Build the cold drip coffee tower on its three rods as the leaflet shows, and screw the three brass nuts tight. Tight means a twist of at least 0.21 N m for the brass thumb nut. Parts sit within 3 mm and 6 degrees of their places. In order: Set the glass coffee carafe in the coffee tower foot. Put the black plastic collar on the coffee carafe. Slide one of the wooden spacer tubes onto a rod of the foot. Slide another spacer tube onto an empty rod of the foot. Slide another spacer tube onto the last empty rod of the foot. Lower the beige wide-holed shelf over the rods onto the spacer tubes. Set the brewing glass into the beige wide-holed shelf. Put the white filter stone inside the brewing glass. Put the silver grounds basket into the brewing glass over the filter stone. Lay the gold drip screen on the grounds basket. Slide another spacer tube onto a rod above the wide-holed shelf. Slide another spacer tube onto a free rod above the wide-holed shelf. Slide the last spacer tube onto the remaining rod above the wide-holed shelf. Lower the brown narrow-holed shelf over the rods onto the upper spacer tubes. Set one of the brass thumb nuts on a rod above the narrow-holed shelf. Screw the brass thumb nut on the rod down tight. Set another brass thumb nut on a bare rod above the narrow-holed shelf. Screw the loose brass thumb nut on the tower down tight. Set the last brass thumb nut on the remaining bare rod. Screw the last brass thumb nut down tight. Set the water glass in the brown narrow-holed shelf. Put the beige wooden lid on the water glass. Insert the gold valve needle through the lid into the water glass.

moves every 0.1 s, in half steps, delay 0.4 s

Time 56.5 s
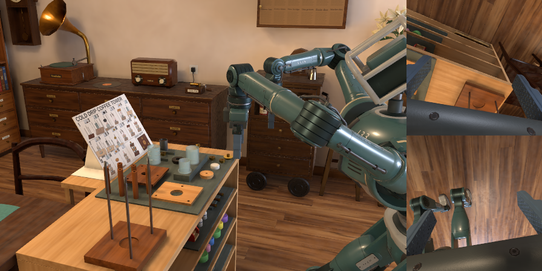C520 R564618615501600500517500599110e632560645 L522608518499600500484500401110e557567453

hold
R500496500 L500496500
R500486500e500486500 L500486500e500486500
R500474500e500472500 L500474500e500472500
R500462500e500460500 L500462500e500460500
R500452500e501456498 L500452500e502456501
R500446500e501454498 L500446500e501454503
R500452500e500456500 L500452500e500456500
R500454500e500456500 L500454500e500456500
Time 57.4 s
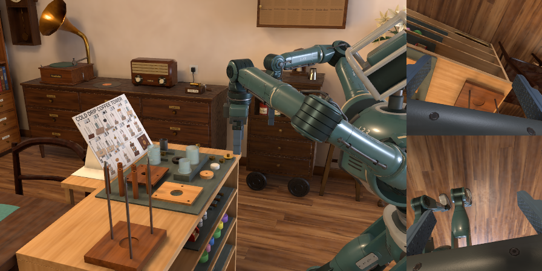C520 R564613615501600500517500599110e632555645 L522603518500600500484500401110e557562454

R500456500e500456500 L500456500e500456500
R500456500e500456500 L500456500e500456500
R500458500e500456500 L500458500e500456500
R500458500e500456500 L500458500e500456500
R500458500e500458500 L500458500e500458500
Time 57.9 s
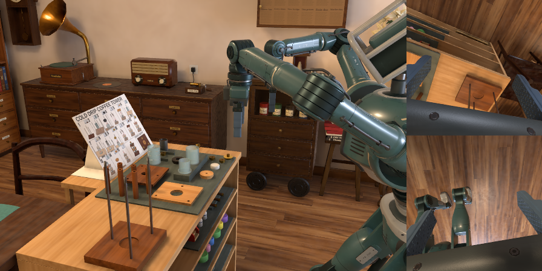C520 R564600615501600500517500599110e632543645 L522590518500600500484500401110e557550454

R500458500e500458500 L500458500e500458500
R500458500e500458500 L500458500e500458500
R500458500e500458500 L500458500e500458500
R500464500e499460502 L500464500e498460499
R500474500e499464504 L500474500e497464497
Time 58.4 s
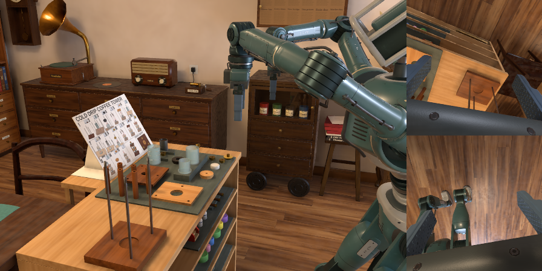C520 R564590615501600500517500599110e632534645 L522580518500600500484500401110e557540454

R500488500e499478502 L500488500
hold
hold
hold
hold
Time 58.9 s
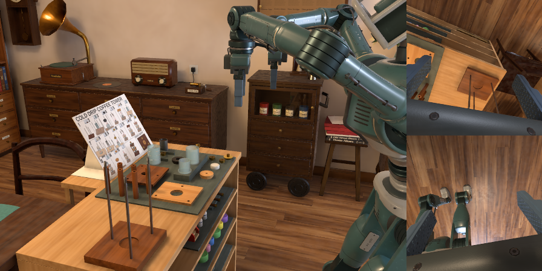C520 R564581615501600500517500599110e632523645 L522570518499600500484500401110e557529453

hold
B503498497
B508494490
B515489481
B521483473
B527478465
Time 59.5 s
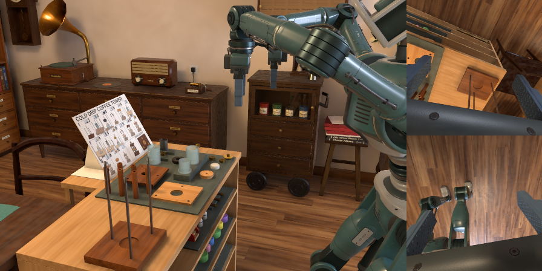C520 R564581615501600500517500599110e632523645 L522571518500600500484500401110e557529453

B533474458
B538470451
B541466446
B545463442
B547461439
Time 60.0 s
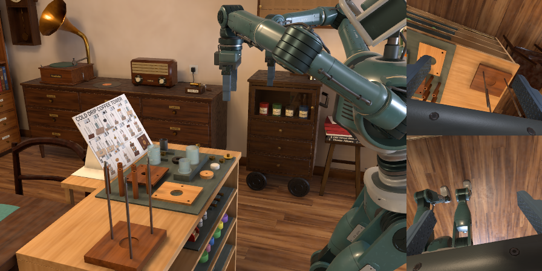C520 R564581628501600500524500597110e634523653 L515571535499600501477501403110e545529468

B549460436
B549459434
B549459435
B548459436
B547461439
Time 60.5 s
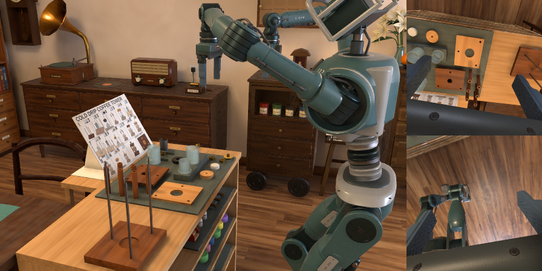C520 R569581669501600500545500589110e644523680 L500571589500600501456500410110e512529522

B544464442
B541467447
B536470452
B532474459
B526479466
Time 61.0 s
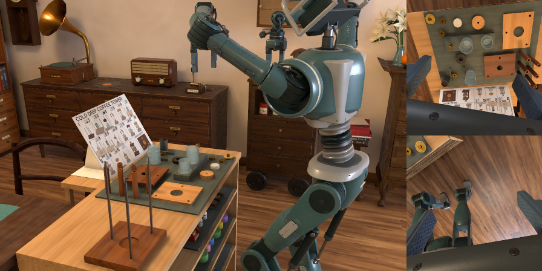C520 R584581708500600499565500576110e659523701 L499571646500600500436500423110e495529578

B520485474
B514490482
B508495491
hold
hold
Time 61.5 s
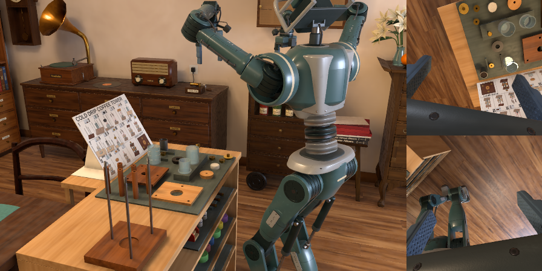C520 R599581732500600499576500565110e672523712 L506571684500600500425500434110e491529614

hold
hold
hold
L494510498500496500462
L485520494500490500500
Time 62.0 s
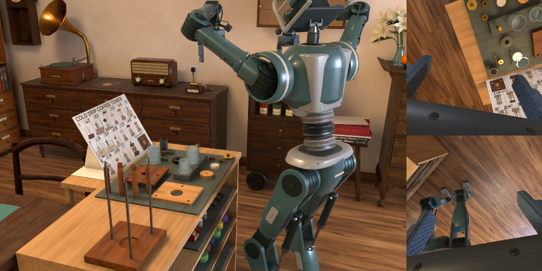C520 R602581735500600499577500564110e673523713 L507570689500600501423500436110e491529618

L469540491501482498500
L456556486499474497500
L445570482499466497500
L441576480499464497500
L439580480501462498500e474532471
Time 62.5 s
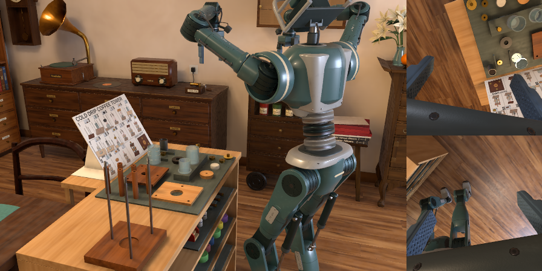C520 R602581735500600499577500564110e673523714 L505573689500600501427501432095e489531616

L439580480501462498500e476532472
L439580480499462497500e479534477
L439580481499462497500e480536480
L439582481501462498500e482536480
L439582480501462498500
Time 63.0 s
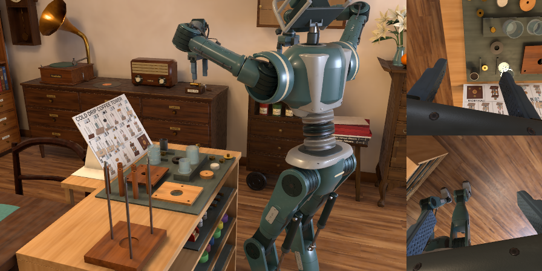C520 R602581735500600499577500564110e673523714 L490593684502600501451502413072e481540609

L439580480501462498500
L439580481499462497500
L439580481499462497500
L439580481501462498500
L441580480501462498500
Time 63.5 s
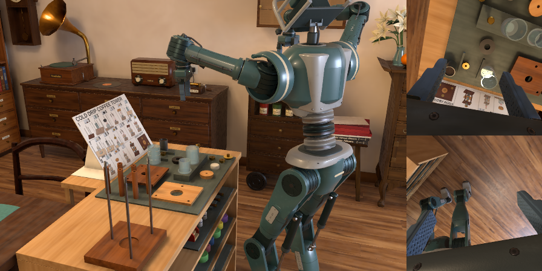C520 R602581735500600499577500564110e673523714 L476612679505600501481502402072e477548605

L441582480499462497500
L439582481499462497500
L441580482500464500500e500538511
L444572483500466500500
L452564484501470498500
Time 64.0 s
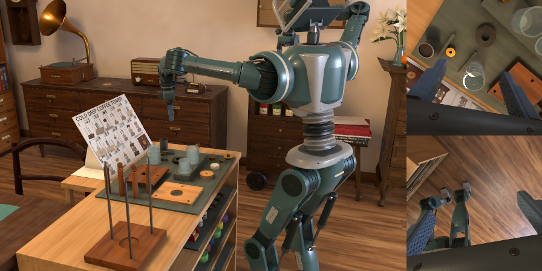C520 R602581735500600499577500564110e673523714 L458636673507600502519501402072e474561603

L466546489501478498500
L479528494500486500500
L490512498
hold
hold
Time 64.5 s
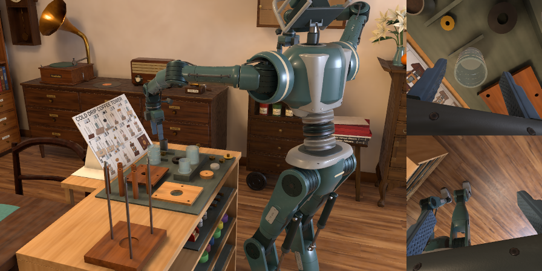C520 R602581735500600499577500564110e673523714 L444655668508600504548500412072e475572607

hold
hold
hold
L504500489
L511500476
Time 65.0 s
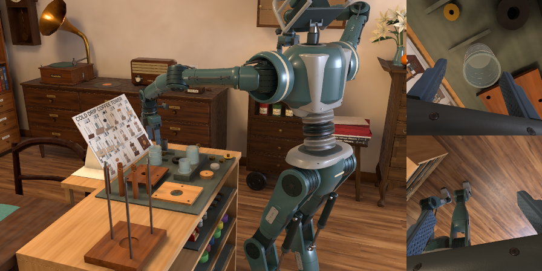C520 R602581735500600499577500564110e673523714 L442657668508600504551500414072e475573608

L522502459
L528502448
L524500453
L516500468
L508500484
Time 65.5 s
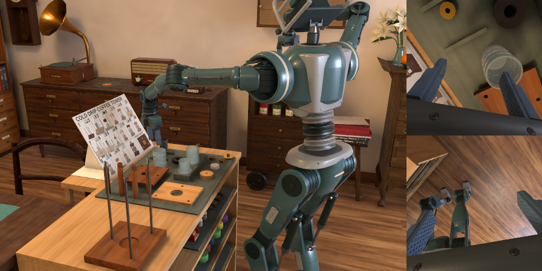C520 R602581735501600499577500564110e673523714 L444657664507600504551500414072e474571602

L502500494
hold
hold
L502502501
L504508501500498500500
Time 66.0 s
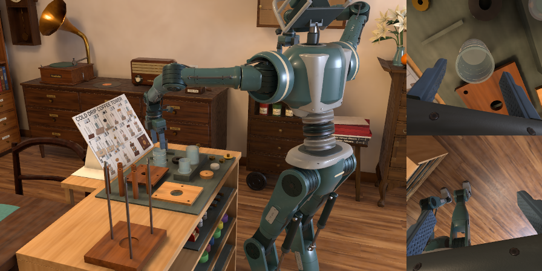C520 R602581735500600499577500564110e673523714 L448658656507600504551500414072e473569593

L504510501
L500512500
L500510500
L500510500
L500510500
L500512500
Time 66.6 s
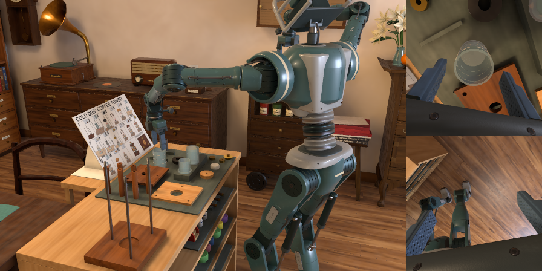C520 R602581735500600499577500564110e673523714 L449659656508600504552500415072e473570593

L500510500
L500510500
L500510500
L500510500
L500510500
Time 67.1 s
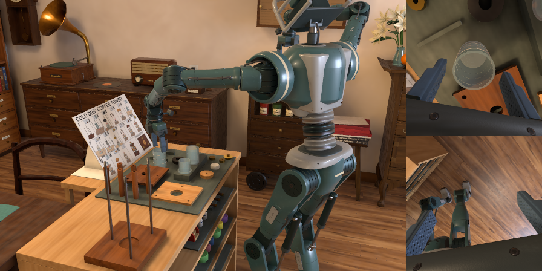C520 R602581735500600499577500564110e673523714 L449662656508600504552500415072e473571594

L500510500
L500510500
L500512500
L500512500
L500510500e502496507
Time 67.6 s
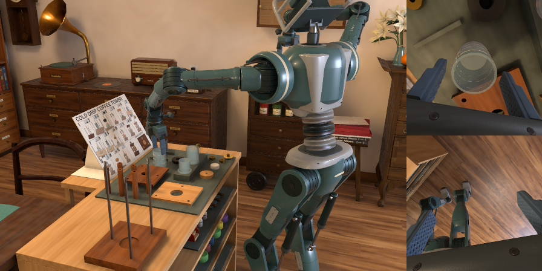C520 R602581735500600499577500564110e673523714 L449665656508600504552500415072e473573595

L500508500e500498504
Le500502500
hold
hold
L500500500500500500480
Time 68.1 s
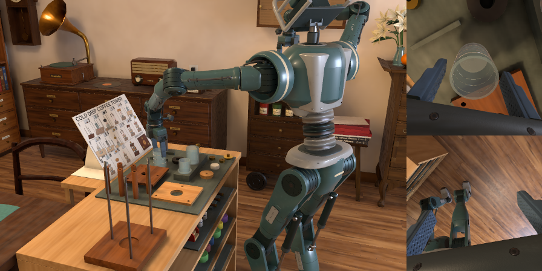C520 R602581735500600499577500564110e673523714 L449668656507600505552500415072e473574597

hold
hold
hold
hold
hold
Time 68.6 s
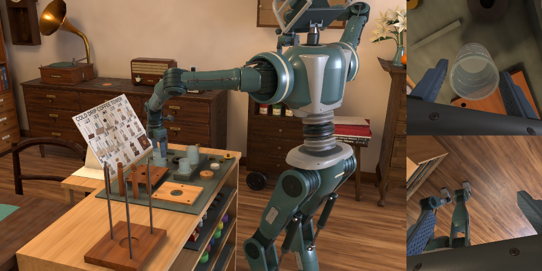C520 R602581735500600499577500564110e673523713 L449668656507600504552500415064e473574596

L500500500500500500492
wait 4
L500490500
L499476497
L499458487500496500500
L497444473500492500500
L496440447500486500500
L496440424500480500500
L495444404500474500500
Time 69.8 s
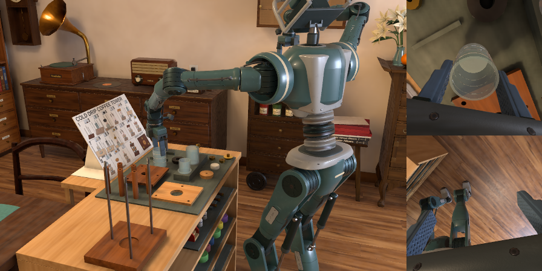C520 R602581735501600499577500564110e673523713 L449665655507600504552500415057e473572594

L493446397500472500500
L492448395498472499500
L492448395498472499500
L492448395500470500500
L493448393500470500500
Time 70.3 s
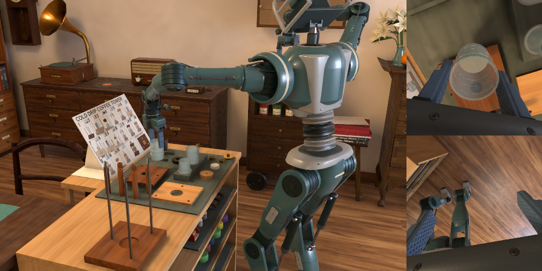C520 R602581735500600499577500564110e673523713 L448650637506600506566501425057e475565569

L493448393498472499500
L492448395498472499500
L494448395498470499500
L493448393498470499500
L493448393500472500500
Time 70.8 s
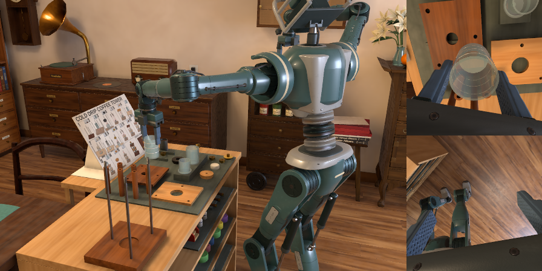C520 R602581735500600499577500564110e673523713 L447637613504600508582501443057e485569547

L492448395500472500500
L492448395498470499500
L492448395499470497500e536494473
L493450393501470498500e536476471
L493454393500472500500e533470474
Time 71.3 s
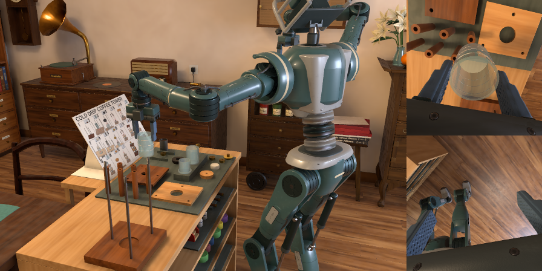C520 R602581735500600499577500564110e673523713 L445624585502600509594501466057e499578531

L494460391498472499500e532464476
L492466390498470499500e529456479
L491476386500470500500e529456481
Re499496502 L491484386500472500500e526456486
L493494393499474502500e521468491
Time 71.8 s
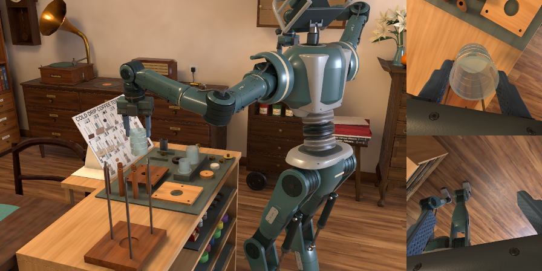C520 R602581735500600499577500564110e673523713 L444611557501600510600500493057e509577523

L493502405499476502500
L494510431499482502500
L496514458498490499500
L500510483498496499500
L500504496
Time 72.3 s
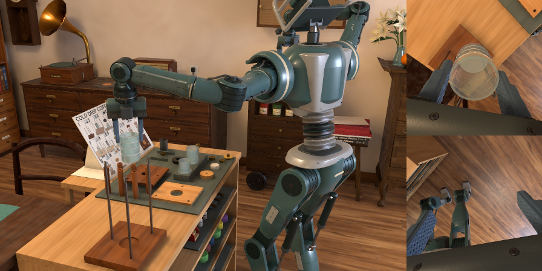C520 R602581735501600499577500564110e673523714 L442605525498600509598500521057e516566519

hold
hold
L500508496500498500500
L500522489
L499542478500494500500
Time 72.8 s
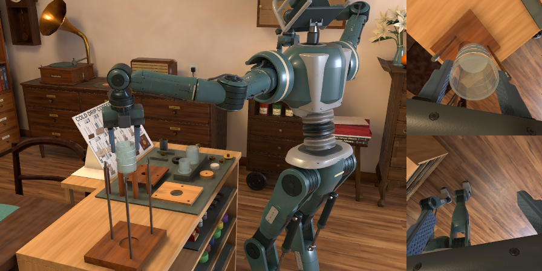C520 R602581735500600499577500564110e673523714 L441607517497600508596500527057e516566519

L497562469500492500500
L496580464500492500500e498522499
Re500502500 L497592469500494500500e495530502
L498598476500496500500e494528504
L497600484499496502500e490528505
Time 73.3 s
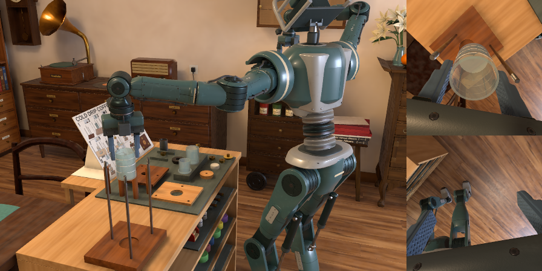C520 R602581735500600499577500564110e673523714 L441616513497600508595500531057e516567519

L499600491e489530507
L499598497e486530510
L501590498e485528512
L501578498e482528513
L500554500
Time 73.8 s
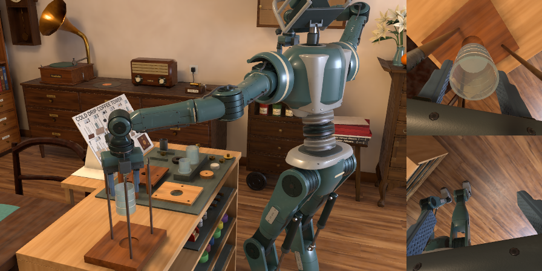C520 R602581735500600499577500564110e673523714 L441642507497600509594500535057e514575520

L500534500
L500514500
hold
hold
L500500500
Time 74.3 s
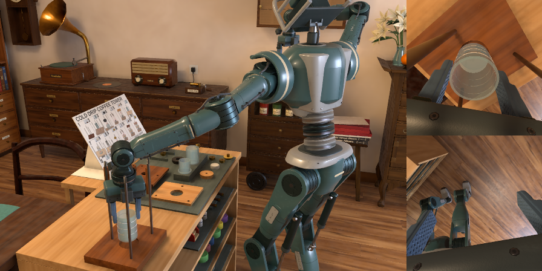C520 R602581735500600499577500564110e673523714 L441660507497600509594500535057e511581523

L502504501
L501508503
L501510503499500497500
L500510500
L500510500500500500500
L501510498
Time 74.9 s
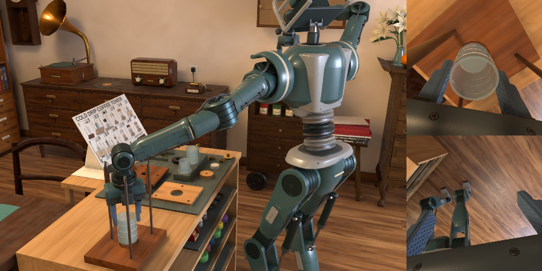C520 R602581735501600499577500564110e673523714 L441662507497600509594500535057e510582524

L503510499
L500510500
L500510500
L500508500
L500500500
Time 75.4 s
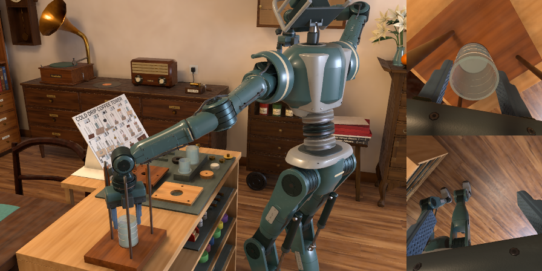C520 R602581735501600499577500564110e673523714 L441665508497600508594500535057e509583524

hold
hold
hold
hold
hold
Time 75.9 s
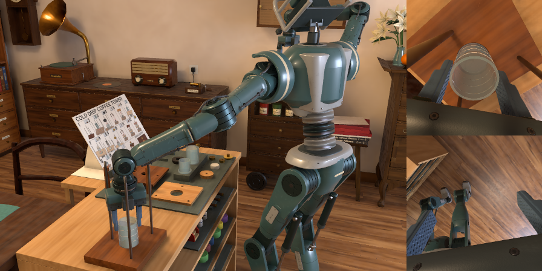C520 R602581735500600499577500564110e673523714 L441666508497600508594500535057e508583525

L501500498500500500513
hold
hold
hold
L500496500
L500486500
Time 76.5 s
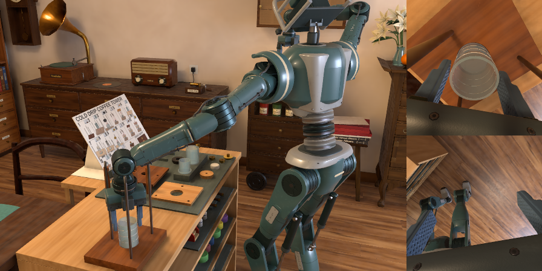C520 R602581735500600499577500564110e673523714 L441666507497600508594500535070e509583525

L499470502
L501452503
L502434501
L502414501
L499400502
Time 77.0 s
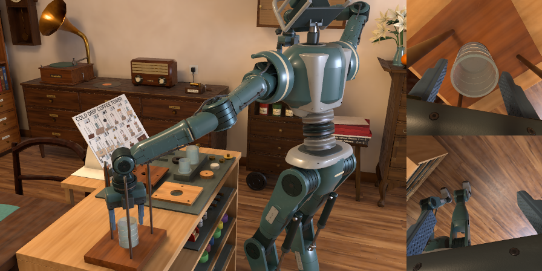C520 R602581735501600499577500564110e673523714 L441663508497600508594500535070e509582524

L501392503e518472487
L501390503
L500390500501500498500
L500390504
L502394518
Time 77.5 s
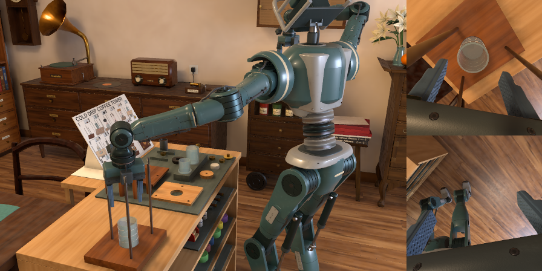C520 R602581735501600499577500564110e673523714 L441639508497600508594500535070e515573520

L508408537e510482497
L513444569501498498500
L518482594501496498503
L520514606499496497500
L520532606498496499500
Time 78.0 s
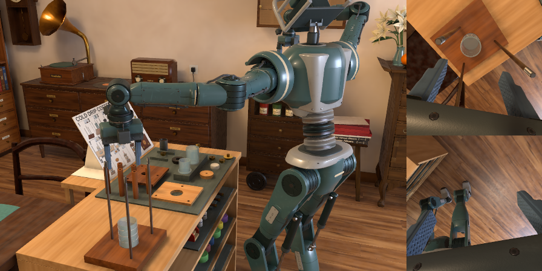C520 R602581735501600499577500564110e673523714 L441613510497600508594500535070e516566519

L518540605e505512498
L518540607501496498500e495510502
L518538607501496498500e483510506
L520538606499496497500e477502511
L518538605e472504513
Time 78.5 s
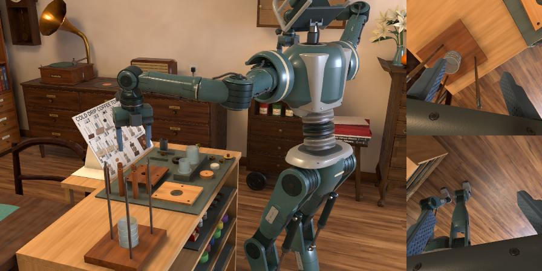C520 R602581735501600499577500564110e673523714 L446614537497600506593500538073e520566517

L521540604498498499500
L518536605500496500500
L521538604
L519538603500496500500
L519538603498496499500
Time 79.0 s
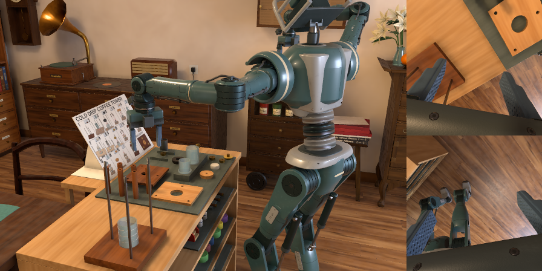C520 R602581735501600499577500564110e673523714 L451624565498600505591500541073e513567520

L519538603
L520538606501498498500
L518538605500496500500
L519536603498496499500
L519536603498496499500
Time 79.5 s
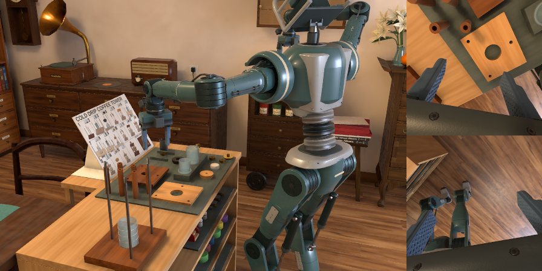C520 R602581735501600499577500564110e673523714 L456634592498600503590500544073e499568530

L519538603
L519538603500496500500
L518538605500496500500e455518597
L518536605500496500500e462516601
L518534605
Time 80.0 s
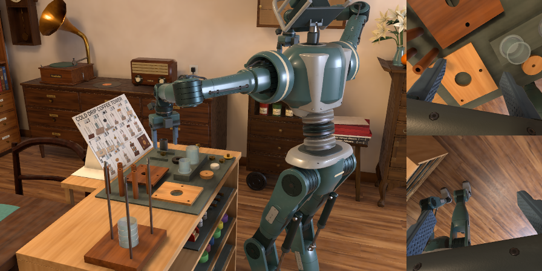C520 R602581735501600499577500564110e673523714 L460643617499600502588500547073e486571545

L521538604498498499500
L519540603498496499500
L519544599
L518554590500496500500
L514566565
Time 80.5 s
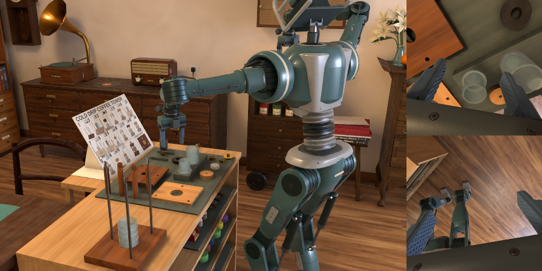C520 R602581735501600499577500564110e673523714 L465654648500600501587500549073e474578576

L509570540
L503556516
L500536506
L497516501
hold
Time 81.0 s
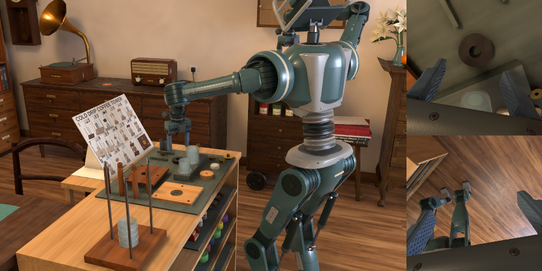C520 R602581735501600499577500564110e673523714 L469669668500600499586500552073e475588599

hold
L501500498
hold
L496504499
L494508498
L494510498
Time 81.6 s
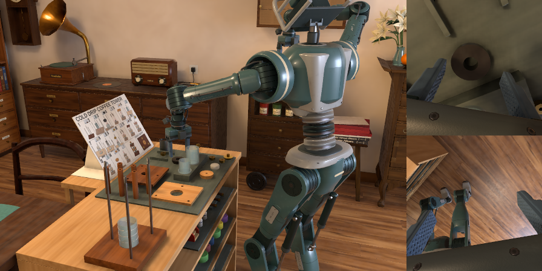C520 R602581735500600499577500564110e673523714 L469674668500600500586500552073e476590600

L494510498
L496510499
L500510500
L500512500
L500512500
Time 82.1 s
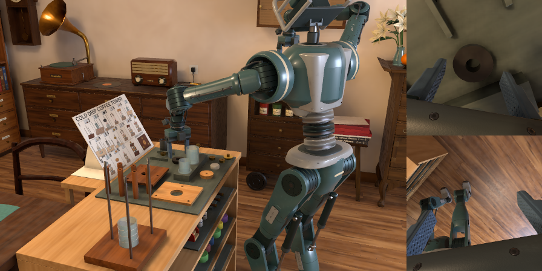C520 R602581735500600499577500564110e673523714 L468675668500600500586500552073e477591600

L500512500
L500512500
L500512500
L500508500
L500504500
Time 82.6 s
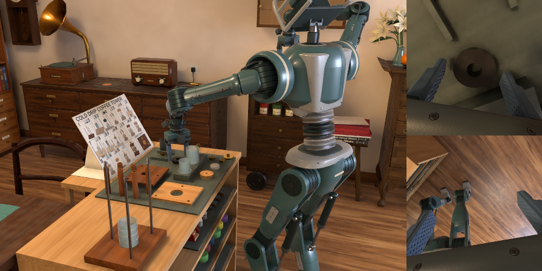C520 R602581735500600499577500564110e673523714 L468678668500600500586500552073e477592601

hold
L500500500500500500476
L500500500
hold
hold
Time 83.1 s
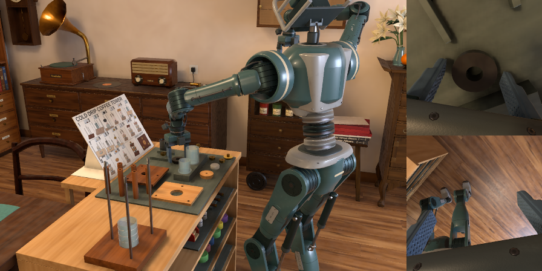C520 R602581735500600499577500564110e673523714 L468680668500600500586500552073e477593601

hold
hold
hold
L500500500500500500490
hold
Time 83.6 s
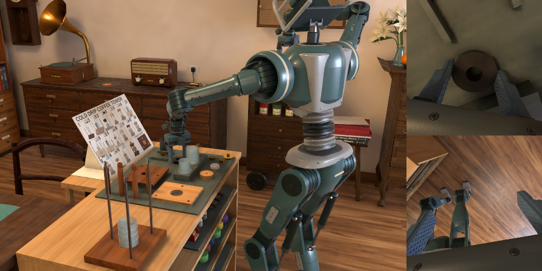C520 R602581735500600499577500564110e673523714 L468680668500600500586500552056e477593601

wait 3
L500486500
L500470496500498500500e491478490
L496448477502494501500
L490436452499486502500
L484440422499478502500
L483454402500472500500
L481462390502470501500
L479460390501468503500
L479460390499468502500
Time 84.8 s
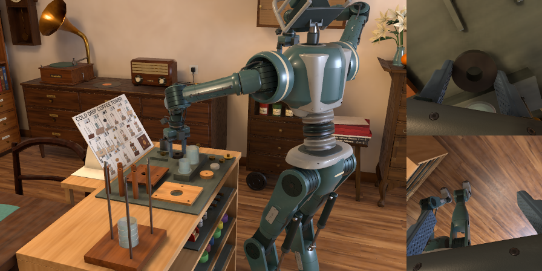C520 R602581735501600499577500564110e673523714 L467671663499600500583501556056e475587594

L479462390499470502500
L481462390499470502500
L481462390499468502500
L479462390501468503500
L479462390502470501500
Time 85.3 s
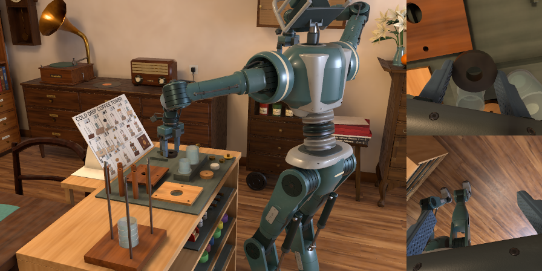C520 R602581735500600499577500564110e673523714 L462658632497600501563501578056e478577561

L481460390500470500500
L481460390499468502500
L479462390501468503500e568482433
L481462390501470503500
L481462390499470502500
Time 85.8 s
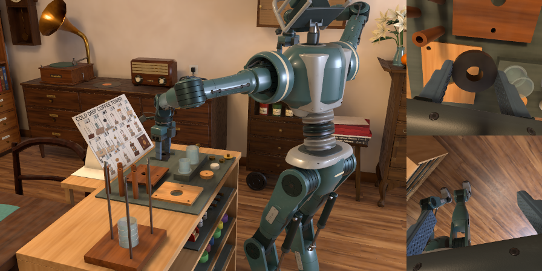C520 R602581735500600499577500564110e673523714 L457648603495600501538501592056e492569537

L479460390499468502500
L479460390501468503500
L480462388501468503500e554494471
L480468388499470502500e544496478
L480472388499470502500e539498482
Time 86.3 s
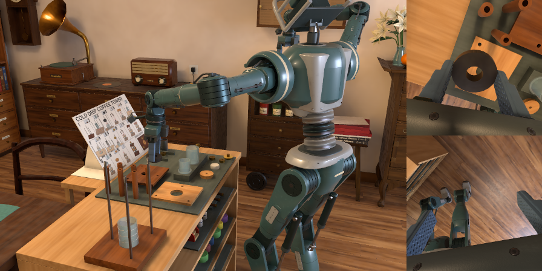C520 R602581735500600499577500564110e673523714 L453639577493600500514501599056e506565525

L481478386499468502500e530496488
L479484383499468502500e525500490
L479490383499468504500
L479496385499470504500
L479508385499470502500
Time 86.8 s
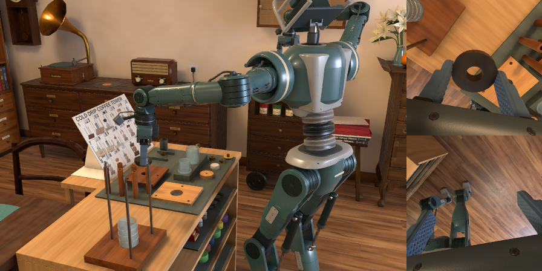C520 R602581735500600499577500564110e673523714 L447629545491600499482500598056e521563517

L482524395497472501500
L485562431497480503500e485524505
L493596467e483536504
L496606492499498502500
L498596499
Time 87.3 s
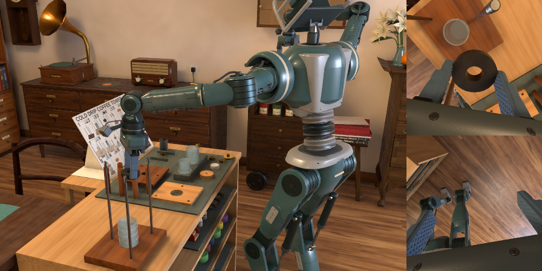C520 R602581735500600499577500564110e673523714 L442629514490599496455499589056e521564517

L500570500
L500544500
L499520502
hold
hold
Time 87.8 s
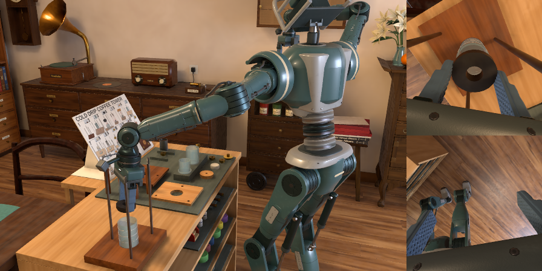C520 R602581735500600499577500564110e673523714 L441650507489599494449499586056e517571519

hold
L501500498
L501504498
L500508496
L499510497
L500510500
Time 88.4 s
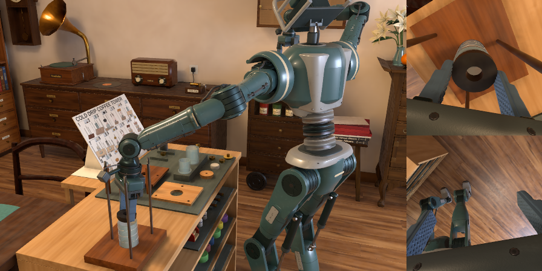C520 R602581735500600499577500564110e673523714 L441656507489599494450499586056e515572520

L504506501
L506504502
L506504502501500496500
L502506501503500493500
L498506499506500489500
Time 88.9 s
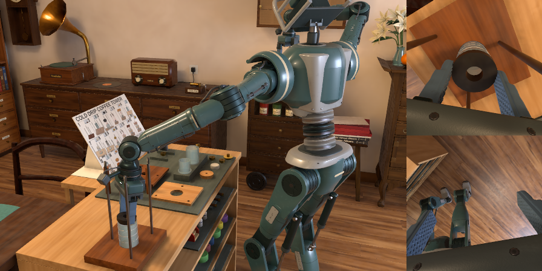C520 R602581735501600499577500564110e673523714 L441658507489599494450499586056e514573520

L498506499507500488500
L498506499506500489500
L498506499503500491500
L498508499e488512508
L498510499
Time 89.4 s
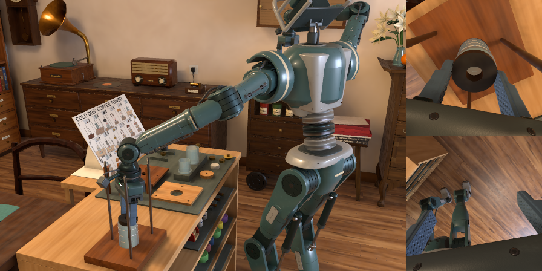C520 R602581735501600499577500564110e673523714 L442659507495600498449499586056e510574522

L500500500
hold
hold
hold
hold
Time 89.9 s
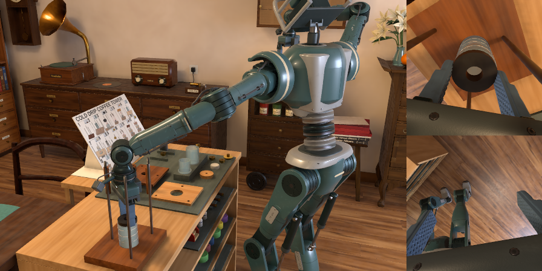C520 R602581735500600499577500564110e673523714 L442660507500600500449500586056e508576524

hold
L498502499500500500514
hold
L500500500
hold
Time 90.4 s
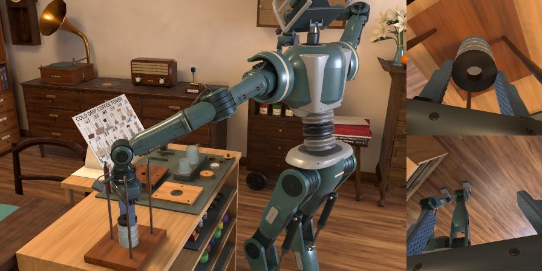C520 R602581735500600499577500564110e673523714 L442660507500600500449500586056e508576524

L500494500
L500482500
L500462500
L502436501
L499416508499500502500
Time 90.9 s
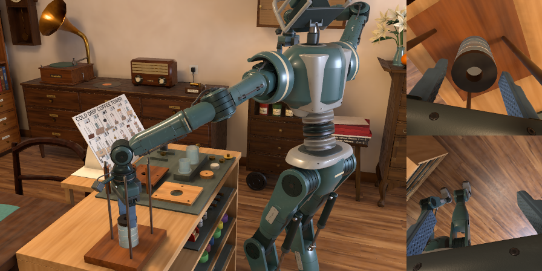C520 R602581735500600499577500564110e673523714 L441660507500600500449500586070e508575524

L492408527498498506500
L480426552493498512466
L469466582487496519500
L462500603485494524500
L459516611484494526500e481494510
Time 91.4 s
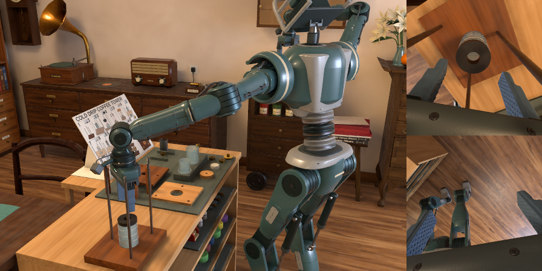C520 R602581735501600499577500564110e673523714 L441645508499600499449500586070e512571521

L464518608484494526500e471504515
L472518609484492526500
L480516610484492526500
L495518611481492527500
L510516610481492527500
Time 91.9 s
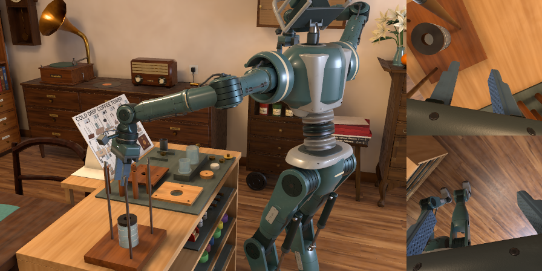C520 R602581735501600499577500564110e673523714 L431640534478596484445501583036e511566522

L527514606482494525500
L534514602482494525500
L541514601482492525500
L545514598482492525500
L543512591483494523500
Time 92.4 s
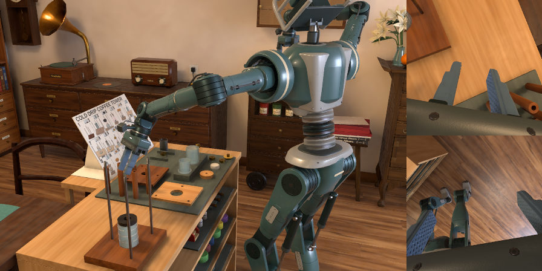C520 R602581735501600499577500564110e673522714 L431644563458585467440501580036e499567530

L538510576485494518500
L527506555489496511500
L516504532493498508500
L506502513
hold
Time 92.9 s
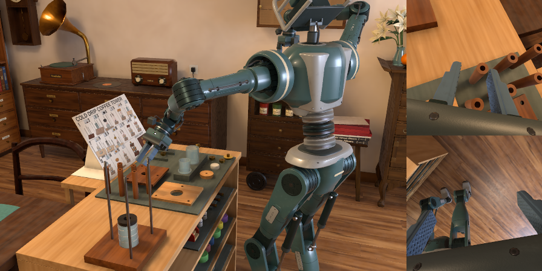C520 R602581735501600499577500564110e673522714 L442647588444568452435500576036e484574549

L500500500
hold
L500506500
L496516500
L496528500
L496538499500498500500
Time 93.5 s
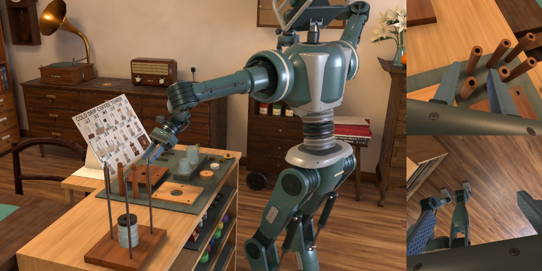C520 R602581735501600499577500564110e673522714 L444648592442564450435500576036e481577554

L500542500
L500538500
L500528500
L500520500
L500512500
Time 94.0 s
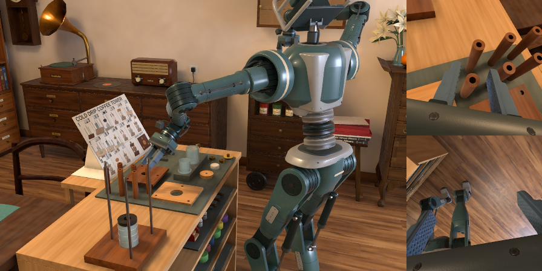C520 R602581735500600499577500564110e673522714 L443655592442564449434500575036e480579558

hold
hold
L502498501500500500479
hold
L500500500
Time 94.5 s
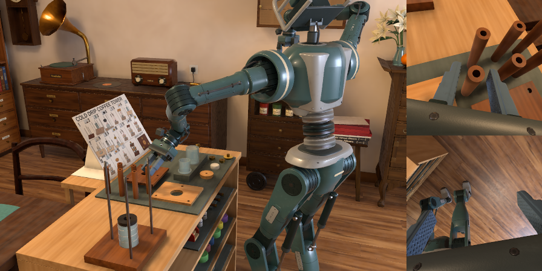C520 R602581735500600499577500564110e673522714 L443660592442564449434500575036e479581559

hold
L500500500500500500493
hold
hold
hold
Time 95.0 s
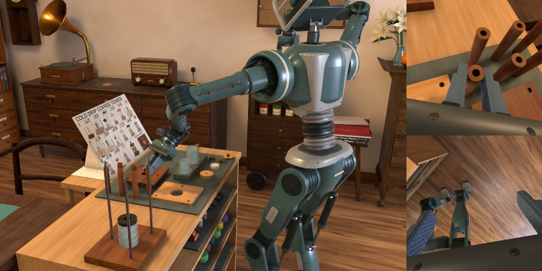C520 R602581735500600499577500564110e673522714 L443660592442564449434500575019e479581559

L500488500
L500472500
L498446499
L497424497
L496408483500498500500
L494406464500496500500
L491418437500494500500
L486434418500490500500
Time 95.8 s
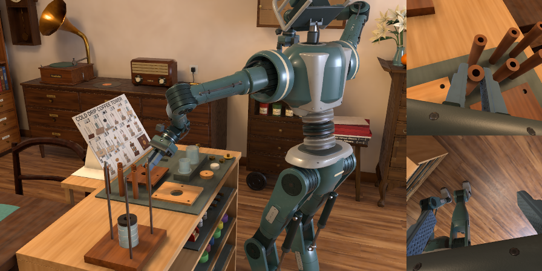C520 R602581735501600499577500564110e673522714 L443654592442564449434500575018e480579557

L486442407500488500500e555478427
L484444405500490500500e560486431
L486444405498490499500e562490436
L486444405498488499500
L486444405500488500500
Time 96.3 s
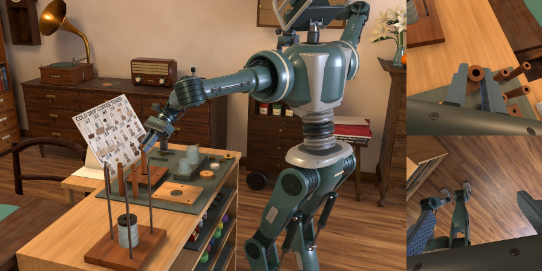C520 R602581735501600499577500564110e673523714 L441631577446565447430500571018e492569538

L484444405499490502500
L486442405499490502500
L486442405500490500500
L486444407500490500500e540500479
L486444407500488500500e534500483
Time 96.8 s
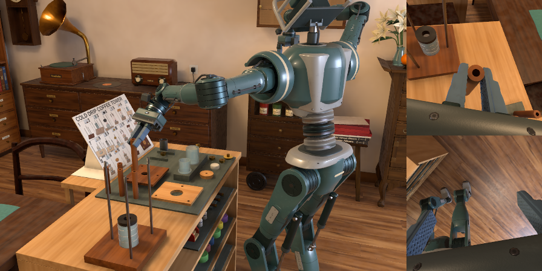C520 R602581735501600499577500564110e673523714 L437616552451565442423500564018e508566524

L486444405500488500500e526500488
L486444405498490499500
L487448414499492502500
L489454426499492502500
L492466446499494502500
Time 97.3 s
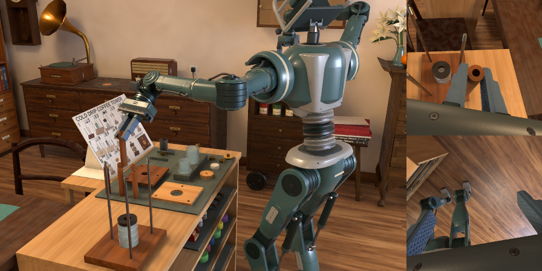C520 R602581735501600499577500564110e673523714 L434601527458565437417500556018e518565518

L495480466498496499500
L497490484
hold
hold
hold
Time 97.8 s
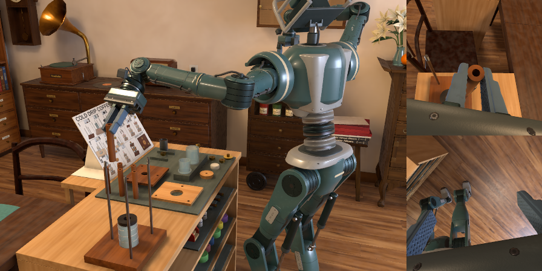C520 R602581735500600499577500564110e673523714 L431589508462565434414500550018e521564517

L488500508
L478502513
L475506514
L481508512499500502500
hold
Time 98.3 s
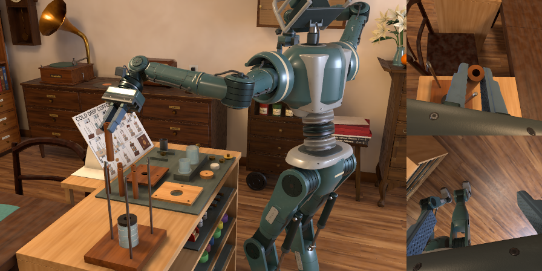C520 R602581735500600499577500564110e673523714 L430589508462565434413501550018e520564518

L497502503
hold
hold
hold
L501498498
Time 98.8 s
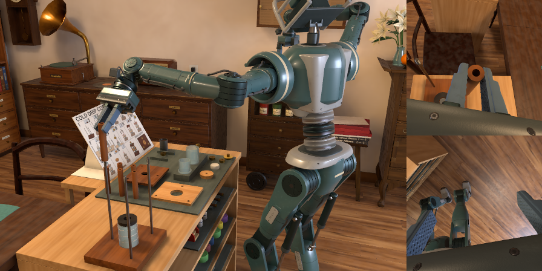C520 R602581735501600499577500564110e673523714 L426590510462564434413500550018e516564519

L501500498
L501504498
L500508500
L500510500
L500510500
L500510500
L500510500503500499500
L500510500
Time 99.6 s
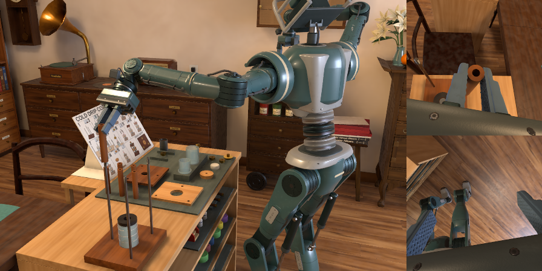C520 R602581735501600499577500564110e673523714 L426591510462564434413500550018e516564519

L500510500e498510499
L500510500
L500510500
L500512500
L500510500
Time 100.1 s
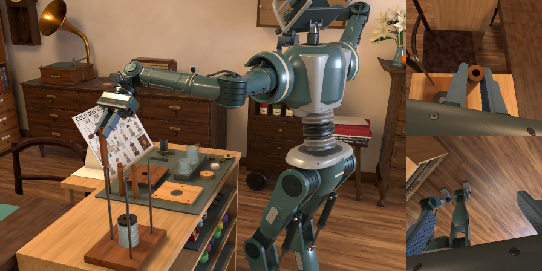C520 R602581735500600499577500564110e673523714 L426594510462565434413500550018e516565519

L500510500
L500508500
L500506500
hold
hold
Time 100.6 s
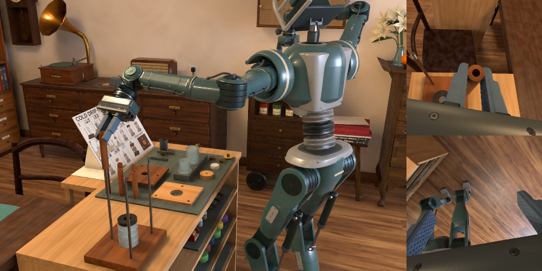C520 R602581735501600499577500564110e673522714 L426596510462565434413500550018e516565519

hold
L500512500
L500528500
L500546500
L500560500
L500568500
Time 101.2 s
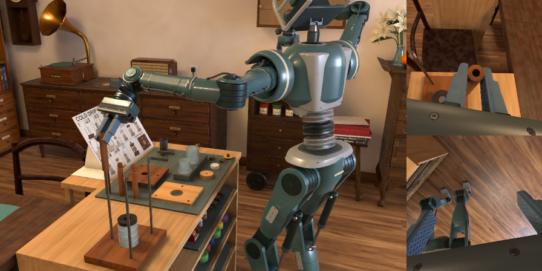C520 R602581735500600499577500564110e673522714 L426598510462565434413500550018e516565519

L500568500e492510504
L500568500499500502500e492510504
L500568500e487510506
L500568500e485508507
L500570500
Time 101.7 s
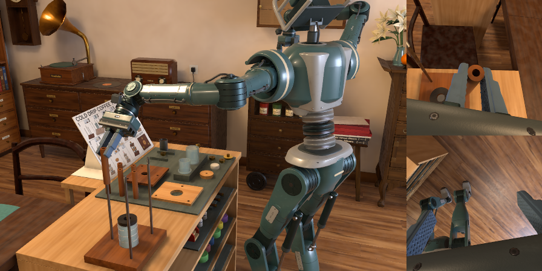C520 R602581735500600499577500564110e673522714 L426610510462565434413500550018e516566519

L500570500
L501570498
L501568498
L500568500
L500568500498500499500
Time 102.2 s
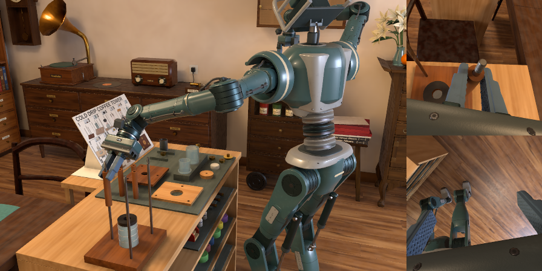C520 R602581735500600499577500564110e673523714 L426628510462565434413500550018e513568521

L500566500
L500552500
L500536500
L500522500
L500514500
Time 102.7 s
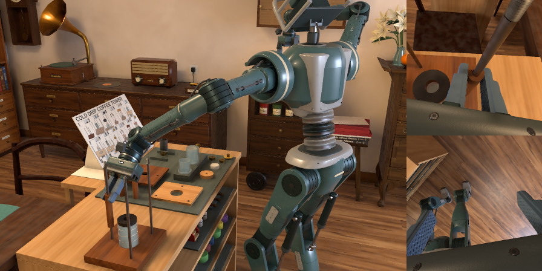C520 R602581735500600499577500564110e673523714 L426648510462564433413500550018e503569527

hold
L500502500
hold
hold
L500500500500500500514
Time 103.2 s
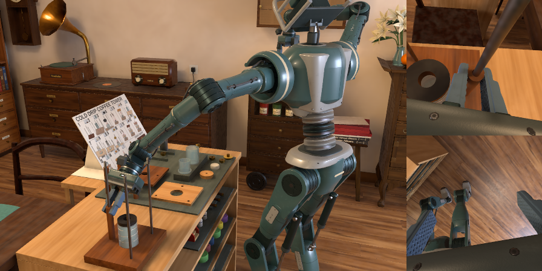C520 R602581735500600499577500564110e673523714 L426656510462564433413500550018e500570530

hold
hold
hold
L502496505
L507490511
L513482522
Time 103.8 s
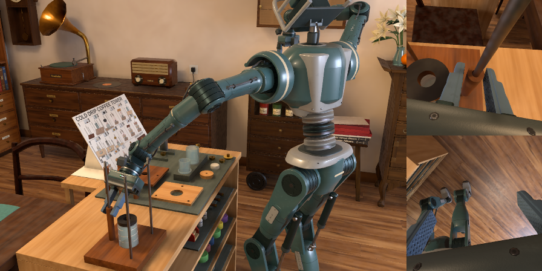C520 R602581735500600499577500564110e673523714 L426656510462564433413500550032e500570530

L519472535
L519472552500502500500
L515480569500506500500
L509488584500510500504
L504494598500514500500
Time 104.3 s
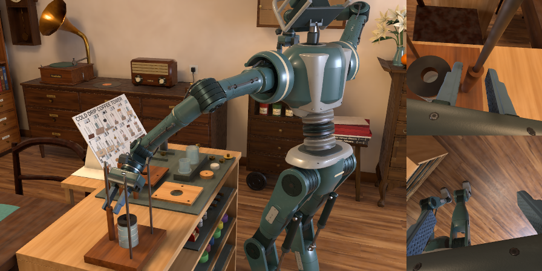C520 R602581735501600499577500564110e673523714 L428653513462564433413500550032e502569528

L504496604501516498500
L503498608501516498500
L503498608500516500500
L503498608500516500500
L504496608500514500500
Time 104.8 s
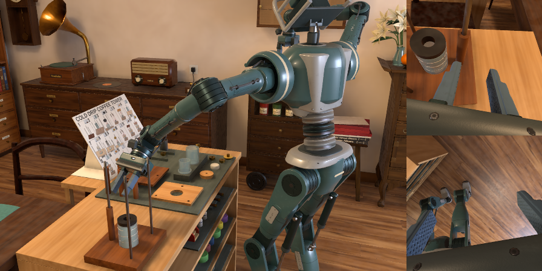C520 R602581735501600499577500564110e673523714 L431649534456564437418500557036e500569530

L505496606500514500500
L505498602500516500500
L503498591500514500500
L502498573500510500500
L501498549500506500500
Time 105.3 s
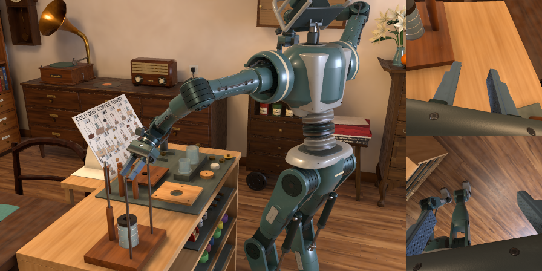C520 R602581735501600499577500564110e673523714 L431648560449565443426500567036e492571538

L501500526502504501500
hold
hold
hold
L498508499498500499500
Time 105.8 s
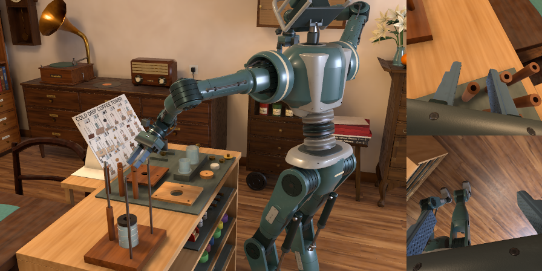C520 R602581735501600499577500564110e673523714 L432647582443564449434500575036e484574549

L498520499
L498530499
L498534499
L500536500
L502536501e488502521
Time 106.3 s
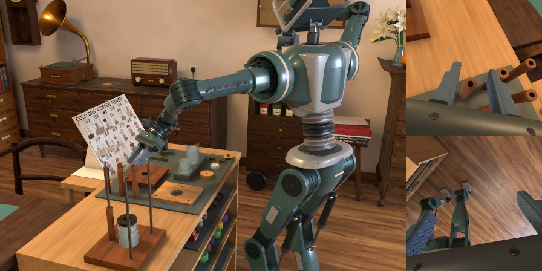C520 R602581735500600499577500564110e673523714 L432648582443564449434500575036e483574550

L500528500e491500518
L497518501e497506509
L503514499e498506506
L502510501
hold
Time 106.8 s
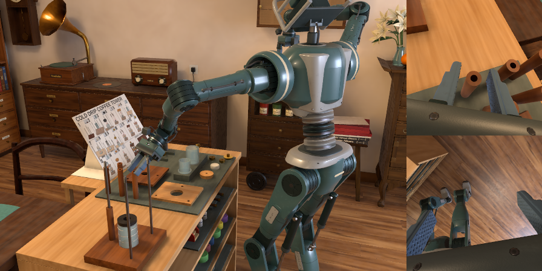C520 R602581735501600499577500564110e673523714 L432657582443564449434500575036e481576555

hold
L500500500500500500479
hold
hold
hold
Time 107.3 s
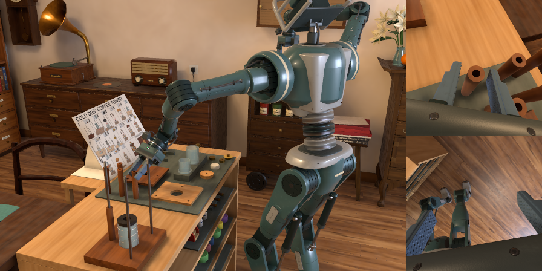C520 R602581735501600499577500564110e673523714 L432660582443564449434500575036e480576556

L500500500500500500494
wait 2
L500486500
L500468500
L498438499
L500414496498502499500
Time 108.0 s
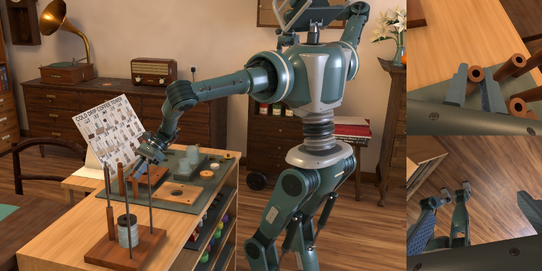C520 R602581735500600499577500564110e673523714 L432660582443564449434500575018e480576556

L501402481498506499500
L502400460499510502500
L503410435499518502500
L503420418500522500500
L504426410500524500500e615494402
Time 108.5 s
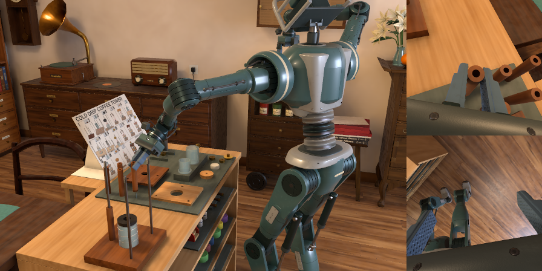C520 R602581735501600499577500564110e673523714 L432646582442564450435501576018e485572546

L505428412500524500500e619500414
L505428412500526500500
L505428412500526500500
L507428413499524502500
L507428413500524500500
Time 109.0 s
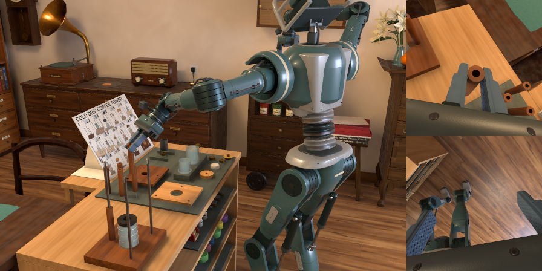C520 R602581735501600499577500564110e673523714 L433623563434565461449500586018e511570522

L505428412500526500500
L505430412500526500500
L506438408500526500500e568484495
L508444403499526502500e558494498
L510456399499526502500e545502500
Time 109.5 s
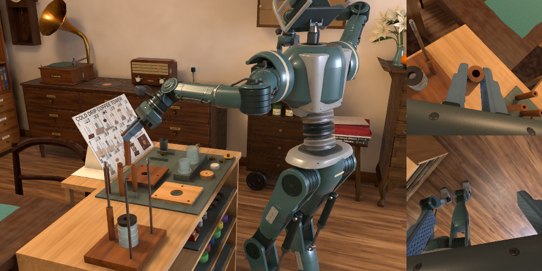C520 R602581735501600499577500564110e673523714 L435604540427565477470500595018e540566512

L509466395499526502500e528516500
L508478392500526500500e504534500
L508488392498526499500e488538498
L510496399498524499500e475532499
L510500410498522499500
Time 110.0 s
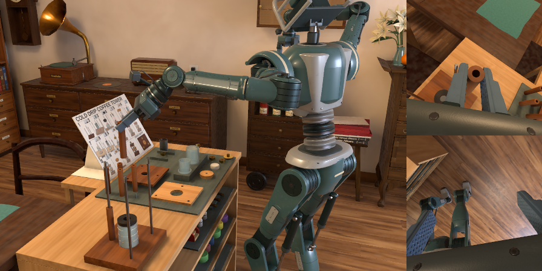C520 R602581735500600499577500564110e673523714 L437591518424564493490500600018e552564511

L506500432497516501500
L503500456497510501500
L501500479
hold
hold
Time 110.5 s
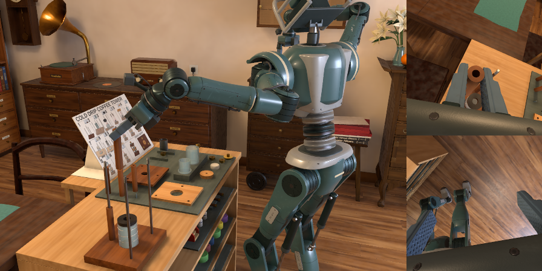C520 R602581735500600499577500564110e673523714 L440588490424565510512500599018e548572511

L502500501
L503502503
L505502504
L506504507
L508504507
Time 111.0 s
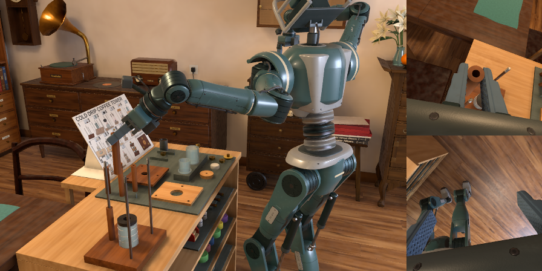C520 R602581735500600499577500564110e673523714 L440588485424564512517501599018e546572511

L508504507
L507504505
L506504507
L506504507
L509502505
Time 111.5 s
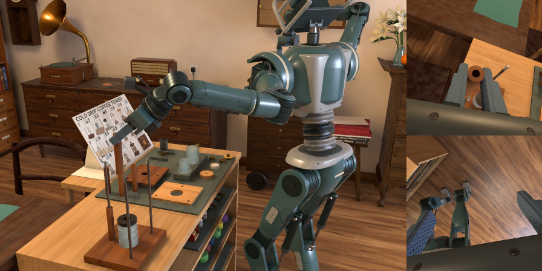C520 R602581735501600499577500564110e673523714 L442588486424564512517501599018e547573511

L507504505
L505506504
L501510503
L500510500
L500510500
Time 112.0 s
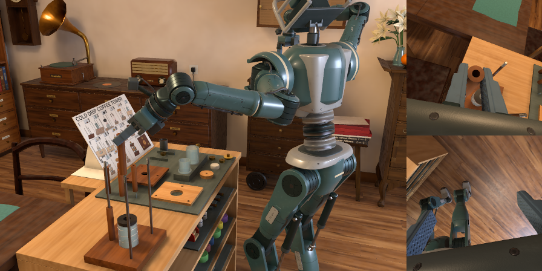C520 R602581735501600499577500564110e673523714 L444589488424564512517501599018e551574511

L500510500
L500512500
L500512500
L500510500
L500510500
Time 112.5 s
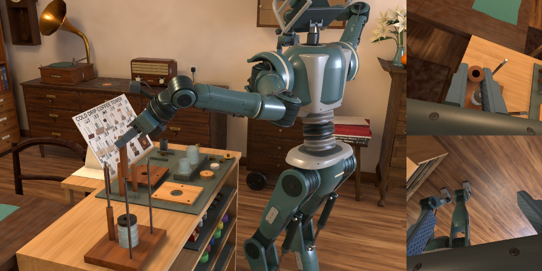C520 R602581735501600499577500564110e673523714 L444592488424564512517501599018e551575511

L500512500
L500512500
L500510500
L500510500
L500510500
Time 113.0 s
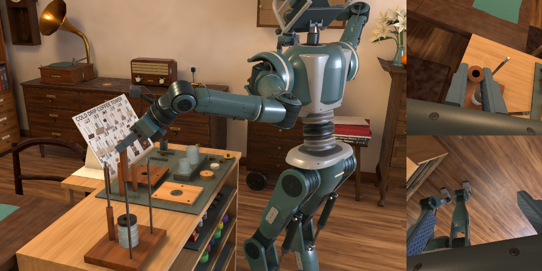C520 R602581735500600499577500564110e673523714 L444595488424564512517501599018e552577511

hold
L501502498
hold
L500500500
L500502500
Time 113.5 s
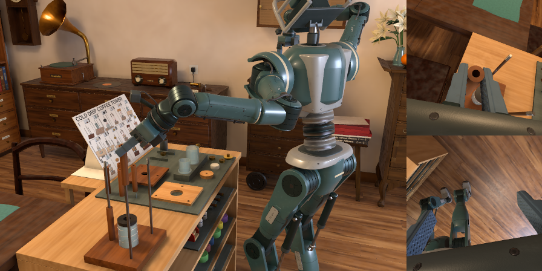C520 R602581735500600499577500564110e673523714 L444598488424564512517501599018e552578512

L500514500
L500528500
L500546500
L500560500e502540507
L500566500e490574515
L500568500e477604528
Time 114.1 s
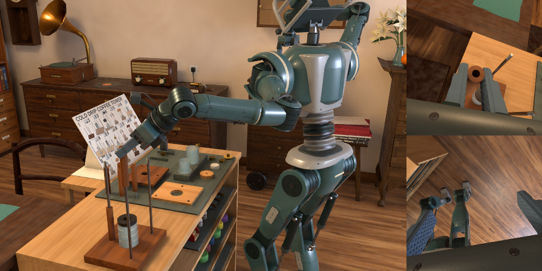C520 R602581735500600499577500564110e673523714 L444600488424564512517501599018e552579512

L501568498e466618541
L501566498e456612550
L501566498e451598557
L501568496e450582558
L501570496e452568559
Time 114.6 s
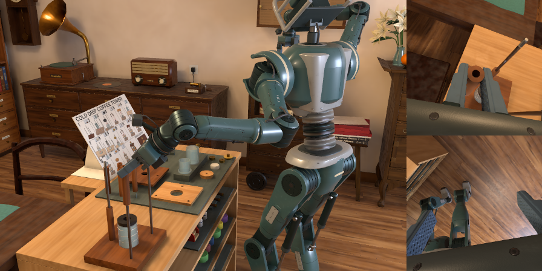C520 R602581735500600499577500564110e673523714 L444616488424564513517501599018e548600517

L501570496e456554556
L501572496e460542551
L501572496e464534546
L501570496e468526539
L501566496e475520531
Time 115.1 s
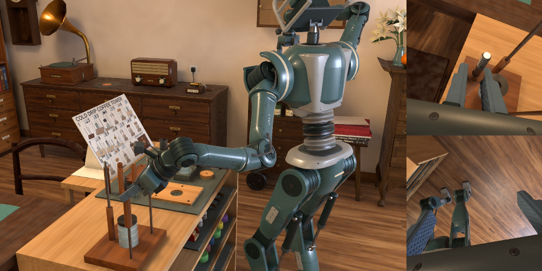C520 R602581735500600499577500564110e673523714 L444632489425564513518500598018e538618530

L501554496e483512522
L501538496e491506512
L501522496e496502505
L501512496
L501506496
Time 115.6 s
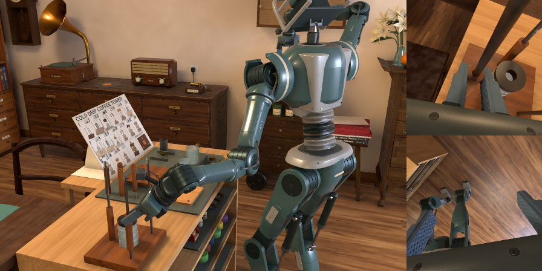C520 R602581735501600499577500564110e673523714 L444652489425565514518500598018e528627542

hold
hold
hold
L500500500
hold
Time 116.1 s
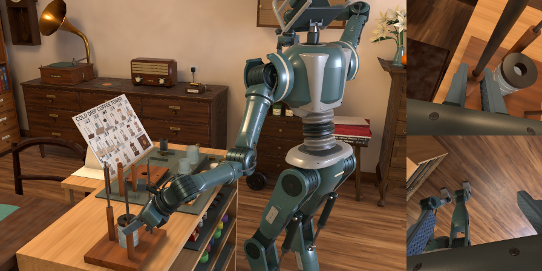C520 R602581735500600499577500564110e673523714 L444657489425565513518500598018e527628543

hold
hold
L501498498500500500514
hold
hold
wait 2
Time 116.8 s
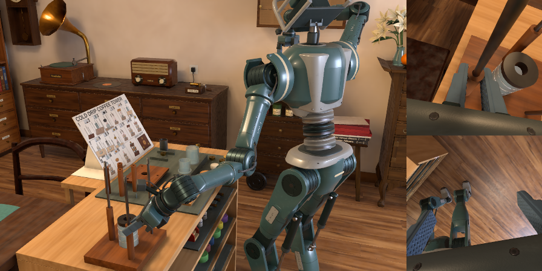C520 R602581735501600499577500564110e673523714 L444657489425565513517500598018e527628543

L507492498e493502506
L519484494e489504513
L533472491e488506515
L544460491e491506512
L536438494
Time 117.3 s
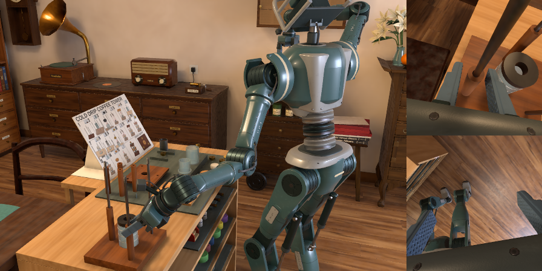C520 R602581735501600499577500564110e673523714 L444657489425565513518500598032e527628543

L520414499e512488479
L506394500
L502386501e509468459
L499384504502502501500e503462456
L498384512502506501500e494458459
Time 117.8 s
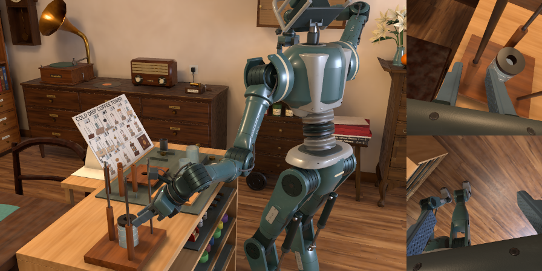C520 R602581735501600499577500564110e673523714 L453643487425565513517500599032e526628544

L492398538500516500500e496460464
L485416569500528500504e503466469
L479452597500540500500e514478475
L475484612500548500500e514488484
L474508621500552500500e512494492
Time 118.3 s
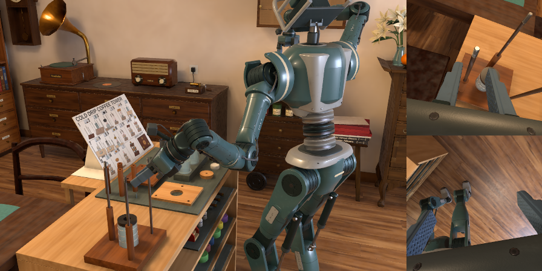C520 R602581735501600499577500564110e673523714 L452613490426565517522500598032e527618533

L476514621502554501500e510492491
L478516622502554501500e503488491
L479518620502552501500e493484491
L477518619501552503500e481482495
L477516619501552503500e472476494
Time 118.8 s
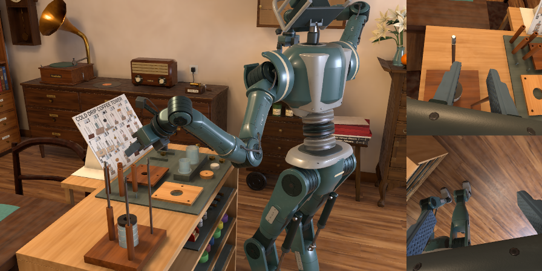C520 R602581735501600499577500564110e673523714 L446608519439565545560500580036e530614529

L479516618500552500500e460476500
L480516616500552500500e447474506
L478516616502552501500e442464506
L479516614502552501500
L479516614500552500500
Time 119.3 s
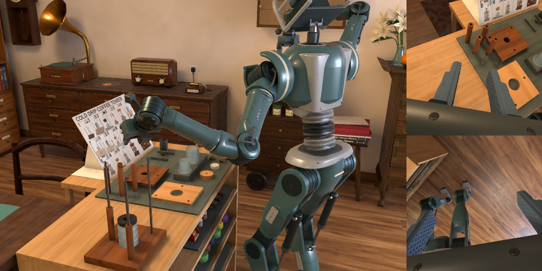C520 R602581735501600499577500564110e673523714 L441612550466565568590500544036e524609527

L479516614499552502500
L480524606501548503500e425426523
L481536596502544501500e428406527
L485544574500534500500e437408532
L488542543499518502500e453428527
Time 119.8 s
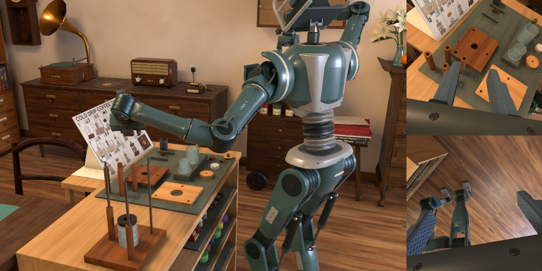C520 R602581735501600499577500564110e673523714 L435616581502565576600499498036e506598532

L492540521501508503500e471440519
L494542515501506503500e471446527
L494542517499506502500e467456537
L494548515500506500500e467468543
L498570510500504500500
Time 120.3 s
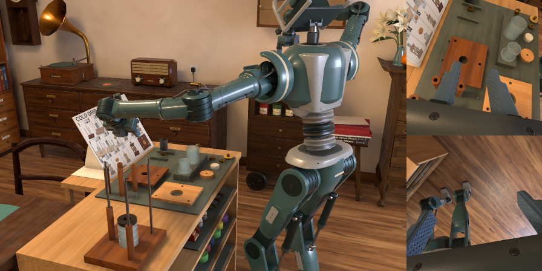C520 R602581735501600499577500564110e673523714 L433625597522564574596499473036e493580537

L500584506
L499572502
L500546500
L500520500
hold
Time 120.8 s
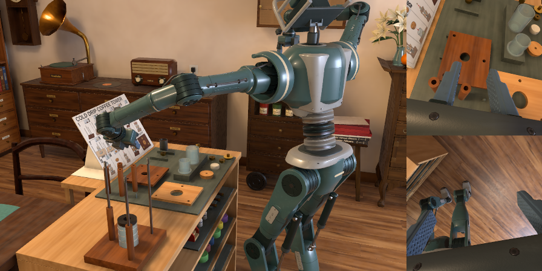C520 R602581735500600499577500564110e673523714 L432642600525564573595500468036e483570550

hold
L500502500
L500510500e499512504
L499520502e494516511
L499530502503502499500e494522521
L499534504e493528523
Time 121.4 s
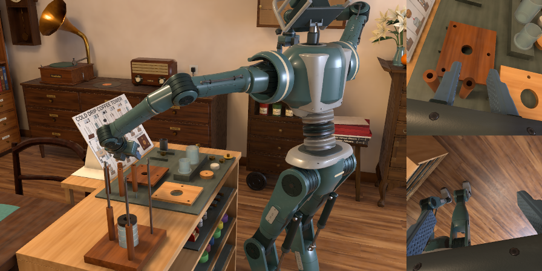C520 R602581735500600499577500564110e673523714 L432648600524565572595500468036e481571554

L501538503500500500500
L502536501
L500528500
L500522500
L500514500e501514503
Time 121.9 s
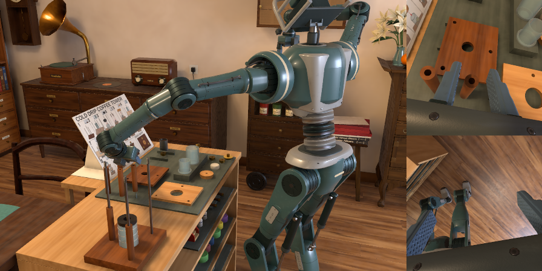C520 R602581735501600499577500564110e673523714 L431654600525564573594500467036e479577559

L500508500e504512495
L499504497
hold
hold
L502500501500500500479
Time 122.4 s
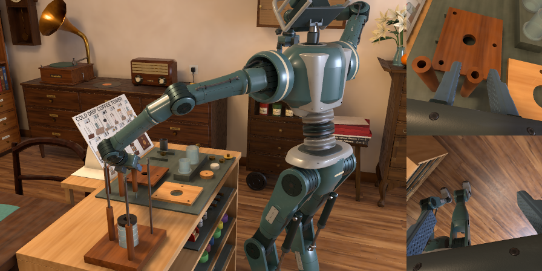C520 R602581735501600499577500564110e673523714 L431660600525564573595500467036e479581561

hold
hold
L498500499
L498500499500500500493
hold
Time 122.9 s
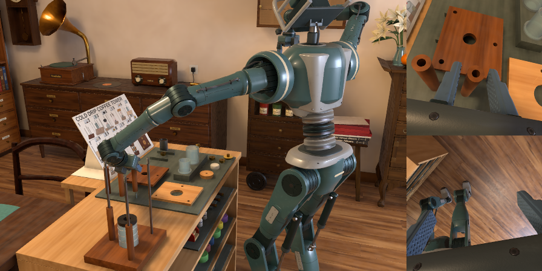C520 R602581735500600499577500564110e673523714 L431660600525564573595501468031e479582561

hold
L500486500
L500468500
L500438500
L500414496
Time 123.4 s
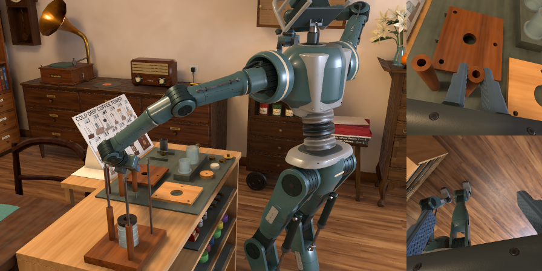C520 R602581735500600499577500564110e673523714 L431660600525564573595501468019e479582561

L504400478500494500500
L510402455501488498500
L516416429501482498500
L518428413500480500500
L520436405500478500500
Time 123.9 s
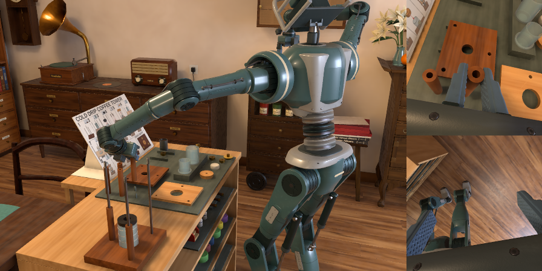C520 R602581735501600499577500564110e673523714 L432643599523565573595501469019e484573548

L522438406501476498500
L523438404501476498500
L521438403500476500500
L520438405500476500500
L520438405501476498500
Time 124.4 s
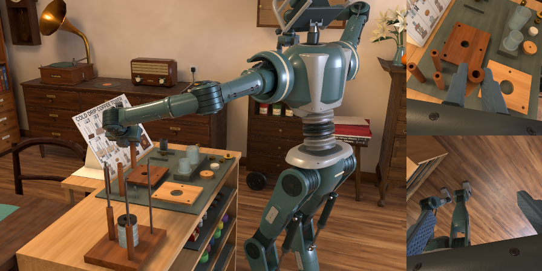C520 R602581735501600499577500564110e673523714 L437624577509564576599500488019e504572527

L520436405500476500500
L520438405500476500500
L520438405500476500500
L519440404500478500500
L518442411500478500500
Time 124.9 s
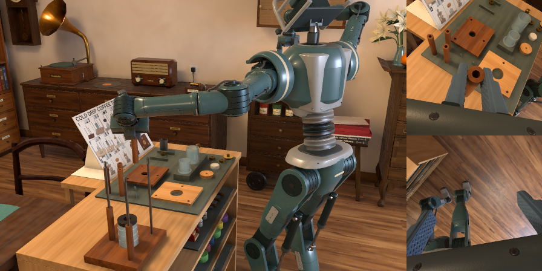C520 R602581735501600499577500564110e673523714 L442607551491564576599500511019e521569517

L517448421502480501500
L513462441502486501500
L508478462501490498500
L502490484
hold
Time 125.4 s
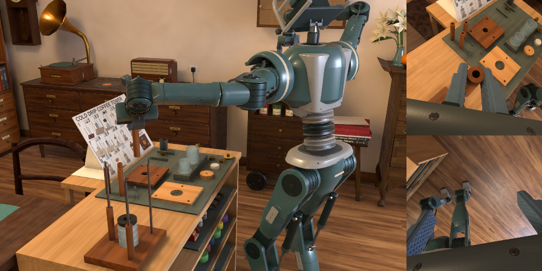C520 R602581735500600499577500564110e673523714 L448592527476564573595500531019e530563514

hold
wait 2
L507500498
L516500497499500502500
L530502494
L536504494
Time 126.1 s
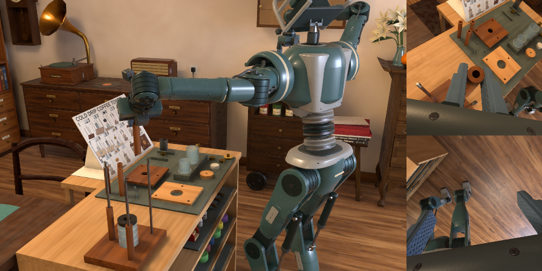C520 R602581735500600499577500564110e673523714 L449589522473564572594500535019e531562514

L527506495
L516508497
hold
hold
hold
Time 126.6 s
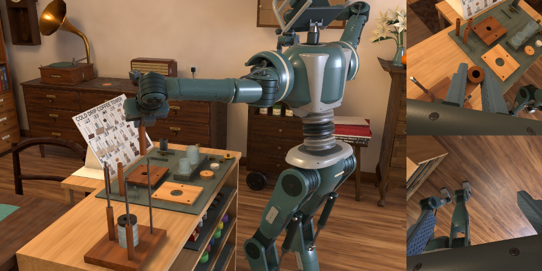C520 R602581735500600499577500564110e673523714 L454589521472564571593501536019e537562513

hold
L500500500497500501500
L500502500
L500506500
L500510500
L500512500
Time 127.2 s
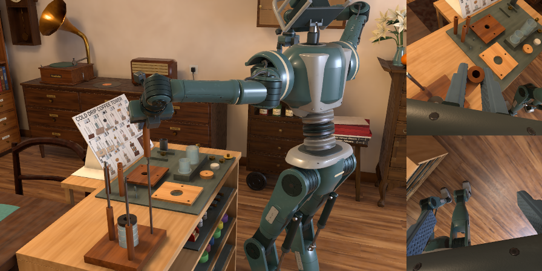C520 R602581735501600499577500564110e673523714 L456590521473565571594501535019e539563512

L500510500
L500510500
L501510498
L501510498
L501510498
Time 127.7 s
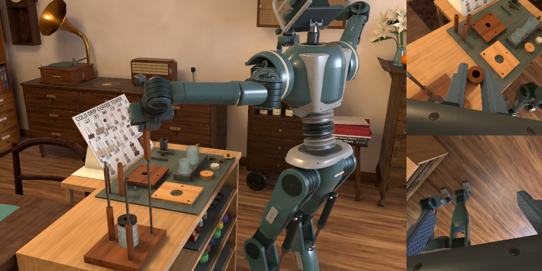C520 R602581735500600499577500564110e673523714 L456593521472565571594501535019e539564512

L498510499
L498510499
L498510499
L500512500
L500512500
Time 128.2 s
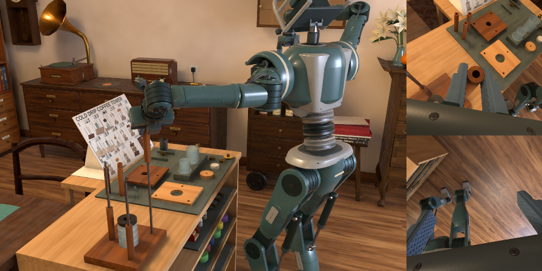C520 R602581735500600499577500564110e673523714 L456595521472565571594501535019e539565512

L500500500
hold
hold
hold
hold
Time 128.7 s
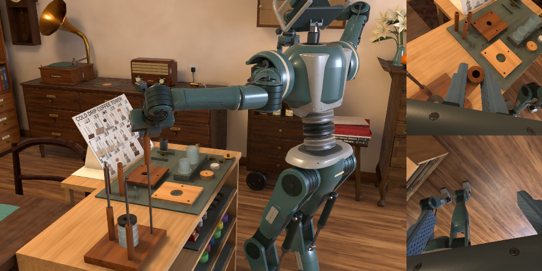C520 R602581735500600499577500564110e673523714 L456596521472565571594502535019e539566512

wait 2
L502500501
L505502504503500499500
L500502504
L495500502
L494500500
L494500498
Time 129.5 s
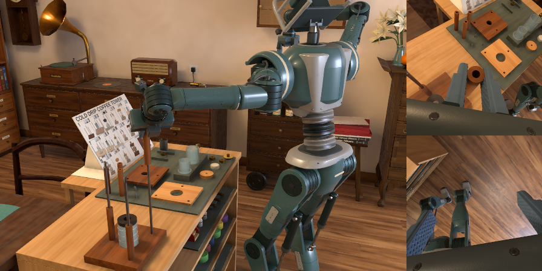C520 R602581735500600499577500564110e673523714 L456596521472565571594501535019e540565512

L498500495
L500500494
L504500495
L507500498
L506500502
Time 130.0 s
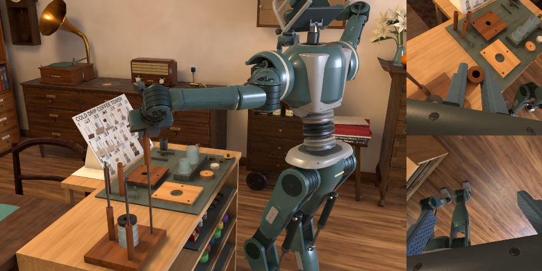C520 R602581735500600499577500564110e673523714 L456597521473564572594499535019e538565512

L502500505
L499500504
L497500503
L496500500
L496500499
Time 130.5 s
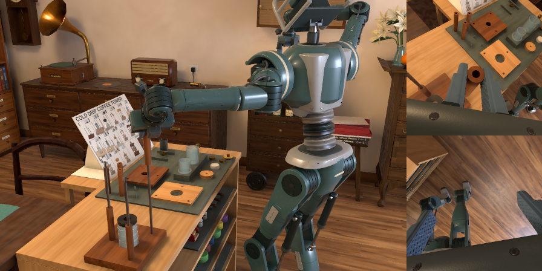C520 R602581735501600499577500564110e673523714 L456597521472564572594501535019e540566512

L498500495
L501500496
hold
L504500500
L502502501
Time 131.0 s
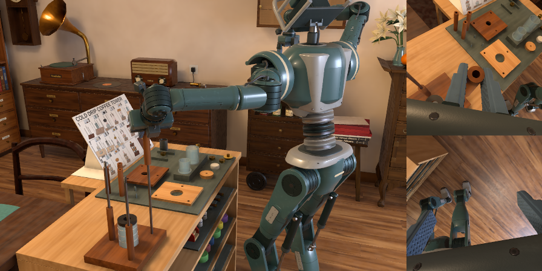C520 R602581735500600499577500564110e673523714 L456597521473564572594500535019e538566512

hold
L498504499
L498504499
hold
hold
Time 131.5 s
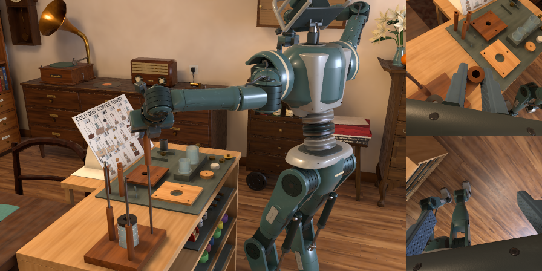C520 R602581735500600499577500564110e673523714 L456597521473564572594500535019e539566512

hold
L500514500
L500528500
L500548500
L500560500
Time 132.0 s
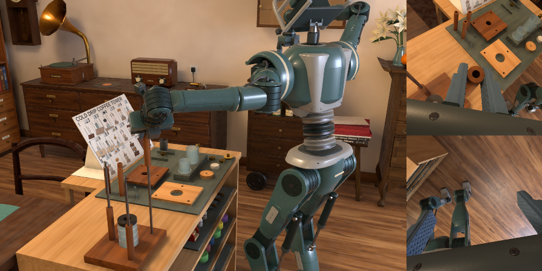C520 R602581735500600499577500564110e673523714 L456598521473564572594500535019e539566512

L500568500
L500570500
L500570500497500501500
L500568500
L500568500
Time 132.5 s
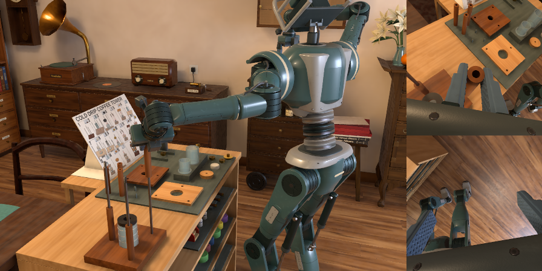C520 R602581735500600499577500564110e673523714 L456610521473564572594500535019e539571512

L500568500
L500568500
L500568500
L501568498
L501570498
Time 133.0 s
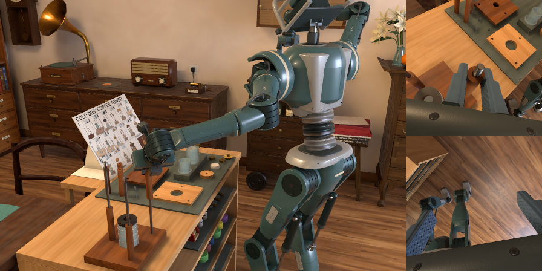C520 R602581735500600499577500564110e673523714 L456627521473564571594501535019e538578513

L500568500
L500564500
L498552499
L501538498
L501522498
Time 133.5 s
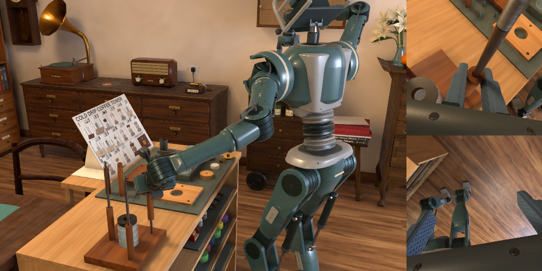C520 R602581735500600499577500564110e673523714 L456647522473564572594501535019e534588515

L500514500
hold
hold
hold
L501498498500500500513
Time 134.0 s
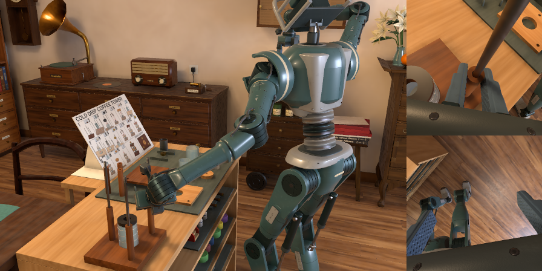C520 R602581735500600499577500564110e673523714 L456656522473565571594500535019e531593517

hold
L500500500
hold
L501500498
L504492489
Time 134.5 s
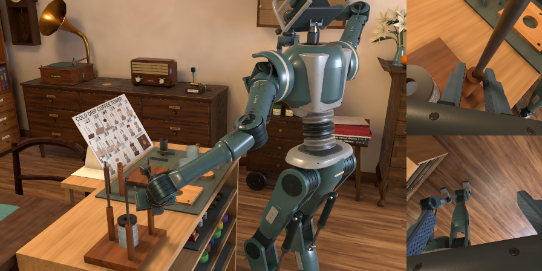C520 R602581735500600499577500564110e673523714 L456657521473565571594500535032e531593517

L508482479
L512470468
L515456461
L511430470
L505408487
L503392499e527452484
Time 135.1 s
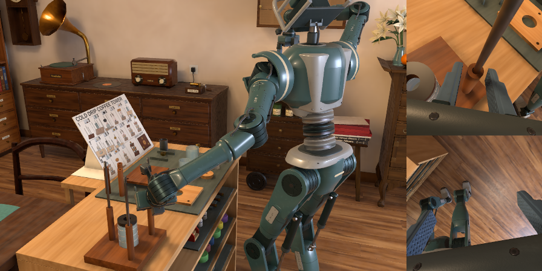C520 R602581735501600499577500564110e673523714 L457655519473565571594500535032e531592517

L501386503e526448486
L500386506501498498500e525446490
L499390515499492497500e529446490
Re500500500 L497400535496478494500e557438491
L496420556493466491540
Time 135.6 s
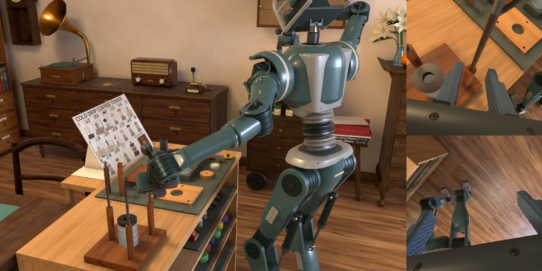C520 R602581735501600499577500564110e673523714 L459632513473565571594501535032e536579513

L496452556492466493540
L498482544496476494540e540490500
Re502502501 L497498535498484495500e524572498
L496498528497484497500e507634505
L495496524494480498500e494642515
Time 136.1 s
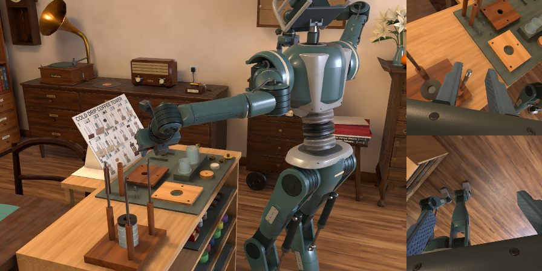C520 R602581735501600499577500564110e673523714 L459608520466569564588499548034e547566511

L497496525493478495500e486610520
L498498529494478493500e484576520
L496502552491466490500e481568523
L494506579486446486500e484542515
L495524588485434484500e490510505
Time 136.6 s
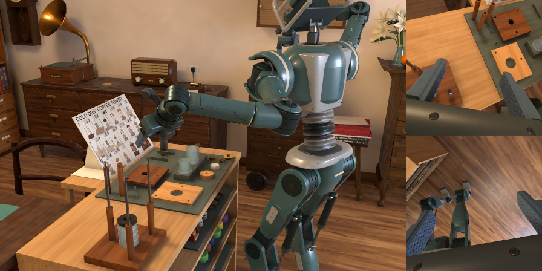C520 R602581735501600499577500564110e673523714 L458605530457573552576498565074e551589514

L498550580488432481500e486478493
L500576568496432477500e474470490
L503592561501432475500e455478496
L504598559503432475500e434488505
L504598559503432475500e419494512
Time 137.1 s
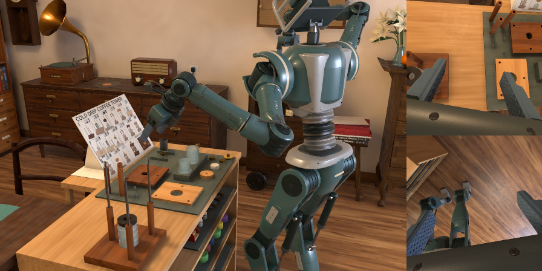C520 R602581735501600499577500564110e673523714 L457609547449583523541500591074e547596516

L506598560505432476500e411498520
L505596562507432477500e409502528
L506596564510432478500e412504536
L505596566512432479500e409482537
L505596566516432480500e404454539
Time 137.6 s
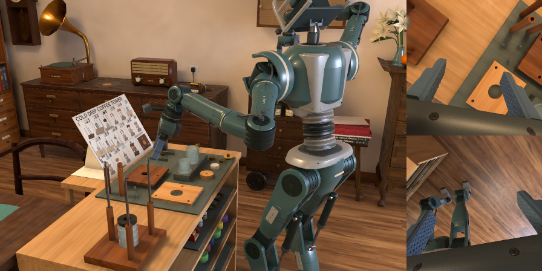C520 R602581735500600499577500564110e673523714 L457630562462592498487497599074e535593517

L505596568517432483500e400434546
L506590564518436485500e399420560
L505582562518442485500
L505562549515454488500
L504542536509470493500
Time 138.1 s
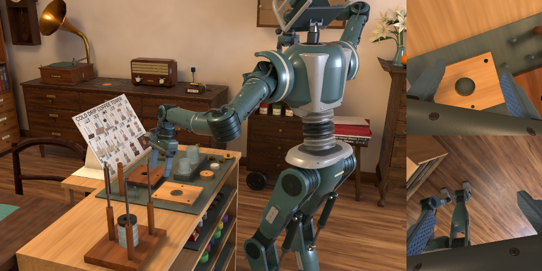C520 R602581735501600499577500564110e673523714 L458659581487599491427497569074e504585528

L504520518506484496500
hold
L499500502
L499500502
hold
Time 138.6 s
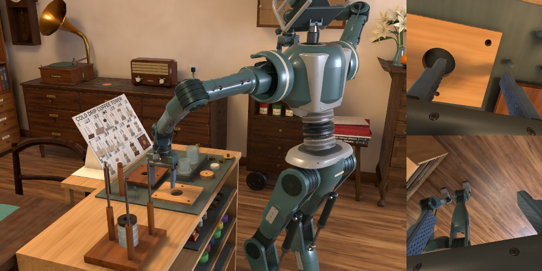C520 R602581735501600499577500564110e673523714 L459675593499600498406500534074e487572544

L503502503502502501500
L506504507504502500500
L504508506503502499500
L501510503
L501512503e495502507
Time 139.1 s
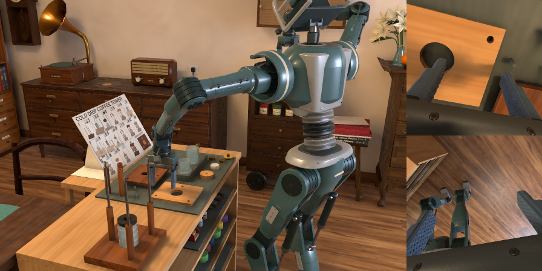C520 R602581735501600499577500564110e673523714 L459675593500600499406500533074e487572544

L500512500e498504506
L500510500e498502506
L500510500e498500506
L499510502e498502506
L500512500e498502506
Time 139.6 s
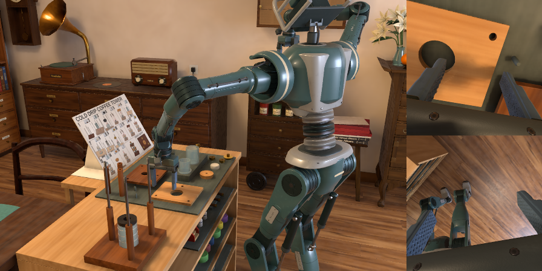C520 R602581735501600499577500564110e673523714 L460677594500600501406500534074e486572546

L500510500e498502506
L500510500e500502506
L502510501e499504508
L502512501e497504507
L500508500
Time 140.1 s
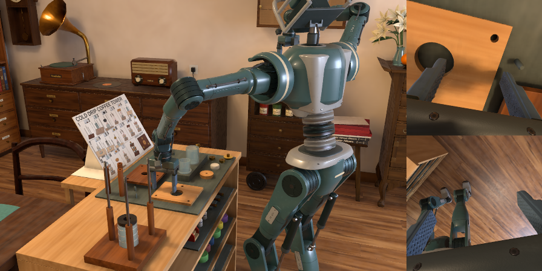C520 R602581735501600499577500564110e673523714 L460680594500600501406500534074e485573547

hold
hold
L500500500500500500480
hold
hold
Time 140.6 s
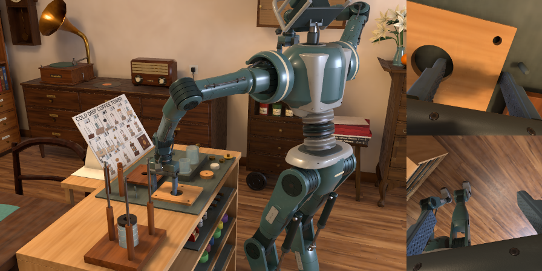C520 R602581735501600499577500564110e673523714 L460683594500600501406500534074e484573549

hold
hold
hold
L500500500500500500492
hold
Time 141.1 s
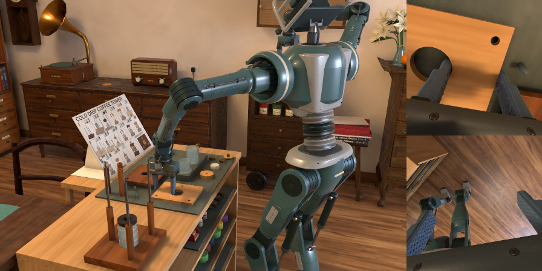C520 R602581735500600499577500564110e673523714 L460683594500600500406500534059e484573549

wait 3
L500488500
L500472500
L500446494501496498500
L500424483501490498500
L496412464500480500500e554490430
Re500496500 L493412444500470500500e561488433
L493416433500464500500
L492418431498462499500
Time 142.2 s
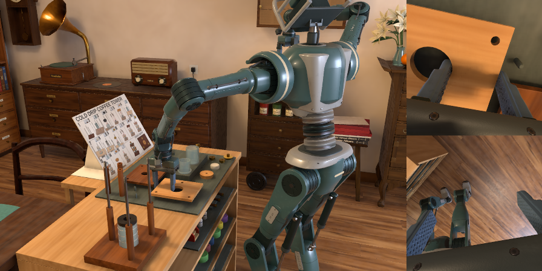C520 R602581735501600499577500564110e673523714 L460677594500600501406500533059e487573544

L492418431498460499500
L494420431501460498500
L494420431501462498500
L492418431500462500500e548504473
L492418431498462499500e543504477
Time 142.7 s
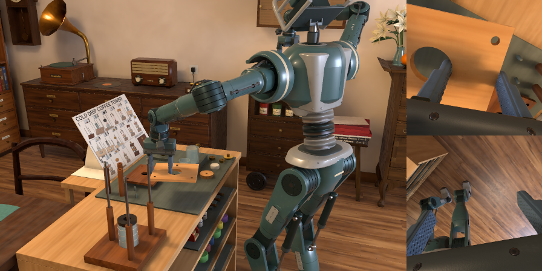C520 R602581735501600499577500564110e673522714 L458652578499600501400499504059e506571525

L494420431498460499500e534500483
L493420433499460497500e526498488
L494422431501462498500
L490426428500462500500
Re500500500 L492436424500462500500e517478494
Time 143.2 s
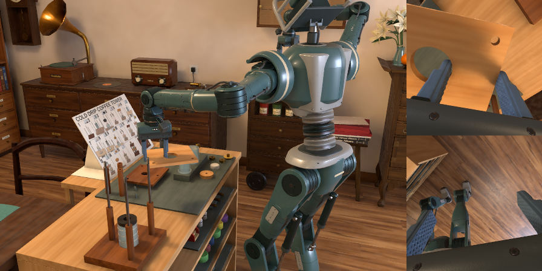C520 R602581735501600499577500564110e673523714 L457633562499600501404500472059e517571518

L491448420500462500500e512470496
L492460414498462499500e514462497
L489472408498462499500e513462499
L489482404500462500500
L489490398500462500500
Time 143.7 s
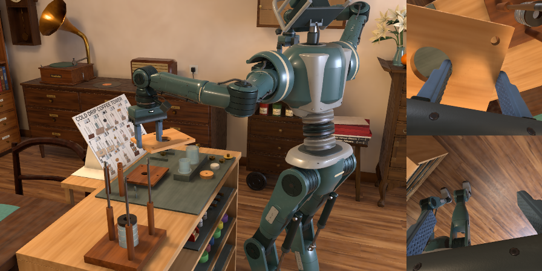C520 R602581735500600499577500564110e673523714 L455611541500600501422500437059e524567516

L489500398500462500500
L490512407500466500500
L493524423498472499500
L496530454498484499500
L496528482
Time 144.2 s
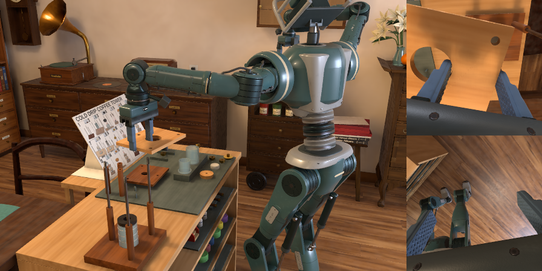C520 R602581735500600499577500564110e673523714 L452606518500600501446501416059e526561516

L499518497
L499506502500500500500e498510499
hold
hold
L493498497
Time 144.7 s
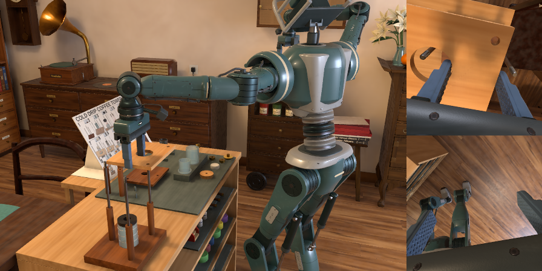C520 R602581735500600499577500564110e673523714 L451612501500600500464500407059e523562516

L482498491
L466498483499500502500
L453496478
L447496476
L450498479
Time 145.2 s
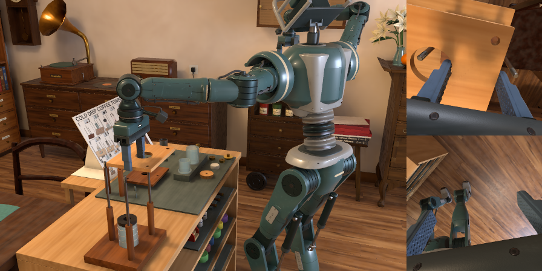C520 R602581735500600499577500564110e673523714 L450612501500600500464500407059e523563517

L465504485497500501500
L480506490
L491504495
hold
hold
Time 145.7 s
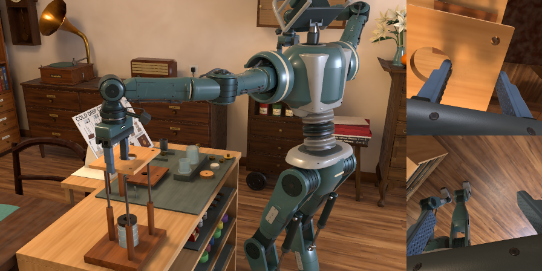C520 R602581735501600499577500564110e673523714 L439611496500600500464500407059e508563524

hold
hold
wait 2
L500502500
L500506500
L500510500
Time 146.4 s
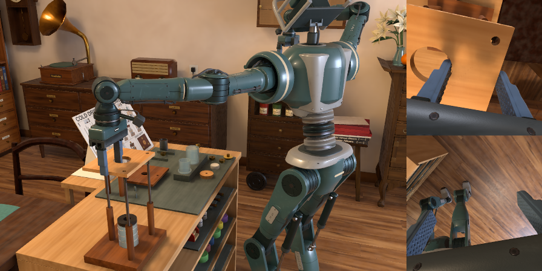C520 R602581735501600499577500564110e673523714 L436612495499600499464499407059e504563527

L500510500501500498500
L500508500
L499508502
L500510500
L500510500
L500508500
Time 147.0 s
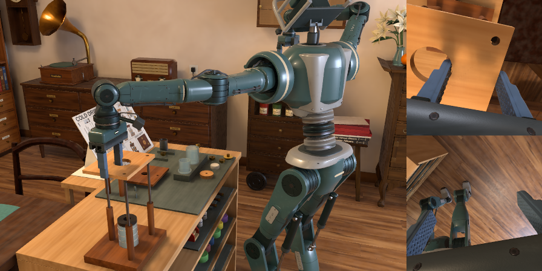C520 R602581735501600499577500564110e673523714 L436615495500600499464499407059e503564527

L500508500
L500508500
L500510500
L500510500
L500500500
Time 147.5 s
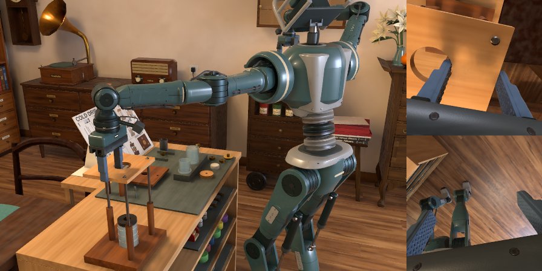C520 R602581735500600499577500564110e673523714 L436617494500600499464499407059e504565527

hold
L500498500
hold
hold
hold
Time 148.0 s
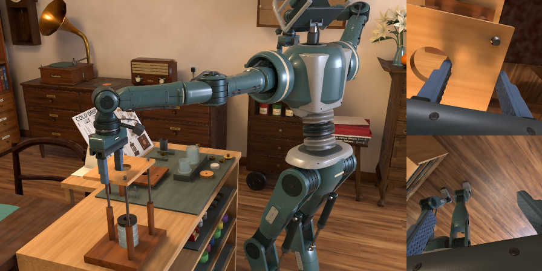C520 R602581735501600499577500564110e673523714 L436619494500600499464499407059e503565527

hold
L501500498
hold
L503502499499500502500
L504502501
L503500503
L502498507
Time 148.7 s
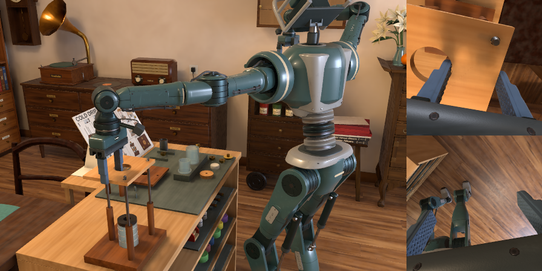C520 R602581735500600499577500564110e673523714 L436618494500600499464499407059e503565527

L499498504
L497500503
L495500502
L496500499
L499500497
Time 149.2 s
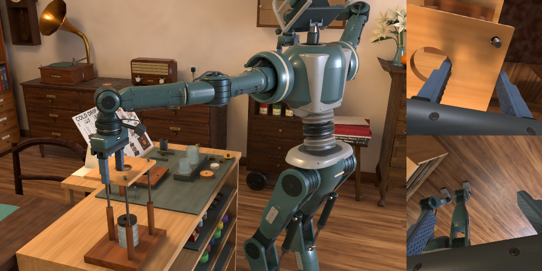C520 R602581735501600499577500564110e673523714 L436619495499600498464498407059e506565525

hold
L503500499
L504498501
hold
L500500504
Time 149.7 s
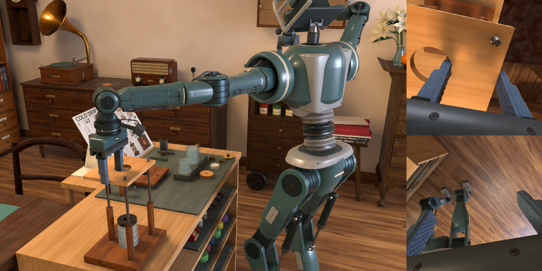C520 R602581735501600499577500564110e673523714 L436619494499600499464498407059e504565526

L499500502
hold
L498502499
L500504500
hold
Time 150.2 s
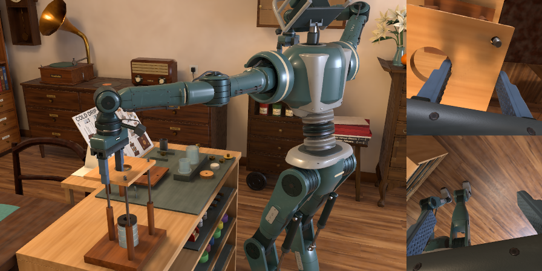C520 R602581735501600499577500564110e673523714 L436619495499600499464498407059e505565526

L500500500
hold
hold
L499510502
L499522502
L500540500
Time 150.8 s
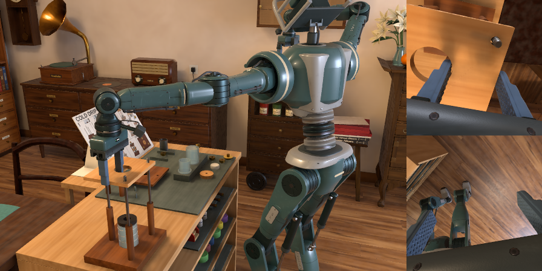C520 R602581735501600499577500564110e673523714 L436620495499600499464498407059e505565526

L500552500
L499560502
L501560503503500499500
L501560503
L500560500
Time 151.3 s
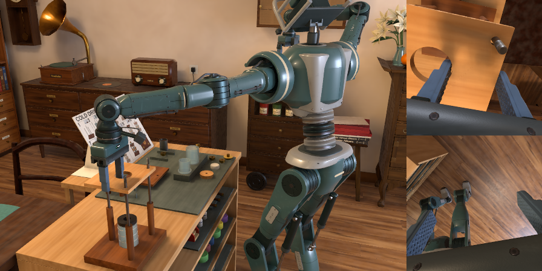C520 R602581735500600499577500564110e673523714 L436626495499600499464499407059e505566526

L499558502e489526513
L499554502e484528513
L499540502
L500526500
L500514500
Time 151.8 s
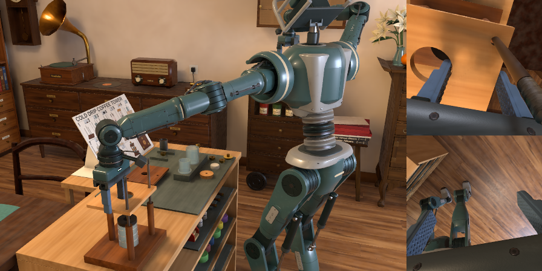C520 R602581735500600499577500564110e673523714 L436643495500600500464500407059e502571528

L500508500
hold
hold
hold
L500500500500500500510
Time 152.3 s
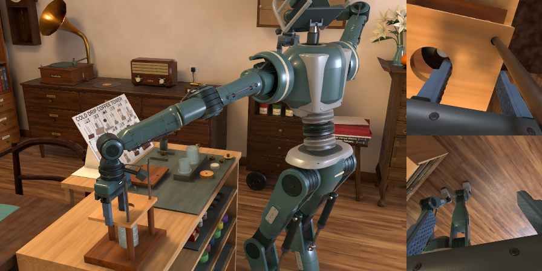C520 R602581735500600499577500564110e673523714 L436651495500600500464500407059e499576531

L500500500500500500509
hold
hold
L500494500
L500482500
L502462501
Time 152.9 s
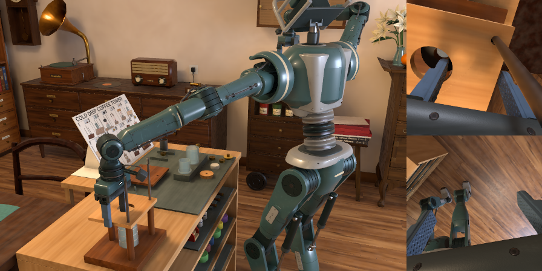C520 R602581735500600499577500564110e673523714 L436652495500600500464500407068e499576531

L504440501
L503418503
L502402505501502498500
L507420526501512498500
L519466558500530500500e549480465
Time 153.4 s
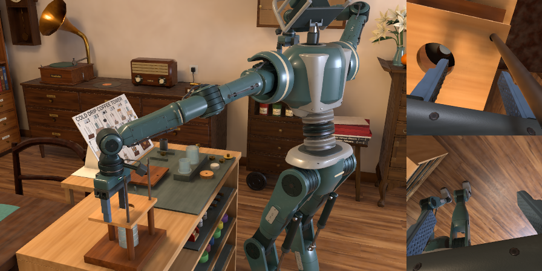C520 R602581735501600499577500564110e673523714 L436646495500600500464500407068e500574530

L529500583500544500494e559494462
L532516597500550500500
L532522604500554500500
L534524604503554499500
L536524605503554499500
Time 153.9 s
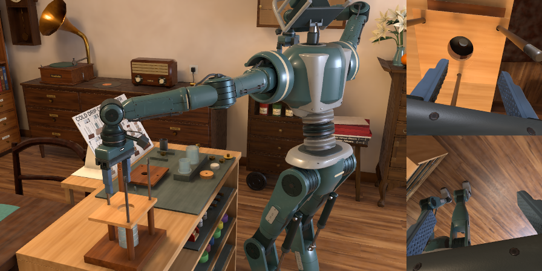C520 R602581735501600499577500564110e673523714 L440629506500600499447499415065e512566521

L536524605501554498500e510502495
L536524605501554498500e503504499
L533522606503556499500e495504502
L534522604503554499500e485504507
L534522604501554498500e477504511
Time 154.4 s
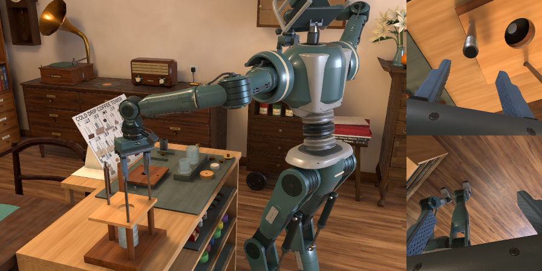C520 R602581735501600499577500564110e673523714 L448635533500600499414499450062e519564518

L534522604501554498500e472504513
L534522604500554500500e466504517
L532522604502554501500e460506521
L534522604501554498500e451508529
L534522602501552498500e447512534
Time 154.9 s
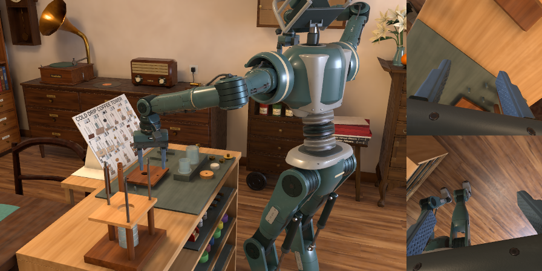C520 R602581735500600499577500564110e673523714 L456640558500600499400500493062e517565519

L534522602500552500500e441514544
L532520604502554501500
L532520604503554499500
L534522602501554498500
L534522604500554500500
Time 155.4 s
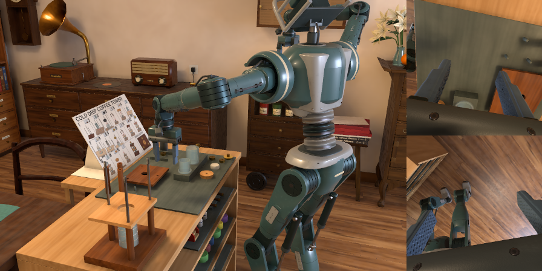C520 R602581735501600499577500564110e673523714 L464646585500600499409501541062e505567526

L533522602500552500500
L529518594502548501500
L526516578502542501500
L518512554500528500500
L511506534500516500500
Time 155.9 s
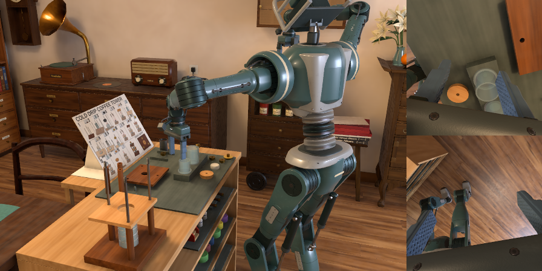C520 R602581735501600499577500564110e673523714 L474652615500600499443501582062e485572547

hold
hold
hold
L500500500
L500504500
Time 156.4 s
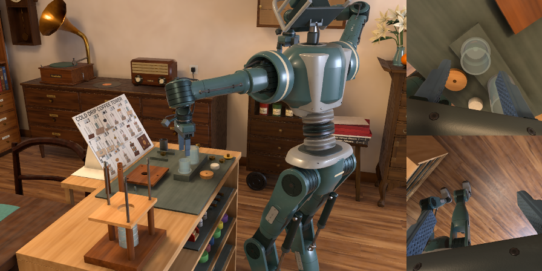C520 R602581735501600499577500564110e673523714 L478655628500600499464501593062e479575559

L500518500501502498500
L500532500
L500542500502502501500
L500544500
L500540500
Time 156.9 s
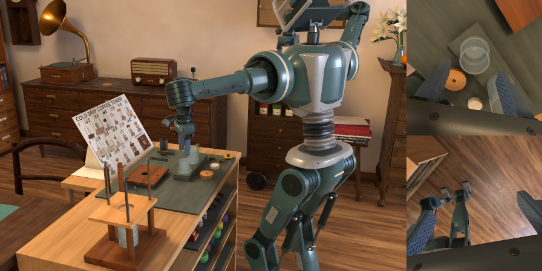C520 R602581735500600499577500564110e673523714 L478656628500600500464500593062e479576559

L500530500
L500520500
L499512502
hold
hold
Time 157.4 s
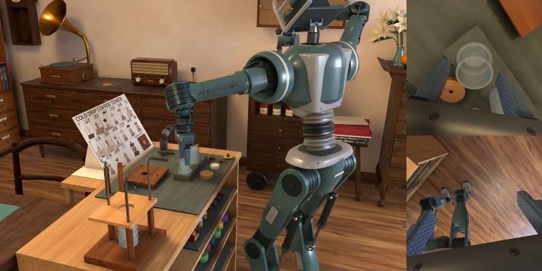C520 R602581735500600499577500564110e673523714 L478666628500600500465500594062e478579561

L500500500500500500481
hold
hold
L500500500500500500492
hold
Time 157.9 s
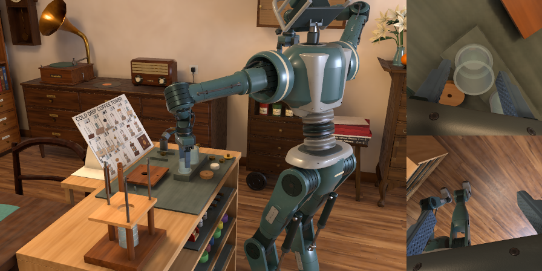C520 R602581735500600499577500564110e673523714 L478668629500600500465500594060e478579562

hold
L500486500500500500504
L500470500
L498442499
L497420497
L492402486
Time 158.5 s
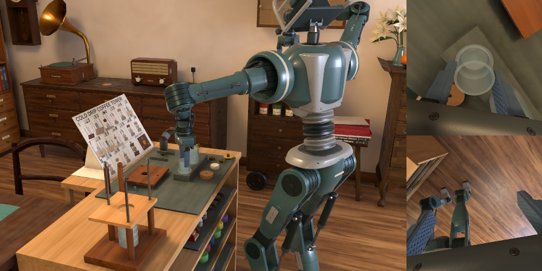C520 R602581735500600499577500564110e673523714 L478668628500600500465500594047e478579562

L483400472
L466418449
L453440427
L445466413
L441482407
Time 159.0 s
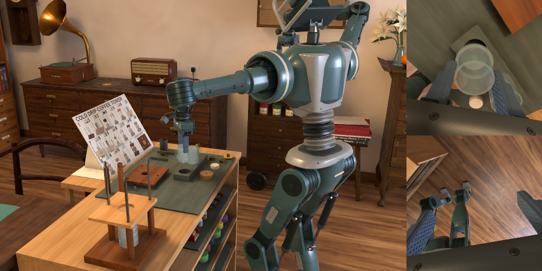C520 R602581735500600499577500564110e673523714 L476646626500600501465499594047e481573553

L439490405e544494446
L439492405e542498451
L439492405e536498460
L440490403e532498467
L447492401e532500471
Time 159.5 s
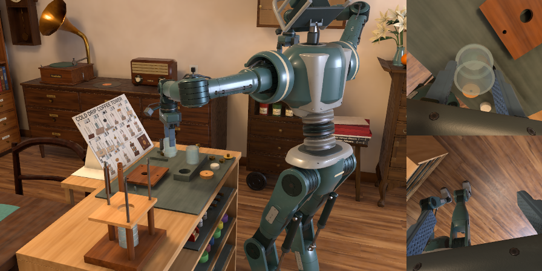C520 R602581735500600499577500564110e673523714 L462637603500600501465500594047e493569537

L452492399
L460490395
L467488394
L478490392
L486490388e534500477
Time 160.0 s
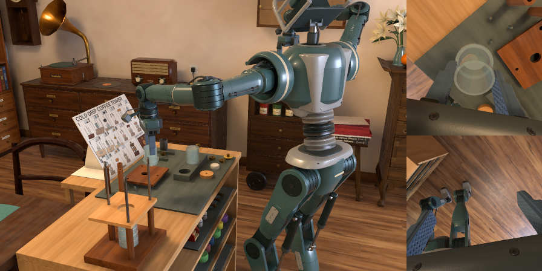C520 R602581735500600499577500564110e673523714 L448635577500600500465500594047e502569528

L491490388e534504478
L494492389e532500482
L497492388e525498486
L497490388e517504489
L497490388500502500500
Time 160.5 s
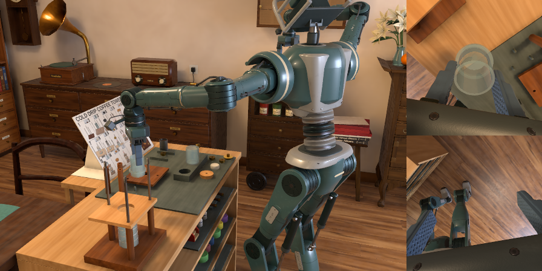C520 R602581735500600499577500564110e673523714 L442632548500600500465500594047e511568522

L497494388
L497504401
L496514419
L497524450
L499526480
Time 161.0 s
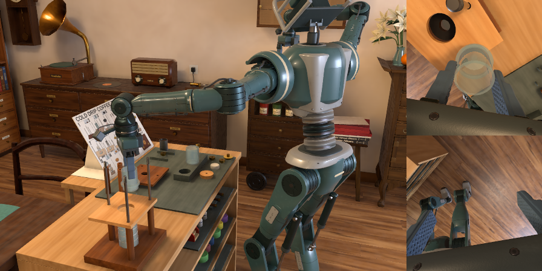C520 R602581735500600499577500564110e673523714 L442630519501600501465499594047e516568519

L499516497
hold
L500500500
hold
hold
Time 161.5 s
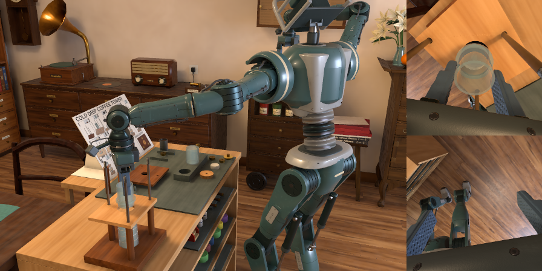C520 R602581735500600499577500564110e673523714 L441635507501600500465500594047e514569520

L499502502
L499506504
L497508503497500501500
L500510500
L501510498500500500500
L500508500
L500508500
L500510500e502512501
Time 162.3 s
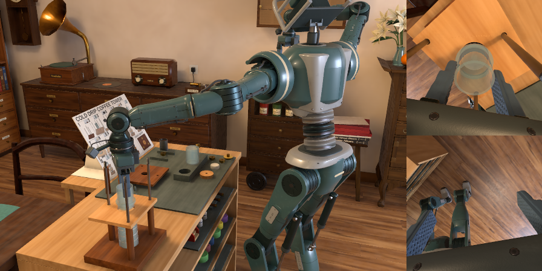C520 R602581735501600499577500564110e673523714 L441636507500600500465500594047e513570520

L500510500e500512500
L500508500e502504501
L500508500
L499510502
L499510502
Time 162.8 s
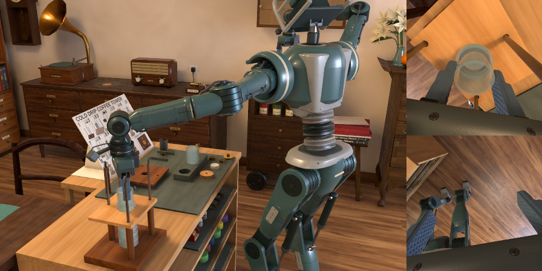C520 R602581735501600499577500564110e673523714 L441639507500600500465500594047e513572521

L500500500
hold
hold
hold
hold
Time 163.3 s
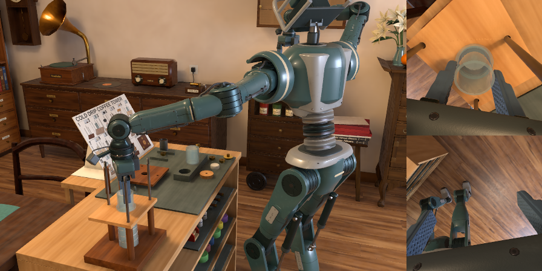C520 R602581735500600499577500564110e673523714 L441641507500600500465500594047e513571521

hold
L500500500500500500513
hold
hold
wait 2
L500492500
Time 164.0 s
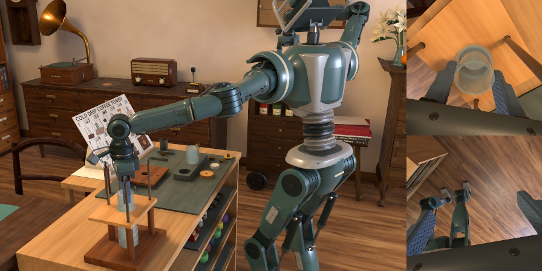C520 R602581735500600499577500564110e673523714 L441641507500600500465500594057e513571521

L500480500
L500462500
L502444501
L504434512500502500500
L508432531500506500494
L514458561500510500500e523492489
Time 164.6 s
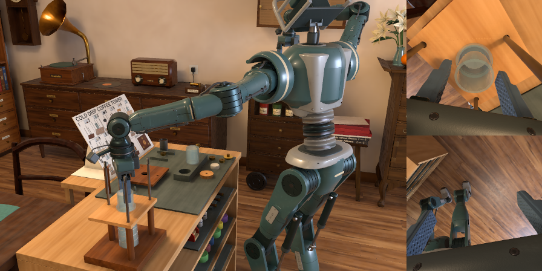C520 R602581735501600499577500564110e673523714 L441639507500600500465500594060e513571521

L519500586500516500500e519504490
L523528598501518498500
L525536603501520498500
L525536603501520498500
L525536603500520500500e493508502
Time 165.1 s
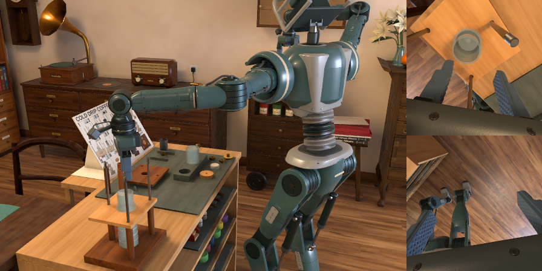C520 R602581735501600499577500564110e673523714 L443624516499600500470500596054e518567518

L525536603502518501500
L525536603502518501500
L525536603501520498500
L524536603501520498500
L524536603500520500500e460508521
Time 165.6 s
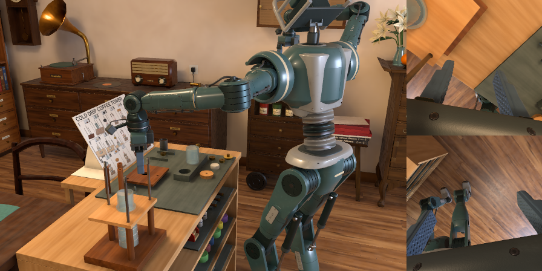C520 R602581735500600499577500564110e673522714 L449634543500600499488501599054e518568518

L528536602500518500500
L533534602502518501500
L538536598503520499500
L545536596501520498500
L551536592500520500500
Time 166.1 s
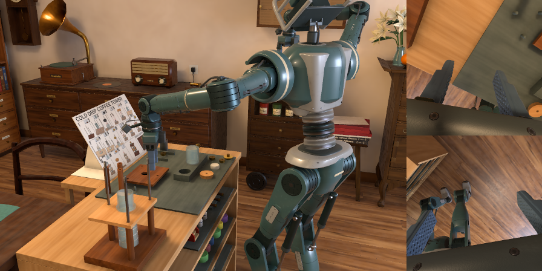C520 R602581735501600499577500564110e673523714 L456643571500600499506501600054e508569524

L556536589500520500500
L562536587500520500500
L564534586502518501500
L565534582502518501500
L565534582501520498500
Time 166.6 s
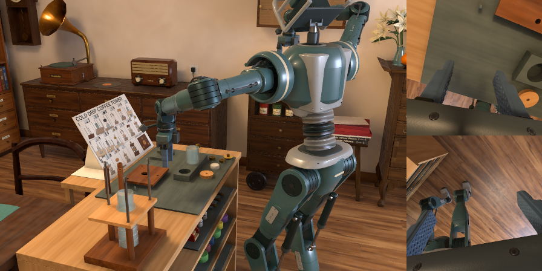C520 R602581735501600499577500564110e673523714 L465652594500600499521501598054e497569532

L565536584501520498500e449520590
L565536584500518500500
L565532584502518501500
L567534583500520500500
L565534584500520500500
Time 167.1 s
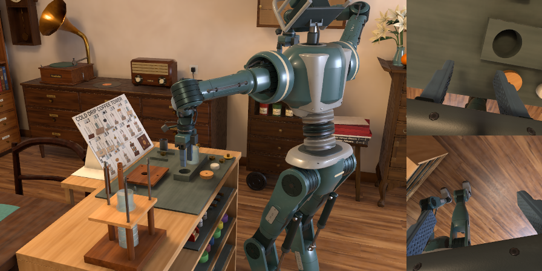C520 R602581735501600499577500564110e673523714 L484662618500600499540501592054e481575554

L562534579500518500500
L556530572503516499500
L545522557503514499500e503522572
L531514537e505512551
L516508519500504500500
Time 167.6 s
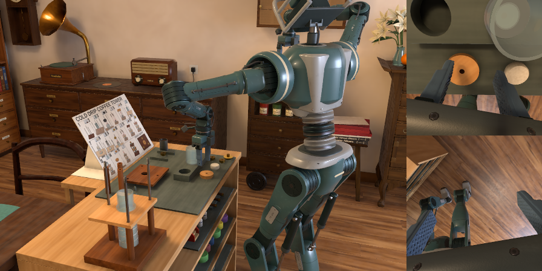C520 R602581735501600499577500564110e673523714 L501671640500600499555501583054e474584583

hold
hold
L500500500
hold
L500502500
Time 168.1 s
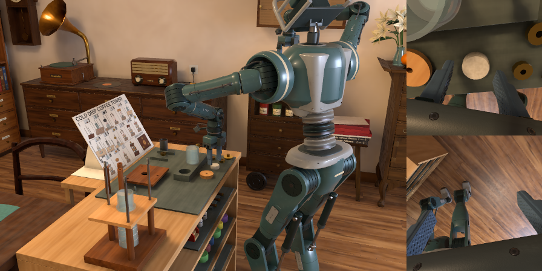C520 R602581735501600499577500564110e673523714 L509676651500600499562500578054e475588595

L500506500502502501500
L503508499
L503510499
L500512500
L500512500
L500512500
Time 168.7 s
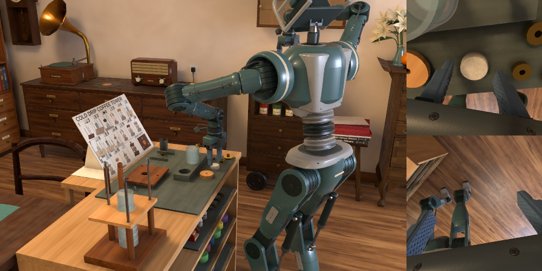C520 R602581735501600499577500564110e673523714 L509677652500600500563500578054e475588595

L500512500
L500510500
hold
L500502500
L500500500500500500480
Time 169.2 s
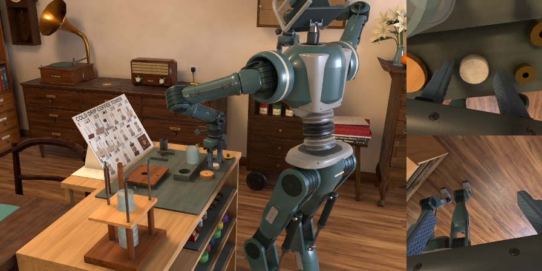C520 R602581735500600499577500564110e673523714 L510679651500600500563500578054e476590595

hold
hold
L500500500
hold
L500500500500500500494
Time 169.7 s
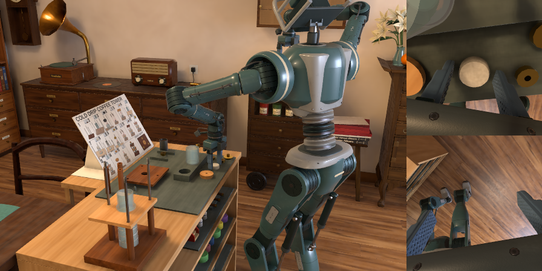C520 R602581735500600499577500564110e673523714 L510681651500600500563500578049e476590595

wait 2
L500486500
L497470497
L485450484500494500500
L471440464500490500500
L454444440500484500500
L439458422500480500500e503458394
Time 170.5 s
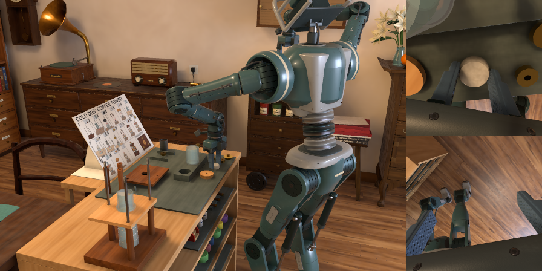C520 R602581735501600499577500564110e673523714 L510679651500600500563500578038e475589594

L431466415500478500500e514460383
L430466414500476500500e526464386
L432464413498476499500
L432464413498476499500
L432466413497478501500
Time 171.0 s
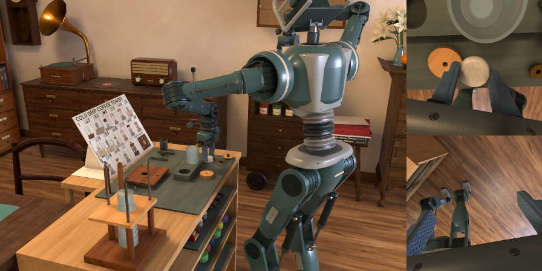C520 R602581735500600499577500564110e673523714 L501667640500600501554500584038e474581577

L430466414499476502500
L431466415500476500500
L432466413500476500500
L435464412498478499500e553494443
L437464410498478499500e552498447
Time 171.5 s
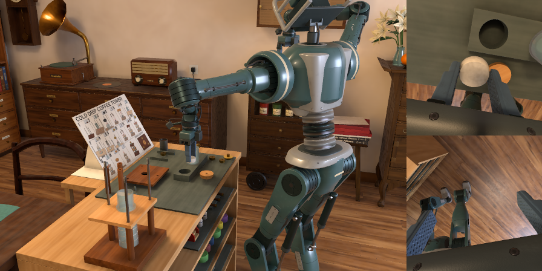C520 R602581735500600499577500564110e673522714 L481657614500600500533500594038e487572544

L443464406500476500500e552498453
L449464402499476502500e552498458
L456466400499476502500e550498463
L463466399500476500500e546502468
L469464394498476499500
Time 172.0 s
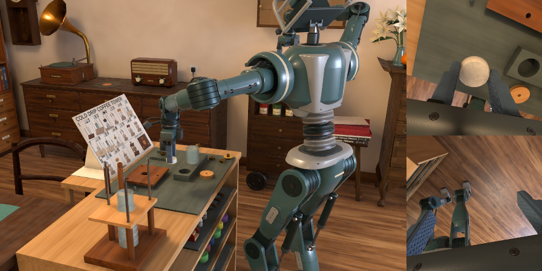C520 R602581735501600499577500564110e673523714 L464647591500600500512500599038e502570528

L473464394498476499500
L473464394500478500500
L473466394500478500500
L473466394500476500500e521504489
L474466392497476501500
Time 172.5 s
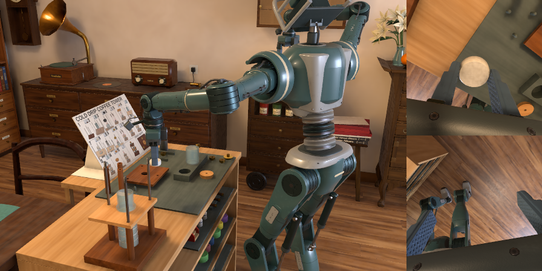C520 R602581735501600499577500564110e673523714 L454638564500600500490500600038e514569520

L474464392497476501500
L474466392498476499500
L473468394500478500500
L474476398500478500500e479500509
L477508413497480501500e475510510
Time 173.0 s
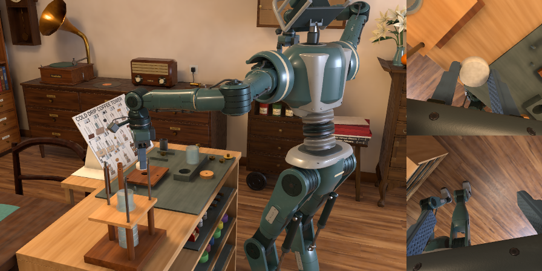C520 R602581735500600499577500564110e673523714 L448629535500600500469500595038e520568517

L481538435497486501500
L490546464497492501500
L496538488
L498520499
hold
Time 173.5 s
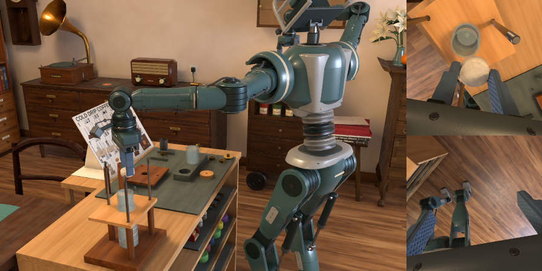C520 R602581735500600499577500564110e673523714 L442625510500600500451500587038e515569520

hold
L500500500
hold
L502504501
L501508503
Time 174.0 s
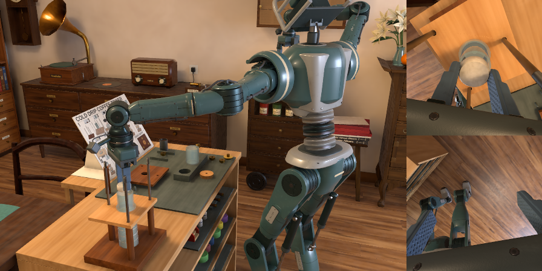C520 R602581735500600499577500564110e673523714 L441632507500600500449500586038e514570520

L501512503
L499512502
L500510500
L500510500
L500510500
L500510500
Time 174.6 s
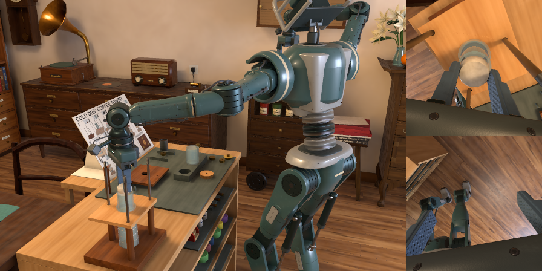C520 R602581735500600499577500564110e673523714 L441634507500600500449500586038e514570520

L500506500
hold
hold
L500500500502500501514
hold
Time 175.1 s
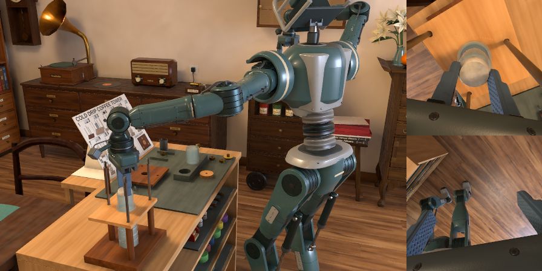C520 R602581735501600499577500564110e673523714 L441636507500600500449500586038e514571520

hold
hold
L500494500
L500482500
L502464507
L503448520501498498500
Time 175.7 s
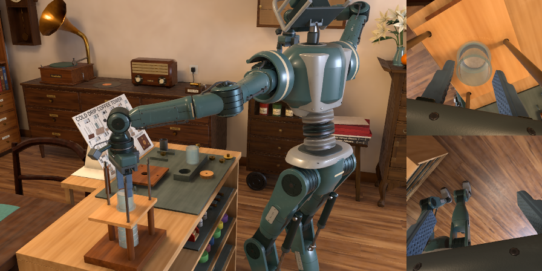C520 R602581735500600499577500564110e673523714 L441636507499600501449499586052e514571520

L503458548501492496500e503496497
L503490582503486497500
L505514606505484498500
L507522614506484496500
L507522614506482496500
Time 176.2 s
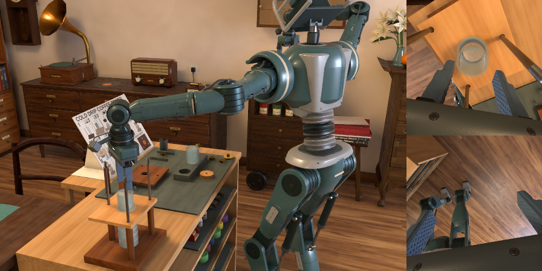C520 R602581735501600499577500564110e673523714 L441629509500600501449499586052e515569520

L507522614506482496500e480506508
L507522614506482496500e479508511
L507522614508482496500e474508518
L507522614506482496500e471502519
L507522614505484498500e466502523
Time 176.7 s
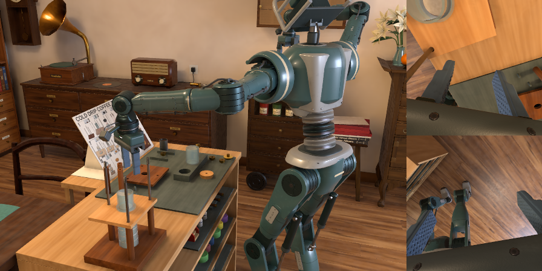C520 R602581735501600499577500564110e673523714 L443631538502600505436498577052e513569521

L507522614505484498500e460502528
L507520614508482496500
L507520614506482496500
L505522613505482498500
L505522613505482498500
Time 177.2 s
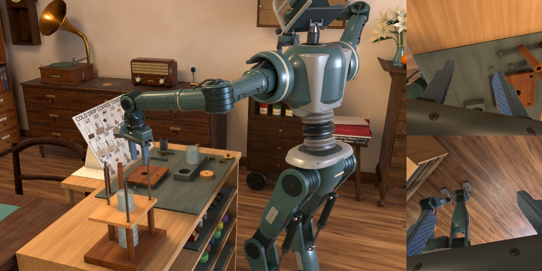C520 R602581735500600499577500564110e673523714 L444637565504599510426496567052e506570525

L507522612508482496500
L507522612506484496500
L507522614505484498500
L504520615505482498500
L505520613505482498500e456502571
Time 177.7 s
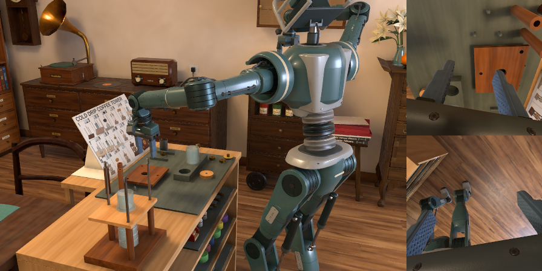C520 R602581735501600499577500564110e673523714 L445642595504599515416495553052e494570535

L505520613507482498500e460502579
L505520613507482498500
L507522612506482496500
L507522614506484496500
L507520614507484498500
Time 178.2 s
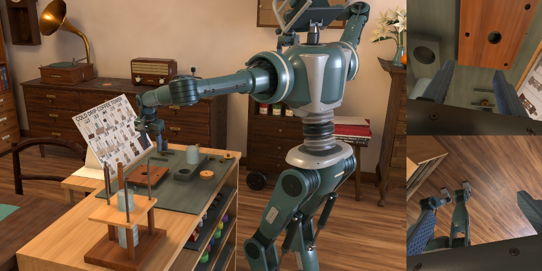C520 R602581735501600499577500564110e673523714 L447648625504598520408496539052e481572553

L507520614507482498500
L505520613505482498500
L505522613505482498500
L505522613505482498500
L506520611505482498500
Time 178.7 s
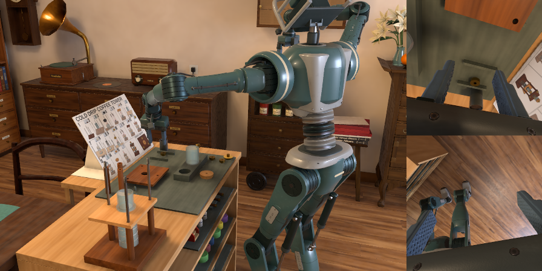C520 R602581735501600499577500564110e673523714 L448654658503596527403497523052e473576581

L507520607507484498500
L505518600507486498500
L502516580505488498500
L501510554503492499500
L500506528502494501500
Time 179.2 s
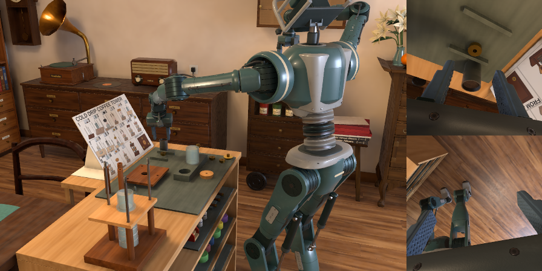C520 R602581735501600499577500564110e673523714 L449660684502595531400499508052e475581603

L498500510
L497500501
hold
hold
L498502499
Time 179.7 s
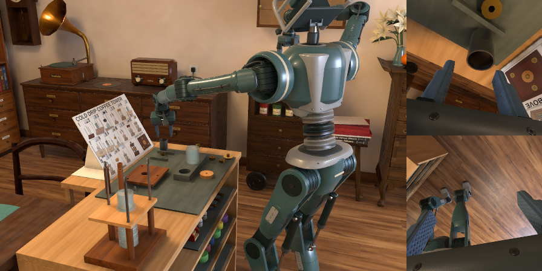C520 R602581735501600499577500564110e673523714 L450663703500594535400501498052e482587621

L496506499499502502500
L494508500
L492510499497500501500
L494510500
L498512499
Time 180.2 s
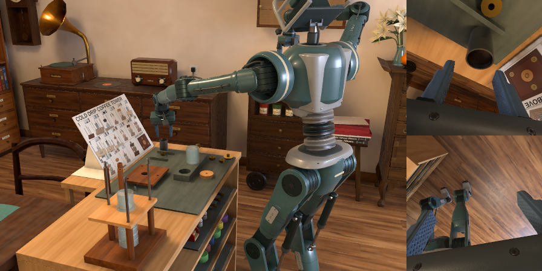C520 R602581735500600499577500564110e673523714 L449663703499594535400500498052e482587621

L500512500
L500510500
L500510500
L500512500
L500512500
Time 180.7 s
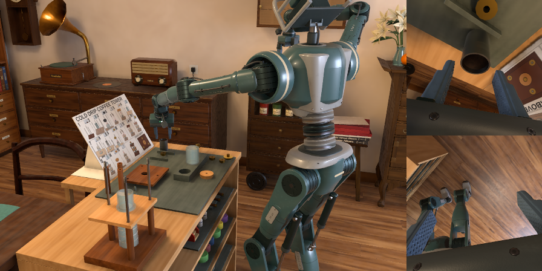C520 R602581735500600499577500564110e673523714 L448666703499594534400499498052e483588623

L500512500
L500508500
hold
hold
L498500499500500500482
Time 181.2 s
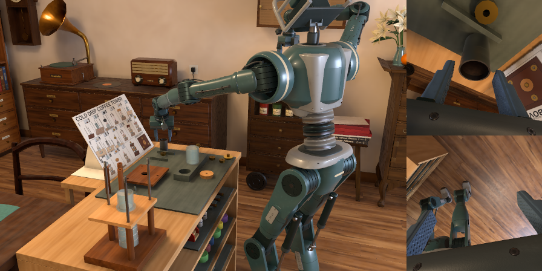C520 R602581735500600499577500564110e673523714 L448669703499594534400499498052e485591624

hold
hold
hold
hold
L500500500500500500494
hold
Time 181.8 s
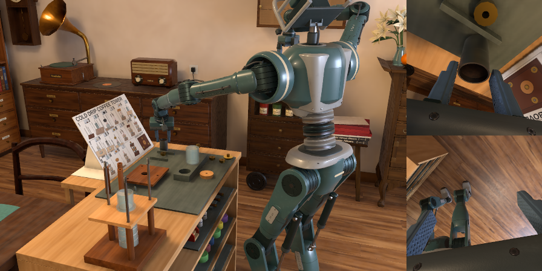C520 R602581735500600499577500564110e673523714 L448670703499594534400499498039e485591625

hold
L500486500
L500470496
L498452478
L498442452500496500500e457448431
L496448419500494500500
L496464396500492500500
L493474386501492498500
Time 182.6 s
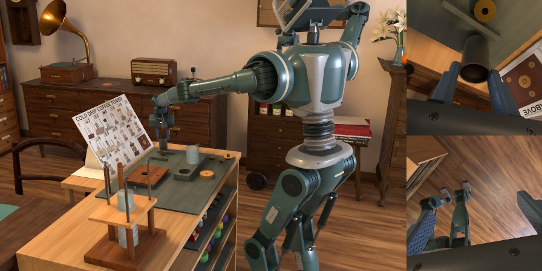C520 R602581735500600499577500564110e673523714 L448666702499594534400499498039e483589623

L493474386499492497500
L493472386498492499500
L496474385498492499500
L494474385501492498500
L494474385501492498500
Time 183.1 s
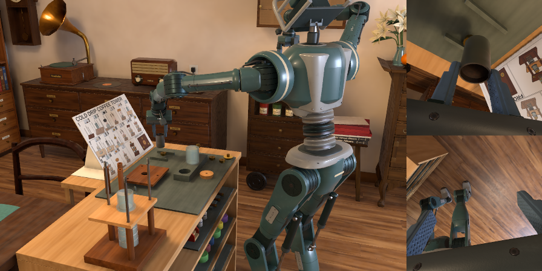C520 R602581735500600499577500564110e673523714 L447655679496594534400499492039e474578598

L493474386500492500500
L493474386498492499500
L493474386498492499500
L493472386500492500500
L493474386500492500500
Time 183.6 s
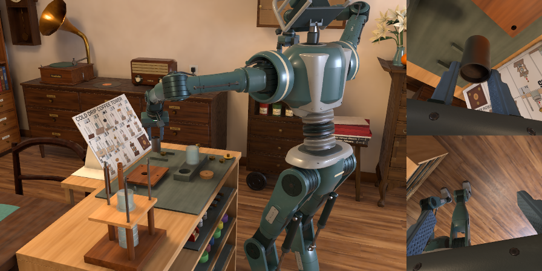C520 R602581735500600499577500564110e673523714 L446647646494594534401499484039e477572562

L495474387501492498500
L495474387498492499500e565502428
L493474386498490499500e565508435
L493474386500490500500e564510443
L493474386501492498500e564506449
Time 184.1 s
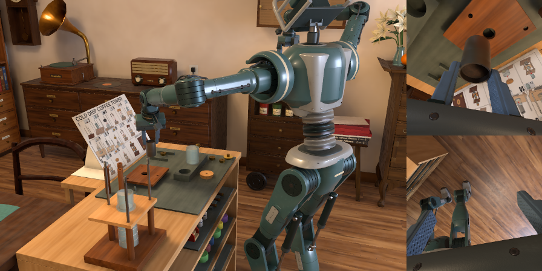C520 R602581735500600499577500564110e673523714 L444640616491594533403500476039e491570539

L494472389500492500500e561506457
L494474389498492499500e559506462
L493474386498492499500
L493474386500492500500
L495474387500490500500
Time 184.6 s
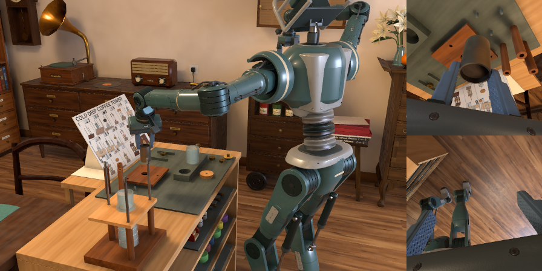C520 R602581735500600499577500564110e673523714 L443634589490594533405500469039e505572526

L495472387500490500500e533504485
L493472386500492500500e528508489
L493474388500492500500
L493474388498492499500
L494474389498490499500
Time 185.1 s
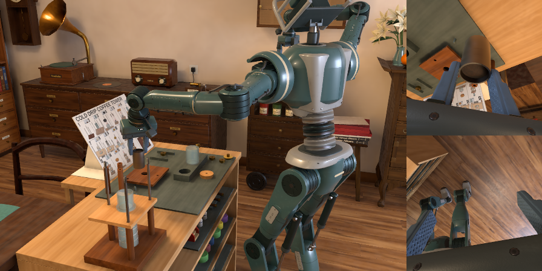C520 R602581735500600499577500564110e673523714 L442626556487594531408500461039e520573517

L495474387498490499500
L494476389500492500500e490496505
L493488399500492500500e482498508
L494502414e477498511
L495516445498496499500e484500509
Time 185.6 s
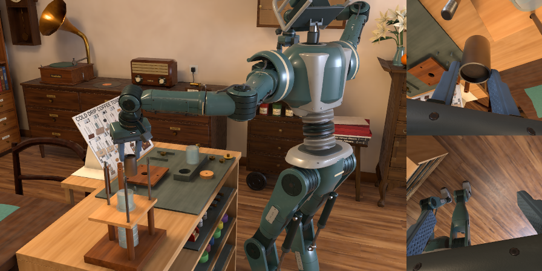C520 R602581735500600499577500564110e673522714 L441619526485594530411501454039e523572516

L496524477e493508506
L498518495
hold
hold
hold
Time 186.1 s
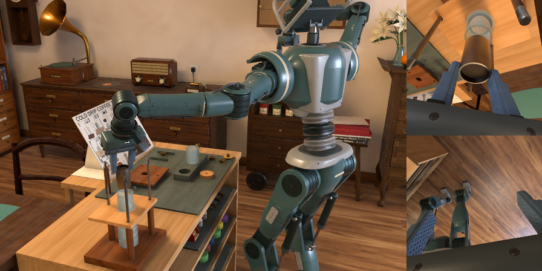C520 R602581735501600499577500564110e673523714 L440619508484594530413501450039e519571518

L501500503
L503504503497500501500
L505506504
L504508501
L502508501
L499510502
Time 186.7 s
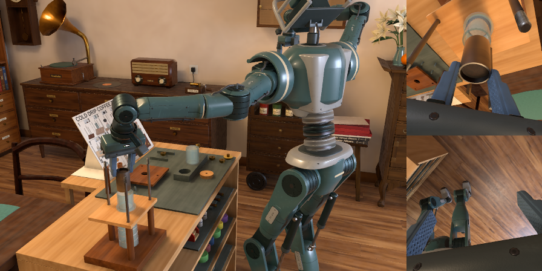C520 R602581735501600499577500564110e673523714 L440621508484594529413501450039e518572518

L499510502
L500508500
L500508500
L500508500
L500508500
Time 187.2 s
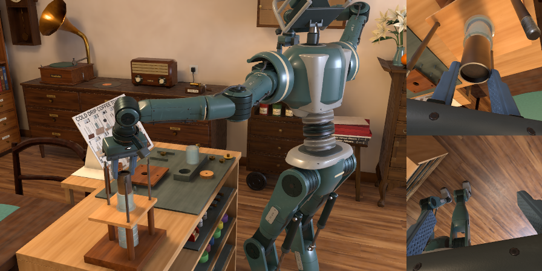C520 R602581735501600499577500564110e673523714 L440624508483594528414500450039e520573517

hold
L500502500
hold
hold
L500508500498500499500
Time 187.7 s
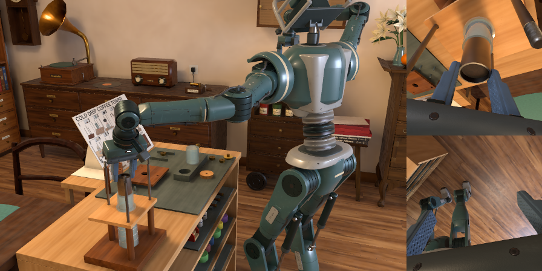C520 R602581735501600499577500564110e673523714 L441626508483594528413500450039e520574517

L501518498
L501526498
L501530498
L499528497
L499522497
L501516498
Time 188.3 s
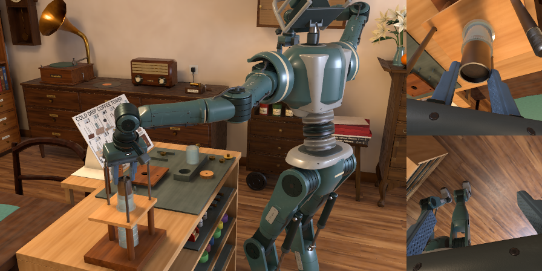C520 R602581735500600499577500564110e673523714 L441629508484595528413500450039e520575518

L501510498
hold
hold
L500500500
hold
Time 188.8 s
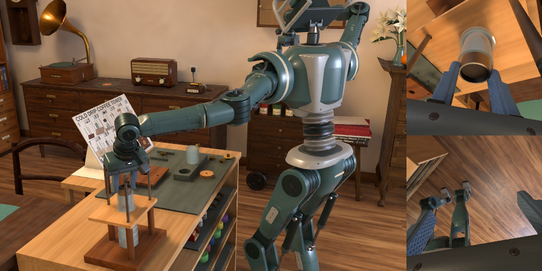C520 R602581735500600499577500564110e673523714 L440635508484595528413500450039e519576518

L500500500501500498513
hold
L500500500
hold
L500498500
L500488500
L500472500
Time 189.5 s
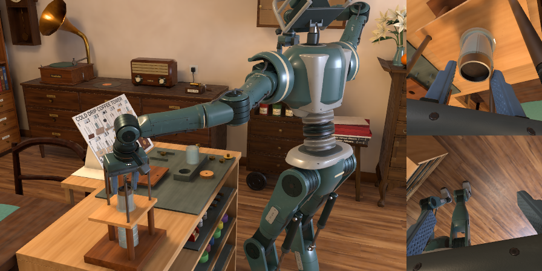C520 R602581735501600499577500564110e673523714 L440635508485595528413501450052e519576518

L500448500e503488499
L502426501
L501408503
L505404510498504499500
L520430544498518499500
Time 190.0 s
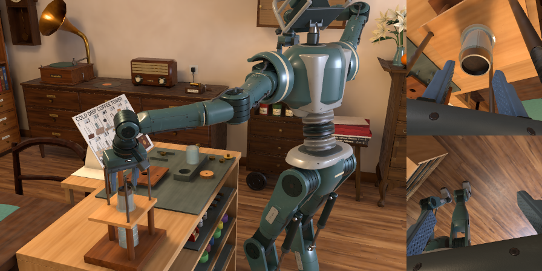C520 R602581735501600499577500564110e673523714 L440629508484595528414501450052e519574518

L540466577496530499476e538498484
L552488596496538499500e542506484
L554498601496542499500e539506487
L555506604496544499500e529506490
L553512603496544499500e520506492
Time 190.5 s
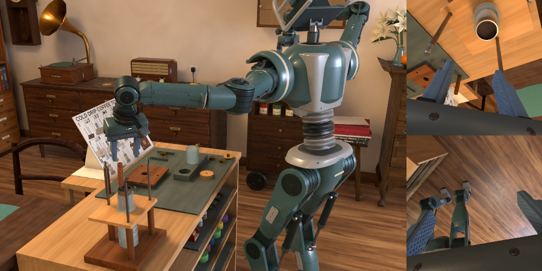C520 R602581735501600499577500564110e673522714 L443610514487595528410500457052e521568517

L554520601496542499500e515504495
L553528599496542499500e508504496
Re500500500 L554536597496544499500e500508500
L552542596496544499500e490506503
Re500500500 L550544595496542499500e483504504
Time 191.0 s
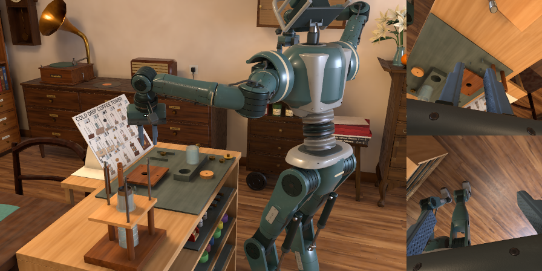C520 R602581735501600499577500564110e673523714 L458611543498597525400499497028e531569514

L549546593496542500500e478504507
L549544593497542501500e469500510
L549544593497542503500e460502515
L549544593497542503500
L547544590499542504500
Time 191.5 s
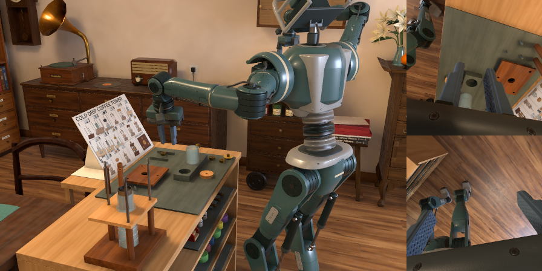C520 R602581735500600499577500564110e673523714 L471622567507598519406500534028e528571514

L547544590497540503500
L547544590497540503500
L547544592497542503500
L547544592499542504500
L547542592499540504500
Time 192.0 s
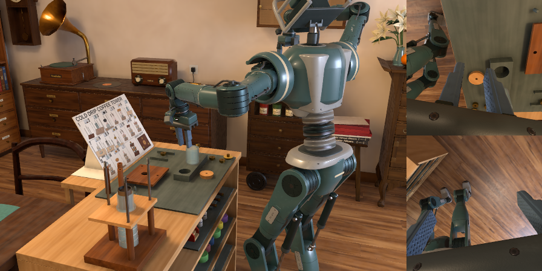C520 R602581735500600499577500564110e673523714 L484633592511599513426500567028e514570520

L547542592499540504500
L545544591499542504500e413516613
L545544591499542504500e424514623
L545542591500540504500
L546542594502540505500
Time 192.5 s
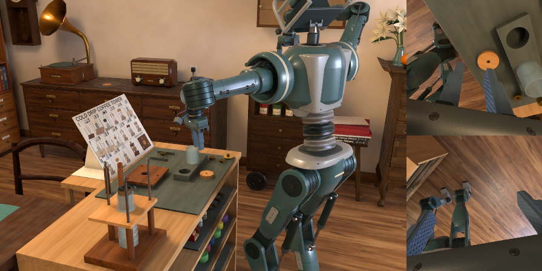C520 R602581735501600499577500564110e673523714 L496645616511599505456500590028e489571541

L546542594502542505500
L546542594502542505500
L546544594500540504500e495526635
L546542594502540505500
L544542593502542505500
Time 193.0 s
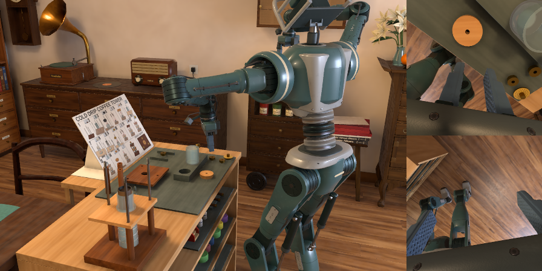C520 R602581735501600499577500564110e673523714 L507657641508600501493499600028e474577576

L545542591502542505500
L543538586502538505500
L538534576502532505500
L527524555501524503500
L517516534501516503500
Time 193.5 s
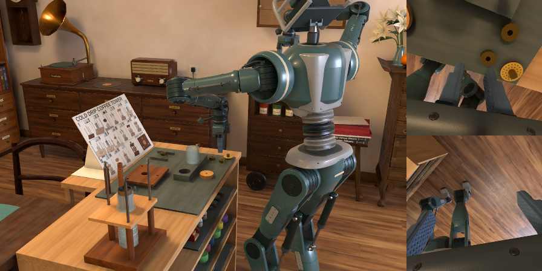C520 R602581735501600499577500564110e673523714 L519668665503600499530500595028e477585609

L507506515
L502502505
hold
hold
hold
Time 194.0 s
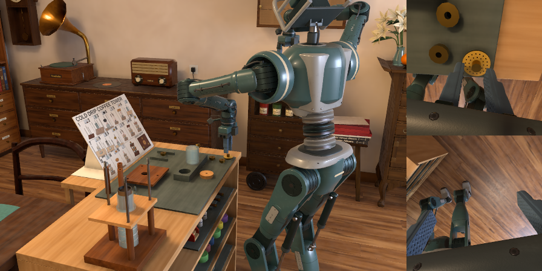C520 R602581735501600499577500564110e673523714 L525674678500600499548500588028e484590623

L501504498
L503508499
L503510499502502501500e502500505
L502510501
L500510500500500500500
L500510500
L500510500
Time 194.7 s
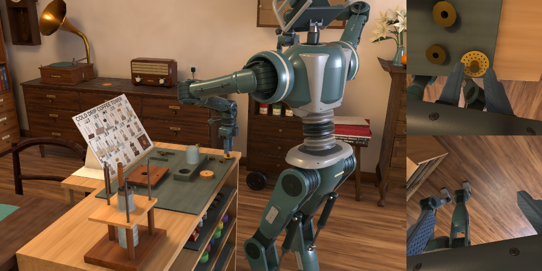C520 R602581735500600499577500564110e673523714 L526675678500600500548500588028e484590624

L500510500
L500510500
L500510500
L500510500
L500508500
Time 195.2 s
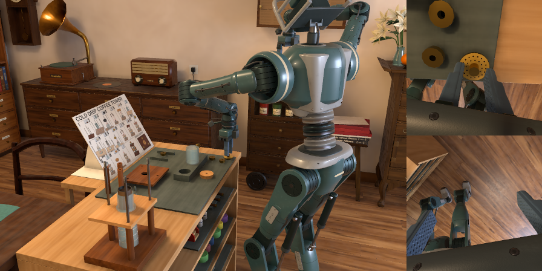C520 R602581735500600499577500564110e673523714 L526678678500600500548500588028e485591625

hold
L500502500
L500500500500500500482
L500500500
hold
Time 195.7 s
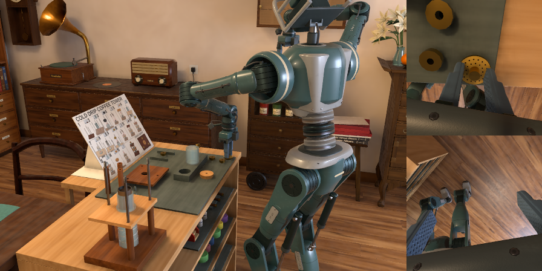C520 R602581735500600499577500564110e673523714 L526680678500600500548500588028e485592625

hold
L500500500500500500495
hold
hold
hold
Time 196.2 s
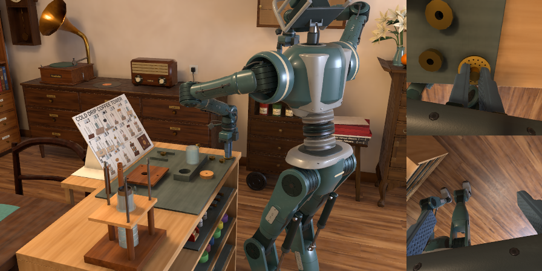C520 R602581735501600499577500564110e673523714 L526680678500600500548500588013e485593625

L500486500
L497470497
L485452482500496500500
L470442461500490500500
L451448437499486497500
L439464417499482497500e458462401
L433472411499480497500
L432472408499480497500
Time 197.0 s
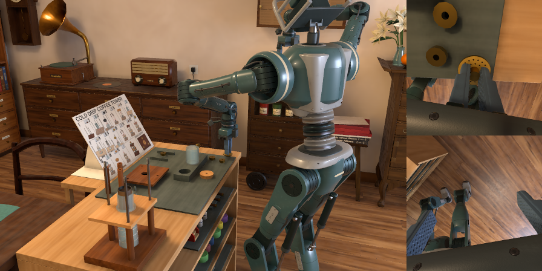C520 R602581735500600499577500564110e673523714 L524673676500600500547500588013e481587619

L431472410497480497500
L431472410497480497500
L431472410499480497500
L432472408499480497500
L433472411499480497500
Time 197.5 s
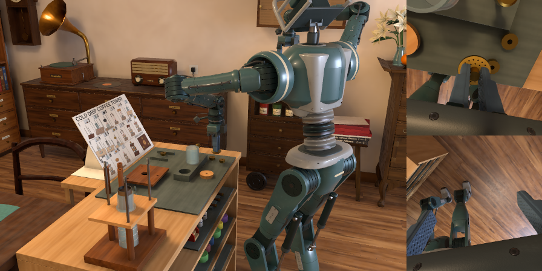C520 R602581735500600499577500564110e673523714 L508663654502600501531499595013e473579590

L431472410499480497500
L431472410499480497500
L431472410499480497500
L434472409497480497500
L436472408499480497500
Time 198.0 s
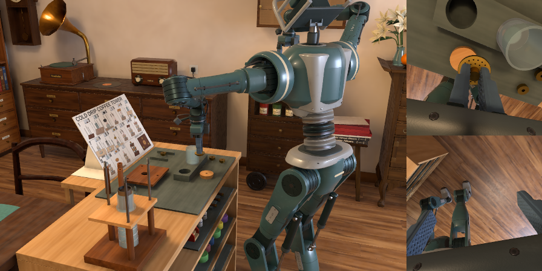C520 R602581735500600499577500564110e673523714 L492656632505600501515499599013e477574564

L441472406499480497500
Re500500500 L446470403499480497500e557502438
L452470399499480497500e560508443
L457472397501480498500
L463472394499480497500
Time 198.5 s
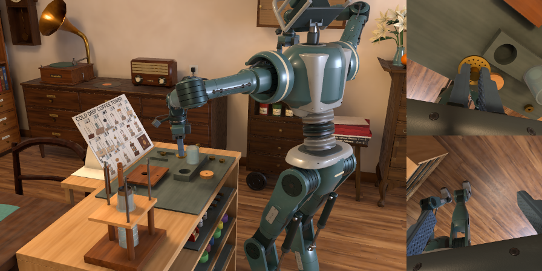C520 R602581735500600499577500564110e673523714 L474649608507600501496499600013e490571540

L465472393499480497500
L467472394501480498500e547504471
L467472394501480498500e544506474
L467470394501480498500e532504482
L468472392499480497500e524498488
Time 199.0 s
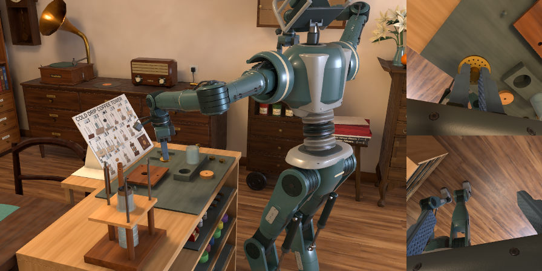C520 R602581735500600499577500564110e673523714 L462641581510599503478499598013e506571525

L468472392499480497500e515500493
L467472394499480497500
L467472394501480498500
L467472394501480498500
L467472394499480497500
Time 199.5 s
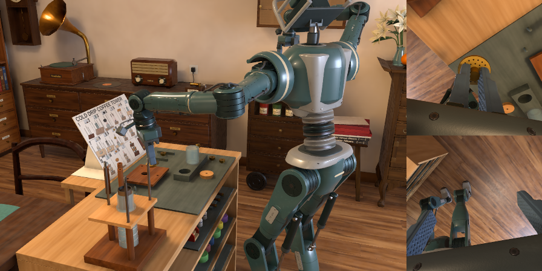C520 R602581735500600499577500564110e673522714 L453633550511599506459499591013e516572519

L466474396499480497500e467496520
L468486403499482497500e458498527
L473498417498484499500e450500531
L481514448498490499500
L491524479
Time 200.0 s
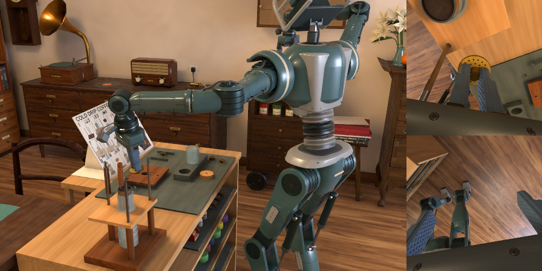C520 R602581735500600499577500564110e673523714 L445625522512599510443499582013e512570521

L495518496
hold
hold
hold
L502504501
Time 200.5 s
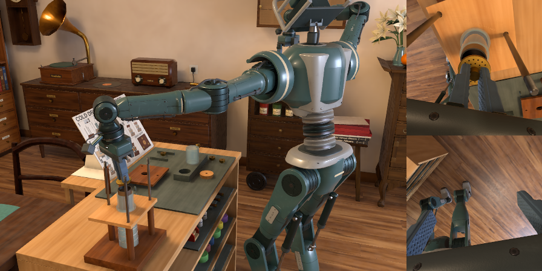C520 R602581735500600499577500564110e673523714 L441627507513599511435500576013e504570526

L504506501
L504506501
L504506501
L502508501
L500508500
L497506497
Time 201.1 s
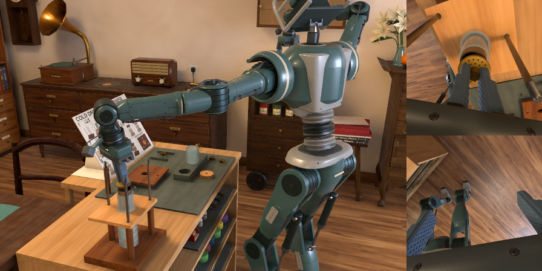C520 R602581735501600499577500564110e673523714 L441628507512599511435500576013e505571526

L495504496499500502500
L497504497496500505500
L498506499493500508500
L502508501492500510500
L502508501491500512500
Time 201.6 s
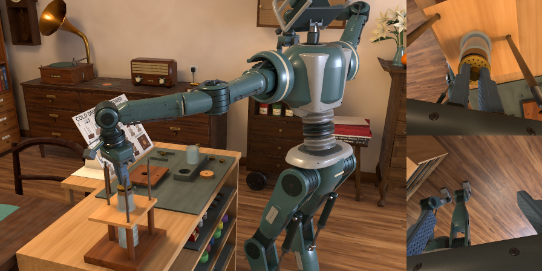C520 R602581735500600499577500564110e673523714 L441630507512599511435500576013e504571526

L502506501491500512500
L502508501492500510500
L502510501
L500500500
hold
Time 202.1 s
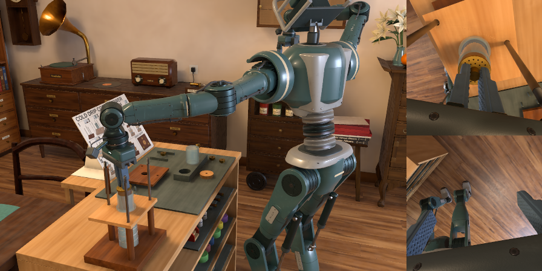C520 R602581735500600499577500564110e673523714 L441632507505600505435500576013e510571522

hold
hold
hold
hold
L500502500500500500513
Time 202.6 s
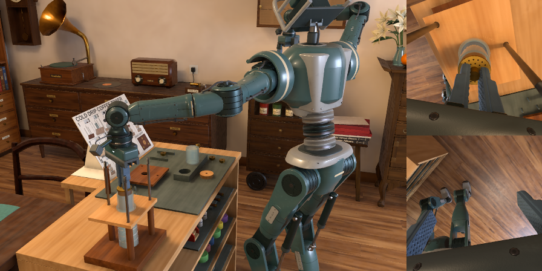C520 R602581735501600499577500564110e673523714 L441632507501600501435500576013e513571520

L502502501
hold
hold
L500498500
L500490500
L500478500
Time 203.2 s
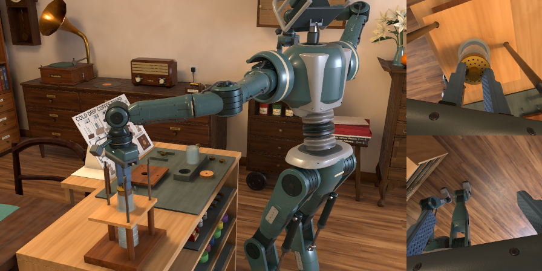C520 R602581735500600499577500564110e673523714 L441632507501600501435500576026e514571520

L500458504
L498440510497500501510
L490450539493500508500
L478476575486500516500e514496492
L472494598482500521500e513502494
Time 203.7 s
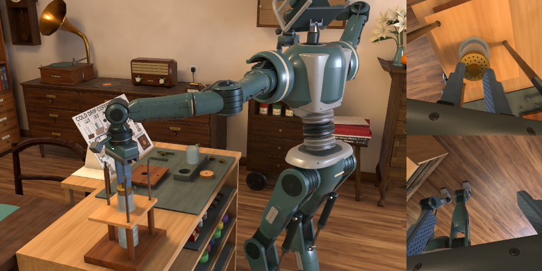C520 R602581735501600499577500564110e673523714 L441627507501600501435500576026e514569520

L470500602481498523500e500498500
L471508600481498523500e485496507
L471514600481500523500e476498512
L471522600481500523500
L474530597481500523500
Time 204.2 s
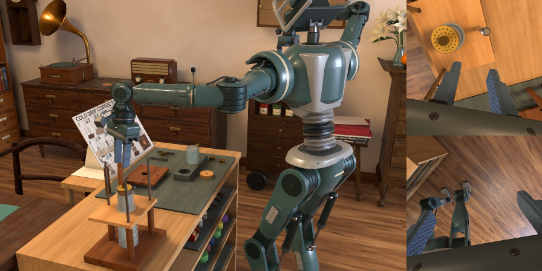C520 R602581735501600499577500564110e673523714 L436620523488599490435500576036e516568519

L473540595481500523500
L475548591483500523500
L475552589483500523500
L476552587482500521500
L477554585482498521500
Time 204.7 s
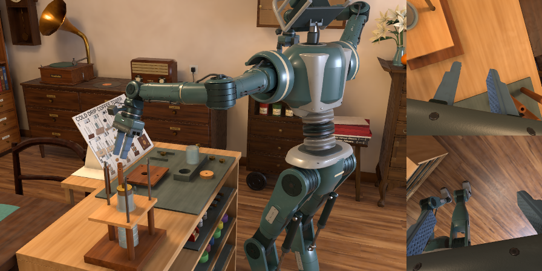C520 R602581735501600499577500564110e673523714 L429626549469591472435501576036e509567523

L477554585481498523500
L479550580482500521500
L481542574484500520500
L486532555488500515500
L491520535492500510500
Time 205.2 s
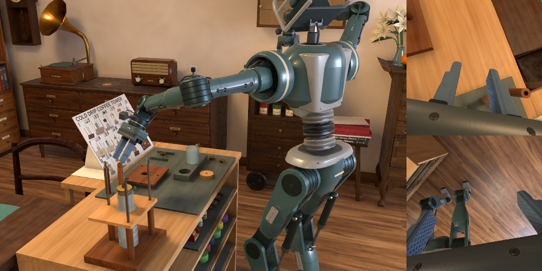C520 R602581735501600499577500564110e673523714 L421641574451575456434501575036e488571542

L496510516
hold
hold
hold
L497510501500502500500
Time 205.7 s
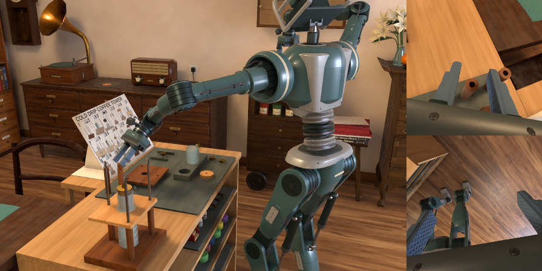C520 R602581735501600499577500564110e673523714 L418648587443564449434500575036e480578557

L497524501e497502509
L498536499e494506515
L497538501e493508519
L500536500
L500530500
L503522499
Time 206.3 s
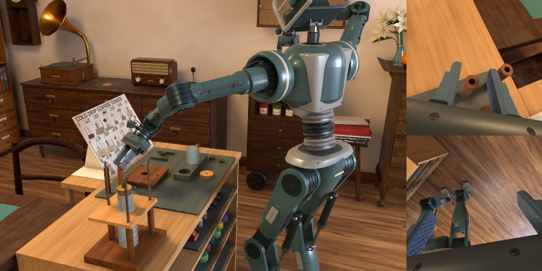C520 R602581735500600499577500564110e673522714 L417652587442564450434500576036e479578559

L500512500
L500506500
hold
hold
L500500500500500500479
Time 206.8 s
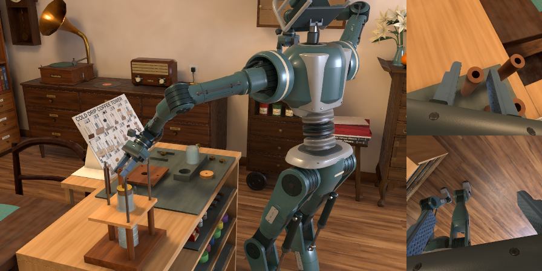C520 R602581735500600499577500564110e673523714 L417659587442564450435500576036e478581562

hold
hold
hold
hold
hold
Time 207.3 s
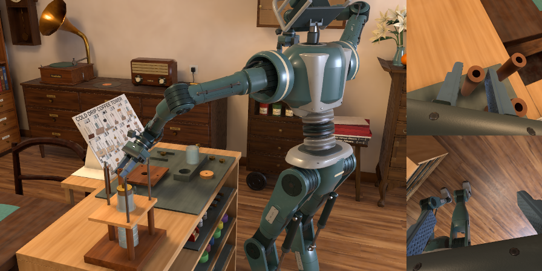C520 R602581735500600499577500564110e673523714 L417660587442564450435500576027e478581562

L500500500500500500494
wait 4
L500486500
L500470500
L500444500
L500422496
L503408475500496500500
L507406452500492500500
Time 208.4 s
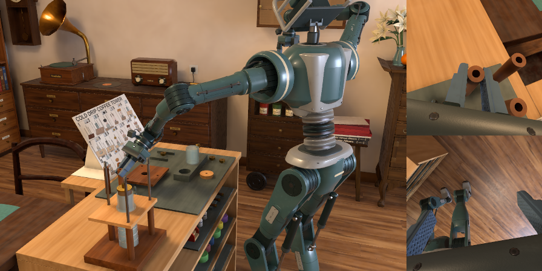C520 R602581735501600499577500564110e673523714 L417658587442564450435500576018e479580561

L509408437500490500500
L510410433500490500500
L511410431500490500500
L511410431498490499500
L511410431497490501500
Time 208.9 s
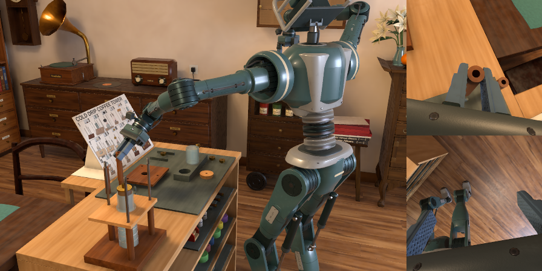C520 R602581735501600499577500564110e673523714 L419637581444564448432500573018e485572548

L511410431499490502500
L509410429500488500500e536500462
L510414427500488500500e534506466
L512424421500488500500
L513432413498490499500
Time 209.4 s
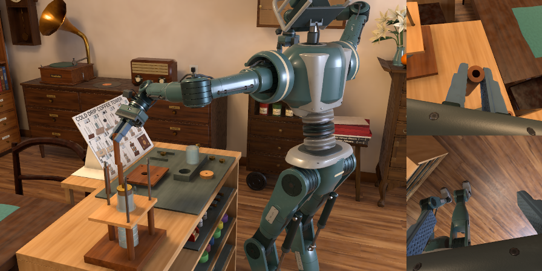C520 R602581735501600499577500564110e673523714 L422613563448564443426500567018e496568534

L515446403498490499500
L517460397499488502500
L517478391499488502500e548502469
L517490391500490500500e549506471
L517496397500492500500e545506476
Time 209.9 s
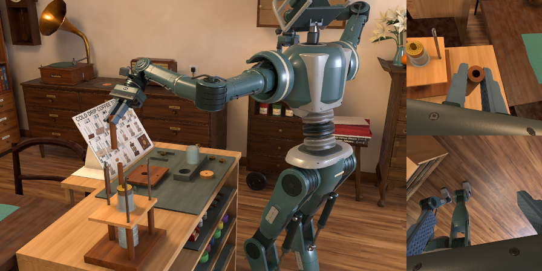C520 R602581735500600499577500564110e673523714 L425593542455565438420501560018e506569525

L515498409499492502500
L511500436499494502500
L506500460500496500500
L503500482
hold
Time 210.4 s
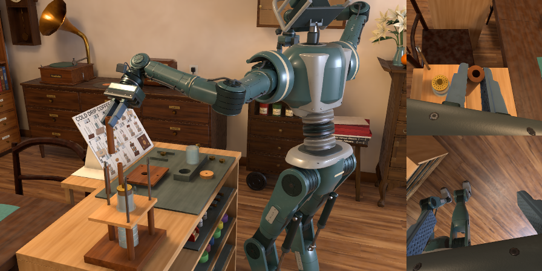C520 R602581735500600499577500564110e673523714 L430588514460565435414500552018e518569518

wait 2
L500500500
L494500504
L483500511
L475504516
L475508514498500499500
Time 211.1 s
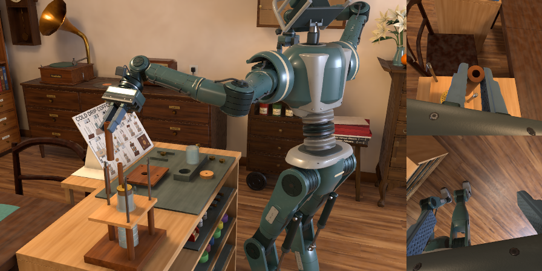C520 R602581735500600499577500564110e673523714 L431588506462564434413500550018e520569517

L483510511
hold
hold
L500500500
hold
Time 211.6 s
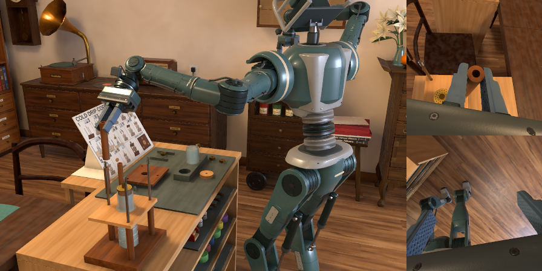C520 R602581735501600499577500564110e673523714 L427589509462564433413500550018e516569519

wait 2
L498502499502498501500
L498506499
L500510500500500500500
L503510499
L501510498
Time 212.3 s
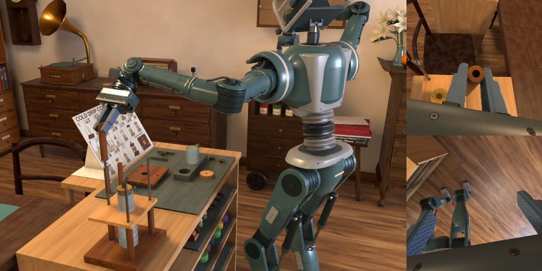C520 R602581735500600499577500564110e673523714 L426590510462564433413501550018e515569520

L500510500
L499510502
L500510500
L500510500
L500510500
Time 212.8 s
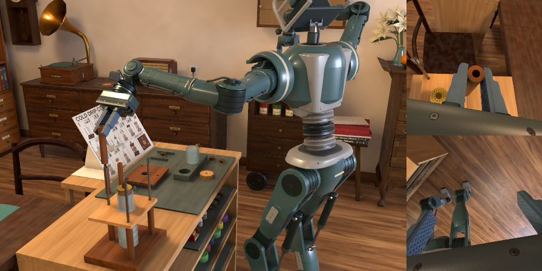C520 R602581735500600499577500564110e673523714 L426593509462564433413500549018e515569520

L500510500e501506498
L500512500e501506498
L500512500e501504498
L500510500e500502500
L500508500
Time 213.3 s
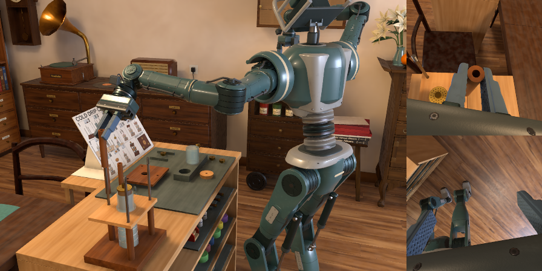C520 R602581735500600499577500564110e673523714 L426595509462564433413500549018e516569519

hold
hold
hold
L500512500
L500526500
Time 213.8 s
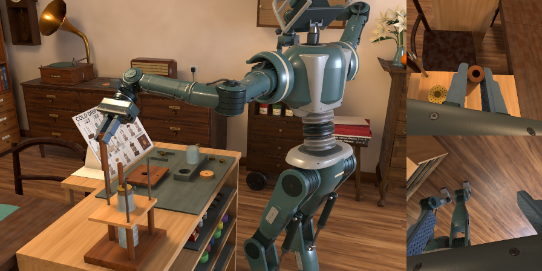C520 R602581735501600499577500564110e673523714 L426598510462564433413500549018e516570519

L500544500
L500560500
Re500498500 L500566500e500508500
L500568500e499512502
L500566500
L502564501
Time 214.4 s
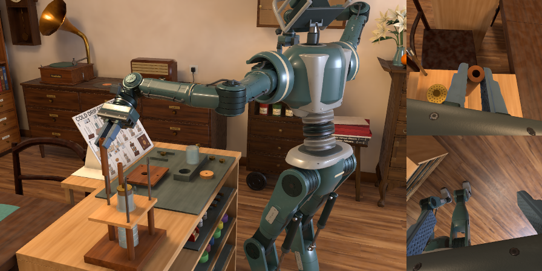C520 R602581735500600499577500564110e673523714 L426605510462564433413500549018e516570519

L502550501
L500534500
L500520500
L500512500
hold
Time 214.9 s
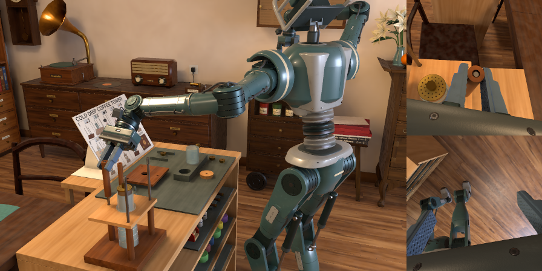C520 R602581735501600499577500564110e673522714 L426622510462564433413500549018e515571520

hold
hold
L500500500500500500514
hold
hold
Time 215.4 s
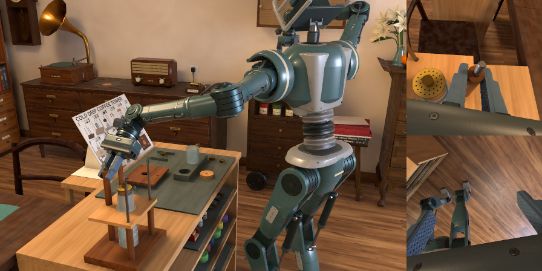C520 R602581735500600499577500564110e673522714 L426626510462564433413500549018e514571520

hold
L504494506
L509488516
L515480529
L520472544500502500500
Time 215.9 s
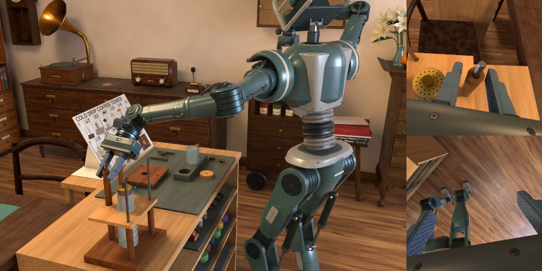C520 R602581735500600499577500564110e673522714 L426626510462564433413500549032e514571520

L513482562500506500504e497504501
L498506585500512500500e479506511
L486526601500516500500e459504523
L481534608500518500500e447502534
L480538612500518500500
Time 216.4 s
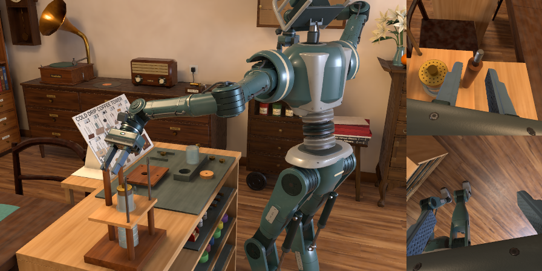C520 R602581735501600499577500564110e673522714 L429622515462564434413500550032e515571520

L479538614501520498500
L481538615501520498500
L482538613500520500500
L480540612500520500500
L480538612500520500500
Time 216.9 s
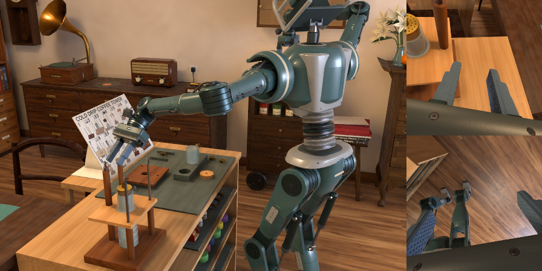C520 R602581735500600499577500564110e673522714 L425629544452564440422500563036e501571529

L481538615500520500500
L481538615502520501500
L481536608503520499500
L484532601501518498500e463506576
L486526582500514500500
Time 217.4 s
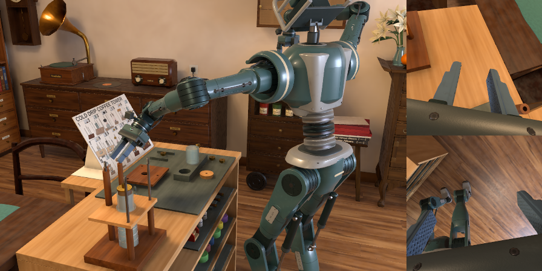C520 R602581735501600499577500564110e673522714 L420639574442564450435501576036e485572546

L489516558502510501500
L495512530
L500504513500502500500
hold
hold
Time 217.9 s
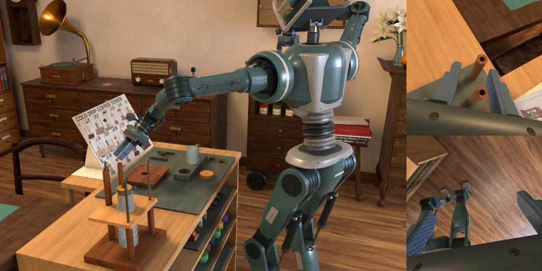C520 R602581735501600499577500564110e673522714 L415647599435564459447500585036e477574564

hold
L499514497
L497526497
L496538499
L498540499
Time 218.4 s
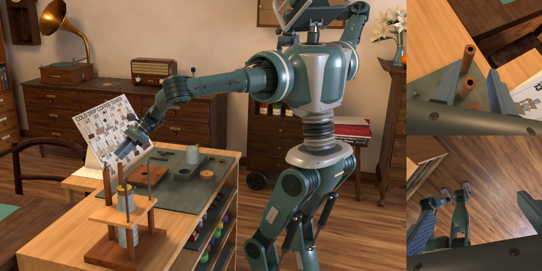C520 R602581735500600499577500564110e673522714 L415648602435564460448500586036e476574565

L500538500
L502532501
L502522501
L500514500
hold
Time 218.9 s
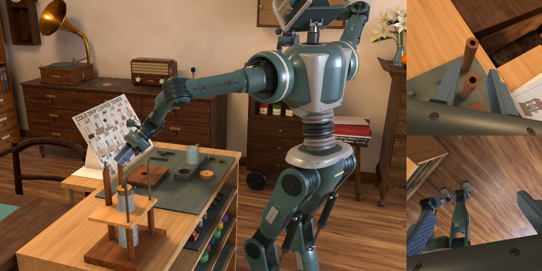C520 R602581735501600499577500564110e673522714 L414655601435564460448500586036e476577568

hold
hold
L500500500500500500478
hold
hold
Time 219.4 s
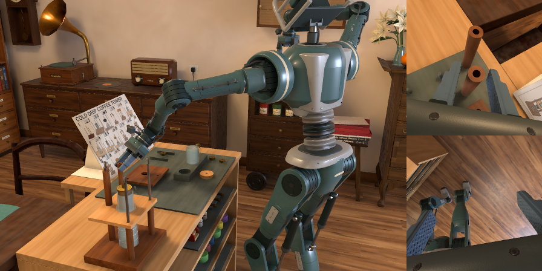C520 R602581735500600499577500564110e673522714 L414660602434564460448500586036e475579570

hold
hold
hold
L500500500500500500493
L500500500500500500504
hold
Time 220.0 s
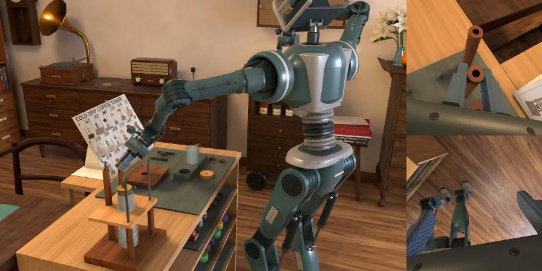C520 R602581735500600499577500564110e673522714 L414660602434564460448500586019e475579570

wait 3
L500488500
L500470500
L500442500
L500418496
L505406476500496500500
L510408455500492500500
L517426425499486502500
L522442406497480501500
L524450396498478499500
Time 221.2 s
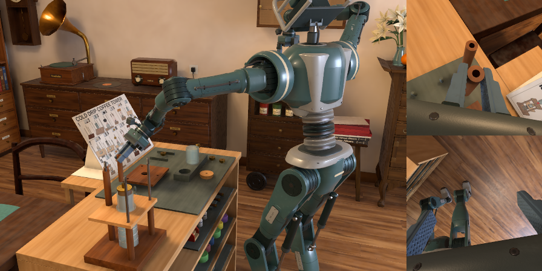C520 R602581735501600499577500564110e673522714 L414649601434564461448500586019e477575565

L526452395500478500500
L526454395500478500500
L526452396500480500500e558508436
L526452396500480500500e560514441
L528452397500478500500e558514447
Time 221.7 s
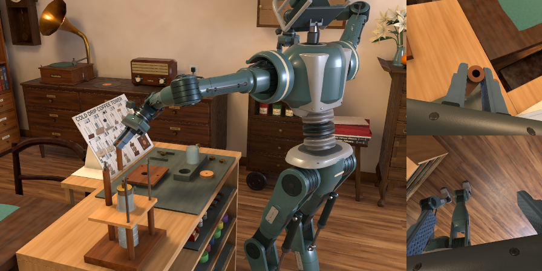C520 R602581735501600499577500564110e673522714 L420629579441564451436500577019e488571542

L528454397498478499500e555508454
L528454397498480499500e556508459
L528452397497480501500e554508465
L528452397499478502500e553490466
L528454397500478500500e547470471
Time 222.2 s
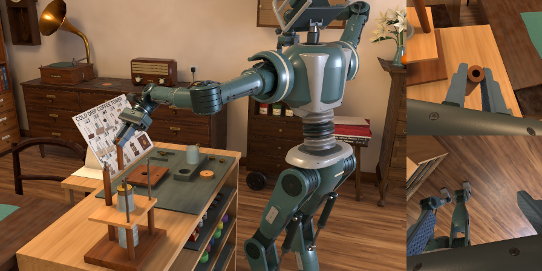C520 R602581735500600499577500564110e673523714 L428616552452565441423500563019e504573527

L528452397500480500500e544468474
Re500500500 L528452397500480500500e544468480
L527452399500478500500
L527452399498478499500
L527452399498480499500
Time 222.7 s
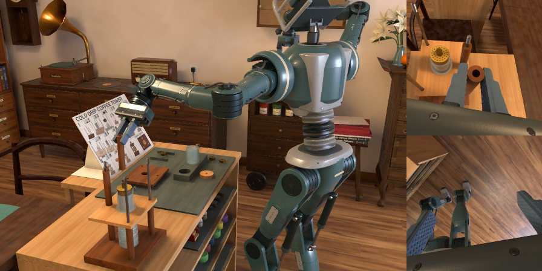C520 R602581735501600499577500564110e673523714 L435604525463564433412500548019e517570518

L528452397499480502500
L527456399499480502500
L526468407500480500500e510496497
L521482420500484500500e510502497
L514504450498490499500
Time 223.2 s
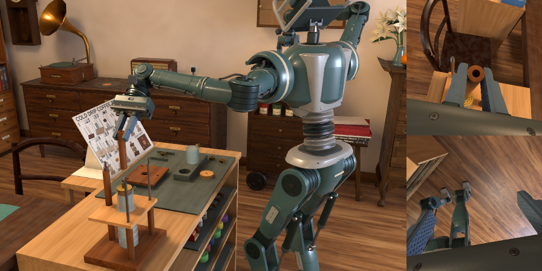C520 R602581735500600499577500564110e673523714 L443591498477565427405501531019e526565515

L506518479
L501518496
hold
hold
hold
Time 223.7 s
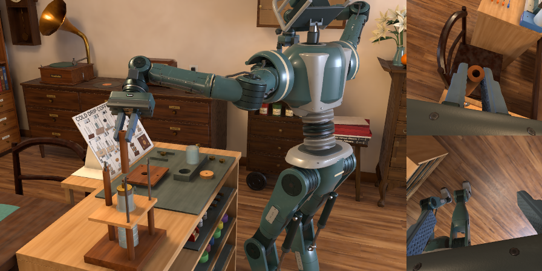C520 R602581735500600499577500564110e673522714 L448587478487564425401500517019e528564514

L497500509
L494502517
L490502528499500502500
L487504534
L490506528e490486505
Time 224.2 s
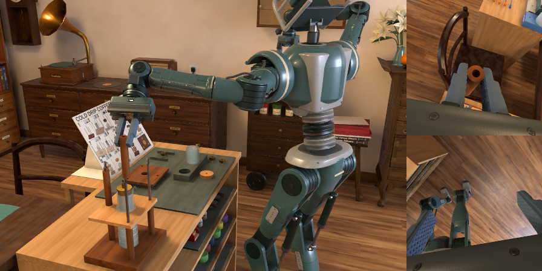C520 R602581735500600499577500564110e673522714 L448588478487564424401500517019e529565514

L494508515e492484504
L498506506e495490502
hold
hold
hold
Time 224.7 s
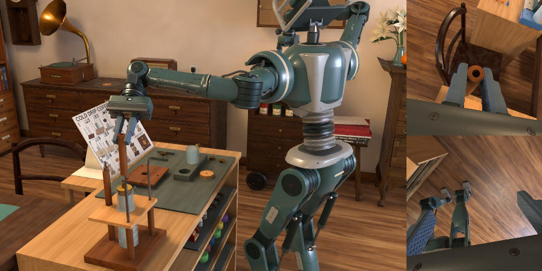C520 R602581735501600499577500564110e673523714 L446590485487564424401500517019e526563515

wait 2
L501500498
L501504498
L503508499
L502510501
L500510500501500498500
L498512499
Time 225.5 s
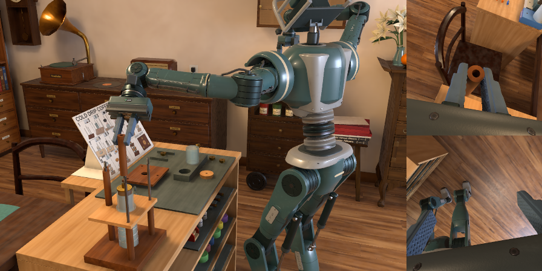C520 R602581735500600499577500564110e673523714 L446590485487564424401500517019e526562515

L500512500
L500510500
L500510500
L500510500
L500510500
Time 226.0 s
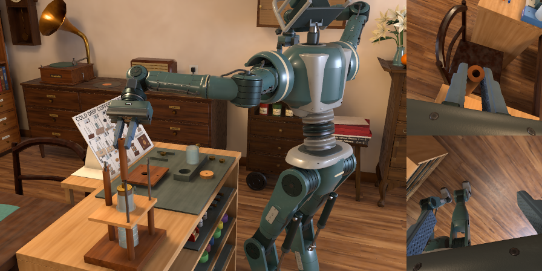C520 R602581735501600499577500564110e673523714 L446593485487564424401500517019e526563515

L500510500
L500510500
L500510500
L500500500
hold
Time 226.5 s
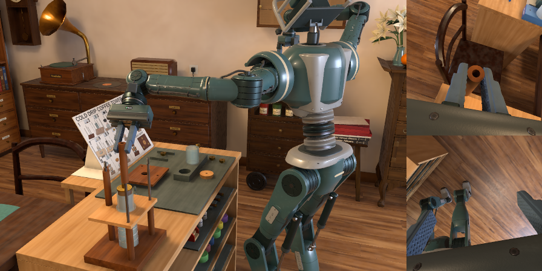C520 R602581735500600499577500564110e673523714 L446596485487564424401500517019e526563515

hold
hold
hold
hold
hold
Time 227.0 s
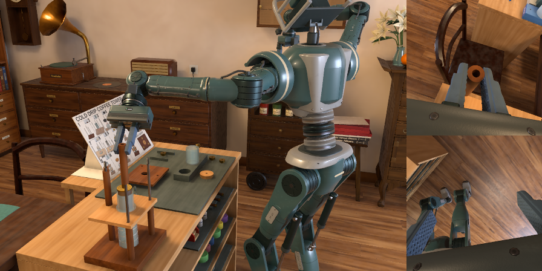C520 R602581735501600499577500564110e673523714 L446596485487564425401500517019e526563515

L496500500
L492500499497500501500
L495500496
L500502494
L504502495
L507500498
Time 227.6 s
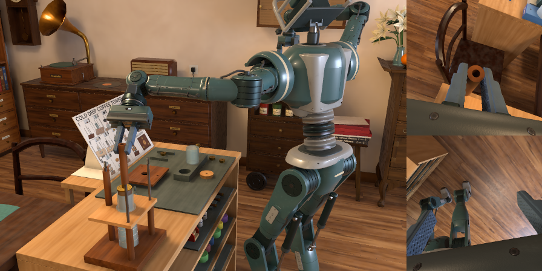C520 R602581735500600499577500564110e673523714 L445596485488564424401501517019e526563515

L506500502
L502500505
L498500506
L494500504
L494500500
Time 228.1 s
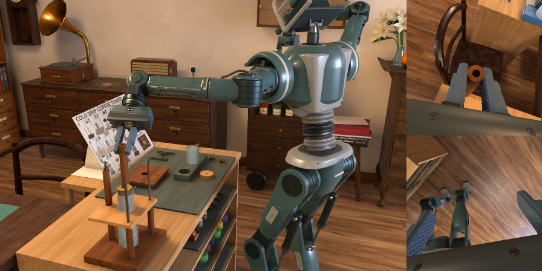C520 R602581735501600499577500564110e673523714 L446596485486563424402500517019e527563515

L495500496
L498500495
L501500496
L503500497
L504500500
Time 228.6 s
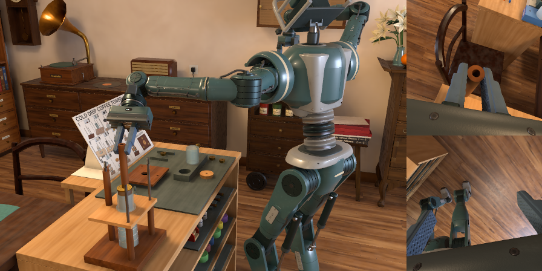C520 R602581735500600499577500564110e673523714 L445596485487563424401501517019e526563515

L504500501
L501500503
L497500503
hold
hold
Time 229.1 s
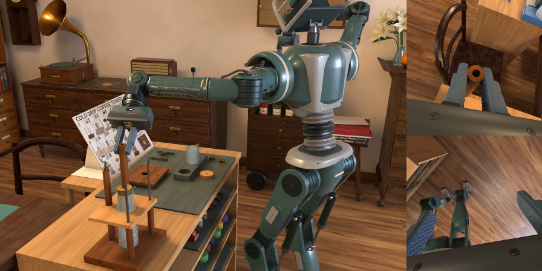C520 R602581735500600499577500564110e673523714 L446596485486563424402500517019e527563515

L501502498
L501504498
L500504500
L500504500
hold
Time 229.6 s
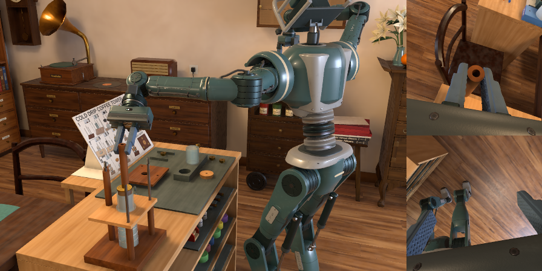C520 R602581735500600499577500564110e673523714 L446596485487563424401500517019e526563515

L500500500
hold
L500500500
L500512500
L500526500
L500544500
L500558500e498518499
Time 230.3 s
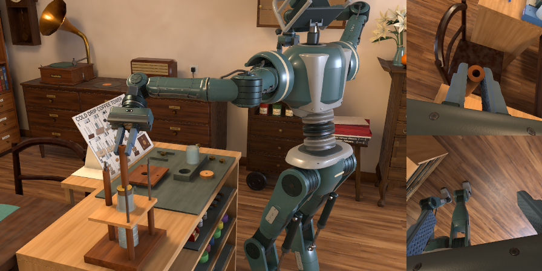C520 R602581735500600499577500564110e673523714 L446597485487563424401500517019e526563515

L499566502
L499568502
L500568500503500499500
L500566500
L500552500
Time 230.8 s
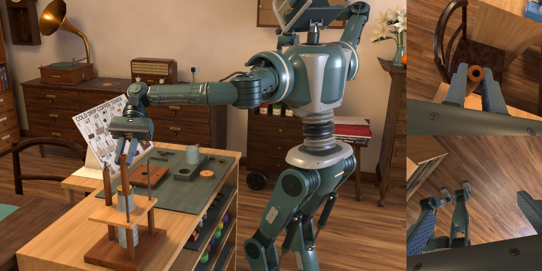C520 R602581735500600499577500564110e673523714 L446607485487563424402500517019e526566515

L500536500e493512502
L500522500e496514500
L500514500e500508500
L500506500
hold
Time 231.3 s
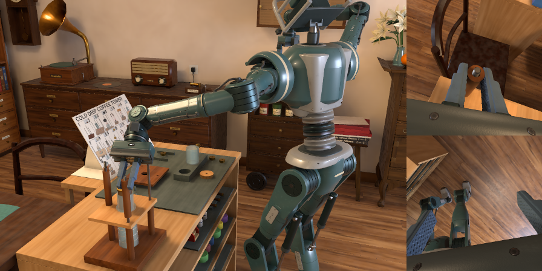C520 R602581735500600499577500564110e673523714 L446623485487564424402500517019e523568516

hold
L500500500500500500513
hold
hold
hold
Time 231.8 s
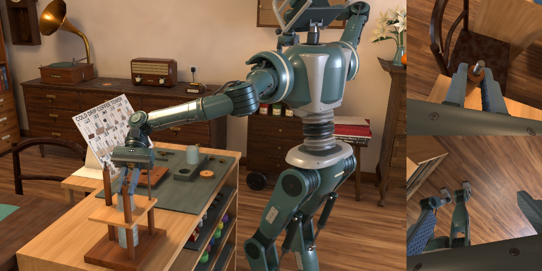C520 R602581735500600499577500564110e673523714 L446626485487564424401500517019e523569516

L499500502
L501494509
L503486520
L507474533
L507462543
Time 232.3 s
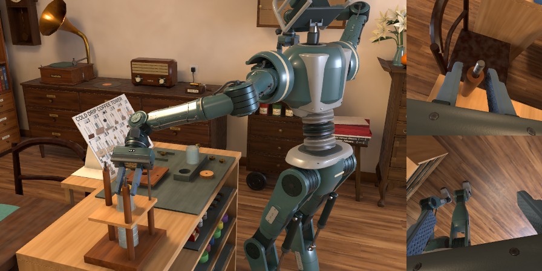C520 R602581735500600499577500564110e673523714 L446626485487564424401500517032e523569516

L501452549500502500500
L489448553500506500504
L472466571500512500500
L459488592500516500500e457504518
L453502604500520500500e449512522
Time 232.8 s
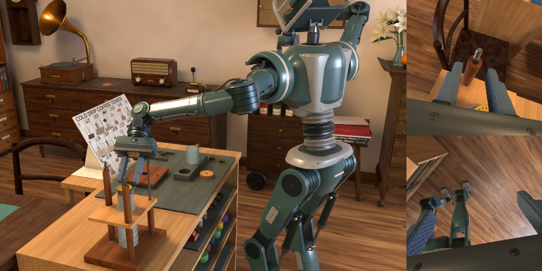C520 R602581735501600499577500564110e673523714 L447618495486564424402500518032e524567516

L453506604500520500500
L453512602500520500500
L455520603500520500500
L455528603500520500500
L457536599500520500500
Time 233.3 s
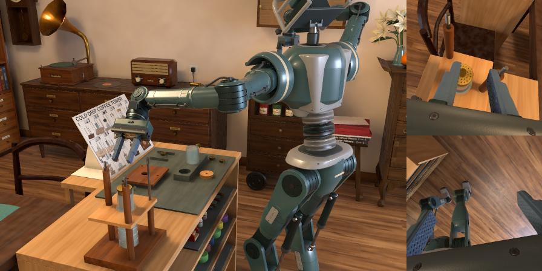C520 R602581735500600499577500564110e673522714 L436614518475564427405500532036e513568520

L458544595500520500500
L459548593500520500500
L458550595500520500500
L460552596502520501500
L461552594502520501500
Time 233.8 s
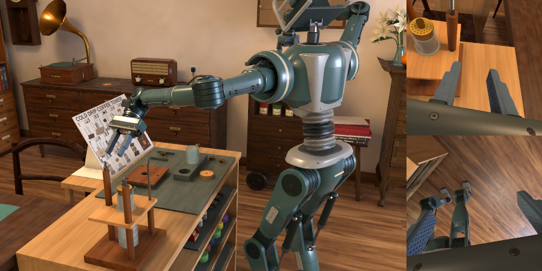C520 R602581735501600499577500564110e673523714 L425622544463564433413500549036e498569532

L461552594500520500500
L461552594500520500500
L461550594503518499500e461518575
L463546587502518501500
L466540579502516501500
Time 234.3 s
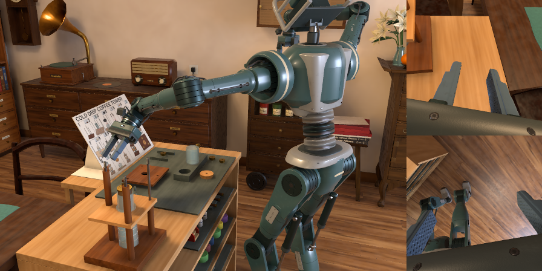C520 R602581735500600499577500564110e673523714 L413635569451564440423500563036e484573548

L476534557500512500500
L484520537500508500500
L494508517
L498502506
hold
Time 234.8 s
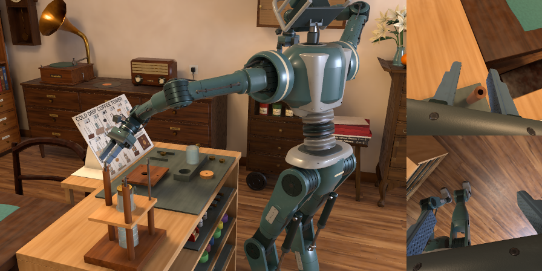C520 R602581735500600499577500564110e673523714 L404647590443564448432500574036e476578566

L500500500500502500500
hold
hold
L501512498
L501526498
L501538498
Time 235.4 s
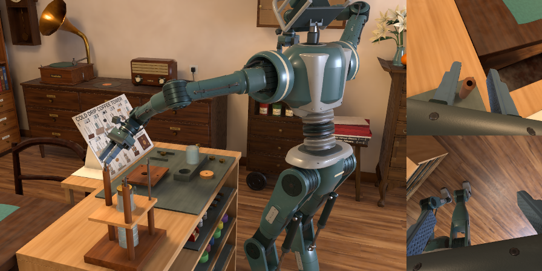C520 R602581735500600499577500564110e673523714 L403648592442564449434500575036e476579568

L500540500
L500536500
L502530501
L500522500
L500514500
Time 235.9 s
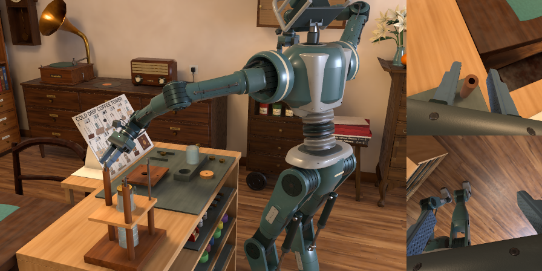C520 R602581735501600499577500564110e673523714 L403654592442564449434500575036e476581570

hold
hold
L500500500500500500479
hold
hold
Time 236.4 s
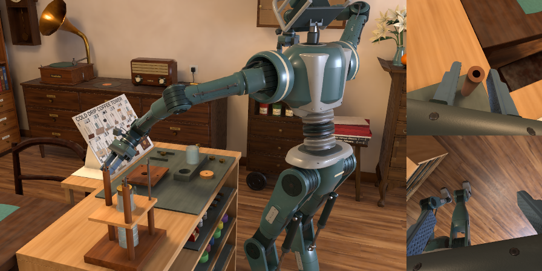C520 R602581735500600499577500564110e673523714 L403660592442564449434500575036e476584572

hold
L500500500500500500493
hold
hold
hold
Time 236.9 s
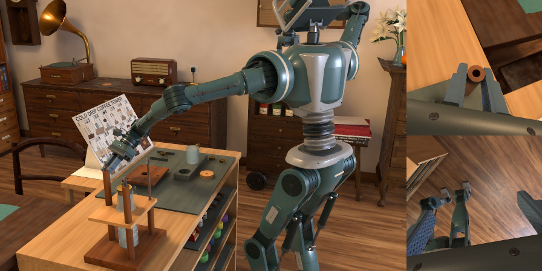C520 R602581735500600499577500564110e673523714 L403660592442564449434500575019e476584573

L500486500
L500470500
L498444499
L501422496
L510406485500496500500
L521404467500492500500
L535418445500490500500
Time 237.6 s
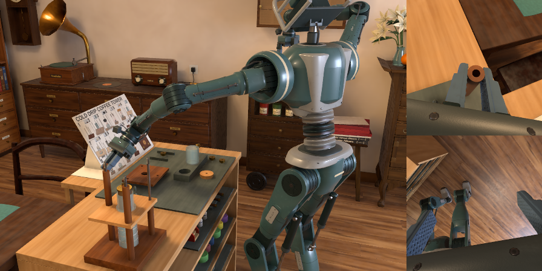C520 R602581735501600499577500564110e673523714 L403654592442564450435500576018e476581570

L548432428500486500500
L553440420498484499500
L554442418498484499500
L557444417500484500500
L557442417500482500500
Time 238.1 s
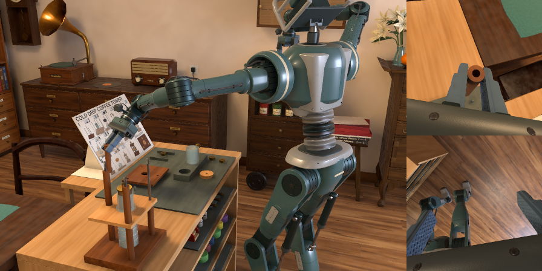C520 R602581735501600499577500564110e673523714 L411632582445564446430500571018e481573553

Re498500499 L557442417498482499500e555498437
L556442418498484499500e558504441
L556444418500484500500e561504444
L556444418500484500500
Re498500499 L558444419501484498500e564486454
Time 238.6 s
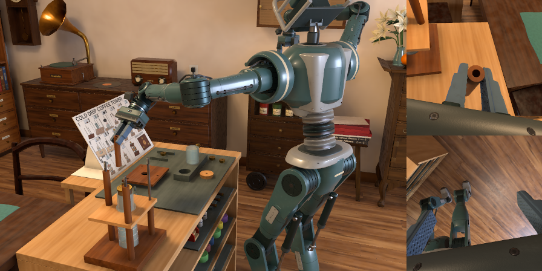C520 R602581735501600499577500564110e673523714 L426616560454564439420500560018e494569535

L558444419501484498500e566468461
L556444418498484499500e569454464
L555444420498484499500e571440471
L557442421500484500500e577430477
L557444421500484500500e578426486
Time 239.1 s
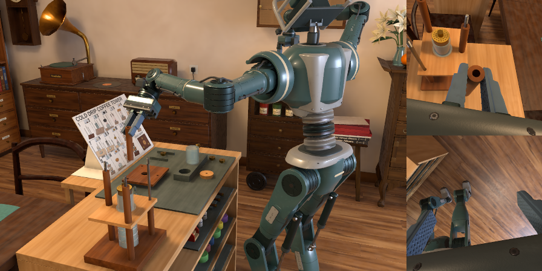C520 R602581735501600499577500564110e673522713 L441601539463565433413500548018e512567521

L551456427500484500500e573448489
L545474438500486500500e559476490
L527500461
L511518483
L501518496
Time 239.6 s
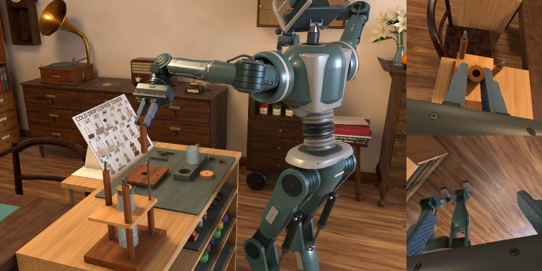C520 R602581735500600499577500564110e673522713 L456587519473564428406500535018e532551516

hold
hold
hold
L497500501
L496500505
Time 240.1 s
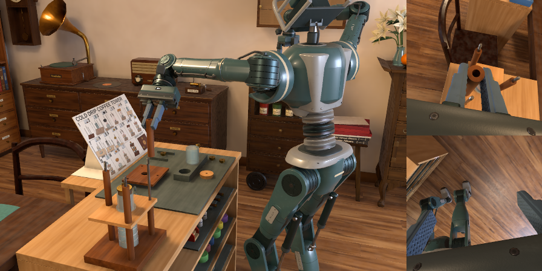C520 R602581735500600499577500564110e673522713 L459589513475564428405500532018e537551515

L493502506
L493502506
L494502504
L495500507
L495500507
L493502506
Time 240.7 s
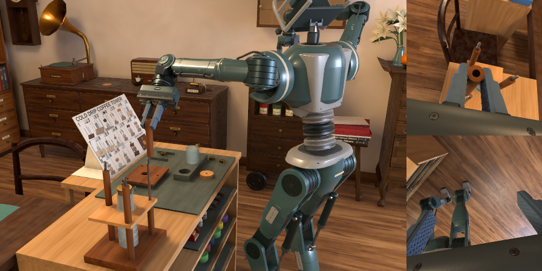C520 R602581735500600499577500564110e673522713 L458589514475564428405500532018e535551515

L493502506
L493502506
L494504504
L497506503
L500510500
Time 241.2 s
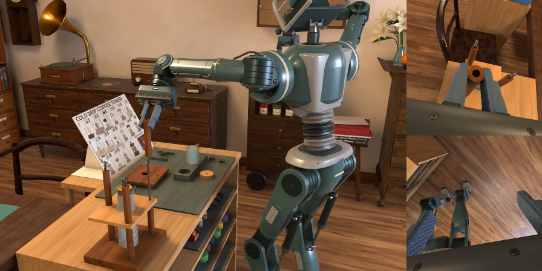C520 R602581735500600499577500564110e673522713 L457589516475564428405500532018e533551515

L500512500
L500512500
L500510500
L500510500
L500510500
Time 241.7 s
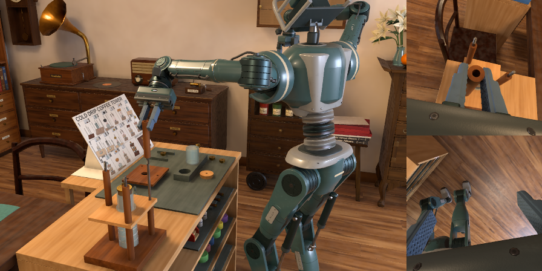C520 R602581735500600499577500564110e673522713 L456591517475564428405500532018e532551516

L500512500
L500512500
L500510500
L500510500
L502512501
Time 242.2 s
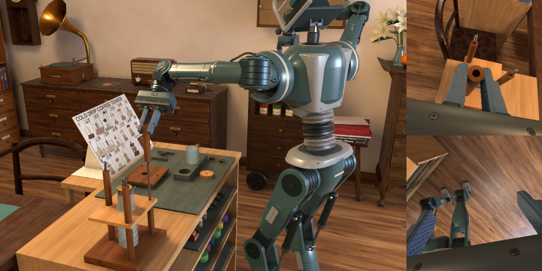C520 R602581735500600499577500564110e673522713 L456594516475564428405500532018e531551516

L502512501
L500508500
hold
hold
hold
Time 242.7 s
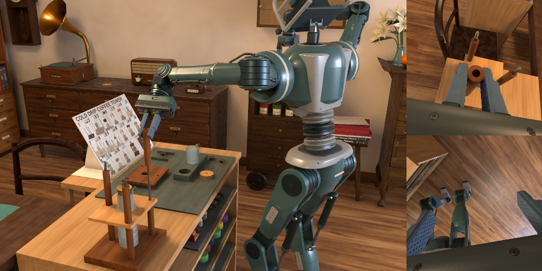C520 R602581735500600499577500564110e673522713 L456597517475564428405500532018e531551516

L500512500
L500528500
L500546500497500501500e489510502
L500558500e487514501
L500566500500500500500e485518501
L500568500e482514502
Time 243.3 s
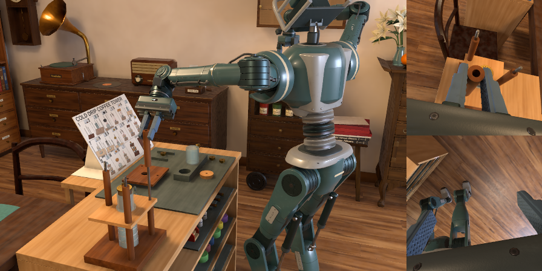C520 R602581735500600499577500564110e673522713 L456598516475564428405500532018e531552516

L500566500
L500562500
L500550500
L500534500
L500520500
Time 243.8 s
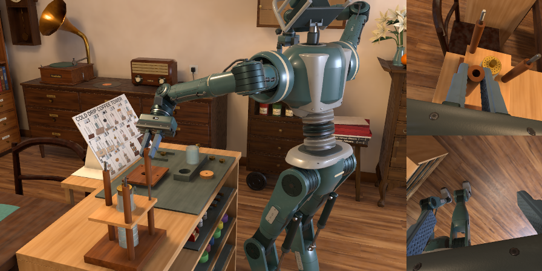C520 R602581735500600499577500564110e673522713 L456615516475564427405500532018e526555516

L500512500
L500506500
hold
hold
L500500500500500500514
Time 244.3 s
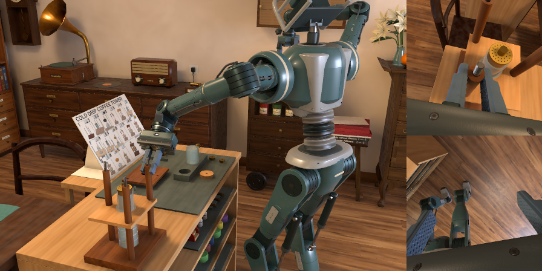C520 R602581735500600499577500564110e673522713 L456625517475564427405500532018e523556517

hold
hold
hold
L502496505
L505490515
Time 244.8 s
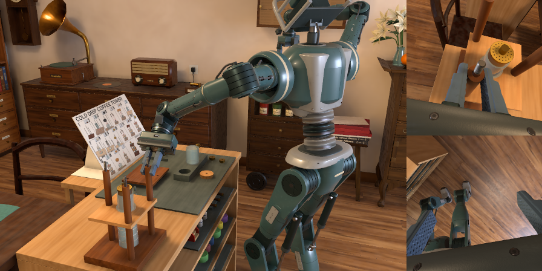C520 R602581735500600499577500564110e673522713 L456626517475564427405500532023e523556517

L509480527
L511474540
L506484558505500498500
L494510574512500496500
L481532585517498494531e443532521
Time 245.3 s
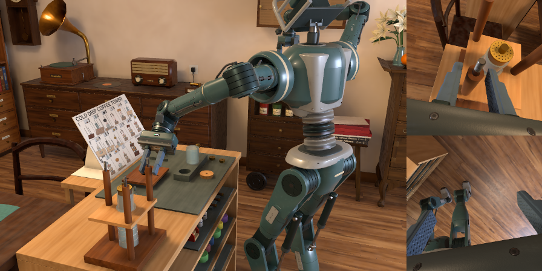C520 R602581735500600499577500564110e673522713 L457625518475564427405500532032e523556517

L472546592520498492500e434538529
L470550598522500493500
L472552598522500493500
L472552598522500491500
L470552598524500492500
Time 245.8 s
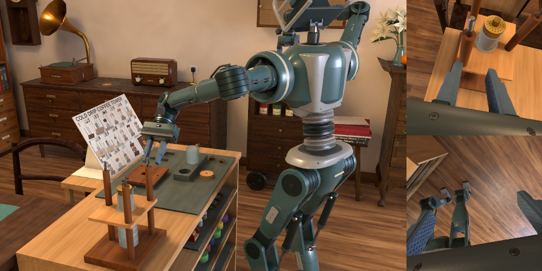C520 R602581735500600499577500564110e673522713 L455626536478571433405500532037e512562522

L469550600524500492500
L472550598524500494500
L472550598524500494500
L472550598524500492500
L471550600524500492500
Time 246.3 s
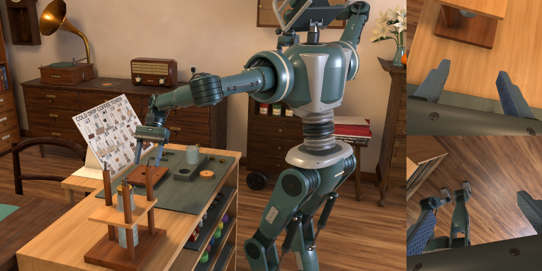C520 R602581735501600499577500564110e673522713 L448638560483583447405500532063e498567532

L471550600522500493500
L469548600524500494500
L472548598524500492500
L472548598524500492500e470522574
L472550598524500494500
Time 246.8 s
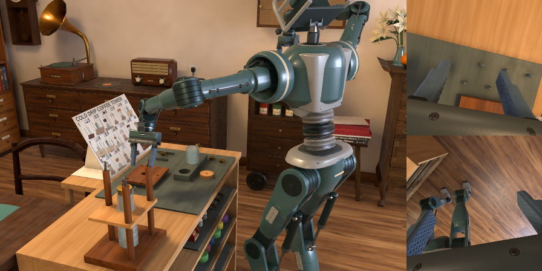C520 R602581735500600499577500564110e673522713 L439653588490594468405500531063e483574551

L471544596521500495500
L477542585519500494500
L481534568517500496500
L485522546512500496500
L493512525507500498500
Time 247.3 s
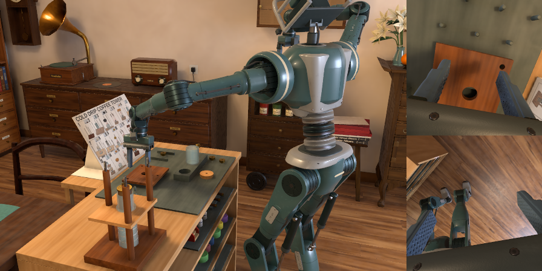C520 R602581735500600499577500564110e673523713 L432664612496599486405500531063e477579566

hold
hold
hold
hold
hold
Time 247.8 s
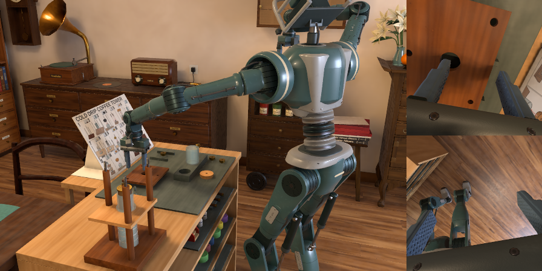C520 R602581735500600499577500564110e673523713 L427672628500600499405501531063e475586580

L497504501502500501500
L497510501
L500512500502502501500
L500510500
L500508500
L499510502
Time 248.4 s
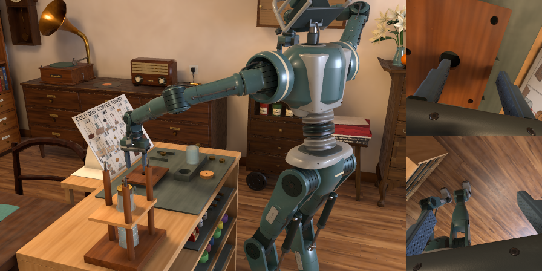C520 R602581735500600499577500564110e673523713 L427673628500600500405500531063e475587580

L500510500
L500510500
L500510500
L500512500
L500510500
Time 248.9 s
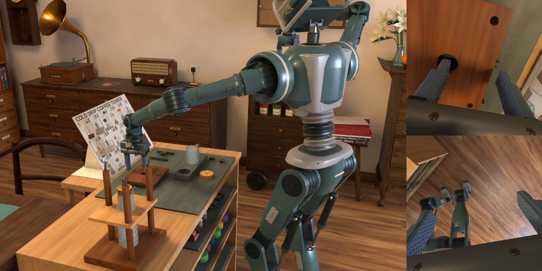C520 R602581735500600499577500564110e673523713 L427675628499600500405499532063e475588581

L500508500
L500506500
hold
L500500500
L500500500500500500483
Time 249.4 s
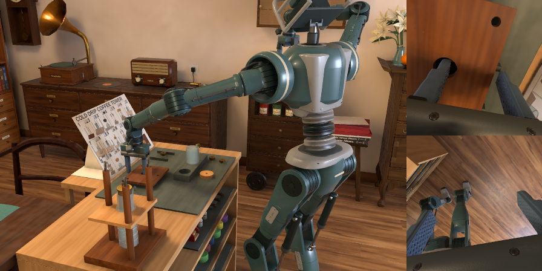C520 R602581735500600499577500564110e673523713 L427678628499600500405499532063e475589582

hold
hold
hold
hold
hold
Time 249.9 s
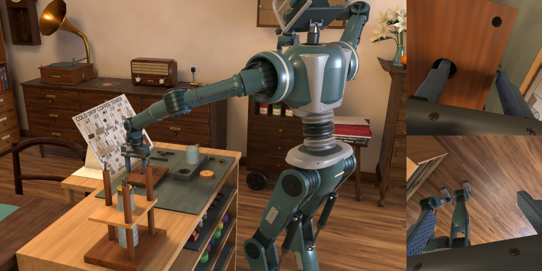C520 R602581735500600499577500564110e673523713 L427679628499600500405499532058e476589582

L500500500500500500493
hold
hold
L500500500500500500504
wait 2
L500486500
L501468498
L500440489500506500500
L502420477500518500500
L505416453500540500500
L508424428500560500500
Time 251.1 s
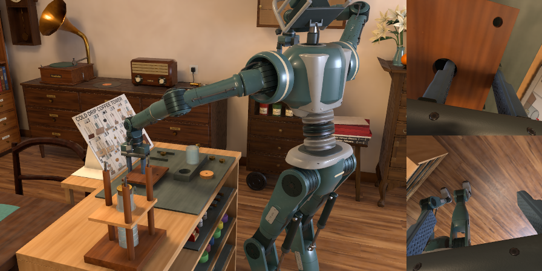C520 R602581735501600499577500564110e673523713 L427677628499600500405499532050e475589582

L508430415501570498500
L508430415501572498500
L508432415501572498500
L509432414500572500500
L509432414498572499500
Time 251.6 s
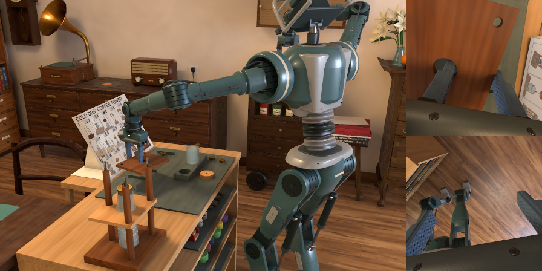C520 R602581735501600499577500564110e673523713 L428658616498600500421498561050e477579567

L509430414498572499500
L508432415501572498500
L508430415501572498500
L508430415500572500500
L509430414500572500500
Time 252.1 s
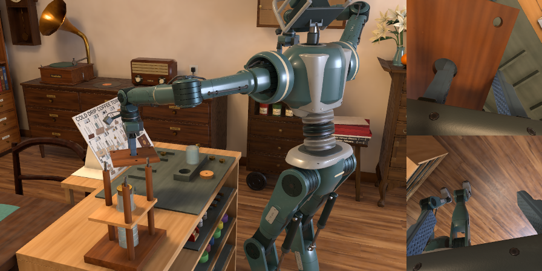C520 R602581735501600499577500564110e673523713 L431638591500600501481499598050e487571543

L509432414500572500500e535496464
L509432414500572500500e533502470
L509432414500572500500
L509434414498572499500
L510444410498572499500
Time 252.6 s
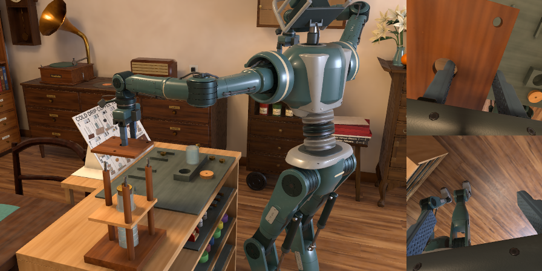C520 R602581735500600499577500564110e673523713 L434620569501600501545499589050e498567531

L510460405500572500500
L511480397500572500500
L510494393500572500500
L511498391498572499500
L510500393497572501500
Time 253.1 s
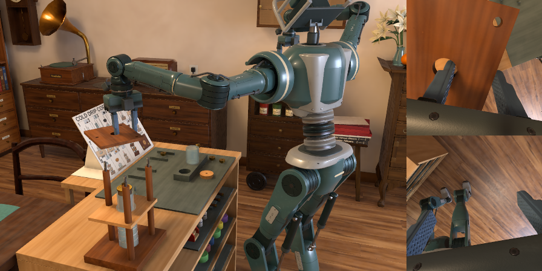C520 R602581735500600499577500564110e673522713 L436605545502600501590498543050e506566525

L508510403499564502500
L509520418500554500500
L505528453500532500500
L500528483497512501500
L500518500
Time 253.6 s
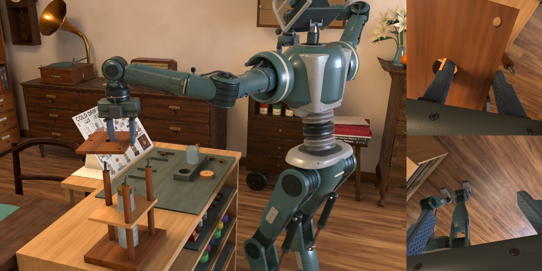C520 R602581735500600499577500564110e673522713 L439605517502600499598498482050e511564522

hold
L499500502502500501500
hold
hold
L509498493
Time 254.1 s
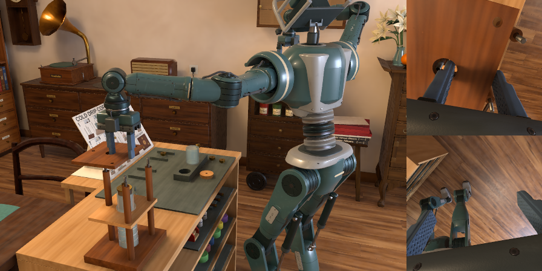C520 R602581735500600499577500564110e673522713 L440610511502600498595498468050e513565521

L521500484
L535502470497502501500
L543506465
L536508471
L521510482500502500500
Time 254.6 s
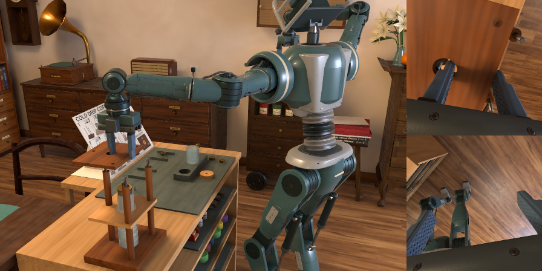C520 R602581735501600499577500564110e673522713 L442610510502600499595498468050e514564520

L509506493
hold
hold
hold
hold
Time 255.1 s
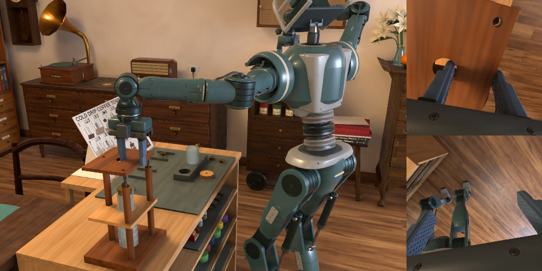C520 R602581735501600499577500564110e673522713 L449612504502600497594498466050e522564517

L501500498500498500500
L501504498
L500508500e498510499
L500510500
L500512500
L500510500
L500510500
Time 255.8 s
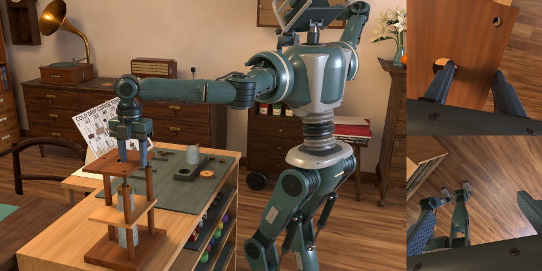C520 R602581735500600499577500564110e673522713 L450613504502600498594498467050e522565517

L500510500
L500510500
L500510500
L500510500
L500510500
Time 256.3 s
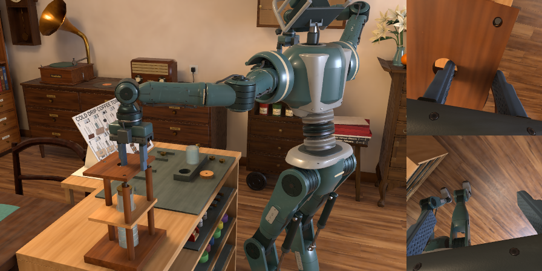C520 R602581735500600499577500564110e673522713 L450616504502600497594497467050e522566517

L500510500
L500498500
hold
hold
hold
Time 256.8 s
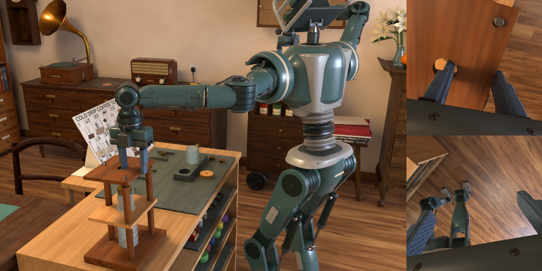C520 R602581735500600499577500564110e673522713 L450619504502600498594498467050e522566517

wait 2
L500500500
L502500501
L504502500
L502500501
L499500504
L497500503500502500500
L496500500
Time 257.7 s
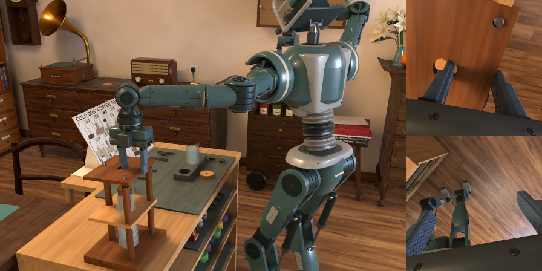C520 R602581735501600499577500564110e673522713 L450619504502600497594498467050e523566516

L495498496
L497498497
L500498496
L501500496
L503500499
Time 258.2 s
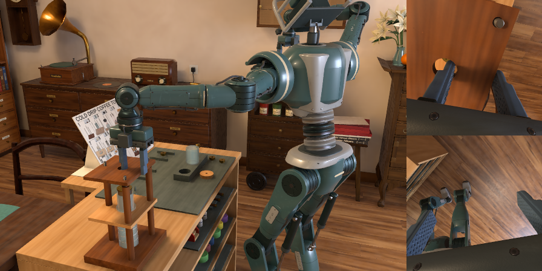C520 R602581735500600499577500564110e673522713 L450619504502600497594497467050e522566517

hold
L502500501
L499498502
hold
L497498501
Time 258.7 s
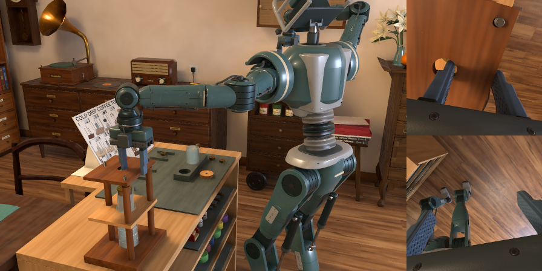C520 R602581735501600499577500564110e673522713 L450619504502600498594498466050e522566516

L498500499
hold
L500502500
L500504500
L500504500
hold
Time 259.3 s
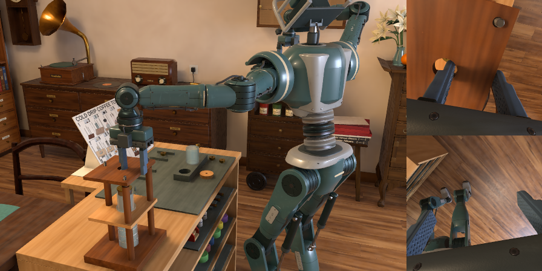C520 R602581735500600499577500564110e673522713 L449619504502600498594498466050e522566517

hold
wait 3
L500504500
L500508500
L500510500
L500510500
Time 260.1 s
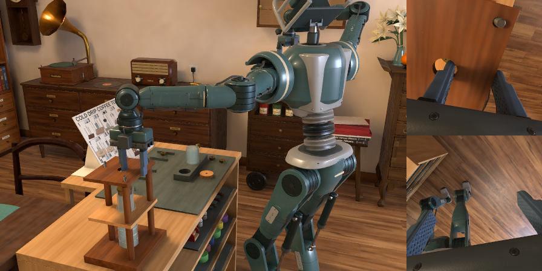C520 R602581735500600499577500564110e673522713 L450620504502600497594498466050e522566516

L500510500500500500500
L500498500
hold
hold
hold
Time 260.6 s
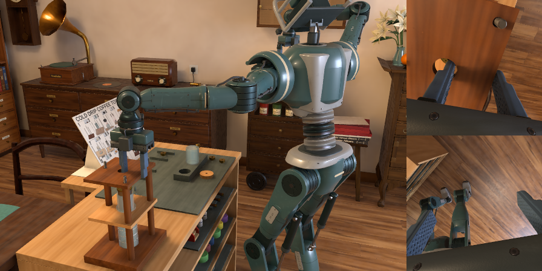C520 R602581735500600499577500564110e673522713 L450621504500600498594500467050e523567516

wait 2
L501502498500500500510
L501502498500500500509
L500500500
hold
L500494500
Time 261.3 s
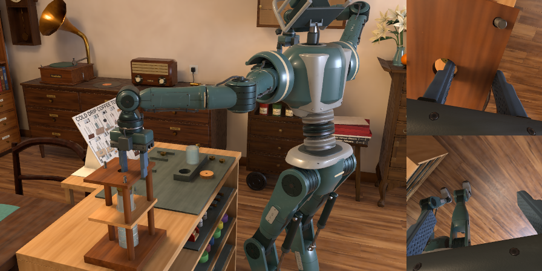C520 R602581735500600499577500564110e673522713 L450621504501600498594498467050e523567516

L500484500
L502468505501498498500
L505448515501496498500
L512444536500490500482
L525466571500478500500
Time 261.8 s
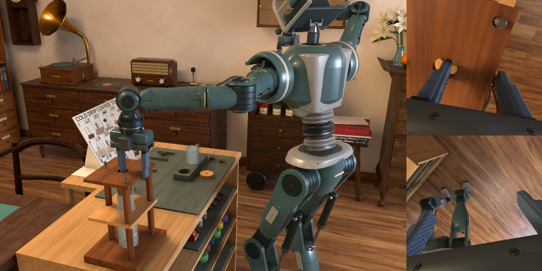C520 R602581735500600499577500564110e673522713 L449620504501600498594499467059e523566516

L535490596500468500500e532504488
L539502608500466500500e527508491
L538506610500466500500e522506493
L539510608501466498500e510504497
L539516608503466499500e503504499
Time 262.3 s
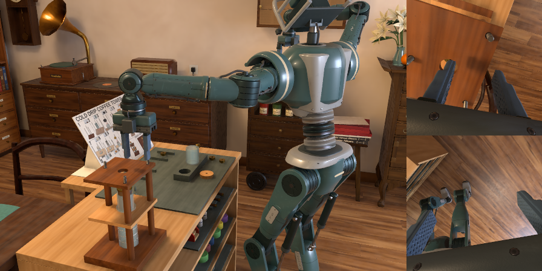C520 R602581735501600499577500564110e673522713 L452610512501600498597498475046e525563516

L537526606503466499500e496506500
L537532606502464501500e485504505
L536536605500464500500e476502508
L536540605500466500500e469502510
L534540602502466501500e461506513
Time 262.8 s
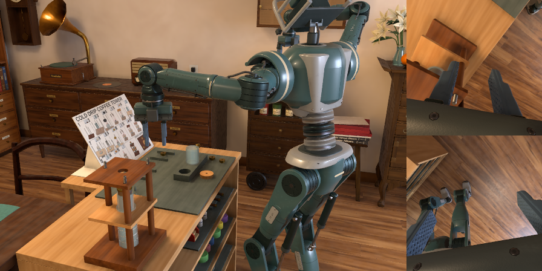C520 R602581735501600499577500564110e673523713 L462612540502600498600499505041e530564514

L535542601502466501500
L536540603502466501500
L536540603500466500500
L534540602500466500500
L535540601502466501500
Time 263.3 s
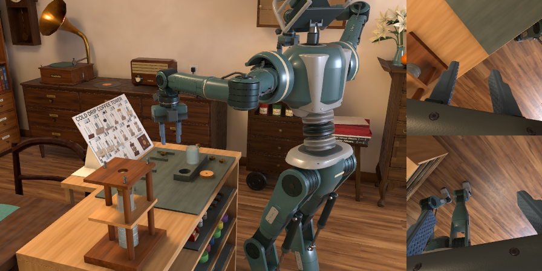C520 R602581735500600499577500564110e673522713 L471621567501600498593499536041e523565516

L535540601502466501500
L535540601500464500500
L536542603500464500500
L535542601500466500500
L535540601502466501500
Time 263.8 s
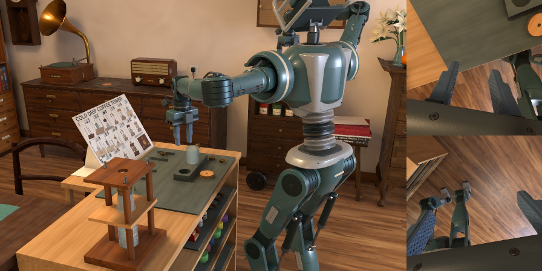C520 R602581735501600499577500564110e673522713 L480632594501600499578500562041e505566526

L535538601502466501500
L536540603500466500500e447528615
L535540601500466500500
L534538602501464503500
L537540601502464501500
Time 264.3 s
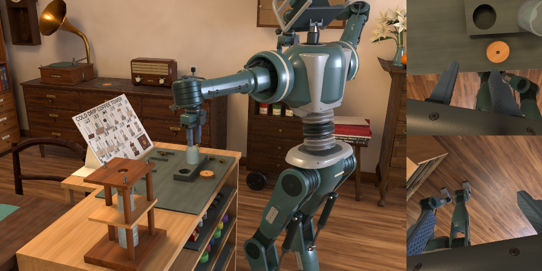C520 R602581735501600499577500564110e673522713 L489643621501600499555500583041e484573549

L537540601500466500500
L535542601500466500500
L534548598502468501500
L530556586502472501500
L521568563502478501500
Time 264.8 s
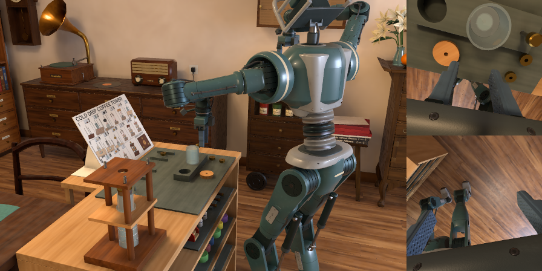C520 R602581735501600499577500564110e673522713 L499655651501600500524500597041e474584586

L513572539502486501500
L504556517e515524523
L501534503
L498514499500500500500
hold
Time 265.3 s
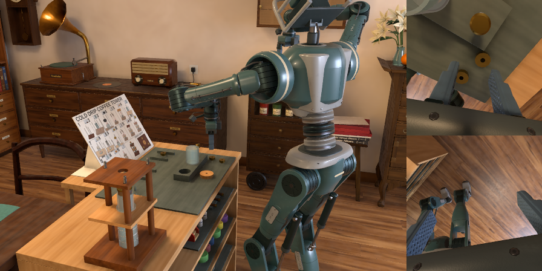C520 R602581735501600499577500564110e673522713 L507670672501600500499500600041e479595607

L498500499
hold
hold
hold
L499504502
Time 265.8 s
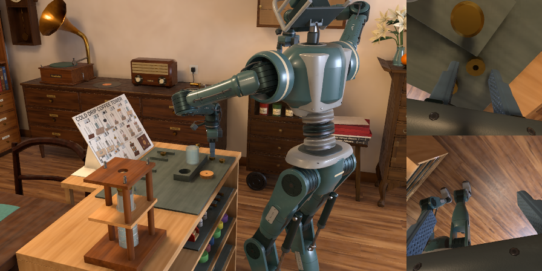C520 R602581735501600499577500564110e673522713 L507676674501600500498500600041e480597609

L500508504501500503500
L501510503
L500510500
L498510499
L500510500
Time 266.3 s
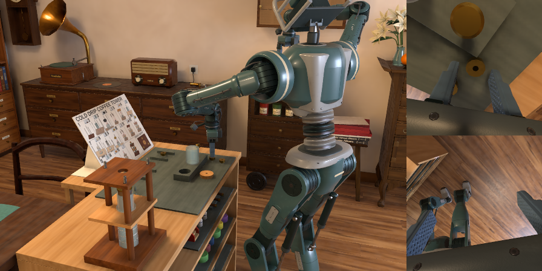C520 R602581735500600499577500564110e673522713 L507677674500600500498500600041e481597609

L502512501
L500512500
L500510500
L500510500
hold
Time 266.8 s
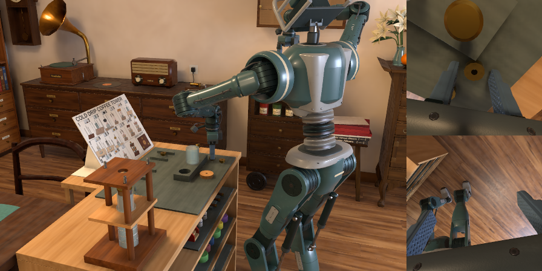C520 R602581735500600499577500564110e673522713 L507680674499600500498500600041e481598609

hold
L500500500500500500481
hold
hold
hold
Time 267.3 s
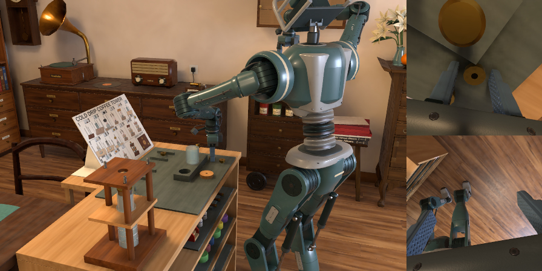C520 R602581735500600499577500564110e673522713 L507682674499600500498500600041e482599609

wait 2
L500486500500500500494
L500468500
L497440497
L495418490500496500500
L490406471500486500500
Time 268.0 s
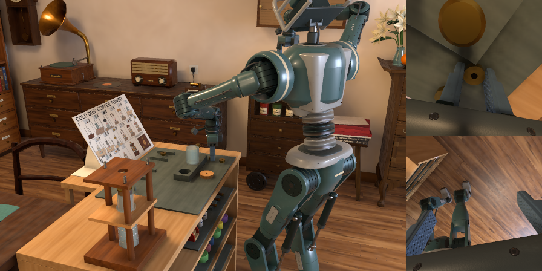C520 R602581735500600499577500564110e673522713 L507682674499600500498500600027e482599609

L483406449498476499500e473450445
L474420426498466499500
L470438410498460499500
L465454399500454500500
L464460397500452500500
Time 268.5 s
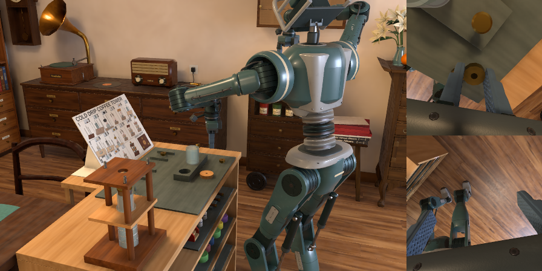C520 R602581735500600499577500564110e673522713 L505660668499600501489499599027e476589601

L464462395498452499500
L464464395498452499500
L464464395498452499500
L464462395498450499500
L464462397498452499500
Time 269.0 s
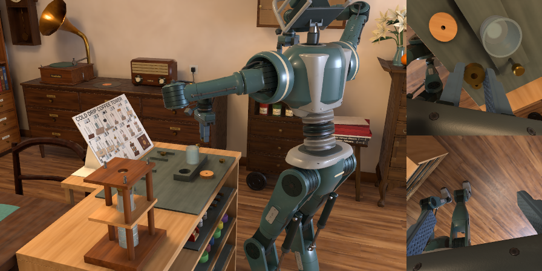C520 R602581735500600499577500564110e673523713 L496647642499600501450499587027e475580572

L464462397498452499500
L464462397500452500500
L464462395500452500500e588468407
L464462395500452500500e592478419
L464462395498452499500e589482433
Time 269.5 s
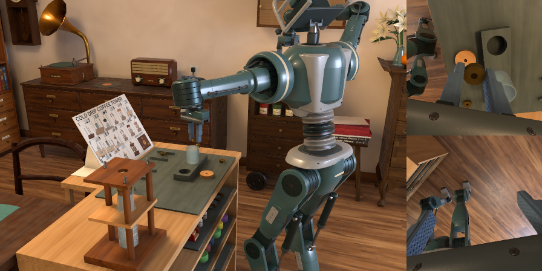C520 R602581735500600499577500564110e673523713 L487637615500600500418500557027e489570541

L464462397498452499500e584484446
L462462396497452501500e578488457
L464462397499452502500e575492464
L466462398500452500500e565492473
L464462397498452499500e552494481
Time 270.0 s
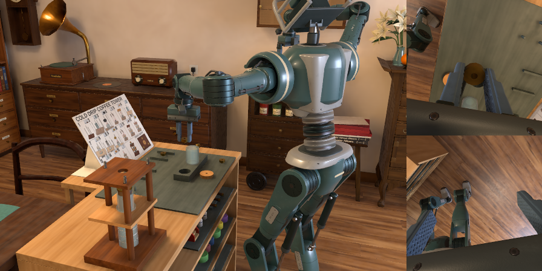C520 R602581735500600499577500564110e673522713 L478627587500600500401500516027e512564521

L464462397498452499500e541492488
L464462397500452500500e533492491
L464462395500452500500e526490495
L464462395499452502500e516490497
L464464397497452501500e504494500
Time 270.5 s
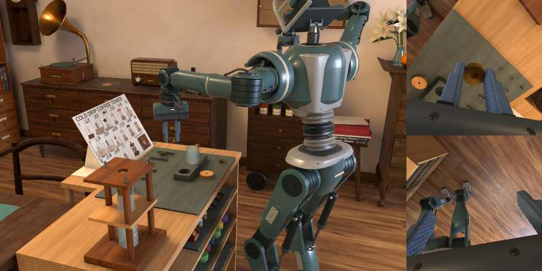C520 R602581735500600499577500564110e673523713 L470617563500600500403500476027e526562515

L464466395498452499500
L463472394498452499500
L463478392497452501500
L461486394499452502500
L460494391499452502500e457502512
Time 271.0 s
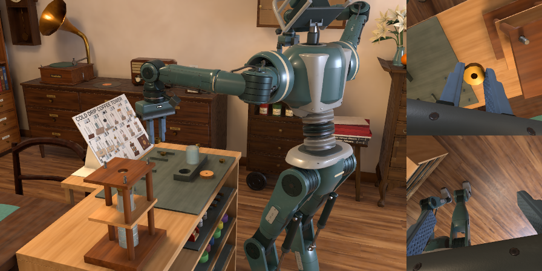C520 R602581735500600499577500564110e673522713 L461608535500600500422500437027e532560514

L460498391498452499500
L463500399498456499500
L468502409497460501500
L476502433497472501500
L483502460497482501500
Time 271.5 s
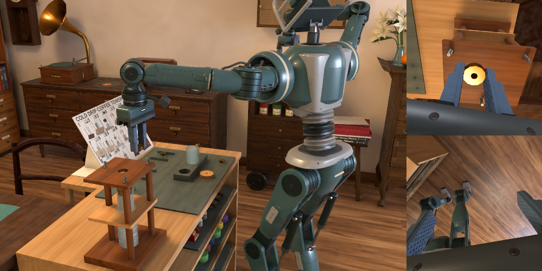C520 R602581735500600499577500564110e673522713 L450603503500600501461501408027e523558517

L490502481
L496500494498498499500
hold
hold
L503510499
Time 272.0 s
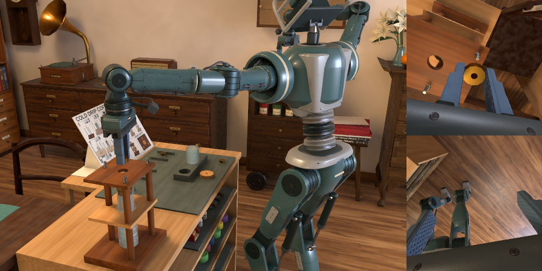C520 R602581735500600499577500564110e673522713 L445603488500600500483500401027e511558523

L505522498497500501500
L505528498
L504528501
L501526503
L500522500
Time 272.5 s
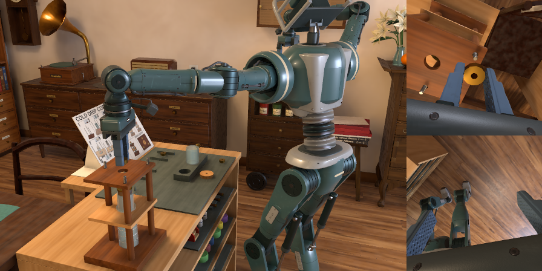C520 R602581735501600499577500564110e673522713 L446605488500600499483499401027e512559522

hold
hold
L500500500
hold
hold
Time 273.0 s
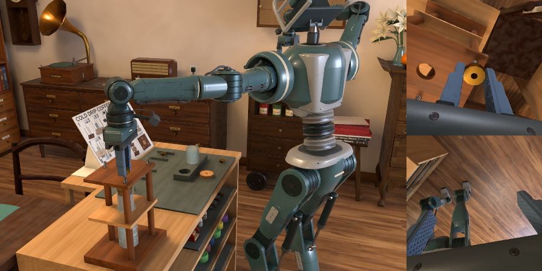C520 R602581735501600499577500564110e673522713 L446612488500600499483499401027e513561521

hold
L500500500501500498500
L500504500
L500508500
L500510500
L501510498
L500510500
L500510500
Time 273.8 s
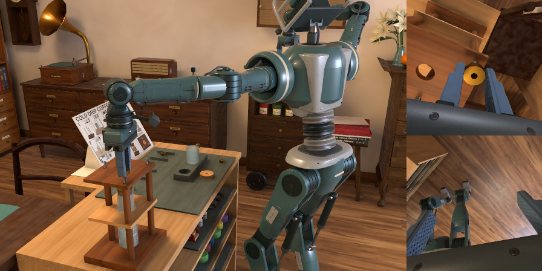C520 R602581735501600499577500564110e673522713 L446612488501600499483499401027e513561521

L500510500
L500510500
L500510500e501512498
L500510500
L500500500
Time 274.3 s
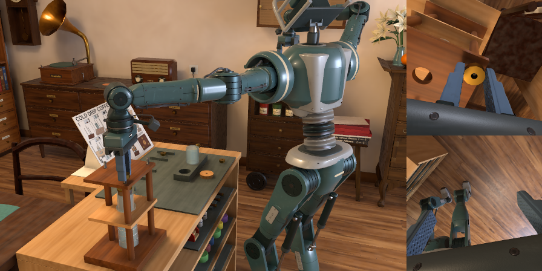C520 R602581735500600499577500564110e673522713 L446615487500600499483499401027e513562521

hold
hold
hold
hold
hold
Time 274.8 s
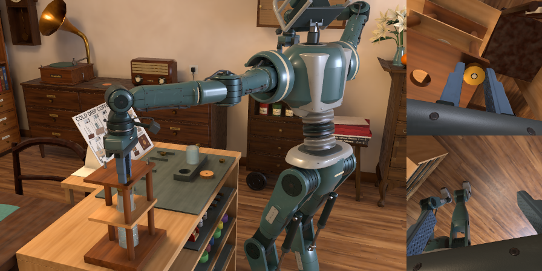C520 R602581735500600499577500564110e673522713 L446616487500600499483499401027e513564521

L500500500500546500500
L498500499500594500500
L498500499500614500500
L498500499502616501500
L498500499502616501500
L500500500500616500500
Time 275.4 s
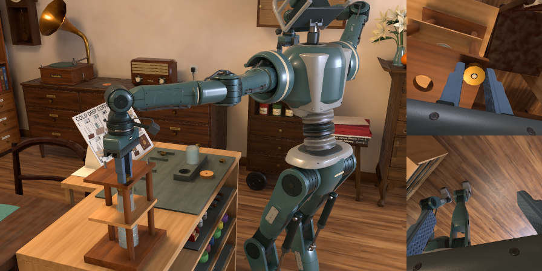C520 R602581735500600499577500564110e673522713 L446616487500600499453499412027e513563521

L498500499500616500500
L498500499500618500500e496506500
L498500499500618500500
L498500499500616500500
L500500500500616500500
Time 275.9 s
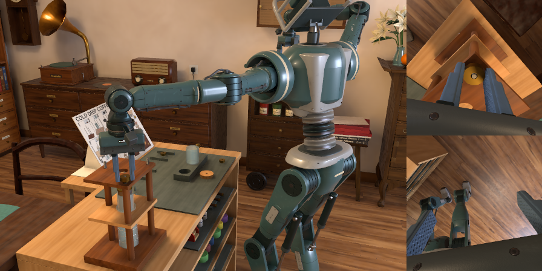C520 R602581735500600499577500564110e673522713 L446616487500600500401500487026e513563521

L500500500500616500500e504502500
L500500500500616500500
L500500500500616500500
L500500500500616500500e503508499
L500500500500616500500
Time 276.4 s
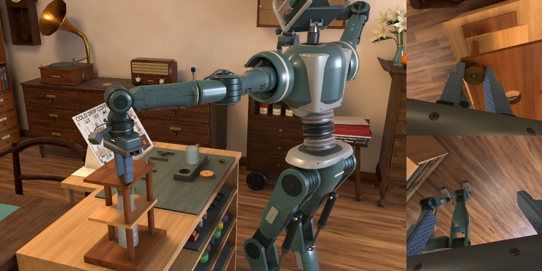C520 R602581735500600499577500564110e673522713 L446616487500600499440501580026e513563521

L500500500500616500500
L500500500500616500500
L500500500500616500500
L500500500500616500500
L500500500501616498500e499508502
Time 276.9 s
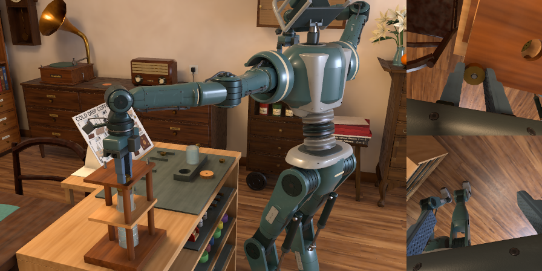C520 R602581735500600499577500564110e673522713 L446616487500600499549501587026e513564521

L500500500501616498500
L500500500501618498500
L500500500500618500500
L500500500500616500500
L500500500500608500511
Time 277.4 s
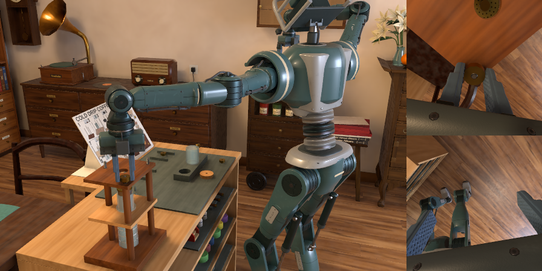C520 R602581735500600499577500564110e673522713 L446617487500600499599500512026e513564521

L500500500500570500500e498506499
L500500500500528500500
hold
L500500500501492498500
L500500500500452500500
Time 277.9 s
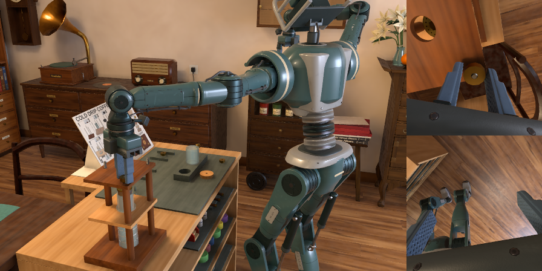C520 R602581735501600499577500564110e673522713 L446617487500600499561500420037e513564521

L500500500500410500500
L501500498500388500500
L500500500500384500500e500502500
L499500502500384500500
L500500500500384500500
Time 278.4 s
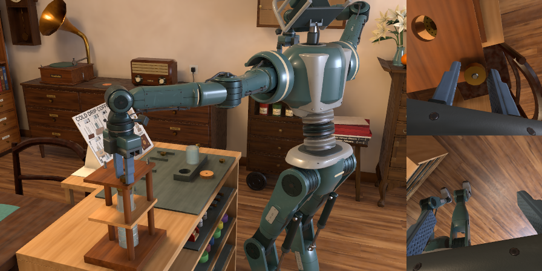C520 R602581735500600499577500564110e673522713 L446617487500600499582500442037e513564521

L501500498500384500500
L500500500500384500500e502500501
L500500500500384500500
L500500500500382500500
L500500500500382500500e498502499
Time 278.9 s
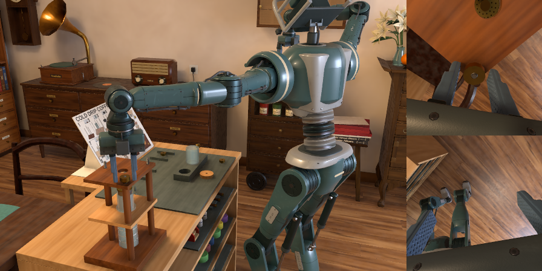C520 R602581735500600499577500564110e673522713 L446617487500600499595500533037e513564521

L500500500500384500500
L499500502500384500500
L500500500498384499500
L500500500498384499500e500502500
L500500500500384500500
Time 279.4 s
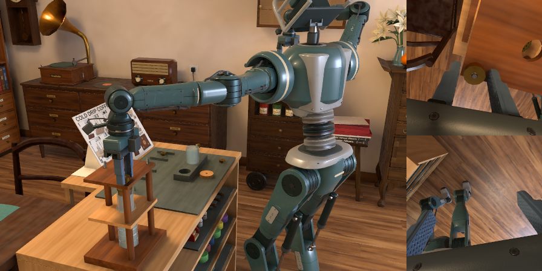C520 R602581735501600499577500564110e673522713 L446617487500600500508500600037e513564521

L500500500499382502500
L500500500500382500500
L500500500500384500500e502504501
L500500500500384500500
L500500500500384500500
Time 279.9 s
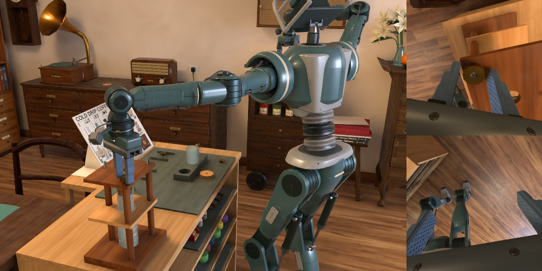C520 R602581735501600499577500564110e673523713 L446617487500600499417500555037e513563521

L500500500500384500500
L500500500500384500500
L500500500500384500500e500500500
L500500500500384500500
L500500500500390500500
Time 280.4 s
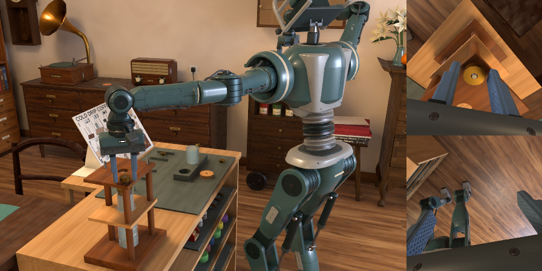C520 R602581735500600499577500564110e673522713 L446616487500600500411500455037e513563521

L500500500500430500500
L500500500500474500500
L500500500500496500500
hold
L500500500500500500484
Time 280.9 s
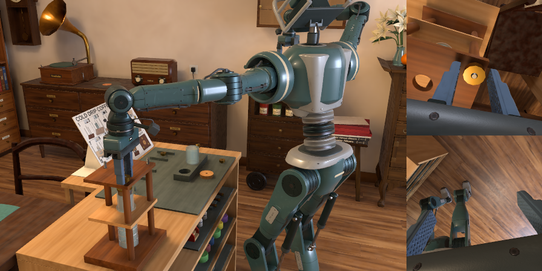C520 R602581735500600499577500564110e673523713 L446616487500600499483499402037e513562521

hold
hold
hold
L500500500500508500500
L500500500500548500492
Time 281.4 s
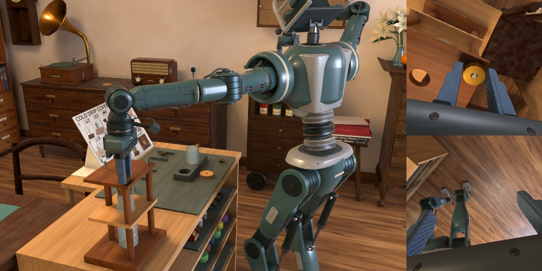C520 R602581735500600499577500564110e673523713 L446616487500600499485499401027e513562521

L500500500500590500500e501508498
L500500500500612500500
L500500500500616500500
L500500500500616500500
L500500500500616500500
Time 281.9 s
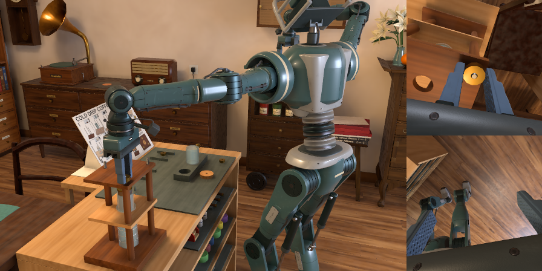C520 R602581735500600499577500564110e673522713 L446617487500600499454499411027e513563521

L500500500500616500500e498504499
L500500500500616500500
L500500500500618500500
L500500500500618500500e498506499
L500500500500616500500
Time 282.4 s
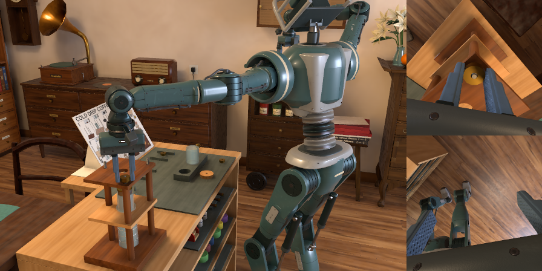C520 R602581735501600499577500564110e673522713 L446617487500600499400500496027e513563521

L500500500500616500500
L500500500500616500500
L500500500500616500500
L500500500500616500500e500506500
L500500500500618500500
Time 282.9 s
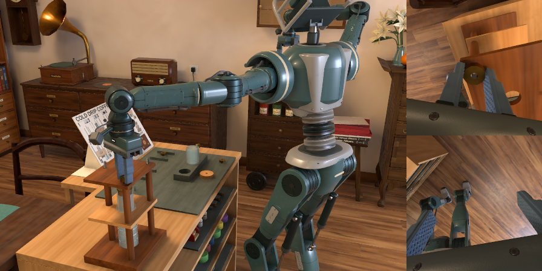C520 R602581735500600499577500564110e673522713 L446617487500600500448500585027e513564521

L500500500500618500500
L500500500500616500500
L500500500500616500500
L500500500500616500500e500506500
L500500500500616500500
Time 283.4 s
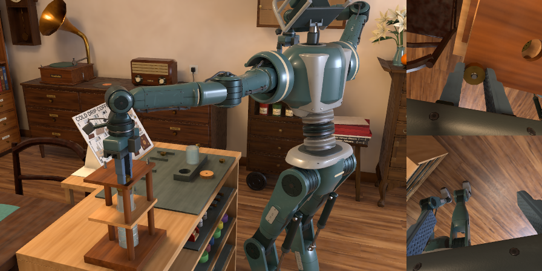C520 R602581735500600499577500564110e673522713 L446617487500600500539500592027e513564521

L500500500500616500500
L500500500500618500500
L500500500500618500500
L500500500500616500500e498506499
L500500500500608500510
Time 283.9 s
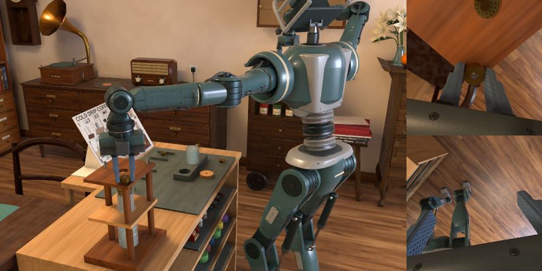C520 R602581735501600499577500564110e673523713 L446617487500600500600500501027e513564521

L500500500500570500500
L500500500500528500500
hold
L500500500500492500500
L500500500500452500500
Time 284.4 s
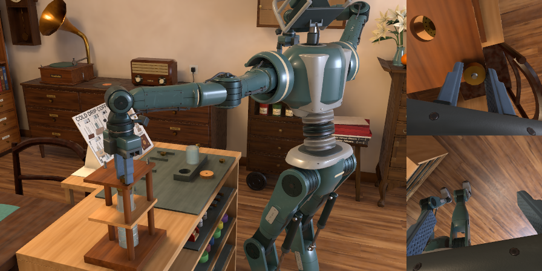C520 R602581735500600499577500564110e673523713 L446617487500600499561500420037e513565521

L500500500500410500500
L500500500500388500500e498504499
L500500500500384500500
L500500500500382500500
L500500500500384500500
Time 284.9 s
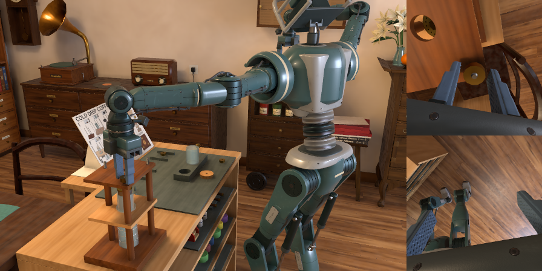C520 R602581735500600499577500564110e673523713 L446617487500600500582500442037e513564521

L500500500500384500500
L500500500500384500500e502500501
L500500500498384499500
L500500500500384500500
L500500500500382500500e500502500
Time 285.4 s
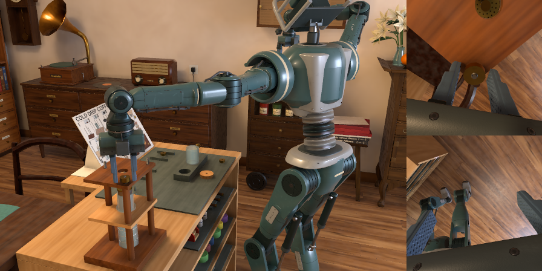C520 R602581735501600499577500564110e673522713 L446617487500600500594500533037e513564521

L500500500499382502500
L499500502499384502500
L502500501500384500500
L500500500500384500500e500502500
L501500498500384500500
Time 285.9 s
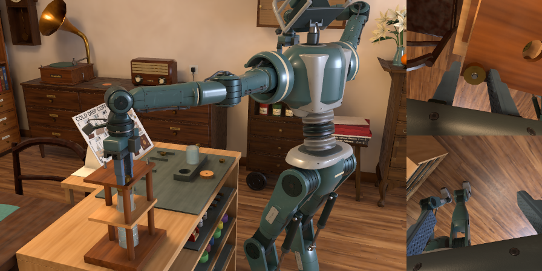C520 R602581735500600499577500564110e673522713 L446617487500600500507500600037e513564521

L498500499500384500500
L500500500500382500500
L499500502500382500500e500504500
L500500500500384500500
L500500500500384500500
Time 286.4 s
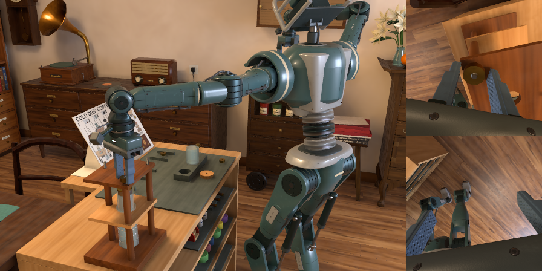C520 R602581735500600499577500564110e673522713 L446617487500600499417500556037e513563521

L500500500500384500500
L500500500500384500500
L500500500500384500500e500502500
L500500500500384500500
L500500500500390500500
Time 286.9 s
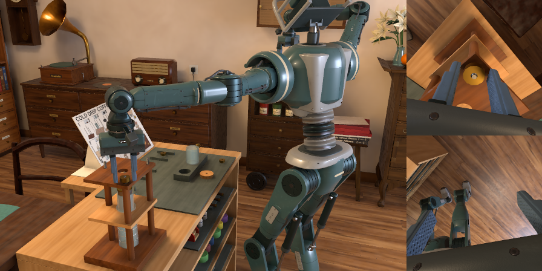C520 R602581735500600499577500564110e673522713 L446617487500600499407500464037e513563521

L500500500500430500500
L500500500500472500500
hold
hold
L502500501500502500485
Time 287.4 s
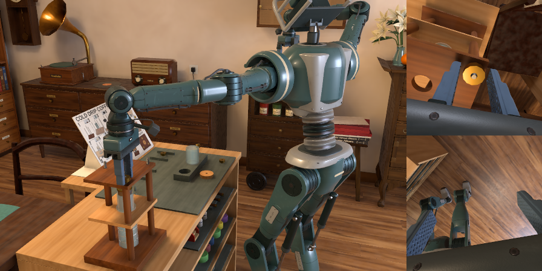C520 R602581735501600499577500564110e673522713 L446617487500600499480499402037e513563521

hold
L500500500
hold
L500500500500508500500
L500500500500546500492
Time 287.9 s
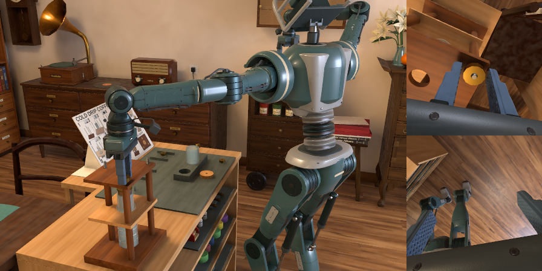C520 R602581735500600499577500564110e673522713 L446617487500600499485499401027e513562521

L500500500500590500500e496508499
L500500500500612500500
L499500502501616498500
L499500502501616498500
L499500502500618500500
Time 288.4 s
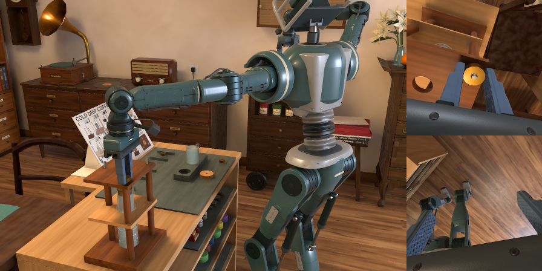C520 R602581735500600499577500564110e673522713 L446617487500600499463499407027e513562521

L499500502502618501500
L500500500501616498500e500510500
L500500500501616498500
L499500502501618498500
L499500502500618500500
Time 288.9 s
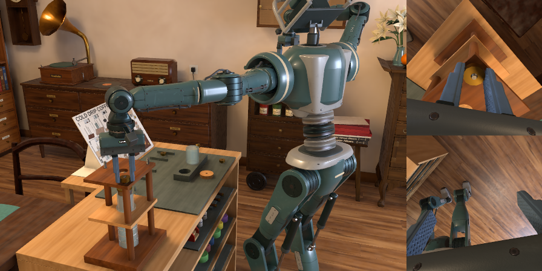C520 R602581735500600499577500564110e673523713 L446617487500600499401500486027e513563521

L500500500500616500500
L502500501500616500500
L502500501500618500500e501504498
L502500501501618498500
L500500500501616498500
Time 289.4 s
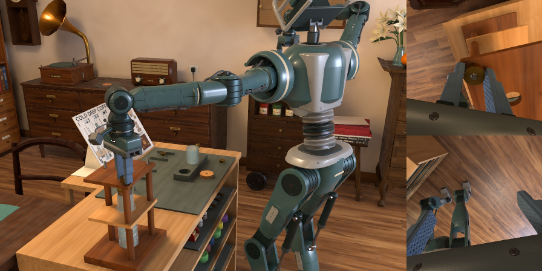C520 R602581735501600499577500564110e673522714 L446617487500600499439501579027e513564521

L500500500500616500500e498504499
L500500500500616500500
L500500500500616500500
L500500500500618500500
L500500500500618500500e503506499
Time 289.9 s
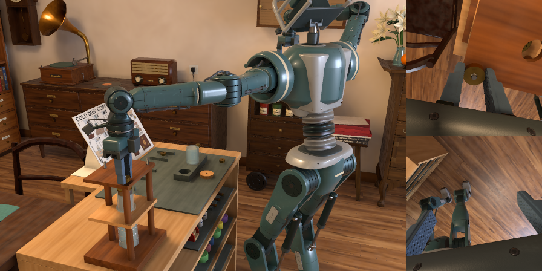C520 R602581735500600499577500564110e673522713 L446617487500600499549501587027e513564521

L500500500500616500500
L500500500500616500500
L500500500501618498500
L500500500501618498500
L500500500500608500511e498504499
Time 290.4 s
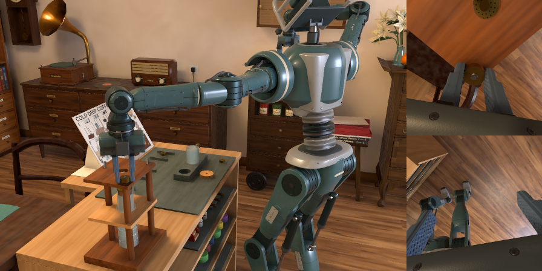C520 R602581735500600499577500564110e673522714 L446617488500600499600500500026e513565521

L500500500500570500500
hold
hold
L500500500500492500500
L500500500500452500500
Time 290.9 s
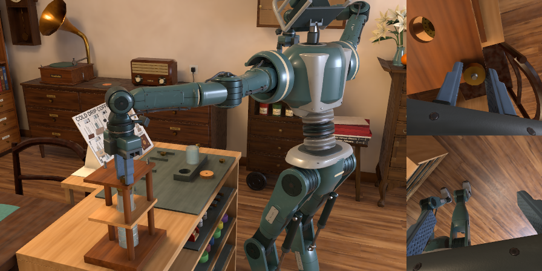C520 R602581735501600499577500564110e673523713 L446617488500600500560500420038e513565521

L500500500500410500500
L500500500500388500500e498504499
L500500500500384500500
L500500500500384500500
L500500500500384500500
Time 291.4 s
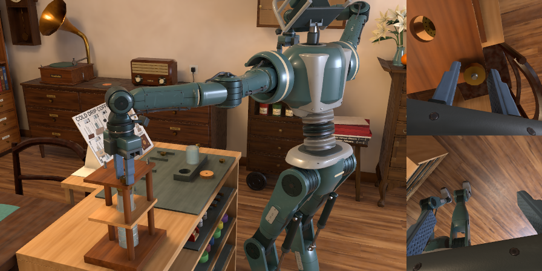C520 R602581735500600499577500564110e673522713 L446617487500600499575500434038e513565521

L500500500500384500500
L500500500500384500500e502500501
L500500500500384500500
L500500500500384500500
L500500500500382500500e498504499
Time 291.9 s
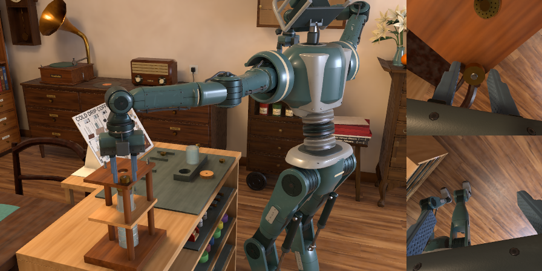C520 R602581735501600499577500564110e673522713 L446617487500600500591500542038e513564521

L500500500500382500500
L500500500500384500500
L500500500498384499500
L500500500498384499500
L500500500500384500500e500500500
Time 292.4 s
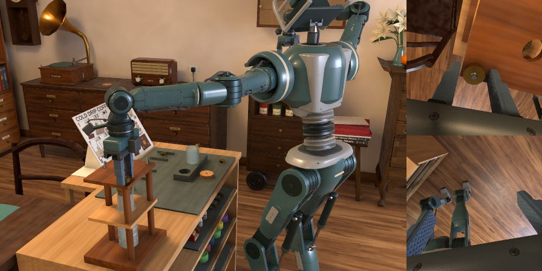C520 R602581735500600499577500564110e673522713 L446617488500600500508500600038e513565521

L500500500499384502500
L500500500500384500500
L500500500500384500500e500502500
L500500500500382500500
L500500500500382500500
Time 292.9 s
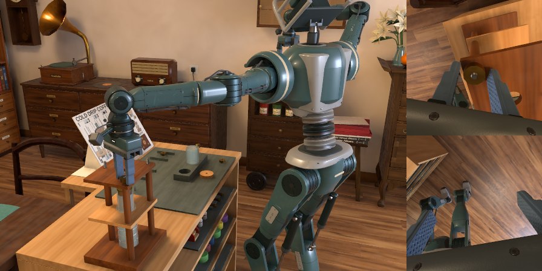C520 R602581735500600499577500564110e673522713 L446617487500600500424500565038e513564521

L501500498500384500500
L500500500500384500500e500502500
L500500500500384500500
L500500500500384500500
L500500500500390500500
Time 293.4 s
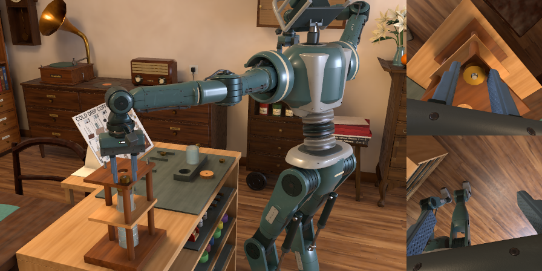C520 R602581735500600499577500564110e673522713 L446617487500600499410500455038e513563521

L500500500500430500500
L500500500500474500500
L500500500500496500500
hold
L500500500500500500484
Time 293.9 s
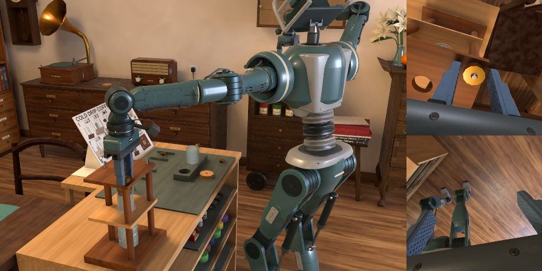C520 R602581735500600499577500564110e673522713 L446617487500600499482499402038e513562521

hold
hold
hold
hold
hold
L500500500500508500494
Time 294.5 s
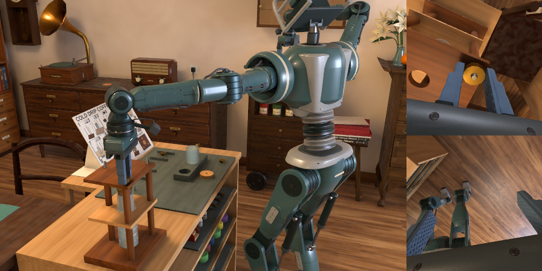C520 R602581735500600499577500564110e673522713 L446617487500600499484499401026e513562521

L500500500500548500500e503508499
L500500500500590500500
L500500500500612500500
L500500500500616500500
L500500500500616500500
L500500500500616500500e496506499
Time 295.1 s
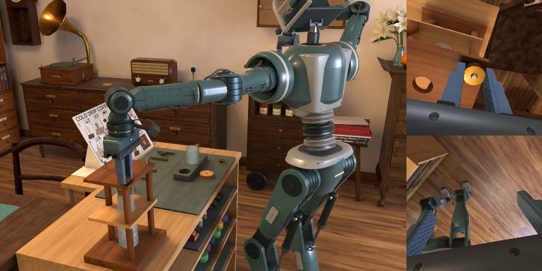C520 R602581735500600499577500564110e673522713 L446617487500600499453499412025e513563521

L500500500500616500500
L500500500500616500500
L500500500500616500500
L500500500500616500500e498506499
L500500500500616500500
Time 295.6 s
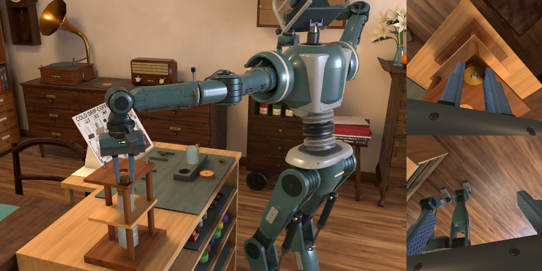C520 R602581735501600499577500564110e673522713 L446617487500600499400500497025e513564521

L500500500500616500500
L500500500500618500500
L500500500500618500500e502504501
L500500500500616500500
L500500500500616500500
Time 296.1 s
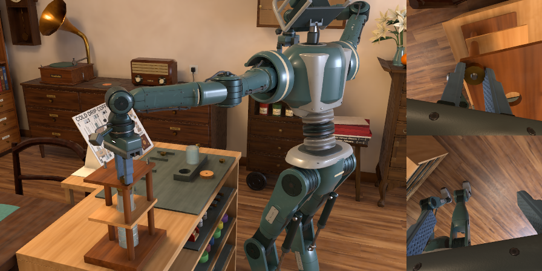C520 R602581735500600499577500564110e673522713 L446617487500600500448500585025e513564521

L500500500500616500500
L500500500500616500500e500506500
L500500500500616500500
L500500500500618500500
L500500500500618500500
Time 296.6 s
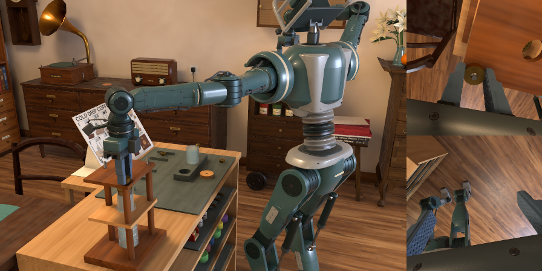C520 R602581735500600499577500564110e673522713 L446617487500600500539500592025e513564521

L500500500500616500500
L500500500500616500500e498506499
L500500500500616500500
L500500500500616500500
L500500500500610500512
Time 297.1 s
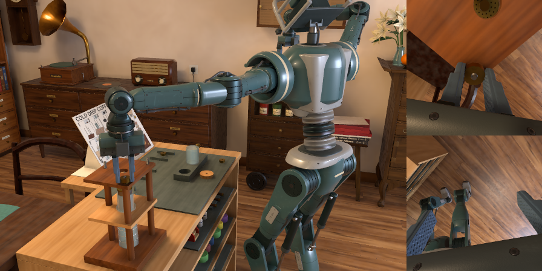C520 R602581735500600499577500564110e673523713 L446617487500600500600500501025e513564521

L500500500500570500500
L500500500500526500500
L500500500500504500500
L500500500500492500500
L500500500500452500500
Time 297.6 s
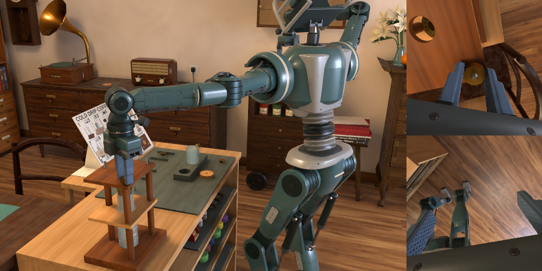C520 R602581735500600499577500564110e673523713 L446617487500600499561500420037e513565521

L500500500500410500500e498502499
L500500500500388500500
L500500500500384500500
L500500500500384500500e498504499
L500500500500384500500
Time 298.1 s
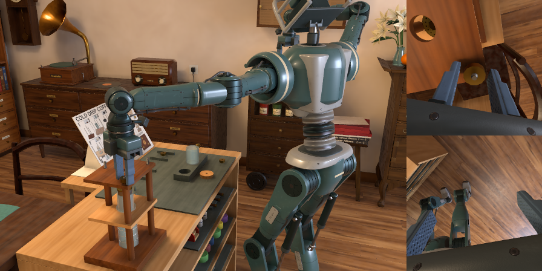C520 R602581735500600499577500564110e673523713 L446617487500600499582500443037e513565521

L499500502500384500500
L500500500498384499500
L500500500500384500500
L500500500499384502500e503506497
L500500500499382502500
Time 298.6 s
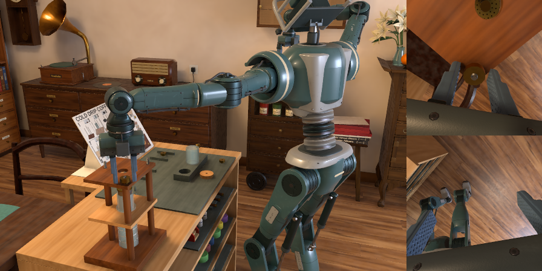C520 R602581735500600499577500564110e673522713 L446617487500600500594500533037e513565521

L500500500500382500500
L501500498500384500500
L500500500500384500500
L500500500500384500500e500502500
L500500500500384500500
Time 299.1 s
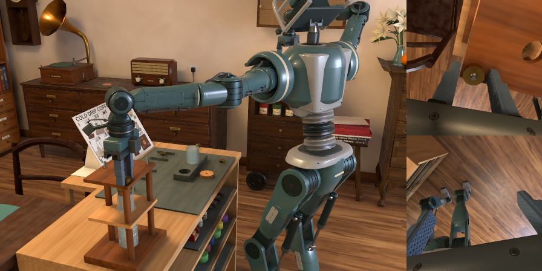C520 R602581735500600499577500564110e673522713 L446617487500600499507501600037e513565521

L500500500500384500500
L500500500500384500500
L500500500500382500500e500502500
L500500500500384500500
L500502500500384500500
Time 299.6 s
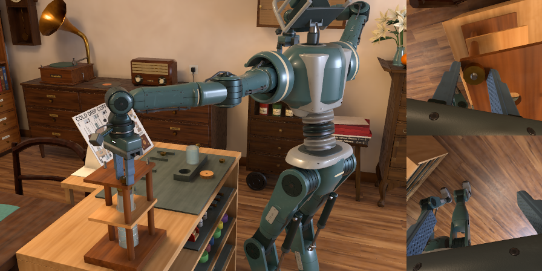C520 R602581735501600499577500564110e673522713 L446617487500600500417500556037e513564521

L500500500500384500500
L500500500500384500500e500498500
L500500500500384500500
L500500500500382500500
L500500500500390500500e498502499
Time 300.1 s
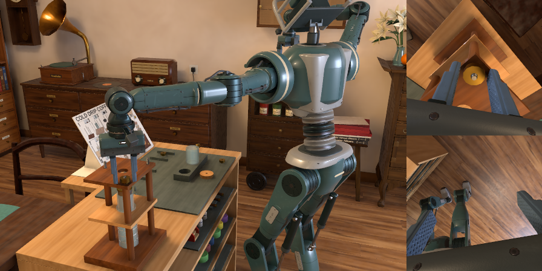C520 R602581735500600499577500564110e673523713 L446618487500600499407500464037e513564521

L500500500500430500500
hold
hold
hold
L502500501500500500484
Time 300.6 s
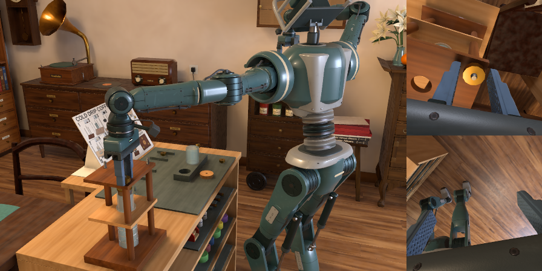C520 R602581735500600499577500564110e673522713 L446617487500600499483499401037e513563521

hold
hold
hold
hold
L500500500501500498493
L500500500501524498504
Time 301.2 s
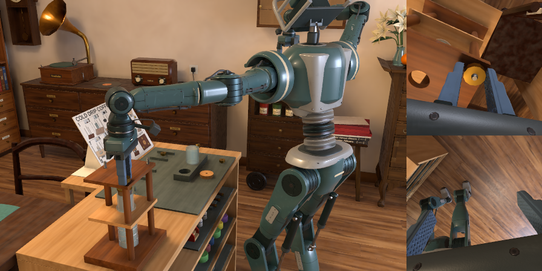C520 R602581735501600499577500564110e673522713 L446617487500600499485499401027e514563521

L500500500500570500500
L500500500500602500500
L500500500500612500500
L500500500500614500500e503506499
L500500500500614500500
L500500500501614498500
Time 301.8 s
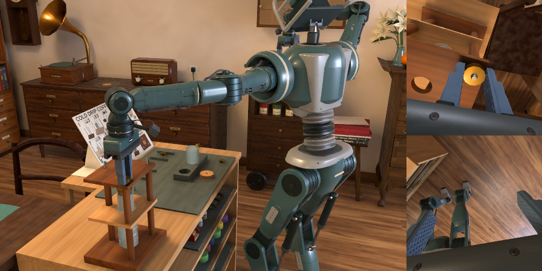C520 R602581735500600499577500564110e673522713 L446617487500600499454499411026e513563521

L500500500501614498500
L500500500500614500500e498504499
L500500500500614500500
L500500500500614500500
L500500500500614500500
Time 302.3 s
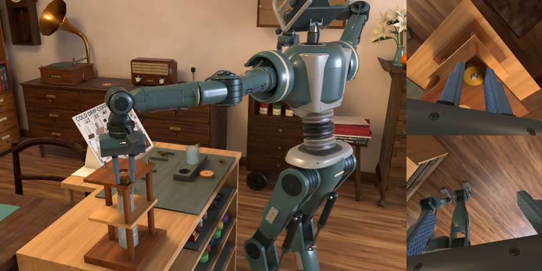C520 R602581735500600499577500564110e673522713 L446618487500600499400500493026e513563521

L500500500500614500500e498504499
L500500500500614500500
L500500500500600500500
L500500500500576500500
L500500500500558500500
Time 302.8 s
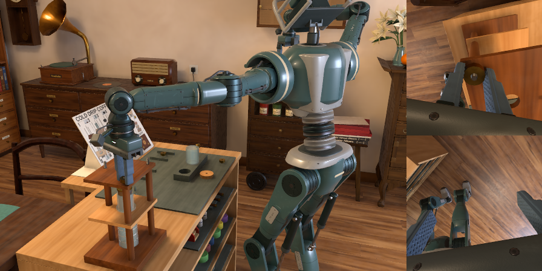C520 R602581735500600499577500564110e673523713 L446618487500600499443501582026e513564521

L500500500500550500500
L500500500500548500500
L500498500500550500500e503508499
L500498500500550500500
L500498500500550500500
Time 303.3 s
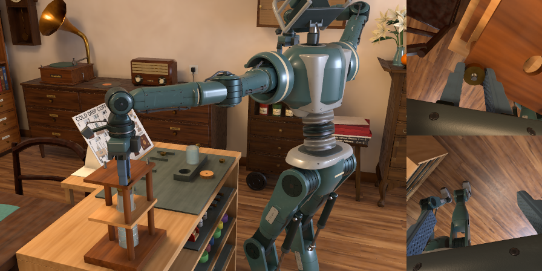C520 R602581735500600499577500564110e673523713 L446618487500600499509501600026e513564521

L500498500500548500500
L500498500500548500500
L500498500500550500500
L500498500500550500500
L500498500500550500500
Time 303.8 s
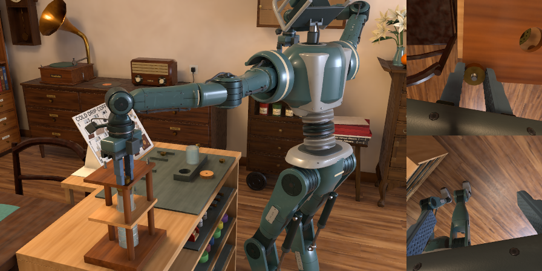C520 R602581735501600499577500564110e673522714 L446618487500600499556501583026e513565521

L500498500500550500500
L500498500500542500500
L500498500500530500500
L500498500500522500500
L500500500500500500500
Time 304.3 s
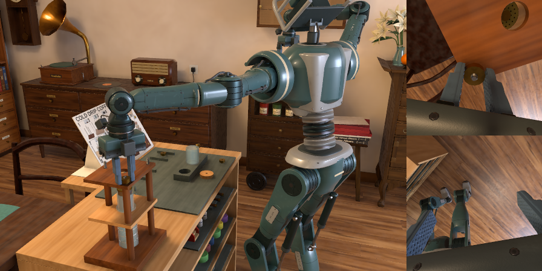C520 R602581735501600499577500564110e673522713 L446618487500600499586501551026e513564521

hold
hold
hold
hold
L500500500500502500500
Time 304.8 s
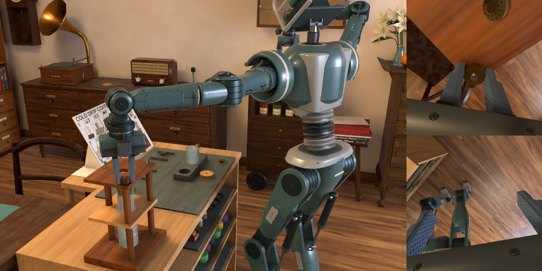C520 R602581735500600499577500564110e673522713 L446618487500600499594501535026e513564521

L500500500500514500500
L500500500500524500500
L500500500500520500500
L500500500500510500500
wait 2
L500500500500504500513
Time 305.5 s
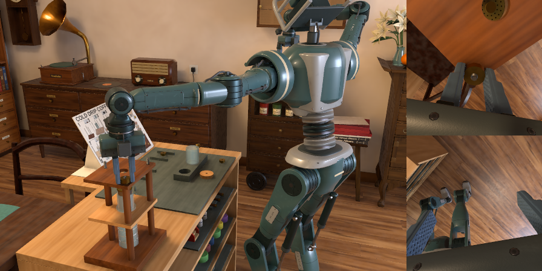C520 R602581735500600499577500564110e673522714 L446618487500600499596500529026e513564521

hold
hold
L500500500500500500500
L500492500
L500480500
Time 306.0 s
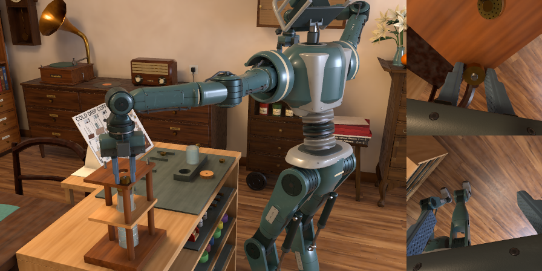C520 R602581735500600499577500564110e673522713 L446618487500600500597500525039e513564521

L502462505
L505442510
L513444533500496500503
L528470564500492500500e557490474
L537492589500492500500e569500470
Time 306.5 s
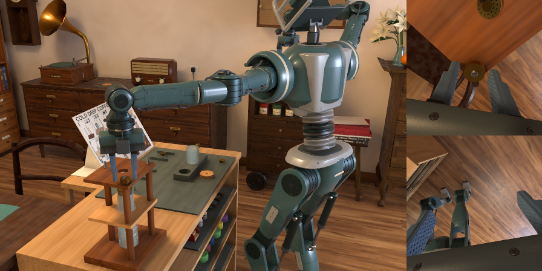C520 R602581735501600499577500564110e673522713 L446614488500600500597501525039e514562521

L543502602501490498500e562502476
L544506606501490498500e558498483
L544512606503490499500e545502487
L544518606503490499500e538504491
L544526604503488499500e528504493
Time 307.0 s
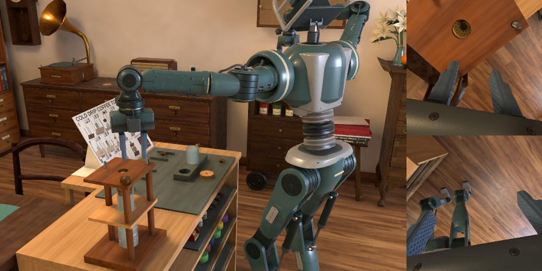C520 R602581735501600499577500564110e673522714 L452606502499600499595501530042e524559517

L543534603503488499500e517508496
L541540601503490499500e512510496
L540546598502490501500e503510499
L540548598500490500500e493504502
L540548598501490498500e482504504
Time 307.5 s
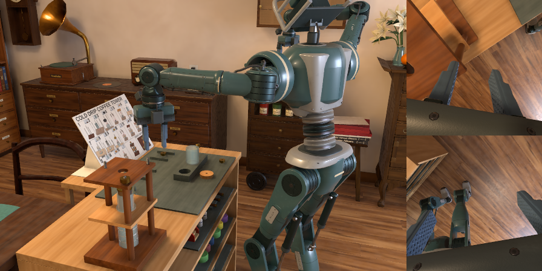C520 R602581735500600499577500564110e673522713 L464611532500600499592501540042e536560513

L541548596501490498500e475508504
L539546596502490501500
L538546598502490501500
L541548596503490499500
L541548596501490498500e432514522
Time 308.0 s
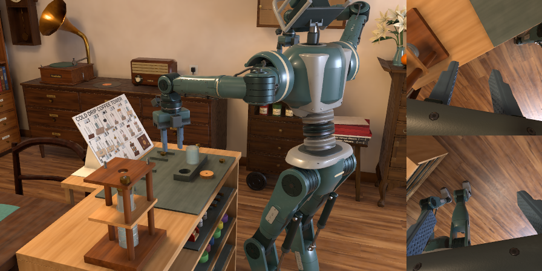C520 R602581735500600499577500564110e673522713 L474624558500600499588501548042e533561513

L539546596500490500500
L538546598502488501500
L541546596502488501500
L539546596500490500500
L539546596500490500500
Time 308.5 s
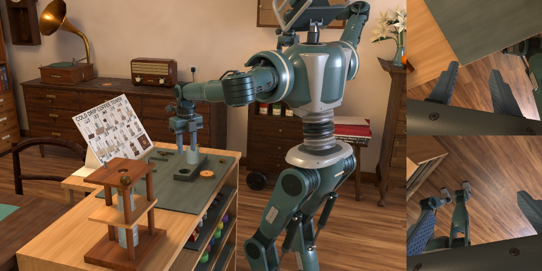C520 R602581735501600499577500564110e673522713 L485636583500600499583501555042e517564519

L539546596501490498500
L539546596501490498500
L539546596502488501500
L541546596502488501500e438538622
L541546596502490501500
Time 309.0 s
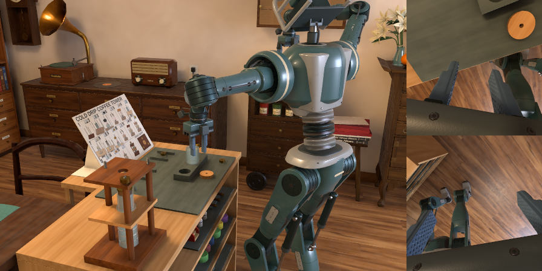C520 R602581735501600499577500564110e673522713 L495648609500600499578501563042e491570539

L538544598502490501500
L541546596500490500500
L541546596500490500500
L541546596502490501500e502544614
L538544593503490499500e511536607
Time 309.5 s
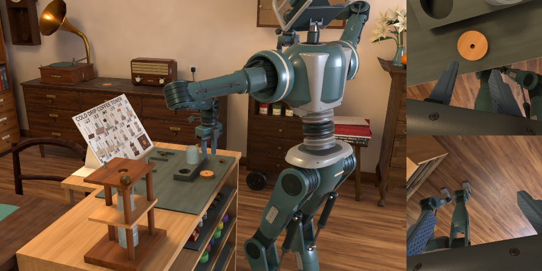C520 R602581735501600499577500564110e673522714 L505661634500600500571500570042e476581571

L536540586501492498500e518534594
L531534571500492500500
L522524551
L510512529502496501500
L504504512
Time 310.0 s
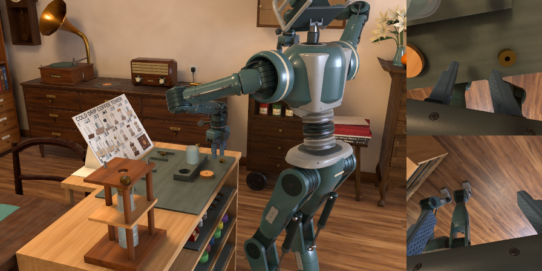C520 R602581735501600499577500564110e673522713 L515673659501600499565500576042e477592600

hold
hold
hold
L501504498500502500500
L501508498
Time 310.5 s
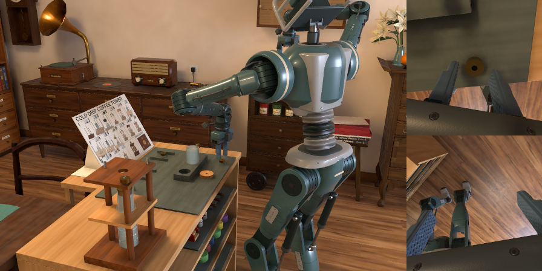C520 R602581735501600499577500564110e673522714 L518676666500600500562500578042e480596608

L501512498502502501500
L500512500
L500510500
L500510500
L500510500
L500510500
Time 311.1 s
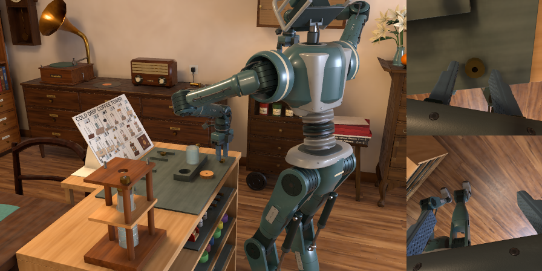C520 R602581735500600499577500564110e673522714 L518678666500600500563500577042e480596608

L500510500
L500510500
L500506500
hold
L500500500500500500480
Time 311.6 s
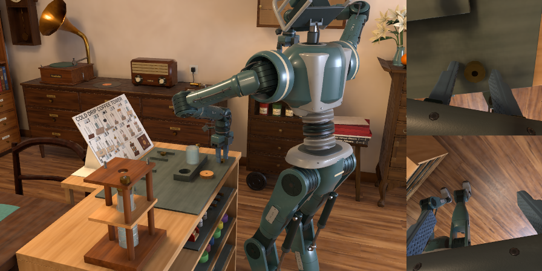C520 R602581735500600499577500564110e673522714 L518681666500600501563500577042e481598608

hold
hold
hold
hold
L500500500500500500493
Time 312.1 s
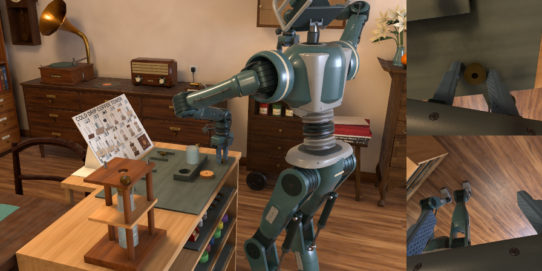C520 R602581735500600499577500564110e673522714 L518682666500600501563500577028e481598608

L500500500500500500504
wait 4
L500488500
L499470497500498500500
L487448482500488500500
L476436461500474500500
L460440436500458500500
L450452415498446499500
L445458407498440499500e486458388
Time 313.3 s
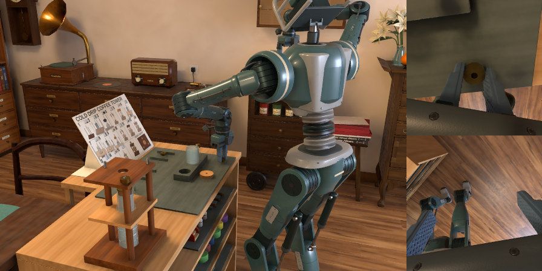C520 R602581735500600499577500564110e673522714 L518677665500600501562500578027e479596605

L445458407497440501500
L445458407497440501500
L443458406498438499500
L443458406500438500500
L443458406500440500500
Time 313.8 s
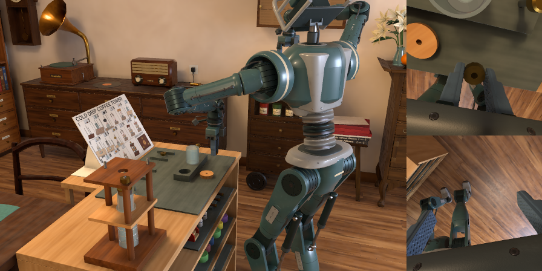C520 R602581735500600499577500564110e673522714 L508664648500600501528499596027e475588585

L445460407498440499500
L444458409498440499500
L443458406499440502500
L443458406499440502500
L443458406500440500500
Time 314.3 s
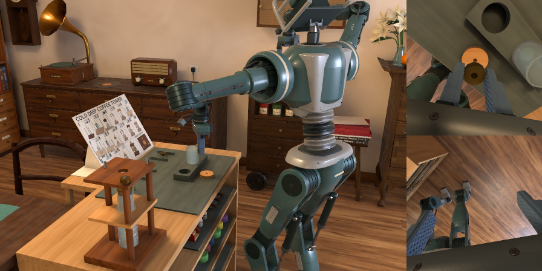C520 R602581735500600499577500564110e673522713 L492652621500600500468499595027e484574548

L442458408498440499500e566480443
L443458406498440499500e566488450
L445458407500440500500
L445458407500438500500
L444458409499438502500
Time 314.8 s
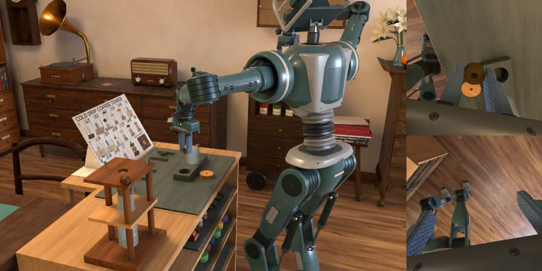C520 R602581735500600499577500564110e673522713 L479642599499600500426499568027e499565531

L443458406497440501500e535496481
L443458406498440499500e524500488
L442458408500440500500e513498494
L444458409500440500500e508496496
L445458407497440501500e500498500
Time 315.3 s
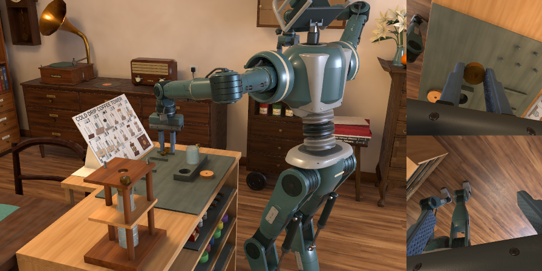C520 R602581735500600499577500564110e673522713 L463630572499600500401499512027e516562520

L445458407497440501500e490500505
L442458408499440502500
L442458408500440500500
L443460406498440499500
L444460409497440501500
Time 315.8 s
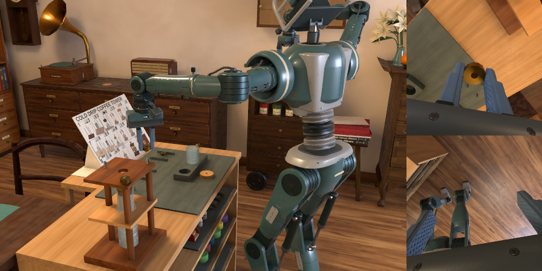C520 R602581735500600499577500564110e673522714 L448618547500600499409500458027e517561519

L447462414497444501500
L451466424497450501500
L465476444497462501500
L478488466497476501500
L489494483
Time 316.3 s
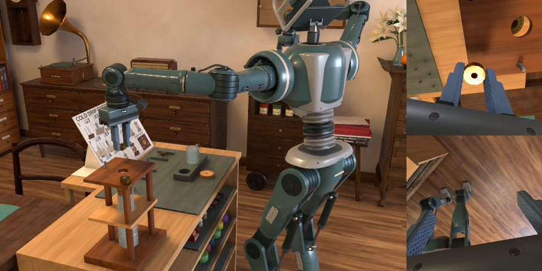C520 R602581735500600499577500564110e673522714 L434607522500600500445500417027e507560525

L495498496500498500500
hold
hold
L498508499498500499500
L498516499
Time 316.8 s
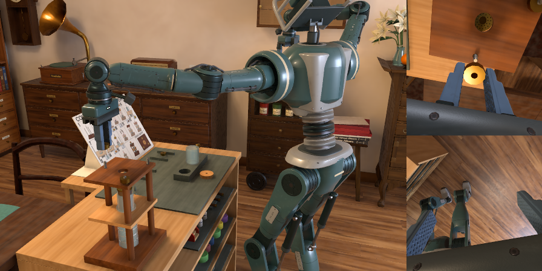C520 R602581735500600499577500564110e673522714 L428602512500600499467499406027e499561531

L498522499
L498522499
L498522499
L500522500
L500520500
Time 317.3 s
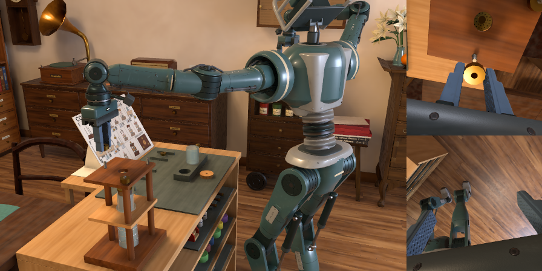C520 R602581735500600499577500564110e673522714 L427605512500600499467499406027e499562531

L500516500
L500510500
hold
hold
hold
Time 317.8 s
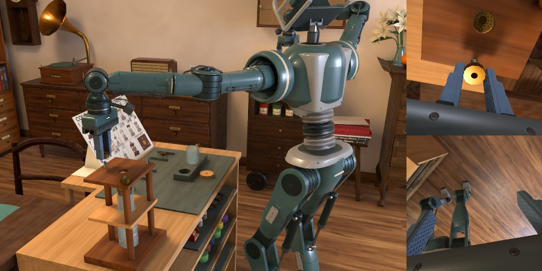C520 R602581735500600499577500564110e673522714 L427610511500600499467499406027e499562531

hold
Le503506497
L500502500499500502500
L500506500
L500508500
L501510503
L500510500
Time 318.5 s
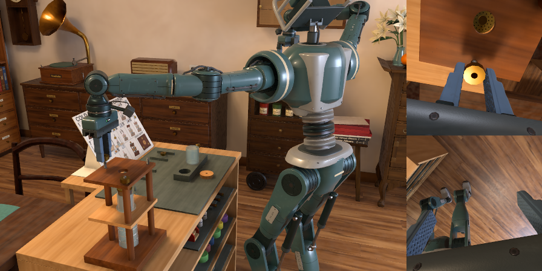C520 R602581735500600499577500564110e673522714 L427611511500600499467499406027e499563530

L500510500
L500510500
L500510500
L500510500
L500510500
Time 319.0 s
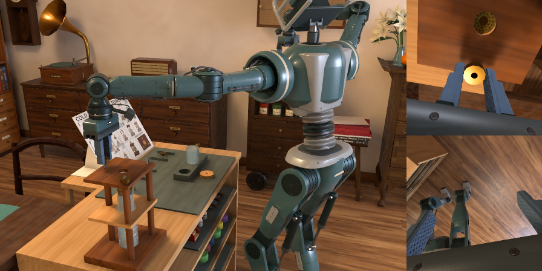C520 R602581735500600499577500564110e673522714 L427614511499600498467498406027e500563530

L499508502
L500500500
hold
hold
hold
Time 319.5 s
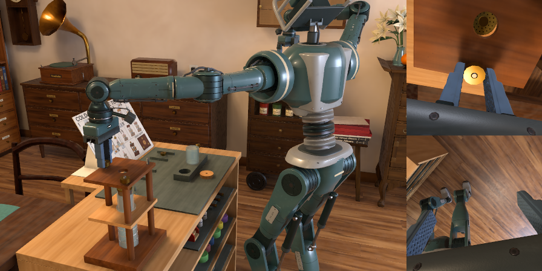C520 R602581735500600499577500564110e673522714 L427616511499600499467498406027e500563530

hold
hold
L499500502501548498492
L499500502501594498500
L499500502500616500500
L500500500500618500500
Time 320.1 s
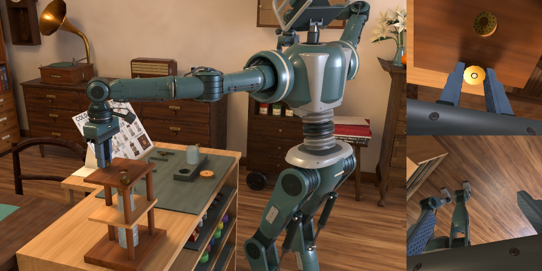C520 R602581735500600499577500564110e673522714 L427616511499600499467498406027e500563530

L500500500499618497500
L500500500499616497500e499504502
L499500502501616498500
L499500502501618498500
L500500500501618498500
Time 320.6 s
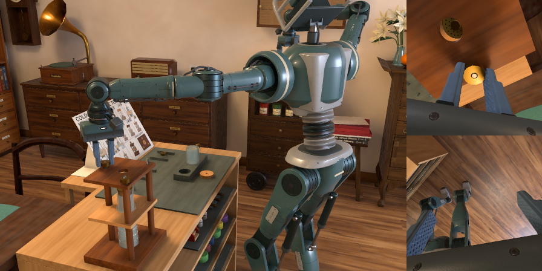C520 R602581735500600499577500564110e673522714 L427616512499600498403499474027e500562530

L500500500498618499500e499508497
L500500500498618499500
L499500502498618499500
L499500502499618497500
L500500500499618497500
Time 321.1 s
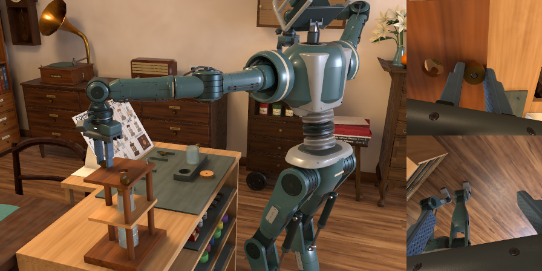C520 R602581735500600499577500564110e673522714 L427616511499600499430500571027e500563530

L500500500498618499500
L499500502500618500500
L499500502500616500500e501508498
L499500502500618500500
L499500502499618497500
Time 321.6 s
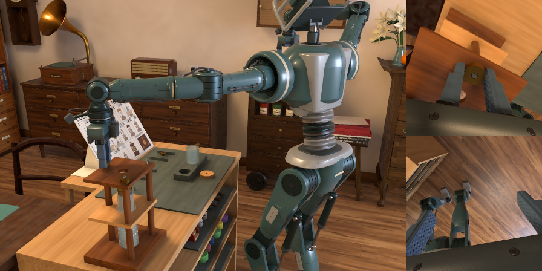C520 R602581735500600499577500564110e673522714 L427616511500600499519501598027e500563530

L499500502499618497500
L499500502501618498500
L499500502501618498500
L499500502501616498500
L499500502501618498500e499504502
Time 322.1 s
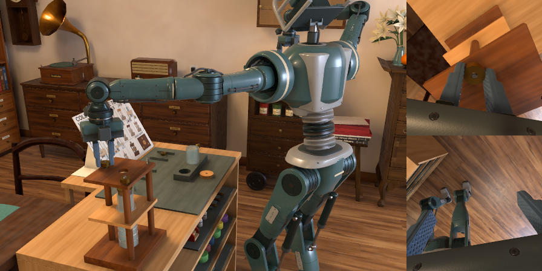C520 R602581735500600499577500564110e673522714 L427616511499600498598501521027e500564530

L499500502499618497500
L499500502499610497510
L499500502498570499500
L499500502500528500500
hold
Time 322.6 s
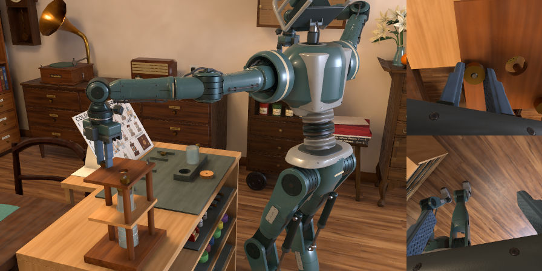C520 R602581735500600499577500564110e673522714 L427616511499600499566500425027e500564530

L501500498500492500500
L501500498500452500500e498506499
L501500498500408500500
L500500500500386500500
L500500500500384500500
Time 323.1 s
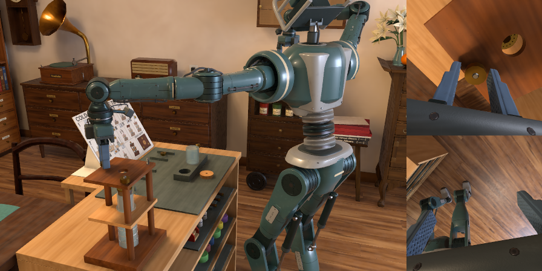C520 R602581735500600499577500564110e673522714 L427616512499600499539499408037e500563530

L500500500500384500500
L500500500499384502500e501502498
L500500500499384502500
L500500500501384503500
L500500500502384501500
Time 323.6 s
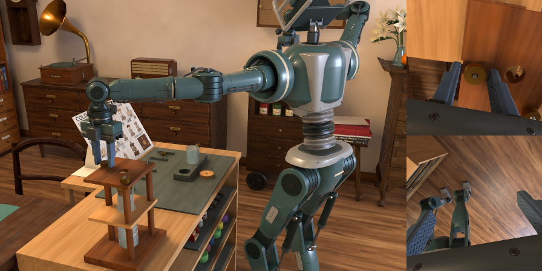C520 R602581735500600499577500564110e673522714 L427616511500600499598500480037e500563530

L500500500500384500500
L500500500500382500500e500506500
L500500500499384502500
L500500500499384502500
L503500499500384500500
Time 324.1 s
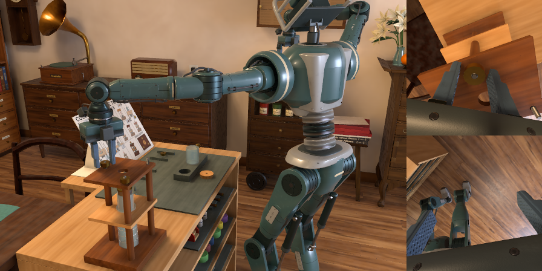C520 R602581735500600499577500564110e673522713 L427616512500600499566501575037e500563530

L500500500501384503500
L500500500499382502500
L500500500500382500500e499502502
L500500500500384500500
L499500502502384501500
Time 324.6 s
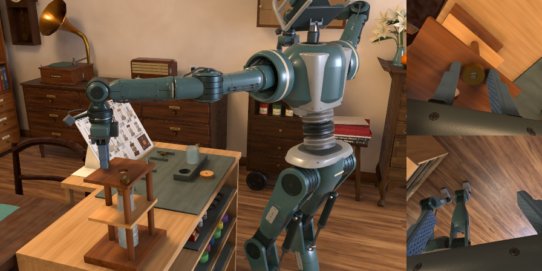C520 R602581735501600499577500564110e673522714 L427616512499600499467501594037e500563530

L500500500499384502500
L500500500499384502500e499506497
L500500500500384500500
L499500502502384501500
L501500498500382500500
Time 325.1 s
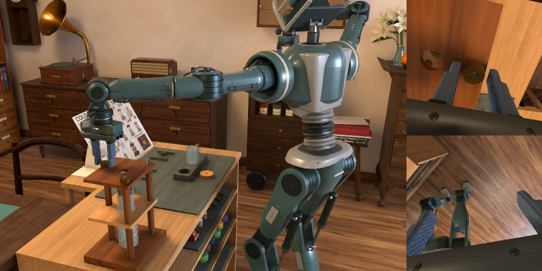C520 R602581735500600499577500564110e673522713 L427616512499600498402500518037e500562530

L500500500499384502500
L500500500499392502500
L500500500502430501500
L500500500502472501500
hold
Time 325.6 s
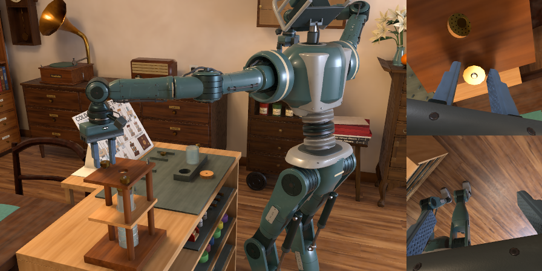C520 R602581735500600499577500564110e673522714 L427616512499600498436498423037e500563530

hold
L500500500500502500485
hold
hold
hold
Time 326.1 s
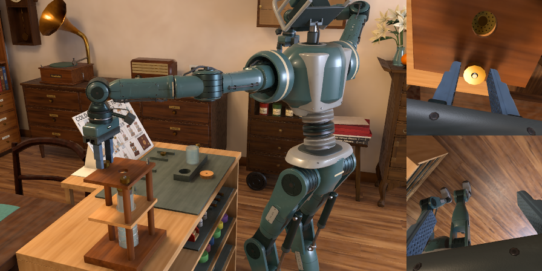C520 R602581735500600499577500564110e673522714 L427616512499600499463498407037e500562530

L500500500500508500500
L500500500500546500492
L500500500499590497500e499508502
L500500500499612497500
L500500500500616500500
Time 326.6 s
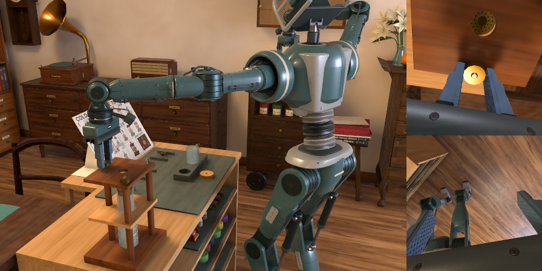C520 R602581735500600499577500564110e673522714 L427616512499600499462498407027e500562530

L500500500500616500500
L500500500498616499500
L500500500498616499500
L500500500499616497500e499504502
L500500500499618497500
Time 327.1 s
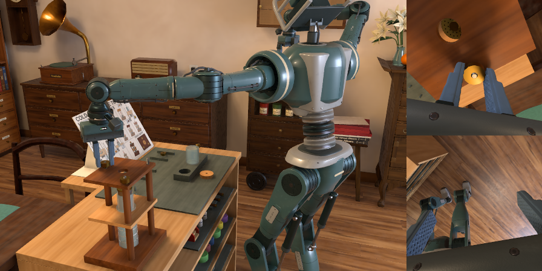C520 R602581735500600499577500564110e673522714 L427616512499600499403499477027e500563530

L498500499499618497500
L498500499499616497500
L498500499498616499500e498506499
L498500499500616500500
L498500499498618499500
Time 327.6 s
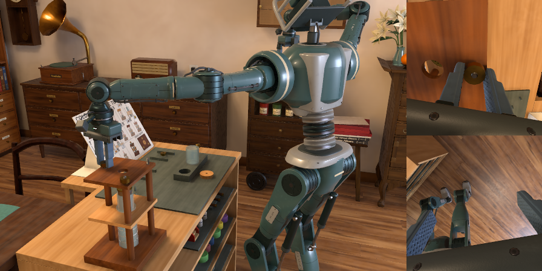C520 R602581735500600499577500564110e673522714 L427616512499600499432500573027e500563530

L497500501498618499500
L497500501500616500500
L497500501500616500500
L497500501500618500500e500506500
L499500502500618500500
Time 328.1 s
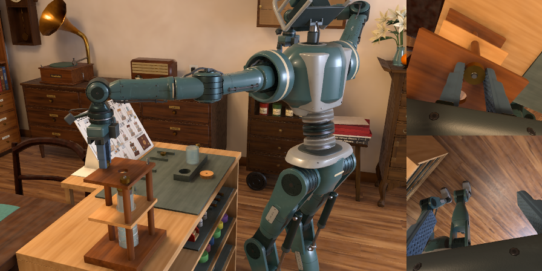C520 R602581735500600499577500564110e673522714 L427616511499600499521501598027e500563530

L499500502498616499500
L499500502498616499500
L499500502499616497500
L499500502501618498500e499508502
L499500502501618498500
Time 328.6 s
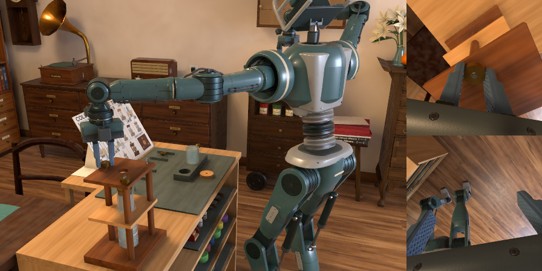C520 R602581735500600499577500564110e673522714 L427616511499600499598501520027e500563530

L499500502499616497500
L499500502499608497510
L499500502498570499500
L502500501500528500500
hold
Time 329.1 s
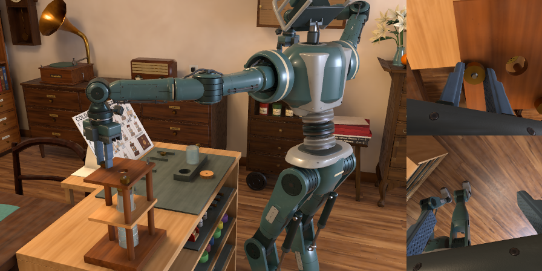C520 R602581735500600499577500564110e673522714 L427617511499600499573500432027e500564530

L501500498500492500500
L498500499500452500500
L500500500500410500500
L500500500500388500500e497504501
L501500498500384500500
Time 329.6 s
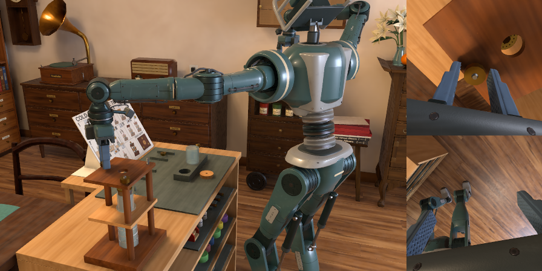C520 R602581735500600499577500564110e673522714 L427617512499600499541499409037e500564530

L500500500500382500500
L500500500499382502500
L499500502501384503500
L500500500501384503500e499504497
L501500498500384500500
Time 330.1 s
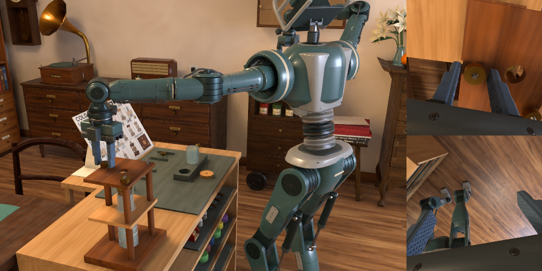C520 R602581735501600499577500564110e673522714 L427617511500600498598500479037e500564530

L500500500500384500500
L500500500499384502500
L500500500499384502500
L500500500501384503500
L500500500502382501500e502504501
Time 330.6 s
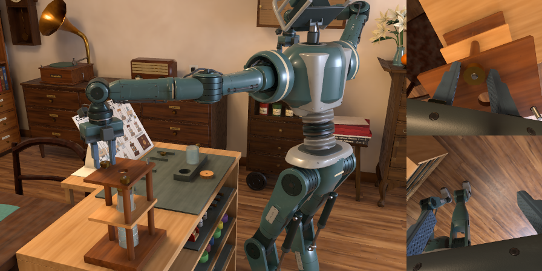C520 R602581735501600499577500564110e673522714 L427617512500600499566501575037e500564530

L500500500500382500500
L499500502500384500500
L500500500499384502500
L500500500499384502500e501504498
L500500500502384501500
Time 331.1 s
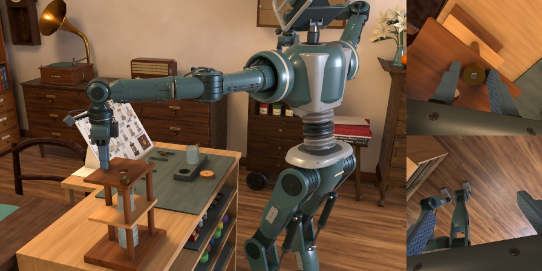C520 R602581735500600499577500564110e673522714 L427617512500600499467501594037e500563530

L500500500502384501500
L501500498500384500500
L500500500499384502500
L500500500499384502500
L502500501500382500500e498506499
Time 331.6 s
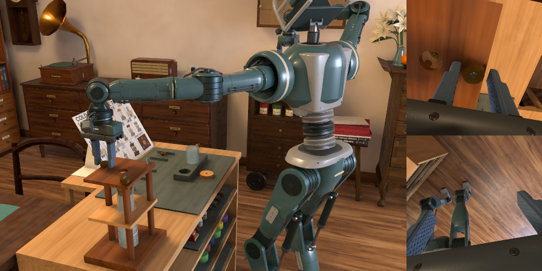C520 R602581735501600499577500564110e673522714 L427617511500600499402500518037e500563530

L500500500502382501500
L499500502502392501500
L500500500500430500500
hold
L500500500500496500500
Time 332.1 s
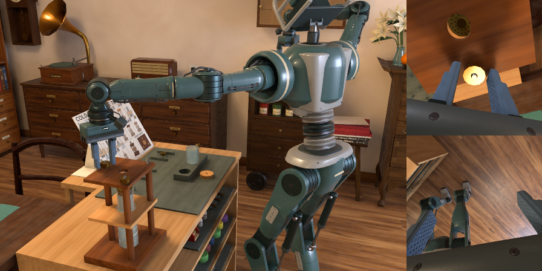C520 R602581735501600499577500564110e673522714 L427617512499600499436499423037e500563530

hold
hold
hold
L501500498500500500485
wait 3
L500500500500508500500
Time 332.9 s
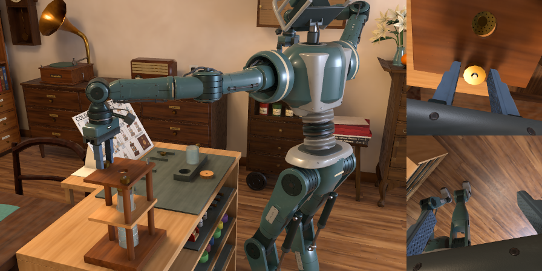C520 R602581735500600499577500564110e673522714 L427617512500600499463499407037e500563530

L500500500500548500492
L500500500500590500500
L500500500500612500500
L500500500498616499500
L500500500498616499500e501506498
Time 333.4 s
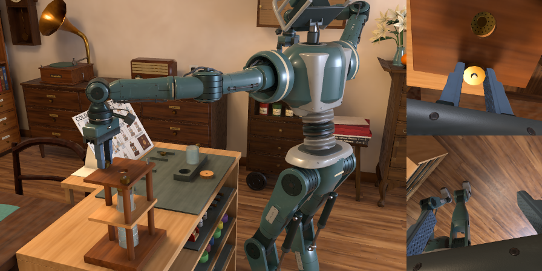C520 R602581735500600499577500564110e673522714 L427617511500600499461499408027e500563530

L500500500499616497500
L500500500501616498504
L500500500500616500500
L500500500500616500500
L500500500498618499500
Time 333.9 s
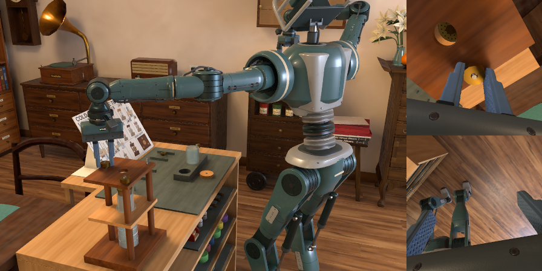C520 R602581735501600499577500564110e673522714 L427617511499600499401499487026e500563530

L500500500499618497500e499508502
L500500500499616497500
L500500500501616498500
L500500500500616500500
L500500500498616499500
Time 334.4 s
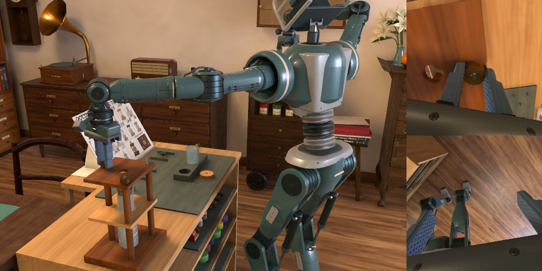C520 R602581735500600499577500564110e673522714 L427617511499600499432500573026e500563530

L500500500498618499500
L500500500498618499500
L500500500500616500500e501506498
L500500500499616497500
L500500500499616497500
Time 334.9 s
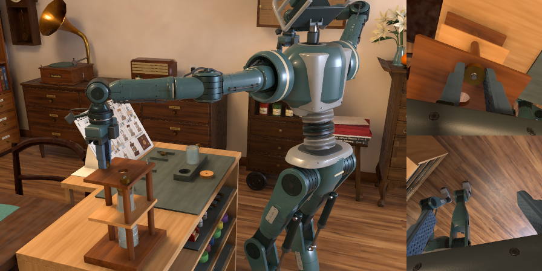C520 R602581735500600499577500564110e673522714 L427617511499600499540502592026e500563530

L500500500501618498500
L500500500500618500500
L500500500500616500500e499506497
L500500500501616498500
L500500500501616498500
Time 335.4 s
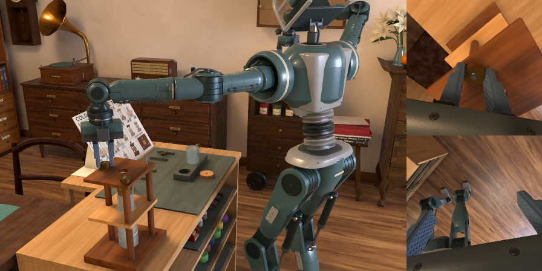C520 R602581735500600499577500564110e673522714 L427617511500600498598501521026e500564530

L500500500499608497512
L500500500498570499500
hold
L501500498500504500500
L500500500501492498500
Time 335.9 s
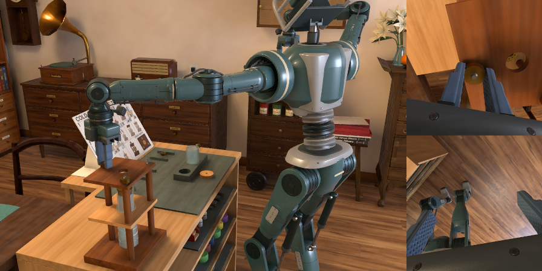C520 R602581735500600499577500564110e673522713 L427617511499600499566500425025e500564530

L500500500500454500500
L500500500500410500500
L503500499500388500500e503506499
L500500500502384501500
L499500502501384503500
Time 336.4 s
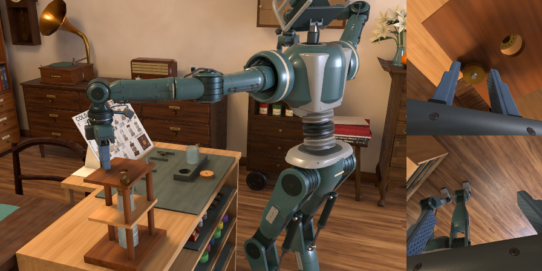C520 R602581735500600499577500564110e673522713 L427617511500600499545499410038e500564530

L500500500499384502500
L500500500500382500500
L500500500500382500500
L500500500500384500500e502504501
L500500500499384502500
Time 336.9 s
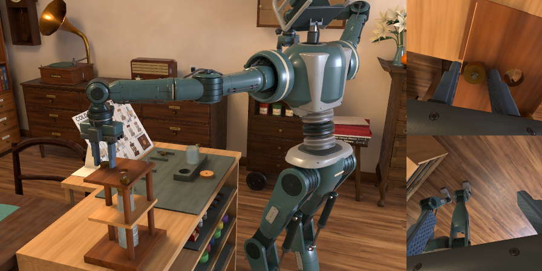C520 R602581735501600499577500564110e673522714 L427617511499600499599501490038e500564530

L500500500499384502500
L500500500499384502500
L500500500501384503500
L500500500501384503500
L500500500500382500500e499504502
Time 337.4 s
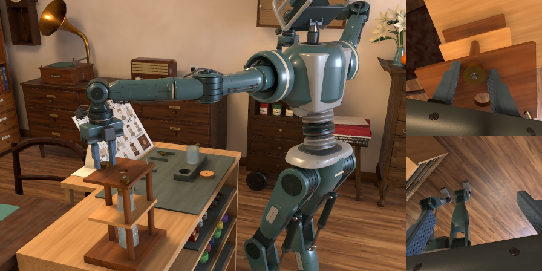C520 R602581735500600499577500564110e673522714 L427617511500600498558502582038e500564530

L500500500500382500500
L499500502502384501500
L500500500499384502500
L501500498500384500500
L500500500500384500500e499502502
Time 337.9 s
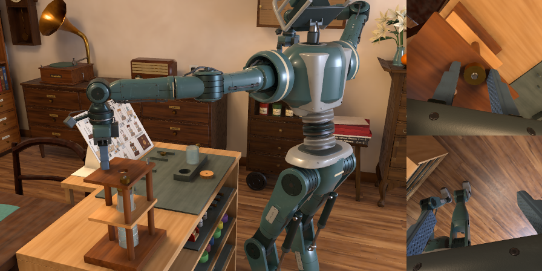C520 R602581735500600499577500564110e673522714 L427617511499600498467501594038e500563530

L500500500502382501500
L500500500499384502500
L501500498499384502500e503502497
L499500502500384500500
L499500502502382501500
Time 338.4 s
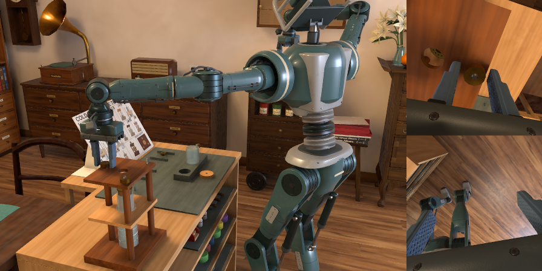C520 R602581735500600499577500564110e673522714 L427617511500600498402500518038e500563530

L500502500500390500500
L501500498500430500500
hold
hold
L499500502500500500500
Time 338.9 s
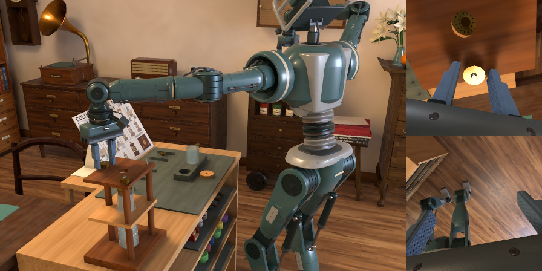C520 R602581735501600499577500564110e673522714 L427617512499600499445499417038e500563530

hold
hold
L500500500500500500484
hold
hold
hold
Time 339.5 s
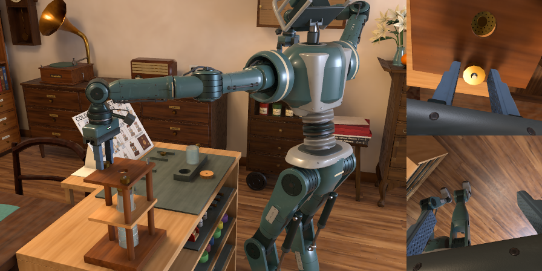C520 R602581735500600499577500564110e673522714 L427617511500600499463499407038e500563530

L501500498500508500500
L501500498500548500493
L501500498500590500504e503506497
L500500500500612500500
L500500500500616500500
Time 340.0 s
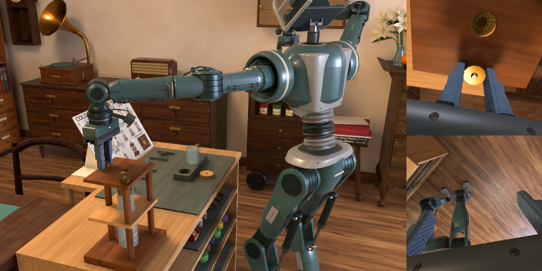C520 R602581735500600499577500564110e673522714 L427617511500600498463499407026e500563530

L501500498498616499500
L501500498498616499500
L501500498499616497500
L501500498499616497500e499506502
L501500498498616499500
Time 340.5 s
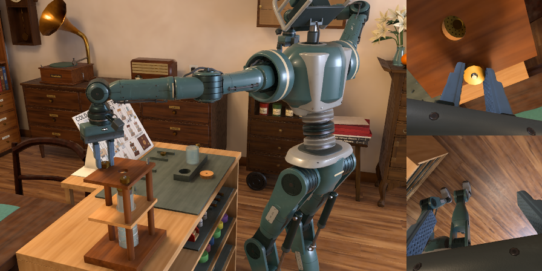C520 R602581735500600499577500564110e673522714 L427617512499600499410499457026e500563530

L500500500500616500500
L500500500499618497500
L500500500499618497500
L500500500498616499500e501504498
L500500500500616500500
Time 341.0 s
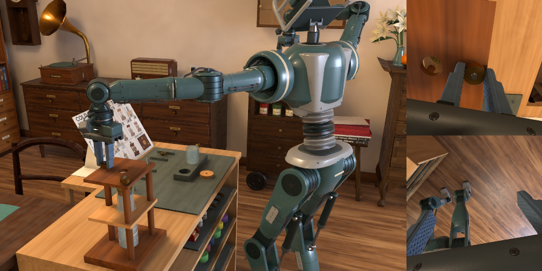C520 R602581735500600499577500564110e673522714 L427617512499600499424500565026e500563530

L500500500500616500500
L500500500500616500500
L500500500501618498500
L500500500499618497500e499504502
L500500500498616499500
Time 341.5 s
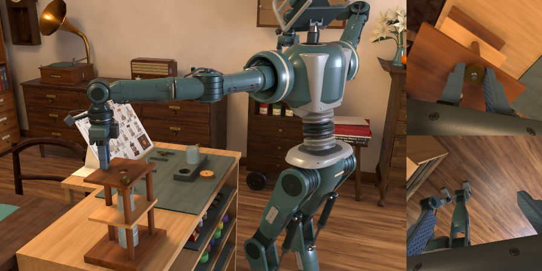C520 R602581735501600499577500564110e673522713 L427617511499600499520502598026e500563530

L500500500500616500500
L500500500501616498500
L500500500501616498500e499504502
L500500500499618497500
L500500500498618499500
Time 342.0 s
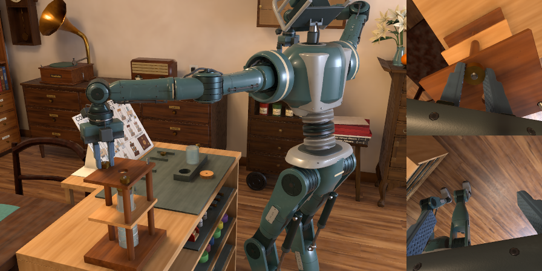C520 R602581735501600499577500564110e673522714 L427617511499600498595501531026e500563530

L500500500498616499500
L500500500501608498511e495506502
L500500500501570498500
hold
L500500500498504499500
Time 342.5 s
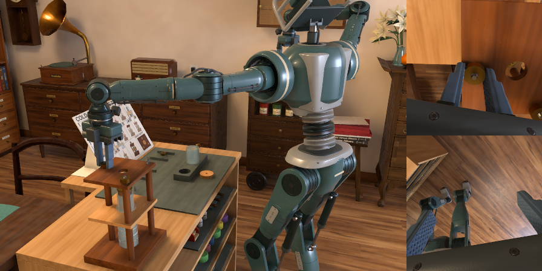C520 R602581735501600499577500564110e673522714 L427617511499600498573500432026e500563530

L500500500498492499500
L500500500500452500500
L500500500501410503500
L500500500499388502500
L500500500500384500500
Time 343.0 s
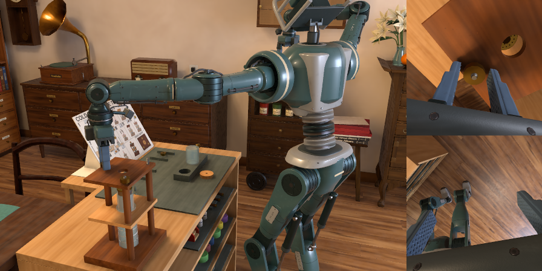C520 R602581735500600499577500564110e673522714 L427617511499600499540499408037e500564530

L500500500502384501500e502502501
L500500500501384503500
L500500500499384502500
L500500500500384500500e499500502
L500500500502382501500
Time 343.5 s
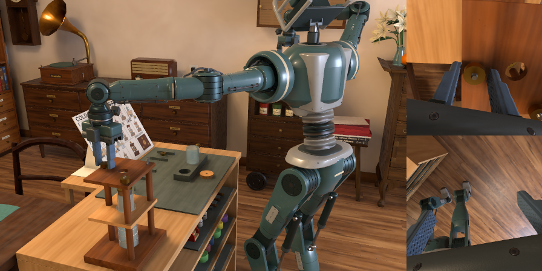C520 R602581735500600499577500564110e673522714 L427617511500600498595500470037e500564530

L500500500502382501500
L500500500499384502500e501500498
L500500500499384502500
L500500500500384500500
L500500500500384500500e499502502
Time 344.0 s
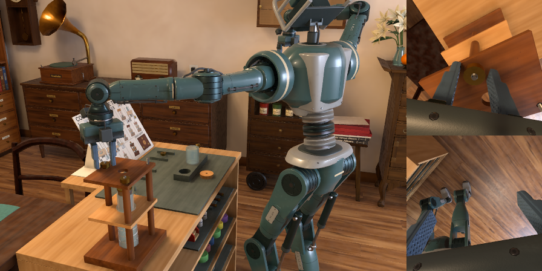C520 R602581735500600499577500564110e673522713 L427617511500600499580501560037e500563530

L500500500500384500500
L500500500499384502500
L502500501499382502500
L502500501501384503500e501502496
L500500500502384501500
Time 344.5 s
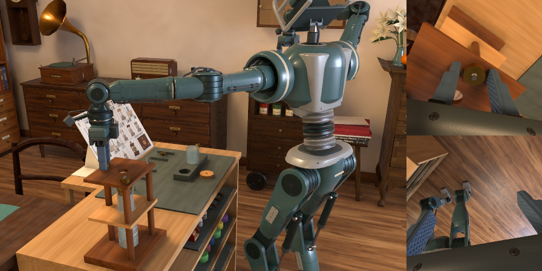C520 R602581735500600499577500564110e673522713 L427617511500600498477501597037e500564530

L500500500500384500500
L500500500500382500500
L500500500499382502500
L500500500499384502500e499502497
L500500500502384501500
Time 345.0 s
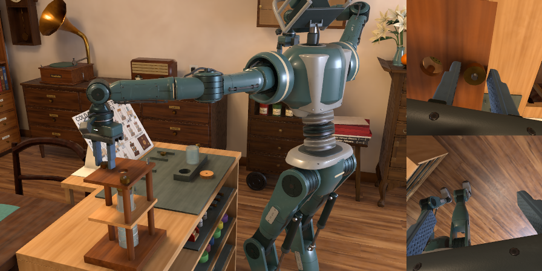C520 R602581735501600499577500564110e673523713 L427617511499600499407500538037e500563530

L500500500502384501500
L501502498500390500500
L500500500500430500500
hold
L499500502500496500500
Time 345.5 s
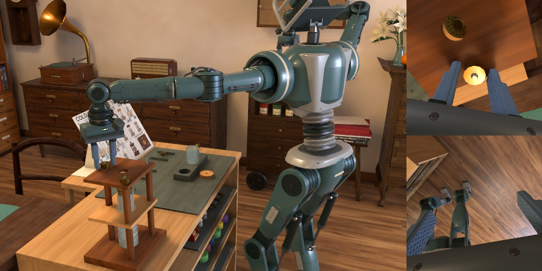C520 R602581735500600499577500564110e673522714 L427617511499600499429499430037e500563530

hold
hold
L501500498500500500485
hold
hold
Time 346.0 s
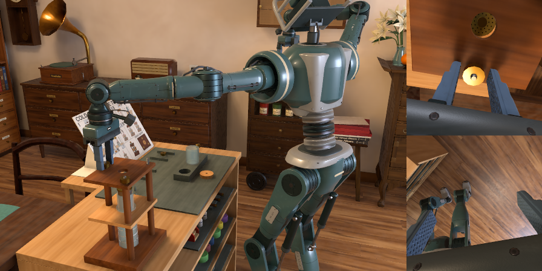C520 R602581735501600499577500564110e673522713 L427617512500600499464499407037e500562530

hold
L500500500500508500500
L500500500500546500492
L500500500500586500500e501506498
L500500500500608500500
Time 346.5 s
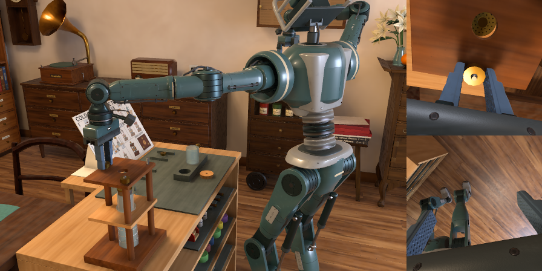C520 R602581735500600499577500564110e673522713 L427617511500600499464499407027e500562530

L500500500500612500500
L500500500498612499500
L500500500498612499500
L500500500498612499500e501504498
L500500500501612498500
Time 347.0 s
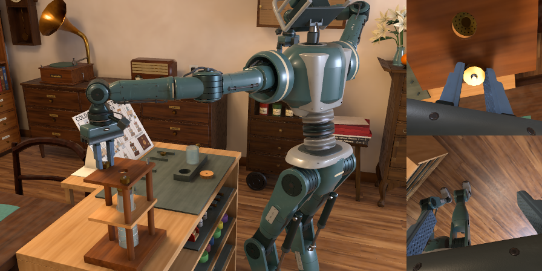C520 R602581735500600499577500564110e673522713 L427617511499600499416499445027e500563530

L500500500499612497500
L500500500499612497500
L500500500498612499500
L500500500498612499500e501504498
L500500500499612497500
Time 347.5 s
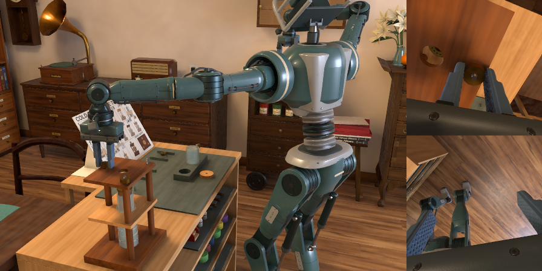C520 R602581735500600499577500564110e673522713 L427617511499600499409500542027e500563530

L500500500499610497500
L500500500498588499500
L500500500500564500500
L500498500498552499500
L500498500498550499500
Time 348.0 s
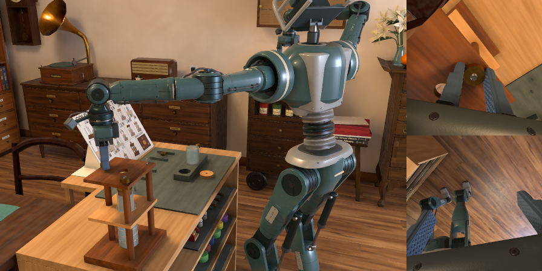C520 R602581735500600499577500564110e673522714 L427617511500600499488501599027e500563530

L500498500500550500500
L500498500500550500500e503508499
L501498498500548500500
L500498500500548500500
L500498500500550500500
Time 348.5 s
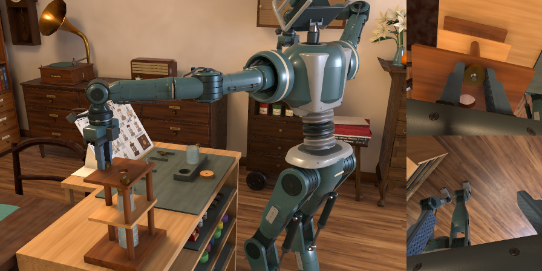C520 R602581735501600499577500564110e673522714 L427617511500600499539501592027e500563530

L500498500500550500500
L501498498500550500500
L501498498500550500500
L500498500500550500500
L500498500498546499500
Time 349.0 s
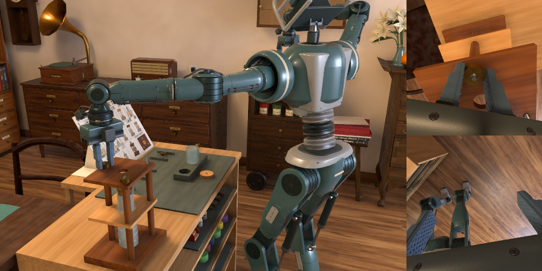C520 R602581735501600499577500564110e673522714 L427617511499600499578501562027e500564530

L500498500498536499500
L501498498500524500500
L501498498500518500500
L501498498500518500500
L500500500500500500500
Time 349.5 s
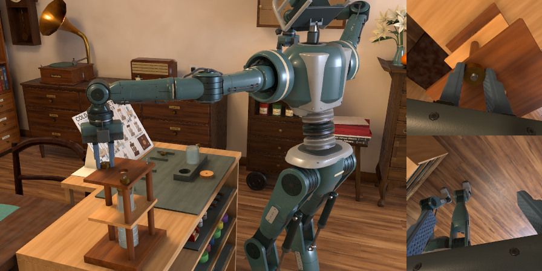C520 R602581735501600499577500564110e673522714 L427617512499600499596501527027e500564530

hold
hold
hold
hold
L500500500500512500500
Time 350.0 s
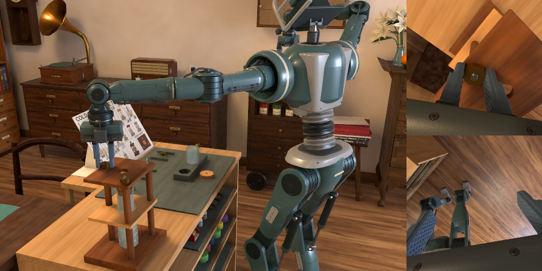C520 R602581735500600499577500564110e673522714 L427617511499600499599501515027e500563530

L500500500500522500500
L500500500500520500500
hold
hold
L500500500500504500513
hold
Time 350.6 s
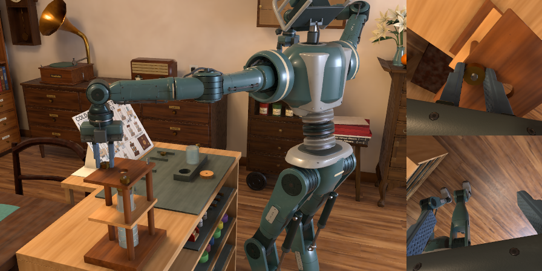C520 R602581735500600499577500564110e673522714 L427617511499600499600501507027e500563530

hold
hold
L500498500
L500486500
L501472503
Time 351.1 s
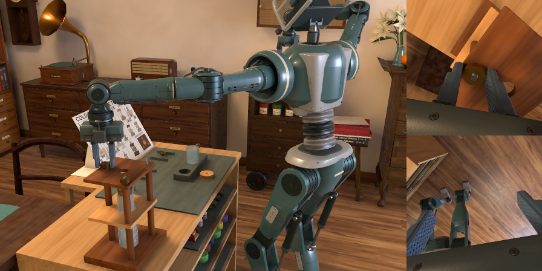C520 R602581735500600499577500564110e673522714 L427617511499600499600501504039e500563530

L503454510
L504446523
L507474556500502500500
L511512590500504500500
L513534607501506498500
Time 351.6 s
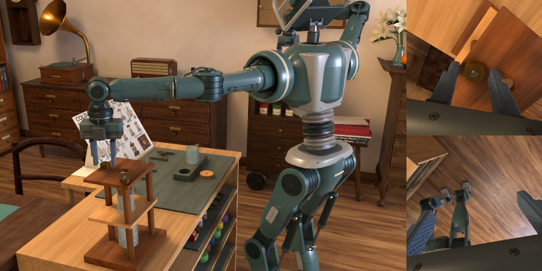C520 R602581735501600499577500564110e673522714 L427613512499600499600501503040e500562530

L515536610e507508494
L515536610500504500500
L516536611500506500500
L517536609501506498500
L515534610503504499500
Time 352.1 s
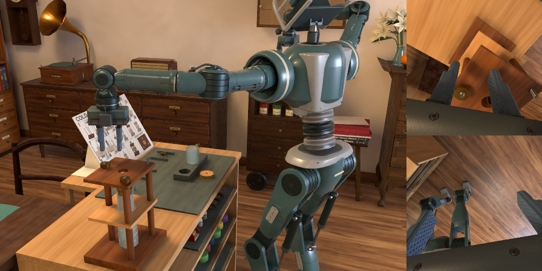C520 R602581735501600499577500564110e673522714 L429611528499600499600501501040e504561527

L513534607503504499500
L515536608502506501500
L515536608500506500500
L515534610500506500500
L515534610
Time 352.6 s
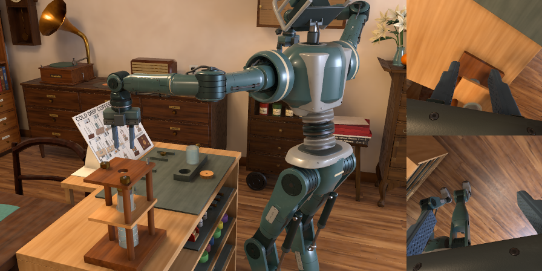C520 R602581735501600499577500564110e673522714 L433622560499600499600501496040e500563530

L513534607502504501500
L513534607503506499500
L515534608501506498500
L515536608500504500500
L515536608500504500500e461526571
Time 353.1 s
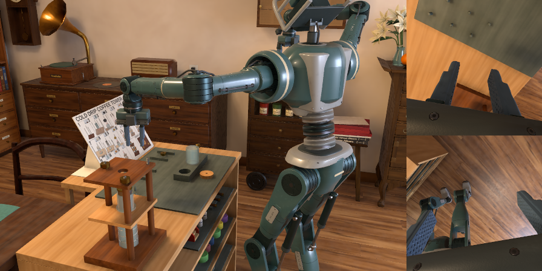C520 R602581735501600499577500564110e673522714 L437631589499600499600501492040e490568540

L513534607500506500500
L513532609502506501500
L516536606500504500500
L515536608500504500500
L515534608500506500500
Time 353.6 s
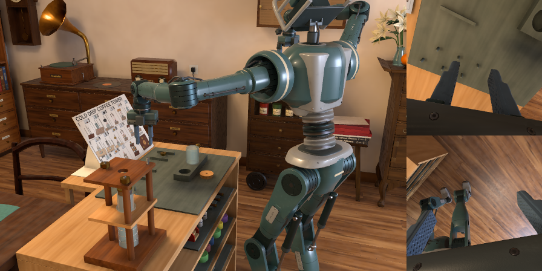C520 R602581735501600499577500564110e673522714 L440640614500600499599500488040e481574554

L515534608502506501500
L515534608502504501500
L515534608502504501500
L515534608502506501500
L514534606
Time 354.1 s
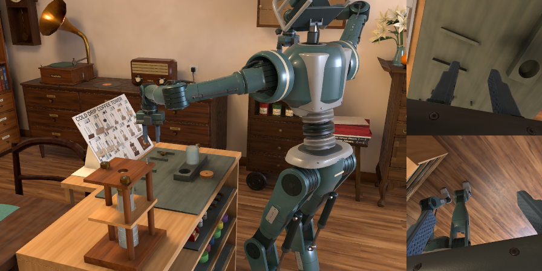C520 R602581735501600499577500564110e673522713 L444649646501600499598499482040e474584582

L514532601499504502500
L511528590499504502500
L508520565502504501500
L504512540
L500504517
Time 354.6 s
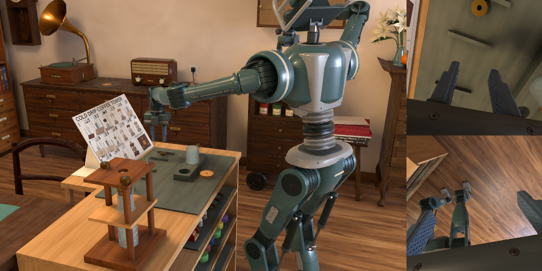C520 R602581735501600499577500564110e673522714 L447659674501600500598499479040e479590611

L500500506
hold
hold
R500504500 L500506500
R500518500e500518500 L500518500e499516502
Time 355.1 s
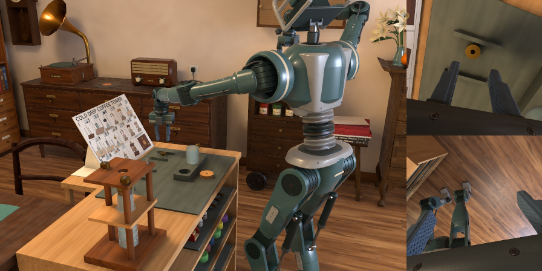C520 R602581735501600499577500564110e673522714 L449662687500600500597500476040e484591623

R500536500e500536500 L500536500e500534500
R500548500e500546500 L500548500e500546500
R500548500e500546500 L500550500e501546503
R500544500e500544500 L500544500e501544503
R500534500e501540498 L500532500e498538499
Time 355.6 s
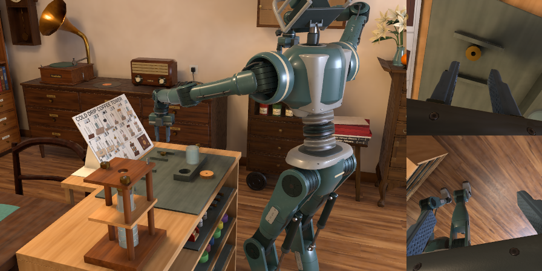C520 R602585735501600499577500564110e673526714 L449666687500600500597500476040e484595623

R500516500e501522498 L500516500e499522497
R500504500
hold
hold
hold
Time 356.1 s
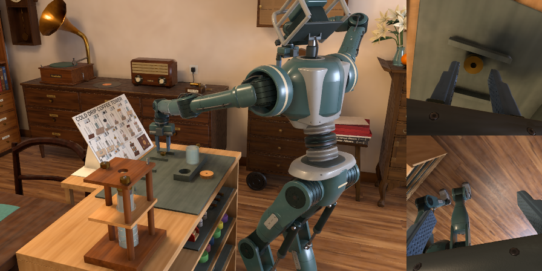C520 R602595735501600499577500564110e673536714 L449676687500600500597500476040e484605623

hold
L499504502499502502500
L497510501
L497512501
L498510499
L500510500
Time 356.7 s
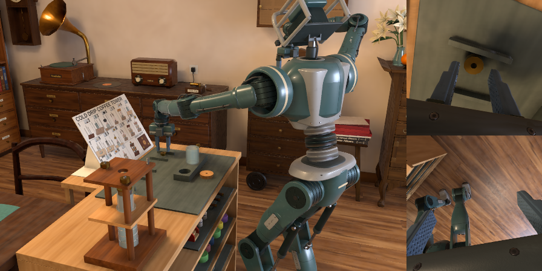C520 R602595735501600499577500564110e673536714 L449676687500600500597500476040e484605623

L500512500
L500512500
L500510500
L500510500
L500510500
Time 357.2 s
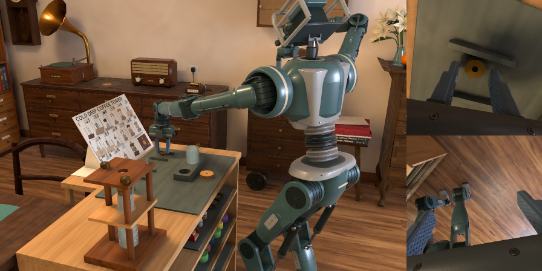C520 R602595735500600499577500564110e673536714 L449679687499600500597501476040e486606625

hold
L500502500
L500500500500500500483
hold
hold
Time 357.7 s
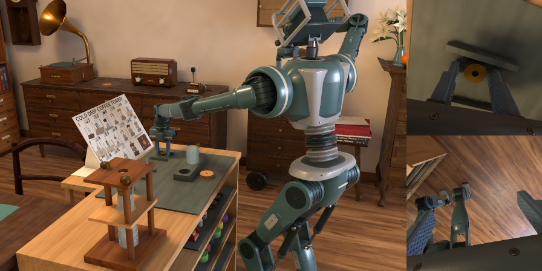C520 R602595735500600499577500564110e673536714 L449682687499600500597500476040e486607626

hold
hold
L500500500500500500493
L500500500500500500504
hold
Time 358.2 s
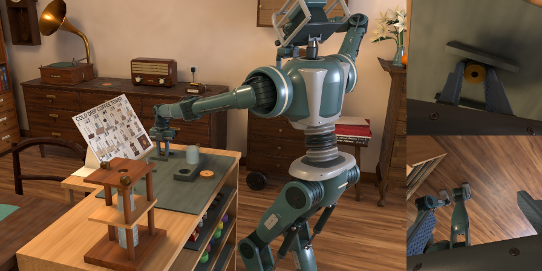C520 R602595735500600499577500564110e673536714 L449682687499600500597500476027e486607626

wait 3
L500486500
L500470496500498500500
L499446478500488500500
L502434454500474500500
L503436424500458500500
L503448401499444497500
L503454390499438497500
L505454389499436497500
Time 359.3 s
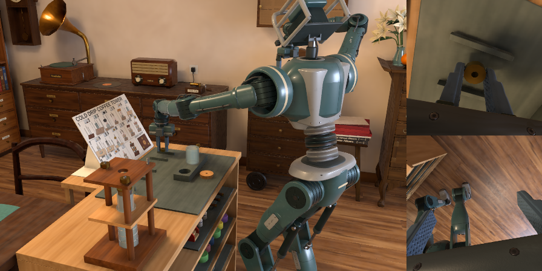C520 R602595735500600499577500564110e673536714 L449672683499600500599501484027e481603616

L505454389498438499500
L505456389498438499500
L505456389499438497500
L505456389499436497500
L505454389500436500500
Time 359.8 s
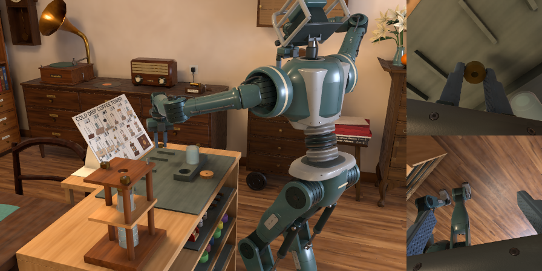C520 R602595735500600499577500564110e673536714 L450659655499600500593501537027e474597585

L505454389500438500500
L503454390499438497500
L503456390499436497500
L504456391498438499500
L505456389500438500500
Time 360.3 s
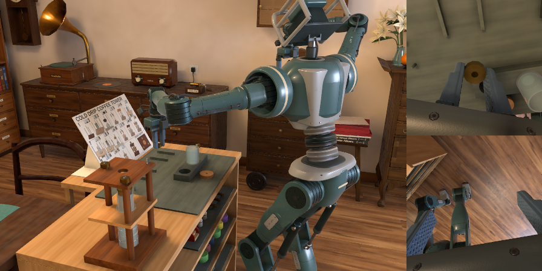C520 R602595735500600499577500564110e673536714 L452647626499600500559501581027e480589557

L504454391500438500500
L504454391500438500500e566478433
L504454393498440499500e567482440
L504456393499440497500
L503456390499438497500
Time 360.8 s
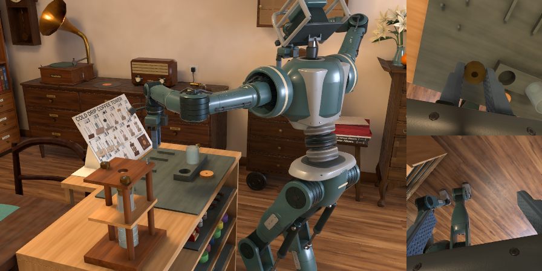C520 R602595735500600499577500564110e673536714 L453635597500600500506500600027e494579535

L504456391500438500500
L504454391499438502500
L504454393498440499500e555490473
L503456390498440499500e548492480
L502456392500438500500e545492483
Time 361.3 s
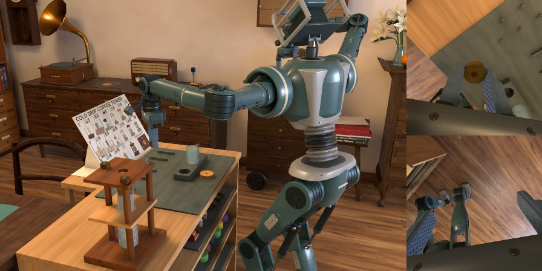C520 R602595735500600499577500564110e673536714 L454624569500600500451500587027e512573522

L504456391500438500500e540472489
L506456393498440499500e538458495
L504458399498444499500
L504462410500450500500
L501474434500462500500
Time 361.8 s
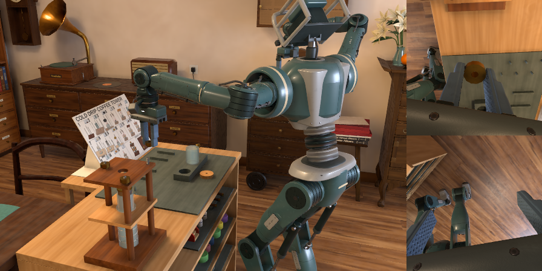C520 R602595735500600499577500564110e673536714 L456612540500600501412500547027e525570517

L500484460497476501500
L501492481498490499500
hold
L500500500500500500500
hold
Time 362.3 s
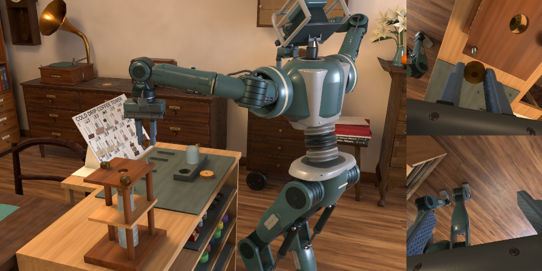C520 R602595735500600499577500564110e673536714 L457603520500600500400500510027e529563516

L499502502
L501508503
L500516504499500502500
L501520503
L499522502
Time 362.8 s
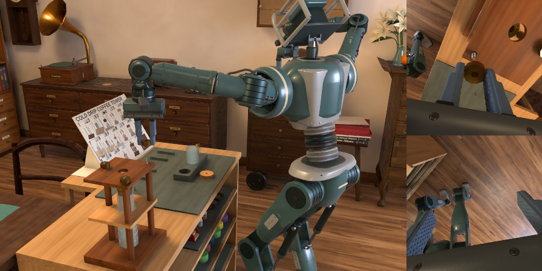C520 R602595735500600499577500564110e673536714 L457603519500600500400500508027e530563517

L500522500
L500524500
L500520500
L500516500
L500508500
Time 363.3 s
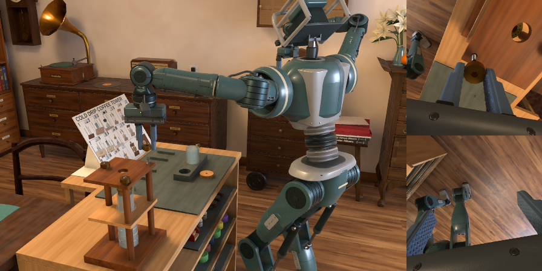C520 R602595735500600499577500564110e673536714 L457608520499600500400499508027e531565516

hold
hold
hold
hold
L501500498
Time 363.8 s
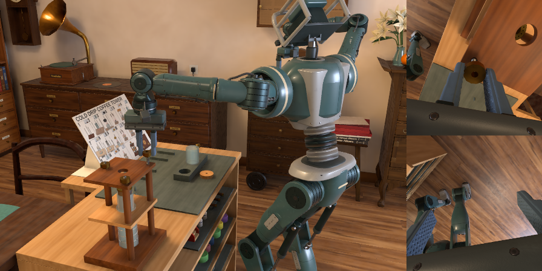C520 R602595735500600499577500564110e673536714 L457612520499600500400499508027e531565516

L501504498
L501508498
L500510500
L500510500e501510498
L500510500
L500512500
L500510500
L500510500
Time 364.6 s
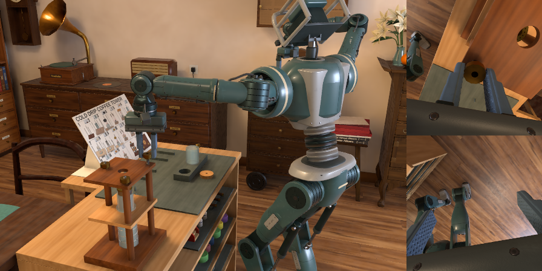C520 R602595735500600499577500564110e673536714 L457614519499600500400499508027e531566515

L500510500
L500510500
L500500500
hold
hold
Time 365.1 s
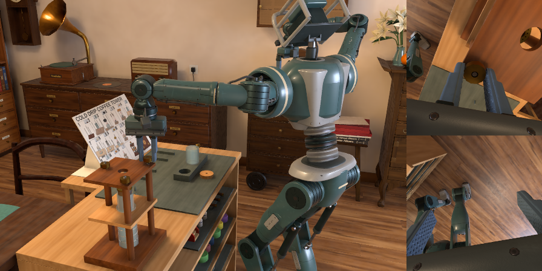C520 R602595735500600499577500564110e673536714 L457616519499600500400500508027e531567515

hold
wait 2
L500500500500546500492
L502500501500592500500
L503500499500612500500e499512497
L503500499500612500500
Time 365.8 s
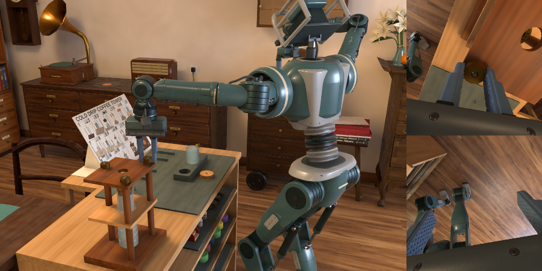C520 R602595735501600499577500564110e673536714 L457617519499600500400499508027e531567515

L501500498500612500500e499514497
L501500498498612499500
L501500498500614500500
L501500498500614500500e501512498
L501500498500614500500
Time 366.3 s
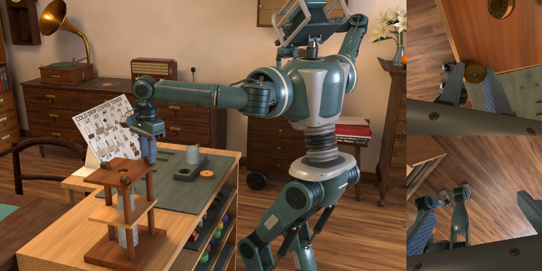C520 R602595735500600499577500564110e673536714 L458617519500600500447500585027e532570515

L499500497500612500500
L498500499500612500500e500506500
L498500499500614500500
L498500499500614500500e498512499
L498500499500612500500
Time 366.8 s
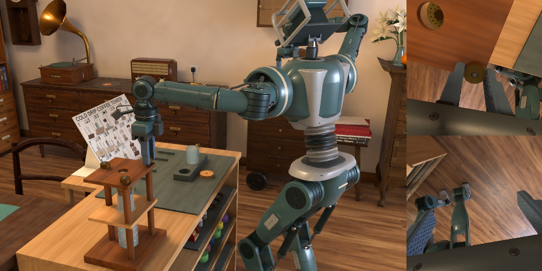C520 R602595735501600499577500564110e673536714 L458617518500600500536500593027e531572514

L498500499500612500500
L497500501500614500500e500506500
L497500501500614500500
L497500501500614500500e498512499
L499500502500612500500
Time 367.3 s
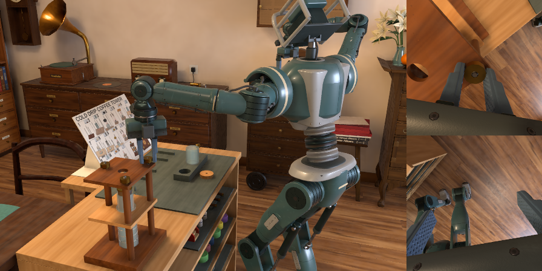C520 R602595735500600499577500564110e673536713 L457617518500600500600500508027e531573514

L499500502500612500500
L499500502500614500500e500504500
L499500502500606500510
L499500502500568500500
hold
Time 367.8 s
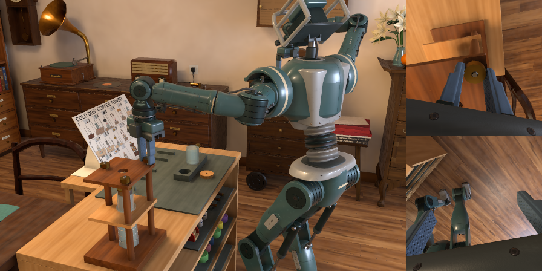C520 R602595735501600499577500564110e673536714 L456617518500600499559500419027e530575514

L500500500500504500500
L500500500500492500500
L500500500500452500500e500502500
L500500500500410500500
L500500500500388500500e500498500
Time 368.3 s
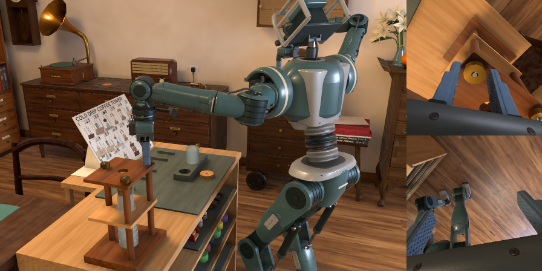C520 R602595735500600499577500564110e673536714 L456617519500600500511500401037e530575514

L500500500500384500500
L500500500500384500500e504500500
L501500498500384500500
L500500500500384500500
L500500500500382500500e504498500
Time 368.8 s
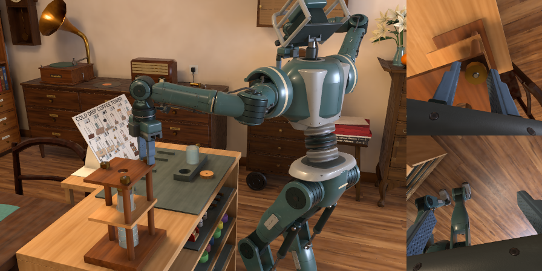C520 R602595735500600499577500564110e673536714 L456617519500600500576500435037e530575514

L500500500499382502500
L500500500500384500500
L500500500500384500500e502494501
L500500500500384500500
L500500500499384502500
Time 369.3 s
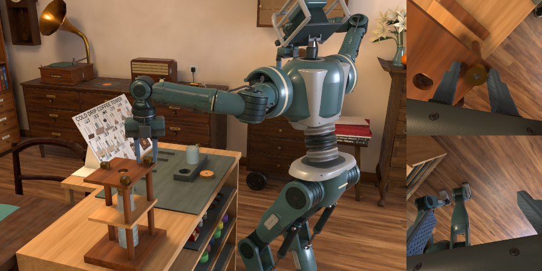C520 R602595735501600499577500564110e673536714 L456617519499600499594501535037e530574514

L500500500499384502500e500496500
L500500500502384501500
L500500500502382501500
L500500500500382500500e504488501
L499500502500384500500
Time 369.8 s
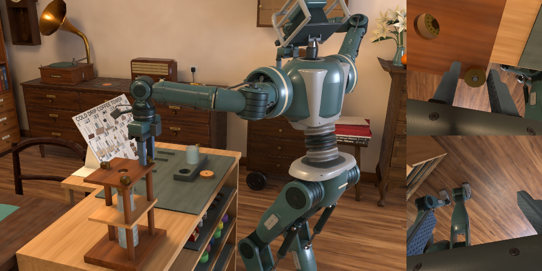C520 R602595735500600499577500564110e673536714 L456617518499600499517501599037e530571515

L500500500500384500500e497496501
L501500498500384500500
L500500500500384500500
L500500500500382500500e501486503
L500500500500382500500
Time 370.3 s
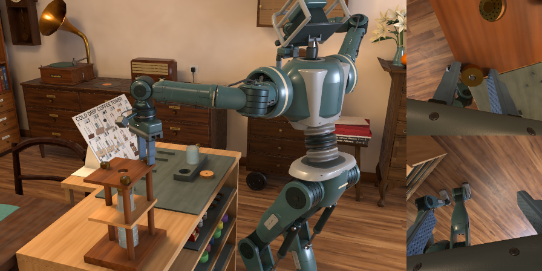C520 R602595735501600499577500564110e673536714 L456617518499600499422500563037e531569515

L500500500500384500500e501488503
L500500500500384500500
L500500500502392501500e501488503
L502500501502430501500
hold
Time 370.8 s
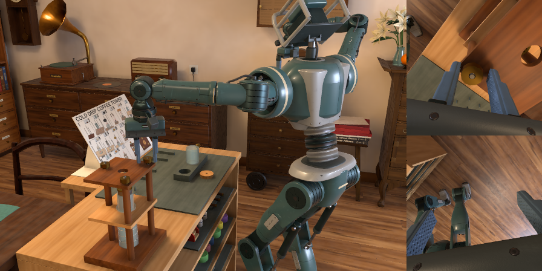C520 R602595735500600499577500564110e673536714 L456617518500600499407499463037e531566516

L500500500500496500500
hold
hold
L502500501
L504500501500500500485
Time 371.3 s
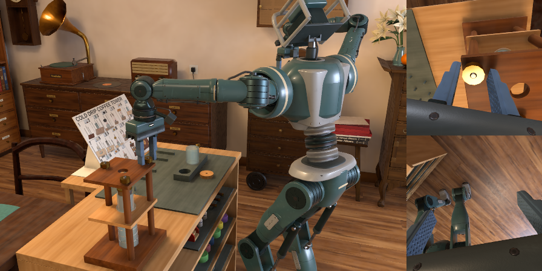C520 R602595735500600499577500564110e673536713 L456617518499600500438499421037e531564516

hold
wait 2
L500500500500508500500
L500500500500548500492e499510497
L500500500500590500500
L500500500500610500500e497516497
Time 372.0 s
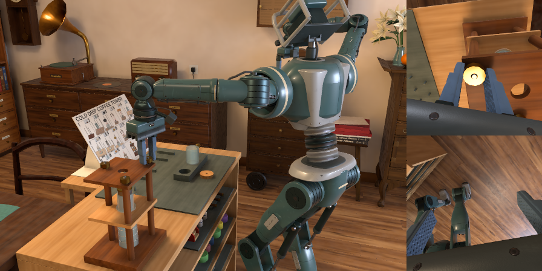C520 R602595735500600499577500564110e673536714 L457617519499600500438499421027e532564516

L500500500498614499500
L498500499500616500500
L498500499500616500500e499514497
L498500499500616500500
L498500499500616500500e501512498
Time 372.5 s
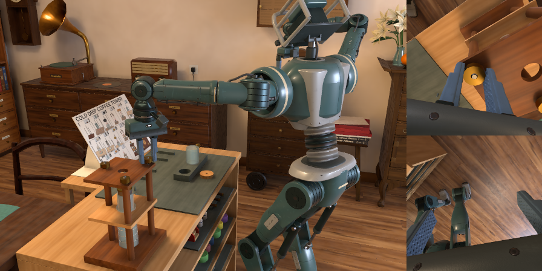C520 R602595735500600499577500564110e673536714 L457617519500600500404499474027e531567515

L498500499499616502500
L498500499499616502500e501510498
L498500499500616500500
L498500499500618500500e496514499
L498500499499616502500
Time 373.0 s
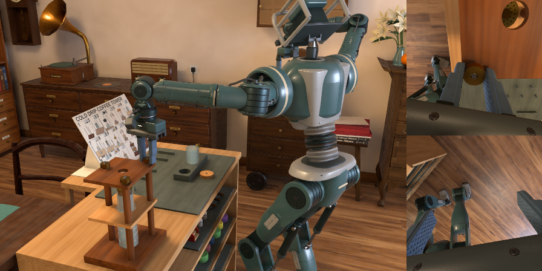C520 R602595735500600499577500564110e673536714 L457617519500600500422500563027e531569515

L498500499499616502500
L497500501500616500500e498510499
L497500501500616500500
L497500501500616500500
L497500501500616500500e500506500
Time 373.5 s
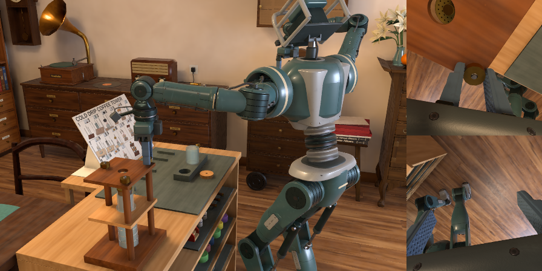C520 R602595735500600499577500564110e673536714 L457617519500600500516500599027e531572514

L497500501500618500500
L497500501500618500500e498510499
L497500501500616500500
L499500502500616500500
L499500502500616500500e500504500
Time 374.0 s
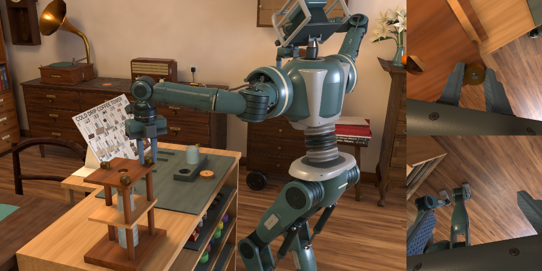C520 R602595735500600499577500564110e673536714 L457617519500600499597500525027e530574514

L499500502500616500500
L500500500500616500500e498510499
L500500500500610500510
L500500500500570500500
L500500500
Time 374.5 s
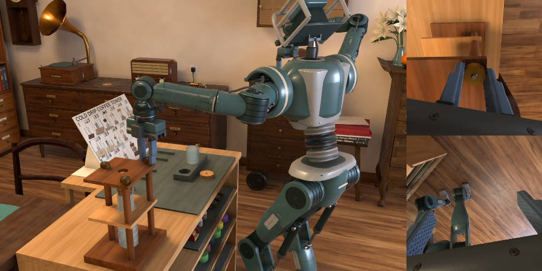C520 R602595735501600499577500564110e673536714 L457617519500600499570500428027e530575514

L500500500500504500500
L500500500500492500500
L500500500500454500500
L500500500500410500500e500502500
L500500500500388500500
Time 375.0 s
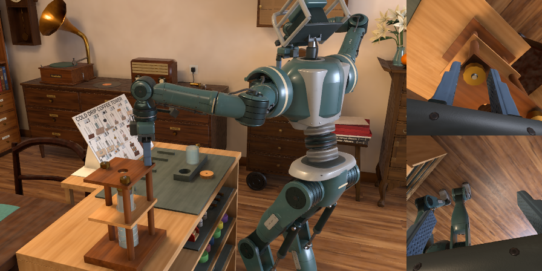C520 R602595735500600499577500564110e673536714 L457617519499600500514500401037e530576514

L500500500500384500500
L500500500500384500500e500496500
L500500500500384500500
L500500500500384500500
L500500500500382500500e502496501
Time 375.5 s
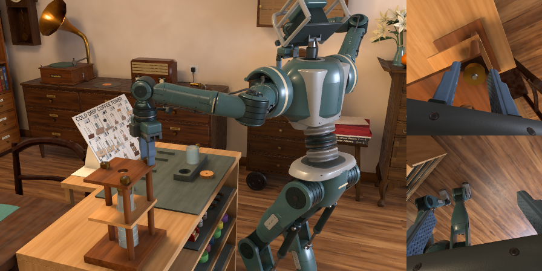C520 R602595735501600499577500564110e673536714 L457617519500600499562500422037e530575514

L500498500501382503500
L500500500501384503500e500496500
L500500500500384500500
L500500500500384500500e500498500
L500500500500384500500
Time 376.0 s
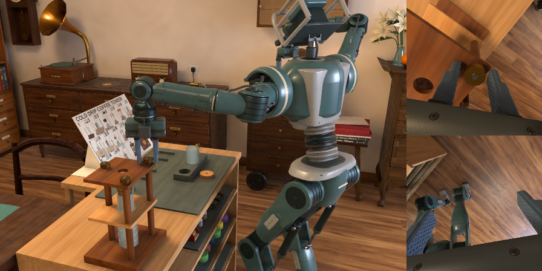C520 R602595735501600499577500564110e673536714 L457617519500600499599500516037e530574514

L500500500500384500500
L500500500500384500500e502494501
L500500500500384500500
L500500500502382501500
L500500500500382500500e502494501
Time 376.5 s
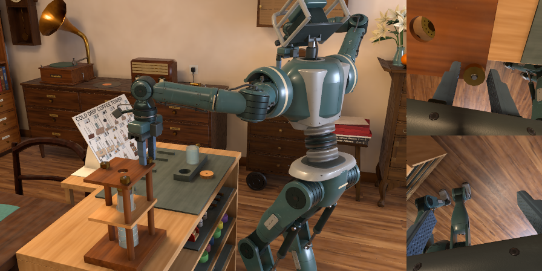C520 R602595735500600499577500564110e673536714 L457617519499600499525501597037e531572515

L500500500500384500500
L500500500500384500500
L500500500500384500500e499490502
L500500500500384500500
L500500500500384500500
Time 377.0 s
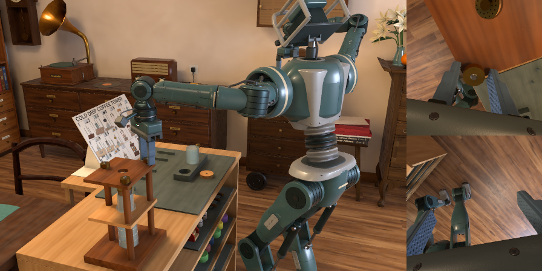C520 R602595735500600499577500564110e673536714 L457617519500600500427500569037e531570515

L501500498500382500500e501486503
L500500500500384500500
L500500500500392500500e501490503
L500500500500430500500
hold
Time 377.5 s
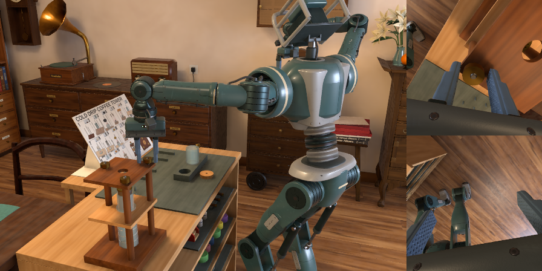C520 R602595735501600499577500564110e673536714 L457617519500600499404499471037e531566515

L500500500500496500500
hold
hold
L502500501
L502500501500500500485
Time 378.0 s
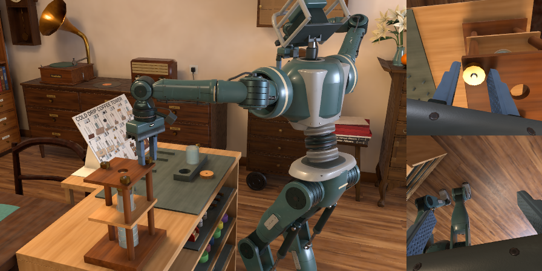C520 R602595735500600499577500564110e673536713 L457617519500600499440499420037e531565516

hold
hold
hold
L500500500500508500500
L500500500500548500493
L500500500500590500504e499510497
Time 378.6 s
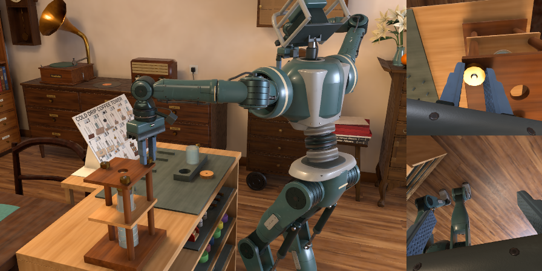C520 R602595735501600499577500564110e673536713 L457617519500600499440499420026e532565516

L499500502500612500500
L499500502500616500500e501516496
L499500502500616500500
L500500500500616500500e499514497
L500500500500616500500
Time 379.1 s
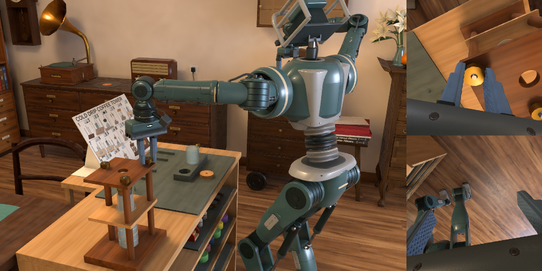C520 R602595735500600499577500564110e673536714 L457617519499600499407499462025e531566515

L500500500500616500500e499514497
L500500500500618500500
L500500500500618500500
L500500500500616500500e496514499
L500500500500616500500
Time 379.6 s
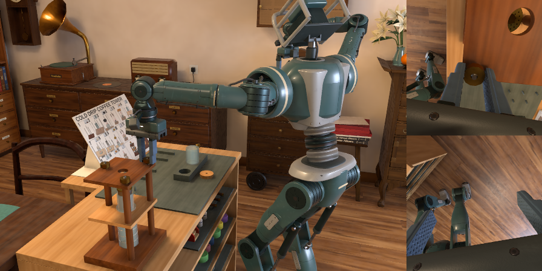C520 R602595735501600499577500564110e673536714 L457617519499600500421500562025e531570515

L500500500500618500500
L500500500498618499500e500504500
L500500500500616500500
L500500500500616500500e503508499
L500500500500616500500
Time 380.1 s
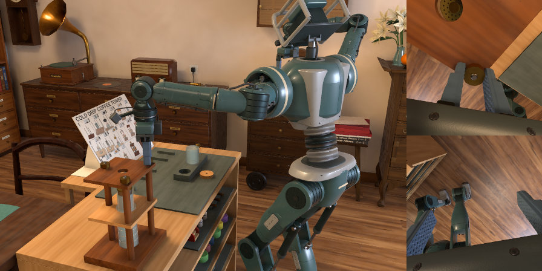C520 R602595735501600499577500564110e673536714 L457617519500600500516500599025e531572514

L500500500500616500500e498510499
L500500500500616500500
L500500500500618500500
L500500500500618500500e503508499
L500500500500616500500
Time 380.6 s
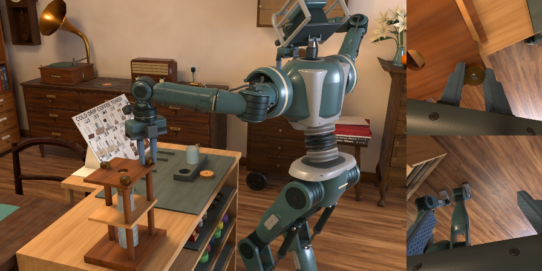C520 R602595735500600499577500564110e673536713 L457617519500600500594500535025e530574514

L500500500500616500500
L500500500500616500500e500504500
L500500500500618500500
L500500500500610500512e498510499
L500500500500570500500
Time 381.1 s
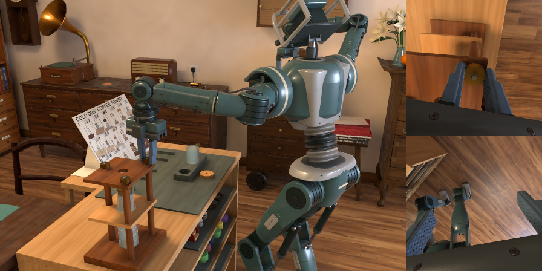C520 R602595735500600499577500564110e673536714 L457617519500600500577500436025e530575514

hold
L500500500500504500500
L500500500500492500500
L500500500500452500500
L500500500500410500500
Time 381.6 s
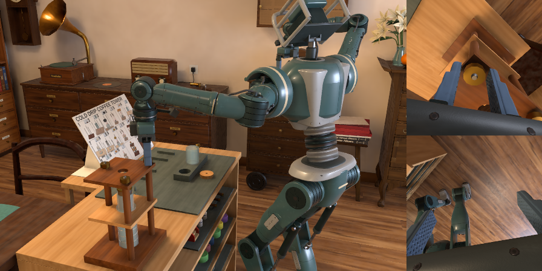C520 R602595735500600499577500564110e673536714 L457617519500600500513500401037e530576514

L500500500499388502500e500496500
L500500500499384502500
L500500500500384500500e500500500
L500500500500384500500
L500500500502384501500
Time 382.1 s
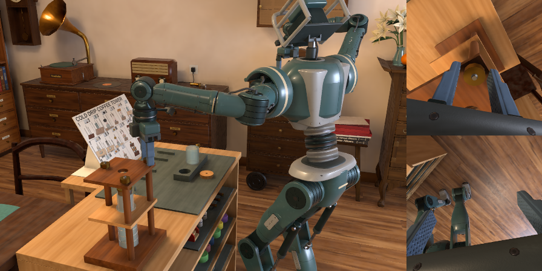C520 R602595735501600499577500564110e673536714 L457617519499600499562500422037e530575514

L500500500502384501500e500498500
L500500500500384500500
L499500502500384500500
L500500500500382500500e500498500
L500500500500382500500
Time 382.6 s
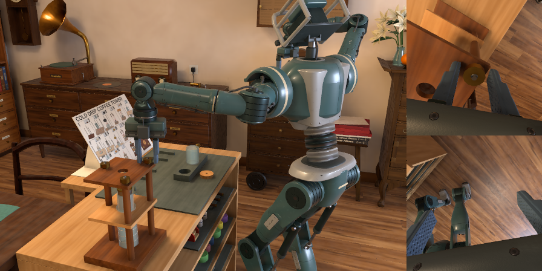C520 R602595735500600499577500564110e673536714 L457617519499600500599501515037e531574514

L500500500500384500500
L500500500500384500500e502494501
L500498500499384502500
L500500500499384502500
L500500500500382500500e502492501
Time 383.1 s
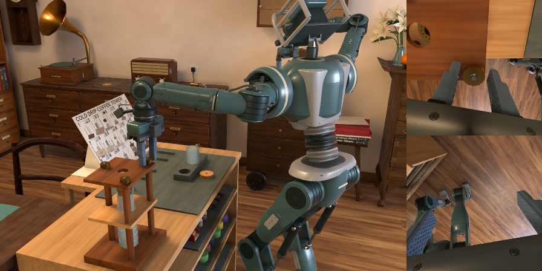C520 R602595735500600499577500564110e673536714 L457618519500600500545500590037e530573514

L500500500502382501500
L500500500500384500500
L501500498500384500500e499490502
L500500500500384500500
L500500500500384500500e504492501
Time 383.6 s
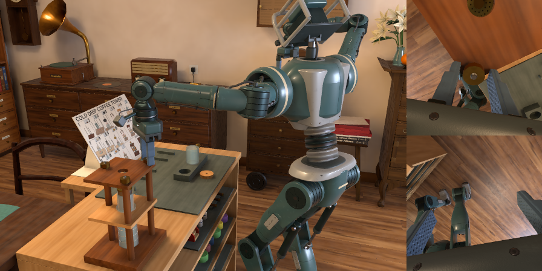C520 R602595735500600499577500564110e673536714 L457617519499600500435500576037e531570515

L500500500500384500500
L500500500502384501500e504490501
L500500500500382500500
L500500500500390500500e501488503
L500500500500430500500
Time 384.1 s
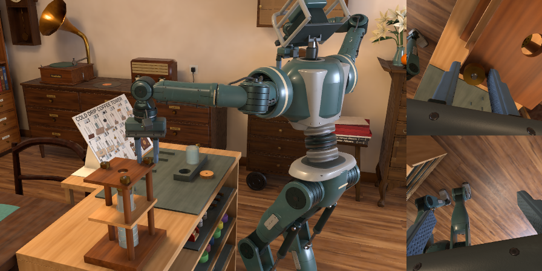C520 R602595735500600499577500564110e673536714 L457617519499600499402499482037e531567515

hold
L500500500500496500500
hold
hold
L500500500500502500484
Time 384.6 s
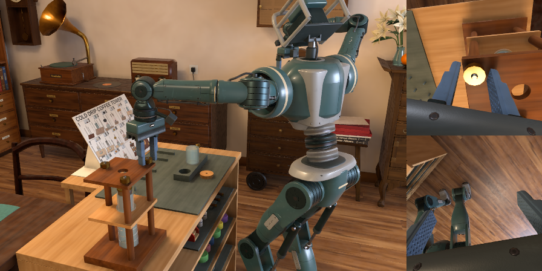C520 R602595735500600499577500564110e673536714 L457617519499600499439499421037e532565516

hold
hold
hold
L500500500500506500500
L500500500500546500493
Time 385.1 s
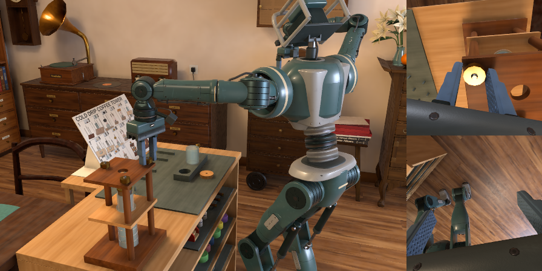C520 R602595735501600499577500564110e673536714 L457617519499600499439499421027e532565516

L500500500500590500504e499512497
L500500500500612500500
L500500500500616500500e497516497
L500500500500616500500
L500500500500618500500e499514497
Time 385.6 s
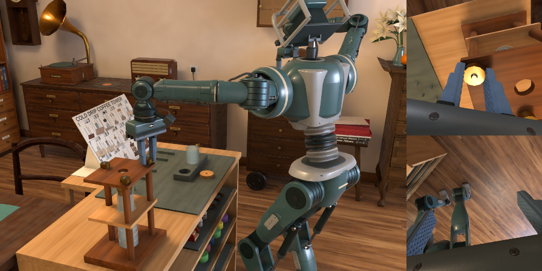C520 R602595735500600499577500564110e673536714 L457617519499600499417499444026e532566515

L500500500500618500500
L500500500498616499500e496512499
L500500500498616499500
L500500500500618500500
L500500500500616500500e496512499
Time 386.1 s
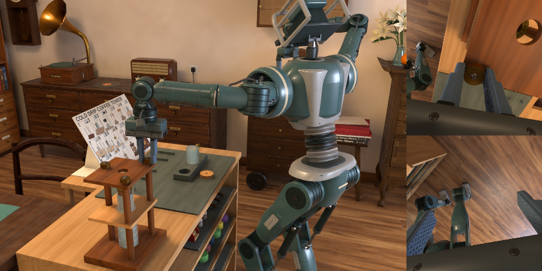C520 R602595735500600499577500564110e673536714 L457617519499600500411499545026e531569515

L500500500500616500500
L500500500500618500500
L500500500500618500500e498508499
L500500500500616500500
L500500500500616500500
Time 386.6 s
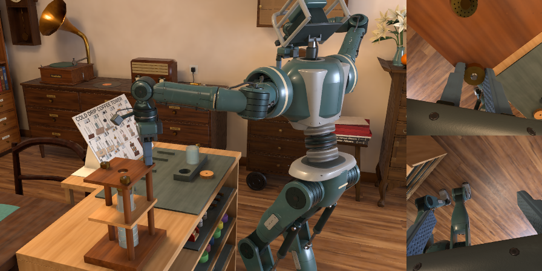C520 R602595735501600499577500564110e673536714 L457617519500600500495500600026e531572514

L500500500500616500500e498508499
L500500500500616500500
L500500500500618500500
L500500500500618500500e498510499
L500500500500616500500
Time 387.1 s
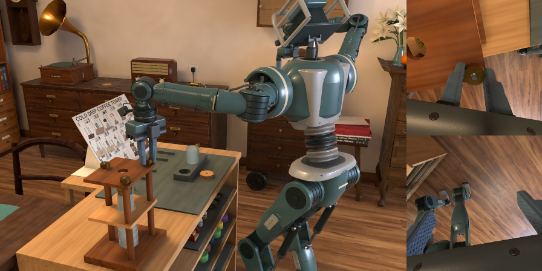C520 R602595735500600499577500564110e673536714 L457618519500600500585501553026e531574514

L500500500500616500500
L500500500500618500500e500504500
L500500500500616500500
L500500500500616500500
L500500500500610500511e498508499
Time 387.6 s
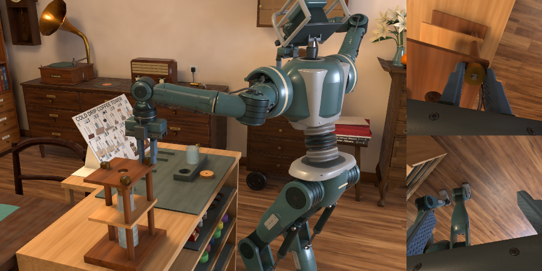C520 R602595735500600499577500564110e673536714 L457618519500600500588500452026e530575514

L500500500500570500500
L499500502500528500500
hold
L500500500500492500500
L500500500500452500500
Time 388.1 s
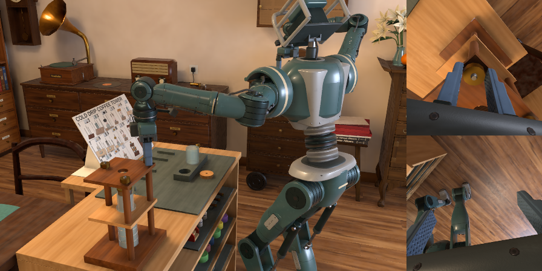C520 R602595735500600499577500564110e673536714 L457618519500600500515500401037e530577514

L501500498500410500500
L500500500499388502500e500496500
L500500500499384502500
L500500500500382500500e500502500
L500500500502382501500
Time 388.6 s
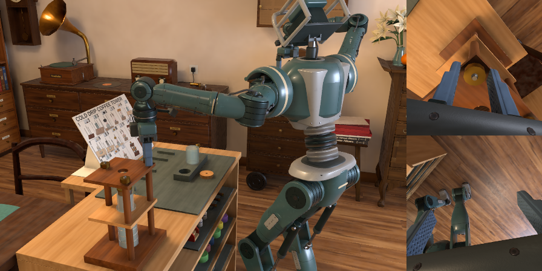C520 R602595735501600499577500564110e673536714 L457618519500600500543500410037e530575514

L500500500502384501500
L500500500500384500500e502494501
L500500500500384500500
L499500502500384500500e502494501
L500500500500384500500
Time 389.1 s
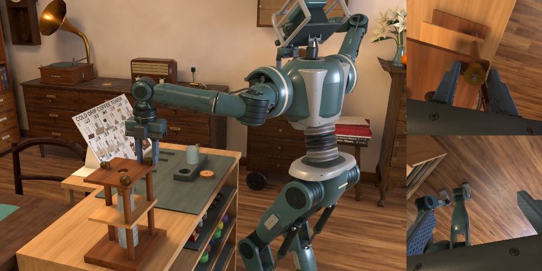C520 R602595735500600499577500564110e673536714 L457618519499600500599501483037e530575514

L500500500500384500500e500498500
L500500500500382500500
L500500500500382500500
L500500500500384500500e502494501
L500500500499384502500
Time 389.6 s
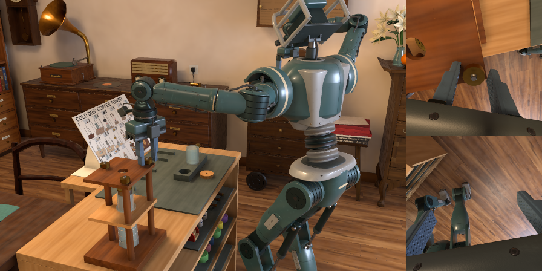C520 R602595735500600499577500564110e673536713 L457618519500600499563501577037e531573514

L500500500499384502500
L500500500500384500500e502494501
L500500500502384501500
L500500500500384500500
L501500498500384500500e499490502
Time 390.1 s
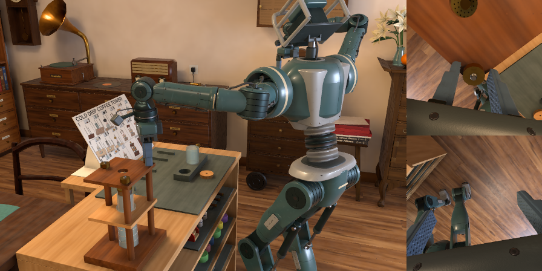C520 R602595735501600499577500564110e673536714 L457618519499600499454501589037e531570515

L500500500500384500500
L500500500500382500500e504492501
L500500500500382500500
L500500500502384501500
L500500500500392500500e501488503
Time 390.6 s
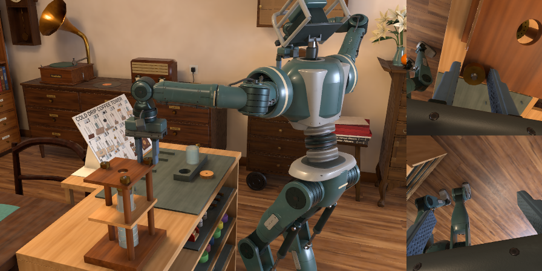C520 R602595735501600499577500564110e673536714 L457618519499600499400499504037e531568515

L500500500500430500500
hold
L500500500500496500500
hold
hold
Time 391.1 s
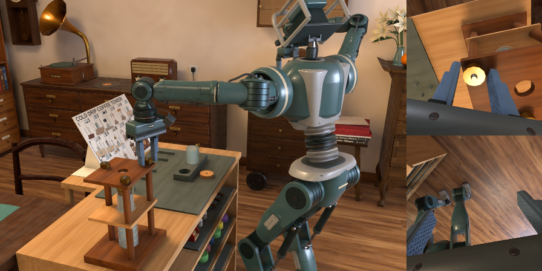C520 R602595735500600499577500564110e673536713 L457617519500600499435499424037e531566515

L500500500500500500485
hold
hold
hold
L500500500500508500500
L500500500500548500492
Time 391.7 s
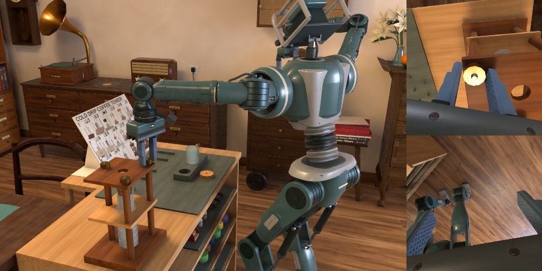C520 R602595735501600499577500564110e673536714 L457617519499600499439499421028e531565516

L500500500500592500500e499512497
L500500500500614500500
L500500500500618500500e497516497
L500500500500618500500
L500500500500618500500e499514497
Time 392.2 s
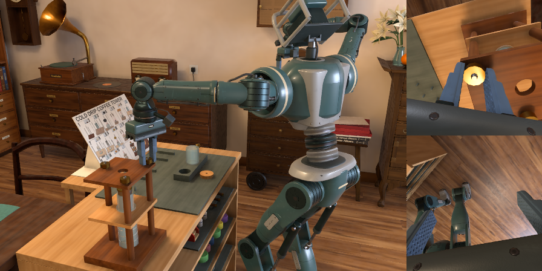C520 R602595735500600499577500564110e673536714 L457618519499600499422499437027e531566516

L500500500500620500500
L500500500500620500500
L500500500498618499500e496514499
L500500500498618499500
L500500500498620499500
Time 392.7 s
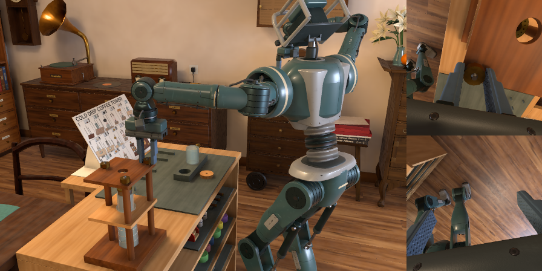C520 R602595735500600499577500564110e673536714 L457618519499600500412499547027e531570515

L500500500498620499500e498506499
L500500500498618499500
L500500500500618500500
L500500500500620500500e498510499
L500500500500620500500
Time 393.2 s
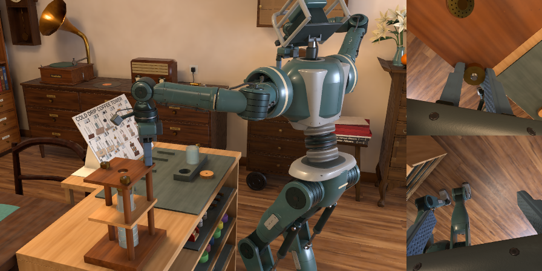C520 R602595735500600499577500564110e673536714 L457618519499600500500500600027e531572514

L499500502500618500500
L499500502500614500500e500504500
L499500502500592500500
L500500500500566500500
L500500500499552502500
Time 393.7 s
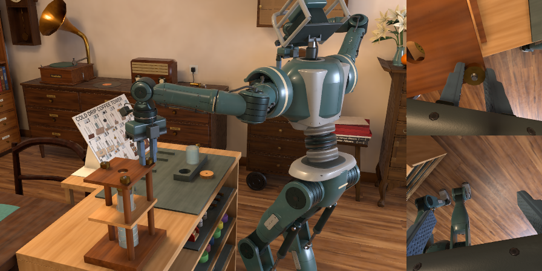C520 R602595735500600499577500564110e673536714 L457618519500600500588500548027e531574514

L500500500499550502500e501510498
L499500502500550500500
L499500502500548500500
L499500502500548500500
L500500500500550500500
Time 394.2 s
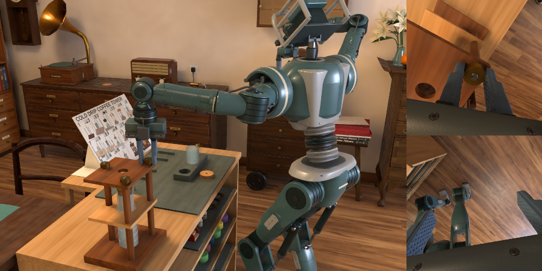C520 R602595735500600499577500564110e673536713 L457618519500600500599500486027e531575514

L500500500500550500500
L500500500500548500500
L500500500500548500500e500506500
L500500500500550500500
L500500500500550500500
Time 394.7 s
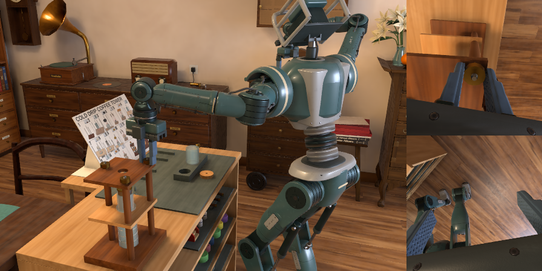C520 R602595735501600499577500564110e673536714 L457618519500600500585500448027e530575514

L500500500500550500500
L500500500500550500500
L500500500500548500500e498508499
L500500500500536500500
R500500500 L500500500500500500500
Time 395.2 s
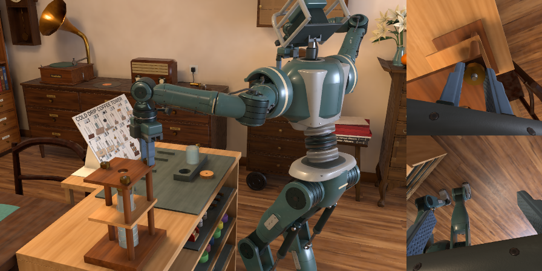C520 R602595735500600499577500564110e673536713 L457618519500600500551500414027e530575514

hold
hold
hold
hold
L500500500500500500500
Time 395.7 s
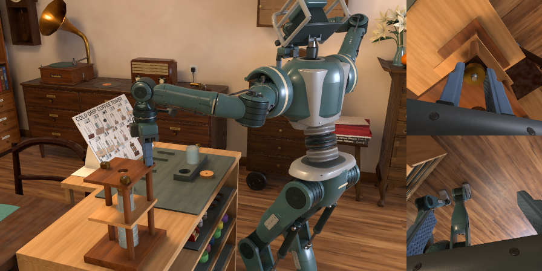C520 R602595735500600499577500564110e673536714 L457618519500600500534500406027e530576514

L500500500500512500500
L500500500500524500500
L500500500500522500500
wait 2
L500500500500502500513
hold
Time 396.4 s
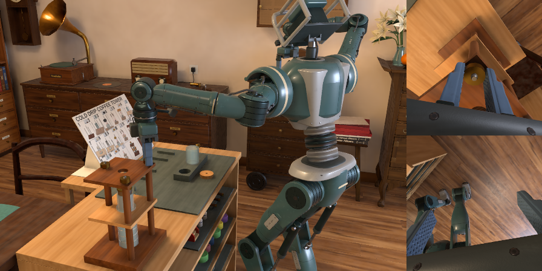C520 R602595735500600499577500564110e673536714 L457618519500600500526500403027e530576514

hold
hold
L500498500
L500488500
L500474500e501480503
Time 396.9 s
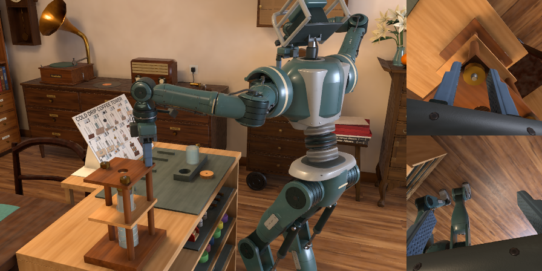C520 R602595735500600499577500564110e673536714 L457618519500600500524500403040e530576514

L502452505e500466504
L504440517500500500532e502456507
L512456554499502502500e505468504
L518482588
L522498606499500504500
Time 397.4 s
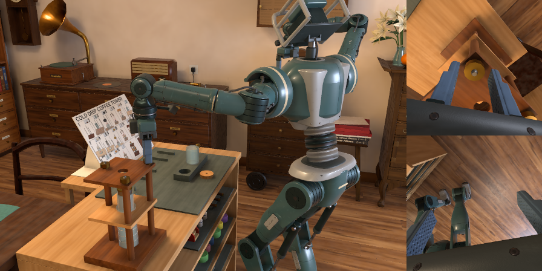C520 R602595735501600499577500564110e673536713 L457612519499600500524500403040e530572515

L523502609500500504500
L525508610
L523514609501500503500
L522522608500500504500e472508507
L523528605500502504500e464510510
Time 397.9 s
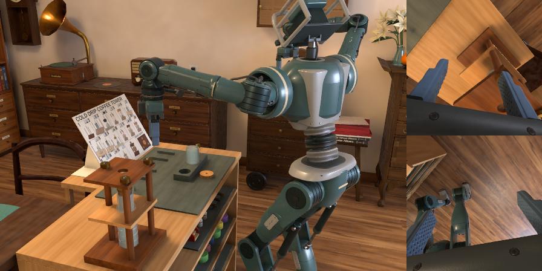C520 R602595735501600499577500564110e673536713 L461607540497600499523499403072e531568515

L523534605
L522540602499500502500
L521544599499500504500
L522544600500502504500
L522544600
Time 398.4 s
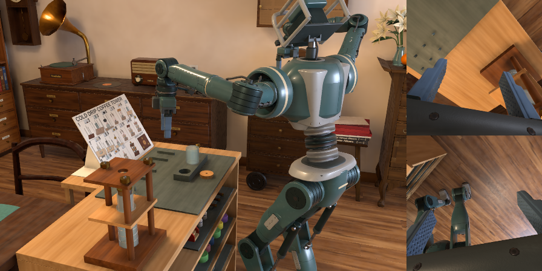C520 R602595735501600499577500564110e673536713 L467612566494600498522500402072e526568517

L522544600501502503500
L521544599500500504500
L521544599500500504500
L522544600500500504500
L521544599
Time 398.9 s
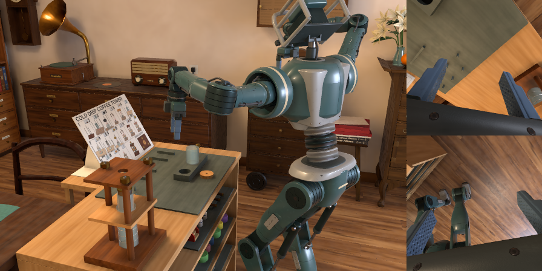C520 R602595735501600499577500564110e673536713 L473624595490600497521499402072e505572527

L521544599500502504500
L521544598
L522544600499502504500e452554606
L521544598499500504500e464552608
L521538593500500504500
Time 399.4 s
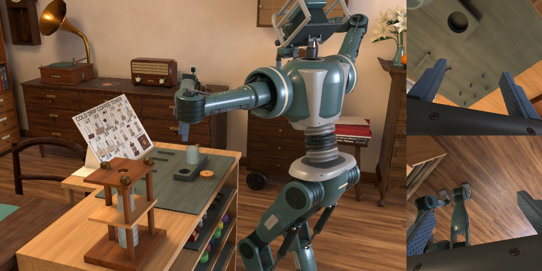C520 R602595735501600499577500564110e673536713 L477635619487599497521500402072e487583543

L519536580
L513526558501502503500
L508516535
L504506517
hold
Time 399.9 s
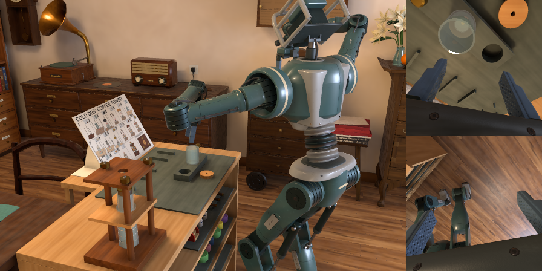C520 R602595735501600499577500564110e673536713 L483647646484599496520500402072e476600575

hold
hold
L500512500
L500524500499500502500
L500534500
L499540502
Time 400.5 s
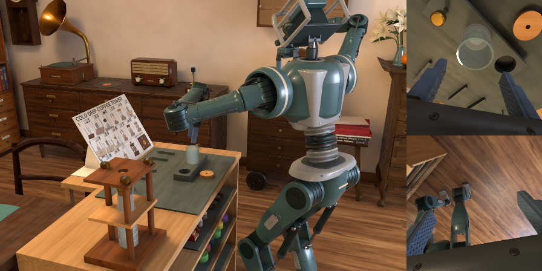C520 R602595735500600499577500564110e673536713 L484649651483599497520500402072e475602581

L502542501
L500538500
L500530500
L500524500
L500516500
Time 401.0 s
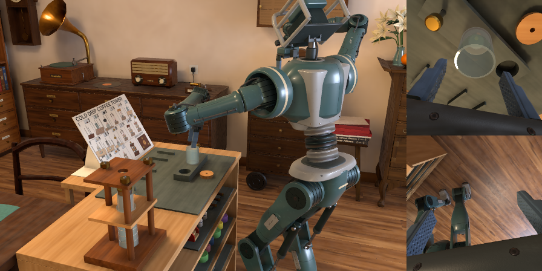C520 R602595735500600499577500564110e673536713 L484657651482598496520500402072e476605581

L500510500
hold
hold
L500500500500502500481
hold
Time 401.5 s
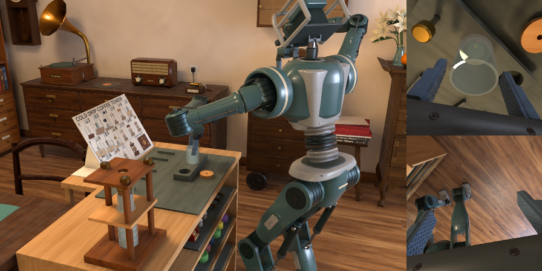C520 R602595735500600499577500564110e673536713 L484663651482598496520500402072e477607580

L500500500500500500500
hold
hold
hold
L500500500500500500493
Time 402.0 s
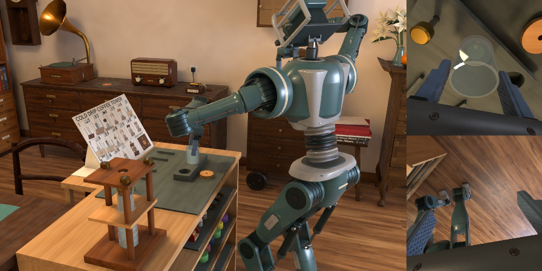C520 R602595735500600499577500564110e673536713 L484664651482598497519500402057e477607580

L500500500500500500504
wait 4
L500486500
L500470500
L499440502
L499418497
L493404478500498500500
L484406456500494500500
L477424430500490500500
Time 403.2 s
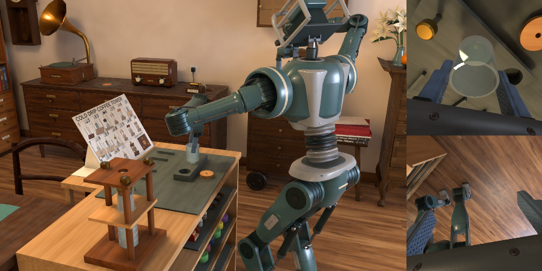C520 R602595735501600499577500564110e673536713 L484657651482598497519500402057e476605580

L471442410498488499500
L469450401498486499500
L467452400500486500500
L467452398500486500500
L469452399500486500500
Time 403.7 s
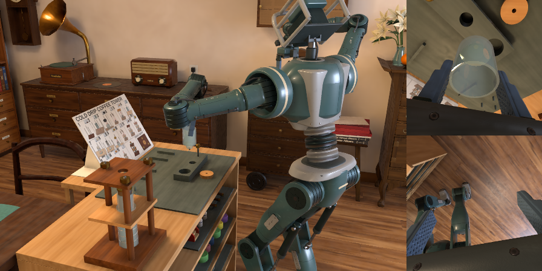C520 R602595735500600499577500564110e673536713 L481637640483598496524500403057e476597573

L469452401497486501500
L469452401497486501500
L467452400500486500500
L467452400500486500500
L467452400500486500500e564482449
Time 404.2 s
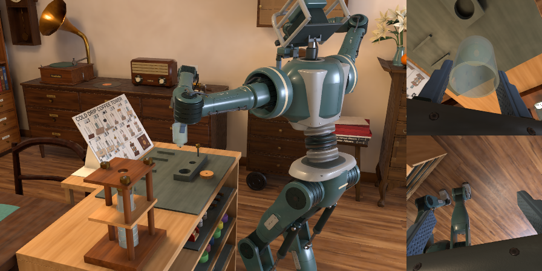C520 R602595735500600499577500564110e673536713 L473625613483598494536501407057e486584545

L469452401500486500500e560484458
L469454399500484500500e565464464
L469454399498484499500e564448472
L469452401498486499500e561444480
L469452401500486500500e552452487
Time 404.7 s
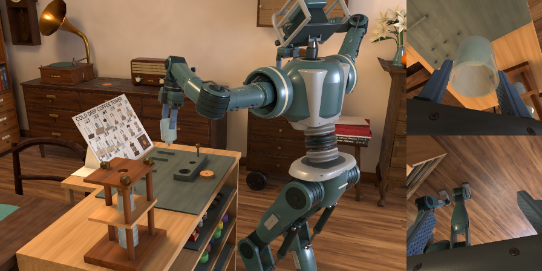C520 R602595735500600499577500564110e673536714 L464611584485598492549501413057e507573525

L467452400499486502500e541464492
L467456398499486502500e535462498
L468464396500486500500e525470501
L467470394500486500500
L465480393497486501500
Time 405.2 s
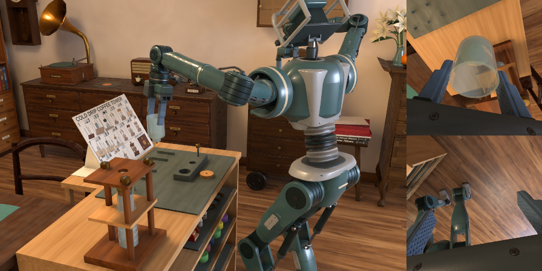C520 R602595735500600499577500564110e673536714 L456598558486598490560500420057e522561520

L464486391497486501500
L466494391498486499500
L465502393498486499500
L468514403500486500500
L474524420499488502500
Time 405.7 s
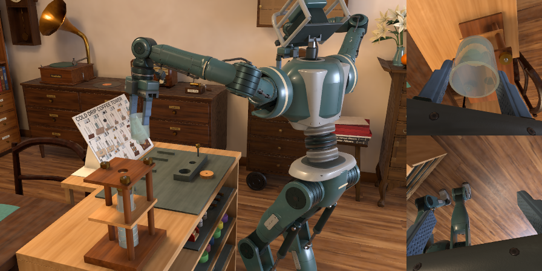C520 R602595735500600499577500564110e673536713 L447591529487598488570500428057e524557521

L484530451
L492530482
L497518497
hold
L499500502
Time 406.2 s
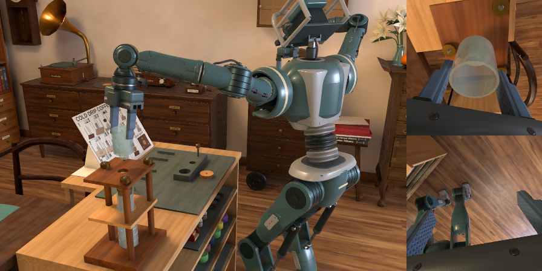C520 R602595735500600499577500564110e673536714 L441594507488598487577501436057e519558522

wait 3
L500502500
L501506498498500499500
L503510499
L503510499
L501510498
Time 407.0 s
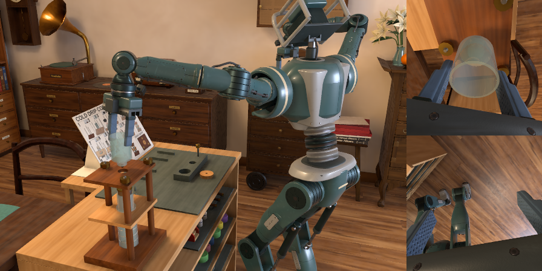C520 R602595735501600499577500564110e673536713 L440597506488598487577500436057e519559522

L500508500
L499510502
L500510500
L500510500
L500508500
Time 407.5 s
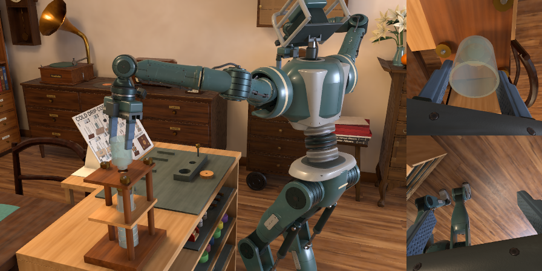C520 R602595735501600499577500564110e673536713 L440600506489598486577500436057e519560521

L502508501
L502510501
L500510500
L500510500
L500510500
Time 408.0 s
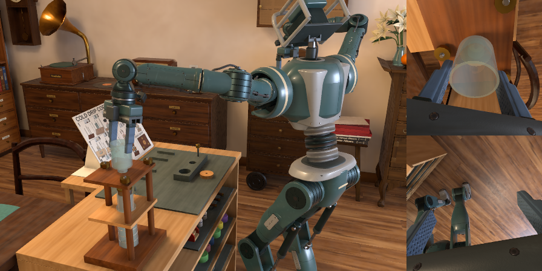C520 R602595735501600499577500564110e673536713 L440603506489598486577500436057e520561521

L500508500e499510497
L500508500
L500510500
L500508500
L500500500
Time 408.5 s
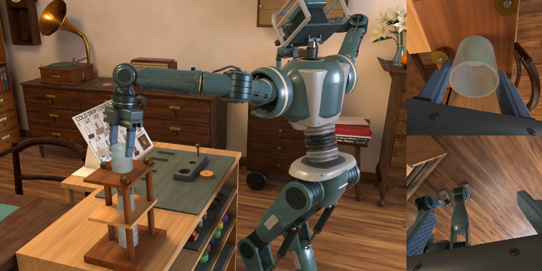C520 R602595735500600499577500564110e673536713 L440606506489598486577500436057e520562520

hold
hold
hold
hold
hold
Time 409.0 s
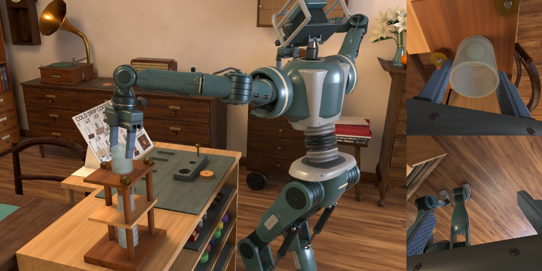C520 R602595735500600499577500564110e673536713 L440606506489598486577500436057e520563520

L500500500500500500513
hold
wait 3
L500488500
L502474501
L505462508501500498500
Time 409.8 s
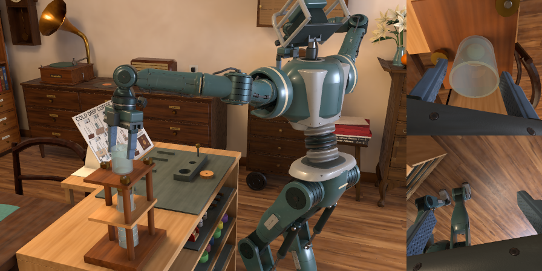C520 R602595735500600499577500564110e673536713 L440606506488598486577500436070e520563520

L509458521501502498503
L524470551503506497500
L539488583503512497500
L550500600504514495500
L551506604507514494500e528502489
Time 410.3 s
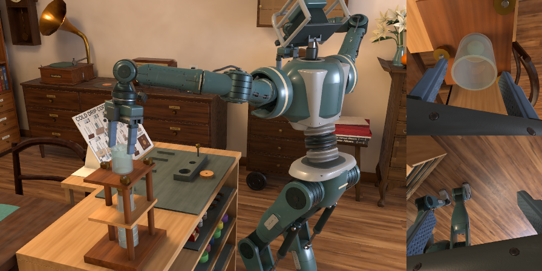C520 R602595735501600499577500564110e673536713 L441601507489598486577500436070e520561521

L551514604507514494500e521508491
L551524604507514494500
L550538600505514491500
L547548597505514491500
L545560591505514493500
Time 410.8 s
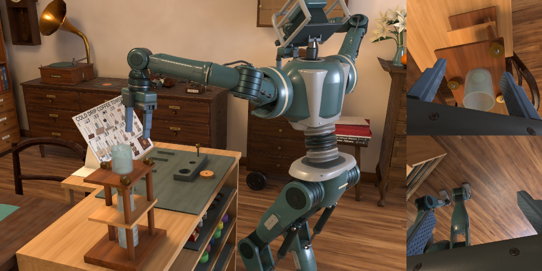C520 R602595735501600499577500564110e673536713 L452598530491599491569499428073e528559518

L543568586505514493500
L541570584505514493500
L542570582505514491500e473518503
L542572582505514491500e466520506
L541570584505514493500e457518512
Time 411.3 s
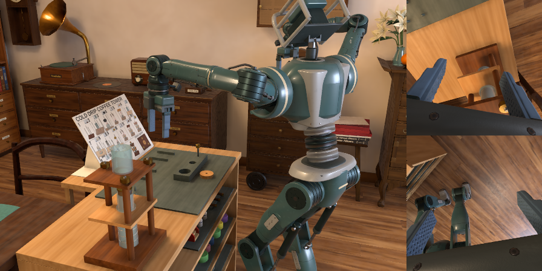C520 R602595735501600499577500564110e673536713 L464610555496600495560498420073e528561518

L542570582505514493500
L542570582505514493500
L542572582505514493500
L542570582505514493500
L542570582505514493500
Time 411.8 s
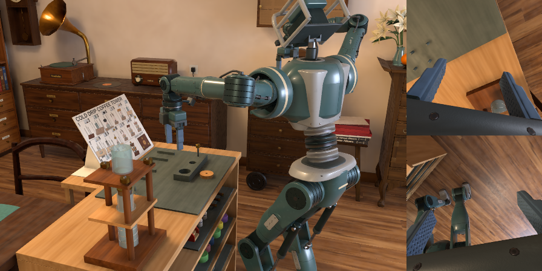C520 R602595735501600499577500564110e673536713 L475629577502600498549498413073e518565521

L540570581505514493500
L540570581505514493500
L542570582504512495500
L542570582504512495500
L541568579503514493500
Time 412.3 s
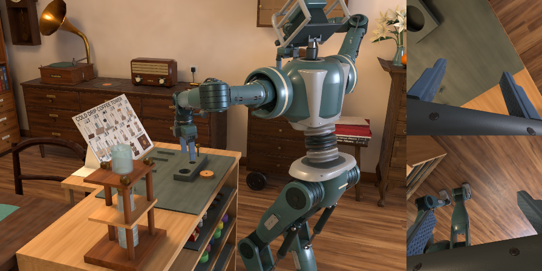C520 R602595735500600499577500564110e673536713 L485648599508600501537498407073e499574531

L538564576503514493500
L534558568504512495500
L526544550503508497500
L518526532503504499500e488522532
L507512515
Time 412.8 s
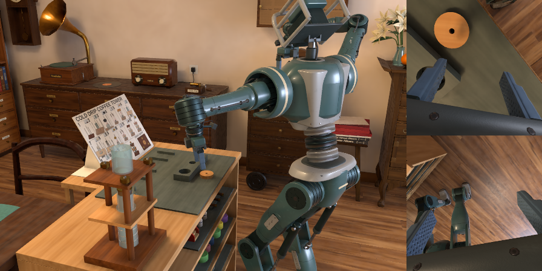C520 R602595735500600499577500564110e673536713 L496667620515599502525498403073e484592550

hold
L500500500
hold
L500500500
L500504500500502500500
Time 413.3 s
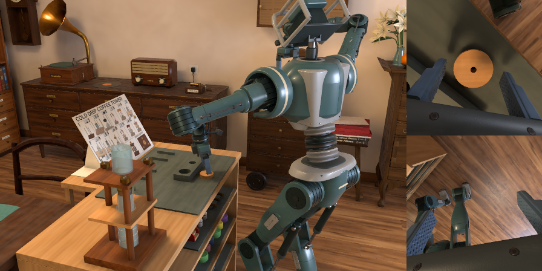C520 R602595735500600499577500564110e673536713 L501675630517598503520500402073e481598558

L501510498
L501512498
L500510500
L500508500
L500508500
L500510500
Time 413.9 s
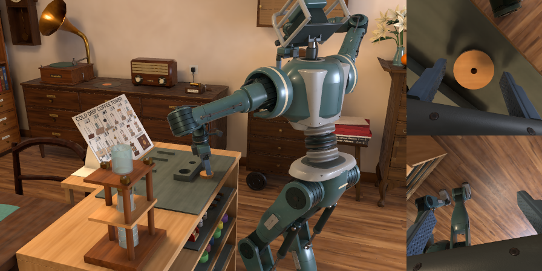C520 R602595735501600499577500564110e673536713 L501676630517598503519500402073e481599558

L500510500
L500510500
L500508500
L500506500
hold
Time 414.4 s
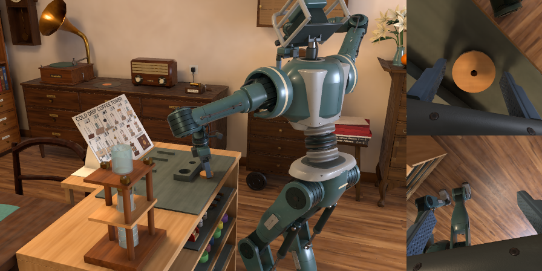C520 R602595735500600499577500564110e673536713 L501679630517598503519500402073e481600559

hold
L500500500500500500476
hold
hold
hold
hold
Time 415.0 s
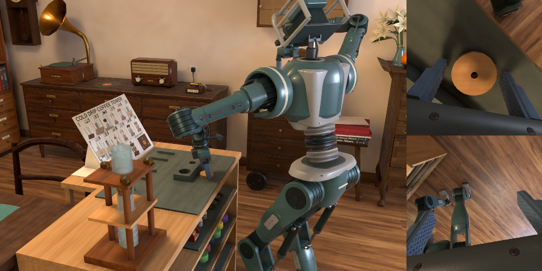C520 R602595735500600499577500564110e673536713 L501680630517598503519500402073e481600559

hold
hold
L500500500500500500490
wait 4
L500486500
L499468497500498500500
L491442484499488502500
L484424468499476502500
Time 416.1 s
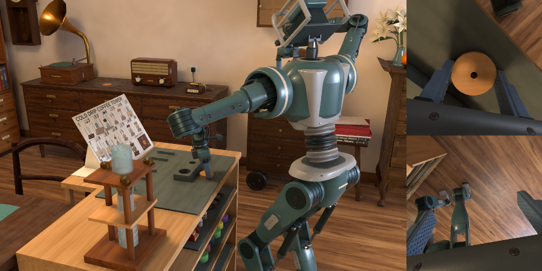C520 R602595735500600499577500564110e673536713 L501680630517598503519500402055e481600559

L473420447500458500500
L464422431498444499500
L458426423497438501500
L457426420497436501500
L457426420497436501500e582436424
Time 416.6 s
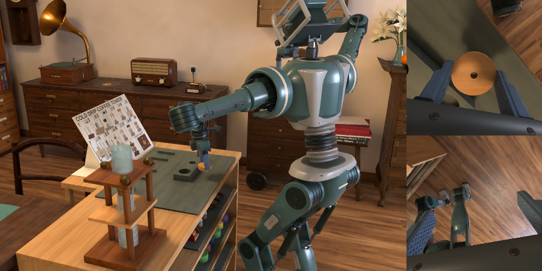C520 R602595735500600499577500564110e673536713 L498665623515599506536500407055e484590549

L457426420497436501500e586446434
L457426420497436501500e590452442
L456426417497436501500e587460456
L456424417497438501500
L458426418496438500500
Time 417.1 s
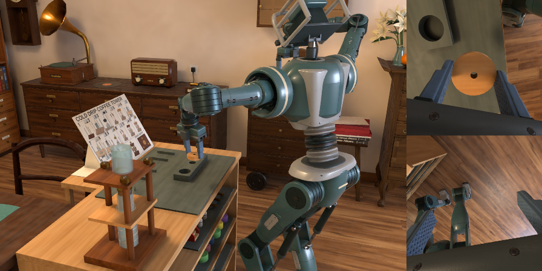C520 R602595735500600499577500564110e673536714 L487645603509599512581500442055e504571527

L457426420496436499500
L457426420496436499500
L456426417496436499500
L459426416496436500500
L459426416497436501500e528478500
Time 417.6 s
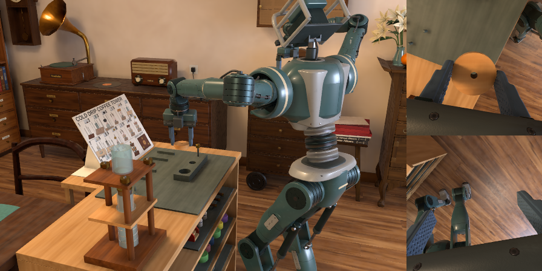C520 R602595735500600499577500564110e673536713 L477627583501599513600500491055e522564519

L458428418498436499500e516478504
L458428418496438499500e505472510
L459428416496438499500
L456434413496436499500
L453444408499434497500
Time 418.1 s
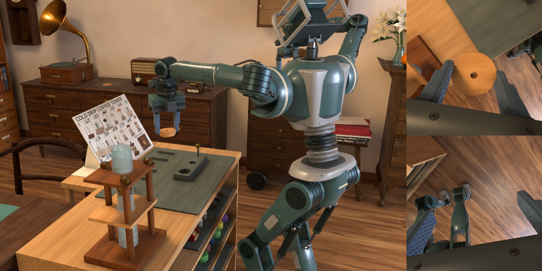C520 R602595735500600499577500564110e673536713 L465605559495599510585499553055e533556518

L451466403499434497500
L449486396497434497500
L448498393497436497500
L448504393496438499500
L453516403496442499500
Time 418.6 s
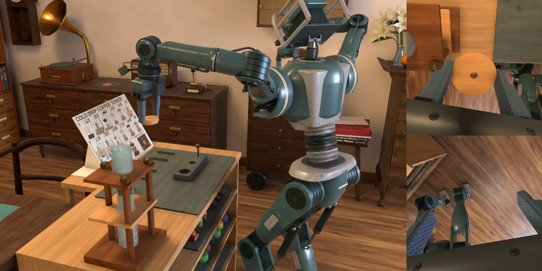C520 R602595735500600499577500564110e673536713 L453589535493600505541499591055e530548523

L461526417498450499500
L474532450498470499500
L489532479498488499500
L497522497
hold
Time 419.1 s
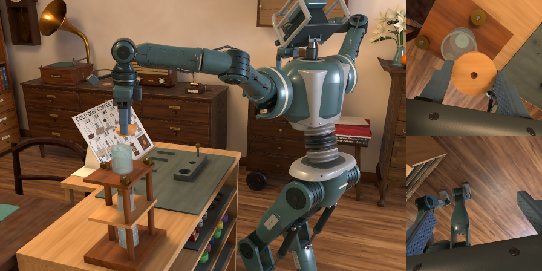C520 R602595735500600499577500564110e673536713 L441591510494600500487499599055e516550528

L500502500
hold
hold
L500502500
L502506501
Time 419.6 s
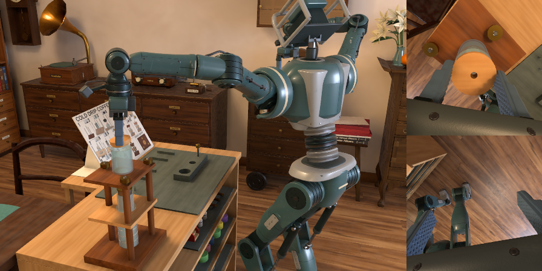C520 R602595735500600499577500564110e673536713 L440595507494600499482500598055e514552528

L502508501
L503506499
L503508499
L500508500
L496506499
L494504500
L496504499499500504500
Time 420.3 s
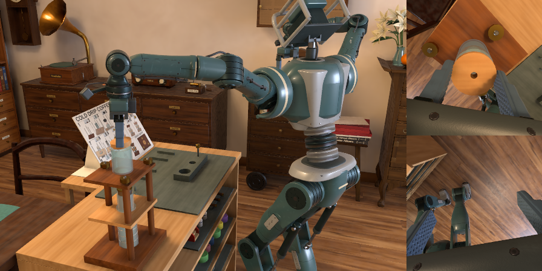C520 R602595735501600499577500564110e673536713 L440597507494600499482500598055e515552527

L498506499497500509500
L500506500498500512500
L502506501498500512500
L502506501498500512500
L502506501498500510500
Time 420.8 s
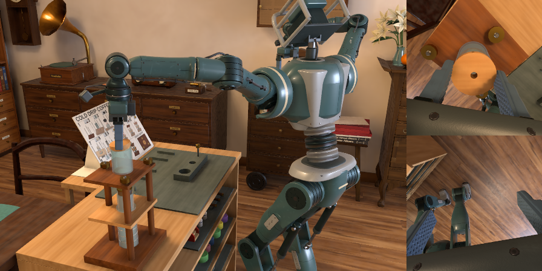C520 R602595735501600499577500564110e673536713 L440599506492600499482500598055e516553526

L502508501498500506500
L500510500
L500500500
hold
hold
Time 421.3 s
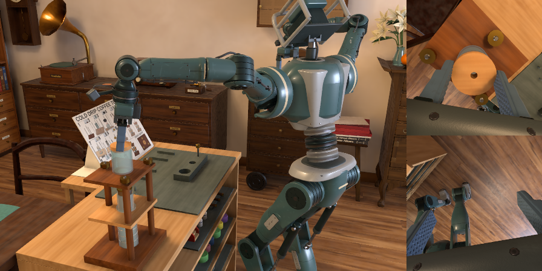C520 R602595735500600499577500564110e673536713 L440600507483598497482500598055e522552523

hold
hold
hold
L500502500500500500515
hold
hold
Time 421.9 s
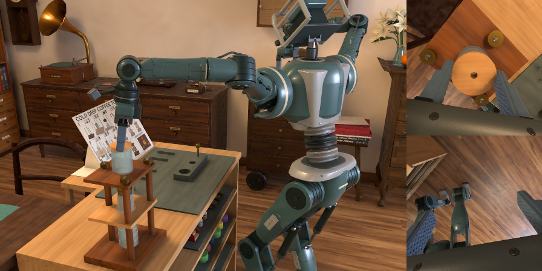C520 R602595735500600499577500564110e673536713 L440600507482598496482501598055e523552523

hold
L500496500
L500486500
L502474501
L505454510
L508442524501498498464
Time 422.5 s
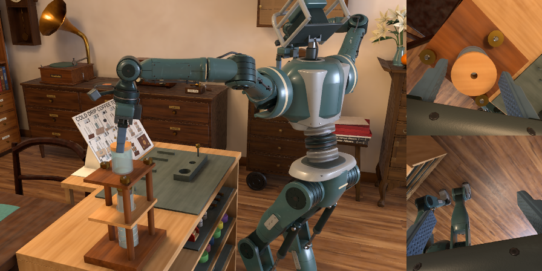C520 R602595735500600499577500564110e673536713 L440600507482598496482501598070e523552523

L519458558502496494500
L530484590501494492500
L536500605502494490500
L537504608503494491500
L537510608503494491500
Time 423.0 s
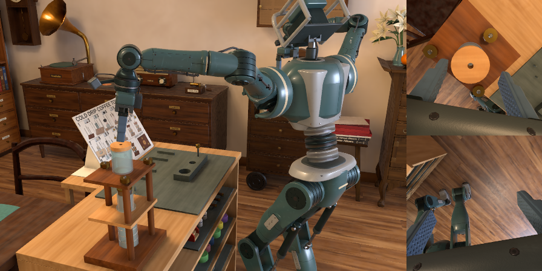C520 R602595735500600499577500564110e673536713 L441591509482598496482501598064e523548525

L537516608504494489500e502498501
L537524608504492489500e492514493
L534534604505492491500
L533540602505494491500
L535544601504494489500
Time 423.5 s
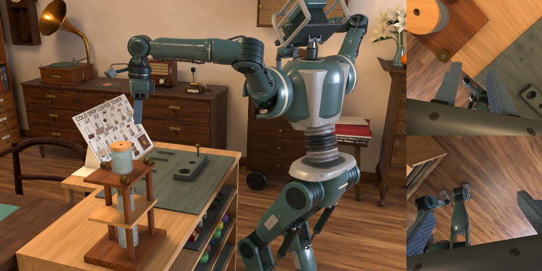C520 R602595735501600499577500564110e673536713 L449590535490599497477501597034e529541528

L533548600504494489500
L532550597505494491500
L534548598505494491500
L534548598505494491500
L534548598505494491500
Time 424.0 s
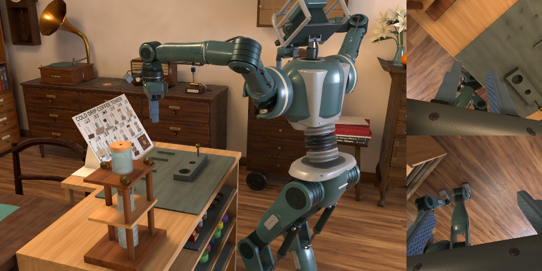C520 R602595735501600499577500564110e673536713 L459600565500600499470501595034e523541529

L532548597505492491500
L532548597505492491500
L532548597505494491500
L532546597505494491500
L532546597505492491500e432532550
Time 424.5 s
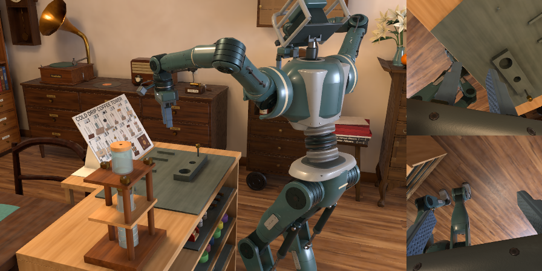C520 R602595735501600499577500564110e673536713 L467612588507600503465499594034e514542534

L530546597505492491500e437524560
L527546593503494491500e443516568
L527546593505494491500
L528546596505492491500e456498588
L528546598505492493500e461494599
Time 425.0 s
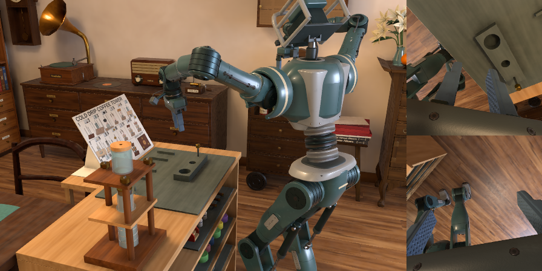C520 R602595735501600499577500564110e673536713 L475624614514599507459499591034e497550544

L527546600505494493500
L529546600507494492500
L529546600507494492500
L527544593505494493500
L524538584505494493500
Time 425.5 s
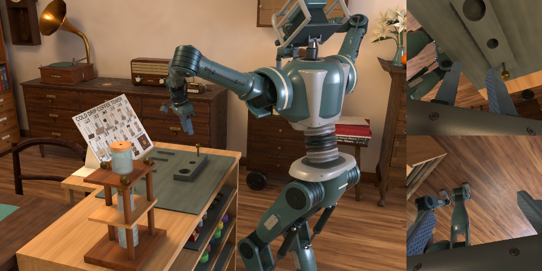C520 R602595735501600499577500564110e673536713 L484638642522597511454500589034e482550572

L517528562504496495500
L509518540503498497500
L501508520
L499502508
hold
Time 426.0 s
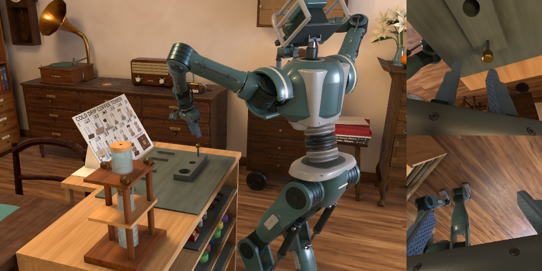C520 R602595735501600499577500564110e673536713 L492649664528595516449501586034e479553593

hold
L499514502
L500528504501500503500
L502542505
L500544504e494526517
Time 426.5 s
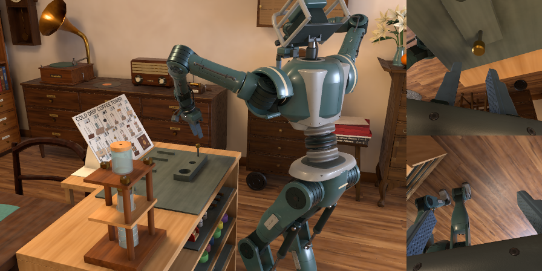C520 R602595735500600499577500564110e673536713 L493651669530594517449500586034e479555598

L499540502e494526515
L500532500e497518509
L500522500e497514507
L500512500
hold
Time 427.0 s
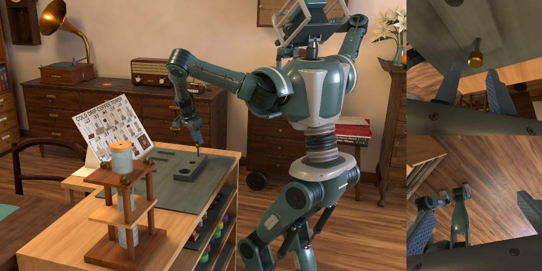C520 R602595735500600499577500564110e673536713 L493660670529594518449500586034e478559602

hold
L500502500499498502481
hold
L500500500500500500500
hold
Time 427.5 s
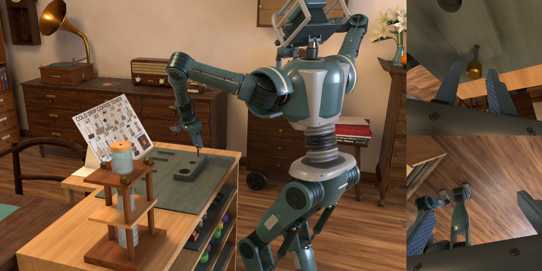C520 R602595735500600499577500564110e673536713 L493664670529594518449499586034e477562604

L500498500500500500493
hold
hold
L500500500
hold
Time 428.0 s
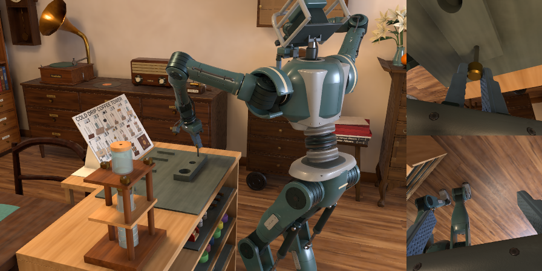C520 R602595735501600499577500564110e673536713 L493664670528594518448499585019e477562604

L500498500
L500486500
L500470500
L500440500
L499416497
L494404481501492498500e512454440
L488408459501482498500e512458417
L478426434498472499500e516464399
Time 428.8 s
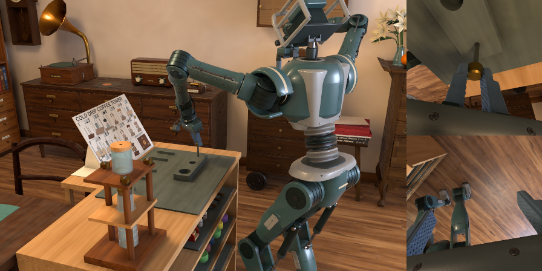C520 R602595735501600499577500564110e673536713 L493660670528594518448499585019e478557602

L473446417498464499500
L471458410498460499500
L470460408498460499500
L470462410498462499500
L471464412498462499500
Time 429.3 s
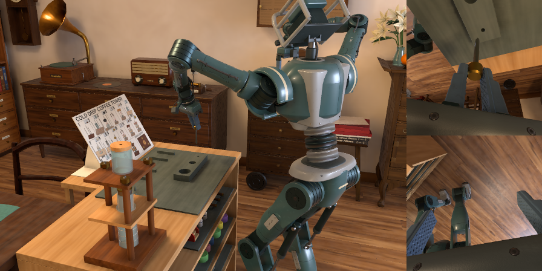C520 R602595735500600499577500564110e673536713 L489637660525594522435499576019e482547579

L471464412498462499500e557490410
L470462410496462499500e569474423
L468460407496460499500e578466435
L467458406498460499500
L467458406498460499500
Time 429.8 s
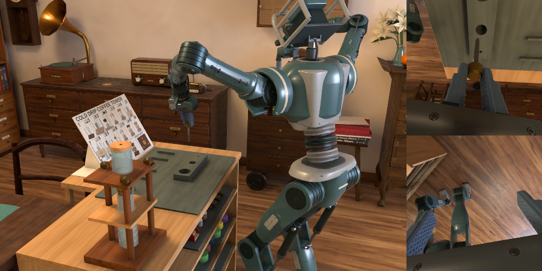C520 R602595735500600499577500564110e673536713 L482628639517594529414499551019e490547555

L465460404497460501500
L464460403496458500500
L463458405498458499500e569488470
L465456406498460499500e560512460
L465458404498460499500e551524459
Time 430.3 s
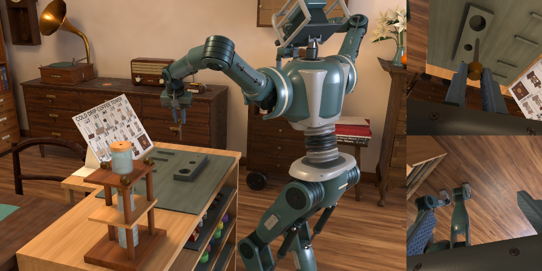C520 R602595735500600499577500564110e673536713 L474617615506594533402500518019e510540538

L465458404498460499500e545524465
L465458404497460501500e539526470
L465458404497460501500e534518478
L465458404498458499500e526520482
L467458405498458499500e519512488
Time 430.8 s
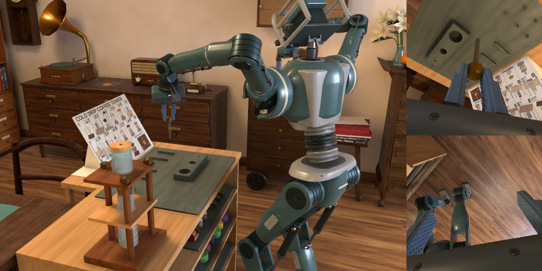C520 R602595735500600499577500564110e673536713 L466606590494594533402501481019e528540529

L467460405498460499500e516498497
L467458405498460499500e511486506
L467458405498460499500e505484508
L467458405497460501500e498484510
L468460403497460501500
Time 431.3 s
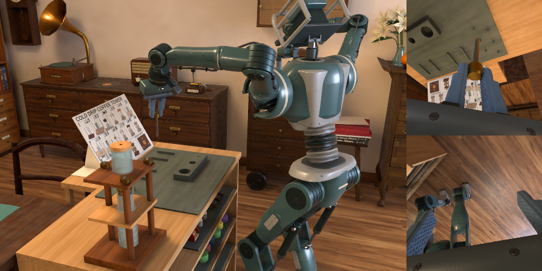C520 R602595735500600499577500564110e673536713 L457595565483595528416501446019e536545523

L467460405498460499500
L467460405498458499500
L468460403498458499500
L470462403497460501500
L471472410497464501500
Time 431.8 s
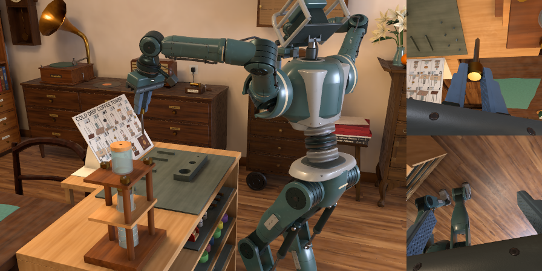C520 R602595735500600499577500564110e673536713 L448583536474595518443500418019e535541526

L474486422500468500500
L483506449500478500500
L491522478
L498520495497498501500
hold
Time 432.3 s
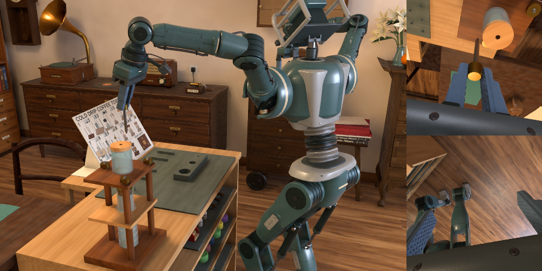C520 R602595735500600499577500564110e673536713 L441574514470595508473500404019e528539529

hold
hold
L502502501
L504506501
L504508501
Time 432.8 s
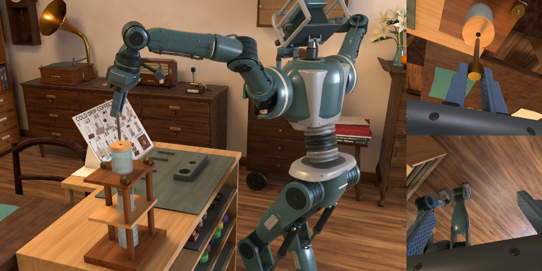C520 R602595735500600499577500564110e673536713 L439576507469595505482499402019e524541529

L502510501
L500508500
L500508500
L500508500
L500510500
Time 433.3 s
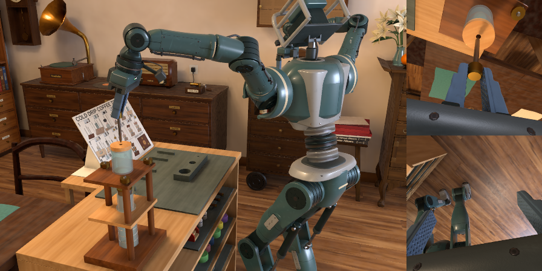C520 R602595735500600499577500564110e673536713 L439578507469595505482499402019e526541529

L500510500
L500508500
L500506500
hold
hold
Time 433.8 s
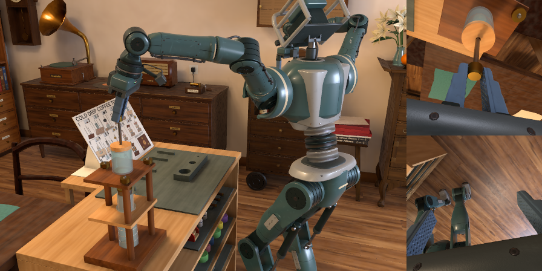C520 R602595735501600499577500564110e673536713 L439581507469595505482499402019e526542528

hold
L502508501
L502520501e505510491
L500528500e506512489
L500530500e505512491
L500532500e505508493
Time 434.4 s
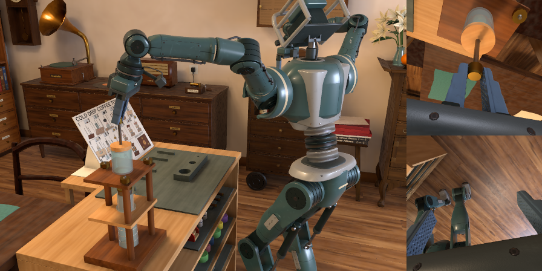C520 R602595735500600499577500564110e673536713 L439582507469595505482499402019e526542528

L500532500e505508493
L502532501e505508491
L502530501498498499500e505510493
L500524500e504508495
L500518500500500500500e501506496
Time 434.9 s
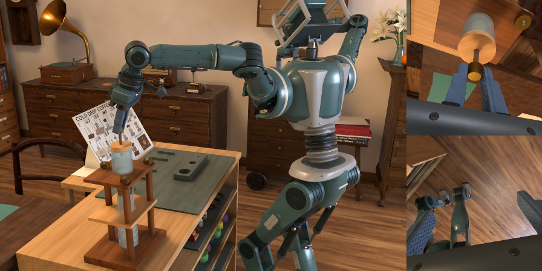C520 R602595735500600499577500564110e673536713 L439590507469595505482499402019e528545525

L500514500
L500510500
L500504500
hold
hold
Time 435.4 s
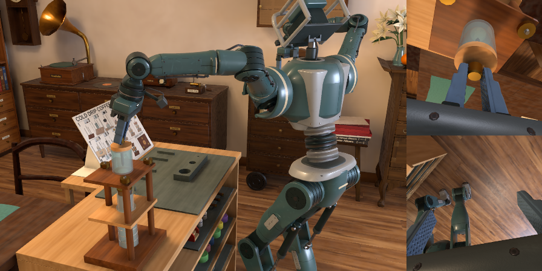C520 R602595735500600499577500564110e673536713 L440596507469595504483499401019e529547524

L500500500500500500513
hold
hold
hold
Le499488508
L502502501e494466521
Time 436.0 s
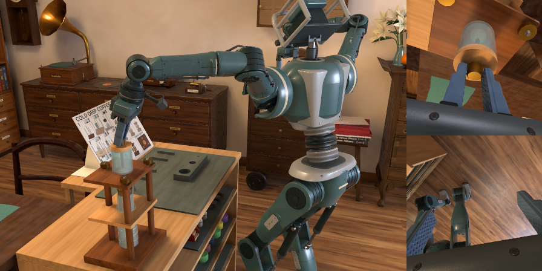C520 R602595735500600499577500564110e673536713 L439597507469595504483499401026e529547524

Le490454533
Le483452539
L501502498e480456542
Le478462543
Le475466544
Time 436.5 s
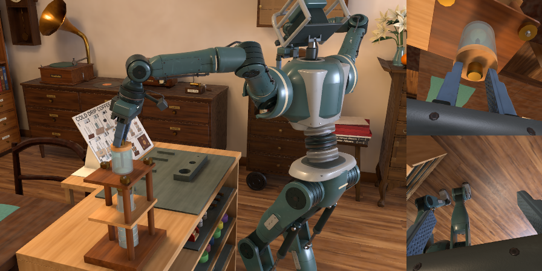C520 R602595735500600499577500564110e673536713 L440597507469595504483499401032e528541528

L501502498e471470543
Le469474544
L501502498e469478544
L501504498e466484545
Le464488544
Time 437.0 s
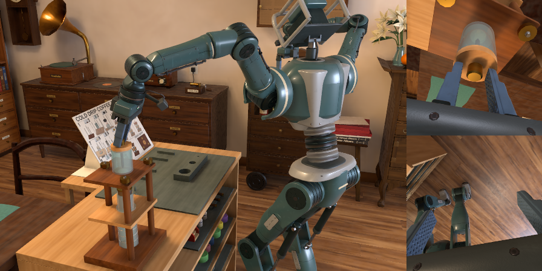C520 R602595735500600499577500564110e673536713 L440597507469595504483499402032e523533536

L501504498e462492545
Le460496545
L501504498e458500544
L501504498501498498500e459506542
Le457510542
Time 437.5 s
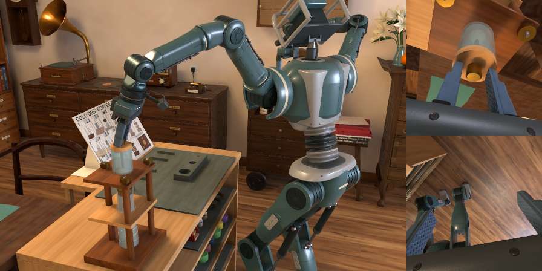C520 R602595735500600499577500564110e673536713 L440597507469595504482499402032e513527550

L501504498e457516542
Le455522541
L503504499500500500500e456526539
Le454530536
L501504498e456536533
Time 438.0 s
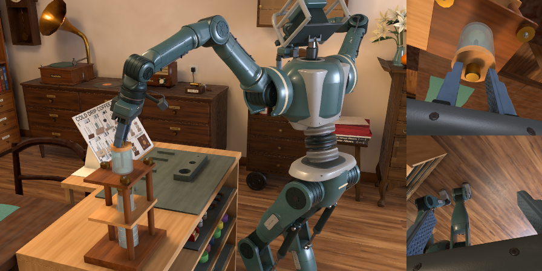C520 R602595735500600499577500564110e673536713 L440597507469595504483499401032e504528559

L501504498e455544530
L501502498e458548527
L501502498e459550523
L501494498e473538516
L501482498e488520508
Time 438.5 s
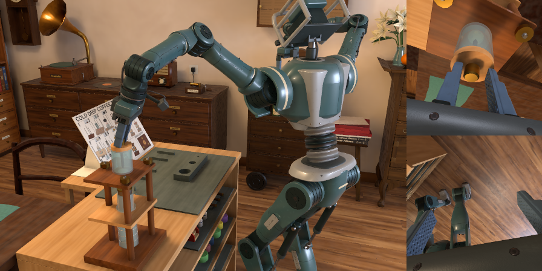C520 R602595735500600499577500564110e673536713 L440597507469595504483499401032e490537571

L500462500500500500500
L501442503
L510436519
L523442543e509472544
L535460566e506474577
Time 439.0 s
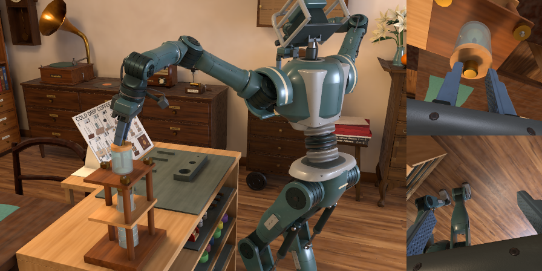C520 R602595735501600499577500564110e673536713 L440593507469595504483499402032e485544574

L546482583e502486599
L548496584e480530599
L544500576e459578583
L532500557e459584553
L520502537e474562529
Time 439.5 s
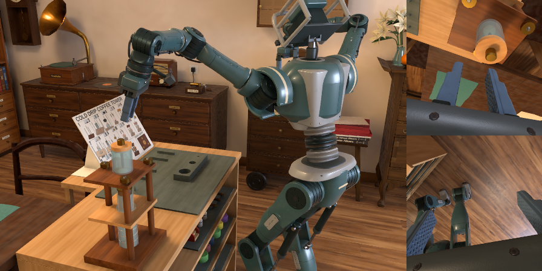C520 R602595735501600499577500564110e673536713 L447581520469595504483498401032e487538588

L512502519e488532510
hold
L502500501500500500500
hold
hold
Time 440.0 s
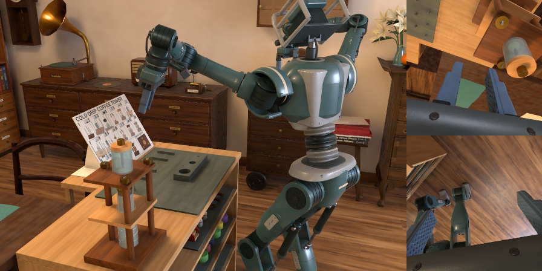C520 R602595735501600499577500564110e673536713 L454581533469595504483498402032e480554601

hold
hold
hold
hold
hold
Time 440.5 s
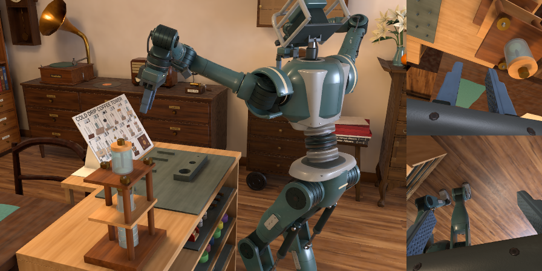C520 R602595735500600499577500564110e673536713 L454581533469595504483498402032e480554601

hold
hold
hold
hold
hold
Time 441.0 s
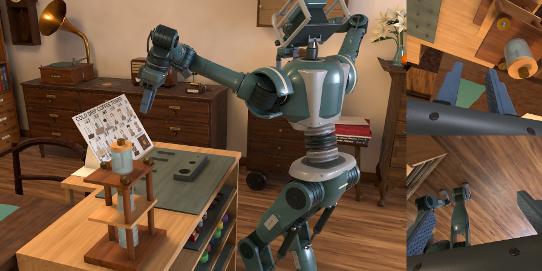C520 R602595735500600499577500564110e673536713 L454581533469595504483498402032e480554601

done
